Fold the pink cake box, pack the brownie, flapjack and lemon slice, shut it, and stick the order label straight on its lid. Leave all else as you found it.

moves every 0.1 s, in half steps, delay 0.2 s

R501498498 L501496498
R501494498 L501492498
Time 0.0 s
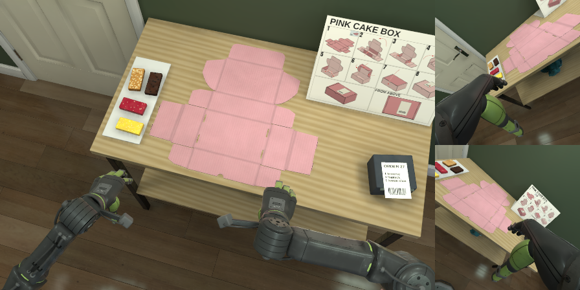C565 R521759325500600500524500597096t515488623i521606624m504606625r487607622l472604602e586730281 L422779341500600500477501403096t515512623i521394624m504394625r487393622l472396602e367768273

R501480498e498482501 L501480498e500482500
R501464498e500466500 L504464499e500466500
R501450498e498454501 L504448499e501456504
R503446497e498452499 L504444499e502456506
R503452497e498456501 L501452498e501458502
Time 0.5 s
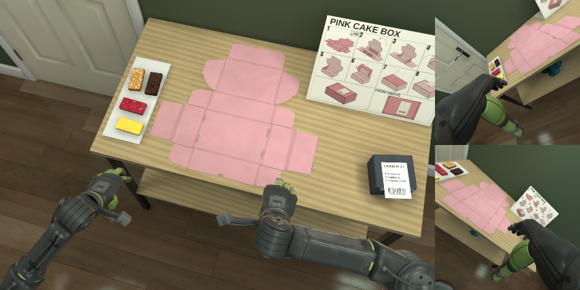C565 R521752325500600500524500597096t515488623i521606624m504606625r487607622l472604602e586724280 L422772341500600500477501403096t515512623i521394624m504394625r487393622l472396602e367762274

R501456498e498458501 L501456498e499458498
R501458498e498460501 L501456498e499458498
R501462498e498462501 L501460498e500462500
R501470496e501466502 L501468498e499466496
R501482496e503476503 L501482498e498474492
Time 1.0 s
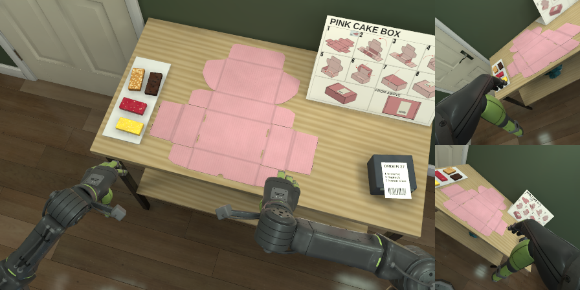C565 R521740325500600500524500597096t515488623i521606624m504606625r487607622l472604602e586713280 L422760341500600500477500403096t515512623i521394624m504394625r487393622l472396602e367751274

hold
L503498497
hold
hold
hold
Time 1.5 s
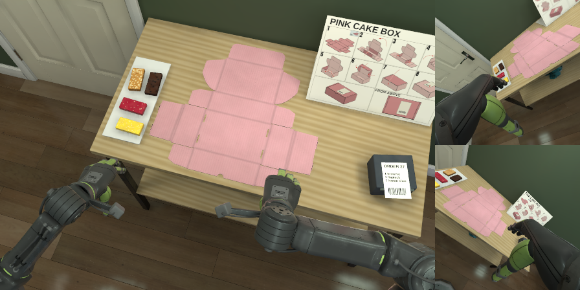C565 R521738325500600500524500597096t515488623i521606624m504606625r487607622l472604602e586710281 L422758341500600500477500403096t515512623i521394624m504394625r487393622l472396602e367748273

B504505499
B512515497
B521527494
B529537491
R491502513 B535543490
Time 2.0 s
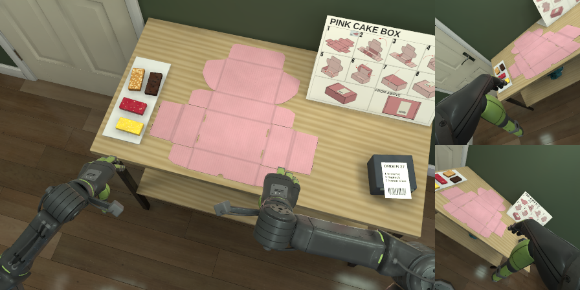C565 R518738328499600500524500597096t515488623i521606624m504606625r487607622l472604602e582710286 L420757346500600501476501403096t515512623i521394624m504394625r487393622l472396602e362748280

B538545489
B536544490
B531539491
B524530493
B516519495
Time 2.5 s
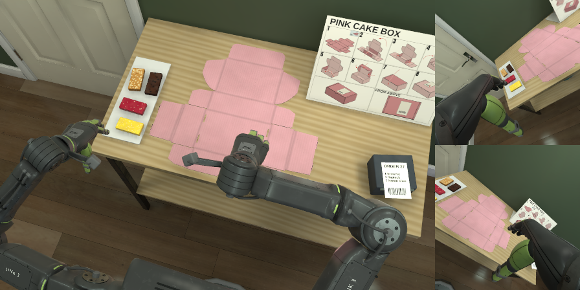C565 R503739354500600499528501596096t515488623i521606624m504606625r487607622l472604602e567710305 L405759375501600500472500404096t515512623i521394624m504394625r487393622l472396602e347748308

hold
hold
hold
hold
hold
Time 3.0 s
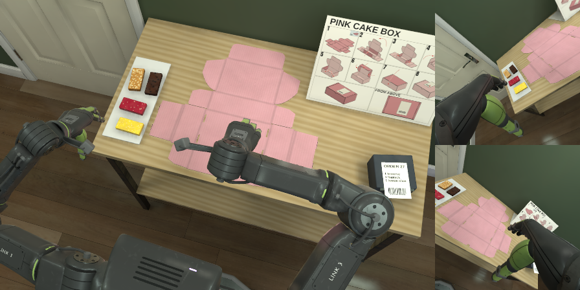C565 R502738356499600500529500596096t515488623i521606624m504606625r487607622l472604602e565710309 L404758378500600501471501404096t515512623i521394624m504394625r487393622l472396602e344747314

hold
hold
hold
hold
hold
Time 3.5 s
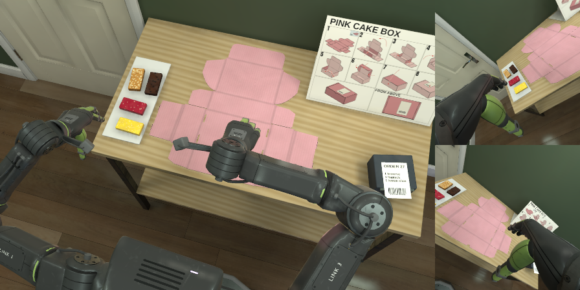C565 R501738358500600499529501596096t515488623i521606624m504606625r487607622l472604602e564710310 L403759380501600500471500404096t515512623i521394624m504394625r487393622l472396602e344748314

E500503
E502521
E505550
E507578
E508589
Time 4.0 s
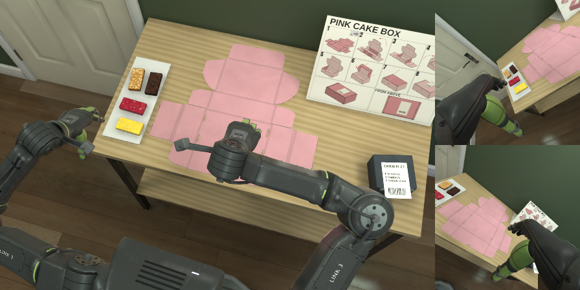C565 R501738358500600500529500596096t515488623i521606624m504606625r487607622l472604602e564710310 L403758379500600500471500404096t515512623i521394624m504394625r487393622l472396602e344748314

E507577
E505549
hold
hold
hold
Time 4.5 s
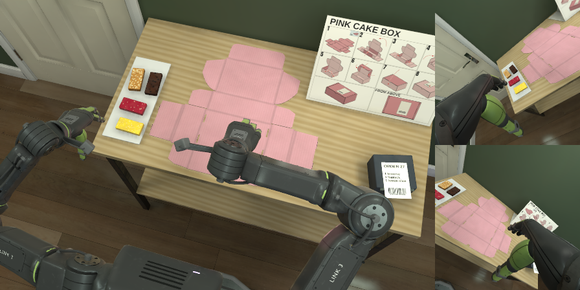C565 R501738358500600500529500596096t515488623i521606624m504606625r487607622l472604602e564710310 L403758379500600500471500404096t515512623i521394624m504394625r487393622l472396602e344748314

hold
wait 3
R497500497499500502500
R491504497498498507500
R484510494494498514500
R474514491492498521500e505514503
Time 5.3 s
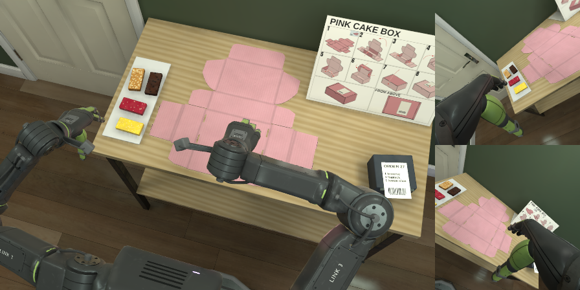C565 R500739357498600499528502596096t515488623i521606624m504606625r487607622l472604602e564710310 L403758379500600500471500404096t515512623i521394624m504394625r487393622l472396602e344748314

R466516489488496529500e507520504
R456516486486496536500e508526506
R449514482482498543500e508530506
R441510476478500551500e510534505
R436502473472500559500e512540505 L501498498
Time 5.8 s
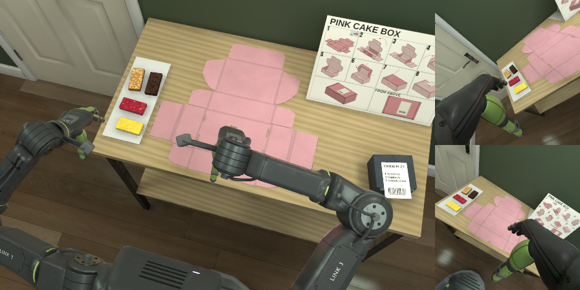C565 R488743354470594486522521595096t515488623i521606624m504606625r487607622l472604602e566716312 L403758379500600500471500404096t515512623i521394624m504394625r487393622l472396602e344748314

R433490472467502564500e514546504
R433478472462506570500e512554505
R436462473458510575500e513558502
R443444477451512579500e513560500
R459428487444516584500e510566499
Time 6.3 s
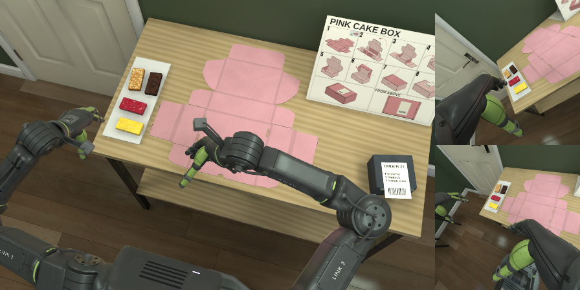C565 R468738347422552465502557582096t515488623i521606624m504606625r487607622l472604602e569729313 L403758379500600500471500404096t515512623i521394624m504394625r487393622l472396602e344748314

R476414503437520588500e513568494
R500404521429522590500e512570490
R525402541424522589500e512570486
R549410560419524591500e506570486
R572424579415524592500e507570481
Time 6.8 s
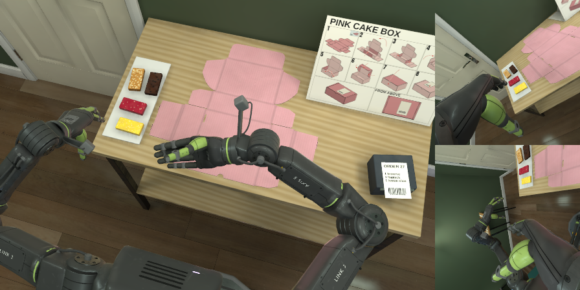C565 R463712351411461478455579542096t515488623i521606624m504606625r487607622l472604602e572746311 L403758379500600500471500404096t515512623i521394624m504394625r487393622l472396602e344748314

R587446589412522591500e502568480
R595470593411520587500
R594494591411516585500
R587516582414512582500
R576532571422510580500
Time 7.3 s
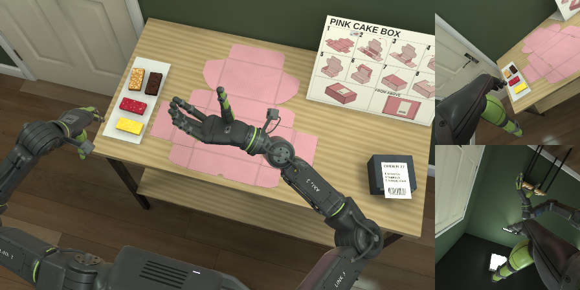C565 R488699378470418548407537504096t515488623i521606624m504606625r487607622l472604602e573762306 L403758379500600500471500404096t515512623i521394624m504394625r487393622l472396602e344748314

R563542563425510577500
R556548554429510576500e480528504
R555552550434512572500e479520508
R561558549438516571500e476518511
R571564550442522570500e474516512
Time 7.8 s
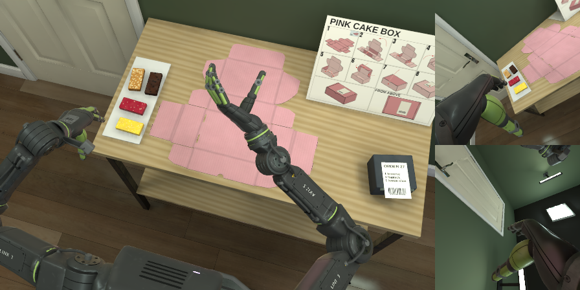C565 R507713397522466592405470511096t515488623i521606624m504606625r487607622l472604602e569771305 L403758379500600500471501404096t515512623i521394624m504394625r487393622l472396602e344748314

R581574549443528569500e474514512
R588586544443534567500e474512512
R594598535440536566500e476510511
R594606522441538561500e478512509
R586614510443538559500e477514507
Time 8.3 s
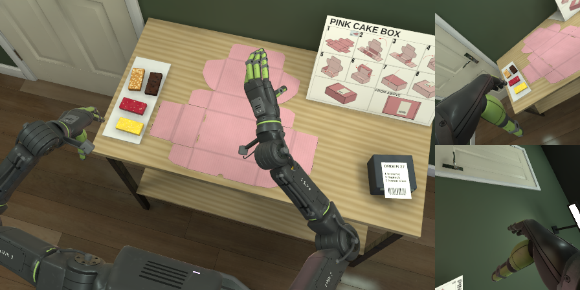C565 R529738409545538581447439558096t515488623i521606624m504606625r487607622l472604602e563774308 L403758379500600500471500404096t515512623i521394624m504394625r487393622l472396602e344748314

R576616496444538556500e479512506
R562612484447536552500
R548604473449534547500
R534594467452530542500
R523582464455526538500
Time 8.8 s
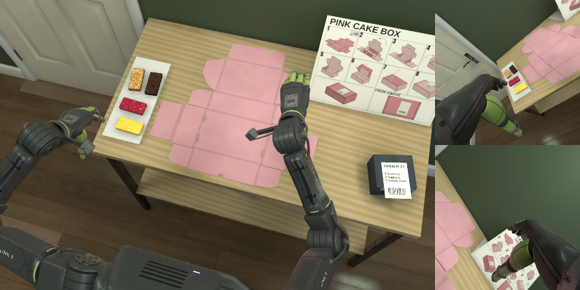C565 R547770405531589533500465594096t515488623i521606624m504606625r487607622l472604602e558778309 L403758379500600500471500404096t515512623i521394624m504394625r487393622l472396602e344748314

R514572462460522535500
R507558462467518529500
R504548463470514524500
R501536468475512520500
R499526477482508516500
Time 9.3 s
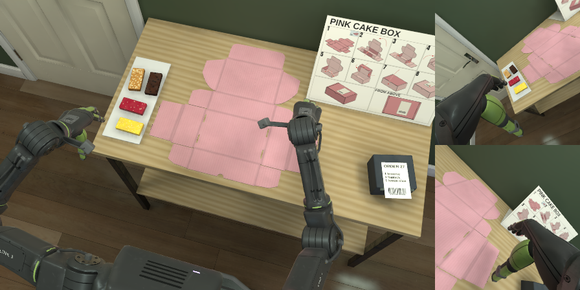C565 R549790394505600496524503597096t515488623i521606624m504606625r487607622l472604602e555780310 L403758379500600500471500404096t515512623i521394624m504394625r487393622l472396602e344748314

R499516482486506510500
R501508489
hold
R501498498500500500500
hold
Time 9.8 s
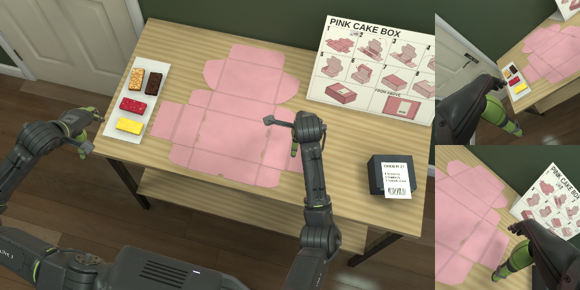C565 R548794390496599485528516595096t515488623i521606624m504606625r487607622l472604602e554780310 L403758379500600500471500404096t515512623i521394624m504394625r487393622l472396602e344748314

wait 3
R501496496
hold
hold
R503498497
hold
hold
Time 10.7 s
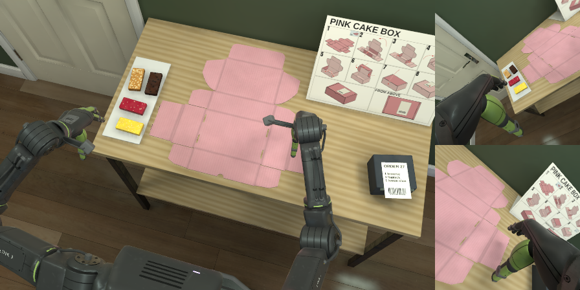C565 R548794390496599485528516595096t515488623i521606624m504606625r487607622l472604602e554780310 L403758379500600500471500404096t515512623i521394624m504394625r487393622l472396602e344748314

hold
L500498506501498498500
L496498520503496495500e507516510
L493500538504494493500e515532521
L489504553505494490500e521542527
L488510566505492488500e529552535
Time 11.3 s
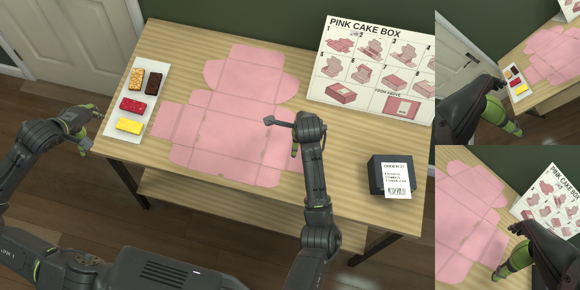C565 R549794390496599485528515595096t515488623i521606624m504606625r487607622l472604602e554780310 L402759384504600502474503403096t515512623i521394624m504394625r487393622l472396602e346751316

L489516576504488486500e537554541
L494526585504488486500e547556546
L502538589500490487500e557558550
L515552592497490490500e572556558
R501498498 L529560591496492495500e583552561
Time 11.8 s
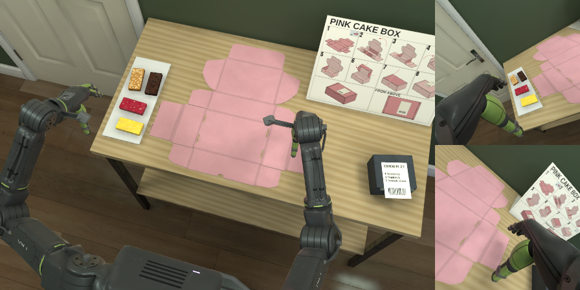C565 R548794390496599485528516595096t515488623i521606624m504606625r487607622l472604602e554780310 L400767408517598504484507401096t515512623i521394624m504394625r487393622l472396602e357765328

L547568586493496498500e593546560
L565572577492500502500e599534560
L580570566492502507500e604524554
L591566554491506511500e607514549
L597556540489510514500e605504544
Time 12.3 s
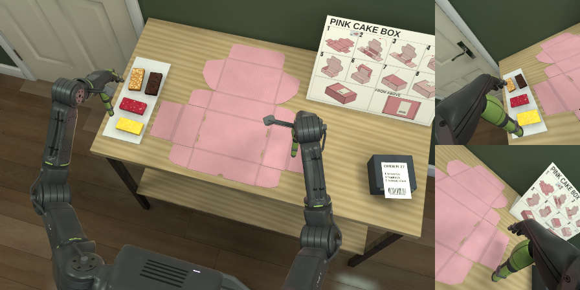C565 R549794390496599485528516595096t515488623i521606624m504606625r487607622l472604602e554780310 L414784428517598497486499401096t515512623i521394624m504394625r487393622l472396602e381775343

L598548529490512516500e599496537
L593540518493512517500e590492529
L584530510494512516500e580488522
L572520503496512514500e567488513
L554512500497510511500e553488509
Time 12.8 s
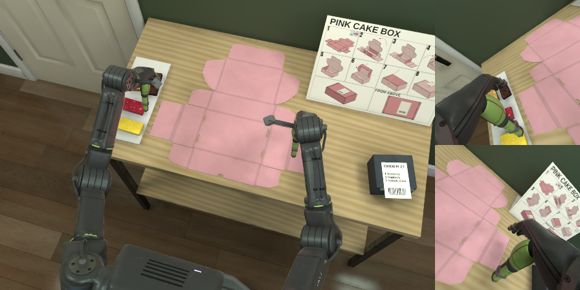C565 R549794390496599485528516595096t515488623i521606624m504606625r487607622l472604602e554780310 L438797435503599486476487404096t515512623i521394624m504394625r487393622l472396602e406774352

L537506497500506508500
L520502498501504504500
L506500498501502502500
L501498498
hold
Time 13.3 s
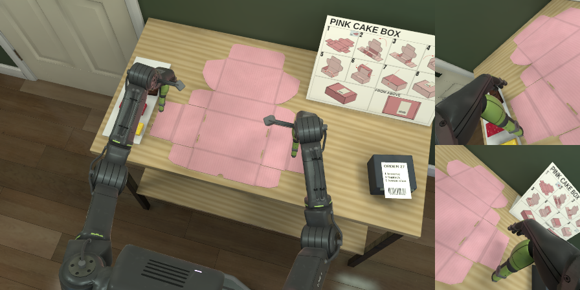C565 R549794390496599485528516595096t515488623i521606624m504606625r487607622l472604602e554780310 L446799436495599485472484405096t515512623i521394624m504394625r487393622l472396602e414773354

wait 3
L499494496
L498494494
hold
hold
R507508517e505484509 L504512499
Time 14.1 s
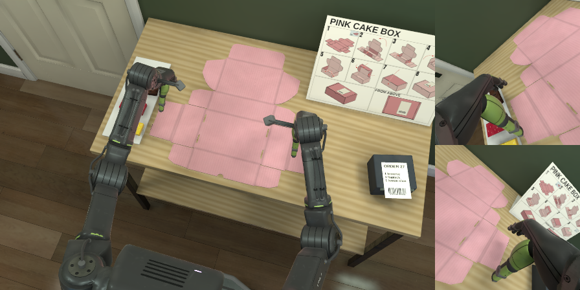C565 R549794390496599485528516595096t515488623i521606624m504606625r487607622l472604602e554780310 L446799435495599485472484405096t515512623i521394624m504394625r487393622l472396602e413773354

R514520540e507472515 L507530502
R522532558e497464524 L508546506
R523544564 L507552508
R517558549 L503552510
R509566529 L502548508
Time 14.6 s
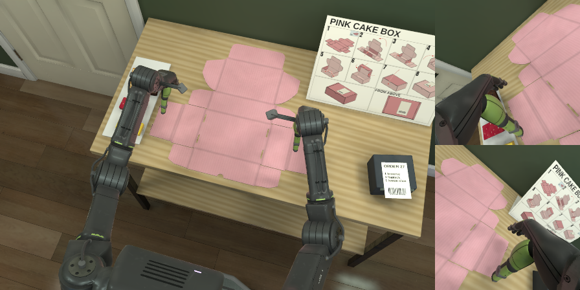C565 R552799400496599484528516595096t515488623i521606624m504606625r487607622l472604602e553774314 L448806436495599485472484405096t515512623i521394624m504394625r487393622l472396602e415775353

R504564513 L503538503
R502558506 L502530499
R501542502 L499522498
R499526498 L499516496
R501510498 L501506496
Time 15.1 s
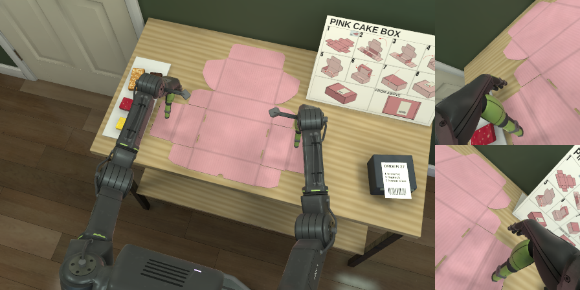C565 R554816406496599485528516595096t515488623i521606624m504606625r487607622l472604602e550775315 L448818438495599485472484405096t515512623i521394624m504394625r487393622l472396602e417776352

R501502496501500502500 L501500496
hold
R501498498500500500500
R499498498
hold
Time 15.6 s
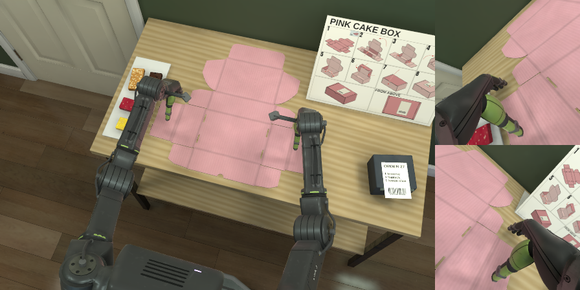C565 R554818406495599485528516595096t515488623i521606624m504606625r487607622l472604602e550776315 L448820438495599485472484405096t515512623i521394624m504394625r487393622l472396602e417777352

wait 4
R499498496
hold
hold
hold
R501500496 L499500496
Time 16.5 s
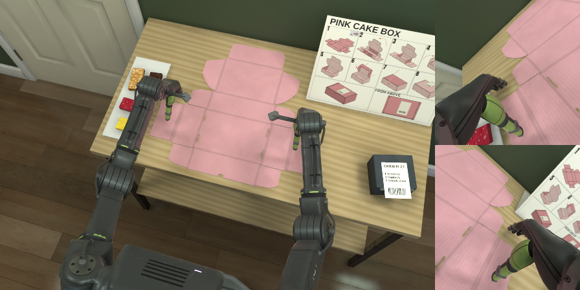C565 R554818406495599485528516595096t515488623i521606624m504606625r487607622l472604602e549776315 L448820438495599485472484405096t515512623i521394624m504394625r487393622l472396602e417777352

R502506493 L501506496
R502514491 L500512494
R502518491 L502516493
R501518489 L501514489
R497516484 L500514485
R496510478 L496510478
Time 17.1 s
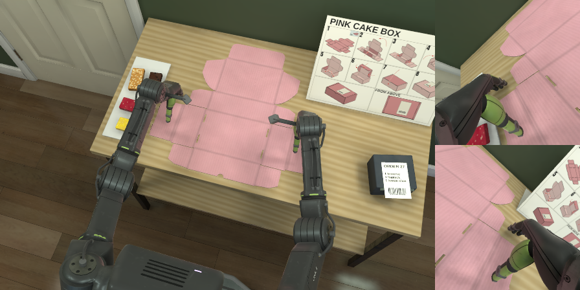C565 R554822405495599485528516595096t515488623i521606624m504606625r487607622l472604602e550779313 L448823437495599485472484405096t515512623i521394624m504394625r487393622l472396602e417779351

R492508473 L492506473
R492504465 L491506463
R493504454 L490504453
R491504448 L490504445496500499500m500504501
R492504444 L490504440
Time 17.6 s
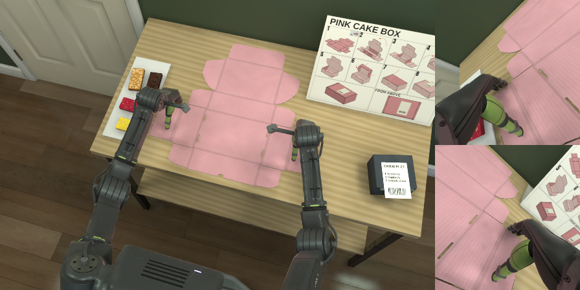C565 R553825397495599485528515595096t515488623i521606624m504607625r487607622l472604602e553786306 L447825430496599487472486405096t515512623i521394624m504391624r487393622l472396602e411787345

R491506442 L490504438m500505501
R491504442 L490504438
R490504440m500497501 L490504440
R491504442 L490504440m500505502
R493504442 L490504440
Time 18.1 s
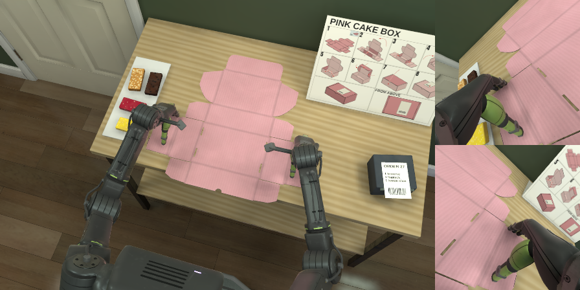C565 R550825382496599486528514595096t515488623i521606624m504608625r487607622l472604602e557795294 L444825415496599486472486405096t515512623i521394624m504392625r487393622l472396602e403796336

R492504440m500496501 L490504440i500501501
R490504440 L490504438m501505501
R491504442m499496501 L490506438
R493504448m499496501 L490504445i500499500
R494504454m500496501 L492504452i500498499
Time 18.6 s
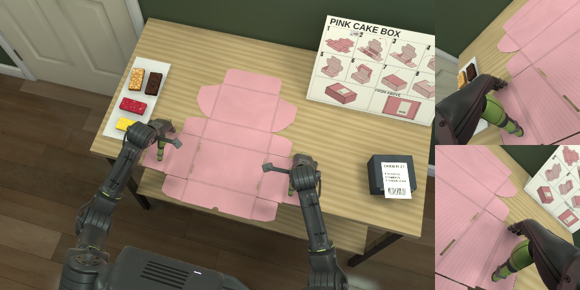C565 R548825368496599487528514595096t515488623i521606624m504607625r487607622l472604602e560801282 L442825401496599487472486405096t515512623i521396625m504394626r487393622l472396602e396802327

R495504468 L494504466
R497504484m500496501
hold
Lm499504500
hold
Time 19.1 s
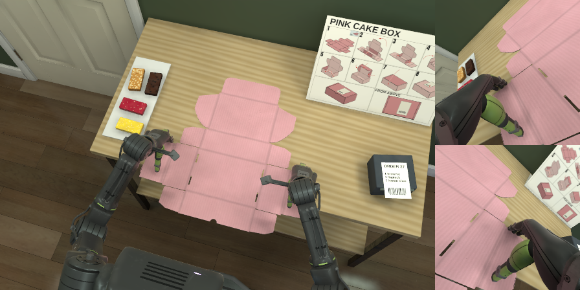C565 R547825361496599486528514595096t515488623i521606624m504607625r487607622l472604602e561803277 L441824394496599486472486405096t515512623i521394624m505394625r487393622l472396602e393804323

R501490498 L501492496
R501464498 L505468494498502501500
R505444511502504512500 L523458487500510500500m500500501
R512444528507506529500m500502500 L551470474503522497500m500497500
R520458540511508543500m500503499 L575488463505530496500m500497500
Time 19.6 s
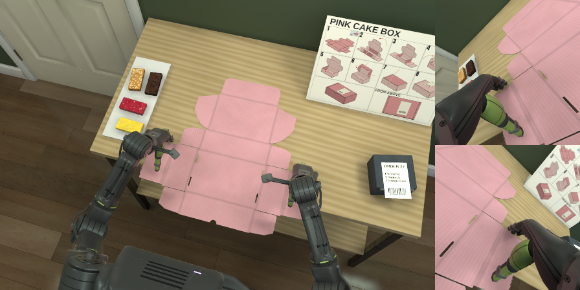C565 R547819362493599486528515595096t515488623i521606624m504603626r487607622l472604602e562801280 L443820393496599486469485406096t515512623i521394624m504397626r487393622l472396602e394803325

R524472547514510552500 L585498458507534496500
R526480553515512556500 L589502457507536494500
R527480555515512558500 L589504457507538494500
R525482555515512558500 L589504455507538494500
R524484553515512558500 L589504455507538494500
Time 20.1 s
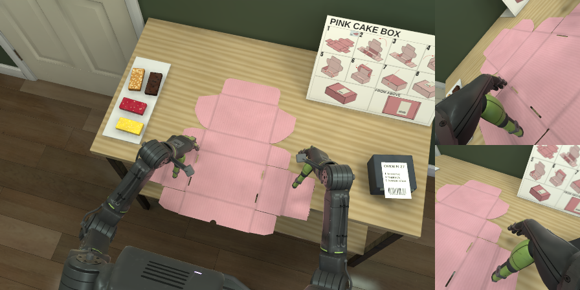C565 R551811375447585500529518594096t515488623i521606624m504606625r487607622l472604602e560799285 L465819383496600493441492420096t515512623i521394624m504394626r487393622l472396602e401805324

R523484556518512559500 L585504456507536494500
R523484556517514557500 L576508461508532493500
R520486554515514558500 L556516471509524495500
R518488553515512556500 L525528484509512495500
R513496542511510545500 L504528493513502494500
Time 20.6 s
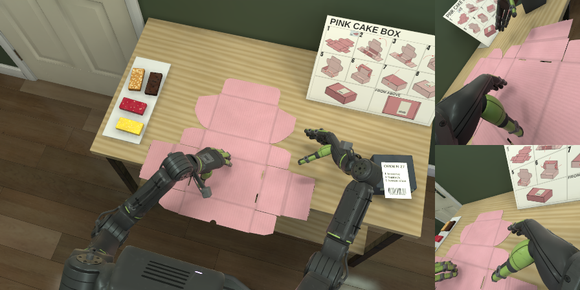C565 R557806391412544517529521593096t515488623i521606624m504606625r487607622l472604602e556795295 L486822373499600501419500441096t515512623i521394624m504394626r487393622l472396602e409807323

R504508526506506527500 L496518493521500492500
R499518511503504511500 L495504491527500492500
R494522502 L495498489529500491500
R491526498 L495498489531500491500
R492526500 L495498489531500491500
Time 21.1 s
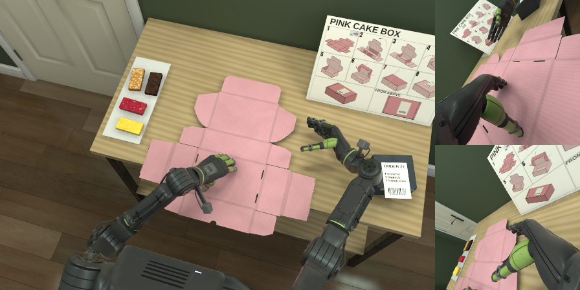C565 R558808398405521524529521593096t515488623i521606624m504606625r487607622l472604602e555790301 L487826372505598520419516444096t515512623i521394624m504394626r487393622l472396602e403811315

R492520502 L495500491528500489500
R492514500 L493500492524498491500
R494510500 L494500493519498494500
L497500497510500497500t501500500
hold
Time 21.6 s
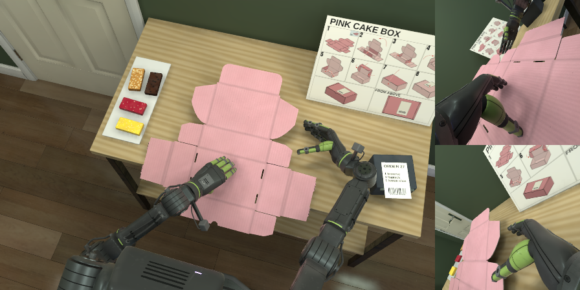C565 R556813399405521524529522593096t515488623i521606624m504606625r487607622l472604602e554790301 L486825370512590542421534450096t514512623i521394624m504394626r487393622l472396602e398813304

Lt502500500
hold
hold
hold
hold
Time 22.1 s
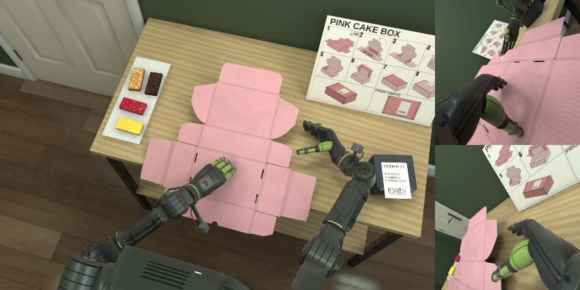C565 R556813399405521524529521593096t515488623i521606624m504606625r487607622l472604602e554790302 L486825370512589543421535450096t515512623i521394624m504394626r487393622l472396602e397813304

hold
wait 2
R478500502
R456504507 Lt502499500
R435504513
R426498518
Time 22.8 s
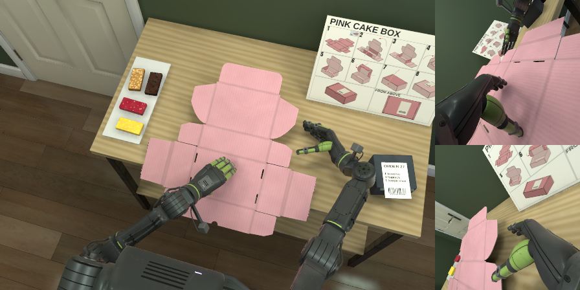C565 R553814400405521524529522593096t515488623i521606624m504606625r487607622l472604602e551792301 L487825370512589543420535450096t515513623i521394624m504394626r487393622l472396602e397813304

R424496519
R432496516 L499500502496500501500t502498500
R455498509501498502500 L501502504487500504500
R480496504 L502502508476498505500t502498500
R496494499502500499500 L503500510471498507500t502498501
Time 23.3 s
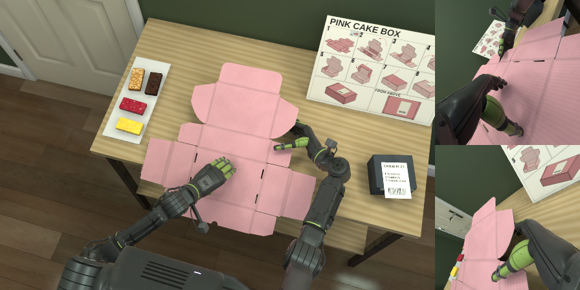C565 R535814404405521524529522593096t515488623i521606624m504606625r487607622l472604602e542796302 L486825371512591541420533450096t516511623i521394624m504394626r487393622l472396602e398813306

R499492498 L502500508469500509500t501497501m500499500
R499492496 L502502508468500512500
R501490496502498499500 L502504508468500512500t498501500
R501492496 L501504504470502513500t498503500
R501490498501498498500 L499502496474504516500t498503500m501498500
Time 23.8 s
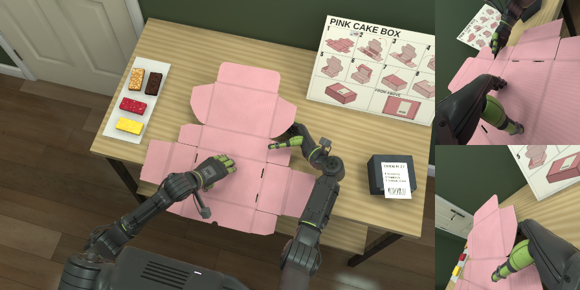C565 R534813404405521524528521594096t515488623i521606624m504606625r487607622l472604602e541797301 L487825372505599516419513443096t518508623i521394624m504394625r487393622l472396602e405810317

R501490496 L495500483485508521500
R501490496i501500500 L494500473497510524500
R498492494500498500500 L494508475502508520500
R498490494502496499500 L495518483500506513500m503505502
R499490496 L495524489m504507502
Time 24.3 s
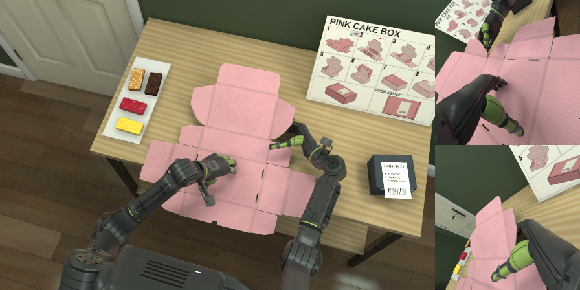C565 R534812404405521523527521594096t515488623i520606624m504606625r487607622l472604602e542797301 L486824370491599504416494446096t516512623i521394624m502388624r487393622l472396602e409807324

R499490498i502499500 L496526493m504509503
R498492499 Lm504510503
L496518493i500501501m504511503
R498498499 Lm505512503
Lm505513503
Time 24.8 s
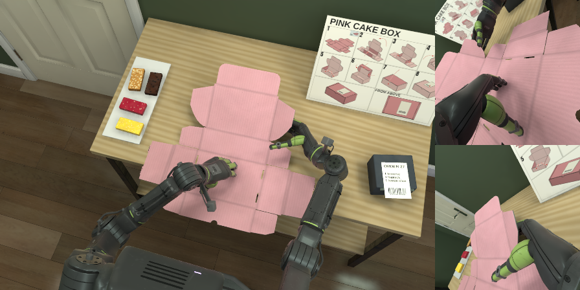C565 R534811403405521521525520595096t515488623i521606624m504606625r487607622l472604602e542797301 L486826369490599507415495448096t515512623i521394624m502388624r487393622l472396602e409807323

R499494496501498498500 Lm505513503
R498478486503492497500 Li500499500m505514503
R496460472507486496500 Lm505515503
R493450454510482493500i501498501e522510477 Li500499499
R490448438514480490500i501496501e535518458 Lm504516503
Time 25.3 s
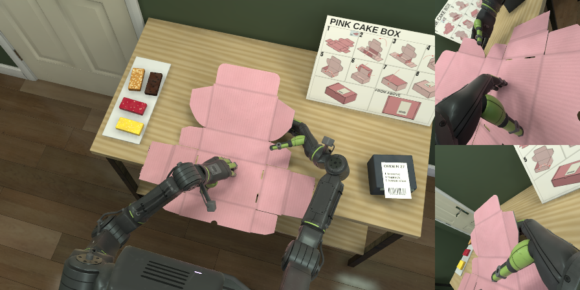C565 R534807400404522517521518596096t515488623i521606624m504606625r487607622l472604602e543797300 L486826369490599507415495447096t515512623i521395625m504390624r487393622l472396602e409807323

R488458426517482489500i501494502e547524442 Li500497499
R484472417519482488500i501494502e541528434 Li500495498
R482486411520482490500i500492502e522530433 Lm502511503
R479494410522484489500i500492502
R480504412522488489500i499492502 Li500498499m501509503
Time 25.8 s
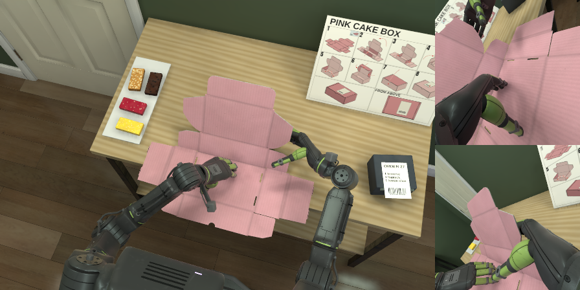C565 R531798380405531505506501600096t515488623i522603625m504606625r487607622l472604602e552804285 L486826369490599507415495448096t515512623i521396625m506396625r487393622l472396602e409807323

R479512415520492490500i499493502 Lm501508503
R481518422517496493500i499492502 Li500497499m500507503
R482520434515498493500
R489514462509498495500i499495501 Lm500506502
R493504485
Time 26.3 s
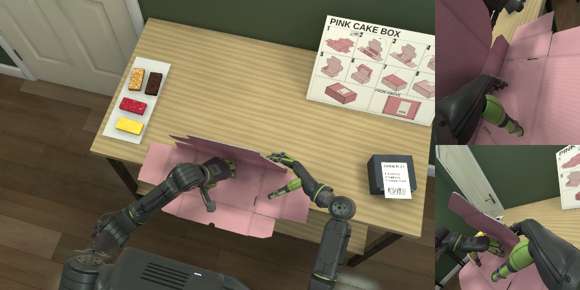C565 R526801359408538506500483599096t515488623i522597627m504606625r487607622l472604602e549812265 L486825369490599507415495448096t515512623i521396625m505396626r487393622l472396602e409807323

R499500498500500500500i499498500 Lm500506502
R501500502 Lm500505502
R501498504
R503496511498500501500 Lm500504501
R513488538491498505500i500497501
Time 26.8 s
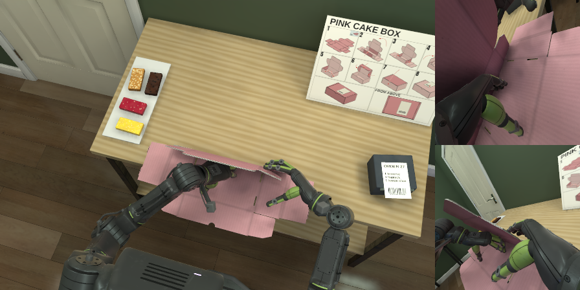C565 R525802357408539506499482598096t515488623i521596626m504606625r487607622l472604602e548813263 L486825368490599507415495448096t515512623i521395625m504396626r487393622l472396602e409807323

R527482563483498507500 Lm500503501
R541488573482504510500i500498500
R552498570480508510500i500501500
R556506562480510510500 Lm500502502
R561508559481512508500
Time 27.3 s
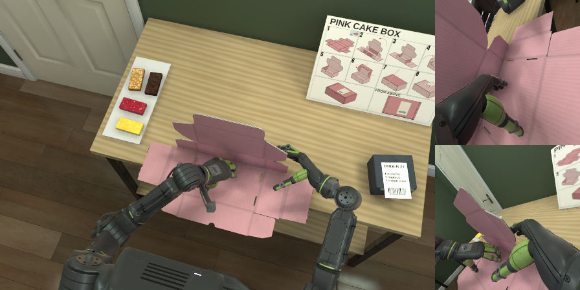C565 R534800372405532503502495600096t515488623i521595627m504606625r487607622l472604602e554806278 L486826368490599507414495448096t515512623i521395625m504396625r487393622l472396602e409807323

R567518551481514508500i500500499 Lm500501502
R569524542483514507500i500504499
R564526531489508499500i500508498 Lm500501502
R552524520496502487500i500508498 Lm500500502
R534520509505490469500
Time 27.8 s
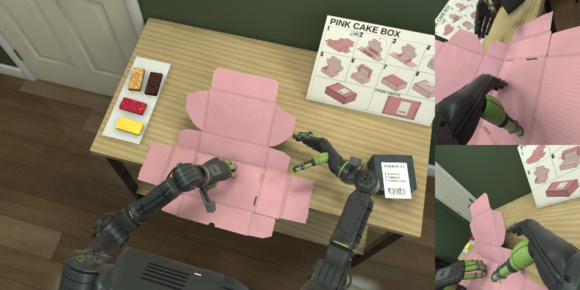C565 R551804384404527508511510599096t515488623i521601626m504606625r487607622l472604602e560796290 L486826368490599507414495448096t515512623i521395625m504395625r487393622l472396602e409807323

R516514499513478454500
R509510495516472447500 Lm501499501
R506512492517472445500
R504514493517472445500
R506514492516472443500 Lm500499501
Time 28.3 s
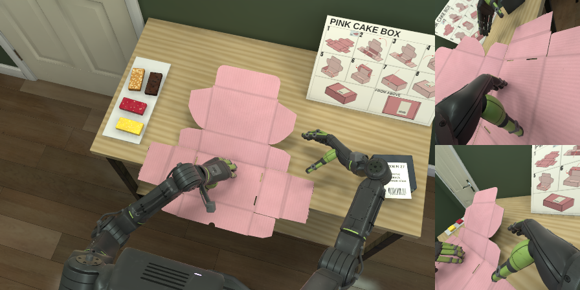C565 R558810384421562497494498600096t515488623i521606624m504606625r487607622l472604602e566788295 L486826368490599507415495448096t515512623i521395625m504395626r487393622l472396602e408807323

R506512492517472445500
R503514491517472447500
R502520491516472449500
R498526492514476456500
R493538498508486472500 Lm501499501
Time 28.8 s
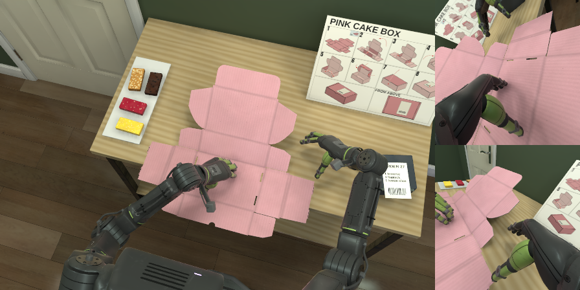C565 R561816381463593493466493594096t515488623i521606624m504606625r487607622l472604602e568787293 L486826368490599507415495448096t515512623i521395625m504394625r487393622l472396602e408807323

R490548501503494489500
R490532503501498498500
R494512502
hold
hold
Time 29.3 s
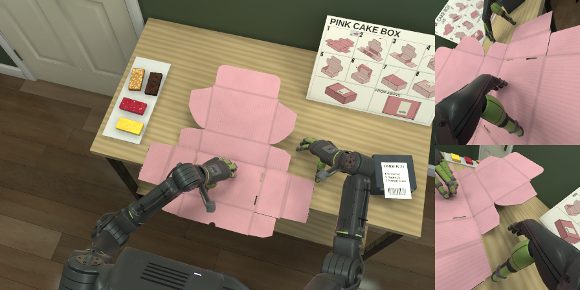C565 R560825381476597495458494591096t515488623i521606624m504606625r487607622l472604602e567789292 L486826369490599507415495448096t515512623i521395625m504393625r487393622l472396602e408807323

Lm500501502
hold
R499498502
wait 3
R475500499500494500500
R453498495500488500500 Lm501502502
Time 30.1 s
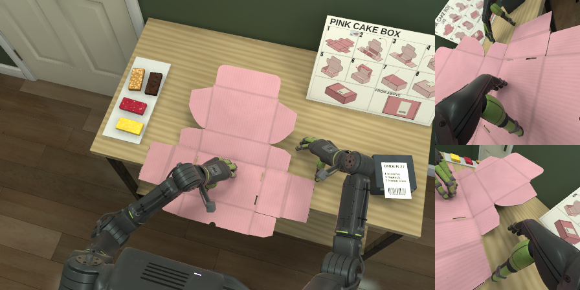C565 R560824382475597495458494591096t515488623i521606624m504606625r487607622l472604602e567789292 L486826368490599507415495448096t515512623i521395624m504392625r487393622l472396602e408807323

R456494480499478498500
R476490463499474498500
R484486453500480500500 Lm501503501
R478488448498488501500i502498501
R469486453i503497501 Lm501503501
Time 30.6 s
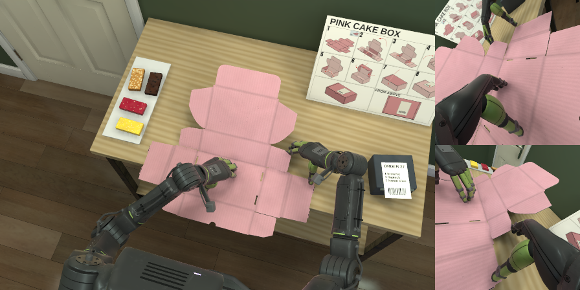C565 R552822375477597492444494583096t515488623i519608623m504606625r487607622l472604602e567791289 L486826369490599507415495448096t515512623i521395624m504393625r487393622l472396602e408807323

R464478463500500500500
R457474475500504500500
R452474487500506500500i502500500 Lm501504502
R446478500501512498500
R443484506503518495500i501501500
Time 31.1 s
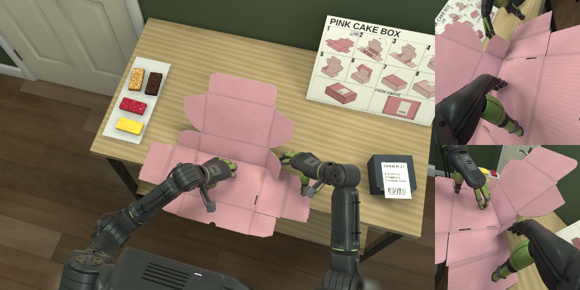C565 R542817367477597491445494583096t515488623i521604624m504606625r487607622l472604602e567795282 L486826369490599507415495448096t515512623i521395624m504392625r487393622l472396602e408807323

R444492508502524493500
R447498512504530493500i501502499 Lm501505503
R450504513504532493500i501502499
R452508512503534491500
R455516516503534491500i500501500
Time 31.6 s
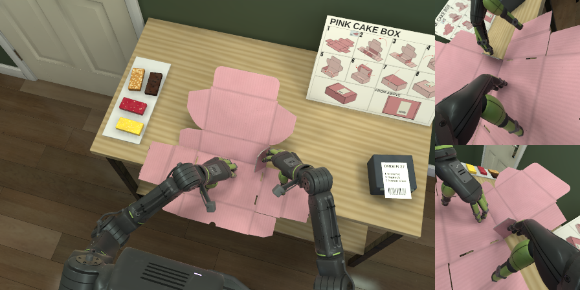C565 R529816369483598499466495594096t515488623i522604624m504606625r487607622l472604602e561800282 L486826369490599507415495448096t515512623i521395624m504393625r487393622l472396602e409807323

R460522518502532491500i500498500 Lm501506502
R461524518502530491500i500497501
R467522516502528491500i500497501
R480514510501518496500i500499501
R492506502i499502499
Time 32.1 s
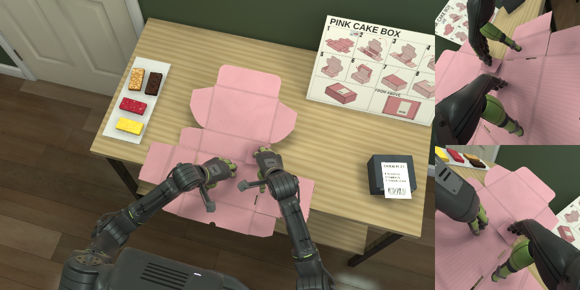C565 R519821374492600505494494600096t515488623i522603625m504606625r487607622l472604602e550806283 L486826369490599507415495448096t515512623i521395624m504393625r487393622l472396602e409807323

R499502496499500498500i500503499 L493520498492502509500
R500500485501500498500i500503499 L494520500492508509500m501507502
R501496456505498496500m500501501 L490520509490526507500
R500492425510496493500 L487522519485546507500
R500488408517494493500 L486522523483558507500
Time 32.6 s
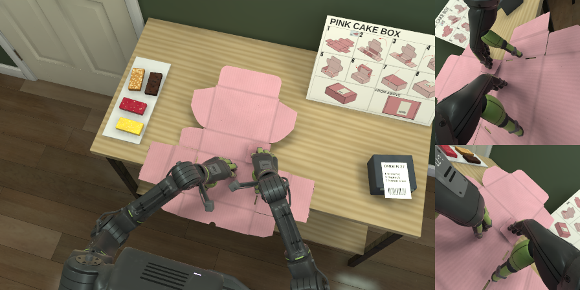C565 R518822370494600507496493600096t515488623i521606624m504607625r487607622l472604602e549807280 L486826370491599507410495456096t515512623i521395624m503395625r487393622l472396602e407806325

R499488406521492494500m500499500 L487522525481562508500
R498490409533488498500 L487522525481562508500m502502502
R495490414543484504500 L487524525483560507500
R494490425542484506500 L487522519485554507500m503501502
R495492441533486505500 L489522514488542508500m503500502
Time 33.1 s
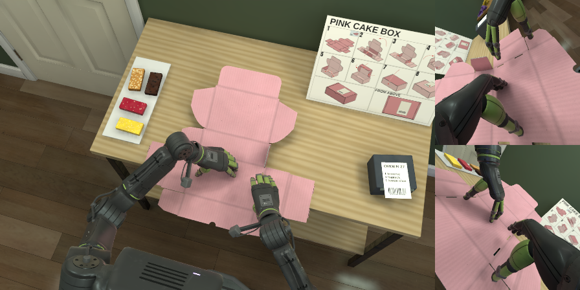C565 R517819347495594532487467594096t515488623i521606624m504606626r487607622l472604602e557810248 L484825378495600500400495509096t515512623i521395624m503396625r487393622l472396602e408796337

R497496470518492503500 L491522505492524509500
Lm504501502
Lm504501502
hold
R500500500
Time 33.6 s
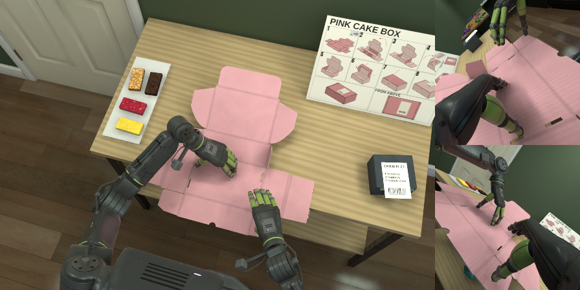C565 R516817340490588546482453586096t515488623i521606624m504606626r487607622l472604602e560806233 L483825380496600497404497527096t515512623i521395624m503394626r487393622l472396602e411792341

hold
hold
R502500499 Lm503502501
hold
Lm503502501
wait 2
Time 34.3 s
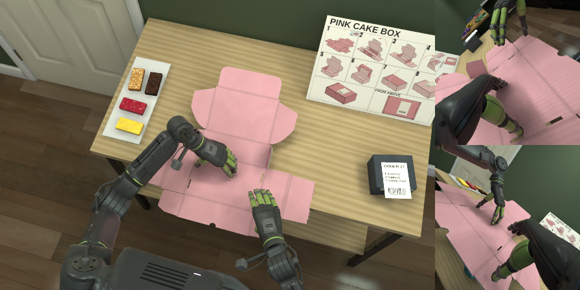C565 R516818340490588546482453586096t515488623i521606624m504606626r487607622l472604602e560806232 L483826380496600497404497527096t515512623i521395624m505393625r487393622l472396602e411792341

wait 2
L496520495m502503502
L498522499
L499522502499502511500
L499522504m500503502
L498524507
L498524507m499503502
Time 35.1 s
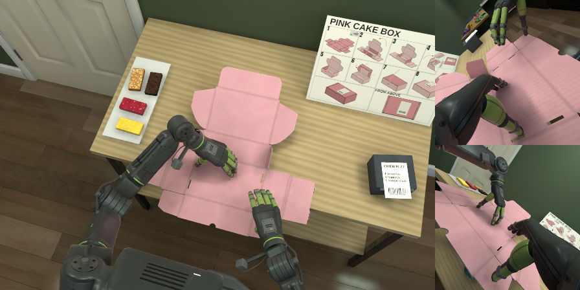C565 R516817340490588546482453586096t515488623i521606624m504606626r487607622l472604602e560806232 L484826381496600497404497528096t515512623i521395624m507393625r487393622l472396602e412792341

L498524509m497503502
L498524509m495502502
hold
Lm493502503
Lm492503503
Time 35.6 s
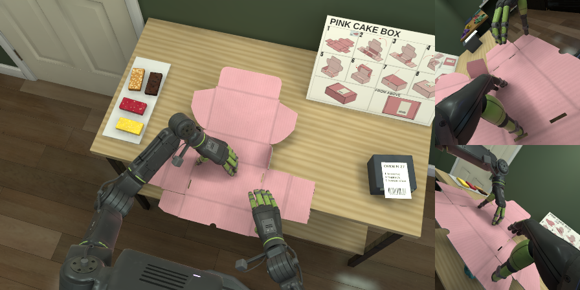C565 R516817339490588546482453586096t515488623i521606624m504606626r487607622l472604602e560806232 L484826382496600496405498530096t515512623i521395625m510394625r487393622l472396602e414791342

Lm492503502
Lm494503502
L495524504m494504502
R497500505 L491524505m493504502 B500500498
R494500508500498500500 L487524506 B499500495
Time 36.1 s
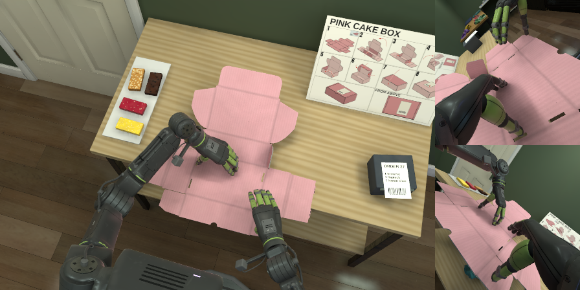C565 R516817339490588546482453586096t515488623i521606624m504606626r487607622l472604602e560806232 L484825382496600496405498530096t515512623i521395624m506393625r487393622l472396602e414791342

R493500511500496500500 L481524508502494512500m493505502 B499500492
R490500514500494500500 L476524510502490512500m493505501 B498500489
R486500517500494500500 L470524511500490513500 B498500486
R483500518500494500500 L466524513499490511500 B497500484
R480500522500492500500 L465524514501488510500m495506502 B497501482
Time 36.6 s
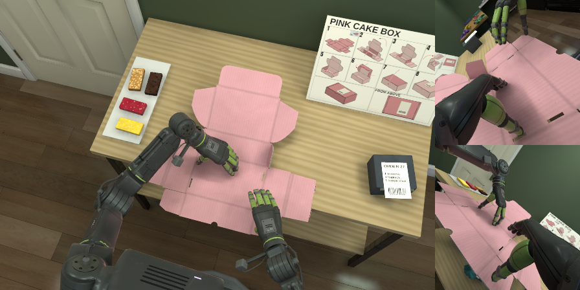C565 R516817340490588546482453586096t515488623i521606624m504606626r487607622l472604602e559807232 L484826382496600496405497530096t515512623i521395624m503392625r487393622l472396602e413791343

R478500522500492500500 L461522516502488512500m496506502 B497501480
R477500523500492500500 L457522516500488513500 B497500478
R477500524500492500500 L455522517500488511500m497507503 B496500477
R479500523500490500500 L457522515500486511500m497508503 B496500477
R477498523500490500500 L456522514500486511500 B497501478
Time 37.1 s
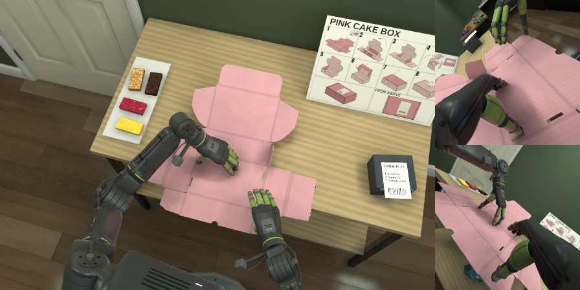C565 R516818340491588546482453586096t515488623i521606624m504606626r487607622l472604602e557809232 L484826382496600497405498530096t515512623i521395624m502392625r487393622l472396602e412792344

R477500523500492500500 L457524512499488512500m498507503 B497500479
R478500524500492500500 L460524514499490512500 B497500480
R481500520500492500500 L461524512500490513500 B497500481
R486498516501494502500 L467524510500490513500m499508502 B497501483
R488500515498494501500 L471524508 B498500486
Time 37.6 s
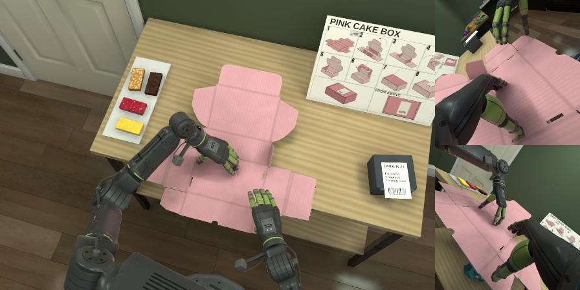C565 R516818340491588546482453586096t515488623i521606624m504606626r487607622l472604602e554809231 L485826383497600496405498530096t515512623i521395624m502393625r487393622l472396602e411792346

R489500513 L474524507499494512500m500508502 B498500489
R492500511500498500500 L480524504500494512500 B499500492
R496500505 L485524502 B499500495
Lm500507503
hold
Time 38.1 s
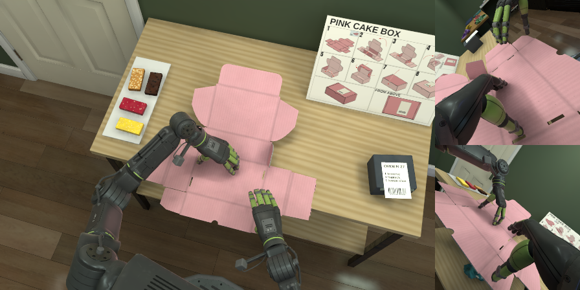C565 R516817339491588546483453586096t515488623i521606624m504606626r487607622l472604602e553810230 L485826383497600496404498529096t515512623i521395624m503394625r487393622l472396602e411792346

Lm501507503
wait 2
Lm501507502
R500498500 L492522498
Re503512505 Le505508504
Re506522510 Le504516507
Re505526513 Le504520507
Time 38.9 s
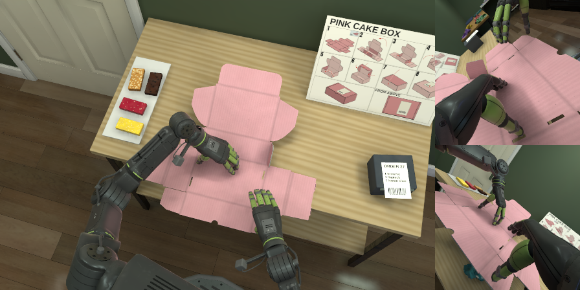C565 R516817339491588546483453586096t515488623i521606624m504606626r487607622l472604602e553810231 L485826383497600497404498529096t515512623i521395624m504393625r487393622l472396602e410793346

R501498502e504520511 L494524497e506518506
R501500502e504512507 L494524497e505512504
Lm501507503
hold
hold
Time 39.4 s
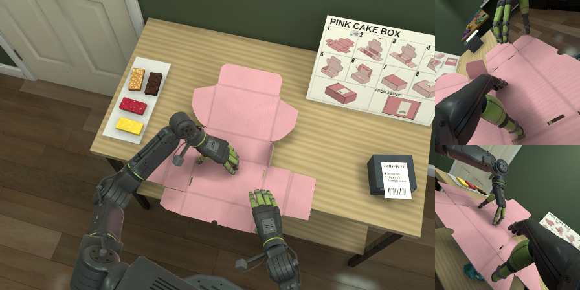C565 R516817339491588546483453586096t515488623i521606624m504606626r487607622l472604602e554815233 L485826383497600497404498529096t515512623i521395624m504394625r487393622l472396602e410796348

R497500499503498501500
R484494484514494504500 L494524497
R467492466529488507500
R452496449543484510500
R442506443550482515500
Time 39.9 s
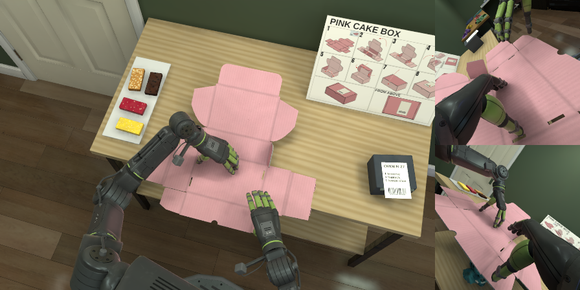C565 R512816336486583555480444580096t515488623i521606624m504606626r487607622l472604602e553815226 L485826383497600496404498529096t515512623i521395624m504394625r487393622l472396602e410796348

R444534463542486513500
R453560490528492509500 Lm501507502
R472554520517496506500
R492534543
R507520553
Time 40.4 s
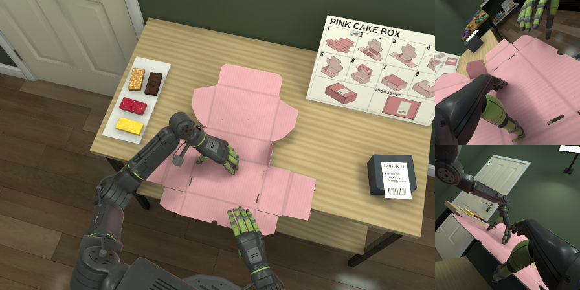C565 R499824331473559576479419556096t515488623i521606624m504606626r487607622l472604602e545816212 L485826383497600497404498529096t515512623i521395624m504393625r487393622l472396602e410796348

R512512549
R509498532498502501500
R504480516498506501500
R503456505499510498500
R504440502499512498500
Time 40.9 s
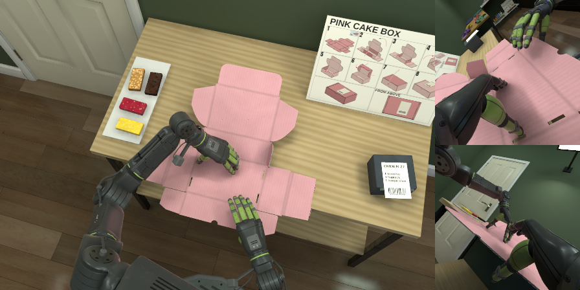C565 R501826340474559576481419556096t516486622i521606624m504606626r487607622l472604602e545818221 L485826383497600497404498529096t515512623i521395624m504394625r487393622l472396602e410796348

R506434510497514499500t499503501
R509436520496516500500
R512440533497516499500t498505501
R515448542496518498500t498506502 L494526497
R517460550495520498500
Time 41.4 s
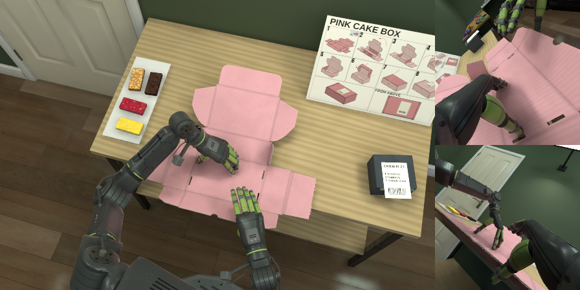C565 R503810344484561578488421560096t516485622i521606624m504606626r487607622l472604602e533822224 L485825383498600496404499528096t515512623i521395624m504394625r487393622l472396602e410796348

R520470555496520500500t499506502
R520484560496520500500t499507502
R522496563496522500500t498510503
R521512562496522500500t498512504e450498554
R518522556495520498500t498513504e471494546 Lm501507503
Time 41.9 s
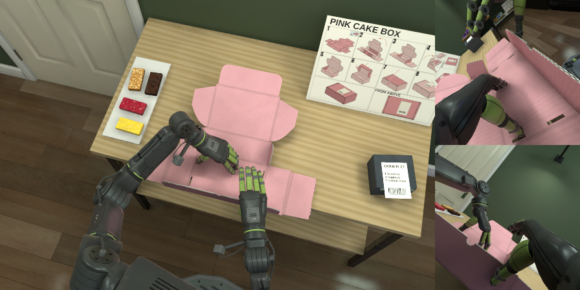C565 R508804359499565576500424565096t516482621i521606624m504606626r487607622l472604602e517824239 L485825383497600496404498528096t515512623i521395624m504393625r487393622l472396602e410796348

R515524542497516499500t498513504e482494533
R510520526499510498500e488496519 L495524496
R505514513t499509502e499500507
R504510507e508500502
R504510507502500499500e513500499
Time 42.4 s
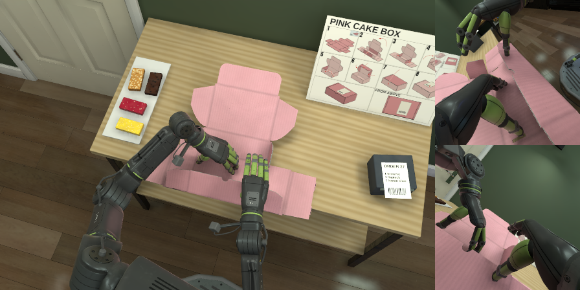C565 R511808367508567574507426567096t514488623i521606624m504606626r487607622l472604602e513823247 L485825383497600497404498528096t515512623i521395624m503393625r487393622l472396602e410796348

R504508502t500508502e520500498 Lm503508502
R498498488497494499500
R490486466494488501500e560500484 L496526498
R485490437494486501500e577500461
R489502416496490500500t501503501e569500435
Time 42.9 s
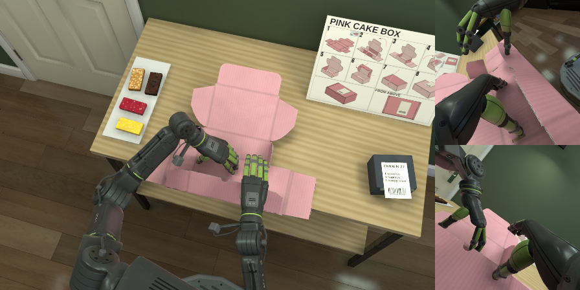C565 R510806364506569572506428569096t514493624i521606624m504606626r487607622l472604602e520823246 L485826383497600497404498528096t515512623i521395624m504393625r487393622l472396602e410796348

R514520423497494499500t501500500e556498424 Lm501508503
R541532442t501497499e553492426
R557530467t500494498e553486444
R557520486t500494498e550484467
R537510497e533490486
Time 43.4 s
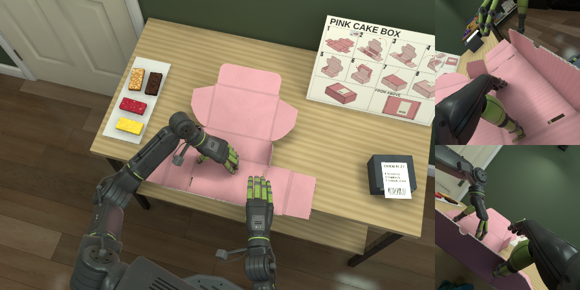C565 R516810348502570571502429570096t515492624i521606624m504606626r487607622l472604602e536822230 L485826383497600497404498528096t515512623i521395624m504394625r487393622l472396602e410796348

R513504499t500498500 L493526495m501508502
Rt500499500
hold
hold
hold
hold
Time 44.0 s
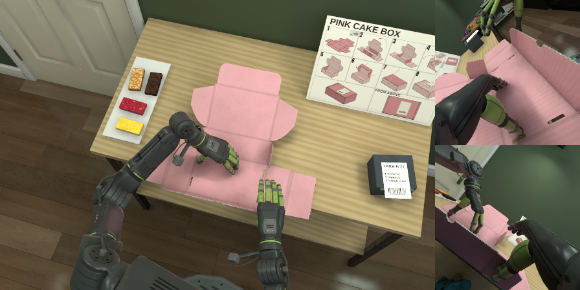C565 R521811347502571571502429571096t515488623i521606624m504606626r487607622l472604602e540821228 L485826383497600497404498528096t515512623i521395624m504394625r487393622l472396602e410796348

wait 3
Lm502507503
R503502501
R512504498499492507500
R524508493496484514500
R535510489495478519500
R538512490495474524500
R537504504495476519500
R530494524495482512500 Lm502508503
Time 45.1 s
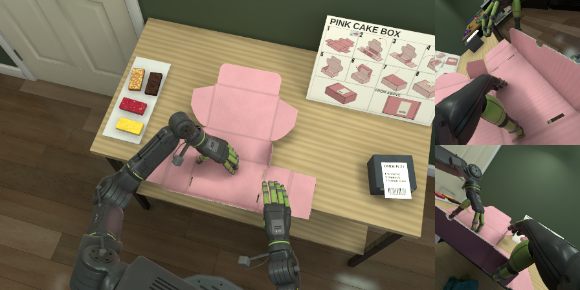C565 R525814345486572568501431573096t515488623i521606624m504606626r487607622l472604602e558812225 L485826383497600497404498528096t515512623i521395624m504393625r487393622l472396602e410796347

R517486541497486506500 Lm502508502
R504484551499486503500
R489482554500482500500
R478484554500478500500
R467484547499478498500
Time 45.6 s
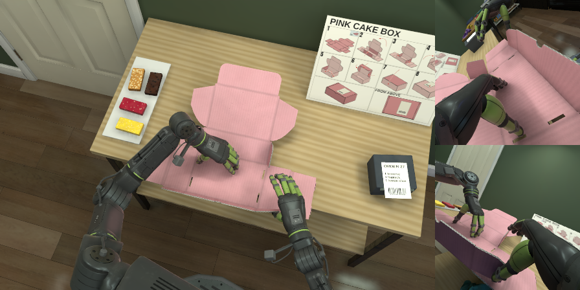C565 R530811354469572563495433574096t515487622i521606624m504606626r487607622l472604602e575798238 L485826383497600497404498528096t515512623i521395624m504394625r487393622l472396602e410796348

R457486538500480496500t501502501 Lm501507503
R447488528496484493500
R441492517492490491500t502503501 Lm501506503
R438498508491494489500 L493524495
R439504498490496490500 L493524495m501506502
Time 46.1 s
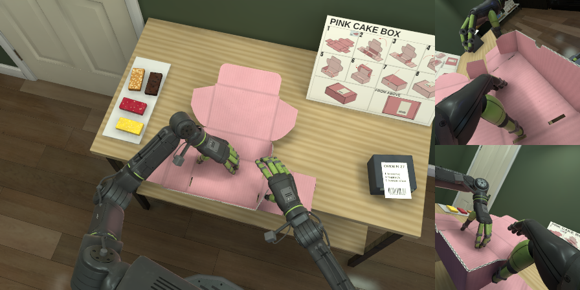C565 R519808364462575555479435574096t514487623i521606624m504606626r487607622l472604602e579788256 L485826383497600497404498528096t515512623i521395624m504394625r487393622l472396602e410796348

R445512488488500491500
R451516482491502492500t502502500
R461516481492504493500
R472512484t503500500
R486506492498502497500
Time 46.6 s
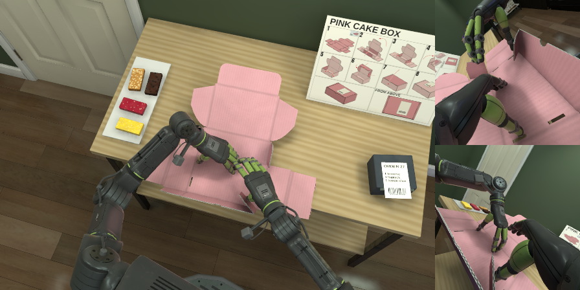C565 R505812362468582547473445579096t514490623i521606624m504606626r487607622l472604602e571795260 L485826383497600497404498529096t515512623i521395624m504394625r487393622l472396602e410796348

R495500498499500498500t502500500
R509494504501500502500
R522490510505498504500
R538484518508498507500t501501500
R546478520509498508500
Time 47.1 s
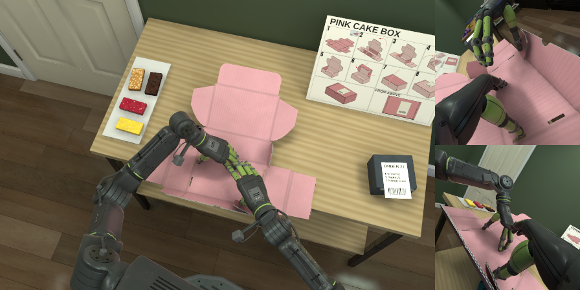C565 R504812361469583546473446580096t516491623i521606624m504606626r487607622l472604602e571795260 L485826383497600497404498528096t515512623i521395624m504393625r487393622l472396602e410796348

R555472515510500510500
R555470508509500508500t499497500
R541472507500494500500t498496500 Lm500506503
R523472512488488491500
R511476515482488485500
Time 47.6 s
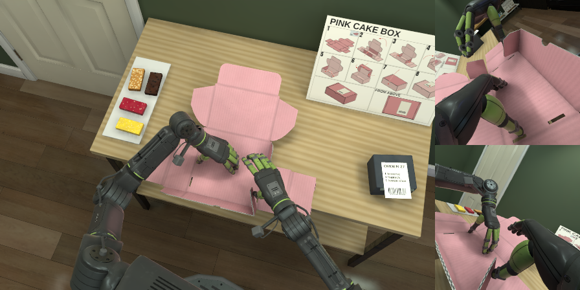C565 R516806365463577552476438575096t516490623i521606624m504606626r487607622l472604602e580784259 L485826383497600497404498529096t515512623i521395624m504394625r487393622l472396602e410796348

R507484512483490487500e521402541
R501492506489492493500e510436526
Re503476510
hold
hold
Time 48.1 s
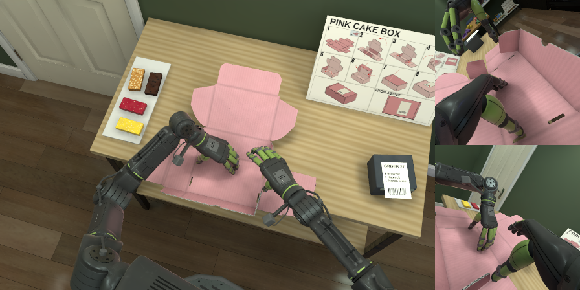C565 R519802367466586539464450579096t515488623i521606624m504606626r487607622l472604602e585765267 L485826383497600496404498529096t515512623i521395624m504394625r487393622l472396602e410796348

R487498501492496491500t500506501i500492501m500494499r500494500l500496502 L488504495501498513500
R474498503482492480500t500512501i500491501m500488499r500488500l500491505 L478484498499496514500m501506502
R459496505474488474500t500509501i500492501m500489500r500489500 L451476503497486511500
R452496504469486469500t500504500i500495500r500495500 L422474508498476508500m501501500
R448496502467484466500r500498500 L404480509497470506500m500496499
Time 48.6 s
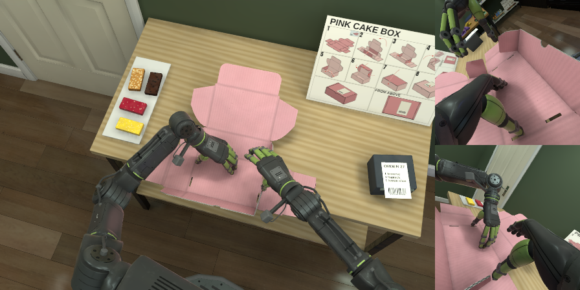C565 R516802367473591530457460581087t515495624i521597625m504597625r488598622l472598606e583759275 L482824383493600496404494526096t515512623i521395624m504398627r487393622l472396602e407795348

R448498502467484466500t500498499 L400484511498468504500m499495498
R451502503467484466500t500501499e428448580 L400486511497466502500m499496498
R458508503471486468500i500498500m500499500 L406486512495466503500
R470526501481490479500t500509501i500495501m500497500 L413486517493460499500
R486550499490496490500t500501500i500501500m500500499 L421486522492454493500
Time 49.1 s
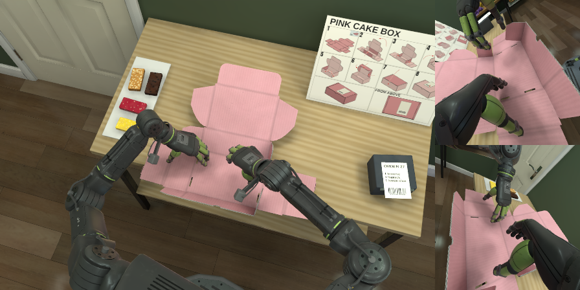C565 R503803368500600498439502579080t515498624i521593625m504594625r488594622l472595607e566745295 L456819386492599490400492498096t515512623i521395624m504394625r487393622l472396602e385792341

R498568497i500502500m500501500 L425486526492448491500
R501572497 L432488534491448489500
R502562499 L461498552494460490500
R500548500e490524503 L491510569498472492500
R502536499 L515520583501482493500
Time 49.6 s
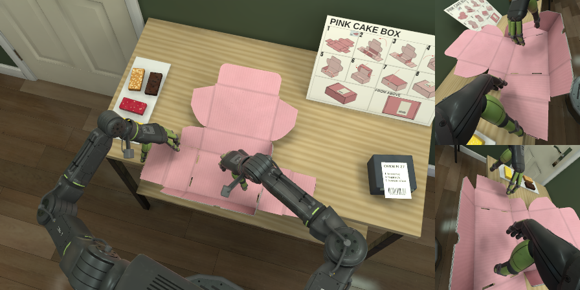C565 R501818368508599490437512577078t515500625i521593625m504594625r488594622l472595607e561753298 L436816394506598482410497456096t515512623i521395624m504394625r487393622l472396602e373789334

R503528498 L522524587501486493500
R501520497 L519528563502492495500
R500514496 L512528537503496498500
L506518515503498501500
hold
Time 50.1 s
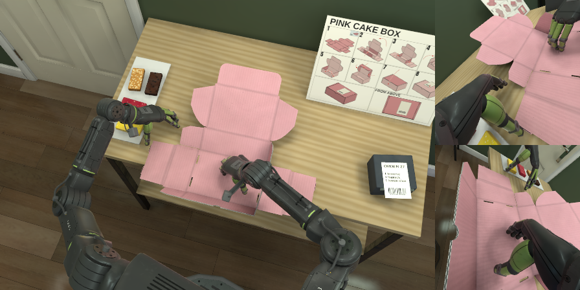C565 R501826368507599491437511577077t515500625i521593625m504592625r488594622l472595607e560756298 L440823413515597482417502444096t515512623i521395624m504394625r487393622l472396602e385791342

Rm500502501
hold
Ri500501500
hold
Rm500503501
L502498499
hold
Rm501504501
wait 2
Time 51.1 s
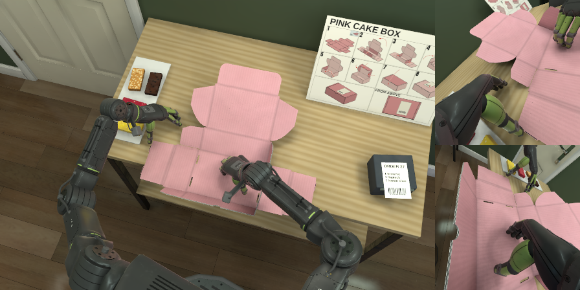C565 R501826368507600493437510577077t515500625i521593625m504592625r488594622l472595607e561757298 L440825415515597483418502443096t515512623i521395624m504394625r487393622l472396602e386791343

R502510495
R502514495i500502500m500505501
R502516495
R502518495
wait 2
R502518495m500506502
hold
Ri500503499m500507501
R502520492m500508501
Rm500509501
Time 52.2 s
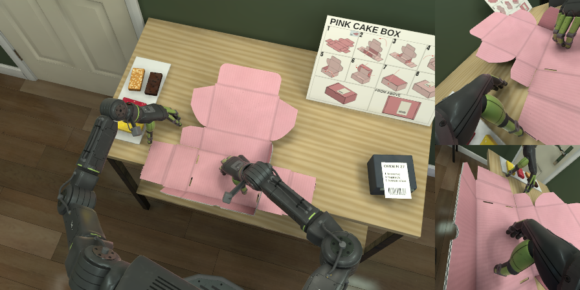C565 R500826369506600494437509577076t515500625i521592626m504591625r488594622l472595607e561757298 L440825415515597483418502443096t515512623i521395624m504394625r487393622l472396602e387791343

hold
Rm500509502
Rm500510502 L512498498501504497500
Ri500500501 L535494494500510496500
Ri500499501m500511502 L537494484500520496500
Ri500498501 L515494473500528496500
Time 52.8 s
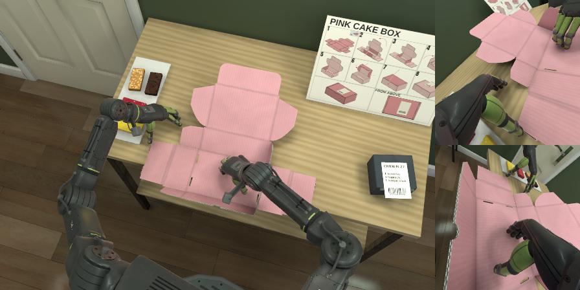C565 R500826369506600494437508577078t515500625i521595625m504591625r488594622l472595607e561757298 L442824415516597483416504445096t515512623i521395624m504394625r487393622l472396602e388791343

Ri500498500m499512502 L495492464501526497500
Ri500497500 L493488451500516500500
L500488440i503502501
Rm499514501 L510488437i504504502
Rm499515501 L519474452498500501500i504502501
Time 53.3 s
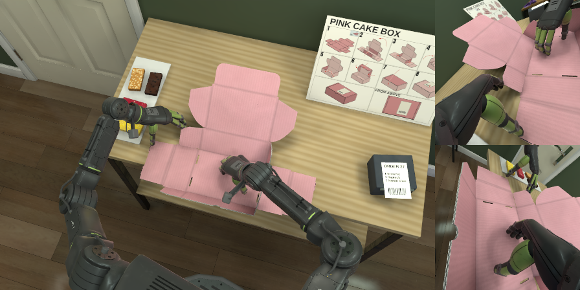C565 R500826369506600494437508577077t515500625i521593625m504590625r488594622l472595607e561757298 L444821407516597481409507460096t515512623i518392623m504394625r487393622l472396602e385792341

Ri500501500 L529470463498496501500
L541472472501490502500i503500500
Rm500514501 L551480476504484502500
L552488478506478503500e510518490
Rm500515501 L551496476507472505500i501496499
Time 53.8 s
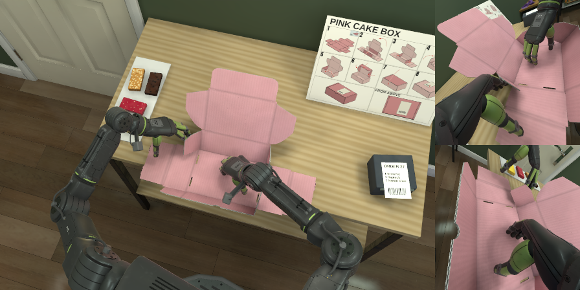C565 R501826368506600494437508577077t515500625i521593626m504592625r488594622l472595607e561757298 L452815396515597482411505455096t515512623i522398625m504394625r487393622l472396602e382793337

L549504477507468505500i501494498
Rm499515501 L547510478508466507500i501494498
L547514482508464507500i500496498
L547522489508464507500i500497499
Rm499516500 L545526495506468506500
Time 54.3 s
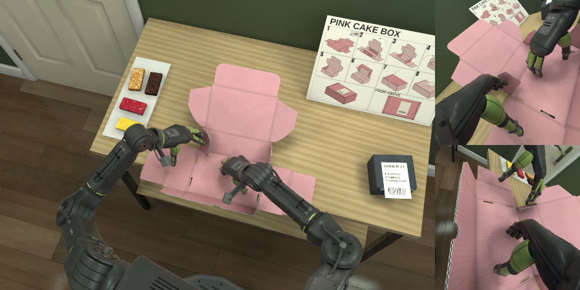C565 R501826368506600494437508577078t515500625i521593626m504592625r488594622l472595607e561757298 L464816390513599493426505433096t515512623i522394624m504394625r487393622l472396602e387800334

L537524497504472507500
L527516499503480505500
Li499502501
L497502499500500500500
L481500495498508497500
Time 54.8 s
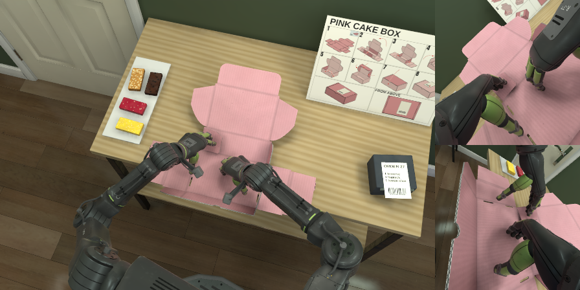C565 R501826368506600494437508577078t515500625i521593626m504593625r488594622l472595607e561757298 L474821389509600500445505417096t515512623i522392623m504394625r487393622l472396602e396805333

L454500487494518490500
L423498477488530484500
Rm499516500 L402496477485534478500e395462456
L398492487483532475500e410462455
L405490515479518471500
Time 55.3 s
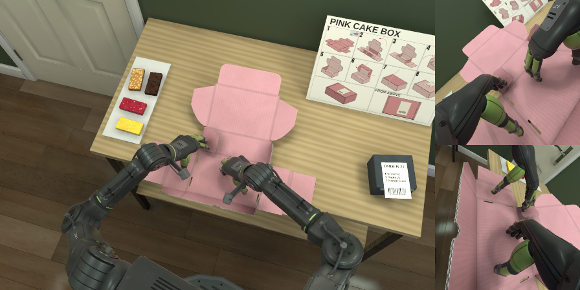C565 R501826368506600494437508577078t515500625i521593626m504593625r488594622l472595607e561757298 L462821385517598493433506426096t515512623i521394624m504394625r487393622l472396602e378800326

L417488552473498469500
L441492578471486468500
L474498588471482468500
L504504588473480472500
L521508585474480474500
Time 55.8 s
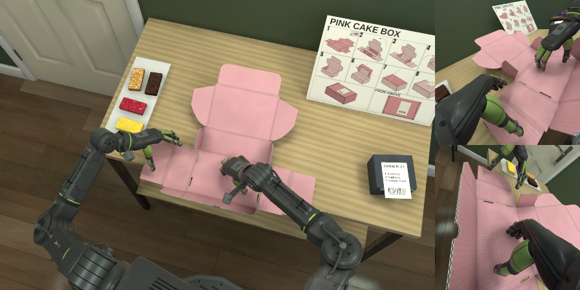C565 R501826368506600494437508577078t515500625i521593626m504593625r488594622l472595607e561757298 L442818395543586473432511427096t515512623i521394624m504394625r487393622l472396602e375796327

L528508585474478475500
Ri499500500 L530510589475478475500
L528510581477480476500
L523510565482484480500
Rm499517501 L515508542489488488500
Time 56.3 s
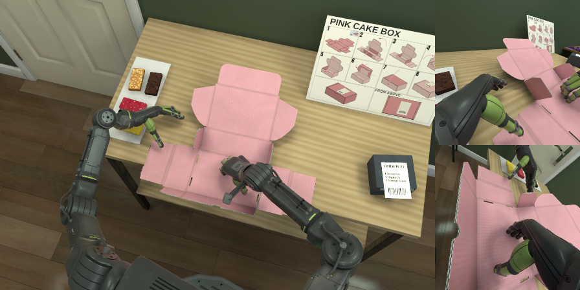C565 R501826368506600494437508577078t515500625i521593626m504593625r488594622l472595607e561757298 L448819418569564464449506414096t515512623i521394624m504394625r487393622l472396602e393795342

L506504519
hold
hold
Ri501500500
hold
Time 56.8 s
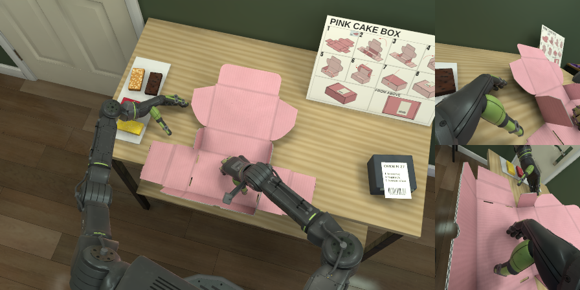C565 R501826368506600494437508577078t515500625i520593625m504593625r488594622l472595607e561757298 L451820425576555465456504411096t515512623i521394624m504394625r487393622l472396602e398793346

Rm499518500
hold
L501502502
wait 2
L500498500
L503498498
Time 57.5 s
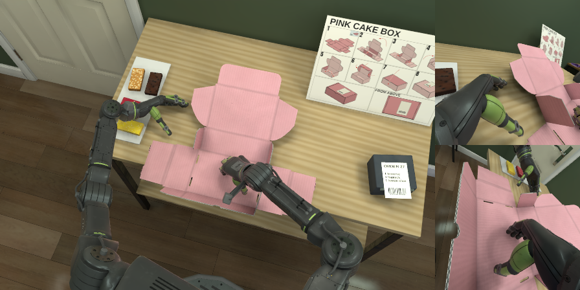C565 R501826368506600494437508577078t515500625i521593626m504593625r488594622l472595607e561757298 L451821425575556465456504410096t515512623i521394624m504394625r487393622l472396602e398793347

Rm498519500 L518498495
L534498490
Rm498519499 L544494484
L544486477499502498500
L535476469500502496500
L526470460502504495500
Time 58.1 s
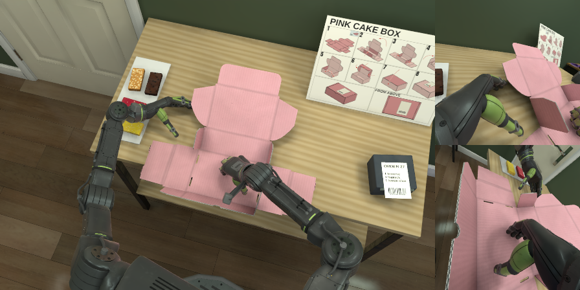C565 R501826368506600494437508577078t515500625i521593626m504593625r488594622l472595607e561757298 L460819422575555465455504411096t515512623i521394624m504394625r487393622l472396602e399797344

L519472452503504494500
Rm499518500 L521482449505502493500
L521498449510500494500
L521512451511498496500
Ri499499500 L517520453511494496500
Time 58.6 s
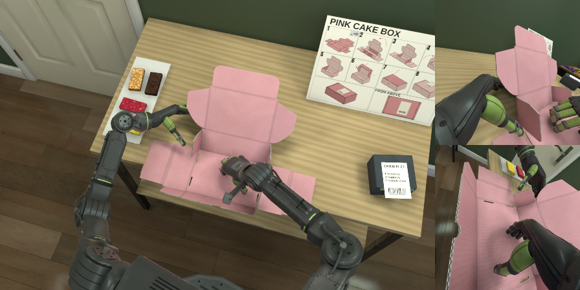C565 R501826368506600494437508577079t515500625i521594625m504595625r488594622l472595607e561757298 L466814410578553466454511412096t515512623i521394624m504394625r487393622l472396602e395804334

Rm499517500 L517522453513492495500
L514520453516490496500
Rm499516500 L511518455517488497500i501501500
Ri501500500 L510516457517484497500
L512512465515484498500
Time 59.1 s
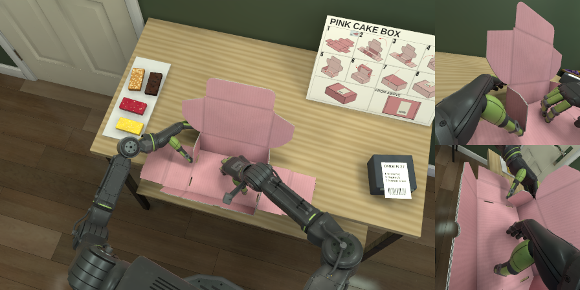C565 R501826368506600494437508577079t515500625i520593625m504595625r488594622l472595607e561757298 L470820398582554480462524410096t515512623i521394624m504394625r487393622l472396602e392813318

Rm499516501 L522510478509484500500
Rm500515501 L531512489504486500500i500503501
L526518497502492499500i500504502
L516520500500498500500i501503501
R500520496 L509524500
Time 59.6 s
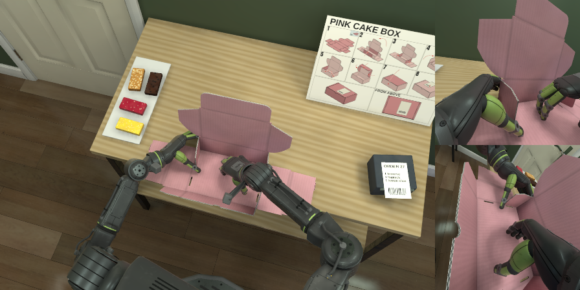C565 R501826368506600494437508577079t515500625i521593625m504594625r488594622l472595607e561757298 L474822394584554496476532408096t517513623i520393623m504394625r487393622l472396602e395817307

Rm500515500 L508524498t495499500i501504501
Lt492499500i501501500
Rm500514500 Lt489499500
Lt487499500i501498499
L508516498t486499499i501497498
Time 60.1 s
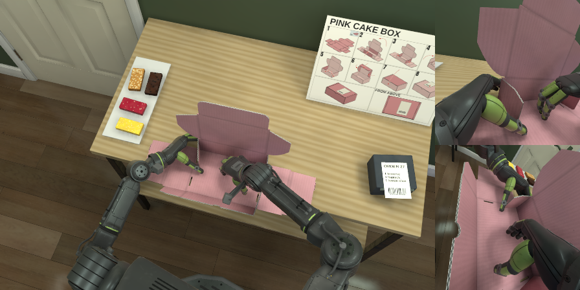C565 R501826368506600494437508577079t515500625i521593625m504595625r488594622l472595607e561757298 L474824394584553495476531408096t523512623i521398625m504394625r487393622l472396602e395818307

R500516496t500494500i500507500m500521499r500506500l500505498 Lt484499499i501496498
R500492496t500488499i500513499m500529497r500510500l500509495 Lt483499499i500495498
R500462496m500530496r500508500 Lt482498499
R509426495497500499500m500509497r500507500 Lt481498499i500495498
R522404485504502502500m500490502 Li501495498
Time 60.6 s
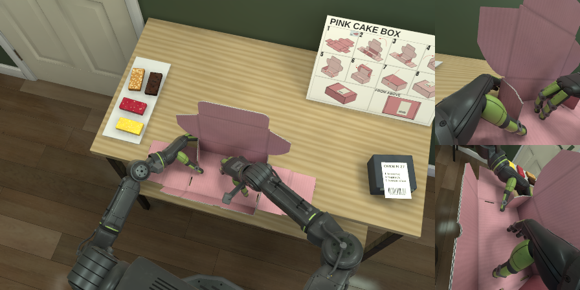C565 R501823368507599492437511577096t515490624i522605624m504621623r488603622l472600604e561755298 L474824394585553495476530408096t523513623i521397625m504394625r487393622l472396602e395818307

R539406471508506507500t500499500m500486503e555452459 Lt479497499i501495498
R558422460513508511500m500489502e571458439 Lt477496498
R579450457515508514500m500494501 Li500496498
R594480456518506515500 Lt475496497
R603500458518504515500m500499500 Lt473496497
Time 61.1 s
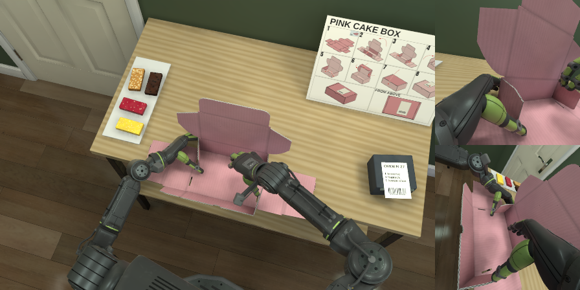C565 R512802361500600501441499581096t515488623i522606624m504608625r487607622l473601604e577745284 L474824394585553494476529407096t522513623i521394624m504394625r487393622l472396602e395817307

R604506460518502515500 Lt473496497
R600512457520502514500 Lt474496497
R595520448522504515500e540528381 Lt476496498i502496499
R581532436526506517500 Lt477496498
R562542428528506521500 Lt480496498
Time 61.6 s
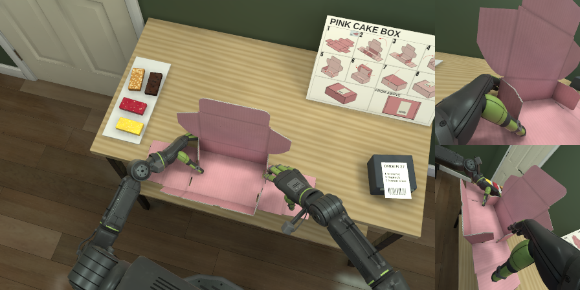C565 R538804349486597521445475580096t515488623i522606624m504606625r487607622l473601604e592754254 L475824394585553494476528407096t520513623i520393624m504394625r487393622l472396602e395818307

R548542434526504517500 Lt479496498i501500500
R540536445521504513500 Li501501501
R535532452519504512500 Lt481497498i501502501
R530534455519504512500 Lt482497498i501503501
R523538459520502511500e472550435 Li500504501
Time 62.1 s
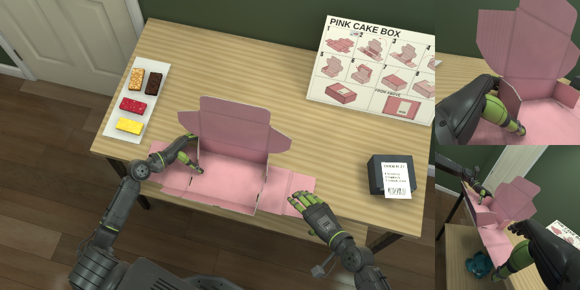C565 R551813333474587542454450574096t515488623i522606624m504606625r487607622l473601604e592767226 L475824394584553494476529407096t520513623i522390623m504394625r487393622l472396602e395818308

R518542460520502511500 L503518498t485497499i500503501
R515542462520502511500 Lt482497499i500502501
R507556459522502515500 Lt483497499i500503501
R497570458529502518500 Lt483497499i500503501
R492576458530504517500e413602464 Lt484497499
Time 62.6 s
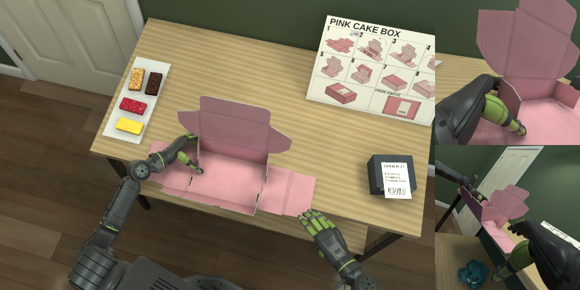C565 R555824322465573559463432563096t515488623i522606624m504606625r487607622l473601604e582782210 L474824394584553494475529408096t521513623i521393624m504394625r487393622l472396602e395817307

R493570463528504514500e408596476 Lt485497499
R493556472520502511500e423572491 Lt486497499
R495530487510500506500 Lt487497499
Lt488498499i500502500
R501500502 Lt489498499i500503500
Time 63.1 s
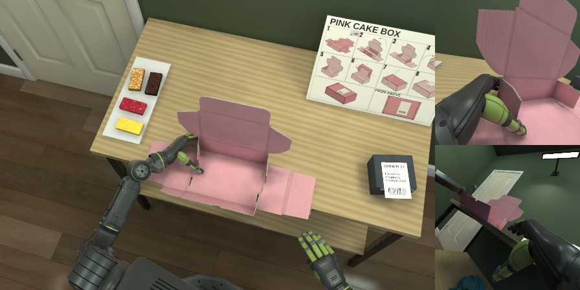C565 R553838314459554574473416547096t515488623i522606624m504606625r487607622l473601604e563802205 L474824394584553495475529408096t522512623i521395624m504394625r487393622l472396602e395817307

Lt490498499i500505501
hold
Lt489498500i500505502
Rr500493501l499502499 Li500506502
Ri501500500m501500500r500461496l501482505 Li500507502
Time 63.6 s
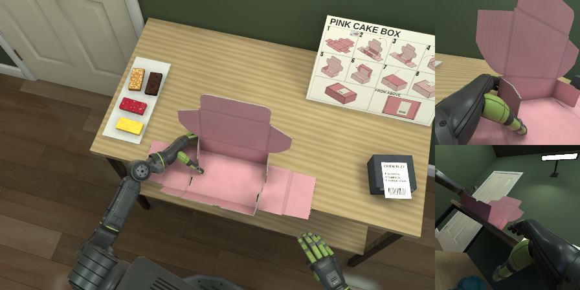C565 R553838314459554573473416547096t515488623i522606624m504606625r487607622l473601604e563802205 L474824394584554495475530408096t524512622i521398625m504394625r487393622l472396602e395817307

Ri502500500m502500500r502437470l505451496 Li500507502
Rm502500500r503448450l507440470
Rr502476452l505462452 Li500505501
Rr501496474l502488465
Rr500500492l500502486
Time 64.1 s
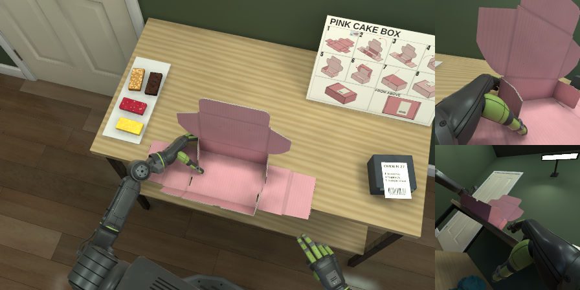C565 R553838314459554573473416547096t515488623i523606624m506606625r490540575l479538577e564802205 L474824394584553495475530408096t524513622i521404627m504394625r487393622l472396602e395817307

Rr500500498l501500497
Rl501500498e488510500
Rr500500499l500500498e468526500 Li501501500
Rl500500498e454536503 Lt489497499
Re447540507
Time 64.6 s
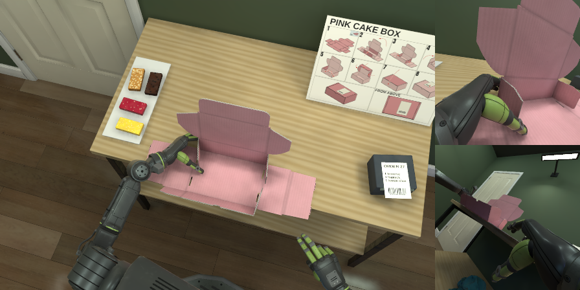C565 R553838314459554573473416547096t515488623i523606624m506606625r490540566l479539561e561804205 L474824394584553495475530408096t524512622i521405627m504394625r487393622l472396602e395818307

Rl500500499e444540511 Lt489497500
R501500502e441538517 Lt489496500
Re439536523 Lt489495501i500501501
Re439536530
Re437534536
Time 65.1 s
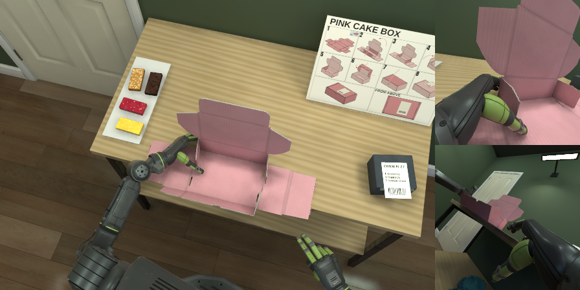C565 R553838314459554573473416547096t515488623i523606624m506606625r490540566l478539560e545815209 L474824394584553495475530408096t524512622i521403626m504394625r487393622l472396602e395818307

Re453524531 Li500505501
Li500504500
hold
Li500501500
hold
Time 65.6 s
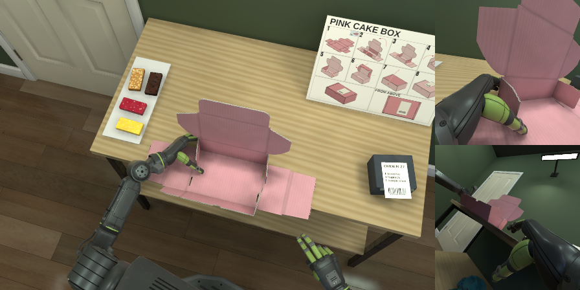C565 R553838314459554573473416547096t515488623i523606624m506606625r490540566l478539560e536820214 L474824394584553495475530408096t524512622i521405626m504394625r487393622l472396602e395818307

R501504502501500502500 Li500501501
R499526507506500506500
R497552515512500509500 L506514499501500502500i500503501
R497568527518500511500 L507516501499500503500
R497570539518498511500 L507516501499500503500i500505501
R499546551511498507500 L505516502499500503500i500504501
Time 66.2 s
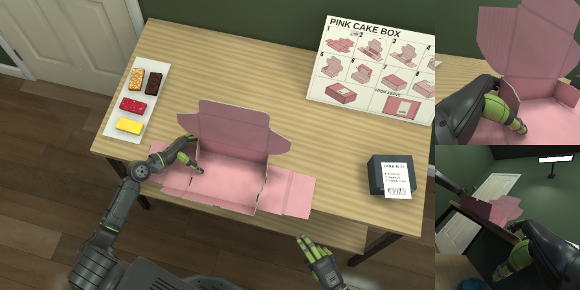C565 R553845316456548576477412542096t515488623i523606624m506606625r490540566l478539560e535822223 L474824394584554495475529408096t524511622i521402626m504394625r487393622l472396602e395818307

R504516560504500502500 L505516502498500504500i500502500
R506500563 Li500501500
R506496563 L506514499499502503500i500499499
R506480547496500498500 Li500499500
R505462529496498498500 L505514502501500502500
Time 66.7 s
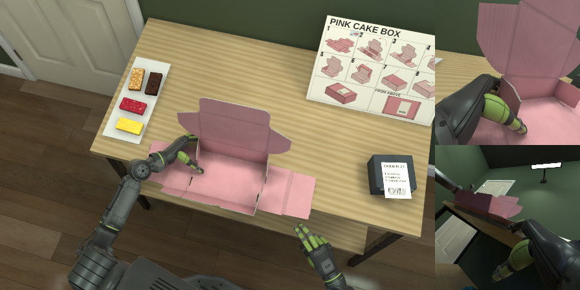C565 R553852330454539580481408534096t515488623i523606624m506606625r490540566l478539560e539821241 L474825394583555493475526407096t524511622i520405627m504394625r487393622l472396602e395817308

R503446510494496497500 L504514500501500502500
R503434501490496494500e509500463
R503428498490496494500e516498459
R502430499490494494500 Li501501500
R496430505485494490500
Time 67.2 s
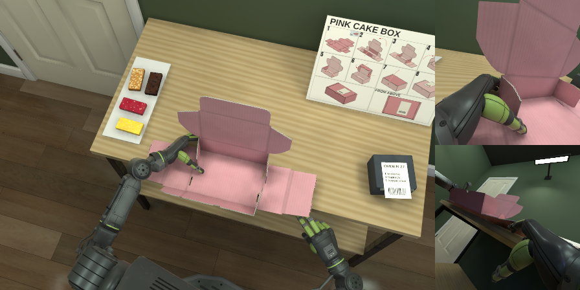C565 R554840335454546576476411539096t515488623i523606624m506606625r490540566l478539560e541820236 L475825394583555492475524406096t524511622i520403626m504394625r487393622l472396602e395817309

R491428512480496486500 Li501500500
R488428516478496485500 Lt489497500
R487430517475496484500
R482434517475498484500 Li500501500
R473438518478498485500
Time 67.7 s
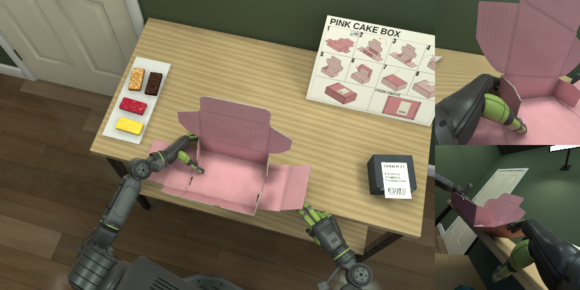C565 R552822337457563564464423552096t515488623i523604625m506606625r490540566l478539560e551816231 L475825394583555492475524406096t524511622i521403626m504394625r487393622l472396602e395817309

R462442519478498485500i501503499
R454446519478500485500
R453454518482502489500i501503499 Li499501500
R452462516484504493500i500503499
R449468515487506494500
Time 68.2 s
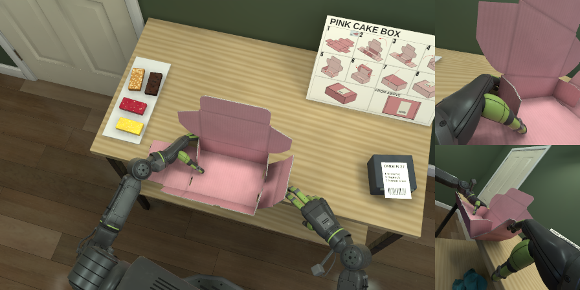C565 R543808341467581548453442567096t515488623i524605625m506606625r490540566l478539560e563809237 L475825394583555492475524406096t524511622i521404626m504394625r487393622l472396602e395817309

R450474513490510494500
R451482507494518497500 L502512499505500502500i501501501
R454488501497528499500 L502510499509500500500
R456494495500536500500 L503508498512500498500i501502501
R457500492501542502500 L502508496515500498500
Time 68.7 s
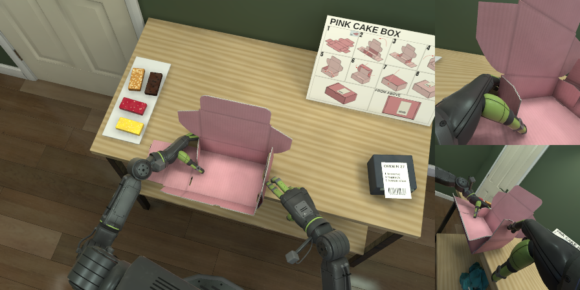C565 R530801344477587543459451577096t515488623i523607624m506606625r490540566l478539560e561810243 L475825394583555492475525406096t524511622i520403626m504394625r487393622l472396602e395817308

R458502491504546502500 L502506496515500498500
R459504493505546502500i501500500 L504506495515500498500i501501500
R464508497509544500500e398538487
R464512502513544499500e411526477
R465514504518542499500e423518475 Li501502501
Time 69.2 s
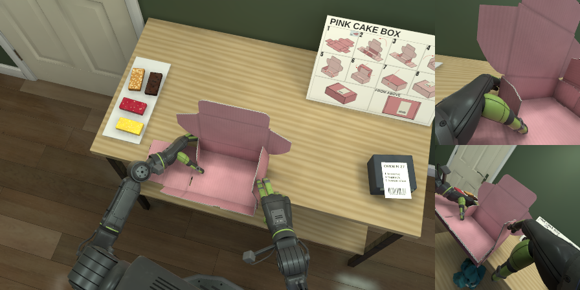C565 R520801343494585552492448585096t515488623i523606624m506606625r490540566l478539560e537821241 L474824394585553497476533409096t526511622i520404627m504394625r487393622l472396602e395818306

R467516507515538498500e432512481
R476514523509526500500e462506510 Li501501500
R488510539503514498500i502500500e494498538 Li501501500
R497508552497508499500e516492557
R500508557494504501500i502499500e528486565 Li501501500
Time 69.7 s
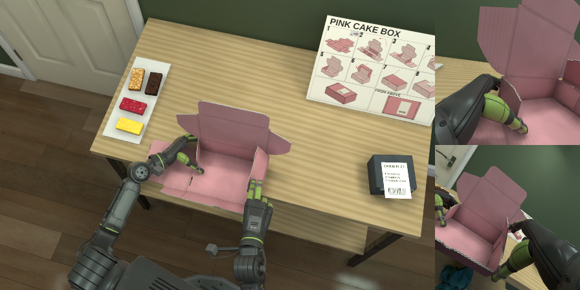C565 R512804346513578561518438576096t515488623i523607624m506606625r490540566l478539560e524824241 L474824394585553497476533409096t526511622i520402626m504394625r487393622l472396602e395818306

R500520553488494502500t504504502e545482559 L506512499505502502500
R498532545480482502500t507505503e565476553 Li501502501
R498542533475474500500t510506503i501498500e589466544 Li500502501
R505548525473468497500t513508504i501497501e590462529
R515548514480464497500t514511505i500495502e573472500 Li500499499
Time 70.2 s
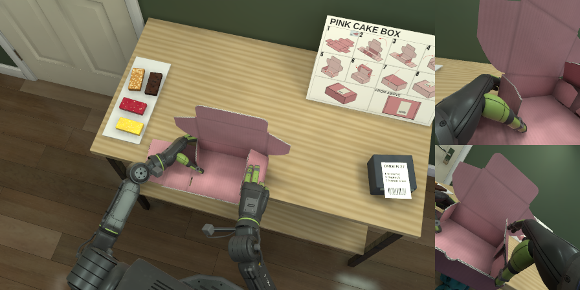C565 R511804356510585553515447583096t507482620i524606624m506606625r490540566l478539560e538817258 L474823393585552497476534409096t525510623i522402626m504394625r487393622l472396602e395818306

R524540505490460499500t512514506i499493502e568478478 Li500494498
R528536500498456501500t507518506i499495501e577474461 Li500491498
R529534498504454502500t501518506i499495501
R529532495505454504500t492517505i499495501 Li500496499
R529532495506454503500t490513505i499495502m501497501
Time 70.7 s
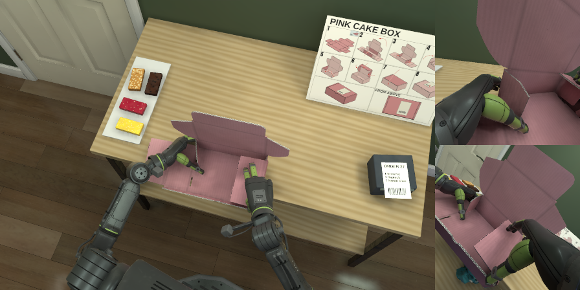C565 R513808356493591541483459589096t532484621i524600625m505608625r490540566l478539560e559807257 L474823393585553498476535409096t527511622i521396625m504394625r487393622l472395602e395818306

R530530497507452501500t479509504i499495502m501496501
R531528498508454498500t473502502i500498500m501496501
R531526498507460496500t467495501i500500499
R529526502506468494500t463489499i501503498 Ll499500500
R524526505506480494500t461485497i501507498
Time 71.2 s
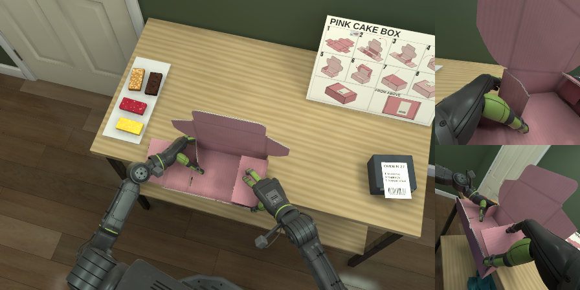C565 R516809352472589536452455575080t543505624i523594628m506606625r490540566l478539560e576793254 L474823393585553497476534409096t528511622i521394624m504394625r487393622l472395602e395818306

Rt474487494i502509497m500501499
Rt478489494i502509497 Li501501500l500499500
R503500501t487492495i501509497
R505498502502498499500t491492496 Li501501501
Rt496494496 Li501501501
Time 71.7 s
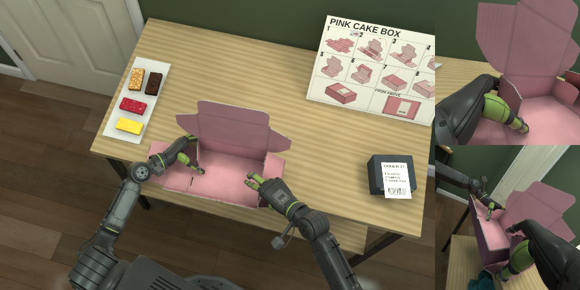C565 R519812353470589534443454568096t505490622i524600626m507606625r490540566l478539560e577792253 L475824393585552497476533409096t528511623i520394624m504394625r487393622l472396602e395818306

R503500501t500495498 Li501502501
Rt502497499r500501500
Rt502498500
Rt503500500
Rt504501501
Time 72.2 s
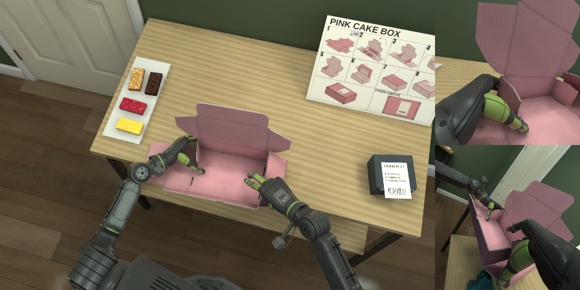C565 R519812353470589535442454568096t504484620i524601626m507606625r490540566l478539560e577792253 L475824393585552497476534409096t528511622i520394624m504394625r487393622l472396602e395818306

R501500497t507502502 Li502501500
R499498494t507503502 L502510499502502503500
R496496489t506503502 L503512501498502504500
R497496486 L503512501496502505500
R498492480r500499501 L502512499498502505500i501498499
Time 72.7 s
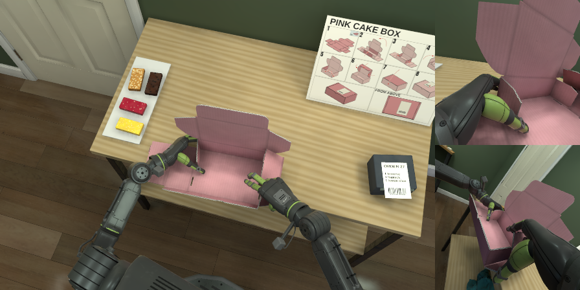C565 R519812352470589535442454567096t513487622i524601626m507606625r490541566l478539560e578792252 L475825394585552497476533409096t528511622i521396625m504394625r487393622l472396602e395818306

R499486470 L502510499498500505500
R498478460 Li501497499
R499472450 L502510499
R510474444501500502500r500500499 Li500497499
R531482445505500504500
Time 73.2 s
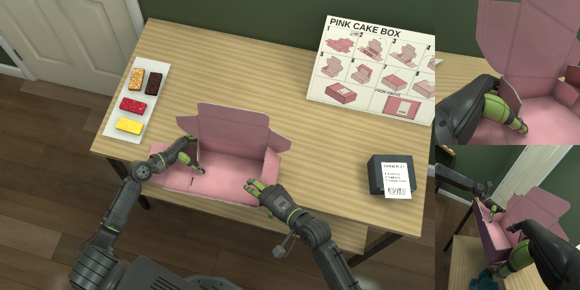C565 R518808344470589535442454567096t515488623i524602626m507606625r490540567l478539560e581790245 L475825394584554495476528407096t526511622i522396625m504394625r487393622l472396602e395818307

R555492448507498508500 Li500498499
R579504453509498508500
R593520461512502509500
R596534475513506511500 Li500499500
R590542493513510511500 Li500499500
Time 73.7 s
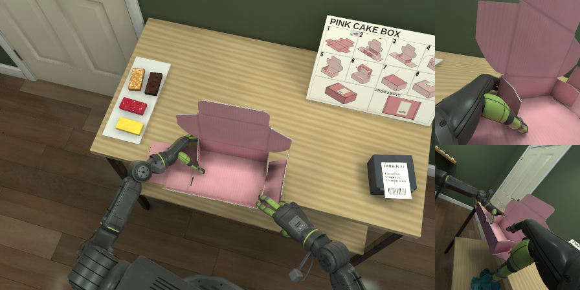C565 R532806331465585540444447564096t515488623i524602626m507606625r490540566l478539560e585784224 L475825394584554495476528407096t526511623i521394624m504394625r487393622l472396602e395818307

R578548516512512509500
R556544535509510508500 L501510502503502501500i500501500
R533532550505506504500
R514520545503504501500 Li500501500
R503508526
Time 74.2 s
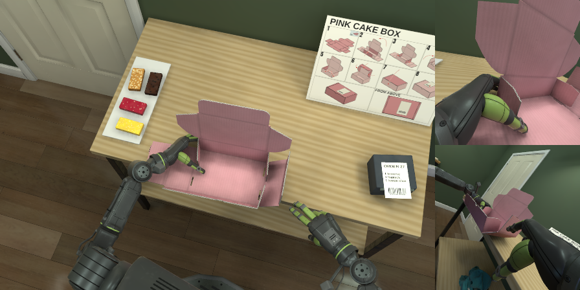C565 R552817333462576552455436562096t515488623i524602626m507606625r490540566l478539560e578794223 L475825394584553494476528407096t526511623i521394624m504394625r487393622l472396602e395818307

hold
hold
Li501498499
R498500504 L500510500502502503500
R490500510499504498500 L500512500i501497499
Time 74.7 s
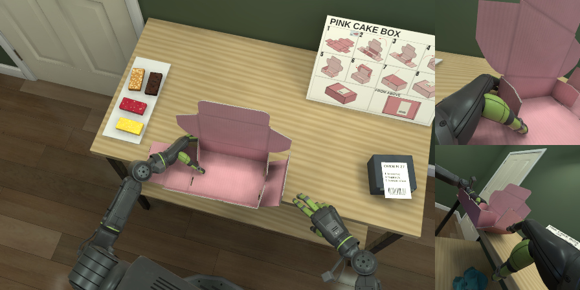C565 R553818338462576553456435562096t515488623i524602626m507606625r490540566l478539560e577795226 L475825394584553494476528407096t526511622i520396625m504394625r487393622l472396602e395818307

R482502517 L500512500499502503500
R478504522497504499500 L500514500498502504500
R474502524496508500500 L501514502498502504500
R468496521496512500500 L501512502498502504500
R462490515494514501500e522474506 L501512502
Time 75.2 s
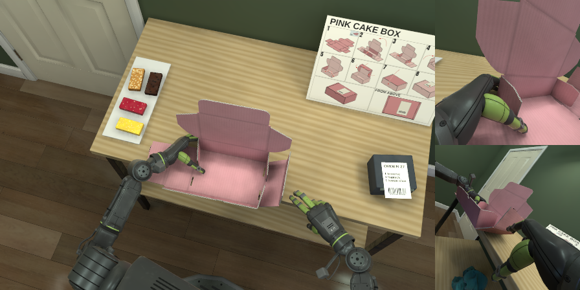C565 R549820342465577553458437565096t515488623i524602626m507606625r490540566l478539560e577796229 L475825394584554493476525406096t526510623i521394624m504394625r487393622l472396602e395817308

R459484505492516502500e530460504
R461482499490518503500e527462503
R464484497493516504500i500505498e510486501
R467488498496516505500i500506498e491514496
R469490499498516504500i501507498e468542493
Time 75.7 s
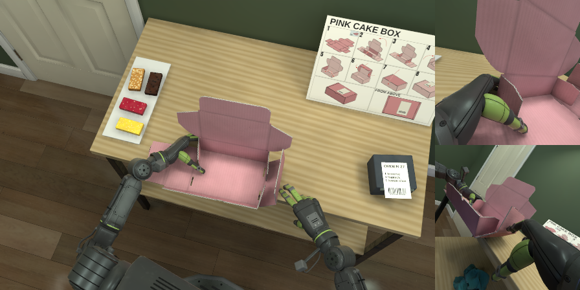C565 R540817344471580552469441574096t515488623i523602626m507606625r490540566l478539560e582789230 L475826394583554491475523406096t526511623i521393624m504394625r487393622l472396602e395817309

R469490499498520501500i501507498e446568489 Li500500499
R465492499498528501500
R463490500498534504500
R465492506498536504500i501501500 L499508498505500502500i500499499
R466494513498534501500 L499508498509500500500
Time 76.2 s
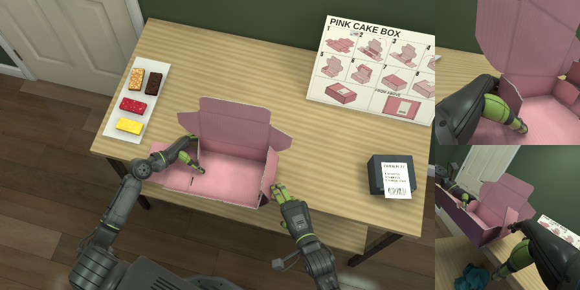C565 R531814344480581555485442580096t515488623i523608624m507606625r490540566l478539560e565807228 L475826394583554491475523406096t526511622i521395624m504394625r487393622l472396602e395817309

R466498517501534502500i501500500 L499506498512502498500
R467498519501534502500 L499504498513502499500
R468500521501534502500i500499501e387534528 L499504498516500500500
R468498525500532500500i500498501e413518533 L501504497515500498500i501497498
R476498534496522500500e453506547 L501506497512500500500i501496498
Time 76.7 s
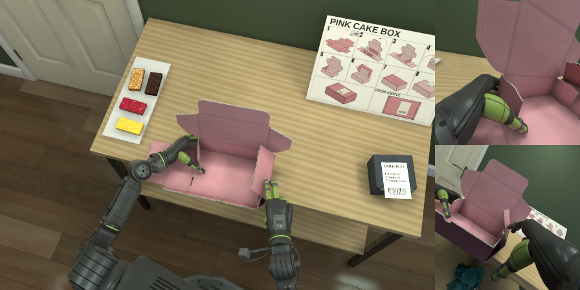C565 R522813348497580560516441579096t515488623i524608623m507606625r490540566l478539560e534823233 L475825394585553495476530408096t527511622i520396625m504394625r487393622l472396602e395818307

R483498542491510500500e493496561 Li502495498
R489498545486502499500i500499500e523488572
R491498542479498496500e536480579 L503508501507502501500i502495498
R492498527475498493500e541476576
R493498516476498495500e536476560 Li502496498
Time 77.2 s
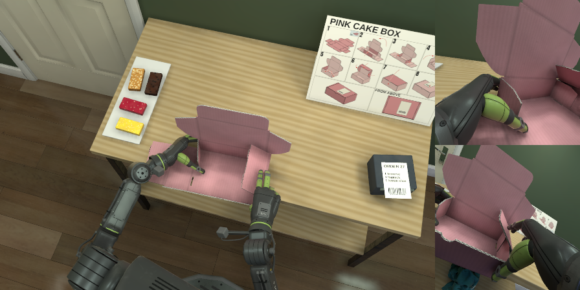C565 R518813357504584553524447582096t515487623i523606624m507606625r490540566l478539560e532821250 L475824393585553497476533409096t527510623i521394624m504394625r487393622l472396602e395818306

Ri501499501e521484532
hold
Li501497498
Rt500502501 L503508498i501497498
R500502500499498498500 Li501497498
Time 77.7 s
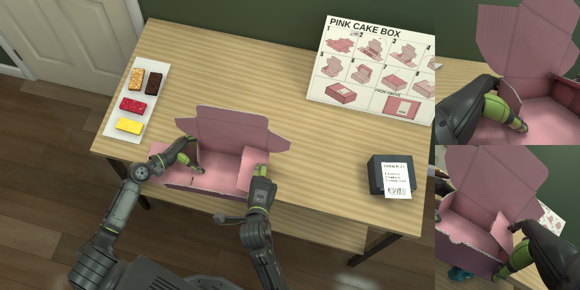C565 R517812359506590543522457588096t515487623i523606624m507606625r490540566l478539560e536818257 L475824393585552497476534409096t527510623i521392623m504394625r487393622l472396602e395818306

R500504500502498496500i501498501e511498499
R498506501507498496500e518498492
R499508503509496495500e523496487
R500508500509494495500t501501500e524496486
R503504494501488497500e528494489
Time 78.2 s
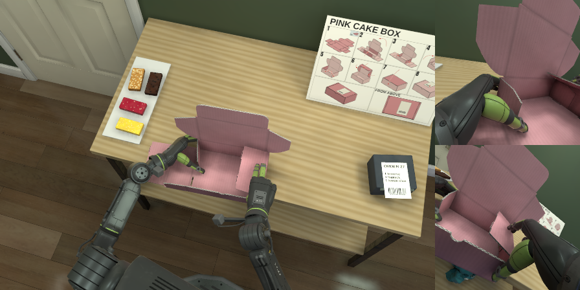C565 R517813359508589546520454586096t515488623i523606624m507606625r490540566l478539560e540817256 L475824393585552497476534409096t527510623i521392623m504394625r487393622l472396602e395818306

R506498487492480498500i502498501e532490496
R511492482484472500500e550476506
R511490480478466501500t499499500e566466511
R515490482481460499500
R517494486487456498500
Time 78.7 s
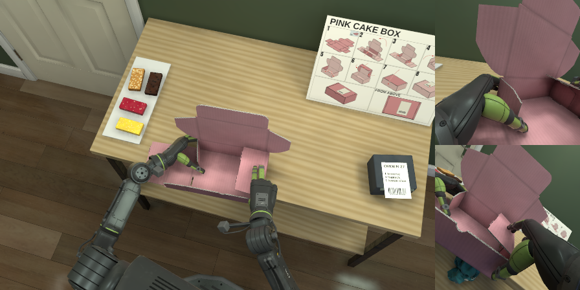C565 R517813357502591542504458591096t516489623i525607624m507606625r490540566l478539560e551813256 L475824393585552497476534409096t527510623i521392623m504394625r487393622l472396602e395818306

R518496487490456499500i500497501
R519498489493456499500i500496501
R517500493496454500500i499496501m500500501
R516502496499454503500
R514504497502456503500
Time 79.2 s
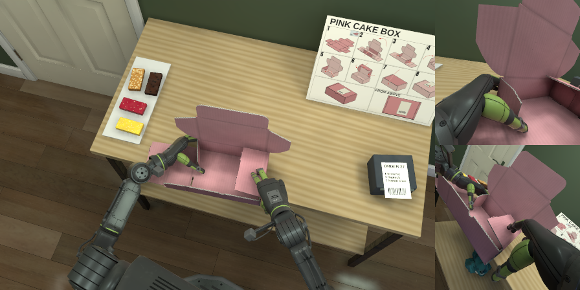C565 R522812353489595531467468589096t515488623i525606624m507607625r490540566l478539560e569801255 L475824393585552497476534409096t527510623i521392623m504394625r487393622l472396602e395818306

R513504499504458502500
R512502500504464502500m500498500
R507502501504474502500
R502502499501486502500m500498500
Ri500497501
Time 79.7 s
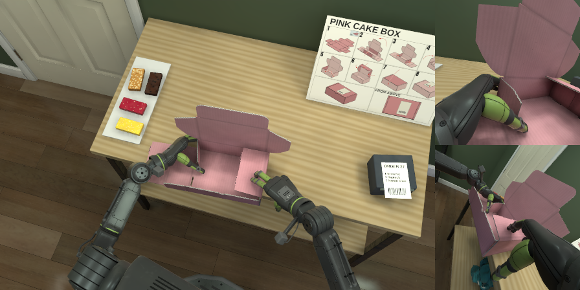C565 R525812353476593527439464570096t515488623i524605624m506607625r490540566l478539560e574794256 L475824393585552497476534409096t527510623i521392623m504394625r487393622l472396602e395818306

Ri500496501
R499500498i500496501m500498501
R499500498500498500500t500505501i500490502m500494500
R499502503500492500500i500492501
R498502505501488502500t500505501
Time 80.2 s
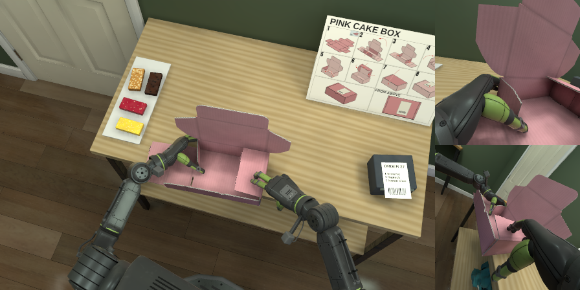C565 R525812353474593527436463567096t515489623i523602625m506605625r490540566l478539560e574794256 L475824393585552497476534409096t527510623i521392623m504394625r487393622l472396602e395818306

R500502509504484502500t500506500i500494500m501494500
R501502511504480502500t500506500i501494500m501494500
R500502512504478502500t500505500i501494500m500494500
R499502510502480503500t500506500i500493500m500494500
R498502508502480503500t500506500i500493500m500494500
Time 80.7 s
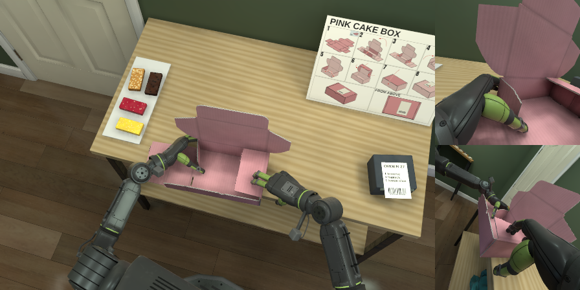C565 R525812355467591525428459555082t515499624i524595625m506597625r490540566l478539560e572794261 L475824393585552497476534409096t527510623i521392623m504394625r487393622l472396602e395818306

R496500509502480503500t500506500i500493501m500494501
R495500512502480503500t500505500i500492501m500494501
R495500512502480503500t500505500m500495500
R494500510502480503500t500505500m500495500 Li502498498
R494500510501482502500t500505500i500496500m500495500
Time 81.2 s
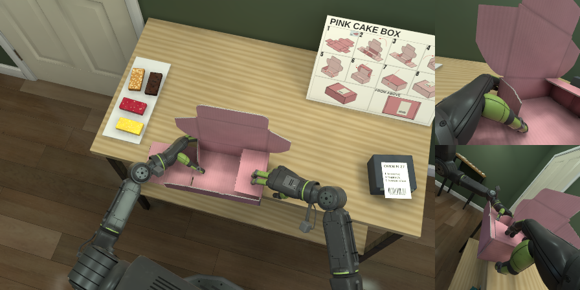C565 R523812358459589521421454541065t515507624i524586626m506589625r490540566l478539560e568793269 L475824393585552497476534409096t527510623i521392623m504394625r487393622l472396602e395818306

R492500509500484500500t500505500i500496500m500495500
R489498509502486499500t500504500i500495500m500495500
R486498508501486497500t500504500i500495500m500495501
R486498508499488498500t500504500i500501500m500501501 Li501497498
R484498509499490498500t500504500
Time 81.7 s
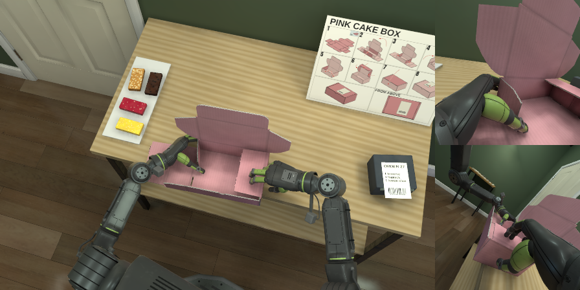C565 R521812360455588515416453528051t515514624i523579626m506581625r490540566l478539560e565790277 L475824393585552497476534409096t527510623i522393624m504394625r487393622l472396602e395818306

R486498508500490496500t500504500
R489504504498492492500t500504500
R494510501496496489500t500501500i500499500m500499500
R496516500496498484500t500507499i500496500m500496499r500501499l500500499
R496518500496500481500r500501498l501501498
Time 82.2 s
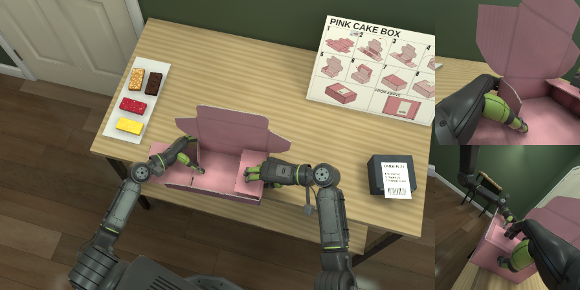C565 R518812362459591510412458522049t515518624i523581626m506583626r490540566l478539560e562787282 L475824393585552497476534409096t527510623i521393624m504394625r487393622l472396602e395818306

R497516499496500481500m500496499 Li500497498
R499514498496500481500i500497500r500500498l500500498
R499512498494500481500t500505500i500496500m500497500l500500499
R502510499495500480500
R502508499495500480500t500505499i500496499m500497500
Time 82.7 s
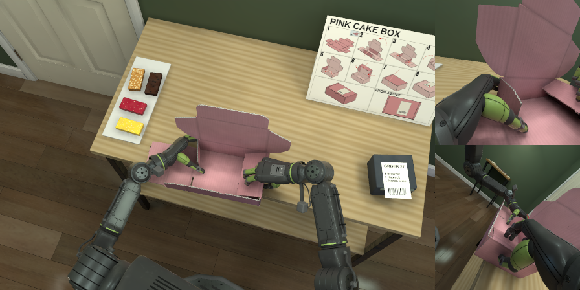C565 R519816362475597506406474523041t515522624i524578626m506579624r490541563l479539557e562785284 L475824393585552497476534409096t527510623i521393623m504394625r487393622l472396602e395818306

R501506497495502480500i500496499m500497500 Li502497498
R501504497495502480500t500504500i500496500m500497500
R503504498496500481500
R503504498496500484500t501503500m500498500
R503504498496500484500t501504500i499496500m500497500 Li501496498
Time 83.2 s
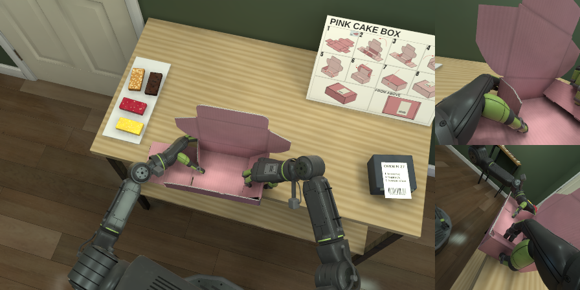C565 R520817362492600502403492524033t515526624i524574625m506575625r490541563l479540557e563781287 L475824393585552497476534409096t527510623i521393624m504394625r487393622l472396602e395818306

R503502498497500486500i500497500
R503502498499500489500t500503500i500497500m500497500
R502500499499500494500t500504499i500496499m500497500
hold
Rt500504499m500497499 Li501497498
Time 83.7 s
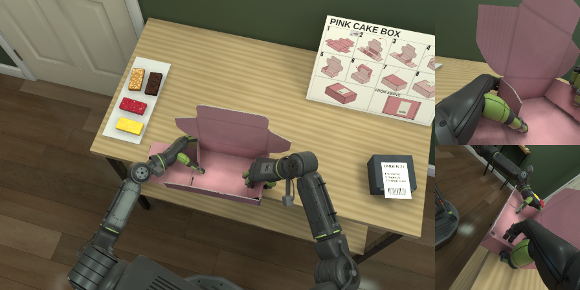C565 R520818362503600499403503524027t516530624i524571625m506572625r490541563l479540557e562779289 L475824393585552497476534409096t527510623i521392623m504394625r487393622l472396602e395818306

Rt500505499i500496500 Li501497498
Rt500506499m500497500r500500499l500500499
Rt500507498i499495499m500496499
R501498497t500508498i499494499m500495499
Rt500510498i499494499r500501499
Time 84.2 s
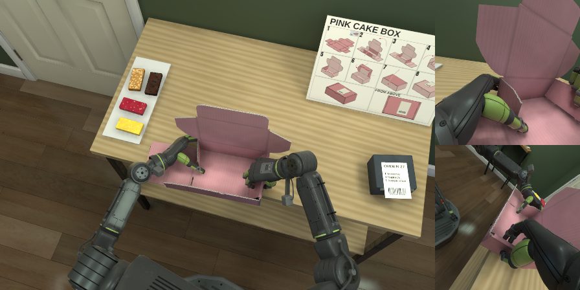C565 R521818362503600499403503524023t516532623i524570625m506570625r490540563l479540556e562778289 L475824393585552497476534409096t527510623i521392623m504394625r487393622l472396602e395818306

R501498497t501510497i500494499m500495499l500500499
Rt501512497i500494499m500495499r500501499
Rt501513496i499493499m500495499 Li501497498
Rt501514496m500495499r500500499 Li501497498
Rt502515495i499493498m500495498l501501499 Li501497498
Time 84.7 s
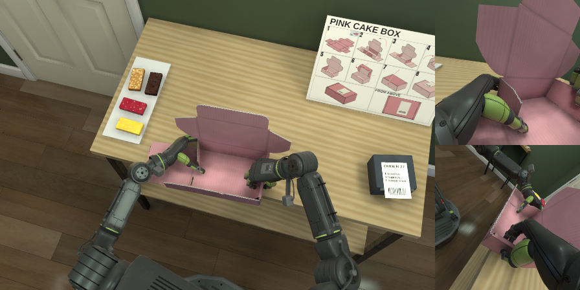C565 R521818361503600499403503524016t516534623i523565625m506566624r490542561l478540555e562779289 L475824393585552497476534409096t527510623i521392623m504394625r487393622l472396602e395818306

Rt502516494i500493498m500495498 Li501497498
Rt502517494i500493498m500494498r499500499 Li501497498
Rt502518493i499492498l500500499 Li501497498
R497496499501500497500t502519493r500500499 Li501497498
Rt502521492i499491498m500493498 Li501497498
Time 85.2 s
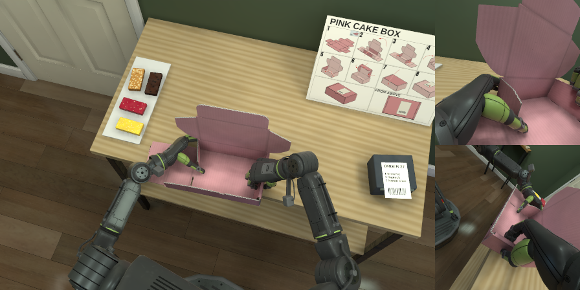C565 R521818361503600499403503524012t516536623i524563625m506563624r490541560l479541554e562779288 L475824393585552497476534409096t527510623i521392623m504394625r487393622l472396602e395818306

Rt502522491i499490497r500501499 Li501497498
Rt503523490m499492497 Li501497498
R495498498499500498500t503524490i498489497m499492497l500500499 Li501497498
Rt503525489i498489496r500500499 Li501497498
Rt503526489m500492497l500501499 Li501497498
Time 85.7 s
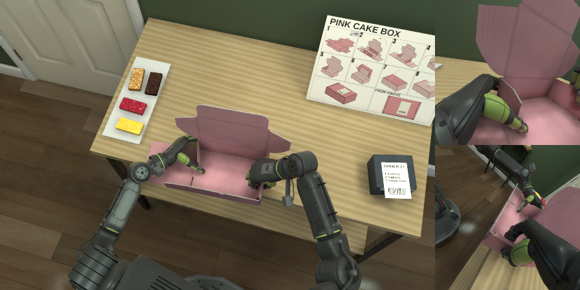C565 R522818361505600499403505525010t516537623i523561625m506562624r490542559l478540554e562778289 L475824393585552497476534409096t527510623i521392623m504394625r487393622l472396602e395818306

R496498500501500497500t504527488m500492497r500500499 Li501497498
Rt504527487 Li501497498
Rt504528486i499489496m500491496 Li501497498
R491496500500498500500t503528486i499489496r500501499 Li501497498
Rt504529485m499490496l500500499 Li501497498
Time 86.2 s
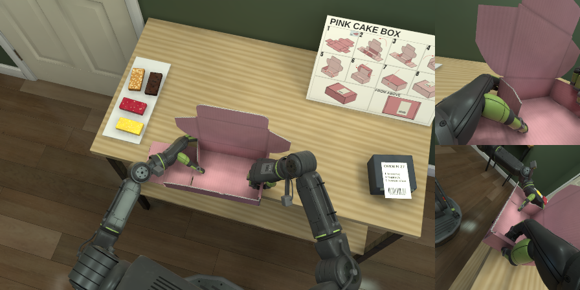C565 R522818361507600498403507525004t516540622i523559624m506559623r490542558l478541553e562778289 L475824394585552497476534409096t527510623i521392623m504394625r487393622l472396602e395818306

Rt504530484i498488496 Li501497498
R493496499502500503500t504532483r500500499 Li501497498
R495496498502500508500t504532482i498488495m500490495 Li501497498
R496494500502500512500 Li501497498
R496494500502500512500 Li501497498
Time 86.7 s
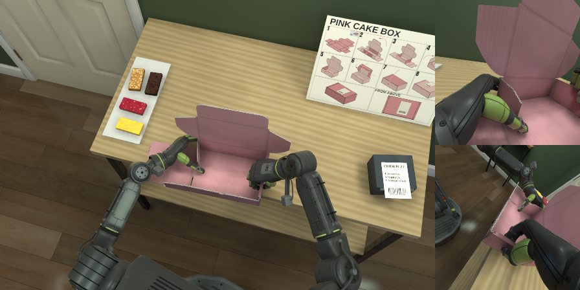C565 R522818361505600499403505525003t516540623i524558624m506558623r490543557l478541552e563778288 L475824394585552497476534409096t527510623i521392623m504394625r487393622l472396602e395818306

R496494500504500511500 Li501497498
R496494500504498511500 Li501497498
R496494500504498511500 Li501497498
R496494500502500512500 Li502498498
R496492500502500512500
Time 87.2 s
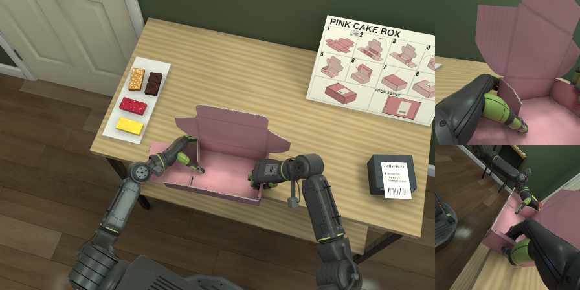C565 R522818361495600501403495524003t516540622i524558624m507559623r490543557l478541552e563781287 L475824394585552497476534409096t527511623i521392623m504394625r487393622l472396602e395818306

R496492500502500512500
R496492500503500514500
R497492502503502514500 Li501497498
R498492501503502514500
R497492499503500514500 Li501497498
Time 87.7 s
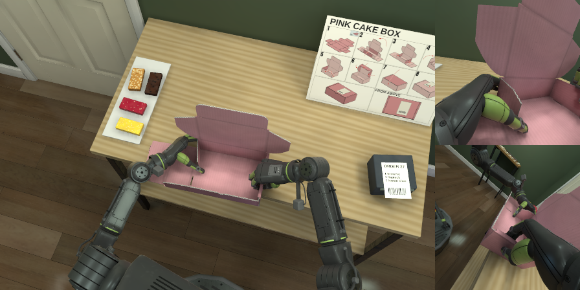C565 R522818361486599503404485524003t516540623i524558624m507559623r490543557l478541552e563783285 L475824394585552497476534409096t527511623i521393624m504394625r487393622l472396602e395818306

R497492499502500512500
R498494501502502512500
R498494501502502512500
R498492501502500512500
R496492500500500509500
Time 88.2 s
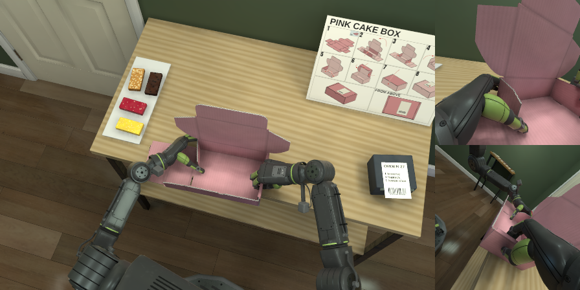C565 R522817361477597506406476523003t516540622i524558624m507559624r490543558l478541552e563785283 L474824394585552497476534409096t527510623i521393624m504394625r487393622l472396602e395818306

Ri497487495m498488494r500500498l500501499e503496501
hold
hold
R497492502 Li502496498
R497496502
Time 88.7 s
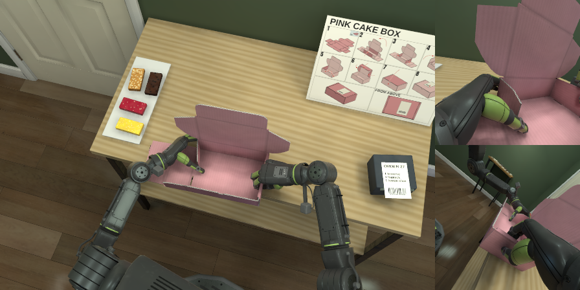C565 R522817361474596506406473523003t516540622i523558625m505559624r490544557l478542551e564785283 L474824394585552497476534409096t527510623i521393623m504394625r487393622l472396602e395818306

R497502502
R497508502
R497508502 Li501497498
R496514500 Li501497498
R494520501497502499500 Li501497498
R494526501495502496500
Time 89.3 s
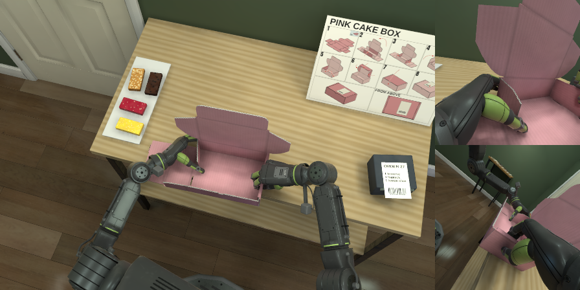C565 R522818361474596507406473522003t516540622i523558625m505559624r490544557l478542551e564785283 L474824393585552497476534409096t526510623i521392623m504394625r487393622l472396602e395818306

R494532501496502493500t504531483i498485493m500488493 L504510500504500502500
R494536501495502491500
R494538501492500491500
R494542501491500489500
R494544501490502490500
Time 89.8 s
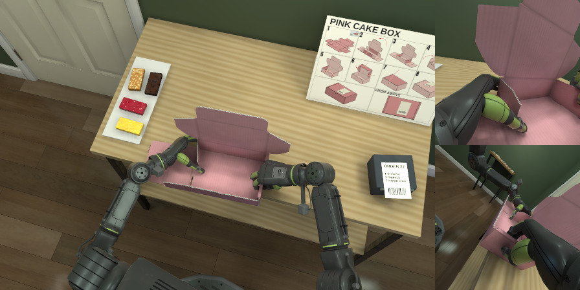C565 R522818361480598508405479523003t517541622i525559624m505559624r490544556l478542551e564784283 L474824393585552497476534409096t525509623i521392623m504394625r487393622l472396602e395818306

R494544501490502490500
R494546501490500490500 Li502498498
R493546499491500492500
R493546499491502492500
Li502498499
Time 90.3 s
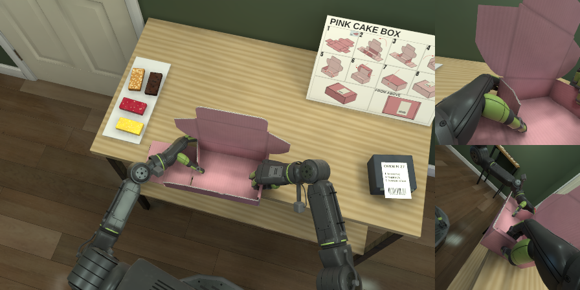C565 R522818361488599506404487523003t517540622i525558624m505559623r490544554l478542550e564782285 L474824393585552497476534409096t525509623i521392623m504394625r487393622l472396602e395818306

R494546501491500496500
Li502499499
hold
R496546500t502529485i496487494
R496544500t501515494i498494498m500494498r500500501
R495540498t500499500i501500500m500501500r500500501
R496534498t500498500i501502500m500502500r500500501
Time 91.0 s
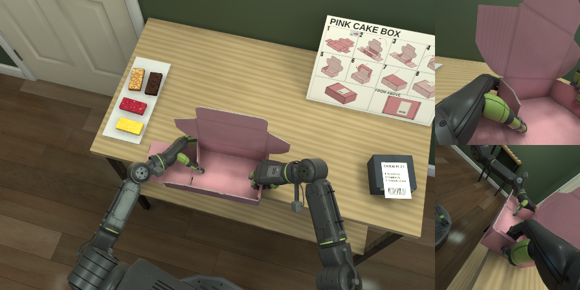C565 R522819361490599506403489524004t517540622i524558624m505559623r490543554l478542550e563782285 L474824393585552497476534409096t525509623i521392623m504394625r487393622l472396602e395818306

R498528497495500498500t500497500i501505500m500505500r500500501
R502520496t499488500i500513501m500513501r500499502l500499501
R504514495t499476500i500519501m501519501r499499506l501498505 Li501497498
R506504494t498477501i499515501m501515502r499497511l501497505
R504494495t499488501m501508501l501498505
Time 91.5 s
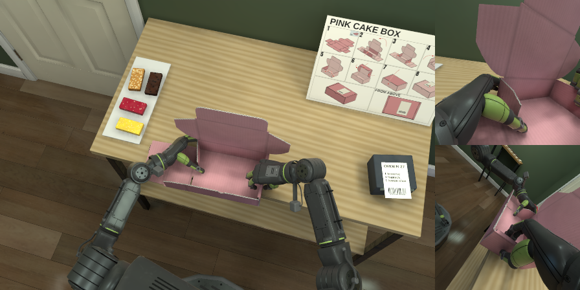C565 R521819361491599505403490523032t516524623i525571625m505572624r490543555l478541552e564782285 L474824393585552497476534409096t526510623i522393624m504394625r487393622l472396602e395818306

R503472498t499498500i499503500r500497510l500500503
R503444498t500502500r500500508l500501503 Li500496498
R503434498r500501503l501500502
R503444498r500501499
R504464500
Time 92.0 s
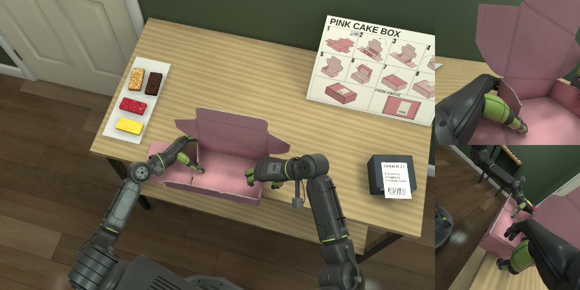C565 R522809361491600503403490524052t515513624i524580625m506580625r490540569l478540558e565778286 L475824394585552497476534409096t526510623i521393624m504394625r487393622l472396602e395818306

Rr500500498l500500501 Li500495498
R502496499
hold
Li500502501
Rt500499501i500502501m500501500 Li500504502
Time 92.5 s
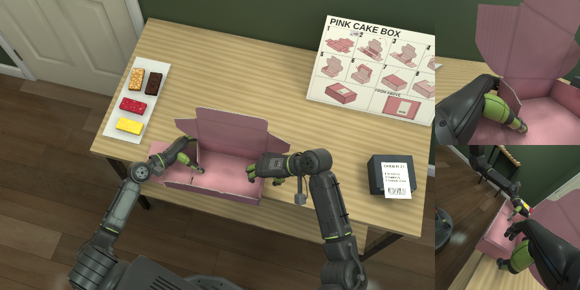C565 R523805361491600503403490524051t515513624i524580625m506580625r490540566l478539560e566776287 L475824393585553497476534409096t525510623i521389622m504394625r487393622l472396602e395818306

Rt500493502i499509502m500505501r500500503l501499501 Li500504502
Rt500484501i498517501m499514501r499503528l502497516
Rt500479498i498518499m498521500r498531552l499512540 Li500502501
Rt500482497i498515497m498520499r496558548l493544545
Rr499556524l492563524
Rl494550501
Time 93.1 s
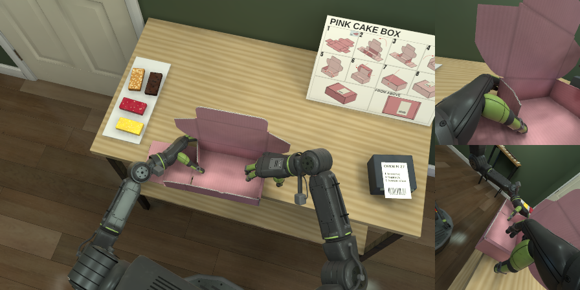C565 R523805361491600503403490524089t515495624i522600626m505598626r489555611l479542592e566776287 L475824394585553497476534409096t525511623i521394624m504394625r487393622l472396602e395818306

Rt500499500r501515498l499522495
Rr500509499l501506497
Rt500503501i500499501m500499500r500503499l500503499
R489498501499508498500t500510501i500491501m500490500r500496499l500496502
R473494506498522497500i500491501m500495500r500491500l500497502
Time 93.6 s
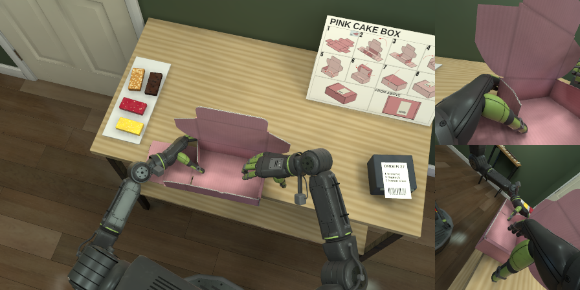C565 R523805361491600503403490524096t515488623i521605624m504606625r488606622l473601604e566776287 L475824394585553497476534409096t525510623i521394624m504394625r487393622l472396602e395818306

R458492510496538493500m500495500r500495500
R446490515492550491500t500505501i500499500m500498500r500496500
R438488517491556489500t500501500m500497500
R435486519492558491500e481482527
R441492517492554491500
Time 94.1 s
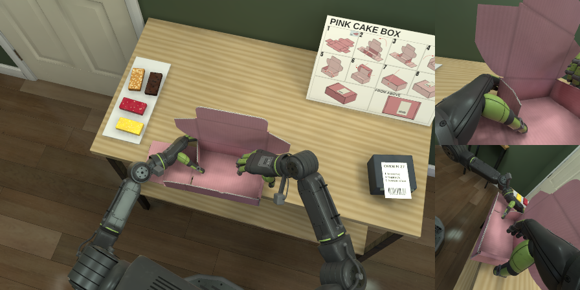C565 R513804364498600500415498552083t515499625i521596625m504598625r488597622l472597606e564776289 L475824393585553497476534409096t525510623i521394624m504394625r487393622l472396602e395818306

R446502515493550492500t500499500m500499500 Li499501500
R460528511494538494500
R481562506
R498582501498506501500 Li500499500
R502584499 Li501499500
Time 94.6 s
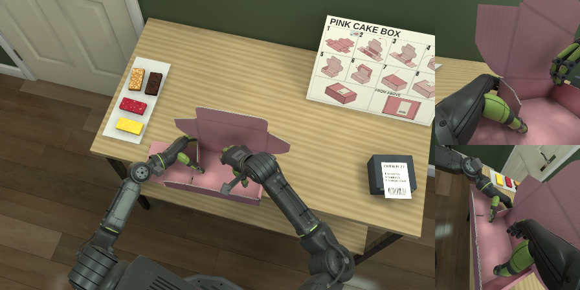C565 R500807368505600493444508582083t515498624i521596626m504596625r488596621l472597606e556776294 L475824393585552497476534409096t526510623i520395624m504394625r487393622l472396602e395818306

R502568499
R500548500
R502532499
R502524499
R502514499
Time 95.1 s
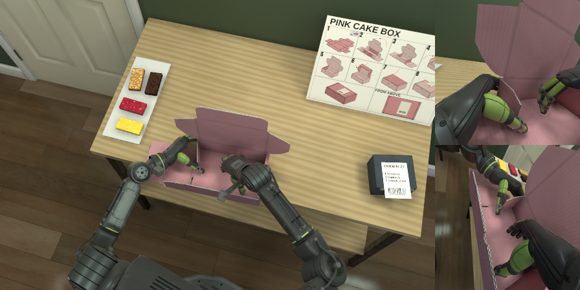C565 R500825368504600493445509583083t515498624i521596626m504596625r488596621l472597606e555784291 L475824393585553497476534409096t526510623i521394624m504394625r487393622l472396602e395818306

R501508497
R502508496
Rm500502501 Li500502501
hold
R502510496
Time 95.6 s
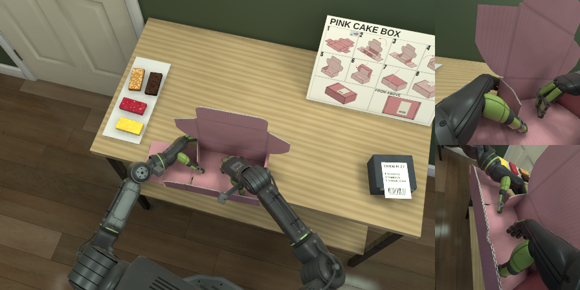C565 R500826368504600494445507583083t515498624i521596626m504595625r488596621l472597606e555785290 L475824393585553497476534409096t525510623i521395624m504394625r487393622l472396602e395818306

R502516496m500503501
R502520496
R502522496m501504501
R502524496m501504502
R502526496494500497500m501505502
R504526495 Li501500500
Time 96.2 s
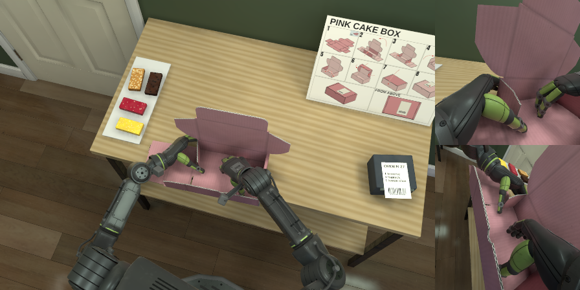C565 R499827368503600496445505583082t515498624i521596626m504594624r488596621l472597606e555785290 L475824393585553497476534409096t525510623i521394624m504394625r487393622l472396602e395818306

R504528495m501507502
hold
Rm501508502
Ri500501499
Rm500509502
Rm500510502
L500506504502500503500
Ri500500501m500511502 L494496513497498506500i500501500
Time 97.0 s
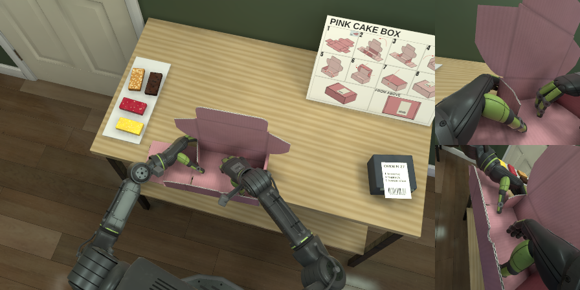C565 R499827369503600498445503583082t515498624i521596625m504593625r488596621l472597606e555786289 L475824393585553497476534409096t525509623i521394624m504394625r487393622l472396602e395818306

R504530495m500512502 L481488515495496507500
L465486511t496499500
Rm500512502 L450490505498498501500t496497500i500499500
Rm500513502 L445494501498500501500t500497501
Rm499513502 L433494499t500502501
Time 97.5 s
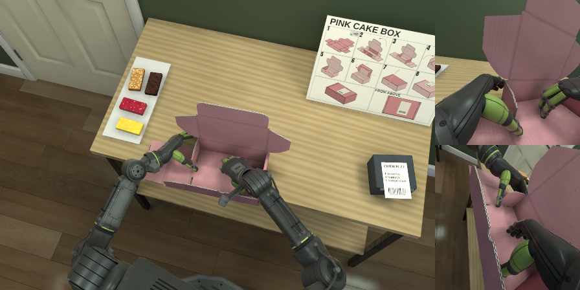C565 R499827369503600498445503583082t515498624i521596626m504594625r488596621l472597606e555786289 L468821394583555497477530407096t515509622i521394624m504394625r487393622l472396602e390816307

Rm499514502 L413494501t500503500
L407496491t499503500
Rm499515501 L421496474502500499500t498502500
L442496450506500499500t499501500
Rm499516501 L458496430508502498500t501501500
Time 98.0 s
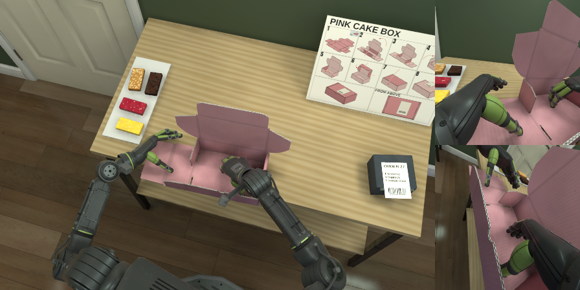C565 R499827369503600498445503583082t515498624i521596626m504593625r488596621l472597606e555786289 L446820391583556498477531408096t514512623i521394624m504394625r487393622l472396602e379812299

Rm499517501 L478496430506502499500
R502530496 L500496443503500498500
L523498464503500498500
Rm500517500 L544502484
L548502507
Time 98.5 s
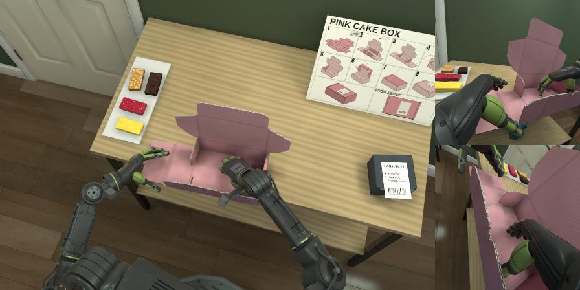C565 R499827368503600498445503583082t515498624i521596626m504594625r488596621l472597606e555786289 L442818375584554501477537410096t515513623i521394624m504394625r487393622l472396602e377812282

L534502531
Rm499518500 L525504548
L524502555
L531500554
L537502545
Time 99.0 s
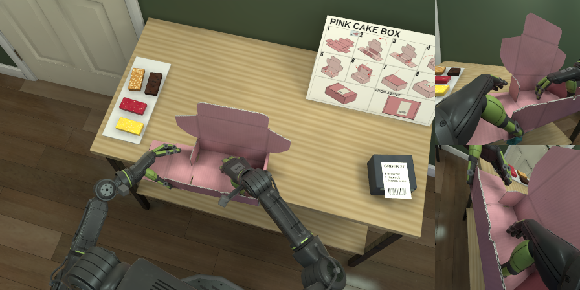C565 R499827368503600498445503583082t515498624i521596626m504594625r488596621l472597606e555786289 L451819382584554501477537410096t515514623i521394624m504394625r487393622l472396602e381814291

Rm499519500 L543502531t500497501
L546504513
L547502494
L546502476t500497501
Rm500520499 L547502469
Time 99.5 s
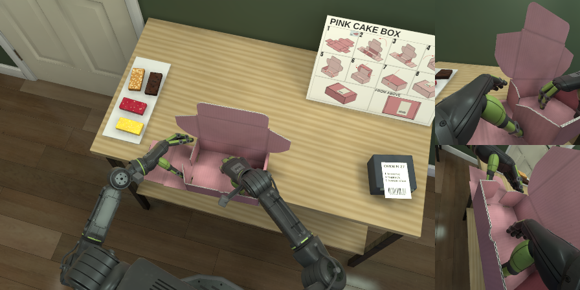C565 R499827368503600498445503583082t515498624i521596626m504594625r488596621l472597606e555786289 L462819387584554501477537410096t514512623i521394624m504394625r487393622l472396602e386816298

R502530496m500520499 L559504466
L563502473t503501500i503505502
L551500485t503502500i502502501
R502528496 L532502491t503503499
Ri499498500m501509501 Lt503503499i501499500
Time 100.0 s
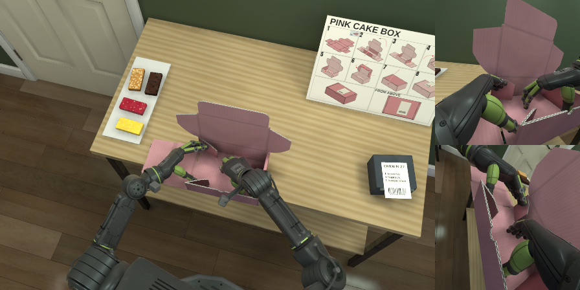C565 R500827368503600498445503583088t515498624i522597626m504604624r488596621l472597606e555786289 L475819381584554501477537410096t514510624i521395624m504394625r487394622l472396602e392819295

Rm501505501 L498502504t502503499
R502528496m501501502 L488500507r500498500
Ri499498500m501497502 L472500511
R504530495i499498500m500494502 L455500519t500502499i499500500
Rm500492502 L438500524r500498499e465482504
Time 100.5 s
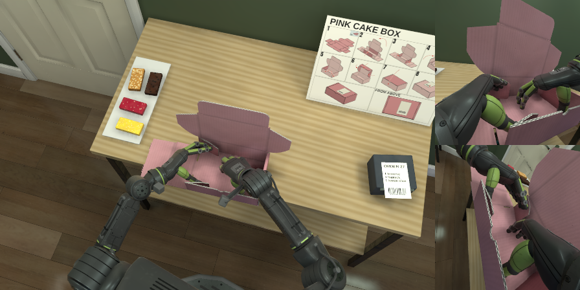C565 R499827369502600499445502583090t515498624i521596625m504609624r488596621l472597606e555786289 L474819381584554501477537410096t517512623i522395624m504394625r488394622l472396602e391819295

Rm501490502 L424500525t499502499e463480503
Rm501488502 L422492521508506507500t499501500i500499500r500501500e458478508
Rm501486502 L426482515523516517500t499499501r500501500
Rm501484502 L440474509532520521500
Ri500501500m501482502 L455474505531518519500
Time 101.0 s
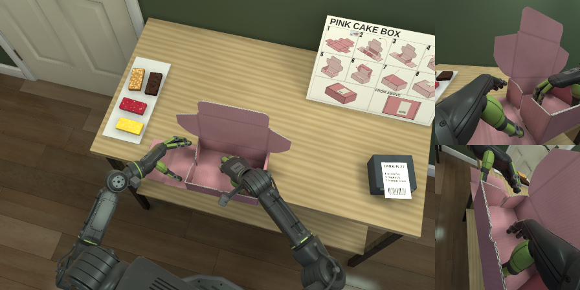C565 R499827369502600499445502583088t515498624i521594625m503607624r488596621l472597606e555786289 L454817386581559501470542414096t516514622i521395625m504394625r488393622l472396602e381813297

Rm501482502 L474484503521512513500
Rm501481502 L491492500510506506500
Ri500503500m501481502
Ri501504500m501481502
R509532488m501480501
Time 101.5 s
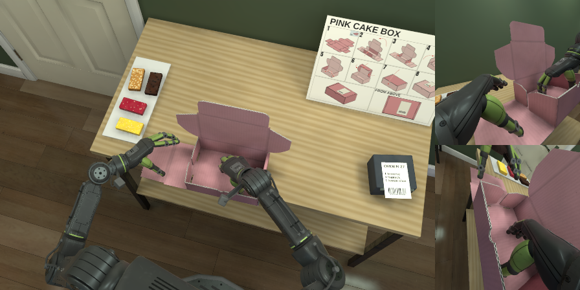C565 R499827369502600499444502583084t515498624i521593625m504601625r488596621l472597606e555786289 L447814387575566504458552426096t515512623i521396625m504394625r488393621l472396602e377810299

R509532488m501480501
Ri500499500m501479501
L504498500
Rm501479501
R510534485m501478501 L504500500
Rm501477501
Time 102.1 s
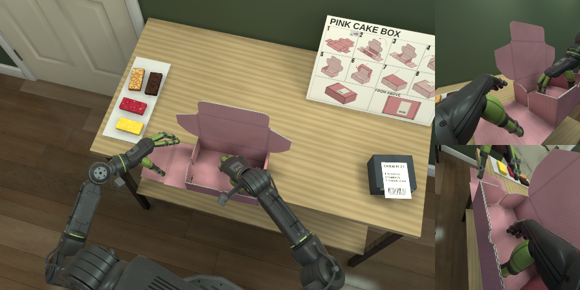C565 R498827370502600499444502583085t515498624i521596625m504600624r488596621l472597606e555786289 L447814387575566504458552425096t515512623i521396625m504394625r488393621l472396602e377810299

Ri499499500m501477502
Rm501476501
Lr500502501
Rm500488502 Li502499500m501500500r500524501l501510505
R512534489m499491502 Lm502500500r501555484l504539505
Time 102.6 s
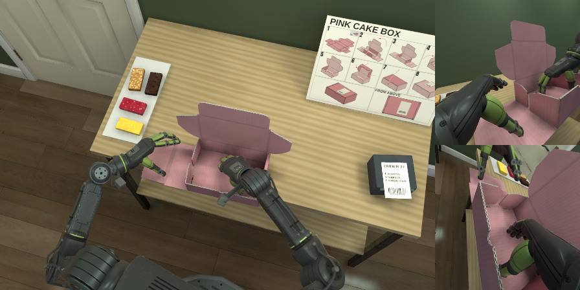C565 R498827369502600499444502583079t515498624i520595625m505587624r488596621l472597606e555786289 L448814387575566504458552426096t515512623i521396625m504394625r488393622l472396602e377810299

Ri501501500m499493503 Li502499500r502558458l507561484
Rm499495503 Lr502536449l506550458
Rm499496503 Lm501500500r501512467l503524457
Rm499498503 Lr501502488l500503474
Rm499500503 Ll500500493
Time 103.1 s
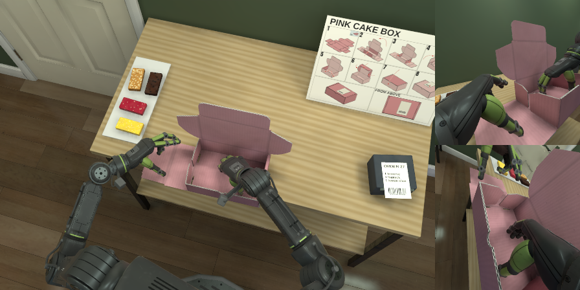C565 R498827369502600499444502583079t515498624i521596625m504587625r488596621l472597606e554786289 L447814387575566504458552426096t515512623i523395625m506394625r490459576l479461576e377810299

Rm499501504 L499500498501500502500t499494501i500508501m500508500r500499495l500499496
Rm499503504 L485504486508502502500t499489501i500512500m500512500
Rm499504504 L468510472519504501500t500487501i501510500m500512500
Rm499506503 L454514459526506501500t500488500i501505498m500512500r500500499
R511534491m499507503 L448516454530506504500t500488500i500509499m500512500
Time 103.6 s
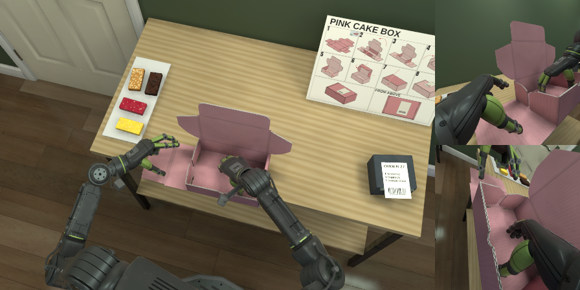C565 R498827369502600499444502583079t515498624i521596625m504588625r488596621l472597606e555786289 L445815385575566506457555428084t515504624i523407627m506403625r490460567l478461560e377811294

Rm499508503 L445518451532506505500t500498500i500501500m500501500
Rm499509503 L444520449534506504500t501487499i500507500m500506499r500500498l501500499
Rm499510503 L445520451531508503500t500496500m500505500r500501500l501500500
R510532494m499511502 L447522452531506503500t500497500m500505500r500500501
Rm499512502 L451530454531504501500t500493500i500504500m500503500r500500501
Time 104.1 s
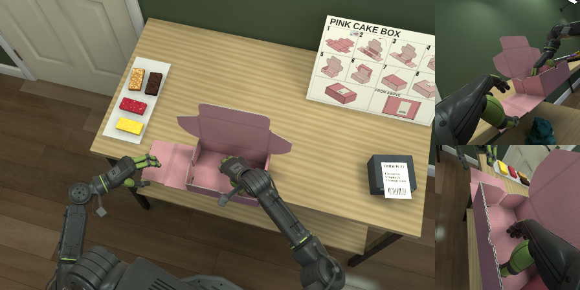C565 R499827369502600499444502583080t515498624i521596625m504590625r488596621l472597606e555786289 L430819372574564522452572449058t515488624i524415625m506415625r490460565l479461559e381813277

Rm498513502 L456540456530500499500t500501500i500501500m500501500
Rm498513502 L467554461526496497500t500502500
Rm498514502 L479570471524494493500m500499500
Rm498515502 L492590486520496486500
L504600502516498484500
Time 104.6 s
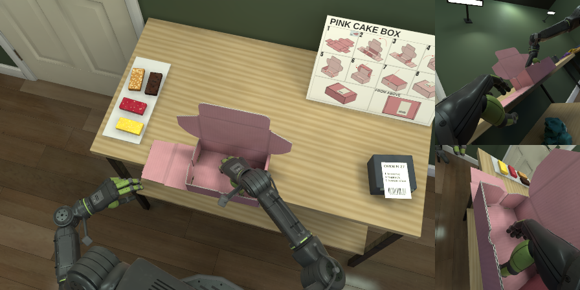C565 R499827368503600498444503583081t515498624i521596625m504592625r488596621l472597606e555786289 L418829360574555539453583470053t515487624i524419625m506419625r490460566l479461559e390816267

Rm498516501 L515584522510500485500
L520558535504500491500
Rm497517501 L522528547501500497500
R507530496m497518500 L524508555
Rm497519500 L527500560e501502546
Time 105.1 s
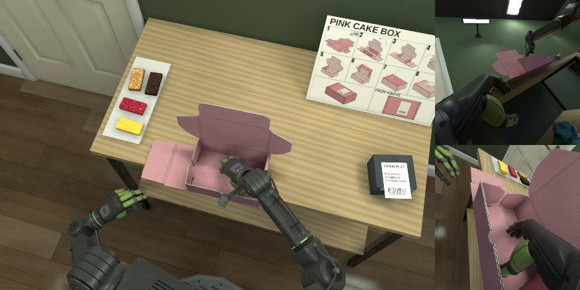C565 R499827368503600498444503583081t515498624i521596625m505592625r488596621l472597606e555786289 L420849363579541546465591479055t515488624i524419625m506418625r490460566l479461559e398821280

R506530499 L526496559
Rm497519500 L519478545499500503500
L510460526498502504500
L502442512495504507500
Rm497520500 L500434504494504510500
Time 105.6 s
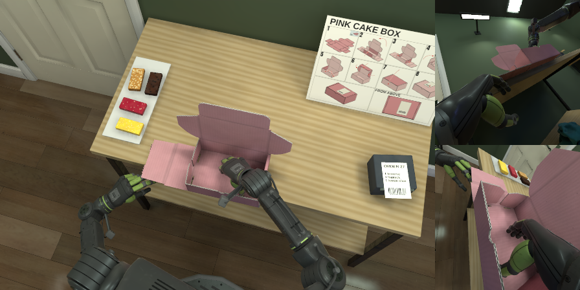C565 R499827368503600498444503583082t515498624i521596625m504594625r488596621l472597606e555786289 L426846376579542545463591480055t515488624i524419625m506418625r490460566l479461559e398821288

L499430503494504510500
Rm497520499 L502432503495506507500m500500501
L510434506495512507500
Rm497520499 L520436507497516506500
L525438507497518506500e464486522
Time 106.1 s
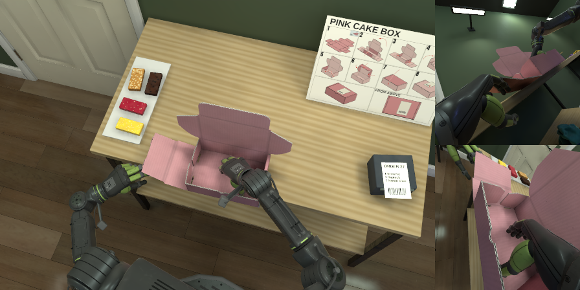C565 R499827368503600498444503583083t515498624i521596625m504595625r488596621l472597606e555786289 L426829377577550539455587477054t515488624i524419625m506419625r490460566l479461559e391819285

L529440507497518506500e465484527
L537444504497520506500
Rm498515500 L543448503498522505500
Ri499499500m499513501 L552458503500526504500
Rm499512501 L559466503499530503500m500500499
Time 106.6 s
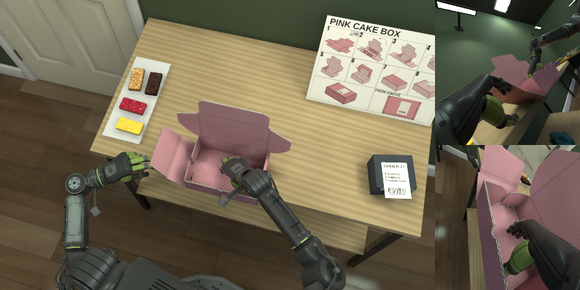C565 R499827368503600498445503583085t515498624i521596625m503600624r488596621l472597606e555786289 L434813377579556524446583484054t515488624i524420625m506419626r490460566l479461559e383815294

L561474502498530501500i500498500
Rm499511501 L559482503498528501500
Rm499510501 L561490502498526501500
L562496504501526502500i500498500
Rm500509502 L560500505501524506500
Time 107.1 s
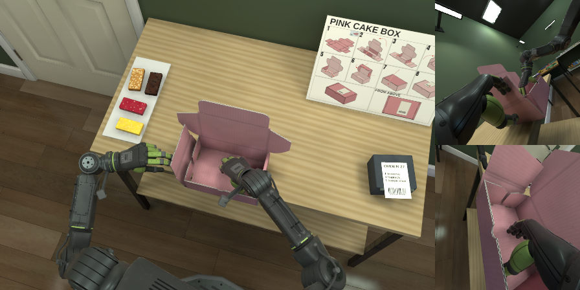C565 R499827368503600498445503583085t515498624i520596625m503599625r488596621l472597606e555786289 L449805376582558502442582498054t515488624i524420625m506419625r490460566l479461559e385813309

L557502502501522513500
Rm500508502 L553504500503518526500
L547506498506516538500i500497501
Rm500508501 L536508498509512543500
L527512499509508543500i500497500
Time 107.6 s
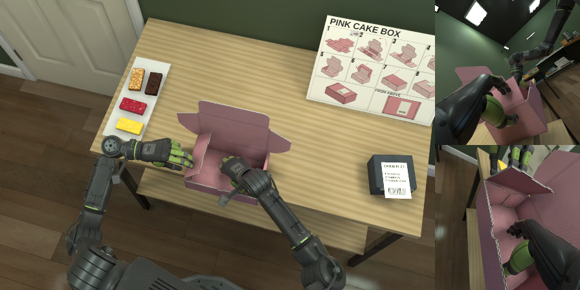C565 R499827369503600499445503583084t515498624i520596625m504598625r488596621l472597606e555786289 L463806376571569487432573512054t515488624i524420625m506419625r490460566l479461559e389808323

Rm500507501 L518518499507504537500
L512518500507504528500i500501500m500499501
Rm499506502 L505512502504502516500i500502500
Rm499505502 Lm500499501
Lm500499501
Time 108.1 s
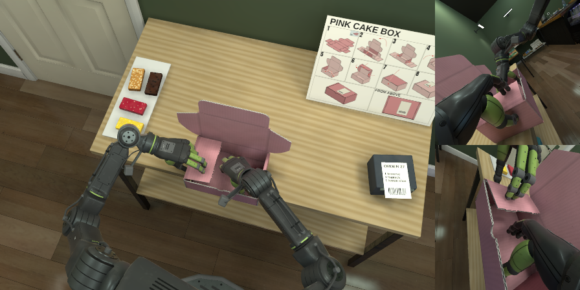C565 R499827369503600499445503583084t515498624i520596625m504599625r488596621l472597606e555786289 L467810375545589488414546521055t515488624i524417626m506419625r490460566l479461559e387802331

Rm499505502
Rm500504502 L504502502501500502500t500495500i500505500m500505500
L505508504501502506500
Rm500504502 L504514507501502511500t500495500i500505500m500505500
Rm500503502 L503518510503502514500t500501500i500505500m500506500
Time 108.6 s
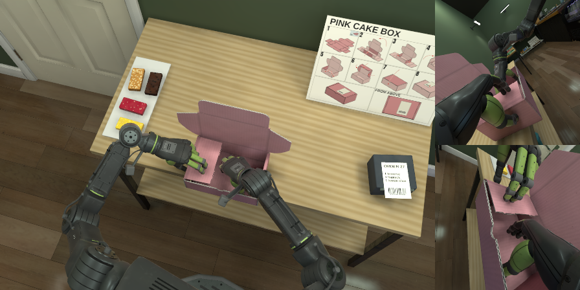C565 R499827369503600499445503583084t515498624i520596625m504598625r488596621l472597606e555786289 L467810375543590489413545522051t515486624i524421625m507419626r490460566l479461559e388802332

L503520510505502518500i500505500m499500500
L502516508505502520500t500493499m499503499r500500499
Rm500502502 L500512504505500520500i500502499r500500498l500500499
L499510503505500518500m500503499r500500498l500500498
Rm500501502 L499508503505500518500r500500498
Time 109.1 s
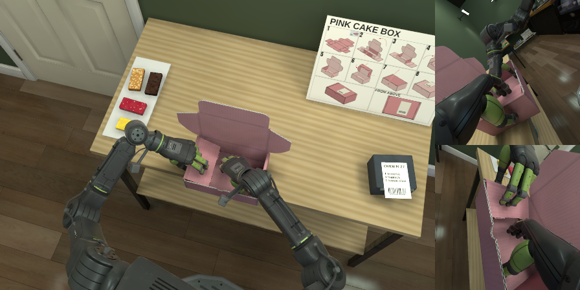C565 R499827369503600499445503583084t515498624i520596625m504598625r488596621l472597606e555786289 L467814377529595491408531525042t515482624i524426626m506423625r490460566l479461559e388799336

L499508503505500520500t500499500i499502500
L499506503506500522500t500496500i499504500m500504500r500499499
Rm500500502 L499506503505500520500
R505528493 L499506503505500518500i500504500m500504500
L497504502505500518500t500497500i500504500m500504500
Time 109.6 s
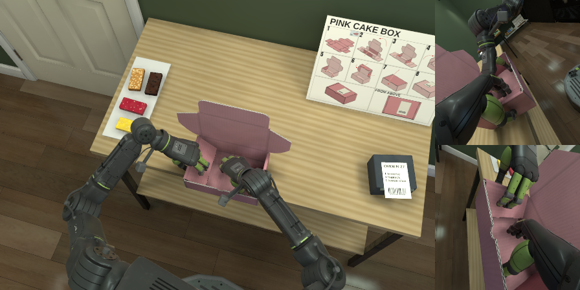C565 R499827369502600499445502583084t515498624i520596625m504598625r488596621l472597606e555786289 L466816377512599496404513526035t516476624i524427625m506426625r490460563l479461557e389796340

R505530493m499500502 Li500504500
Rm499499502 Lt500497500i500505500m500504500
L500500500t500497499m500504499
Lt500497499i499505499m500504499
Rm500499503 Lt500497499i499505499m500504499
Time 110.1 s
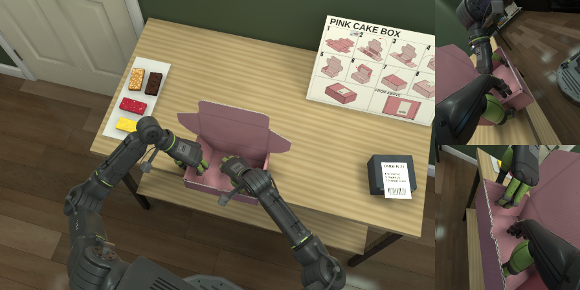C565 R499827369502600499445502583084t515498624i520596625m504597625r488596621l472597606e555786289 L466817377503600499404503526028t516472624i524430625m506429625r490459563l479461557e390795341

Lt500498500
Lt500498500
Rm500499503 Lt500496499i500505499m500504499r500500499l500500499
Lt500495499i500506499m500505499
L501498502501500502500t500494499l500499499
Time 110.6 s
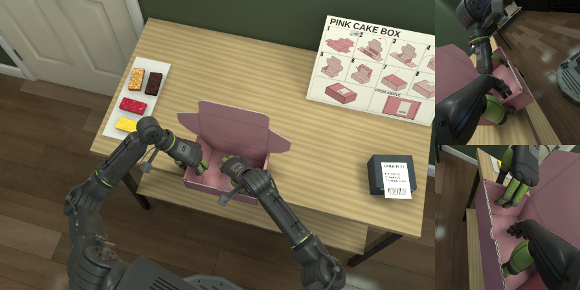C565 R499827369502600499444502583083t515498624i520596625m504597625r488596621l472597606e555786289 L466817377503600499404503526025t516471623i524431625m506431625r490459563l479461557e390795341

L501500502502500503500t500492499i499506499m500505499r500500499
L500500500501500506500t500491498i499507499m500505499
L500500500501500506500t500490497i499507498m500506498l500500499
Rm500499502 L501500502502500508500t501489497i499508498m500507498r500500499
L501500502504500507500t501488497i499508498
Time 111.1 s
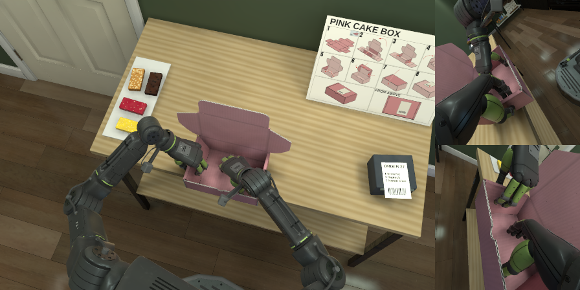C565 R499827369502600499445502583083t515498624i520596625m504596625r488596621l472597606e555786289 L465817377499600500403500526018t515468623i524435625m506435625r490459562l478460556e390794342

L500498500503500505500t501488496m499506498r500499499
Lt501486496i499509498m499507498l501500499
L501500502500500504500t501485495i499510497m499508497r500499499
Rm500498503 Lt502484494i499511497m500509497
Lt502483494i498511497m500510497
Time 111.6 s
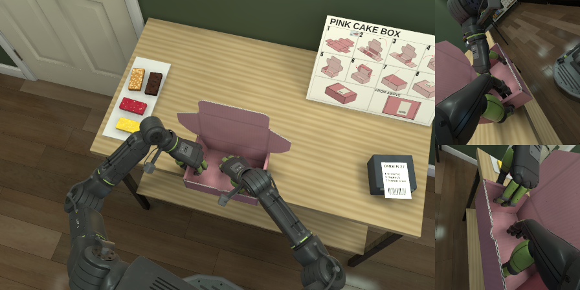C565 R499827369502600499445502583083t515498624i520596625m504597625r488596621l472597606e555786289 L465817377495600502404495526016t516466623i524436625m506436625r490459561l479460555e391793343

L500500500501500502500t502481493r499500499
Lt502480492i498512496m499510496l500499499
hold
Lt502478491i498513496m500511495r500500499
hold
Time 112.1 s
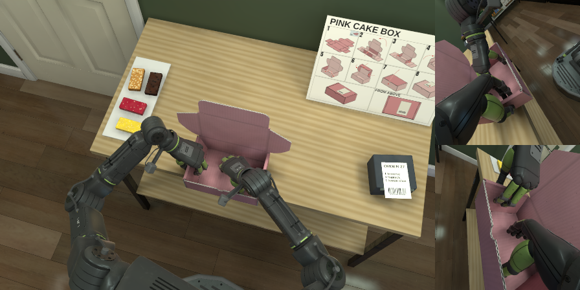C565 R499827369502600499445502583083t515498624i520596625m504596625r488596621l472597606e555786289 L465817377494600502404493526015t516467623i524437625m506436625r490458559l478459554e391793343

L499500503499500498500t502476490m500512495l500500499
L498500501499500494500t503475489i498514495m499513495r500499499
L497500502497500490500
Rm500498502 L497498502497500490500t503474488i498515494m499514494
L498498501497500490500
L498498501497500490500t503473488i498517494m499515493r500500499l500500499
L498496501497500490500t503472487m499516493
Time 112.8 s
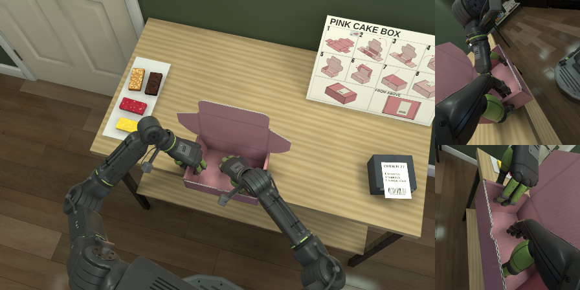C565 R499827369502600499445502583083t515498624i520596625m504596625r488596621l472597606e555786289 L465817378501600500404501526014t516465623i524437625m506436625r490458558l478459553e389794341

Rm500498503 L498496501497500490500t503472487i497518494r500500499
L500496500497500490500t503471486i496519493m499517492l501499499
L500494500497500490500t504468485i496521492m499519491r500499499
L501494502498500488500
L501494502498500488500
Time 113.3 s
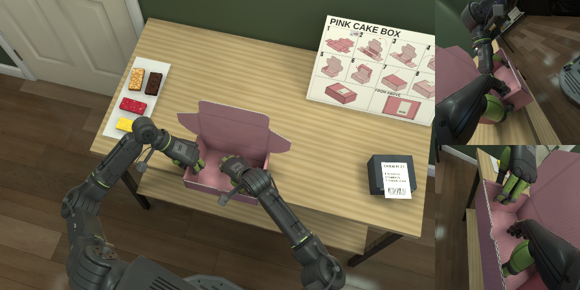C565 R499827369502600499445502583083t515498624i520596625m504596625r488596621l472597606e555786289 L464817378510599497404510526011t515464622i523439625m506438625r490458557l478459551e388796339

L504492500498500488500t504469484i497516494m499514494
L504492500496500489500
L504492500496500489500
L503492501498498488500
L503492501499498489500
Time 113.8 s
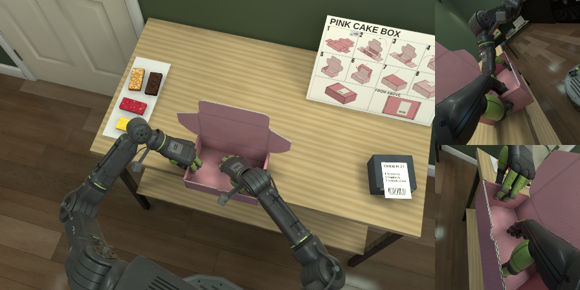C565 R499827369502600499445502583083t515498624i520596625m504596625r488596621l472597606e555786289 L464817378520598494406521526003t515461622i522443625m505443625r490457557l479458551e387797337

L505492502498500492500
Rm500499502 L505492502499500494500
hold
Rm501499502
hold
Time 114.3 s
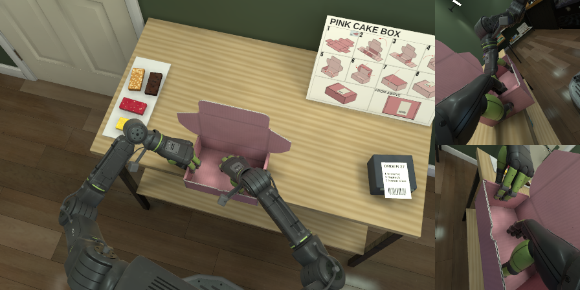C565 R499827369502600499445502583083t515498624i520596625m504596625r488596621l472597606e555786289 L464817378526596492407527525003t515461622i522443625m505443625r490457557l479458551e386798335

hold
L507496501
L507502501
L507508501
L507512501t504469484m500515492r500500499
L507518501499500503500
L507524501500500504500
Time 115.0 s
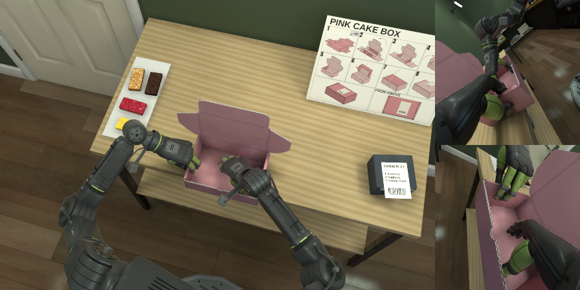C565 R499827369503600499445503583083t515498624i520596625m504597625r488596621l472597606e555786289 L464817378527596493407528525003t515461622i522443625m505443625r490457557l479458551e386799335

R507532492 L507530501499500507500t505470484i498517492m500515491
L507534501499500510500
Rm501497503 L509536500500500512500
R506532494m501496503 L509538500498500513500
R506534494 L508542498496500514500
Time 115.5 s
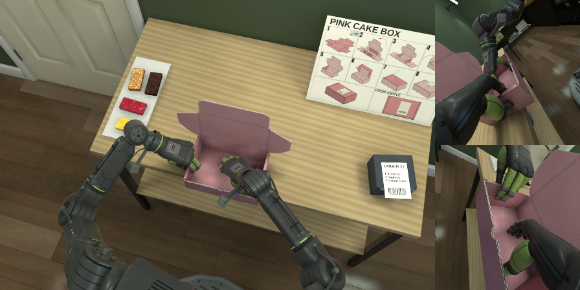C565 R499827369503600499445502583084t515498624i520596625m503598625r488596621l472597606e555786289 L464817378522597496406523526003t516460622i521443625m509442624r490457556l479458551e386798336

L508542498497500515500
Rm502496503 L508542498497500515500
L508544498497500515500
Rm502495502 L508544498496500514500
L508544498495500512500
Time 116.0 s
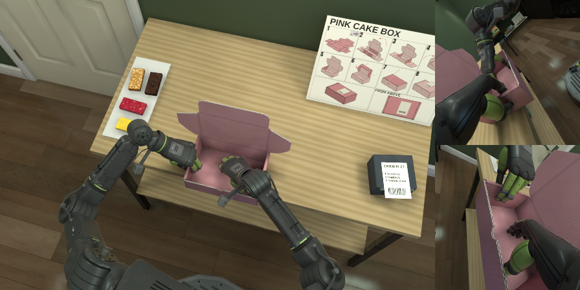C565 R499827369503600499445502583084t515498624i520596625m503597625r488596621l472597606e555786289 L464818378514599499404514526003t516461622i521443625m509443624r490457555l478458551e387797338

hold
L506542499495500507500
Rm502494503
hold
hold
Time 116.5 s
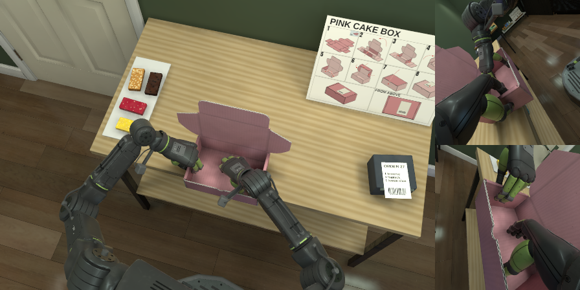C565 R499827369503600499445502584084t515498624i520596625m504597625r488596621l472597606e555786289 L464818378511599500404511526003t516461622i521444624m509443623r490457555l478458551e388796339

R505530493 L503538498
R505524493 L503532498
R505516493m502493502 L506524499
R505508493 L506516499
R505502493 L506510499
R503498494m501491501 L506506499
R504498495 L505504497
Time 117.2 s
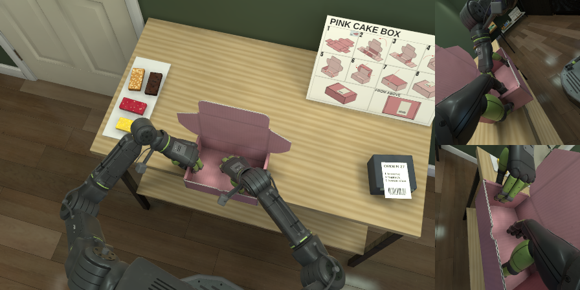C565 R499826369504600497445505583084t515498624i520596625m505598626r488596621l472597606e555785290 L464818378510600498404510526003t516461622i521444624m509443623r490457555l478458551e388796339

L503504498
Rm500498500
hold
Rm499500499
Rm499501499 B505502501
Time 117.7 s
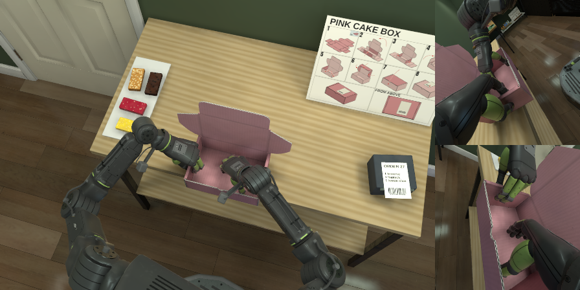C565 R500826368504600494445507583081t515498624i520596625m505592627r488596621l472597606e555784290 L465817378509600498404509526003t516461622i521444625m509443624r490457556l478458551e388796340

Rm499501499 B516506504
Rm499503499 B529511507
B540515510
Rm500503500 B547518512
B551520513
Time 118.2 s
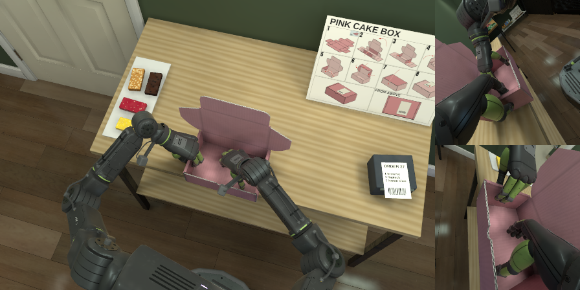C565 R500826379505600494444508582082t515498624i520596625m504595625r488596621l472597606e555784304 L464817389509600498403509524003t516461622i521443625m509443624r490457556l478458551e389796349

Rm500501500 B550519513
B545517512
B537514509
B527510506
B514505503
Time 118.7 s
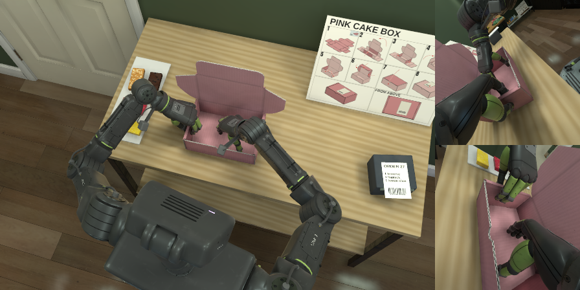C565 R498826408505600493440508580083t515498624i520596625m504595625r488596621l472597606e557784334 L462817416509600498403510520003t516461622i521444625m509443624r490457556l478458551e388796372

Rm500502501
hold
hold
hold
Rm500499500
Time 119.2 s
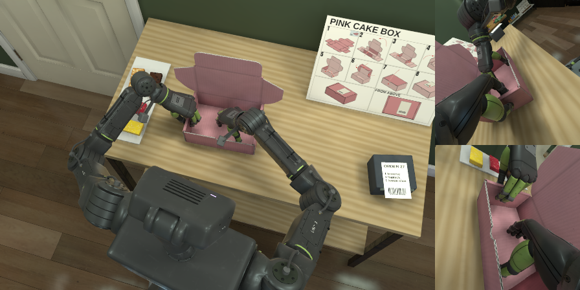C565 R497826411505600494440508579084t515498624i520596625m504597626r488596621l472597606e557784338 L462817419509600499402509519003t516461622i521443625m509443624r490457556l478458551e388796375

hold
hold
R501498497m500500499 L501498497500500500500
hold
L502496499
hold
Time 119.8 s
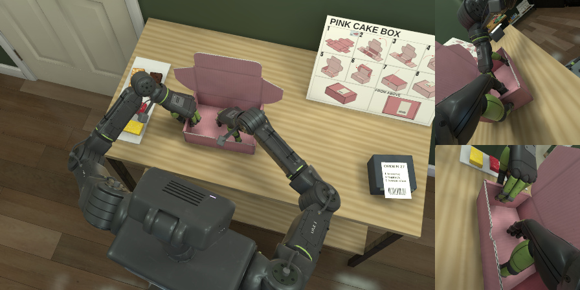C565 R497826411505600493439508579083t515498624i520596625m504596625r488596621l472597606e557784338 L462817419509600498402510520003t516461622i521444625m509443624r490457556l478458551e388796375

L502494495
R507498488500502500500m500500501 L507494488500502500500
R513498476500504500500 L512494483500504500500
R518498469500506500500 L518496478500506500500
R519500466500508500500 L521496474500508500500
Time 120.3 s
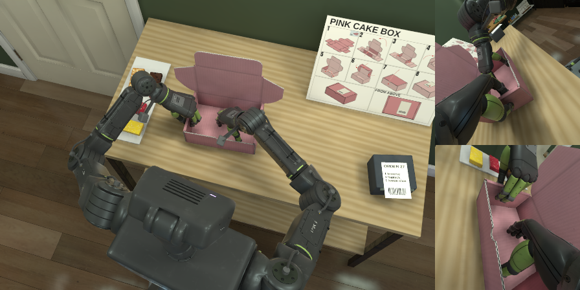C565 R498826410505600494440508580083t515498624i520596625m504597625r488596621l472597606e559785336 L463817418509600498403510520003t516461622i521443625m509443624r490457556l478458551e388796376

R517500470500506500500 L518498478500506500500
R511500477500504500500 L513498485500504500500
R506500488 L506496490
R502500495m500498500
hold
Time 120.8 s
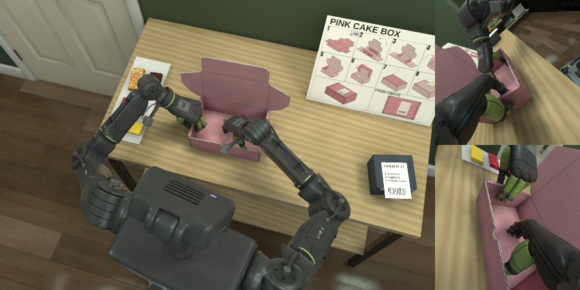C565 R502826404505600494444507583083t515498624i520596625m504597625r488596621l472597606e564787332 L467817413509600497404509525003t516461622i521443625m509443624r490457556l478458551e390797376

hold
hold
hold
L498496496
hold
L498494496
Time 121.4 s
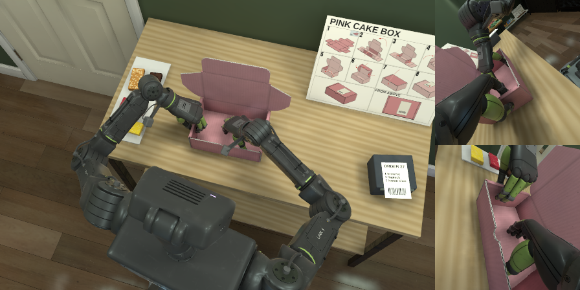C565 R502826404505600494444508583083t515498624i520596625m504596625r488596621l472597606e564787332 L467817413509600497404510525003t516461622i521443625m509443624r490457556l478458551e390797376

hold
hold
hold
L501502497
L501508497
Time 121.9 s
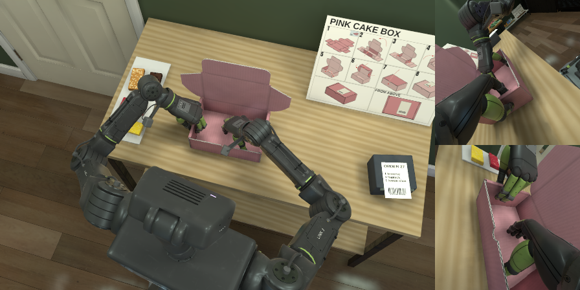C565 R502826404504600494444507583083t515498624i520596625m504596625r488596621l472597606e564787332 L467817413509600497404510525003t516461622i521443625m509443624r490457556l478458551e390797376

L501510497
L501512497
L501516497
Rm500501500 L501518497
L501520497
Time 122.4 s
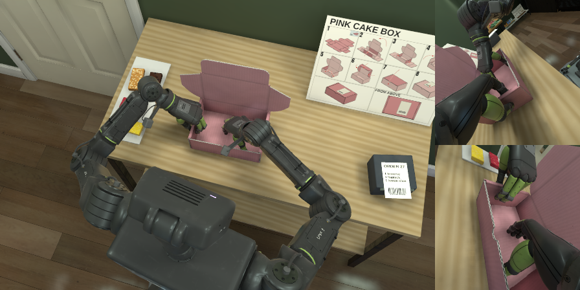C565 R502826403505600494444508583082t515498624i520596625m504595625r488596621l472597606e564787332 L467818413510599498404510525003t516461622i521443625m509443624r490457556l478458551e389797375

L501522497
hold
hold
R500484500
R502464499
R502434495 L499524498
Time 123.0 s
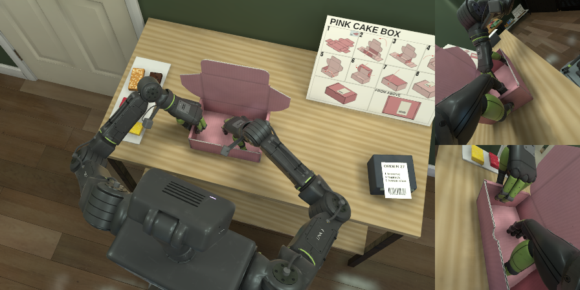C565 R502825403505600494444508583083t515498624i520596625m504596625r488596621l472597606e564787332 L467818413510599498404510525003t516461622i521443625m509443623r490457556l478458551e389797375

R499412489
R500400487 L499524498499500503500
R507402483501500502500
R540424476509498509500
R573450467519496515500
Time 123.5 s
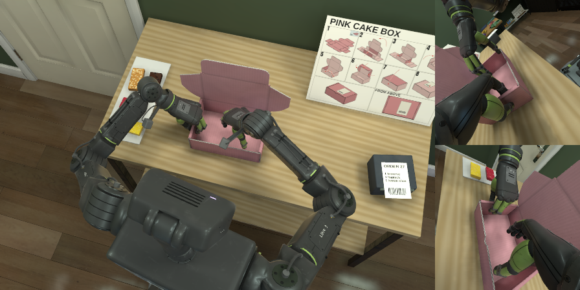C565 R502803400504600495445507583083t515498624i520596625m504596625r488596621l472597606e567778336 L467818413510599499404510526003t517461622i521443625m509443623r490457556l478458551e389797375

R596468460525496519500
R606478462527494520500e581514383
R609488478525486519500
R608498499521476521500
R610506520519470522500
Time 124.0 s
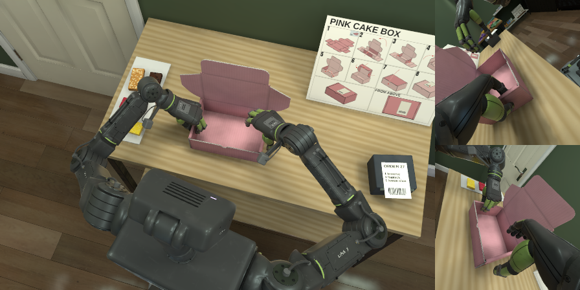C565 R525794392488598516440480578083t515498624i520596625m504596625r488596621l473597606e586780311 L467818413510599499404510526003t517461622i521443625m509443623r490457556l478458551e389797375

R609510532519466520500
R605512534518462518500
R599510534518462518500
R581504548514470515500
R561498562509480509500
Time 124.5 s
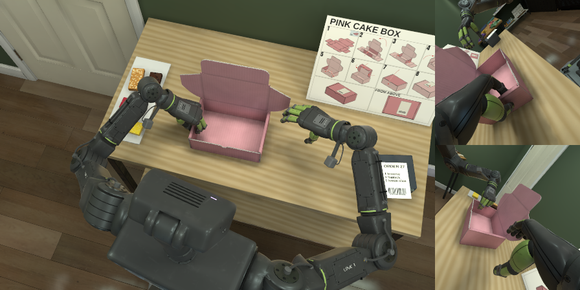C565 R553796399463590524426456551083t515498624i520596625m504596625r488596621l473597606e587782307 L467818413510599499404510526003t517461622i521443625m509443623r490457556l478458551e389797375

R537494573504488505500
R514490580i501500500 L499522498
R488492572
R463496553500500496500
R453500532
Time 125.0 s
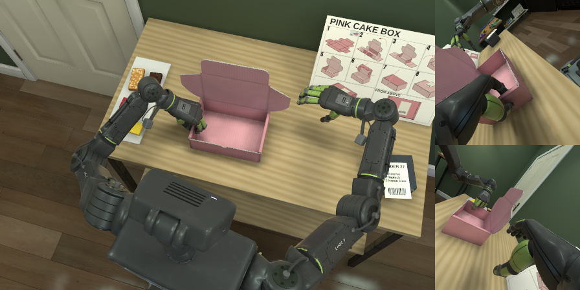C565 R561794417454586524424449540083t515498624i521596625m504596625r488596621l473597606e576771331 L467818413510599499404510526003t517461622i521443625m509443623r490457556l478458551e389797375

R458500509
R470500483500502500500
R479502457
R481502442500504500500e537544429
R476504441501510502500e537542420
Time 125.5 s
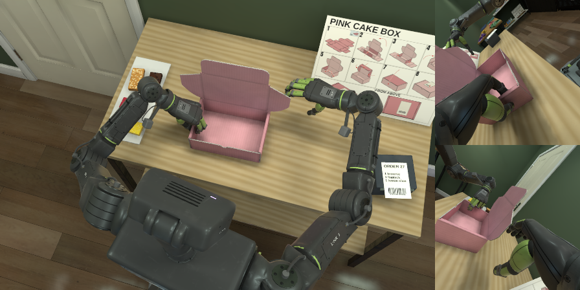C565 R551794417456587524424450541083t515498624i521596625m504596625r488596621l473597606e576776328 L467818413510599499404510526003t517461622i521443625m509443623r490457556l478458551e389797375

R467504445502518504500
R454504451503524505500i500501500
R444500458503528505500
R441498464503532505500
R448496474504530505500i502503500
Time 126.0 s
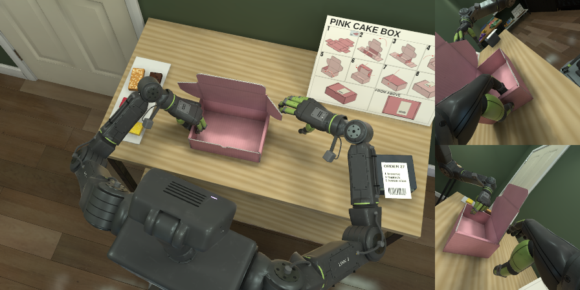C565 R542795404460585533434448554082t515498624i519594625m504596625r488596621l473597606e584787306 L467818413510600499404510526003t517461622i521443625m509443623r490457555l478458551e389797375

R462494490504524505500
R491494495501506502500i503502500
R533496495499482498500i503502500
R558494492496472495500 L501524497
R555490489492474493500
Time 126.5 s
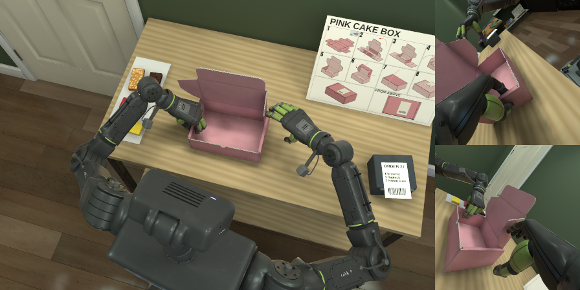C565 R538794400462584539442446560083t515498624i521596626m504596625r488596621l473597606e586788299 L467818413510599499404510526003t516461622i521443624m509443623r490457556l478458551e389797375

R512490488487488486500
R444494485479510479500
R396498483475526476500
R386498484475532476500i499501499
R387502497475528476500i499499500
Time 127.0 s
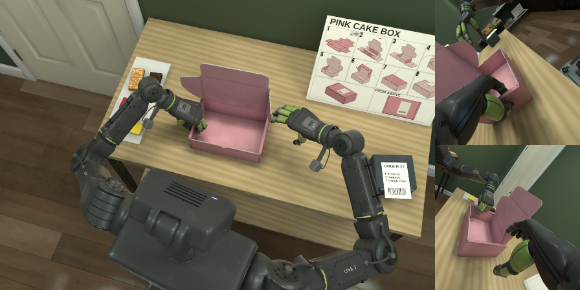C565 R534793395473593525435464566083t515498624i523597626m504596625r488596621l473597606e589781303 L467818413510600499404510526003t516461622i521443624m509443623r490457556l478458551e389797375

R394510520471522476500i499499500
R400520542467516474500
R408530558465512474500r500501500
R427550551471508481500l500499500
R461578530483504488500l499500500
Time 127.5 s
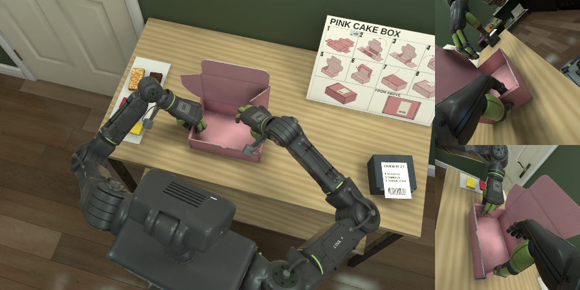C565 R508797401499600501444499583083t515498624i521596625m504596625r488596622l473597606e573775332 L467818413510599499404510526003t516461622i521443624m509443623r490457556l478458551e389797375

R488596512l500501500
R501598502500500500500l500500501
R503584501l501500500
R503564501
R501542502l500501500e500514491
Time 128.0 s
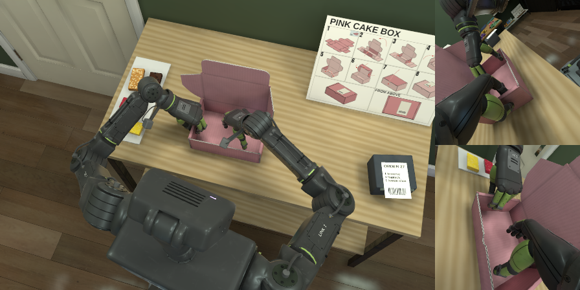C565 R502820404505600493446509584083t515498624i521596625m504596625r488596622l472596606e565782334 L467818413510599499404510526003t516461622i521443624m509443623r490457556l478458551e389797375

R502530499
R502516499
R502510499
hold
hold
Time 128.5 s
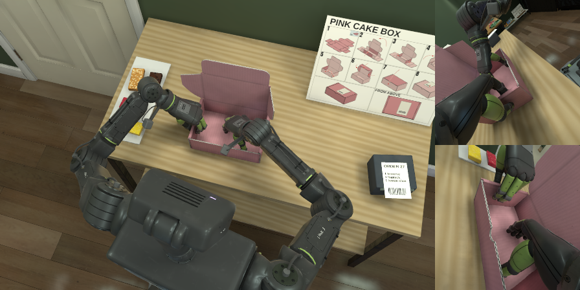C565 R502826404504600495446507584083t515498624i521596625m504595625r488596622l473596607e565785333 L467818413510599499404510526003t516461622i521443625m509443623r490457556l478458551e389797375

hold
R504514498m500502501
R504520498
R504522498
R504524498m500504502
R504526498
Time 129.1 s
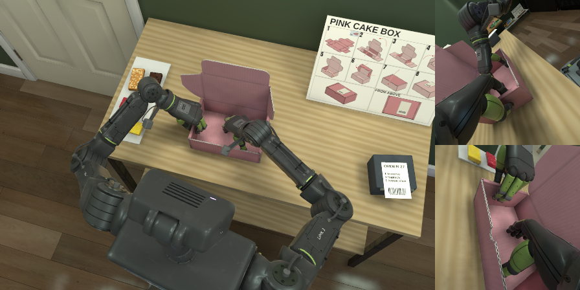C565 R502827405504600496446505584082t515498624i521596625m504594624r488596622l473596607e565785332 L467818413510599499404510526003t516461622i521443625m509443623r490457556l478458551e389797375

R503528496i499500500m499505502
Ri499501500m499506502 L500526500
R505530496
Rm500507502
Rm500508502
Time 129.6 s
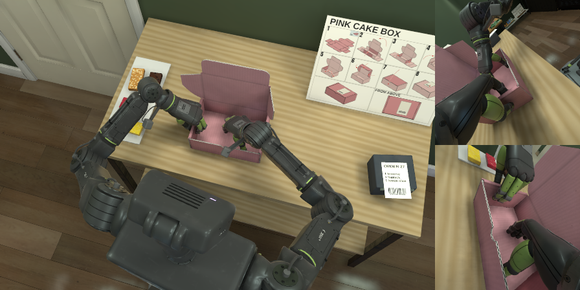C565 R502827405503600498446503584081t515498624i521595626m504593624r488596622l473596607e565786332 L467818413510599499404510526003t516461622i521443624m509443623r490457556l478458551e390797375

hold
Rm500508502
Ri500501499m500509502 Lt502476490i500513495m497511495
R504530498 L499524498t501492497i500504498m499504498
Rm500510502 L499520498t500501500i500499500m501499500
L499516498t500503500i499497500m501497500
Ri500500501m499512502 L499512498499502503500t500504500i499495500m501495500
L499508498t500518501i500483501m500484501r500501502l500502504
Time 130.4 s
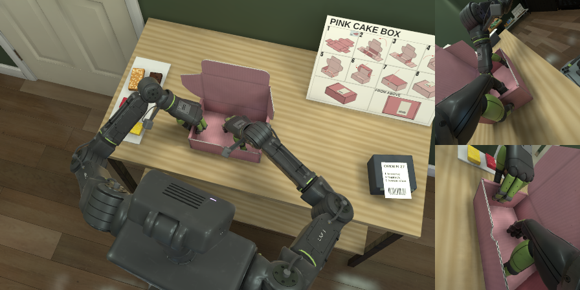C565 R502827405503600499446503584082t515498624i521596625m504593624r488596622l473596607e565786331 L467818413510600499404510526008t516464622i521442625m509441624r490457555l478458551e390797375

Rm499513502 L499502498t499524501i501483501m500483501r500503508l500501503
Rm499514502 L497492499t499518501i502485500m500485501r500504509l501502506
Ri500499500m499515502 L498480501t499508501i502492500m499492501r499502510l501501504
L500456504r499500506l500500503
Rm499516502 L498438505m498499500r500499502l500500502
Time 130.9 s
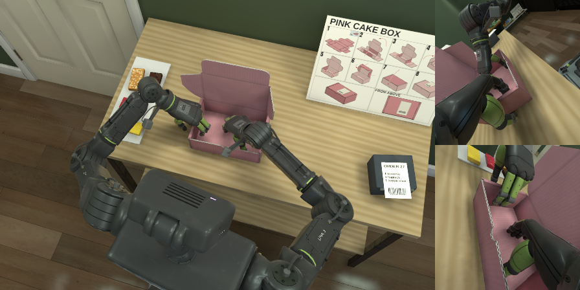C565 R502827405503600499446503584082t515498624i521596626m504593625r488596622l473596607e565786331 L466816412509600499404509526051t515487624i523421625m509421625r490461565l479461557e389796376

L497438504
L499454503r500500499
Rm498517501 L499476503r500500499l500500501
hold
L501500502500500500500
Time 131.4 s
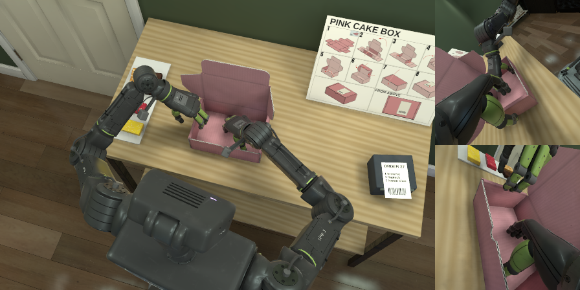C565 R502827405503600499446503584081t515498624i521595626m504593625r488596622l473596607e565786331 L466803413509600499404509526052t515487624i523420626m507420625r490460566l479461559e390792380

Rm498518501
hold
Rm498519500 Lt500502501i500496501m500498501r500500501
Lt500510501i499488501m499492501r500502512l501502505
Rm498519500 Lt500518500i498480500m498483501r498488541l501500525
Rm498520500 Lt500521498i498481498m498478500r496460553l497476545
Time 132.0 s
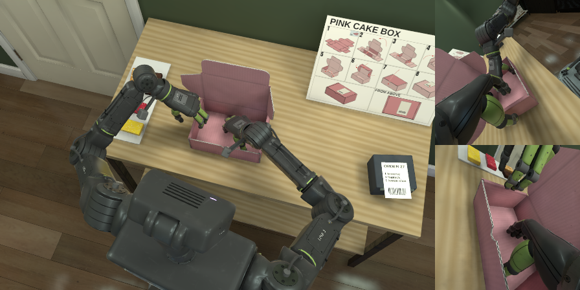C565 R502827405503600499446503584081t515498624i521595626m504593625r488596622l473596607e565786331 L466803412509600499404509526056t515489625i524417626m507419626r490460567l479461560e390792380

Li498488497m498483499r497436538l492442538
Lr500453515l493439515
Rm498520499 Lt501502499r501476500l496464497
Rm498521499 Lr501488498l500488495
L496500506499498498500t500491501i500502500m500505500r500499498l500501501
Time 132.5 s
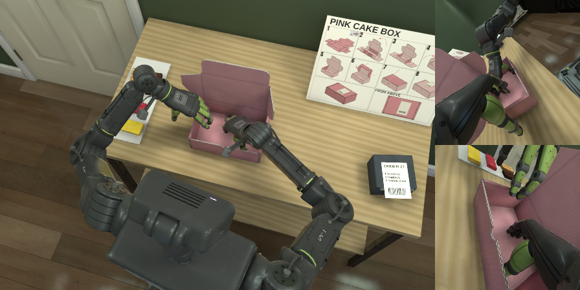C565 R502827405503600499446503584082t515498624i521595626m504594625r488596622l473596607e565786331 L466803412509600499404509526096t515511623i521399626m504395625r487402624l472404607e390792380

L477496522497494490500r500502499
L455492540496490482500m500505500
L433486555496484473500m500505500r500504500
L420484563493480468500i501496498m500505500
L417482567492480466500i501496498
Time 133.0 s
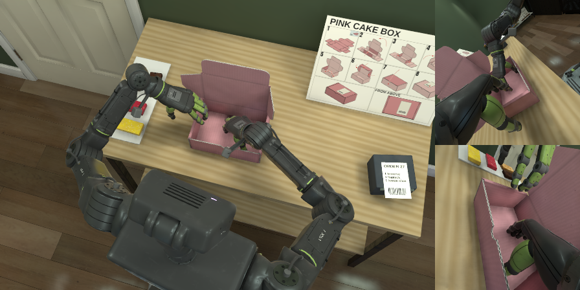C565 R502827405503600498446503584082t515498624i521596626m504594625r488596622l473596607e565786331 L460801417518598498404518521085t515502624i520405627m504400625r488400622l472403606e384792376

Rm498521499 L421484567495482467500t500496501i501493498m501500500
L435484572495484471500t500488501i500498499m500501500
L453484578496486478500t500501500i500497498
Rm499516500 L487484588497492488500i500497498
Rm500507500 L519486586i500495498
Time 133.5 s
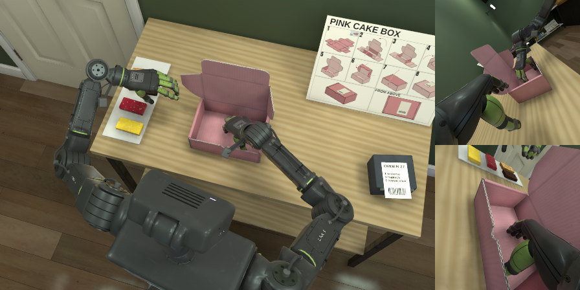C565 R502827405503600499446503584087t515498624i521597625m503603624r488596622l473596607e565786331 L440796435547588499412547503076t515496625i521405627m504404625r488403622l472403606e381791374

Rm501497501 L547490560i500495498
Rm501492502 L559494529
Rt500503501i501495501m501496502 L559498507i500494498
R505528491t500515501i500489502m501489502 L551498495t501490501i500496499m500502500
Rt501526500i500483502m501484502 L529498477t501479501i500502501m500505500
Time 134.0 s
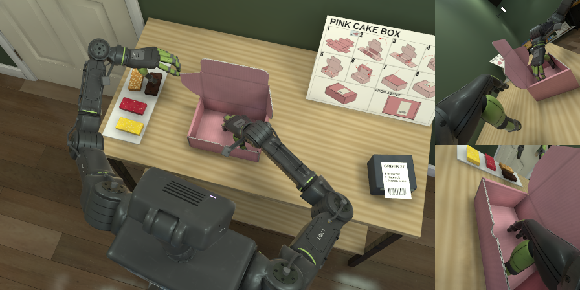C565 R502827406502600498446502584094t515498624i521599625m503615624r488596622l473596607e565786331 L448793451550587498413550501082t515502624i521405627m504405625r488403622l472403606e392787386

R505530491t501536498i499478502m501481503 L506500457t501473499i500508501m500507500
Rt501530497 L491502444502496499500t500510499i501498499m500497500
Rt501514499i500486501m500481501 L492502437502494499500i501492497
Rt500491501i501494500m500486500 L503502437499488498500i501493497m500495500
R512532483t499469501i501504499m500490500r500498500l499500500 L513502438498482496500i501497497
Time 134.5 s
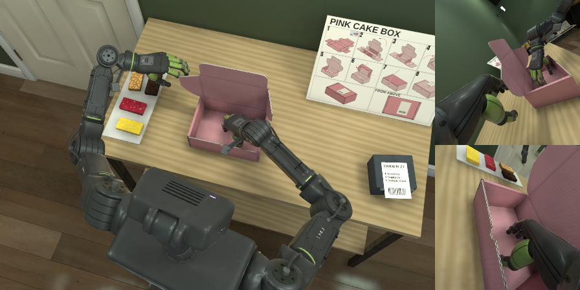C565 R501827407502600498446502584052t516530623i520591626m504603625r488596622l473596607e565786332 L451794442550587500413550500068t515490626i521407627m504407625r488403622l472403606e386793377

Rt499469500i501506499m500496500r499500500l500501500 L523502438500474496500i501499498
Rt499468499i501507500r500501500 L530500439502470495500
Rt500485498i501507500m500498501r500501500l500502499 L537498444502468495500i503496500
Rt500499500 L538494455501470493500
Rt500504500i501506499 L525496474500482496500
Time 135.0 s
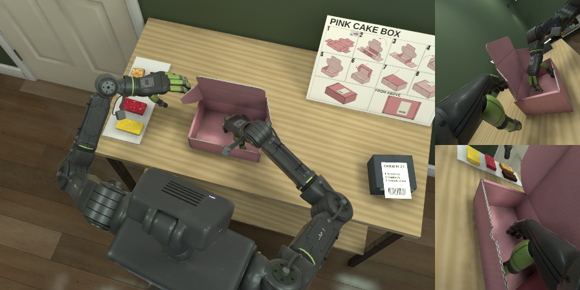C565 R502827405502600498446503584086t515494624i521594626m504597624r487596622l473596606e565786331 L456794426551585512417553481082t515502625i519406624m504404625r488403622l472403606e379801359

Rt500504501m500495502 L505500496500498500500i503497500
Rt500502500 L468498517499516503500e494488516
Rm500494502 L438494528498528505500e489472532
Ri500501500 L432492529498530505500
R507530492i499497500m500495503 L445492524500524504500i500500501
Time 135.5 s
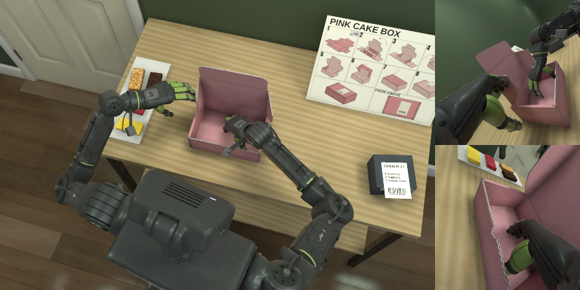C565 R502827405502600499446502584085t515497624i522599625m504597624r487597622l472597606e565786331 L455793423552584514419554478084t515502625i523402625m504404625r488403622l472403606e377801358

L470494512499514503500i498502501
Ri499496501m500497504 Li498503501
Ri500497501 L503500501
Ri500497501
R506530490 L499500503t500495500i500505500m500506500r500505500l501505502
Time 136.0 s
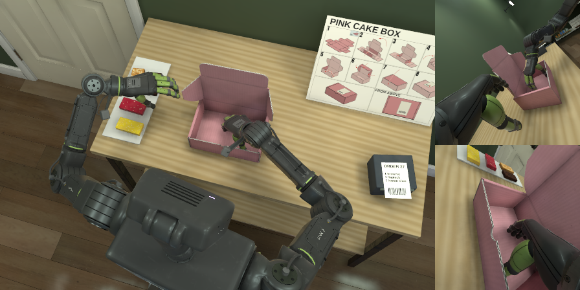C565 R502827406502600499445502584083t515497624i521597625m504595624r487597622l472597606e565786331 L445792427552585506415552489084t515502625i521403626m504404625r488403622l472403606e376797363

R506518490 L484500508t500489500i500511500m500511500r500511500l501510503
R506500490m500498504 L467500514i500510500r500511500
R506470495m500497503 L454500520501500502500t500491500i500503500m500502500r500505500l500504501
R504436498i500501499 L449500527502502504500t500498500i500502500m500502500r500502500l500501500
R502404499m500500498 L461504539504506513500t500489500i500506500m500504500
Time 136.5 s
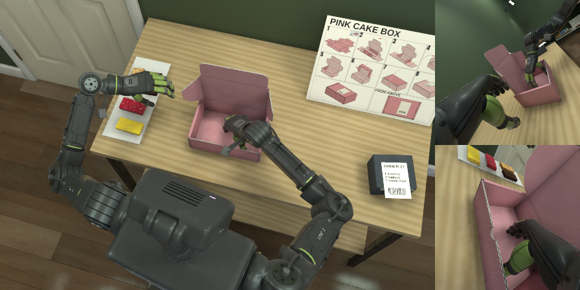C565 R503825405504600495446506584082t515497624i521595626m504595628r487596622l472597606e565784332 L439792430551586506415551489062t516491625i521414626m504414625r488414622l473412609e374795363

R504400489500498500500m500502497 L480510550510510524500t499501500i500502500m500502500
R509416460508498507500i500501500 L491514560512514530500
R519438429515496513500 L496516564513516531500
R532452414519496515500m500501500 L497514563514516533500
R544460417519498515500 L497514559514514533500
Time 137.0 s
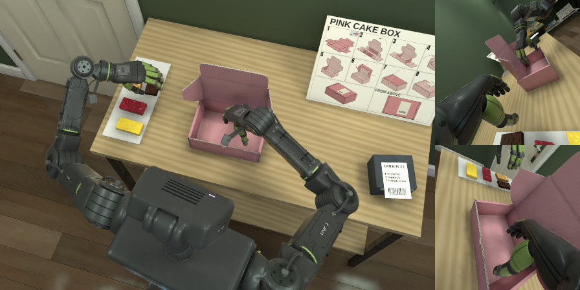C565 R503804400501600498445502583083t515497624i521596625m504595625r487596622l472597606e572778331 L432796443536593508407536500059t515490625i521416626m504416625r488415622l473413609e377785376

R564464431520500515500 L496516560514514533500
R584468444520502515500e571492386 L496518562515514531500
R594468455518504514500 L498522550512512525500
R596468460520506513500 L499530534509510518500
R596466469520506513500 L499540516505504511500
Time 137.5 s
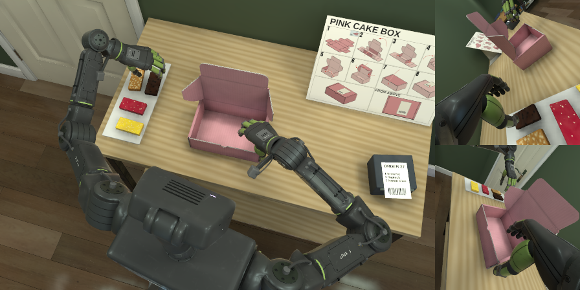C565 R519794383488598517446479582084t515497624i521596625m504596625r487596622l472597606e591778303 L430801460510598516401507516060t515491625i521416626m504416625r488415622l473413609e389775391

R593466477520506513500 L500544504
R580470486516506510500 L499540498
R564478489512506507500 L501532497
R537486493507504505500 L501518497
hold
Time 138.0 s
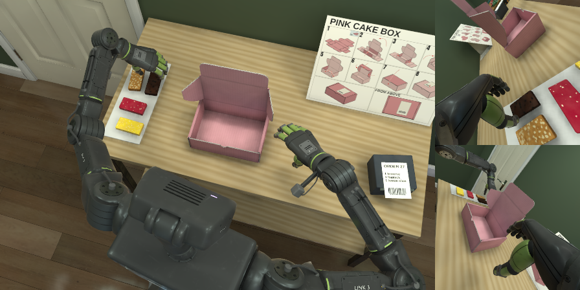C565 R542786378480592534454460579084t515497624i521596625m504596625r487596622l472597606e598770277 L429812463503598518402500519060t515491625i521416626m504416625r488415622l473413609e392777391

hold
hold
L499496498
hold
R498500496
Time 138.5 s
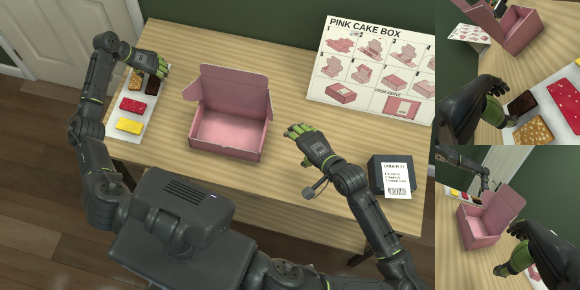C565 R545785377478591536455458579084t515497624i521596625m504596625r487596622l472597606e598770276 L429814463504598519402500519060t515491625i521416626m504416625r488415622l473413609e392778391

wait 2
R499498498
hold
L501500497
L503514492
L505528487500502500500
L503534488
L502532495
L499530498
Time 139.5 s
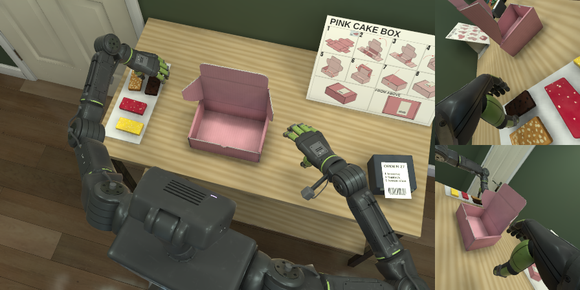C565 R545785377479591536455458579084t515497624i521596625m504596625r487596622l472597606e598770276 L430818462504598519402500519060t515491625i521416626m504416625r488415622l473413609e391780389

L499524498
L499514498
L501508497
hold
hold
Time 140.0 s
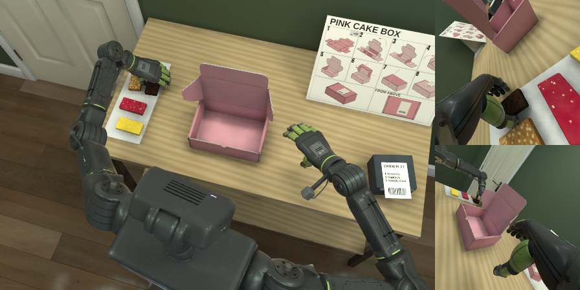C565 R545785377479591536455458579084t515497624i521596625m504596625r487596622l472597606e598770276 L430824462504598519402500519060t515491625i521416626m504416625r488415622l473413609e392782389

L499502498t501499500
hold
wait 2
L495498498t501495500i500504500m500505500r500505500l500506500
L491496500
L491496500t501495500i500504500m500505500r500505500l500505500
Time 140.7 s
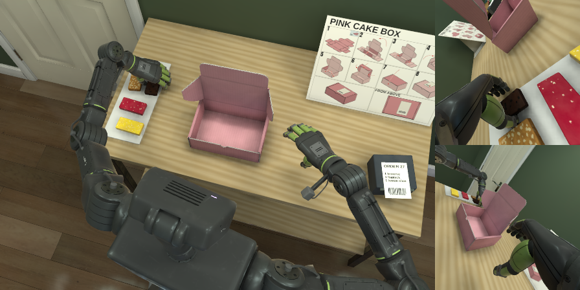C565 R545785377478591536455458579084t515497624i521596625m504596625r487596622l472597606e598770276 L430825462503598519402499519058t514490624i521417626m504417625r488416622l473415609e392782389

Lt501496500i500505500m500505500r500505500l500505500
Lt500496500i500505500m500505500r500505500l500505500
Lt500496500i500505500m500505500r500505500l500505500
Lt500496500i500506500m500505500r500505500l500505500
Lt501500500i500506500m500501500r500505500l500505500
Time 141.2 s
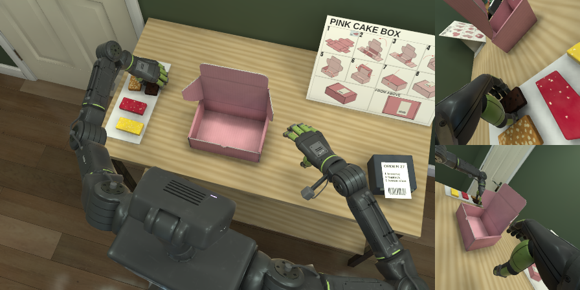C565 R545785377479591536455458579084t515497624i521596625m504596625r487596622l472597606e598770276 L428824462504598519402500519044t515484624i521424626m504425626r488424622l473424609e392782389

Lt500499500i500502500m500501500r500506500l500505500
Lt500494499i500503499m500501499
Lt500490499i500504499m500502499r500501500
Lr500501499
Li500505499m500503500l500501500
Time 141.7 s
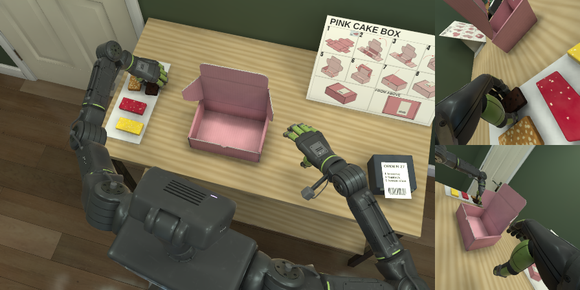C565 R545785377479591536455458579084t515497624i521596625m504596625r487596622l472597606e598770276 L429824462504598519402500519041t515483624i521427626m504427625r488429622l473430609e392782389

hold
Lr500501500
L499494498t499493499i500505499
L499482498
L499462498
L501434497
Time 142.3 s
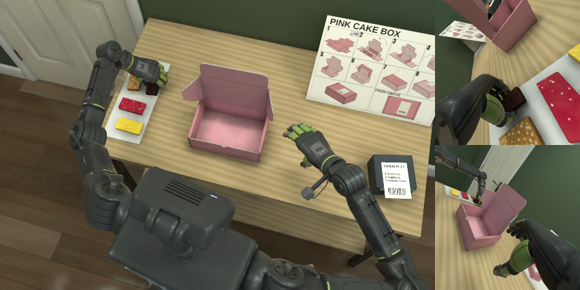C565 R545785377479591536455458579084t515497624i521596625m504596625r487596622l472597606e598770276 L428823462503598518402500519038t515481624i521428625m504428625r488429622l473431609e392781389

L502414495
L505412482500498500500t500493499i500505499m500503499r500502500l500502500
L507422463500496500500
L511452430500494500500
L515476402500492500500e429516441
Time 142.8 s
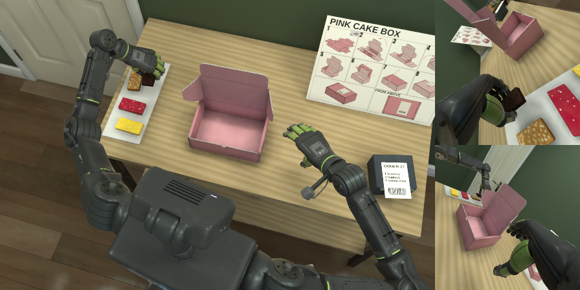C565 R545785377478591536455458579084t515497624i521596625m504596625r487596622l472597606e598770276 L429804459503598519402500518037t514481624i521429625m504429625r488430622l472433609e387777389

L518490389500492500500
L517492388499492498500
L518494389497490499500
L520492390497490499500
L532494400
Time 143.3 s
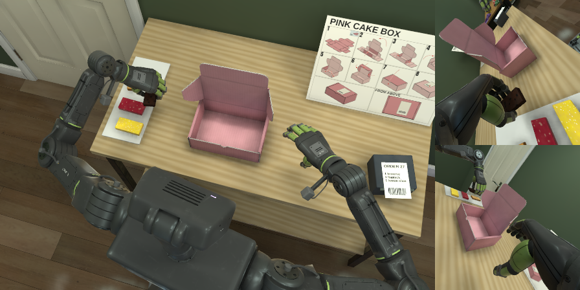C565 R545785377478591536455458579084t515497624i521596625m504596625r487596622l472597606e598770276 L433800431501598519400499510036t514480624i521430625m504430625r488430622l472433609e369779372

L547496413500502500500
L572498437500512500500
L595500457499522498500e551528546
L605500469499524498500e575538559
L605502474500520500500
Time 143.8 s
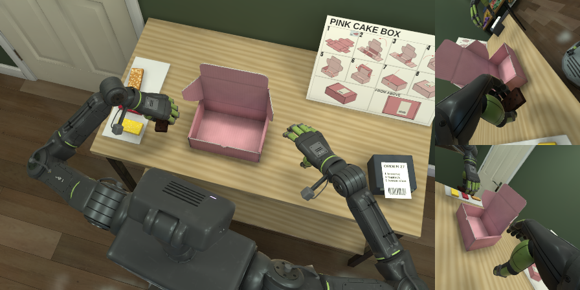C565 R545785377479591536455458579084t515497624i521596625m504596625r487596622l472597606e598770276 L449800411503598519401500516036t514480624i521430625m504430625r488430622l472433609e369782370

L606500480500512500500
L608500485499506498500
L610500489
L608500490
L606500489502500499500
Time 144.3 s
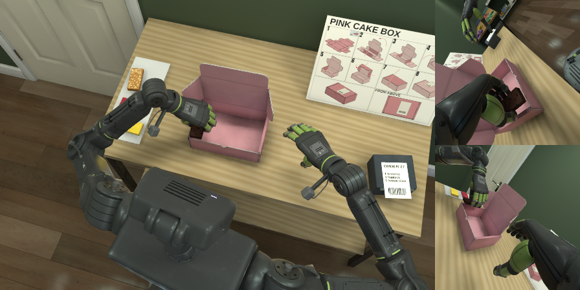C565 R545785377479591536455458579084t515497624i521596625m504596625r487596622l472597606e598770276 L478801407504598518403500526036t514480624i521430625m504430625r488430622l472433609e394790384

L601500489
L589500490t501493499i499503500r500502499
L570500493
L538500495
L510498497
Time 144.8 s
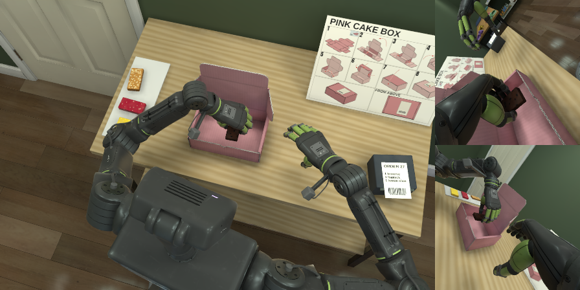C565 R545785377478591536455458579084t515497624i521596625m504596625r487596622l472597606e598770276 L504802405504598518403499526036t515480624i521429625m504430625r488431621l472433609e417792390

hold
hold
hold
hold
hold
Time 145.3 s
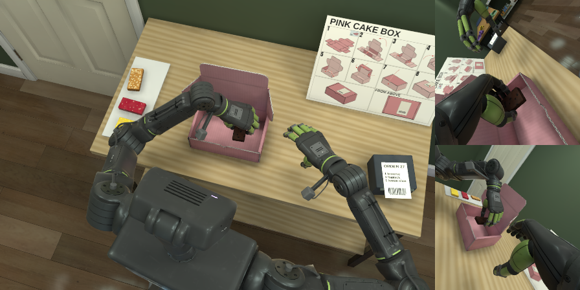C565 R545785377478591536455458579084t515497624i521596625m504596625r487596622l472597606e598770276 L505802404505598518403500526036t515480624i521429625m504430625r487431621l472433609e418792390

L496500500
hold
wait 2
L500518504
L501540511t499493499i500504499r500500501
L501560515
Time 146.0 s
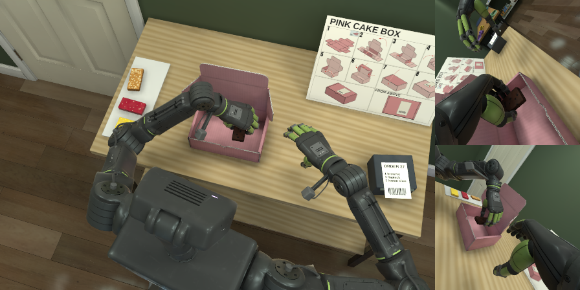C565 R545785377478591536455458579084t515497624i521596625m504596625r487596622l472597606e598770276 L505803405505598519403500526036t515480624i521429625m504430625r487431621l472433609e418793389

L502568517
L502566517r500502499e498526477
L502554513
L501540506
L498530501
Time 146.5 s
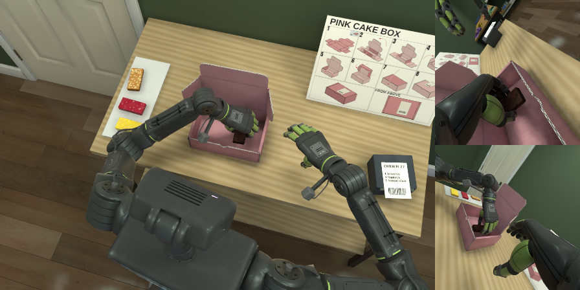C565 R545785377478591536455458579084t515497624i521596625m504596625r487596622l472597606e598770276 L506819409504598518403500526035t514480624i521430625m504430625r487431622l472433609e416798384

L497520499
L497514499
hold
hold
L497502499t500495500i500502500r500501500
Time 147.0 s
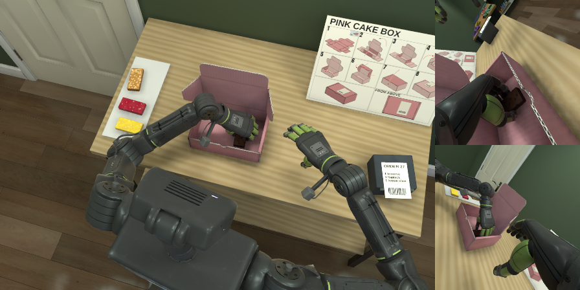C565 R545785377478591536455458579084t515497624i521596625m504596625r487596622l472597606e598770276 L506826410505598518403500526035t514480624i521430625m504430625r487431621l472433609e416800383

Lt500498500i500501500m500501500r500501500
Lt500501500i500499500m500499500r500499500l500499500
Lt500503500i500496500m500496500r500496500l500496500
Lt500504500i500494500m500494500r500494500l500494500
Lt500505499i500490500m500492500r500490500l500487500
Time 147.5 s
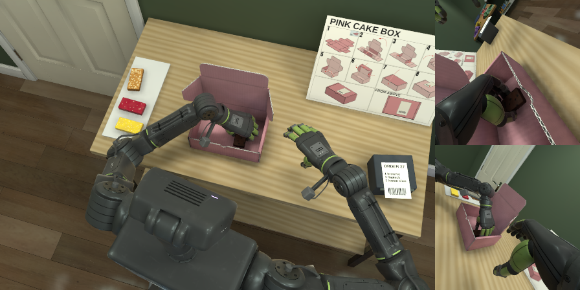C565 R545785377478591536455458579084t515497624i521596625m504596625r487596622l472597606e598770276 L506826410505598519403500526037t514482625i521430625m504429625r487431622l472432609e416800382

L499500498t501504500i500489501l500489500
Lt501501500i501489501
Lr500499500
Li501493500
L499500498t500499500
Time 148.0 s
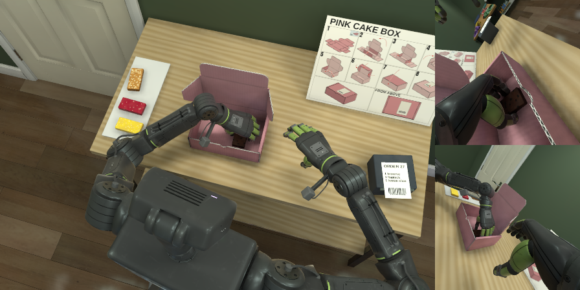C565 R545785377478591536455458579084t515497624i521596625m504596625r487596622l472597606e598770276 L506826410505598519403500526051t515487624i521421625m504421625r487420622l472419609e416800382

L499490498
L499474498i501498500
L497446493i500503500
L492424484i500505500
L485412478
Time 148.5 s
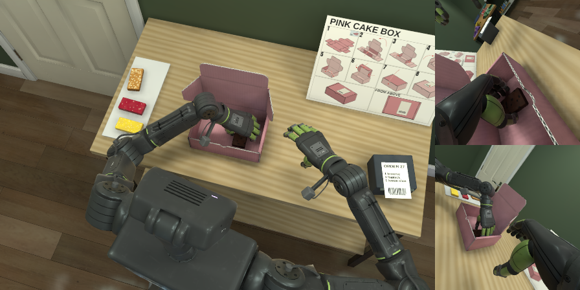C565 R545785377478591536455458579084t515497624i521596625m504596625r487596622l472597606e598770276 L506822410505598519403500526053t515486624i522415625m504421625r487420622l472419609e416799384

L472414478
L438440488
L409470500
L392488506
L390490507
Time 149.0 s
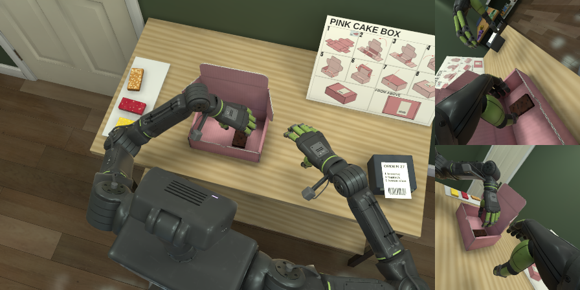C565 R545785377478591536455458579084t515497624i521596625m504596625r487596622l472597606e598770276 L497803405505598519403500526050t515486624i522420625m504421625r487420622l472418609e408793387

L390492507
R499498498 L390492507e404478462
L389492509498496501500e405472455
L389492514498490501500e407464450
L391492522500484500500
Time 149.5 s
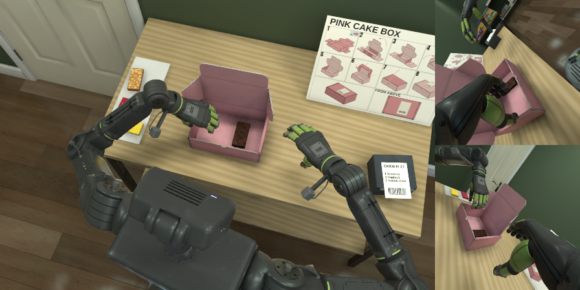C565 R545785377478591536455458579084t515497624i521596625m504596625r487596622l472597606e598770276 L468801407505598519403500526050t515486624i522420625m504421625r487420622l472418609e381787378

L396494528501478502500
L401496534499478503500
L410496543498480501500
L428498566
L444500587501498502500
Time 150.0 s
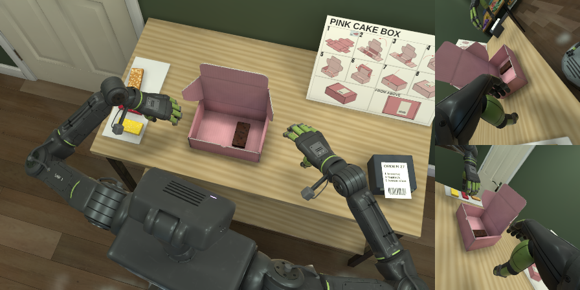C565 R545785377478591536455458579084t515497624i521596625m504596625r487596622l472597606e598770276 L439800415502598519400500509050t515486624i522420625m504421625r487420622l472418609e362777364

L453500600501504502500
L457500603501504502500
L457498600501504502500
L455498600503504501500
L457498599503504501500
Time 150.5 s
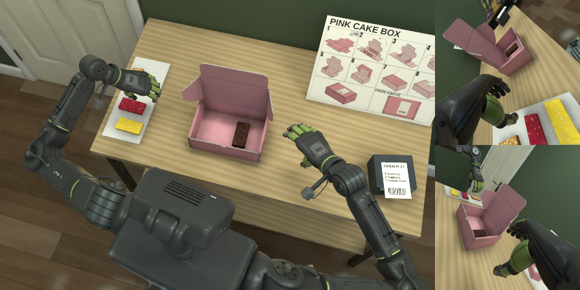C565 R545785377479591536455458579084t515497624i521596625m504596625r487596622l472597606e598770276 L425800439502598518400500509050t515486624i522420625m504421625r487420622l472418609e369775375

L458502596501504502500
L463514584501504502500
L470528568
L484546536
L494554510
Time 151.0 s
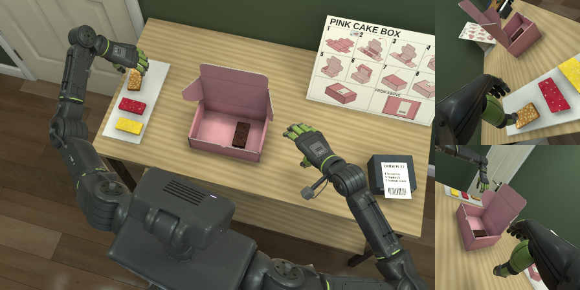C565 R545785377479591536455458579084t515497624i521596625m504596625r487596622l472597606e598770276 L414802464503598518401500513050t515486624i522420625m504421625r487420622l472418609e386770391

L499540498
hold
hold
hold
hold
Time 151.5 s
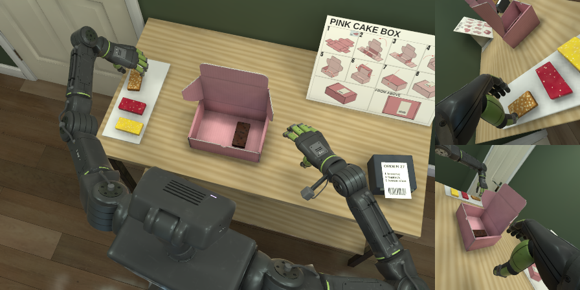C565 R545785377479591536455458579084t515497624i521596625m504596625r487596622l472597606e598770276 L412812468502598519401500512050t515486624i522420625m504421625r487420622l472418609e388771392

hold
L502496495
hold
hold
hold
L497518499t500506500i499494500m500494500r500493500l500494500
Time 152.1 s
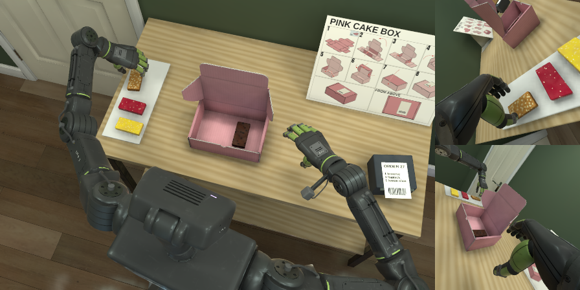C565 R545785377479591536455458579084t515497624i521596625m504596625r487596622l472597606e598770276 L412811467502598519401499512050t515486624i522420625m504421625r487420622l472418609e388772392

L495538498500498500500t500507500m500493500l501495500
L496544497i500495500r500494500
L499536498l500499500
L499528498
L501522497l500499500
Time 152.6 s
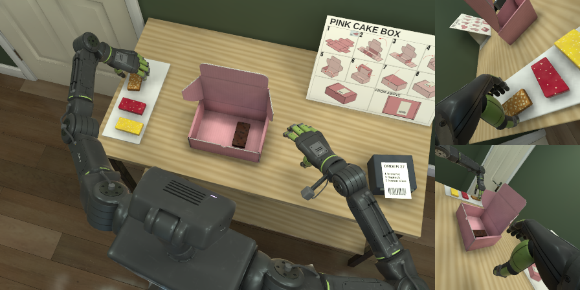C565 R545785377479591536455458579084t515497624i521596625m504596625r487596622l472597606e598770276 L412820467502598519401500511063t515492624i521414625m504414625r487413622l473413609e389774391

L501514497l500498500
L501508497
L499502498
hold
hold
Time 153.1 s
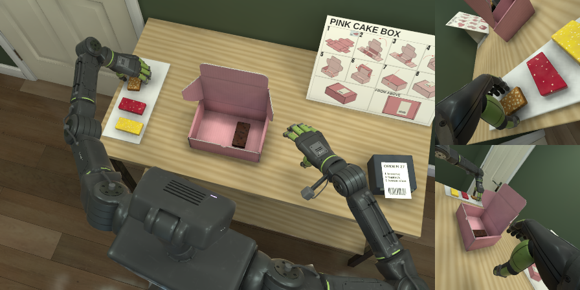C565 R545785377479591536455458579084t515497624i521596625m504596625r487596622l472597606e598770276 L412824467502598519401500511064t515493624i521414625m504414625r487413622l472410609e390775391

hold
Lt500495500i500506500m500505500r500505500l500504500
hold
Lt500495500i500506500m500505500r500505500l500503500
Lt500496500i500505500m500505500r500505500l500504500
Lt500496500i500505500m500505500r500505500l500504500
Lt500496500i500505500m500505500r500505500l500504500
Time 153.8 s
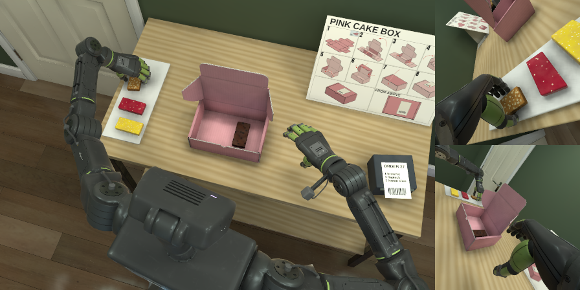C565 R545785377479591536455458579084t515497624i521596625m504596625r487596622l472597606e598770276 L412824467502598519401500511053t515488624i521420625m504419625r487418622l473415609e390775391

Lt500496500i500505500m500505500r500505500l500504500
Lt500496500i500505500m500505500r500505500l500504500
Lt500501500i500505500m500505500r500505500l500504500
Lt500498500i500501500m500499500r500505500l500507500
Lt500492499i500501500m500499500
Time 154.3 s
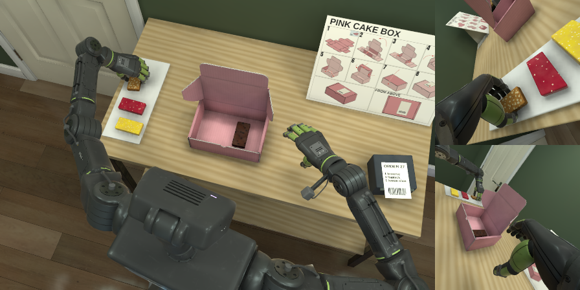C565 R545785377479591536455458579084t515497624i521596625m504596625r487596622l472597606e598770276 L412824467502598519401500511043t515484625i521426625m504426625r487426622l473422609e390775391

Lt500491499m500500499
Lt500491499i500503500m500502500l500502500
Li500504499m500503500l500502500
hold
hold
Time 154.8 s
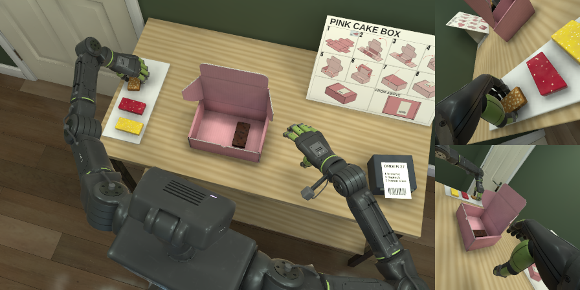C565 R545785377479591536455458579084t515497624i521596625m504596625r487596622l472597606e598770276 L411824467502598519401500511040t516481624i521427625m504427625r487429622l472430609e390775391

Lr500502499
L501490497
L501476497
L501452497
L501428497t499493499i500504500m500503499l500501500
L504418489
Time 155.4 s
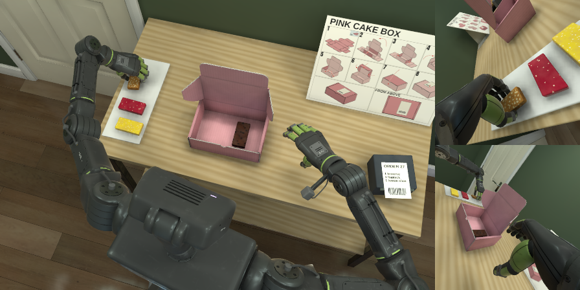C565 R545785377479591536455458579084t515497624i521596625m504596625r487596622l472597606e598770276 L412820467502598519401499511038t515480624i521428625m504428625r487430621l472430609e389774391

L512422474
L521440452500498500500
L532466424
L542484407499496498500e431520436
L543490401e436510437
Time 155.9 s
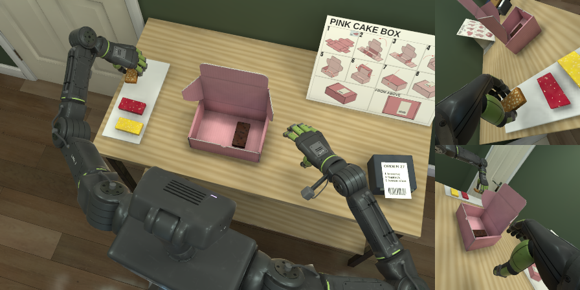C565 R545785377478591536455458579084t515497624i521596625m504596625r487596622l472597606e598770276 L416803458501598519401499510037t515480624i521429625m504428625r487430621l472431609e379774385

L545490400499498498500t501493499i500504499m500503499l500501500
L546490402499496498500
L546490402
L546490402500498500500
L548490406
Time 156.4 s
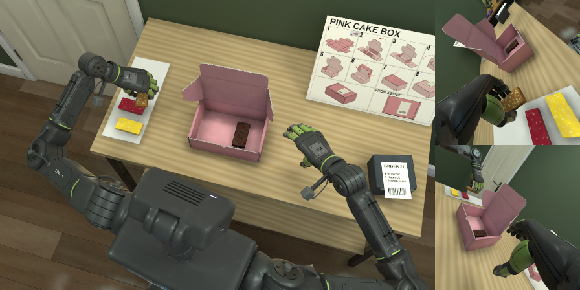C565 R545785377478591536455458579084t515497624i521596625m504596625r487596622l472597606e598770276 L428801432501598519400500507036t515480624i521429625m504429625r487431621l472432610e364775369

L553492412
L566494430499508498500
L581498452499516498500
L595500467499522498500e557536554
L600500472499524498500e578550560
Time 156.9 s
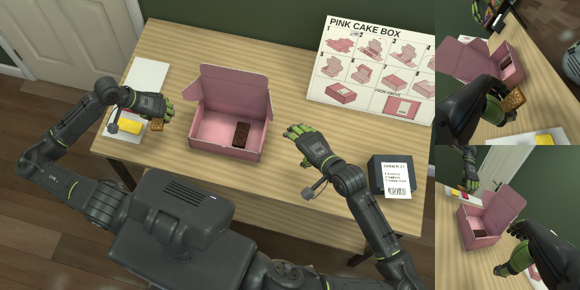C565 R545785377479591536455458579084t515497624i521596625m504596625r487596622l472597606e598770276 L444800412502598519401499512036t515480624i521429625m504429625r487431621l472432610e363775367

L602500477500520500500
L603502488500510500500
L604502494500504500500
L601502498
L591502500
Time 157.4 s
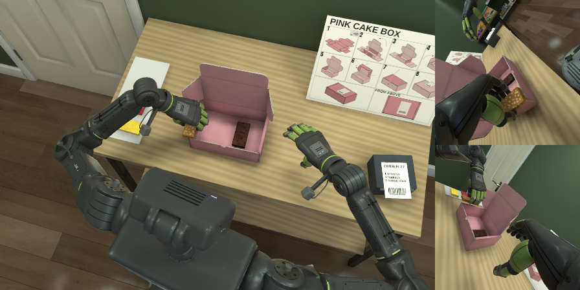C565 R545785377479591536455458579084t515497624i521596625m504596625r487596622l472597606e598770276 L472801408504598518403499526036t515479624i521429625m504429625r487431621l472432610e387787383

L578500500501500497500
L551498500
L521498499
hold
hold
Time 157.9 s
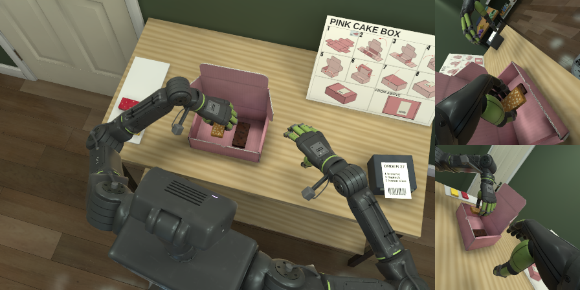C565 R545785377478591536455458579084t515497624i521596625m504596625r487596622l472597606e598770276 L489802408504598518403499526035t515479624i521429625m504429625r487431621l472432610e403790388

hold
hold
hold
L496498500
hold
hold
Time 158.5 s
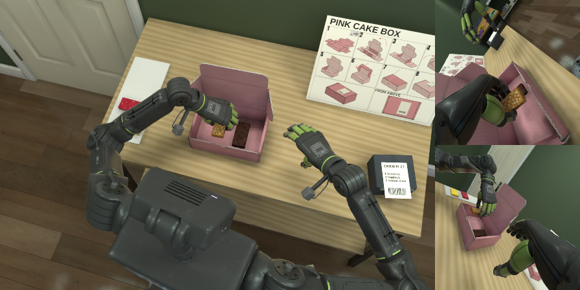C565 R545785377478591536455458579084t515497624i521596625m504596625r487596622l472597606e598770276 L489802408505598519403500526035t515479624i521429625m504429625r487431621l472432610e402790388

hold
L498524505
L498550510
L497568512
L498572514
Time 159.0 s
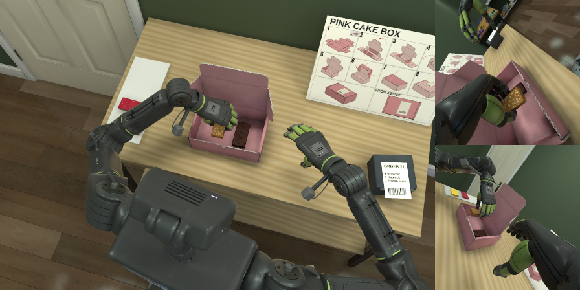C565 R545785377478591536455458579084t515497624i521596625m504596625r487596622l472597606e598770276 L489807410505598518403500526035t515479624i521429625m504429625r487431621l472432610e401792386

L499568512
L502554508
L504536503
L506522499
L512512497
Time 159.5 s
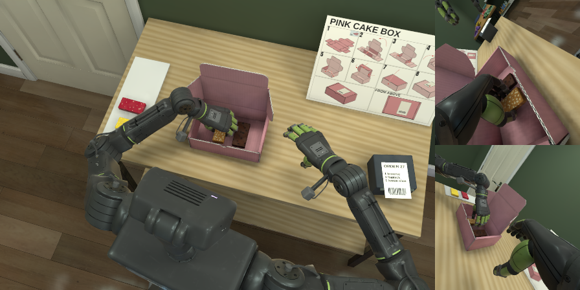C565 R545785377478591536455458579084t515497624i521596625m504596625r487596622l472597606e598770276 L489823413505598518403500526035t515479624i521429625m504429625r487431621l472432610e400796382

L518504496
L522498494
L523500493
L522500494
L520500495
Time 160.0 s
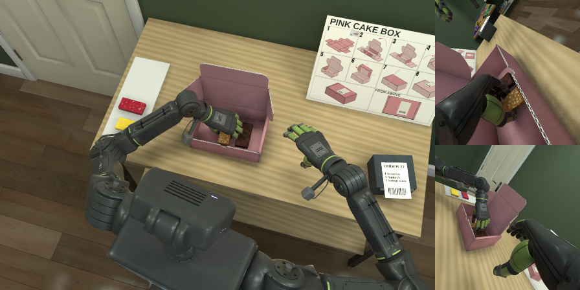C565 R545785377478591536455458579084t515497624i521596625m504596625r487596622l472597606e598770276 L494825412505598519403500526035t515480624i521429625m504430625r487431621l472432610e404798382

L513502496
L507502497
L503502496
hold
hold
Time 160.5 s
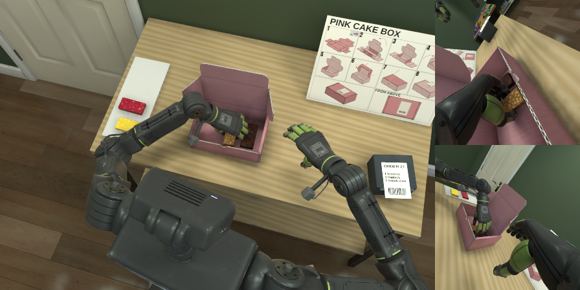C565 R545785377478591536455458579084t515497624i521596625m504596625r487596622l472597606e598770276 L498825411505598519403500526035t516480624i521429625m504430624r487431621l472432610e407798383

hold
L499498498500500500500
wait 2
L497498499
Lt500496500i500502500m500501500
L497500499t500499500i500501500m500501500
Lt500502500i500498500m500498500r500498500l500498500
Lt500504500i500496500m500496500r500496500l500496500
Lt500506500i500493500m500492500r500491500l500490500
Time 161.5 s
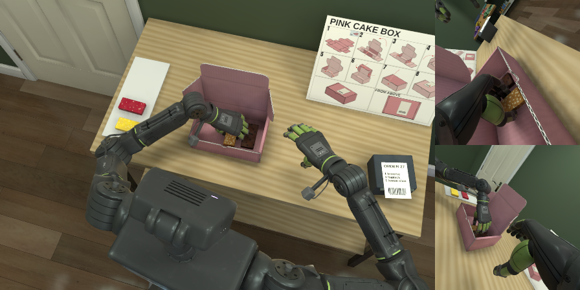C565 R545785377478591536455458579084t515497624i521596625m504596625r487596622l472597606e598770276 L498825411505598519403500526036t515480624i521429625m504429625r487431621l472432610e407799382

Li500492500m500491500r500492500l500489500
Lt500502500i500492500m500492500l500491500
Li500494500m501495501
Li500495500m501497501
L497498499
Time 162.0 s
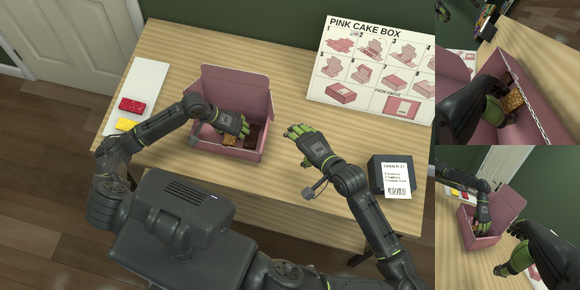C565 R545785377478591536455458579084t515497624i521596625m504596625r487596622l472597606e598770276 L498826411505598519403500526051t515486624i521421625m504419625r487421621l472419610e407799382

L497494499i500500501
L497486499i500503500m500500501
L496470497m500502500
L495450494i500502500
L494432487i500501500m500502499
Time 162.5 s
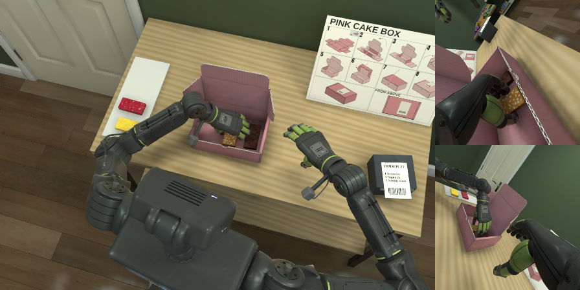C565 R545785377478591536455458579084t515497624i521596625m504596625r487596622l472597606e598770276 L497824411505598519403500526053t515486624i521419625m504418626r487421621l472418610e407798383

L490414483
L473416482498494501500
L445442487498482501500
L419468493500472500500
L401482497500468500500
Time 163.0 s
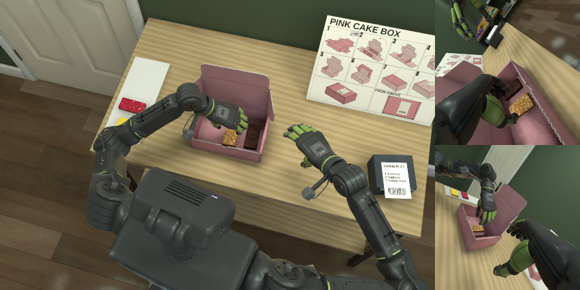C565 R545785377478591536455458579084t515497624i521596625m504596625r487596622l472597606e598770276 L493805408504598519403500523051t515486624i521421625m504420625r487421621l472418610e403791387

L395486499500464500500
L395488499500464500500
L397490503499460503500e404466449
L404494509499454503500e415464448
L409498515500448500500e422460444
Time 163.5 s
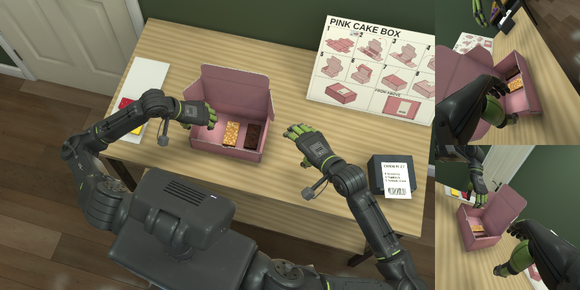C565 R545785377478591536455458579084t515497624i521596625m504596625r487596622l472597606e598770276 L467801407499598519400501491051t515486624i521421625m504420625r487421621l472418610e377785376

L411502518500442500500
L411502523501438502500
L409504524499438503500e460482448
L408504525499438503500e475512448
L404510531501438502500e488528448
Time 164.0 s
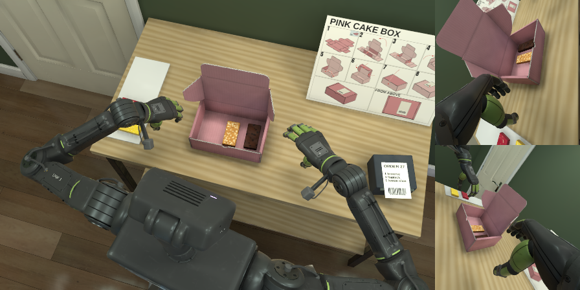C565 R545785377478591536455458579084t515497624i521596625m504596625r487596622l472597606e598770276 L442801412489598516418500443051t515486624i521421625m504420625r487421621l472418610e360776361

L406514534501440502500
L409518533500444500500
L424528526498454501500
L454542515499472503500
L480544505
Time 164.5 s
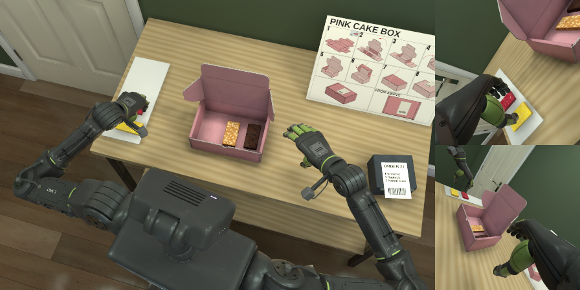C565 R545785377478591536455458579084t515497624i521596625m504596625r487596622l472597606e598770276 L417804420483598508459501409051t515486624i521421625m504420625r487421621l472418610e358783350

L496526500501498502500
hold
L502500499500500500500
hold
L499506498t500504500i500496500m500496500r500495501l500496500
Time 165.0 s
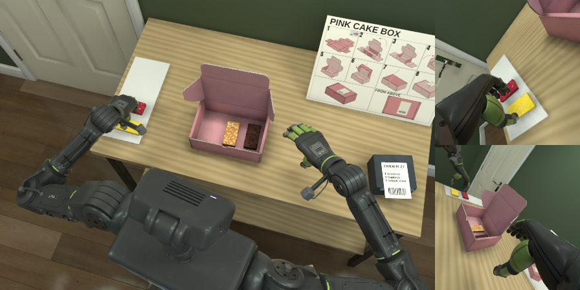C565 R545785377479591536455458579084t515497624i521596625m504596625r487596622l472597606e598770276 L413811422482598507467500406051t515486624i521421625m504420625r487421621l472418610e359786347

L493524499500498500500
L488540499
L493542499500498500500
L497536499
L500528500
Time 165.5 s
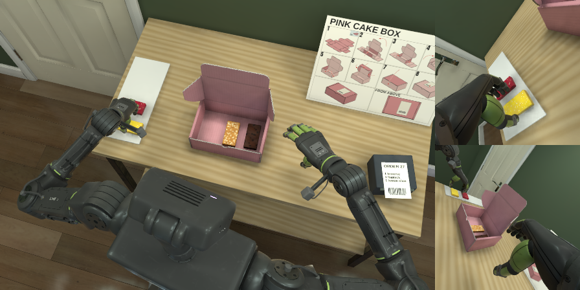C565 R545785377479591536455458579084t515497624i521596625m504596625r487596622l472597606e598770276 L411818422482598506468500405058t515490624i521417625m504417625r487416622l472414610e360789343

L500522500
L499514498
L501508497
hold
hold
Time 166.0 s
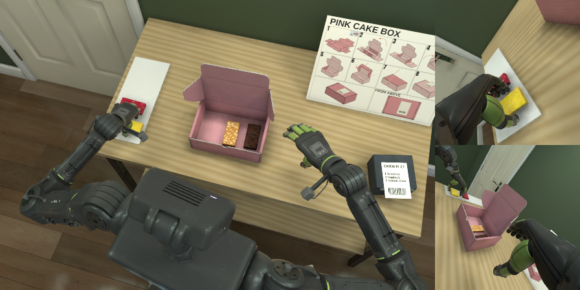C565 R545785377479591536455458579084t515497624i521596625m504596625r487596622l472597606e598770276 L411824422482598506468500405058t515490624i521417625m504416625r487416622l472414610e361791341

hold
hold
L500500500
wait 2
L502498499t500495500i500504500m500503500r500504500l500502500
Lt500494500i500505500m500505500r500505500l500504500
Li500505500r500505500
L500498500t500496500i500505500m500505500r500505500l500503499
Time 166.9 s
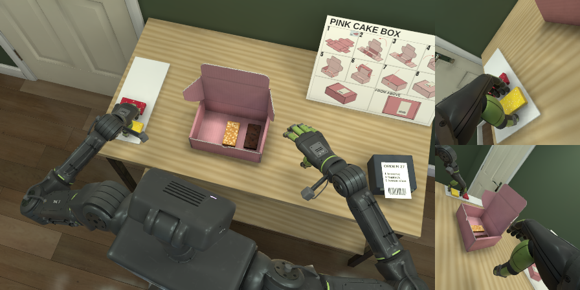C565 R545785377479591536455458579084t515497624i521596625m504596625r487596622l472597606e598770276 L411824422482598506468500405052t515486624i521420625m504419625r487419622l472417610e361791341

Lt500496500i500505500m500505500r500506500l500503499
Lt500496500i500505500m500505500r500506499l500504500
Lt499500500i500505500m500505500r500506499l500506500
Li501500500m499500500l500507500
Lt500495499i500501500r500502500
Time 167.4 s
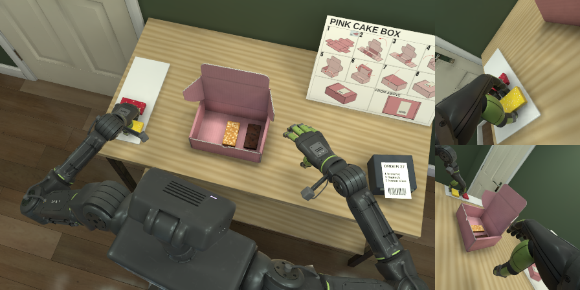C565 R545785377479591536455458579084t515497624i521596625m504596625r487596622l472597606e598770276 L411824422482598506468500405042t515483625i521426625m504426625r487427621l472423609e361791341

Lt501490499i500501500m500500499r500499500
L500496500t500492499i500502500m500501500r501501500
L500494500t500493499i500505499m500502500l501501500
L500488500m500503500l501502500
L502468499
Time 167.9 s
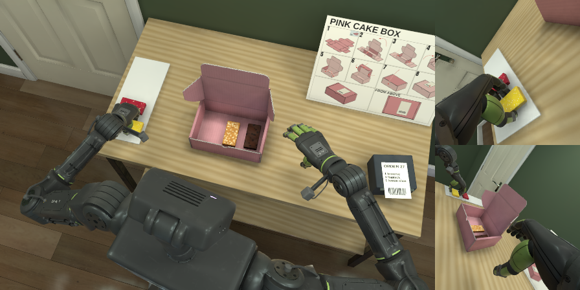C565 R545785377479591536455458579084t515497624i521596625m504596625r487596622l472597606e598770276 L411824422482598506468500405040t516481624i521426625m504426625r488428622l472428609e361791341

L504446498r500502500l500501500
L509426496500506500500t500494499r500501500
L522418491500514500500i500505499m500502499
L552434479500532500500
L579456471500550500500
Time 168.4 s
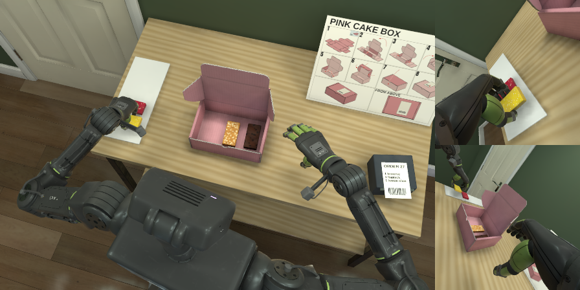C565 R545785377479591536455458579084t515497624i521596625m504596625r487596622l472597606e598770276 L414809421482598507464500407038t515480624i521427625m504427625r488429622l473430609e359785347

L591468467500558500500e493458546
L591474467500558500500
L590482470499560498500
L587490473499562498500
L588494475499562498500e531496554
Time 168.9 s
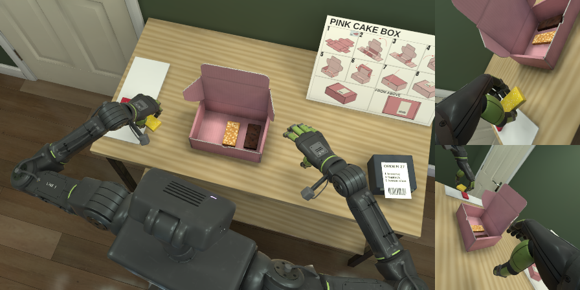C565 R545785377479591536455458579084t515497624i521596625m504596625r487596622l472597606e598770276 L437801413487598515423500436037t515480624i521428625m504428625r488429622l473430609e358774360

L590496479499562498500e552532557
L595498485499560498500e573554560
L596500491499558498500e588556562
L599502499499554498500
L597504502500550500500
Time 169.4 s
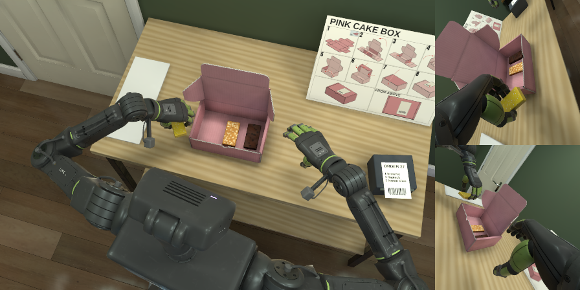C565 R545785377479591536455458579084t515497624i521596625m504596625r487596622l472597606e598770276 L464801409498598519400499491037t515479624i521428625m504428625r488429622l473430609e374781376

L584502504502542499500
L566502504501532497500
L536500500501518497500
hold
L497498499500500500500
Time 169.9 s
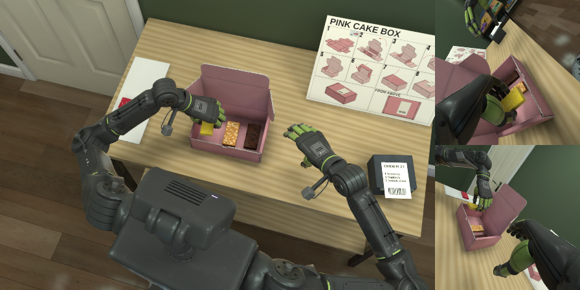C565 R545785377478591536455458579084t515497624i521596625m504596625r487596622l472597606e598770276 L481802410504598519402500520037t515479624i521428625m504428625r488429622l473430609e394787386

hold
hold
L501518502
L502538504
L501556506t499494499i500503500m500502500r500501500
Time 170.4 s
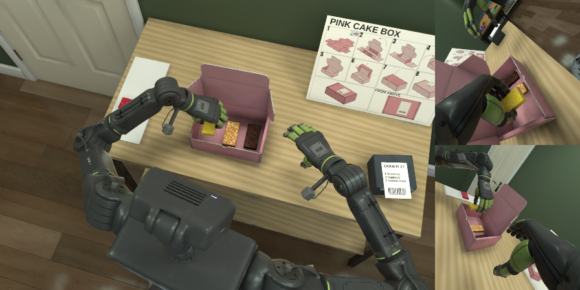C565 R545785377478591536455458579084t515497624i521596625m504596625r487596622l472597606e598770276 L481803411504598519402500520037t515479624i521428625m504428625r488429622l473430609e394788386

L502562508
L504560509
L504552509
L503542507i500504500l500501500
L504532505
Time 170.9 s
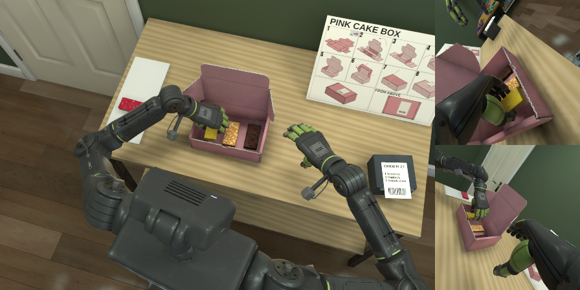C565 R545785377478591536455458579084t515497624i521596625m504596625r487596622l472597606e598770276 L482819413503598518402500520036t514479624i521428625m504428625r488430622l473430609e393793382

L504522500
L505514497
L505508497
L505506497t501493500i499504499m500502500r500501500l500501500
hold
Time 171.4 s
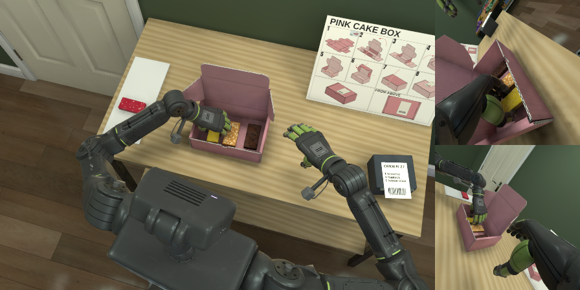C565 R545785377478591536455458579084t515497624i521596625m504596625r487596622l472597606e598770276 L484825414504598519402500520036t514479624i521429626m504429625r488430622l473431609e394795380

hold
hold
L499502498
L499498498500500500500
hold
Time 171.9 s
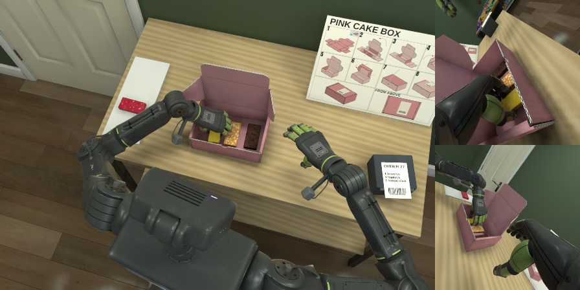C565 R545785377478591536455458579084t515497624i521596625m504596625r487596622l472597606e598770276 L484825414504598519402500520035t515479625i521429625m504429625r488431622l472431609e395795380

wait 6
Lr500501500
Lt500497500i500502500m500501500
L497502499t500501500i500499500m500499500r500499500
Lt500502500i500498500m500497500r500497500l500497500
Lt500504500i500495500m500495500r500495500l500495500
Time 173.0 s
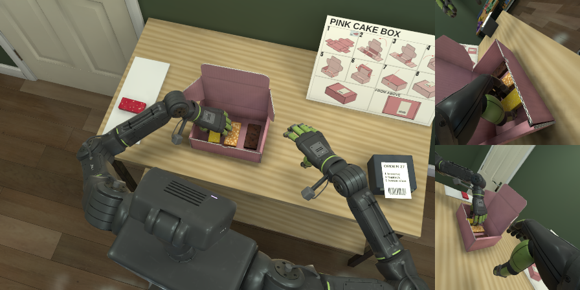C565 R545785377478591536455458579084t515497624i521596625m504596625r487596622l472597606e598770276 L484825414504598519402500520036t515480625i521428625m503429625r488431622l472431609e394795380

Lt500506499i500493500m500492500r500491500l500489500
Li500495500m500491501
Lt500502500m501492501l500493500
hold
Lt500499500m501496500l500499500
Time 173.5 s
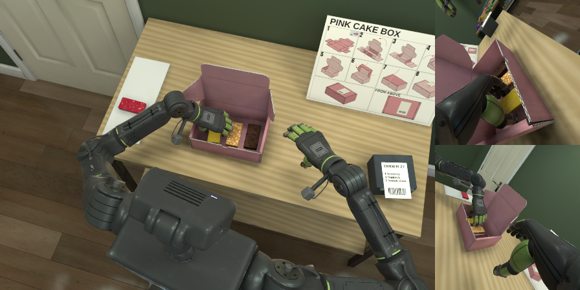C565 R545785377478591536455458579084t515497624i521596625m504596625r487596622l472597606e598770276 L484825414504598519402500520050t515486624i521421625m504421625r488421622l472420609e394795380

L499498498
L499494498
L497490499m500499501
L496476497m500501500
L496458495m500503500
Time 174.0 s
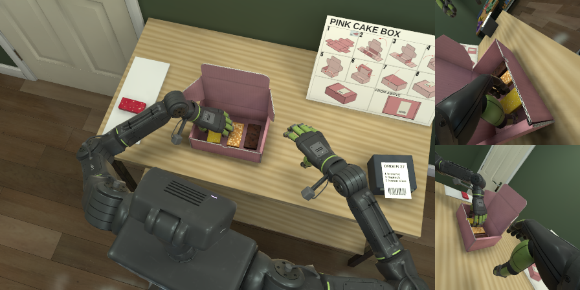C565 R545785377478591536455458579084t515497624i521596625m504596625r487596622l472597606e598770276 L484825414504598519402500520051t515485624i521421625m504417625r488421622l472419609e394795380

L495436489500498500500m500504500
L493418481498496501500
L493418477500496500500
L493432481500496500500
L496458487
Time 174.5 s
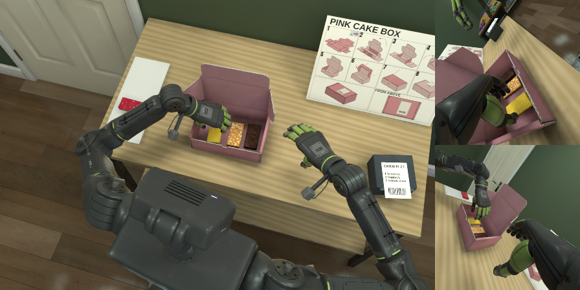C565 R545785377478591536455458579084t515497624i521596625m504596625r487596622l472597606e598770276 L483808410504598519402500518049t515485624i521421625m504421626r488421622l472419609e394790384

L497482495
hold
hold
hold
Re491524504
Re482548509
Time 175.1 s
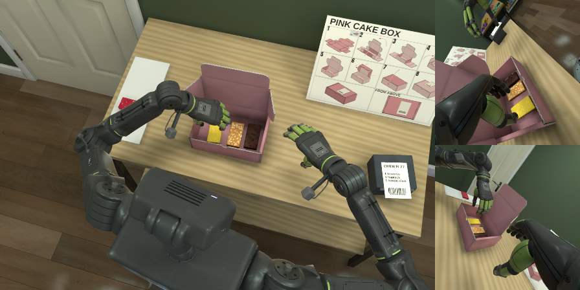C565 R545785377478591536455458579084t515497624i521596625m504596625r487596622l472597606e598770276 L482803409503598519401500517049t515485624i521421625m504421626r488421622l472419609e394788386

Re477558513
Re474560515
Re468564520
Re462564523
R499498498e458564527
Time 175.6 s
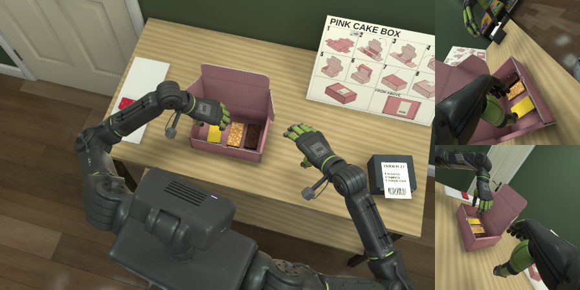C565 R545785377478591536455458579084t515497624i521596625m504596625r487596622l472597606e592785279 L482803409503598518402500517049t515485624i521421625m504421626r488421622l472419609e394788386

Re452562530
Re461546525
R499498498
hold
hold
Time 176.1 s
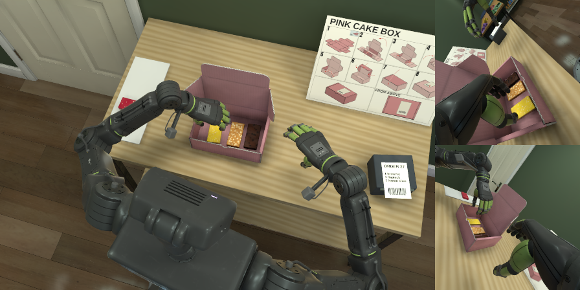C565 R545785377478591536455458579084t515497624i521596625m504596625r487596622l472597606e582797285 L482803409503598519402500517049t515485624i521421625m504421626r488421622l472419609e394788386

hold
R484478517499502498500 L496490495502494486500t500508500i500492500m500492500r500492500l500492500
R468456535496506495500 L492484493500486469500t500517500i500483500m500483500r500483500l500484497
R453438549493508495500 L487482491499480456500
R446432557491508495500 L484480490500478449500
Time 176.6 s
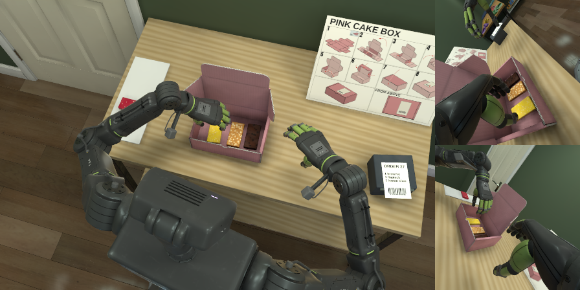C565 R543782380479591535456459580084t515497624i521596625m504596625r487596622l472597606e583795293 L482802408510598520401507514058t515490624i521416626m504417626r488416622l472413609e389789382

R443426561491508495500 L486478489500478445500e437532411
R442424564491510495500 L489478487502478444500e450540402
R444424563491510495500 L489480487502476444500e467546394
R445424562491510495500 L489480486500476445500
R445426562493510495500 L490480485500476445500
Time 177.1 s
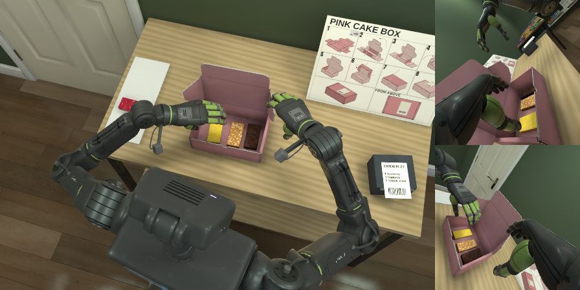C565 R529764396486595528461469587084t515497624i521596625m504596625r487596622l472597606e577779325 L480796406550583525415552496083t515502624i521405625m504405626r488404622l472403606e374798358

R444436563493508495500e452416576 L497482488501478446500
R442462568e469420551 L517484503501482460500
R443490576499502498500e471438536 L542486518500488473500
R451512577500502500500e458468533 L563486530500494487500
R455526568e454494529 L567490537500498496500
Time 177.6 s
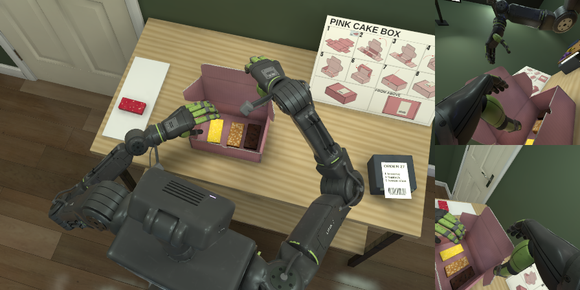C565 R514750414492597522466476591084t515497624i521596625m504596625r487596622l472597606e566757344 L482791406575555538448584482083t515502624i521405625m504405626r488404622l472403606e380810340

R473540544 L545490534
R493550517 L521492525
R498540483504500503500 L507492514
R493526459505500502500 L503496507
R487512440505500502500
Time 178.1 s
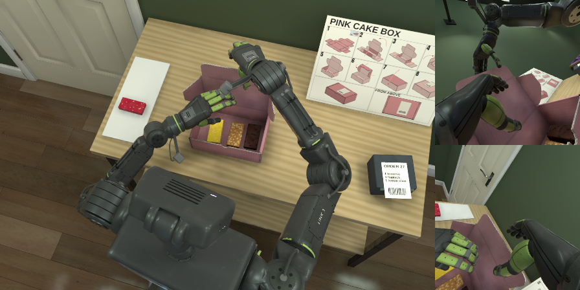C565 R506759426493597522466477591084t515497624i521596625m504596625r487596622l472597606e561761346 L493788415576552539452586481083t515502624i521405625m504405626r488404622l472403606e393815348

R485506432505500502500
R485502436506500504500
R488504448509502505500 L502500499
R489510454511502504500i501498501 L502504499
R489516459513502505500 L501508502
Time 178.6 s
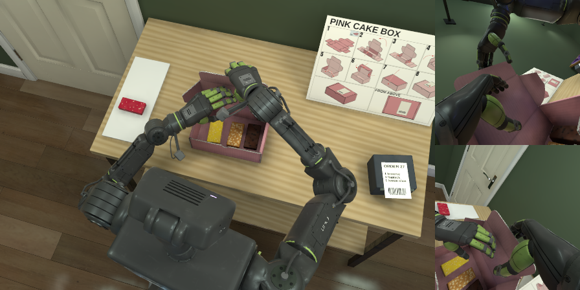C565 R502762412490596528468470590084t515497624i520598625m504596625r487596622l472597606e566769341 L493788415577551539452586481083t515502624i521405625m504405626r488404622l474403606e392815349

R488520461514504506500i502494501 L502510504l496500500
R486526462513504505500 L502512504
R487530464513504505500i502491502 L501516502499500498500l494500501
R488532466513504505500i502491502 L500518500500500496500l493499500
R490528469512504503500i502490502 L502518499l492498500
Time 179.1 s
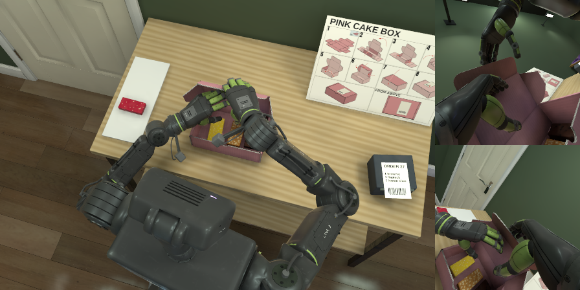C565 R500767403488591540474458587086t515497624i520601624m504596625r487596622l472597606e568779334 L494790415577551539452586483083t515502624i521405625m504405626r488404622l477405606e391814348

R492524475510502502500i502490502 L502516499499500498500l492500500
R496516487i501490501
R497508495i501490501 L499504503
Ll494499499
Ri500492501
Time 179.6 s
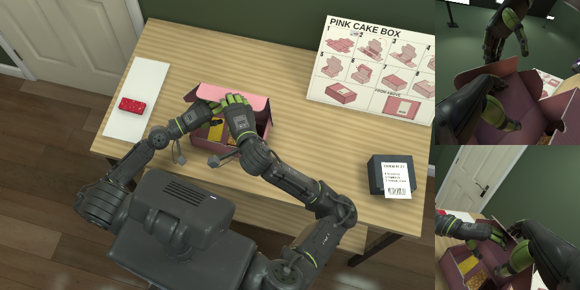C565 R498773398487586549477450583084t515497624i522596625m504596626r487596622l472597606e568786329 L494794415578548540455588484083t515502624i521405625m504405626r488404622l472405607e390814347

Ri500493501
hold
Ri500494501 Ll494497498
R499502498500500500500 L494500496l494496498
R497504495500502500500 L480500481
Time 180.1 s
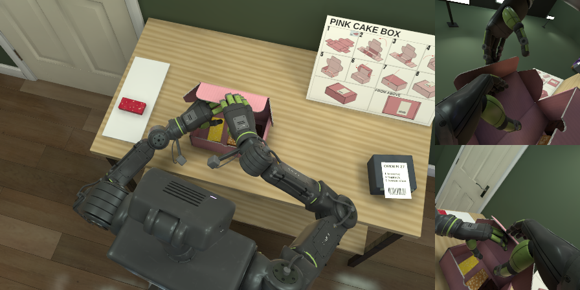C565 R498773398487586549477450583083t515497624i522594626m504596626r487596622l472597606e568786329 L494794415578548540454587483083t515502624i521405625m504405626r488404622l472406607e389814347

R496506491500506500500 L462500463l497495497
R496508487502508499500i499496500 L447502446l502496498
R494510483502508499500i499497500 L436500446496502497500l504498499
R496510487 L426492471488508494500
R498512492500504500500 L417486502482514491500l502499499
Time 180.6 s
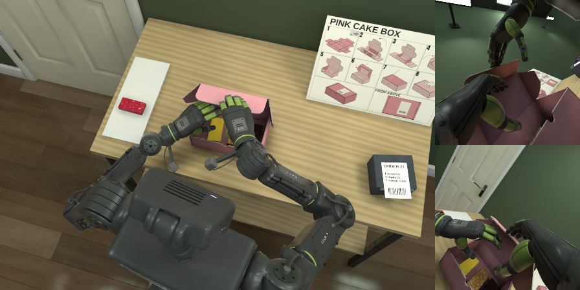C565 R497774396489585551481448583083t515497624i521594626m504596626r487596622l472597606e566788329 L484795407578549539454587482083t515502624i521405625m504405626r488404622l470404607e380811335

R501514497502502499500i500496501 L412480525479520488500
R502514499502500499500 L406478536475522485500
R502514499 L405474542473522486500
R501518497502500499500 L412472547476520487500
R502524499503500501500e508512480 L435468558481516489500e486476562
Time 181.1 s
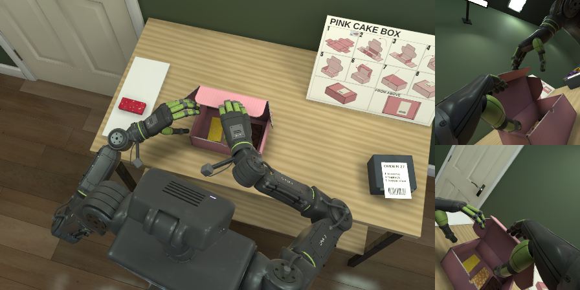C565 R496776394489584553483446582084t515497624i521596625m504596625r487596622l472597606e565791327 L461791409587545518460588473083t515502624i521405625m504405626r488404622l473406607e375808333

R503532501505500502500 L463466571488510493500e491474578
R504538505507500501500i500496500 L487462584
R506544508506500499500i500497500 L508464590
R507544514504500500500m500499500 L534472584
R509542518503500501500i500501500m500498500 L552484570
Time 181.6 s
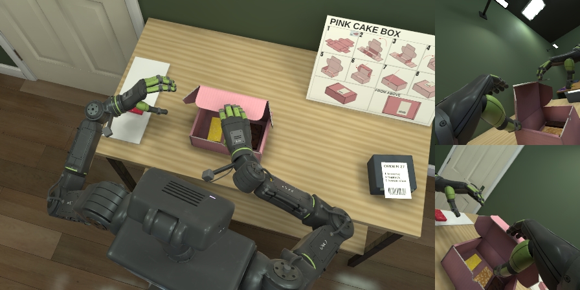C565 R496783395488581558484441579083t515497624i521593626m504597625r487596622l472597606e567796320 L449782427591540504463587466083t515502624i521405625m504405626r488404622l473406607e375802353

R506536517503500501500i500503500m500496500 L557494554
R506528513i500503500 L550498538e532494544
R503516507 L528498517
Rm500500501r500496501 L511498504
Rm500501500r500495501 L503500496500500500500
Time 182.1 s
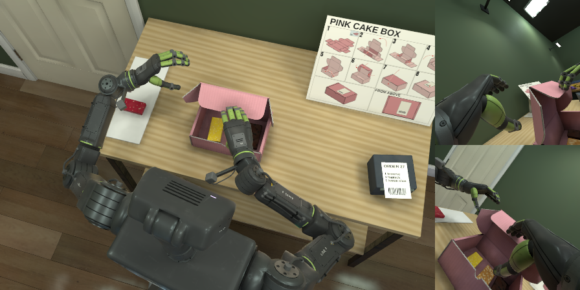C565 R497790398488578561484438577082t515497624i521595626m504595625r488600621l472597606e567800315 L461779443591541504463586466083t515502624i521405625m504405626r488404622l473406607e384800368

Rr500495501
R503504501
Rr500495501
hold
hold
Rr500495500 L501496497
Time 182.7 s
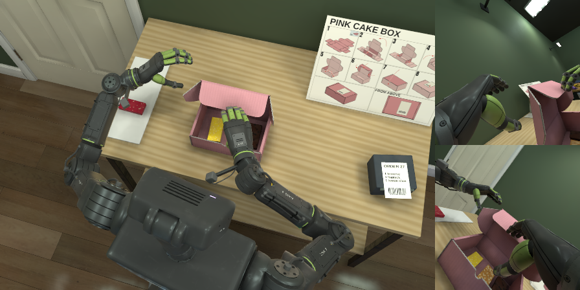C565 R497791399488578561484438577083t515497624i521595626m504596625r488598622l472597606e567800315 L462779443591541504463586466083t515502624i521405625m504405626r488404622l473406607e384800368

hold
hold
R504488500
R504468500495502498500r499498501
R504442500490502498500
R504424503488502497500e503442565
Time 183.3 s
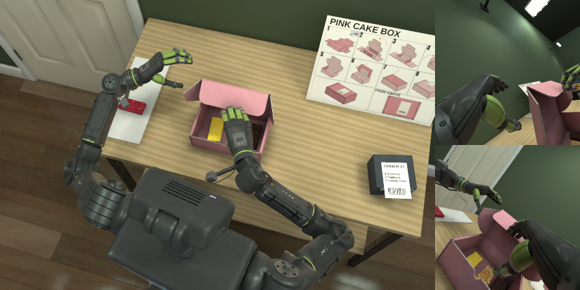C565 R497788399488579560484439578083t515497624i521595626m504596625r488594622l472597606e567798317 L462779443591541504463586466083t515502624i521405625m504405626r488404622l473406607e384800368

R507414514486500498500r500501500
R512412525486498498500r500503499
R530426521489492496500
R550444507492484497500
R576468483495474498500 L502496495
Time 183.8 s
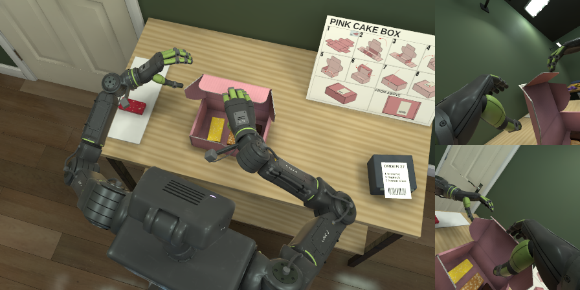C565 R502766403489586549480450584083t515497624i521595626m504596625r487596621l472597606e568781332 L461779443591541504463586466083t515502624i521405625m504405626r488404622l473406607e384800368

R589484464497466499500
R594492455497464499500
R594494455497464499500
R594498459498464501500
R594506470502464504500
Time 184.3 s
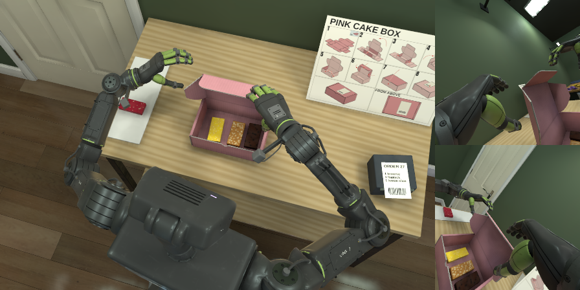C565 R523763395478588542457453577083t515497624i521595626m504596625r487596621l472597606e588775313 L462779443591541504463586466083t515502624i521405625m504405626r488404622l473406607e384800367

R589522495508466507500
R583540520513470514500
R580554537517474516500
R572554543518476518500
R540546545514488529500
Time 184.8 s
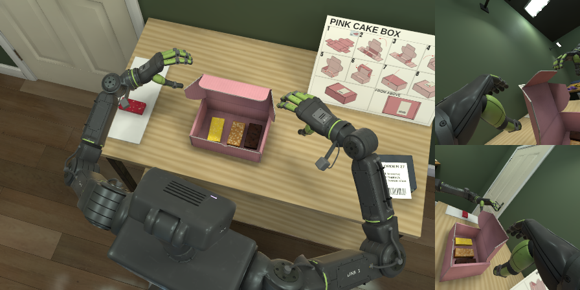C565 R545770396458582540442442557083t515497624i521595626m504596625r487596621l472597606e590781300 L462779443591541504463586466083t515502624i521405625m504405626r488404622l473406607e384800367

R502536546511502541500
R474530548511510550500
R463524551508516554500
R465520543506516548500
R475516532504512536500
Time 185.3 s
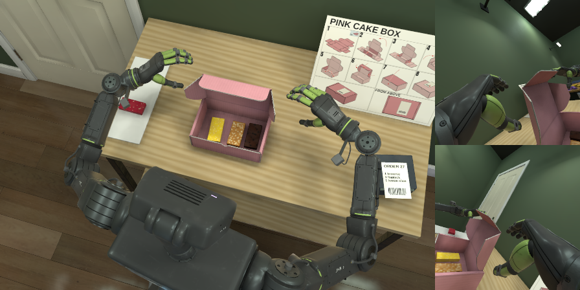C565 R545779409432554549470418550083t515497624i521595626m504596625r487596621l472597606e576797307 L462779443591541504463586466083t515502624i521405625m504405626r488404622l473406607e384800367

R485508516503506521500
hold
hold
R501498497
R499498498 L503498496
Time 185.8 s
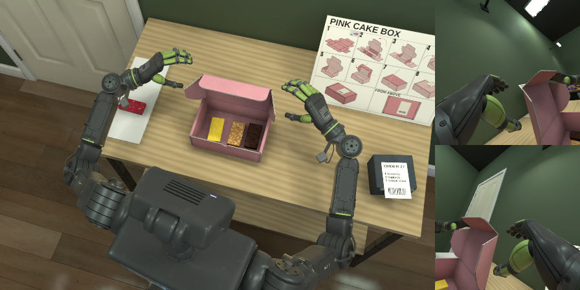C565 R541781414426541554488414549083t515497624i521595626m504596625r487596621l472597606e568804308 L462779443591541504463586466083t515502624i521405625m504405626r488404622l473406607e384800367

R488496499497500499500 L512498492498500501500
R476494501496500500500 L522496485495498503500
R466494503492502502500 L531496481493498503500
R461494503492502502500 L536496478493498503500
R469496504494502501500 L538494473495498503500
R478496504 L539496470
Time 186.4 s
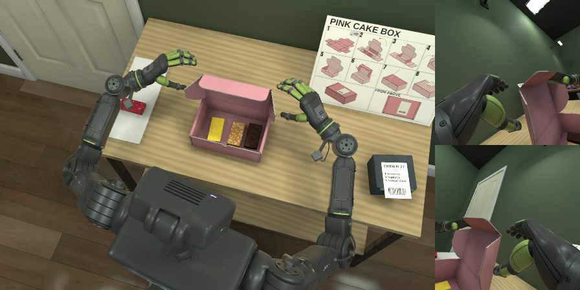C565 R535781415427543553489416553083t515497624i521595626m504596625r487596621l472597606e567804308 L467779440590542503462584462083t515502624i521405625m504405626r488404622l473406607e383800367

R477490507 L539492475498500501500
R472486511 L539486479
R474484510t500501500 L533484486
R478486506 L529486491t502498501e503494512
R486490502 L517490494
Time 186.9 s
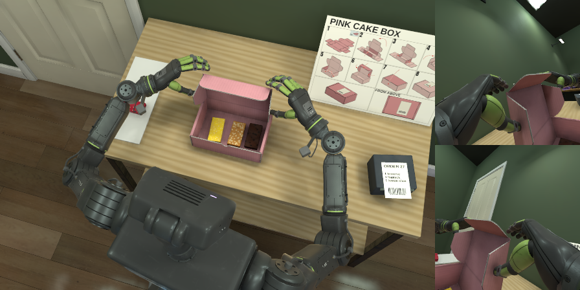C565 R528779418427544552489417555084t514496624i521595626m504596625r487596621l472597606e566803311 L476778434590544502461583460085t513504624i521405625m504405626r488404622l473406607e384800367

Rt502503501 Lt503496501
hold
Rt502503501 Lt504495501
Rt503503501
Rt503503501
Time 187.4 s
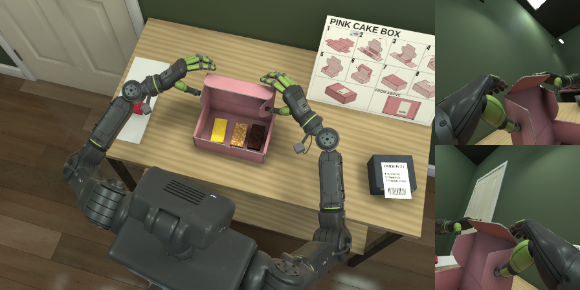C565 R526778419427544552489417555084t514496624i521595626m504596625r487596621l472597606e566803312 L479776434590544502461583460084t514504624i521405625m504405626r488404622l473406607e384799368

hold
Rt502503500
Lt503496500
L505496496
L508496494
L513496494
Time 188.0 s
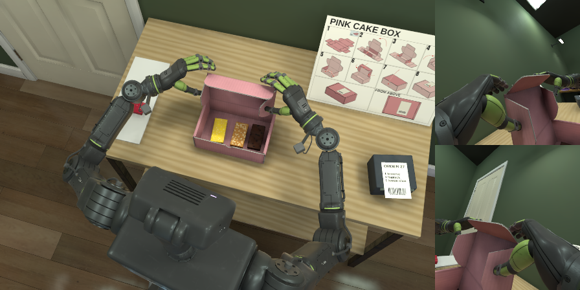C565 R526778419427544552489417555083t515498624i521595626m504596625r487596621l472597606e566803312 L479776434590544502461583460083t515502624i521405625m504405626r488404622l473406607e384799368

L513498494
L509498496
hold
Lt502498501
Rt501501501
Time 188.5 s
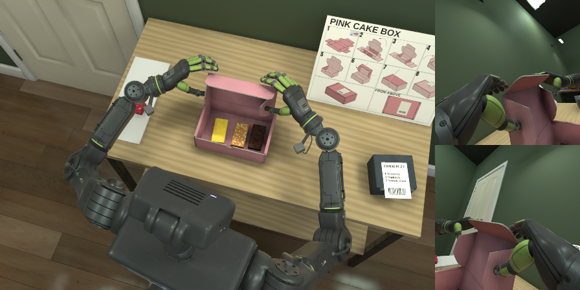C565 R526778419427544552489417555082t515498624i521595626m504596625r487596621l472597606e566803312 L481776433590544502461583460082t515502624i521405625m504405626r488404622l473406607e384799369

hold
hold
R498500492504498500500 L502500490504502498500
R496506487510494497500t500501500 L501504484512506497500
R493512477517488494500 L498510477520510495500
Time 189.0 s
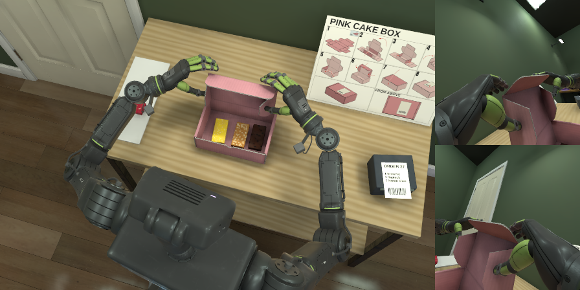C565 R526778419427544552489417554082t515498625i521595626m504596625r487596621l472597606e565803312 L481776433590544502461583460083t515502624i521405625m504405626r488404622l473406607e385800368

R491516471523486493500 L494514470525512492500
R489518468528484493500t500499499 L494518465527514491500
R489518468529484491500 L496518464528516493500
R490520469529484491500 L497520466528518493500t501501500
R490522469527482491500t500499500 L497522466528518493500
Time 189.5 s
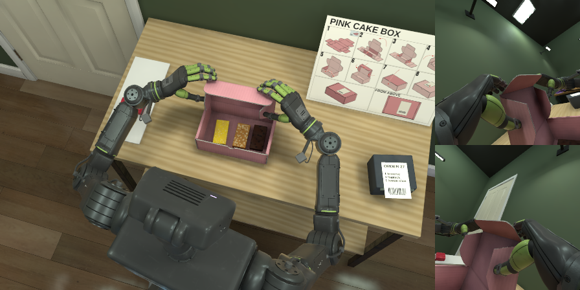C565 R523781412423538551478409535082t516499625i521596626m504596625r487596621l472597606e559808311 L480780427592538501463591482080t516500625i521405625m504405626r488404622l473406607e391808363

R491524469527482491500 L495524467527516491500t501502500
R491528469526482490500 L495528467528516493500
R491532469526482490500t499500500e499498503 L493530468528518493500t500502500e513506498
R491534469526482490500 L493532468528520493500
R493530472522484490500i500497500 L495530471524518495500t500501499
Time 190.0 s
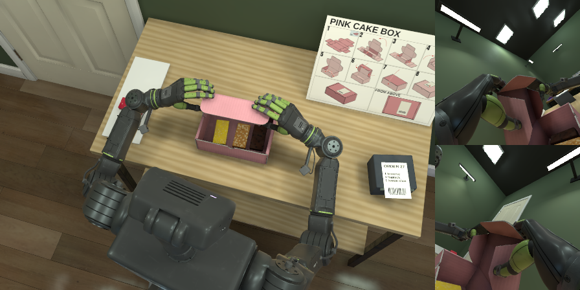C565 R521787404418532548467406507085t516497624i521597625m504597625r487596621l472597606e556809312 L478786418594533496468594511083t516502625i521403625m504404625r488404622l473406607e396811360

R492524479516486492500m500498501 L498524477521514497500t500496501i500503501r500505500l499501501
R496514487511490495500m500497501 L498514483513508498500t500490501i500506501m500503500
L500506491504504500500t501485502i500508501m500504500
Ri500497501 Lt501486501i500508501m500504500
R499498498t501502501
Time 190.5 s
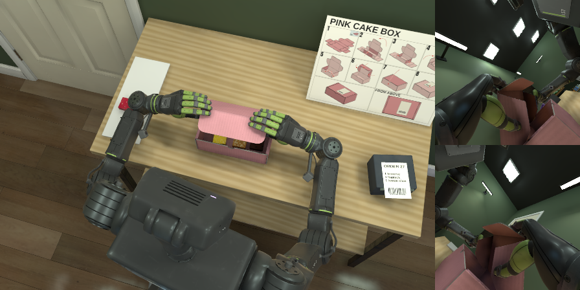C565 R519793398415530543462408488085t514497624i521596625m504597625r487596621l472597606e556809313 L477792412595530490474592531080t515499625i521405626m504404625r488408622l473408608e398812361

Rm499497500 Lt500497500i500505500r500502500l500501500
Lt500501500i500503500
Rt501503500i500499500 Lt500503499i500502500m500502500
Lt500504499i500501500m500501500
R510504493505496497500i500500499 L496506497506502499500t500505499
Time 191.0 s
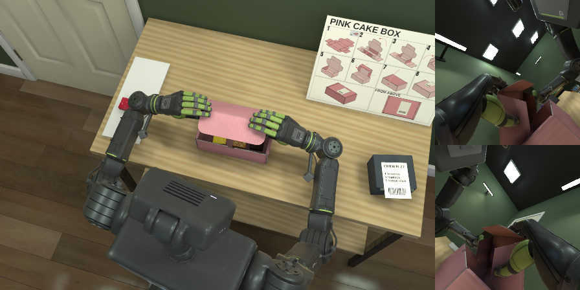C565 R519793398415530543461409488084t515497625i521595626m504596625r487596621l472597606e556809313 L477792412595530490474592531072t515493626i521406626m504405625r488410622l473409608e398812361

R525508483510492493500 L491512491513504498500t500505500i500501500
R536506478512492492500m500497500 L488514488517506498500i500501500m500501500
R536496474509494491500i500501500 L488514488518506500500t500503500
R524474475495502494500t499501501 L489508492513504500500i500501500
R509450478478514495500t499500500m500501500 Li500501500
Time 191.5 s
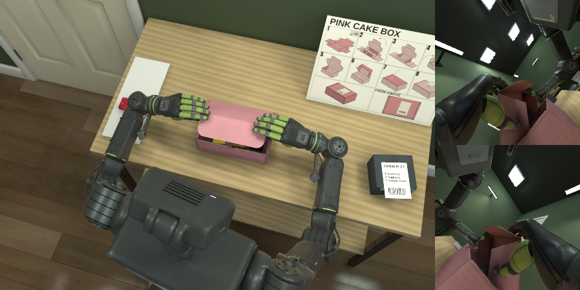C565 R525795395414531541458411480081t516498624i521595625m504595625r487596621l472597606e559807313 L475794410595530490476588540079t515499625i521405625m504404625r488410622l473409608e398812361

R499438480470520497500m500502500 L498500496
R498434481469520500500t500499500 Lt500502499i500499500m500501500r500493500l500496499
R498436483470520499500t500499500e539488461
R500456487479514499500e532488474 Ll500496499
Re513494489 Lt500501500l500498499
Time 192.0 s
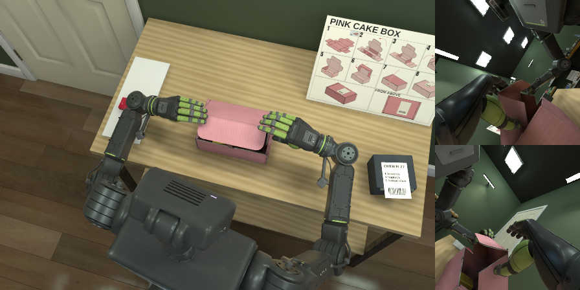C565 R527782390422544544453412505082t515498625i521596625m504595625r487596621l472597606e568806302 L474795410595531490477587544082t515501624i521404625m504403625r488406622l472406607e398812361

R499496498
hold
hold
R499486494496504500500 L499496498i500501501
R497474490489508501500
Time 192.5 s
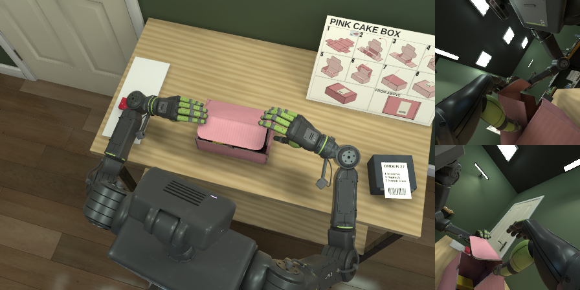C565 R527778389424547544453413513083t515498625i521596625m504595625r487596621l472597606e569806301 L474795410595531490477587544084t515502624i521403625m504403625r488403622l473405607e398811361

R485466492484516499500 Lm500502501
R467466496482522500500
R436480506489528501500 Li500502500
R409498515496532502500 Lm501502500
R408506516501530502500e494506501 L499498498
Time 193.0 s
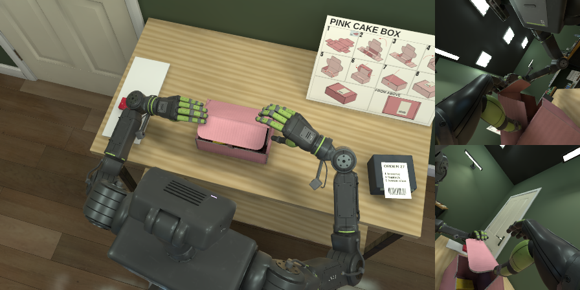C565 R522772389430553548456415530083t515498625i521596625m504595625r487596621l472597606e573804297 L474795410595531490477587544084t515502624i521404626m504404626r488403622l473405607e398811361

R416506514501526502500e491504509
R419510512503524501500e446536517 L500494500
R415520512503526501500e382574513 L503488505
R417532511500530500500e351580499 L504480513m500502499
R438526510500524500500e387550492 L511478537502500499500
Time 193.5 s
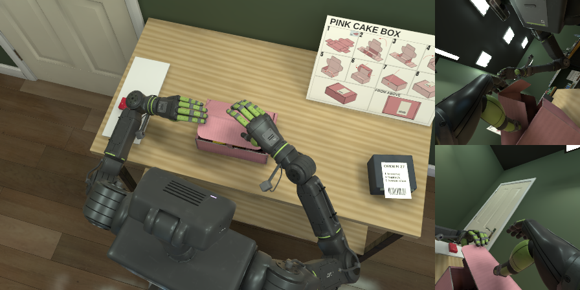C565 R499775394444553564465415539083t515498625i521596625m504595625r487596621l472597606e560812299 L474794410595531490477587544083t515502624i521404626m505404626r488403622l473405607e398811362

R462518505500514500500e444522494 L518480560505500502500i500499500m499499500
R482512504e484506499 L526492567511504510500
R492506502500502500500e499500503 L530504563517508516500
R496502500e502498504 L530514561521510521500
R493500499 L529518555525510524500
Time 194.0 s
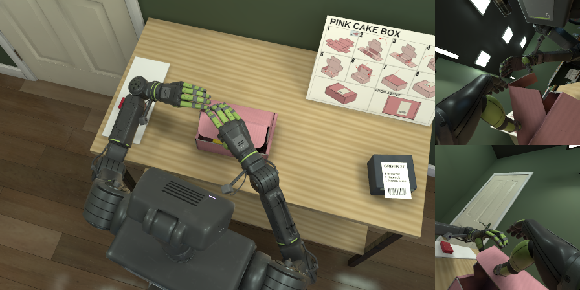C565 R487780396454553571472415545082t515498625i521596625m504595625r487596621l472597606e545819298 L478791423593535489474583549083t515502624i521404626m504405625r488403622l473405607e406803377

R493498499t500499500 L530526539523510520500
R495500498 L531538523517508516500
R500502500 L530546503509504509500
R502502504 L524544490
R503502505t500499499 L514530487
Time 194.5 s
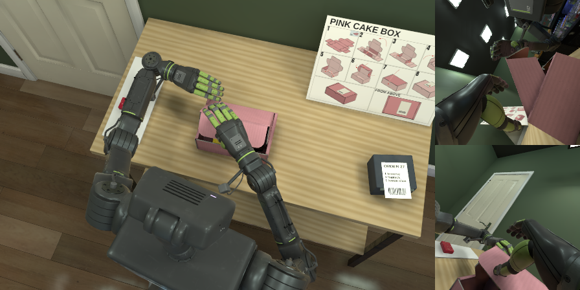C565 R485781397454553571472415545082t515498625i521596625m504595625r487596621l472597606e544819299 L485800435585552489467568565083t515502624i521404626m504404625r488403622l473405607e416793389

R503504505 L503512492
L500502496
R503500501t499500500
R502498499502500499500
Li502502500
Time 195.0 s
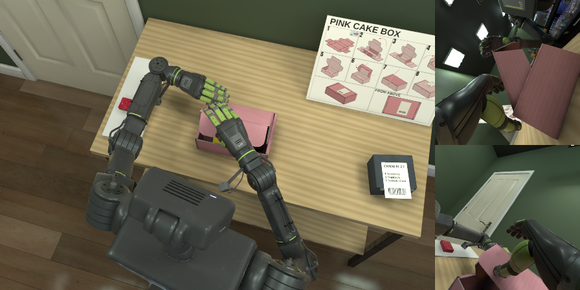C565 R485782398454553571472415545083t516497624i521596625m504595625r487596621l472597606e545819299 L488806433585552489466568565084t515502624i520403625m504404625r488403622l473405607e417795388

Rt498500500
R501504502
R503510505 Li502502500
R503518510 L498498496
R502520514t498501501 Li502502500
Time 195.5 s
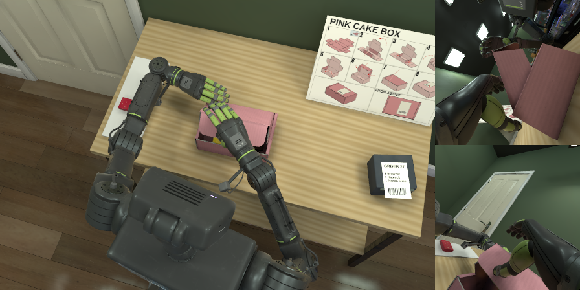C565 R486783399454553572471415545083t516497624i521596625m504595625r487596621l472597606e545818299 L488806433585552489466568565084t515502624i520404625m504404625r488403622l473405607e417795388

R503518516 L499500498503500501500
R505516515t498501500 L499500498
R503514507 L500502496506502499500i502502501
R499514498 L499504494509504500500
R497510495 L499504494508504503500
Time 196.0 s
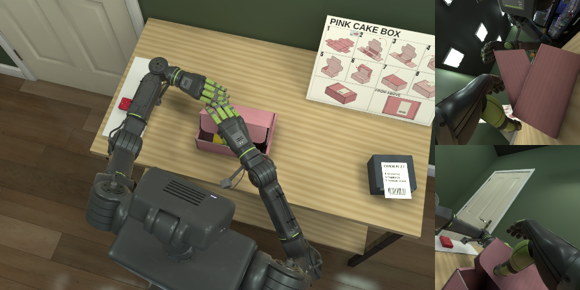C565 R487788403454553571471415545082t515498625i521596625m504595625r487596621l472597606e548817300 L488806433585552490466567567084t515502624i521403625m504404625r488403622l473405607e417795388

R500506496t498500500 L499504494
R501502497 L500504496504502500500i502504501
hold
Li503505501
Rt497502500
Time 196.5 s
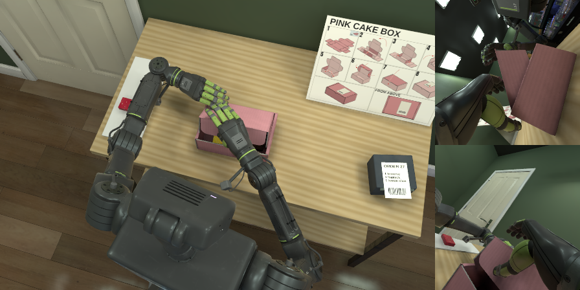C565 R486790402454553571472415545084t516497624i521596625m504595625r487596621l472597606e548818298 L487807433584553491467564570084t515502624i520402625m504404625r488403622l473405607e417795388

R501498497 Li503506501
R498504496 L500504496504502503500
R497510495 L500508496508504503500i503507501
R497514495 L500512496511506504500
R497516493 L499514494511506504500
R497518488500502500500t497503501 L499518494510504502500i503509502
R498514483 L498520496508502503500i503510502
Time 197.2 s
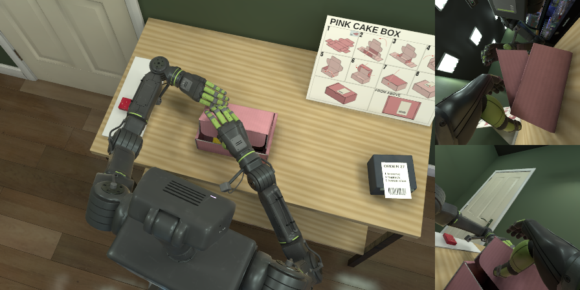C565 R486792401454553571472415545084t515496624i521596625m504595625r487596621l472597606e548818296 L487808432584554491469561573085t515502624i520401625m504404625r488403622l473405607e417794388

R502496477t498504501 L498518496506502504500i503511502
R510482471t498505500 L501514497i503513502
R517476470t501501500 L502512499i503513502
R521480474t502498500 L502512499505500502500i502513502
R531484485 Li501513502
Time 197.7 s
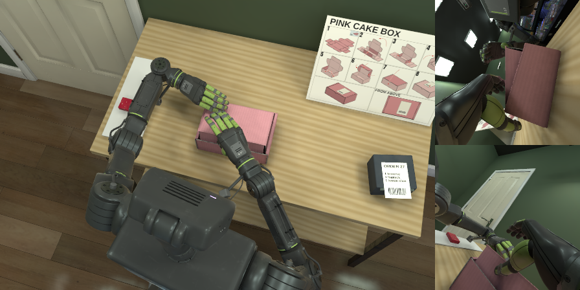C565 R487792396455553572472415545080t513500625i521596625m504595625r487596621l472597606e548820291 L487811432583555492469558576085t515502624i522401625m504404625r488403622l473405607e418794388

R537492493 L499508498505502502500
R535496499 L500506500505502502500
R527498500 L500506500505500502500
R515498499 Li500510501
hold
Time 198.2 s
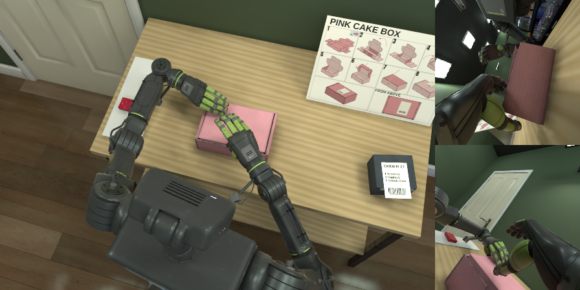C565 R495790393455553572472415545083t515498625i521596625m504595625r487596621l472597606e557816289 L487812432583555493470555578083t515502624i523405626m504404625r488403622l473404607e418794388

R499498498 Li499509501
hold
hold
hold
R505508520 L502502499i500508500
R508516536
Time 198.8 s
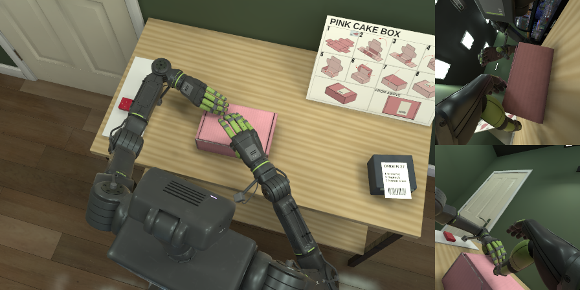C565 R496790393455553572472415545083t515498625i521596625m504595625r487596621l472597606e558816289 L487813432583556493470554578082t515502624i521406626m504404625r488403622l473404607e417794388

R509522533 L500502500501500502500i500507500
R506524522 Li500506501
R503524510 L495498503
R501522502 L490492507i501506501
R500520500 L485488510
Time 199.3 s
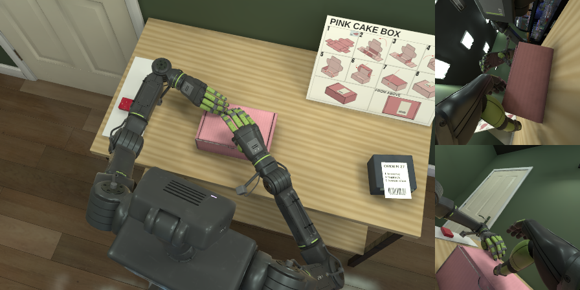C565 R498796400455553572472415545083t515498625i521596625m504595625r487596621l472597606e561813293 L487813432583556493470554578082t515502624i520406625m504404625r488403622l473404607e417794388

R499520498t500499499 L483486510i501503501
R499516498 L485486510i500497500
R501514497 L490490507i500494499
Rt500495499 L495494503i500494499
Rt500493499
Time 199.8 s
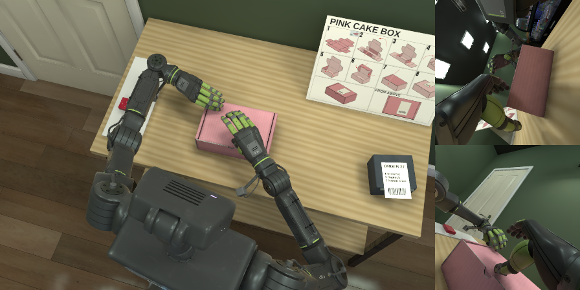C565 R498800400455553572472415545077t515503625i521596625m504595625r487596621l472597606e563812292 L483810435582556494469554579081t515502624i521408626m504404625r488403622l473404607e417792390

Rt500491499
Rt499490498 L502498499
Rt499488498
Rt499488498
R497502499t499500500i500492501m500494500r501493500l500498501 L499496498
R501482497t499509500i500486501m500488500r501487500l500493503 L499484498
R510456493497500499500t500510500i500487500m500488500r500487500l500492503 L498470501
R536440483491506495500t500510500i500490500m500488500r500488500l500490502 L496456502
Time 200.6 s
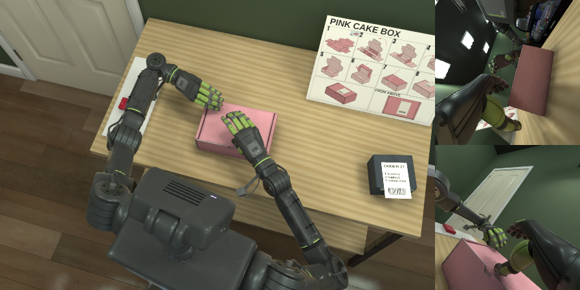C565 R498800400455553572472416545073t515503625i521591626m504592625r488592621l472596607e563812292 L483810435582556493469554579083t515502624i522404626m504404625r488403622l473404607e416791390

R565446469484510490500t500509500i500489500m500488500r500488500l500487501 L494448501
R582452458478512486500t500509500i500489500m500488500r500489500l500488500e527486482 L494444501e486484509
R586456458476514487500t500509500i500494500m500495500r500495500l500490500e542474486 L496450500500498504500
R586464458479512488500t500501499i500497499r500497500l500494500e559460480 L495466498499494512500
R588472457485508492500t501513497i500491498m500495499e569448464 L493480495498490519500
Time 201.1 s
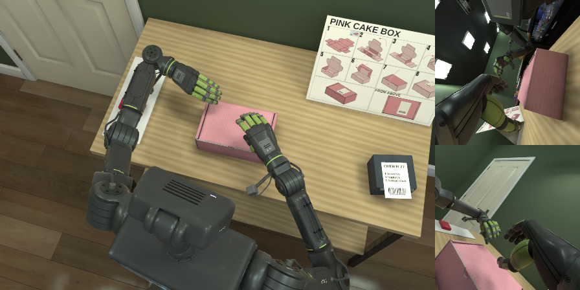C565 R512788394465566567469425558038t515519625i521572626m504572626r488572621l472577609e567810289 L481798437582557494469554579083t515502624i522404626m504404625r488403622l473404607e413788392

R589486455492500497500t500504499i500497499m500498499e572440434 L493488490498488523500
R591496449500494500500t501515497i500493499m500496499e574426409 L494490487497486526500
R594500446503492501500t499496501i500504501m500501500e566414397 L494492487497484526500
R597500449504494503500m500501501e539432406 L492492488495484527500
R596498451504494503500t499492502i500505501e505468422 L493492490495486527500
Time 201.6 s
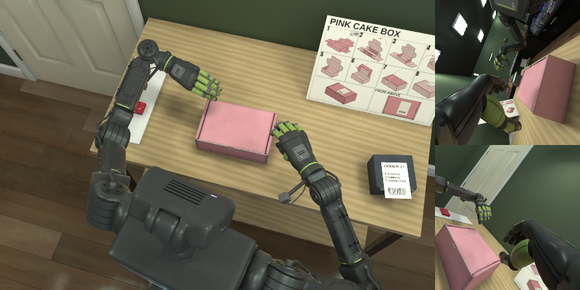C565 R539784380469573561467431565020t516532622i521565624m504568624r488571621l472573610e586792270 L479794435568573501449546572083t515502624i522404626m504404625r488403622l473404607e406788391

R594500450504494503500e484500439 L493494490497486526500
R593500449504492503500e476514454 L494494492497486526500
R592502447504492503500e475518467 L493494490496486529500
R592500447504492503500e481516478 L493492490498484528500
R592502447504492503500e488512488 L491492491497484526500
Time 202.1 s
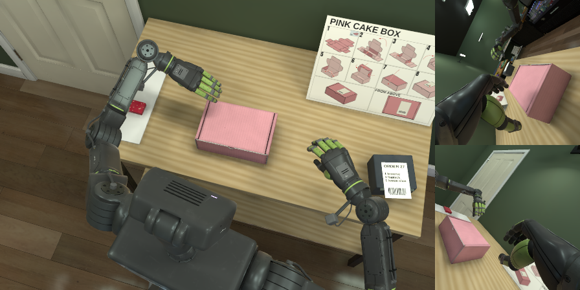C565 R562783368464570562465428560031t514524624i521569625m504570626r488571621l472573610e584790254 L477794433549587505431535563083t515502624i522404626m504404625r488403622l473404607e401785391

R592504447504494503500e492506493 L492494493497486526500
R590508448505500502500e489506492 L494494492497486526500
R583522447509516505500e471522476 L494494492497486526500
R575532444512532506500e446538462 L494494492497486526500
R571542441514544506500e426550458 L491492491497486526500
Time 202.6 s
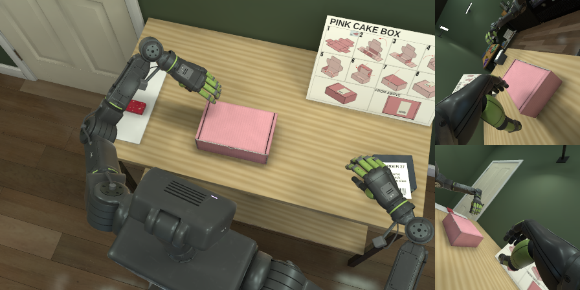C565 R587784355461565565465424555031t514524624i521569625m504570626r488571621l472573610e579793249 L475793431525596508416517552083t515502624i522404626m504404625r488403622l473404607e399780393

R572544438516550506500e417552467 L491492491495486527500
R572546438518552505500e416552478 L492496493495486527500
R571542444518550505500 L495496494497486526500
R561538453513542505500 L495496494498488523500
R545528465511532504500 L496496495499490516500
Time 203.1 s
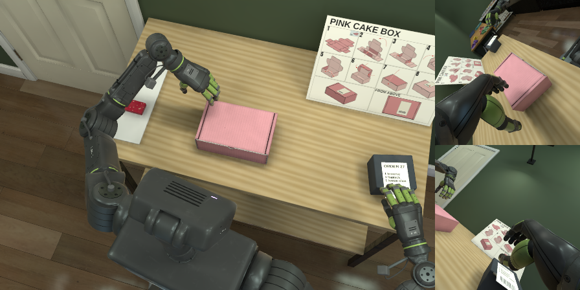C565 R608794340491552585492415552031t515524624i521569625m504570626r488571621l472573610e559806242 L472792429499600506408497540083t515502624i522404626m504404625r488403622l473404607e402775396

R524514480505518502500 L496498497500494509500
hold
R497498499
hold
hold
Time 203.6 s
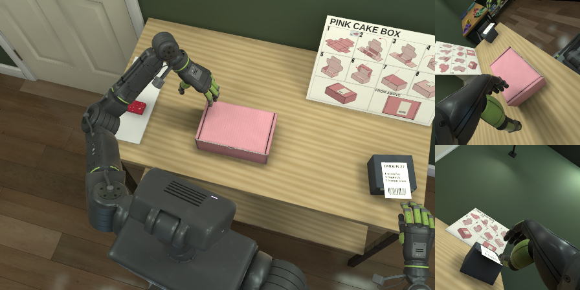C565 R617799334506547588503412547031t515524624i521569625m504570626r488571621l472573610e553810243 L471792429489599505407488534083t515502624i522404626m504404625r488403622l473404607e403774397

hold
R498496501 L497498499
R497496504
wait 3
R502520508
R505544520
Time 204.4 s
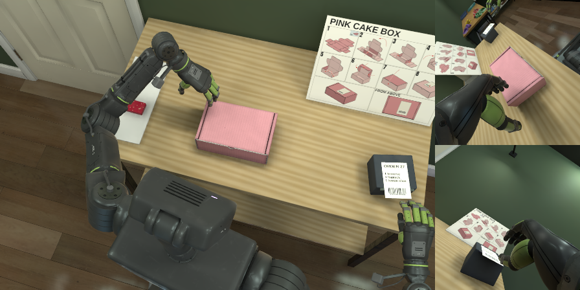C565 R617799334506547588503412547031t515524624i521569625m504570626r488571621l472573610e553810244 L471792429489599505407488534083t515502624i522404626m504404625r488403622l473404607e403774397

R506554530e504514531
R507550537
R505530538 L497498499
R500510538500498500500
R500502531
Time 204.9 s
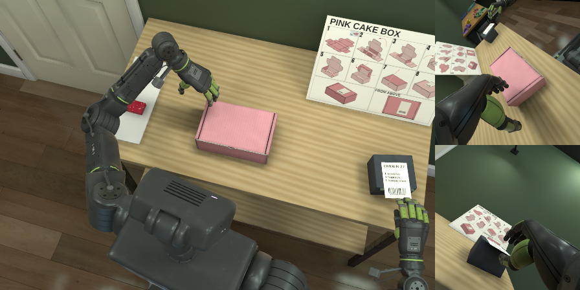C565 R619810341506547588503412547031t515524624i521569625m504570626r488571621l472573610e554813252 L471792429489599505407488534083t515502624i522404626m504404625r488403622l473404607e403774397

R501500524
hold
R499498503
hold
hold
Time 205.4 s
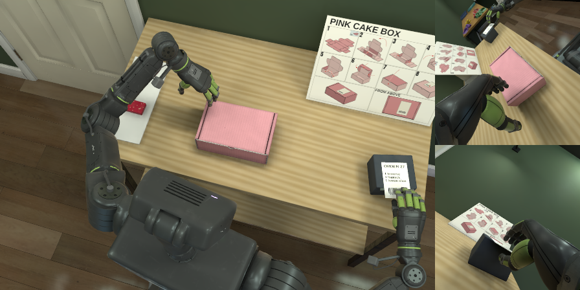C565 R619811348505547588503412547031t515524624i521569625m504570626r488571621l472573610e556814256 L471792429489599505407488534083t515502624i522404626m504404625r488403622l473404607e403774397

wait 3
R498496496
hold
R499498498
hold
hold
Rt500505500i500495500m500494500r500495500l500496500
hold
Rt500505500i500495500m500494500r500495500l500495500
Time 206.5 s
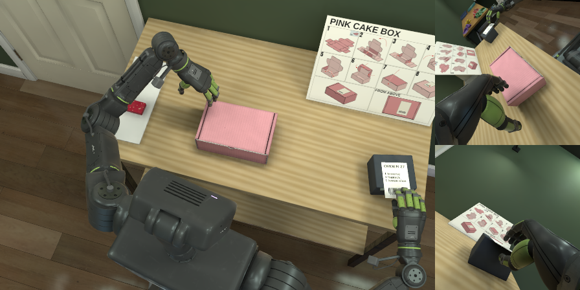C565 R619811348505547588503412547029t515525624i521568625m504569626r488569621l472572610e556814256 L471792429489599505407488534083t515502624i522404626m504404625r488403622l473404607e403774397

Rt500504500i500495500m500494500r500495500l500495500
Rt500504500i500495500m500494500r500496500l500494500
Rt500504500i500495500m500494500r500495500l500494500
Rt500504500i500495500m500494500r500495500l500494500
Rt500504500i500495500m500494500r500495500l500494500
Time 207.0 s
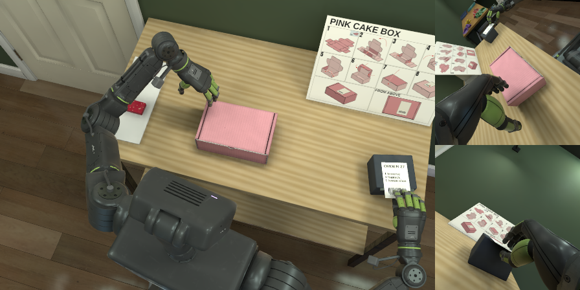C565 R619811348505547588503412547012t515532624i521560625m504558626r488561621l472563610e556814256 L471792429489599505407488534083t515502624i522404626m504404625r488403622l473404607e403774397

Rt500504500i500495500m500494500r500495500l501494500
Rt500504500i500494500r500495500l501494500
Rt500505500i500495500m500499499r500495500
Rt500501499i500499499m501497498r500492500l500495499
Rt501506498i500497498m501495498l500495499
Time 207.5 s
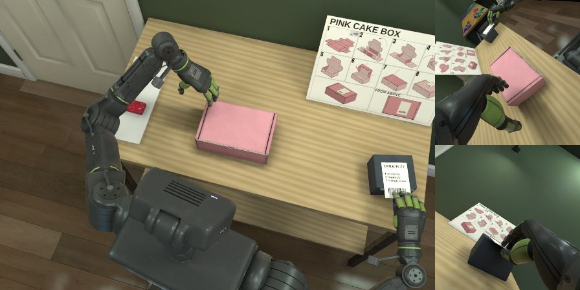C565 R619811348505547588503412547001t515536625i521553626m503553627r488553622l473554610e556814256 L471792429489599505407488534083t515502624i522404626m504404625r488403622l473404607e403774397

Rt501510496i499495497r500497499
Rt501513496r500498499l500498500
Rm500496498
Ri500497499m500495498
Rr501497499
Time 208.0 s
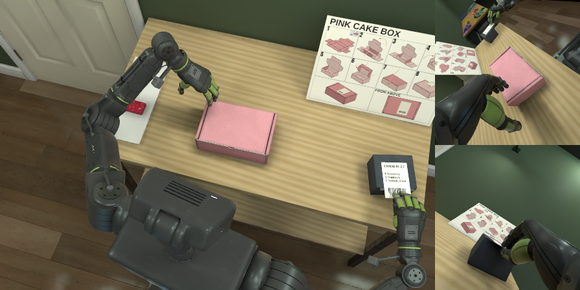C565 R619811348506547588503412546000t515538624i520551624m504552626r487550622l472549609e556814256 L471792429489599505407488534083t515502624i522404626m504404625r488403622l473404607e403774397

hold
hold
R498490496
R499478494
R497466490
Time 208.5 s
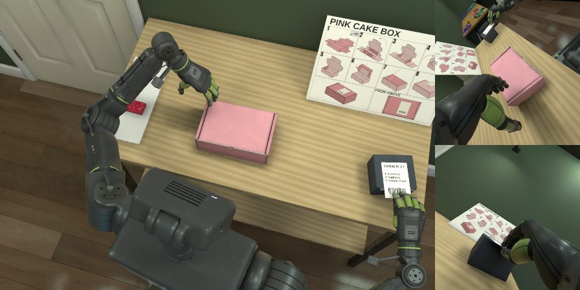C565 R619810348506547588503411546000t515538624i521551625m504552626r487550622l472549609e556814255 L471792429489599505407488534083t515502624i522404626m504404625r488403622l473404607e403774397

R498454486
R498438483e514480469
R496424482t501508497i500495498e518476463
R484422490502502499500e510480466
R466432503504504498500e496488473
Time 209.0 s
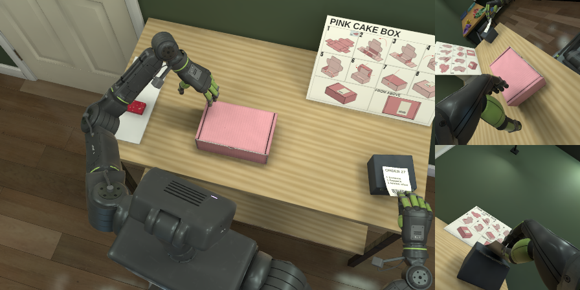C565 R619797344506547588503412547000t515540624i521552625m504550626r488547621l472549609e559810249 L471792429489599505407488534083t515502624i522404626m504404625r488403622l473404607e403774397

R436460524506508499500e472506483
R412486543506510499500e451520490
R399498553508512498500e445526497
R397496554508512498500e451520499
R401498552509512500500e460514499
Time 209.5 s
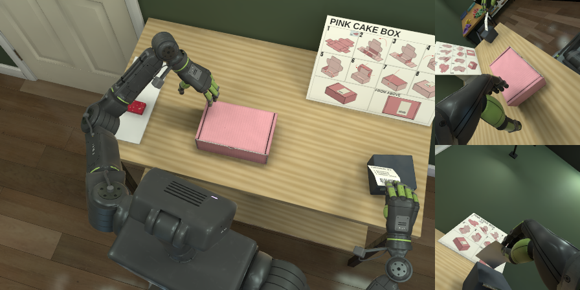C565 R602788352513543589505410543000t515540623i521552625m504550626r488547621l472549609e551811244 L471792429489599505407488534083t515502624i522404626m504404625r488403622l473404607e403774397

R404498551509512500500e477506498
R408496549508510498500e524484486
R412494547510508497500e581456483
R412496547508508498500e580466510
R413504551501508502500e546498544
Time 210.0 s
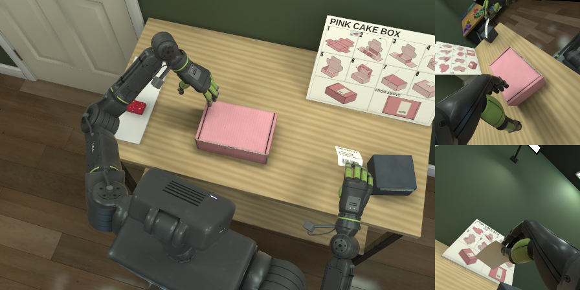C565 R576787366522535591508406534000t515540623i521552625m504550626r488547621l472549609e553809241 L471792429489599505407488534083t515502624i522404626m504404625r488403622l473404607e403774397

R409500555e514526566
R403498558e497536577
R402496559497500499500e481540585
R403496558e465540588
R405498557496498502500e453538587
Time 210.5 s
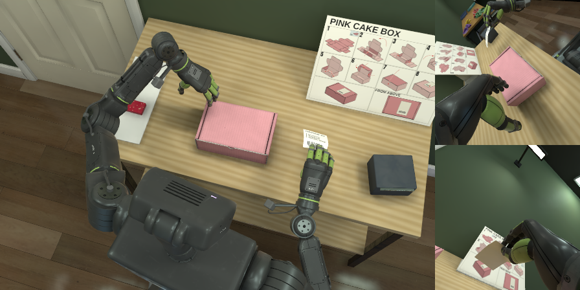C565 R552788381526535590510406534000t515540623i521552625m504550626r488547621l472549609e557814259 L471792429489599505407488534083t515502624i522404626m504404625r488403622l473404607e403774397

R409498555e446532582
R407500551e436526575
R404502549497500499500e436518571
R400506542e457508572
R401508534e474500570
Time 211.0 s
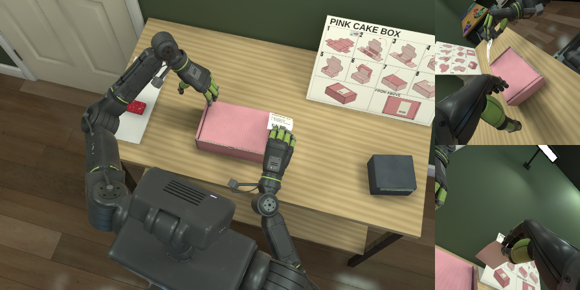C565 R527788396525537589510407536000t515540623i521552625m504550626r488547621l472549609e542822280 L471792429489599505407488534083t515502624i522404626m504404625r488403622l473404607e403774397

R414508528e467500556
R429506523e457502539
R455504513
R481500502
hold
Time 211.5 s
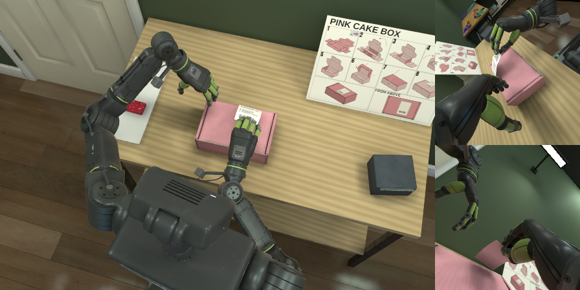C565 R506791404526538589510407536000t515540623i521552625m504550626r488547621l472549609e532823293 L470792429489599505407488534083t515502624i522404626m504404625r488403622l473404607e403774397

hold
hold
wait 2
R503500496
L501498497
R503498496
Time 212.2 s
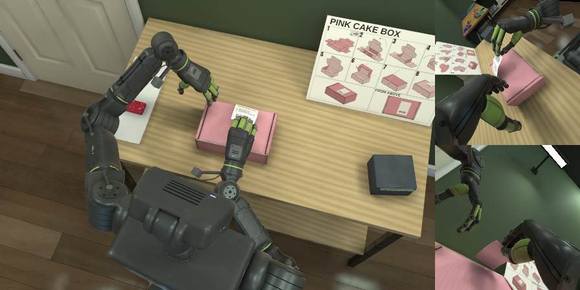C565 R505791404525538589510407536000t515540623i521552625m504550626r488547621l472549609e532823293 L470792429489599505407488534083t515502624i522404626m504404625r488403622l473404607e403774397

hold
hold
R500508496 L505500497
R500518491 L513502498
R498528487 L519504498
R498534486 L523504498500502500500
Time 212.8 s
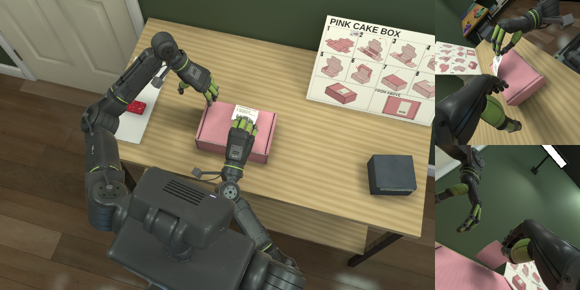C565 R506792403525538589510407536000t515540623i521552625m504550626r488547621l472549609e532823292 L471792429489599505407488534083t515502624i522404626m504404625r488403622l473404607e403774397

R497534484 L526506499
R497530484 L524506499500500500500
R498530486 L524506499
R496528487 L523506498
R497522490 L521504497
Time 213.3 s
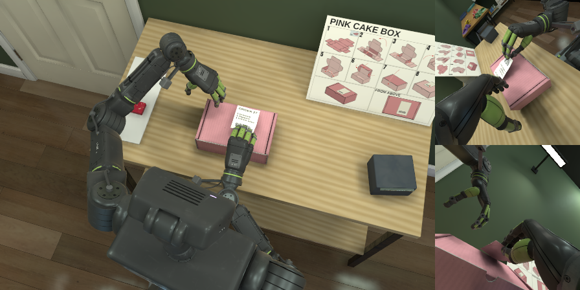C565 R505801400525538589510407536000t515540623i521552625m504550626r488547621l472549609e533823287 L477794429489599504407488535083t515502624i522404626m504404625r488403622l473404607e408774398

R498514492 L514502498
R502506495 L508500498
R501502497t499508498m500496498r500499499
hold
R501498497
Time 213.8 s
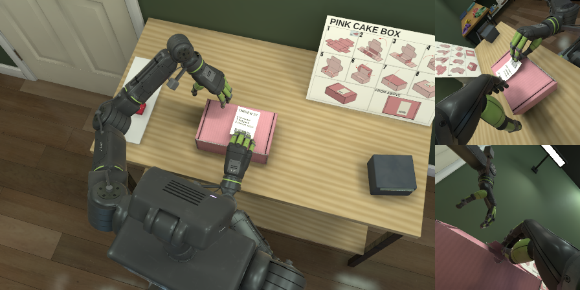C565 R504806398525538589510407536000t515540624i521552625m504550626r488548621l472549609e534824285 L481796429489599504407488535083t515502624i522404626m504404625r488403622l473404607e411775399

hold
hold
L503496496
hold
hold
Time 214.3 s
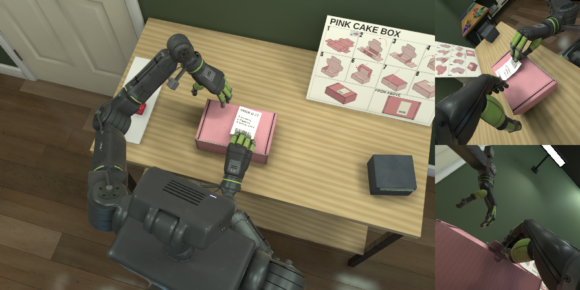C565 R504806398525538589510407536000t515540624i521552625m503550626r488548621l472549609e534824285 L481796429489599504407488535083t515502624i522404626m504404625r488403622l473404607e411775399

hold
R498498496503498501500 L505498496
R497498495503496501500 L509500491
R494496492500494500500 L515502486
R491496491500492500500 L519502484
R493496490500494500500 L517502485
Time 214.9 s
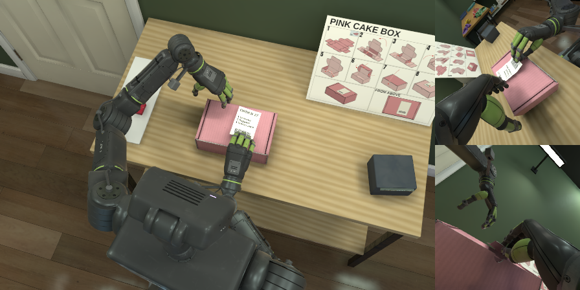C565 R504806398524537590510407536000t515540624i521552625m503550626r488548621l472549609e535823284 L482796428489599504407488535083t515502624i522404626m504404625r488403622l473404607e412775399

R497498493500496500500 L512502488
L507500492
R499498498 L503498496500498500500
hold
Rt500508497i499496499m501498499
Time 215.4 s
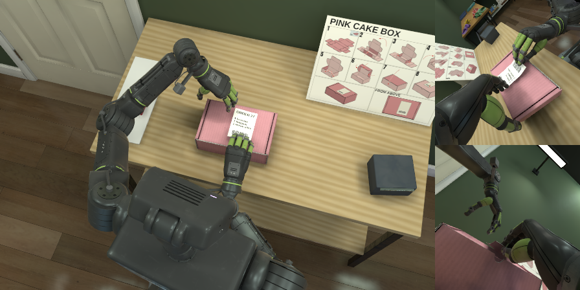C565 R502806397520537591508407536000t515540624i521552625m503550626r488547621l472549609e536823284 L485797426489599504407488535083t515502624i522404626m504404625r488403622l473404607e413776398

L505498496
L527504491
L550510485
Rt500509497i500493498m500496498 L557518484
L549526485
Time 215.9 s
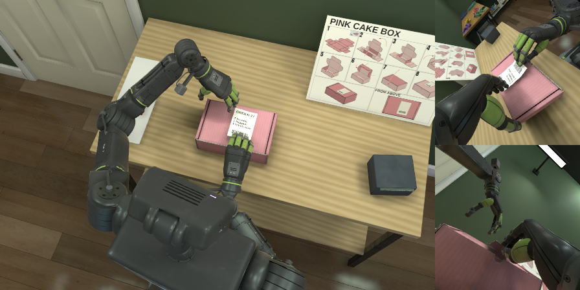C565 R502805397520537591508407536000t515540624i521552625m504550626r488547621l472549609e536823284 L489798425489599504407488534083t515502624i522404626m504404625r488403622l473404607e417777399

L527530491
L509528496
L501520497
L501512497
Rt500511496i499496498 L499510498
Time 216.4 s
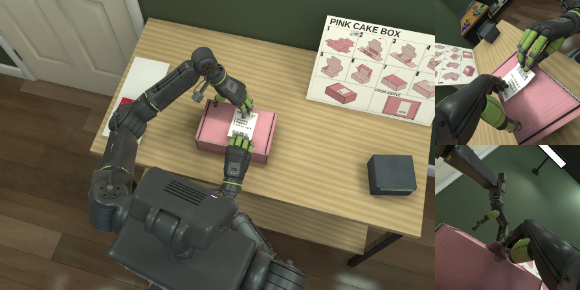C565 R502805397520537591508407536000t515539624i522551626m504550626r488547621l472549609e536823284 L497805423489599504407488534083t515502624i522404626m504405625r488403622l473404607e421780397

Lm500498501
hold
Lm500497501
Rt500508497i500497499m500496499
Rt500503499i500499499m500499499
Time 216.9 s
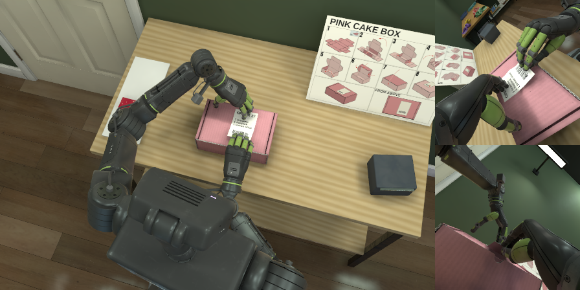C565 R502805397520537591508407536000t515540624i521551625m504551626r488548621l472549609e536823284 L498805423490599504407489534083t515502624i522404626m504406625r488403622l473404607e421780397

R501496497t500499500i500501500m500501500r500501500l500501500 Lm500496501
Rt500497500i500504500m500504500r500504500l500504500 L499508498
R501494497t500495500i500505500m500505500r500506500l500505500
R501494497t500490500i500510501m500511500r500514501l500514500 L500508500m500495501
R500492496t500490500
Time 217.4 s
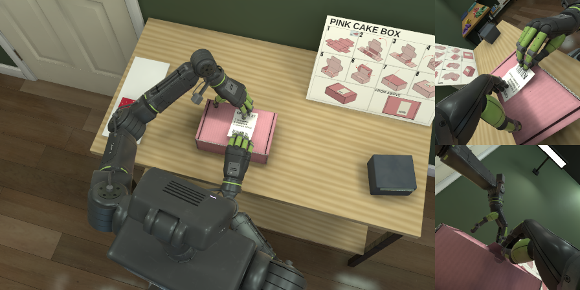C565 R502805397520537591508407537001t515537624i521553625m504553626r488550621l472551609e536823284 L498805423490599504406489534083t515502624i522404626m504406625r488403622l473404607e421780397

R497494490t500492499i500505500l500508500 L497510495m499495501
R496494482m500501499l500504500 L496510487m498494501
R493496472 L492510479
R491498462 L491510478
R487494451t501498500 L491510478
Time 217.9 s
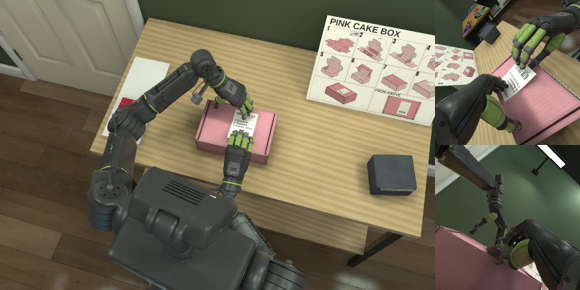C565 R502804396520537591508407536020t515527624i521562625m504563625r488563622l472564609e536823282 L497805422491599504407490534083t515502624i522404626m505405625r488403622l473404607e420781397

R487490442t501499500 L490510476m498497502
R511480444t501500500e524494457 L490510469m498499502
R544474457t500505500e546488462 L488512461m500500502
R571470468e560484464 L487512455m501501501
R584468473 L485512451m502502501
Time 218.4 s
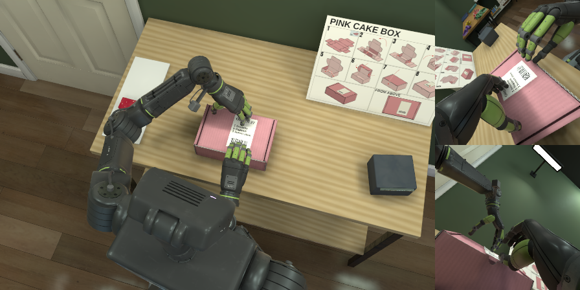C565 R502801383520537591508407536021t515526624i521562625m504562625r488563622l472565609e540822272 L496805415491600505406490533085t515502624i522404626m501400625r488403622l473404607e416783395

R590466474 L485512450m502502501
R587466473 L483512451m503503501
R574470478 L485512454
R557476484 L487510464m504503501
R531486491 L490510480m504502501
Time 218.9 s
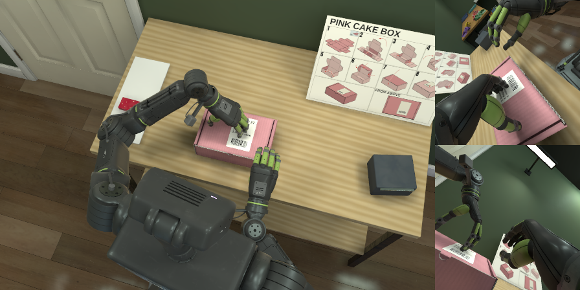C565 R524793376519537591508407537017t515531624i521562625m504562625r488563622l472565609e559814263 L493806404491600505406490533084t515502624i521404626m501402625r488404622l473404607e411786393

L493510490m504502501
hold
R497500499
R498502501498500501500
R495506509490502503500
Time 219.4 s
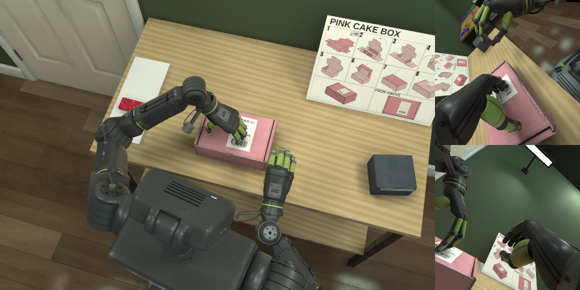C565 R530790375520537591508407536016t515531624i521562625m504562625r488563622l472565609e562812261 L492806401491599505406490533083t515502624i521404626m504404625r488403622l473404607e410787392

R489512519480504505500
R482516527472506507500
R479522530467508509500
R479524530464506508500
R479524530468506507500
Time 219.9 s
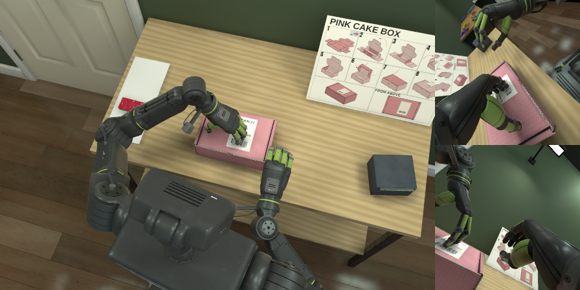C565 R528794379521552583514415550016t515531624i521562625m504562625r488563622l472565609e557816271 L492806401491599505406490533083t515502624i521404626m504404625r488403622l473404607e410787392

R483532524478504504500
R486540518488502503500
R493536508495500503500
R496526502 L496508495
R500518500 L492508488499504507500m501501501
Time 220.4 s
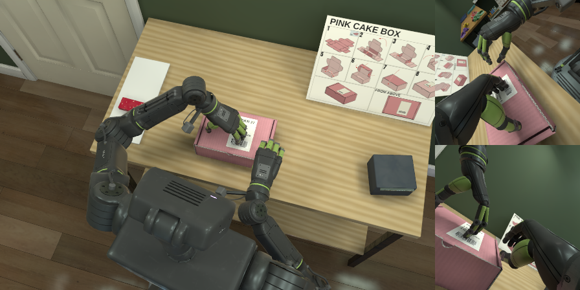C565 R523804385521569569520428566016t515531624i521562625m504562625r488563622l472565609e552819280 L492806401491599505406490533084t515502624i521404626m505404625r488403622l473404607e410787392

R500510500t500500501 L490508478
L484508472500504504500
Rt499496502 L481508474500506504500
Rt499494502 L472508487
Rt499493502 L466508503m501500500
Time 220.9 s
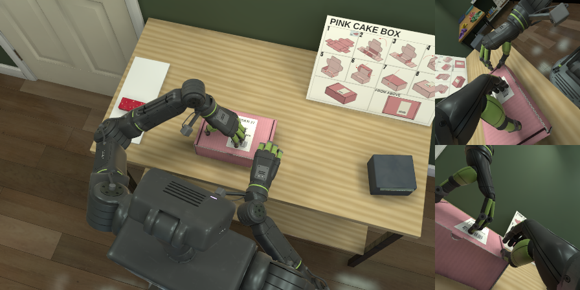C565 R523807385521569569520428566012t516535623i521562625m504562625r488563622l472565609e552819279 L490806397491599505407490535083t515502624i521404626m504405625r488403622l473404607e407787391

Rt499492502 L474508519
Rt499491502 L485506534
R503504501t499490502 L500506547m499505501
L511506555m498505501
Rt499489502 L514506556m498504501
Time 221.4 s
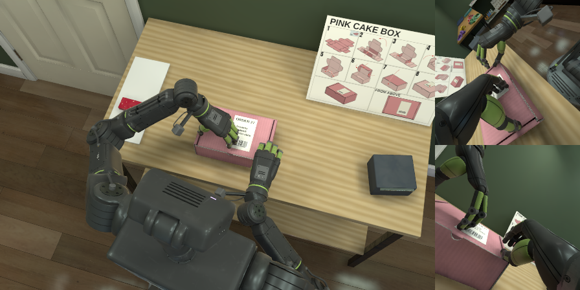C565 R523807385521569569520428566012t515535624i521562625m504562625r488563622l472565609e552819279 L485806401491599505408490537085t515502624i521404626m506402625r488403622l473404607e405786391

Rt499488502 L514506556
Rt499487502 L514506557m497502502
Rt498487502 L515506555
Rt498486502 L522506541m497500502
L529508524m497498501
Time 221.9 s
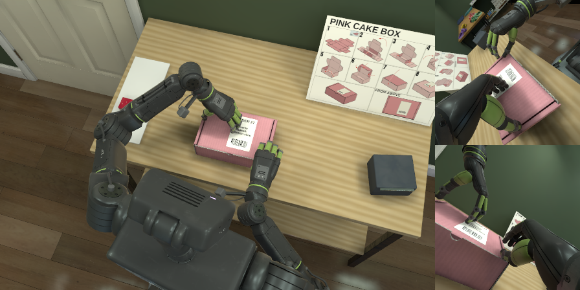C565 R523807385521569569520428566013t516534624i521562625m504562625r488563622l472565609e552819279 L489805415490599504408490538082t515502624i521404626m506407625r488403622l473404607e412783395

Rt498485502 L538508506m497496501
L543508493m497493501
Rt498485502 L547508486m498490501
Rt498484502 L543508484m499488501
L527508474m500486501
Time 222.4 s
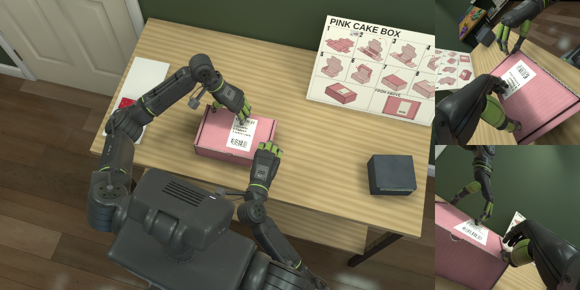C565 R523806385521569569520428566014t515533624i521562625m504562625r488563622l472565609e552819279 L498805418490599505408489537079t515502624i521404626m503412625r488403622l473404607e421782397

L510508460m500485501
Rt498484503 L495510449m501485500
R501508497t498483503 L486510443m501488500
L480510441m502491500
L481510442m503496500
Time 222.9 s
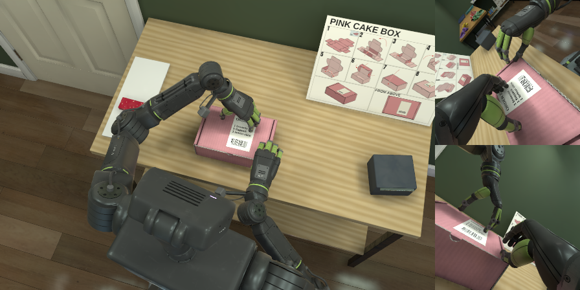C565 R523806385520569570520428566014t515533624i521562625m504562625r488563622l472565609e552819279 L502805409491599505407489536085t515502624i521404626m501401625r488403622l473404607e421784395

Rt498482502 L482510444m503500501
L481510447m504503501
L477508462m504505501
Rt498481502 L473506477m504507501
Rt497481502 L473506491m504511502
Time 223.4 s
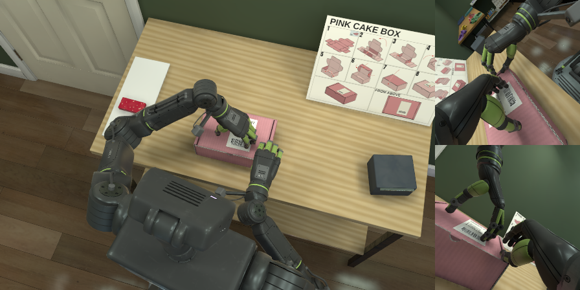C565 R523806385520569570520427566014t516533624i521562625m504562625r488563622l472565609e552819279 L498806396491599505407490536088t515502624i521404626m502394624r488403622l473404607e415788392

Rt497481502 L477506498m504516502
Rt495481502 L483506502m504519502
L487506502m503523502
Rt492482501 Lm503525502
Lm503528501
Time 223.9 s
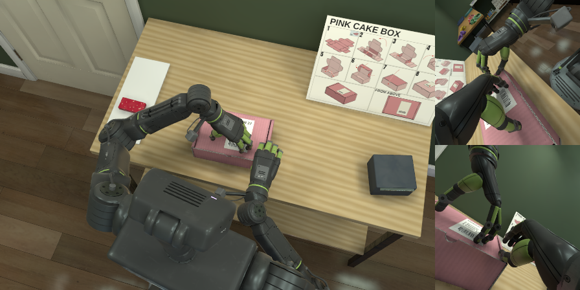C565 R523806385520569570520427566016t519531624i521562625m504562625r488563622l472565609e552819279 L495806394491599505407490536091t515503624i521404626m504389624r488403622l473404607e412788392

R503508501t491475500i500507500m500507500r500507500l500507500 L489502501t500508499i500493499m503522502r500492500l499493496
R505494497t490461498i500519500m501515500r500517500l500515500 L491492500t500510499m503519503
R507480497t490445492i500529500m500529500r500524501l500528498 L489478501m503520503r500493500l499493497
R515464490t489439485i500534499m500536500r500534500l499526496 L480460505i500496499r500496500l499494497
R523460482t491444481i500525499r500525500l501519494 L466452508m499507501
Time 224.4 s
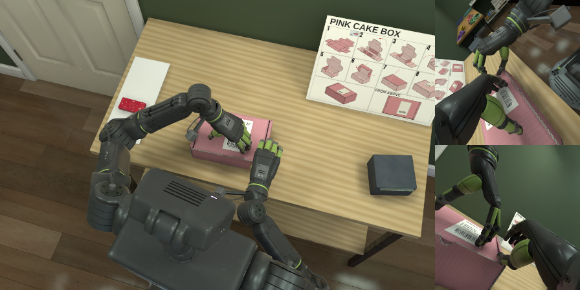C565 R523803385520569570521427566050t520515625i521581626m504579625r488579622l472583610e552819281 L494804394489599504408489537096t515512623i522398625m507399626r488395622l472400605e413787393

R532464478t492458480m500514499r500516498l501510495 L443454510m498488499
R540468476t493475484r500506499l500506497 L419462512m497485498
R545462474t497490492 L406464517m498489498
R542462477t502509506l500502499 L402464518
R525476488t505518511 L404464517
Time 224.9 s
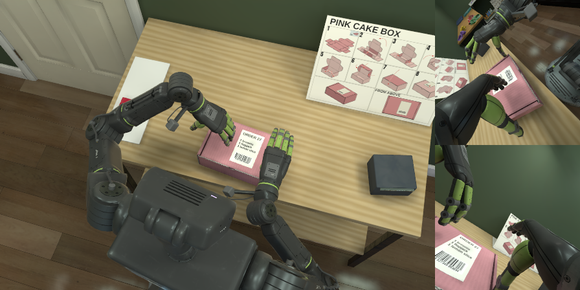C565 R532793381520570569520428567096t509466611i521604625m504606625r487607622l472604603e560815281 L477793398489599505408488537096t515512623i522395624m504395625r488393622l472396602e399781393

R509492496t505518510 L412468516
Rt503513506 L446480508
L481492502
hold
hold
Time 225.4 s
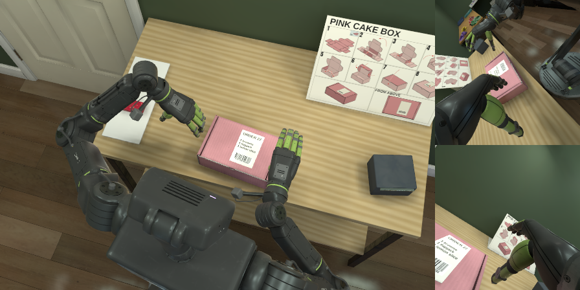C565 R535790379521569569520428566096t515487623i521604625m504606625r487607622l472605602e564813280 L459787401489599505408488537096t515512623i522395624m504394625r488393622l472396602e385775388

hold
hold
hold
R499498498
hold
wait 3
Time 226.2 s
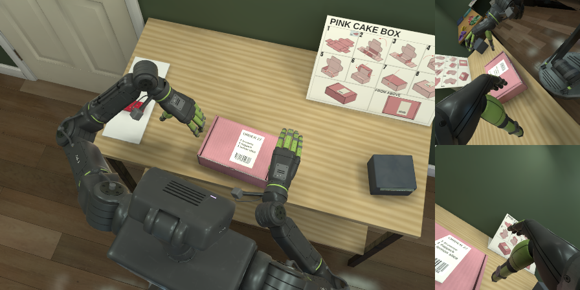C565 R535790379521569569520428566096t515488623i521604625m504606625r487607622l472605602e564813280 L460787401489599505408488537096t515512623i522395624m504394625r488393622l472396602e385775388

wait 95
R527492505
R553488514e536476492
R569488518
R571488519e562452490 L501498497
R562486519502498499500e600406500
R547488515e616370511
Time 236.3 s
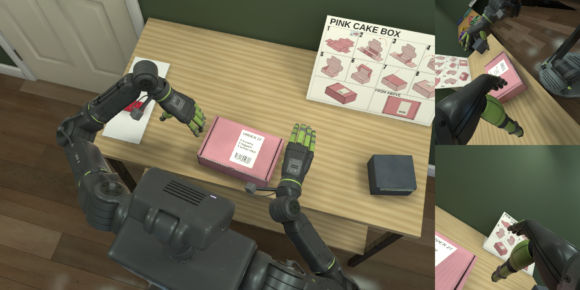C565 R548788383521570569520428567096t515488623i521604625m504606625r487607622l472605602e574806278 L460787401489599505408488537096t515512623i522395624m504394625r488393622l472396602e385775388

R538492510e602356518
R535494508e573370514
R526494503500502500500e539418508
hold
hold
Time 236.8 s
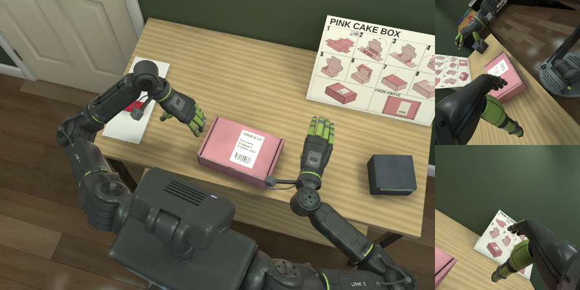C565 R559786387521569569520428566096t515488623i521604625m504606625r487607622l472605602e596775281 L460787401489599505408488537096t515512623i522395624m504394625r488393622l472396602e385775388

hold
hold
hold
hold
hold
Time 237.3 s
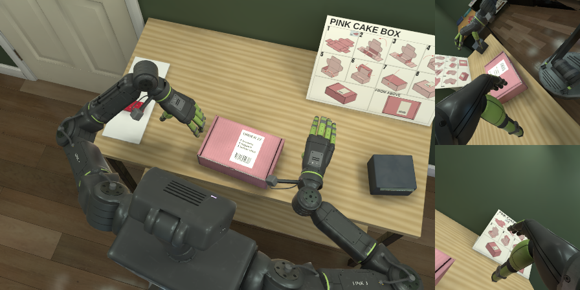C565 R558786386521569569520428566096t515488623i521604625m504606625r487607622l472605602e597774281 L460787401489599505408488537096t515512623i522395624m504394625r488393622l472396602e385775388

hold
hold
hold
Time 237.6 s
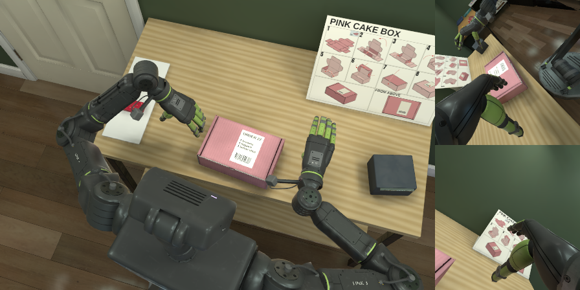C565 R558786386521569569520428566096t515488623i521604625m504606625r487607622l472605602e597774281 L460787401489599505408488537096t515512623i522395624m504394625r488393622l472396602e385775388

hold
hold
hold
hold
hold
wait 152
done
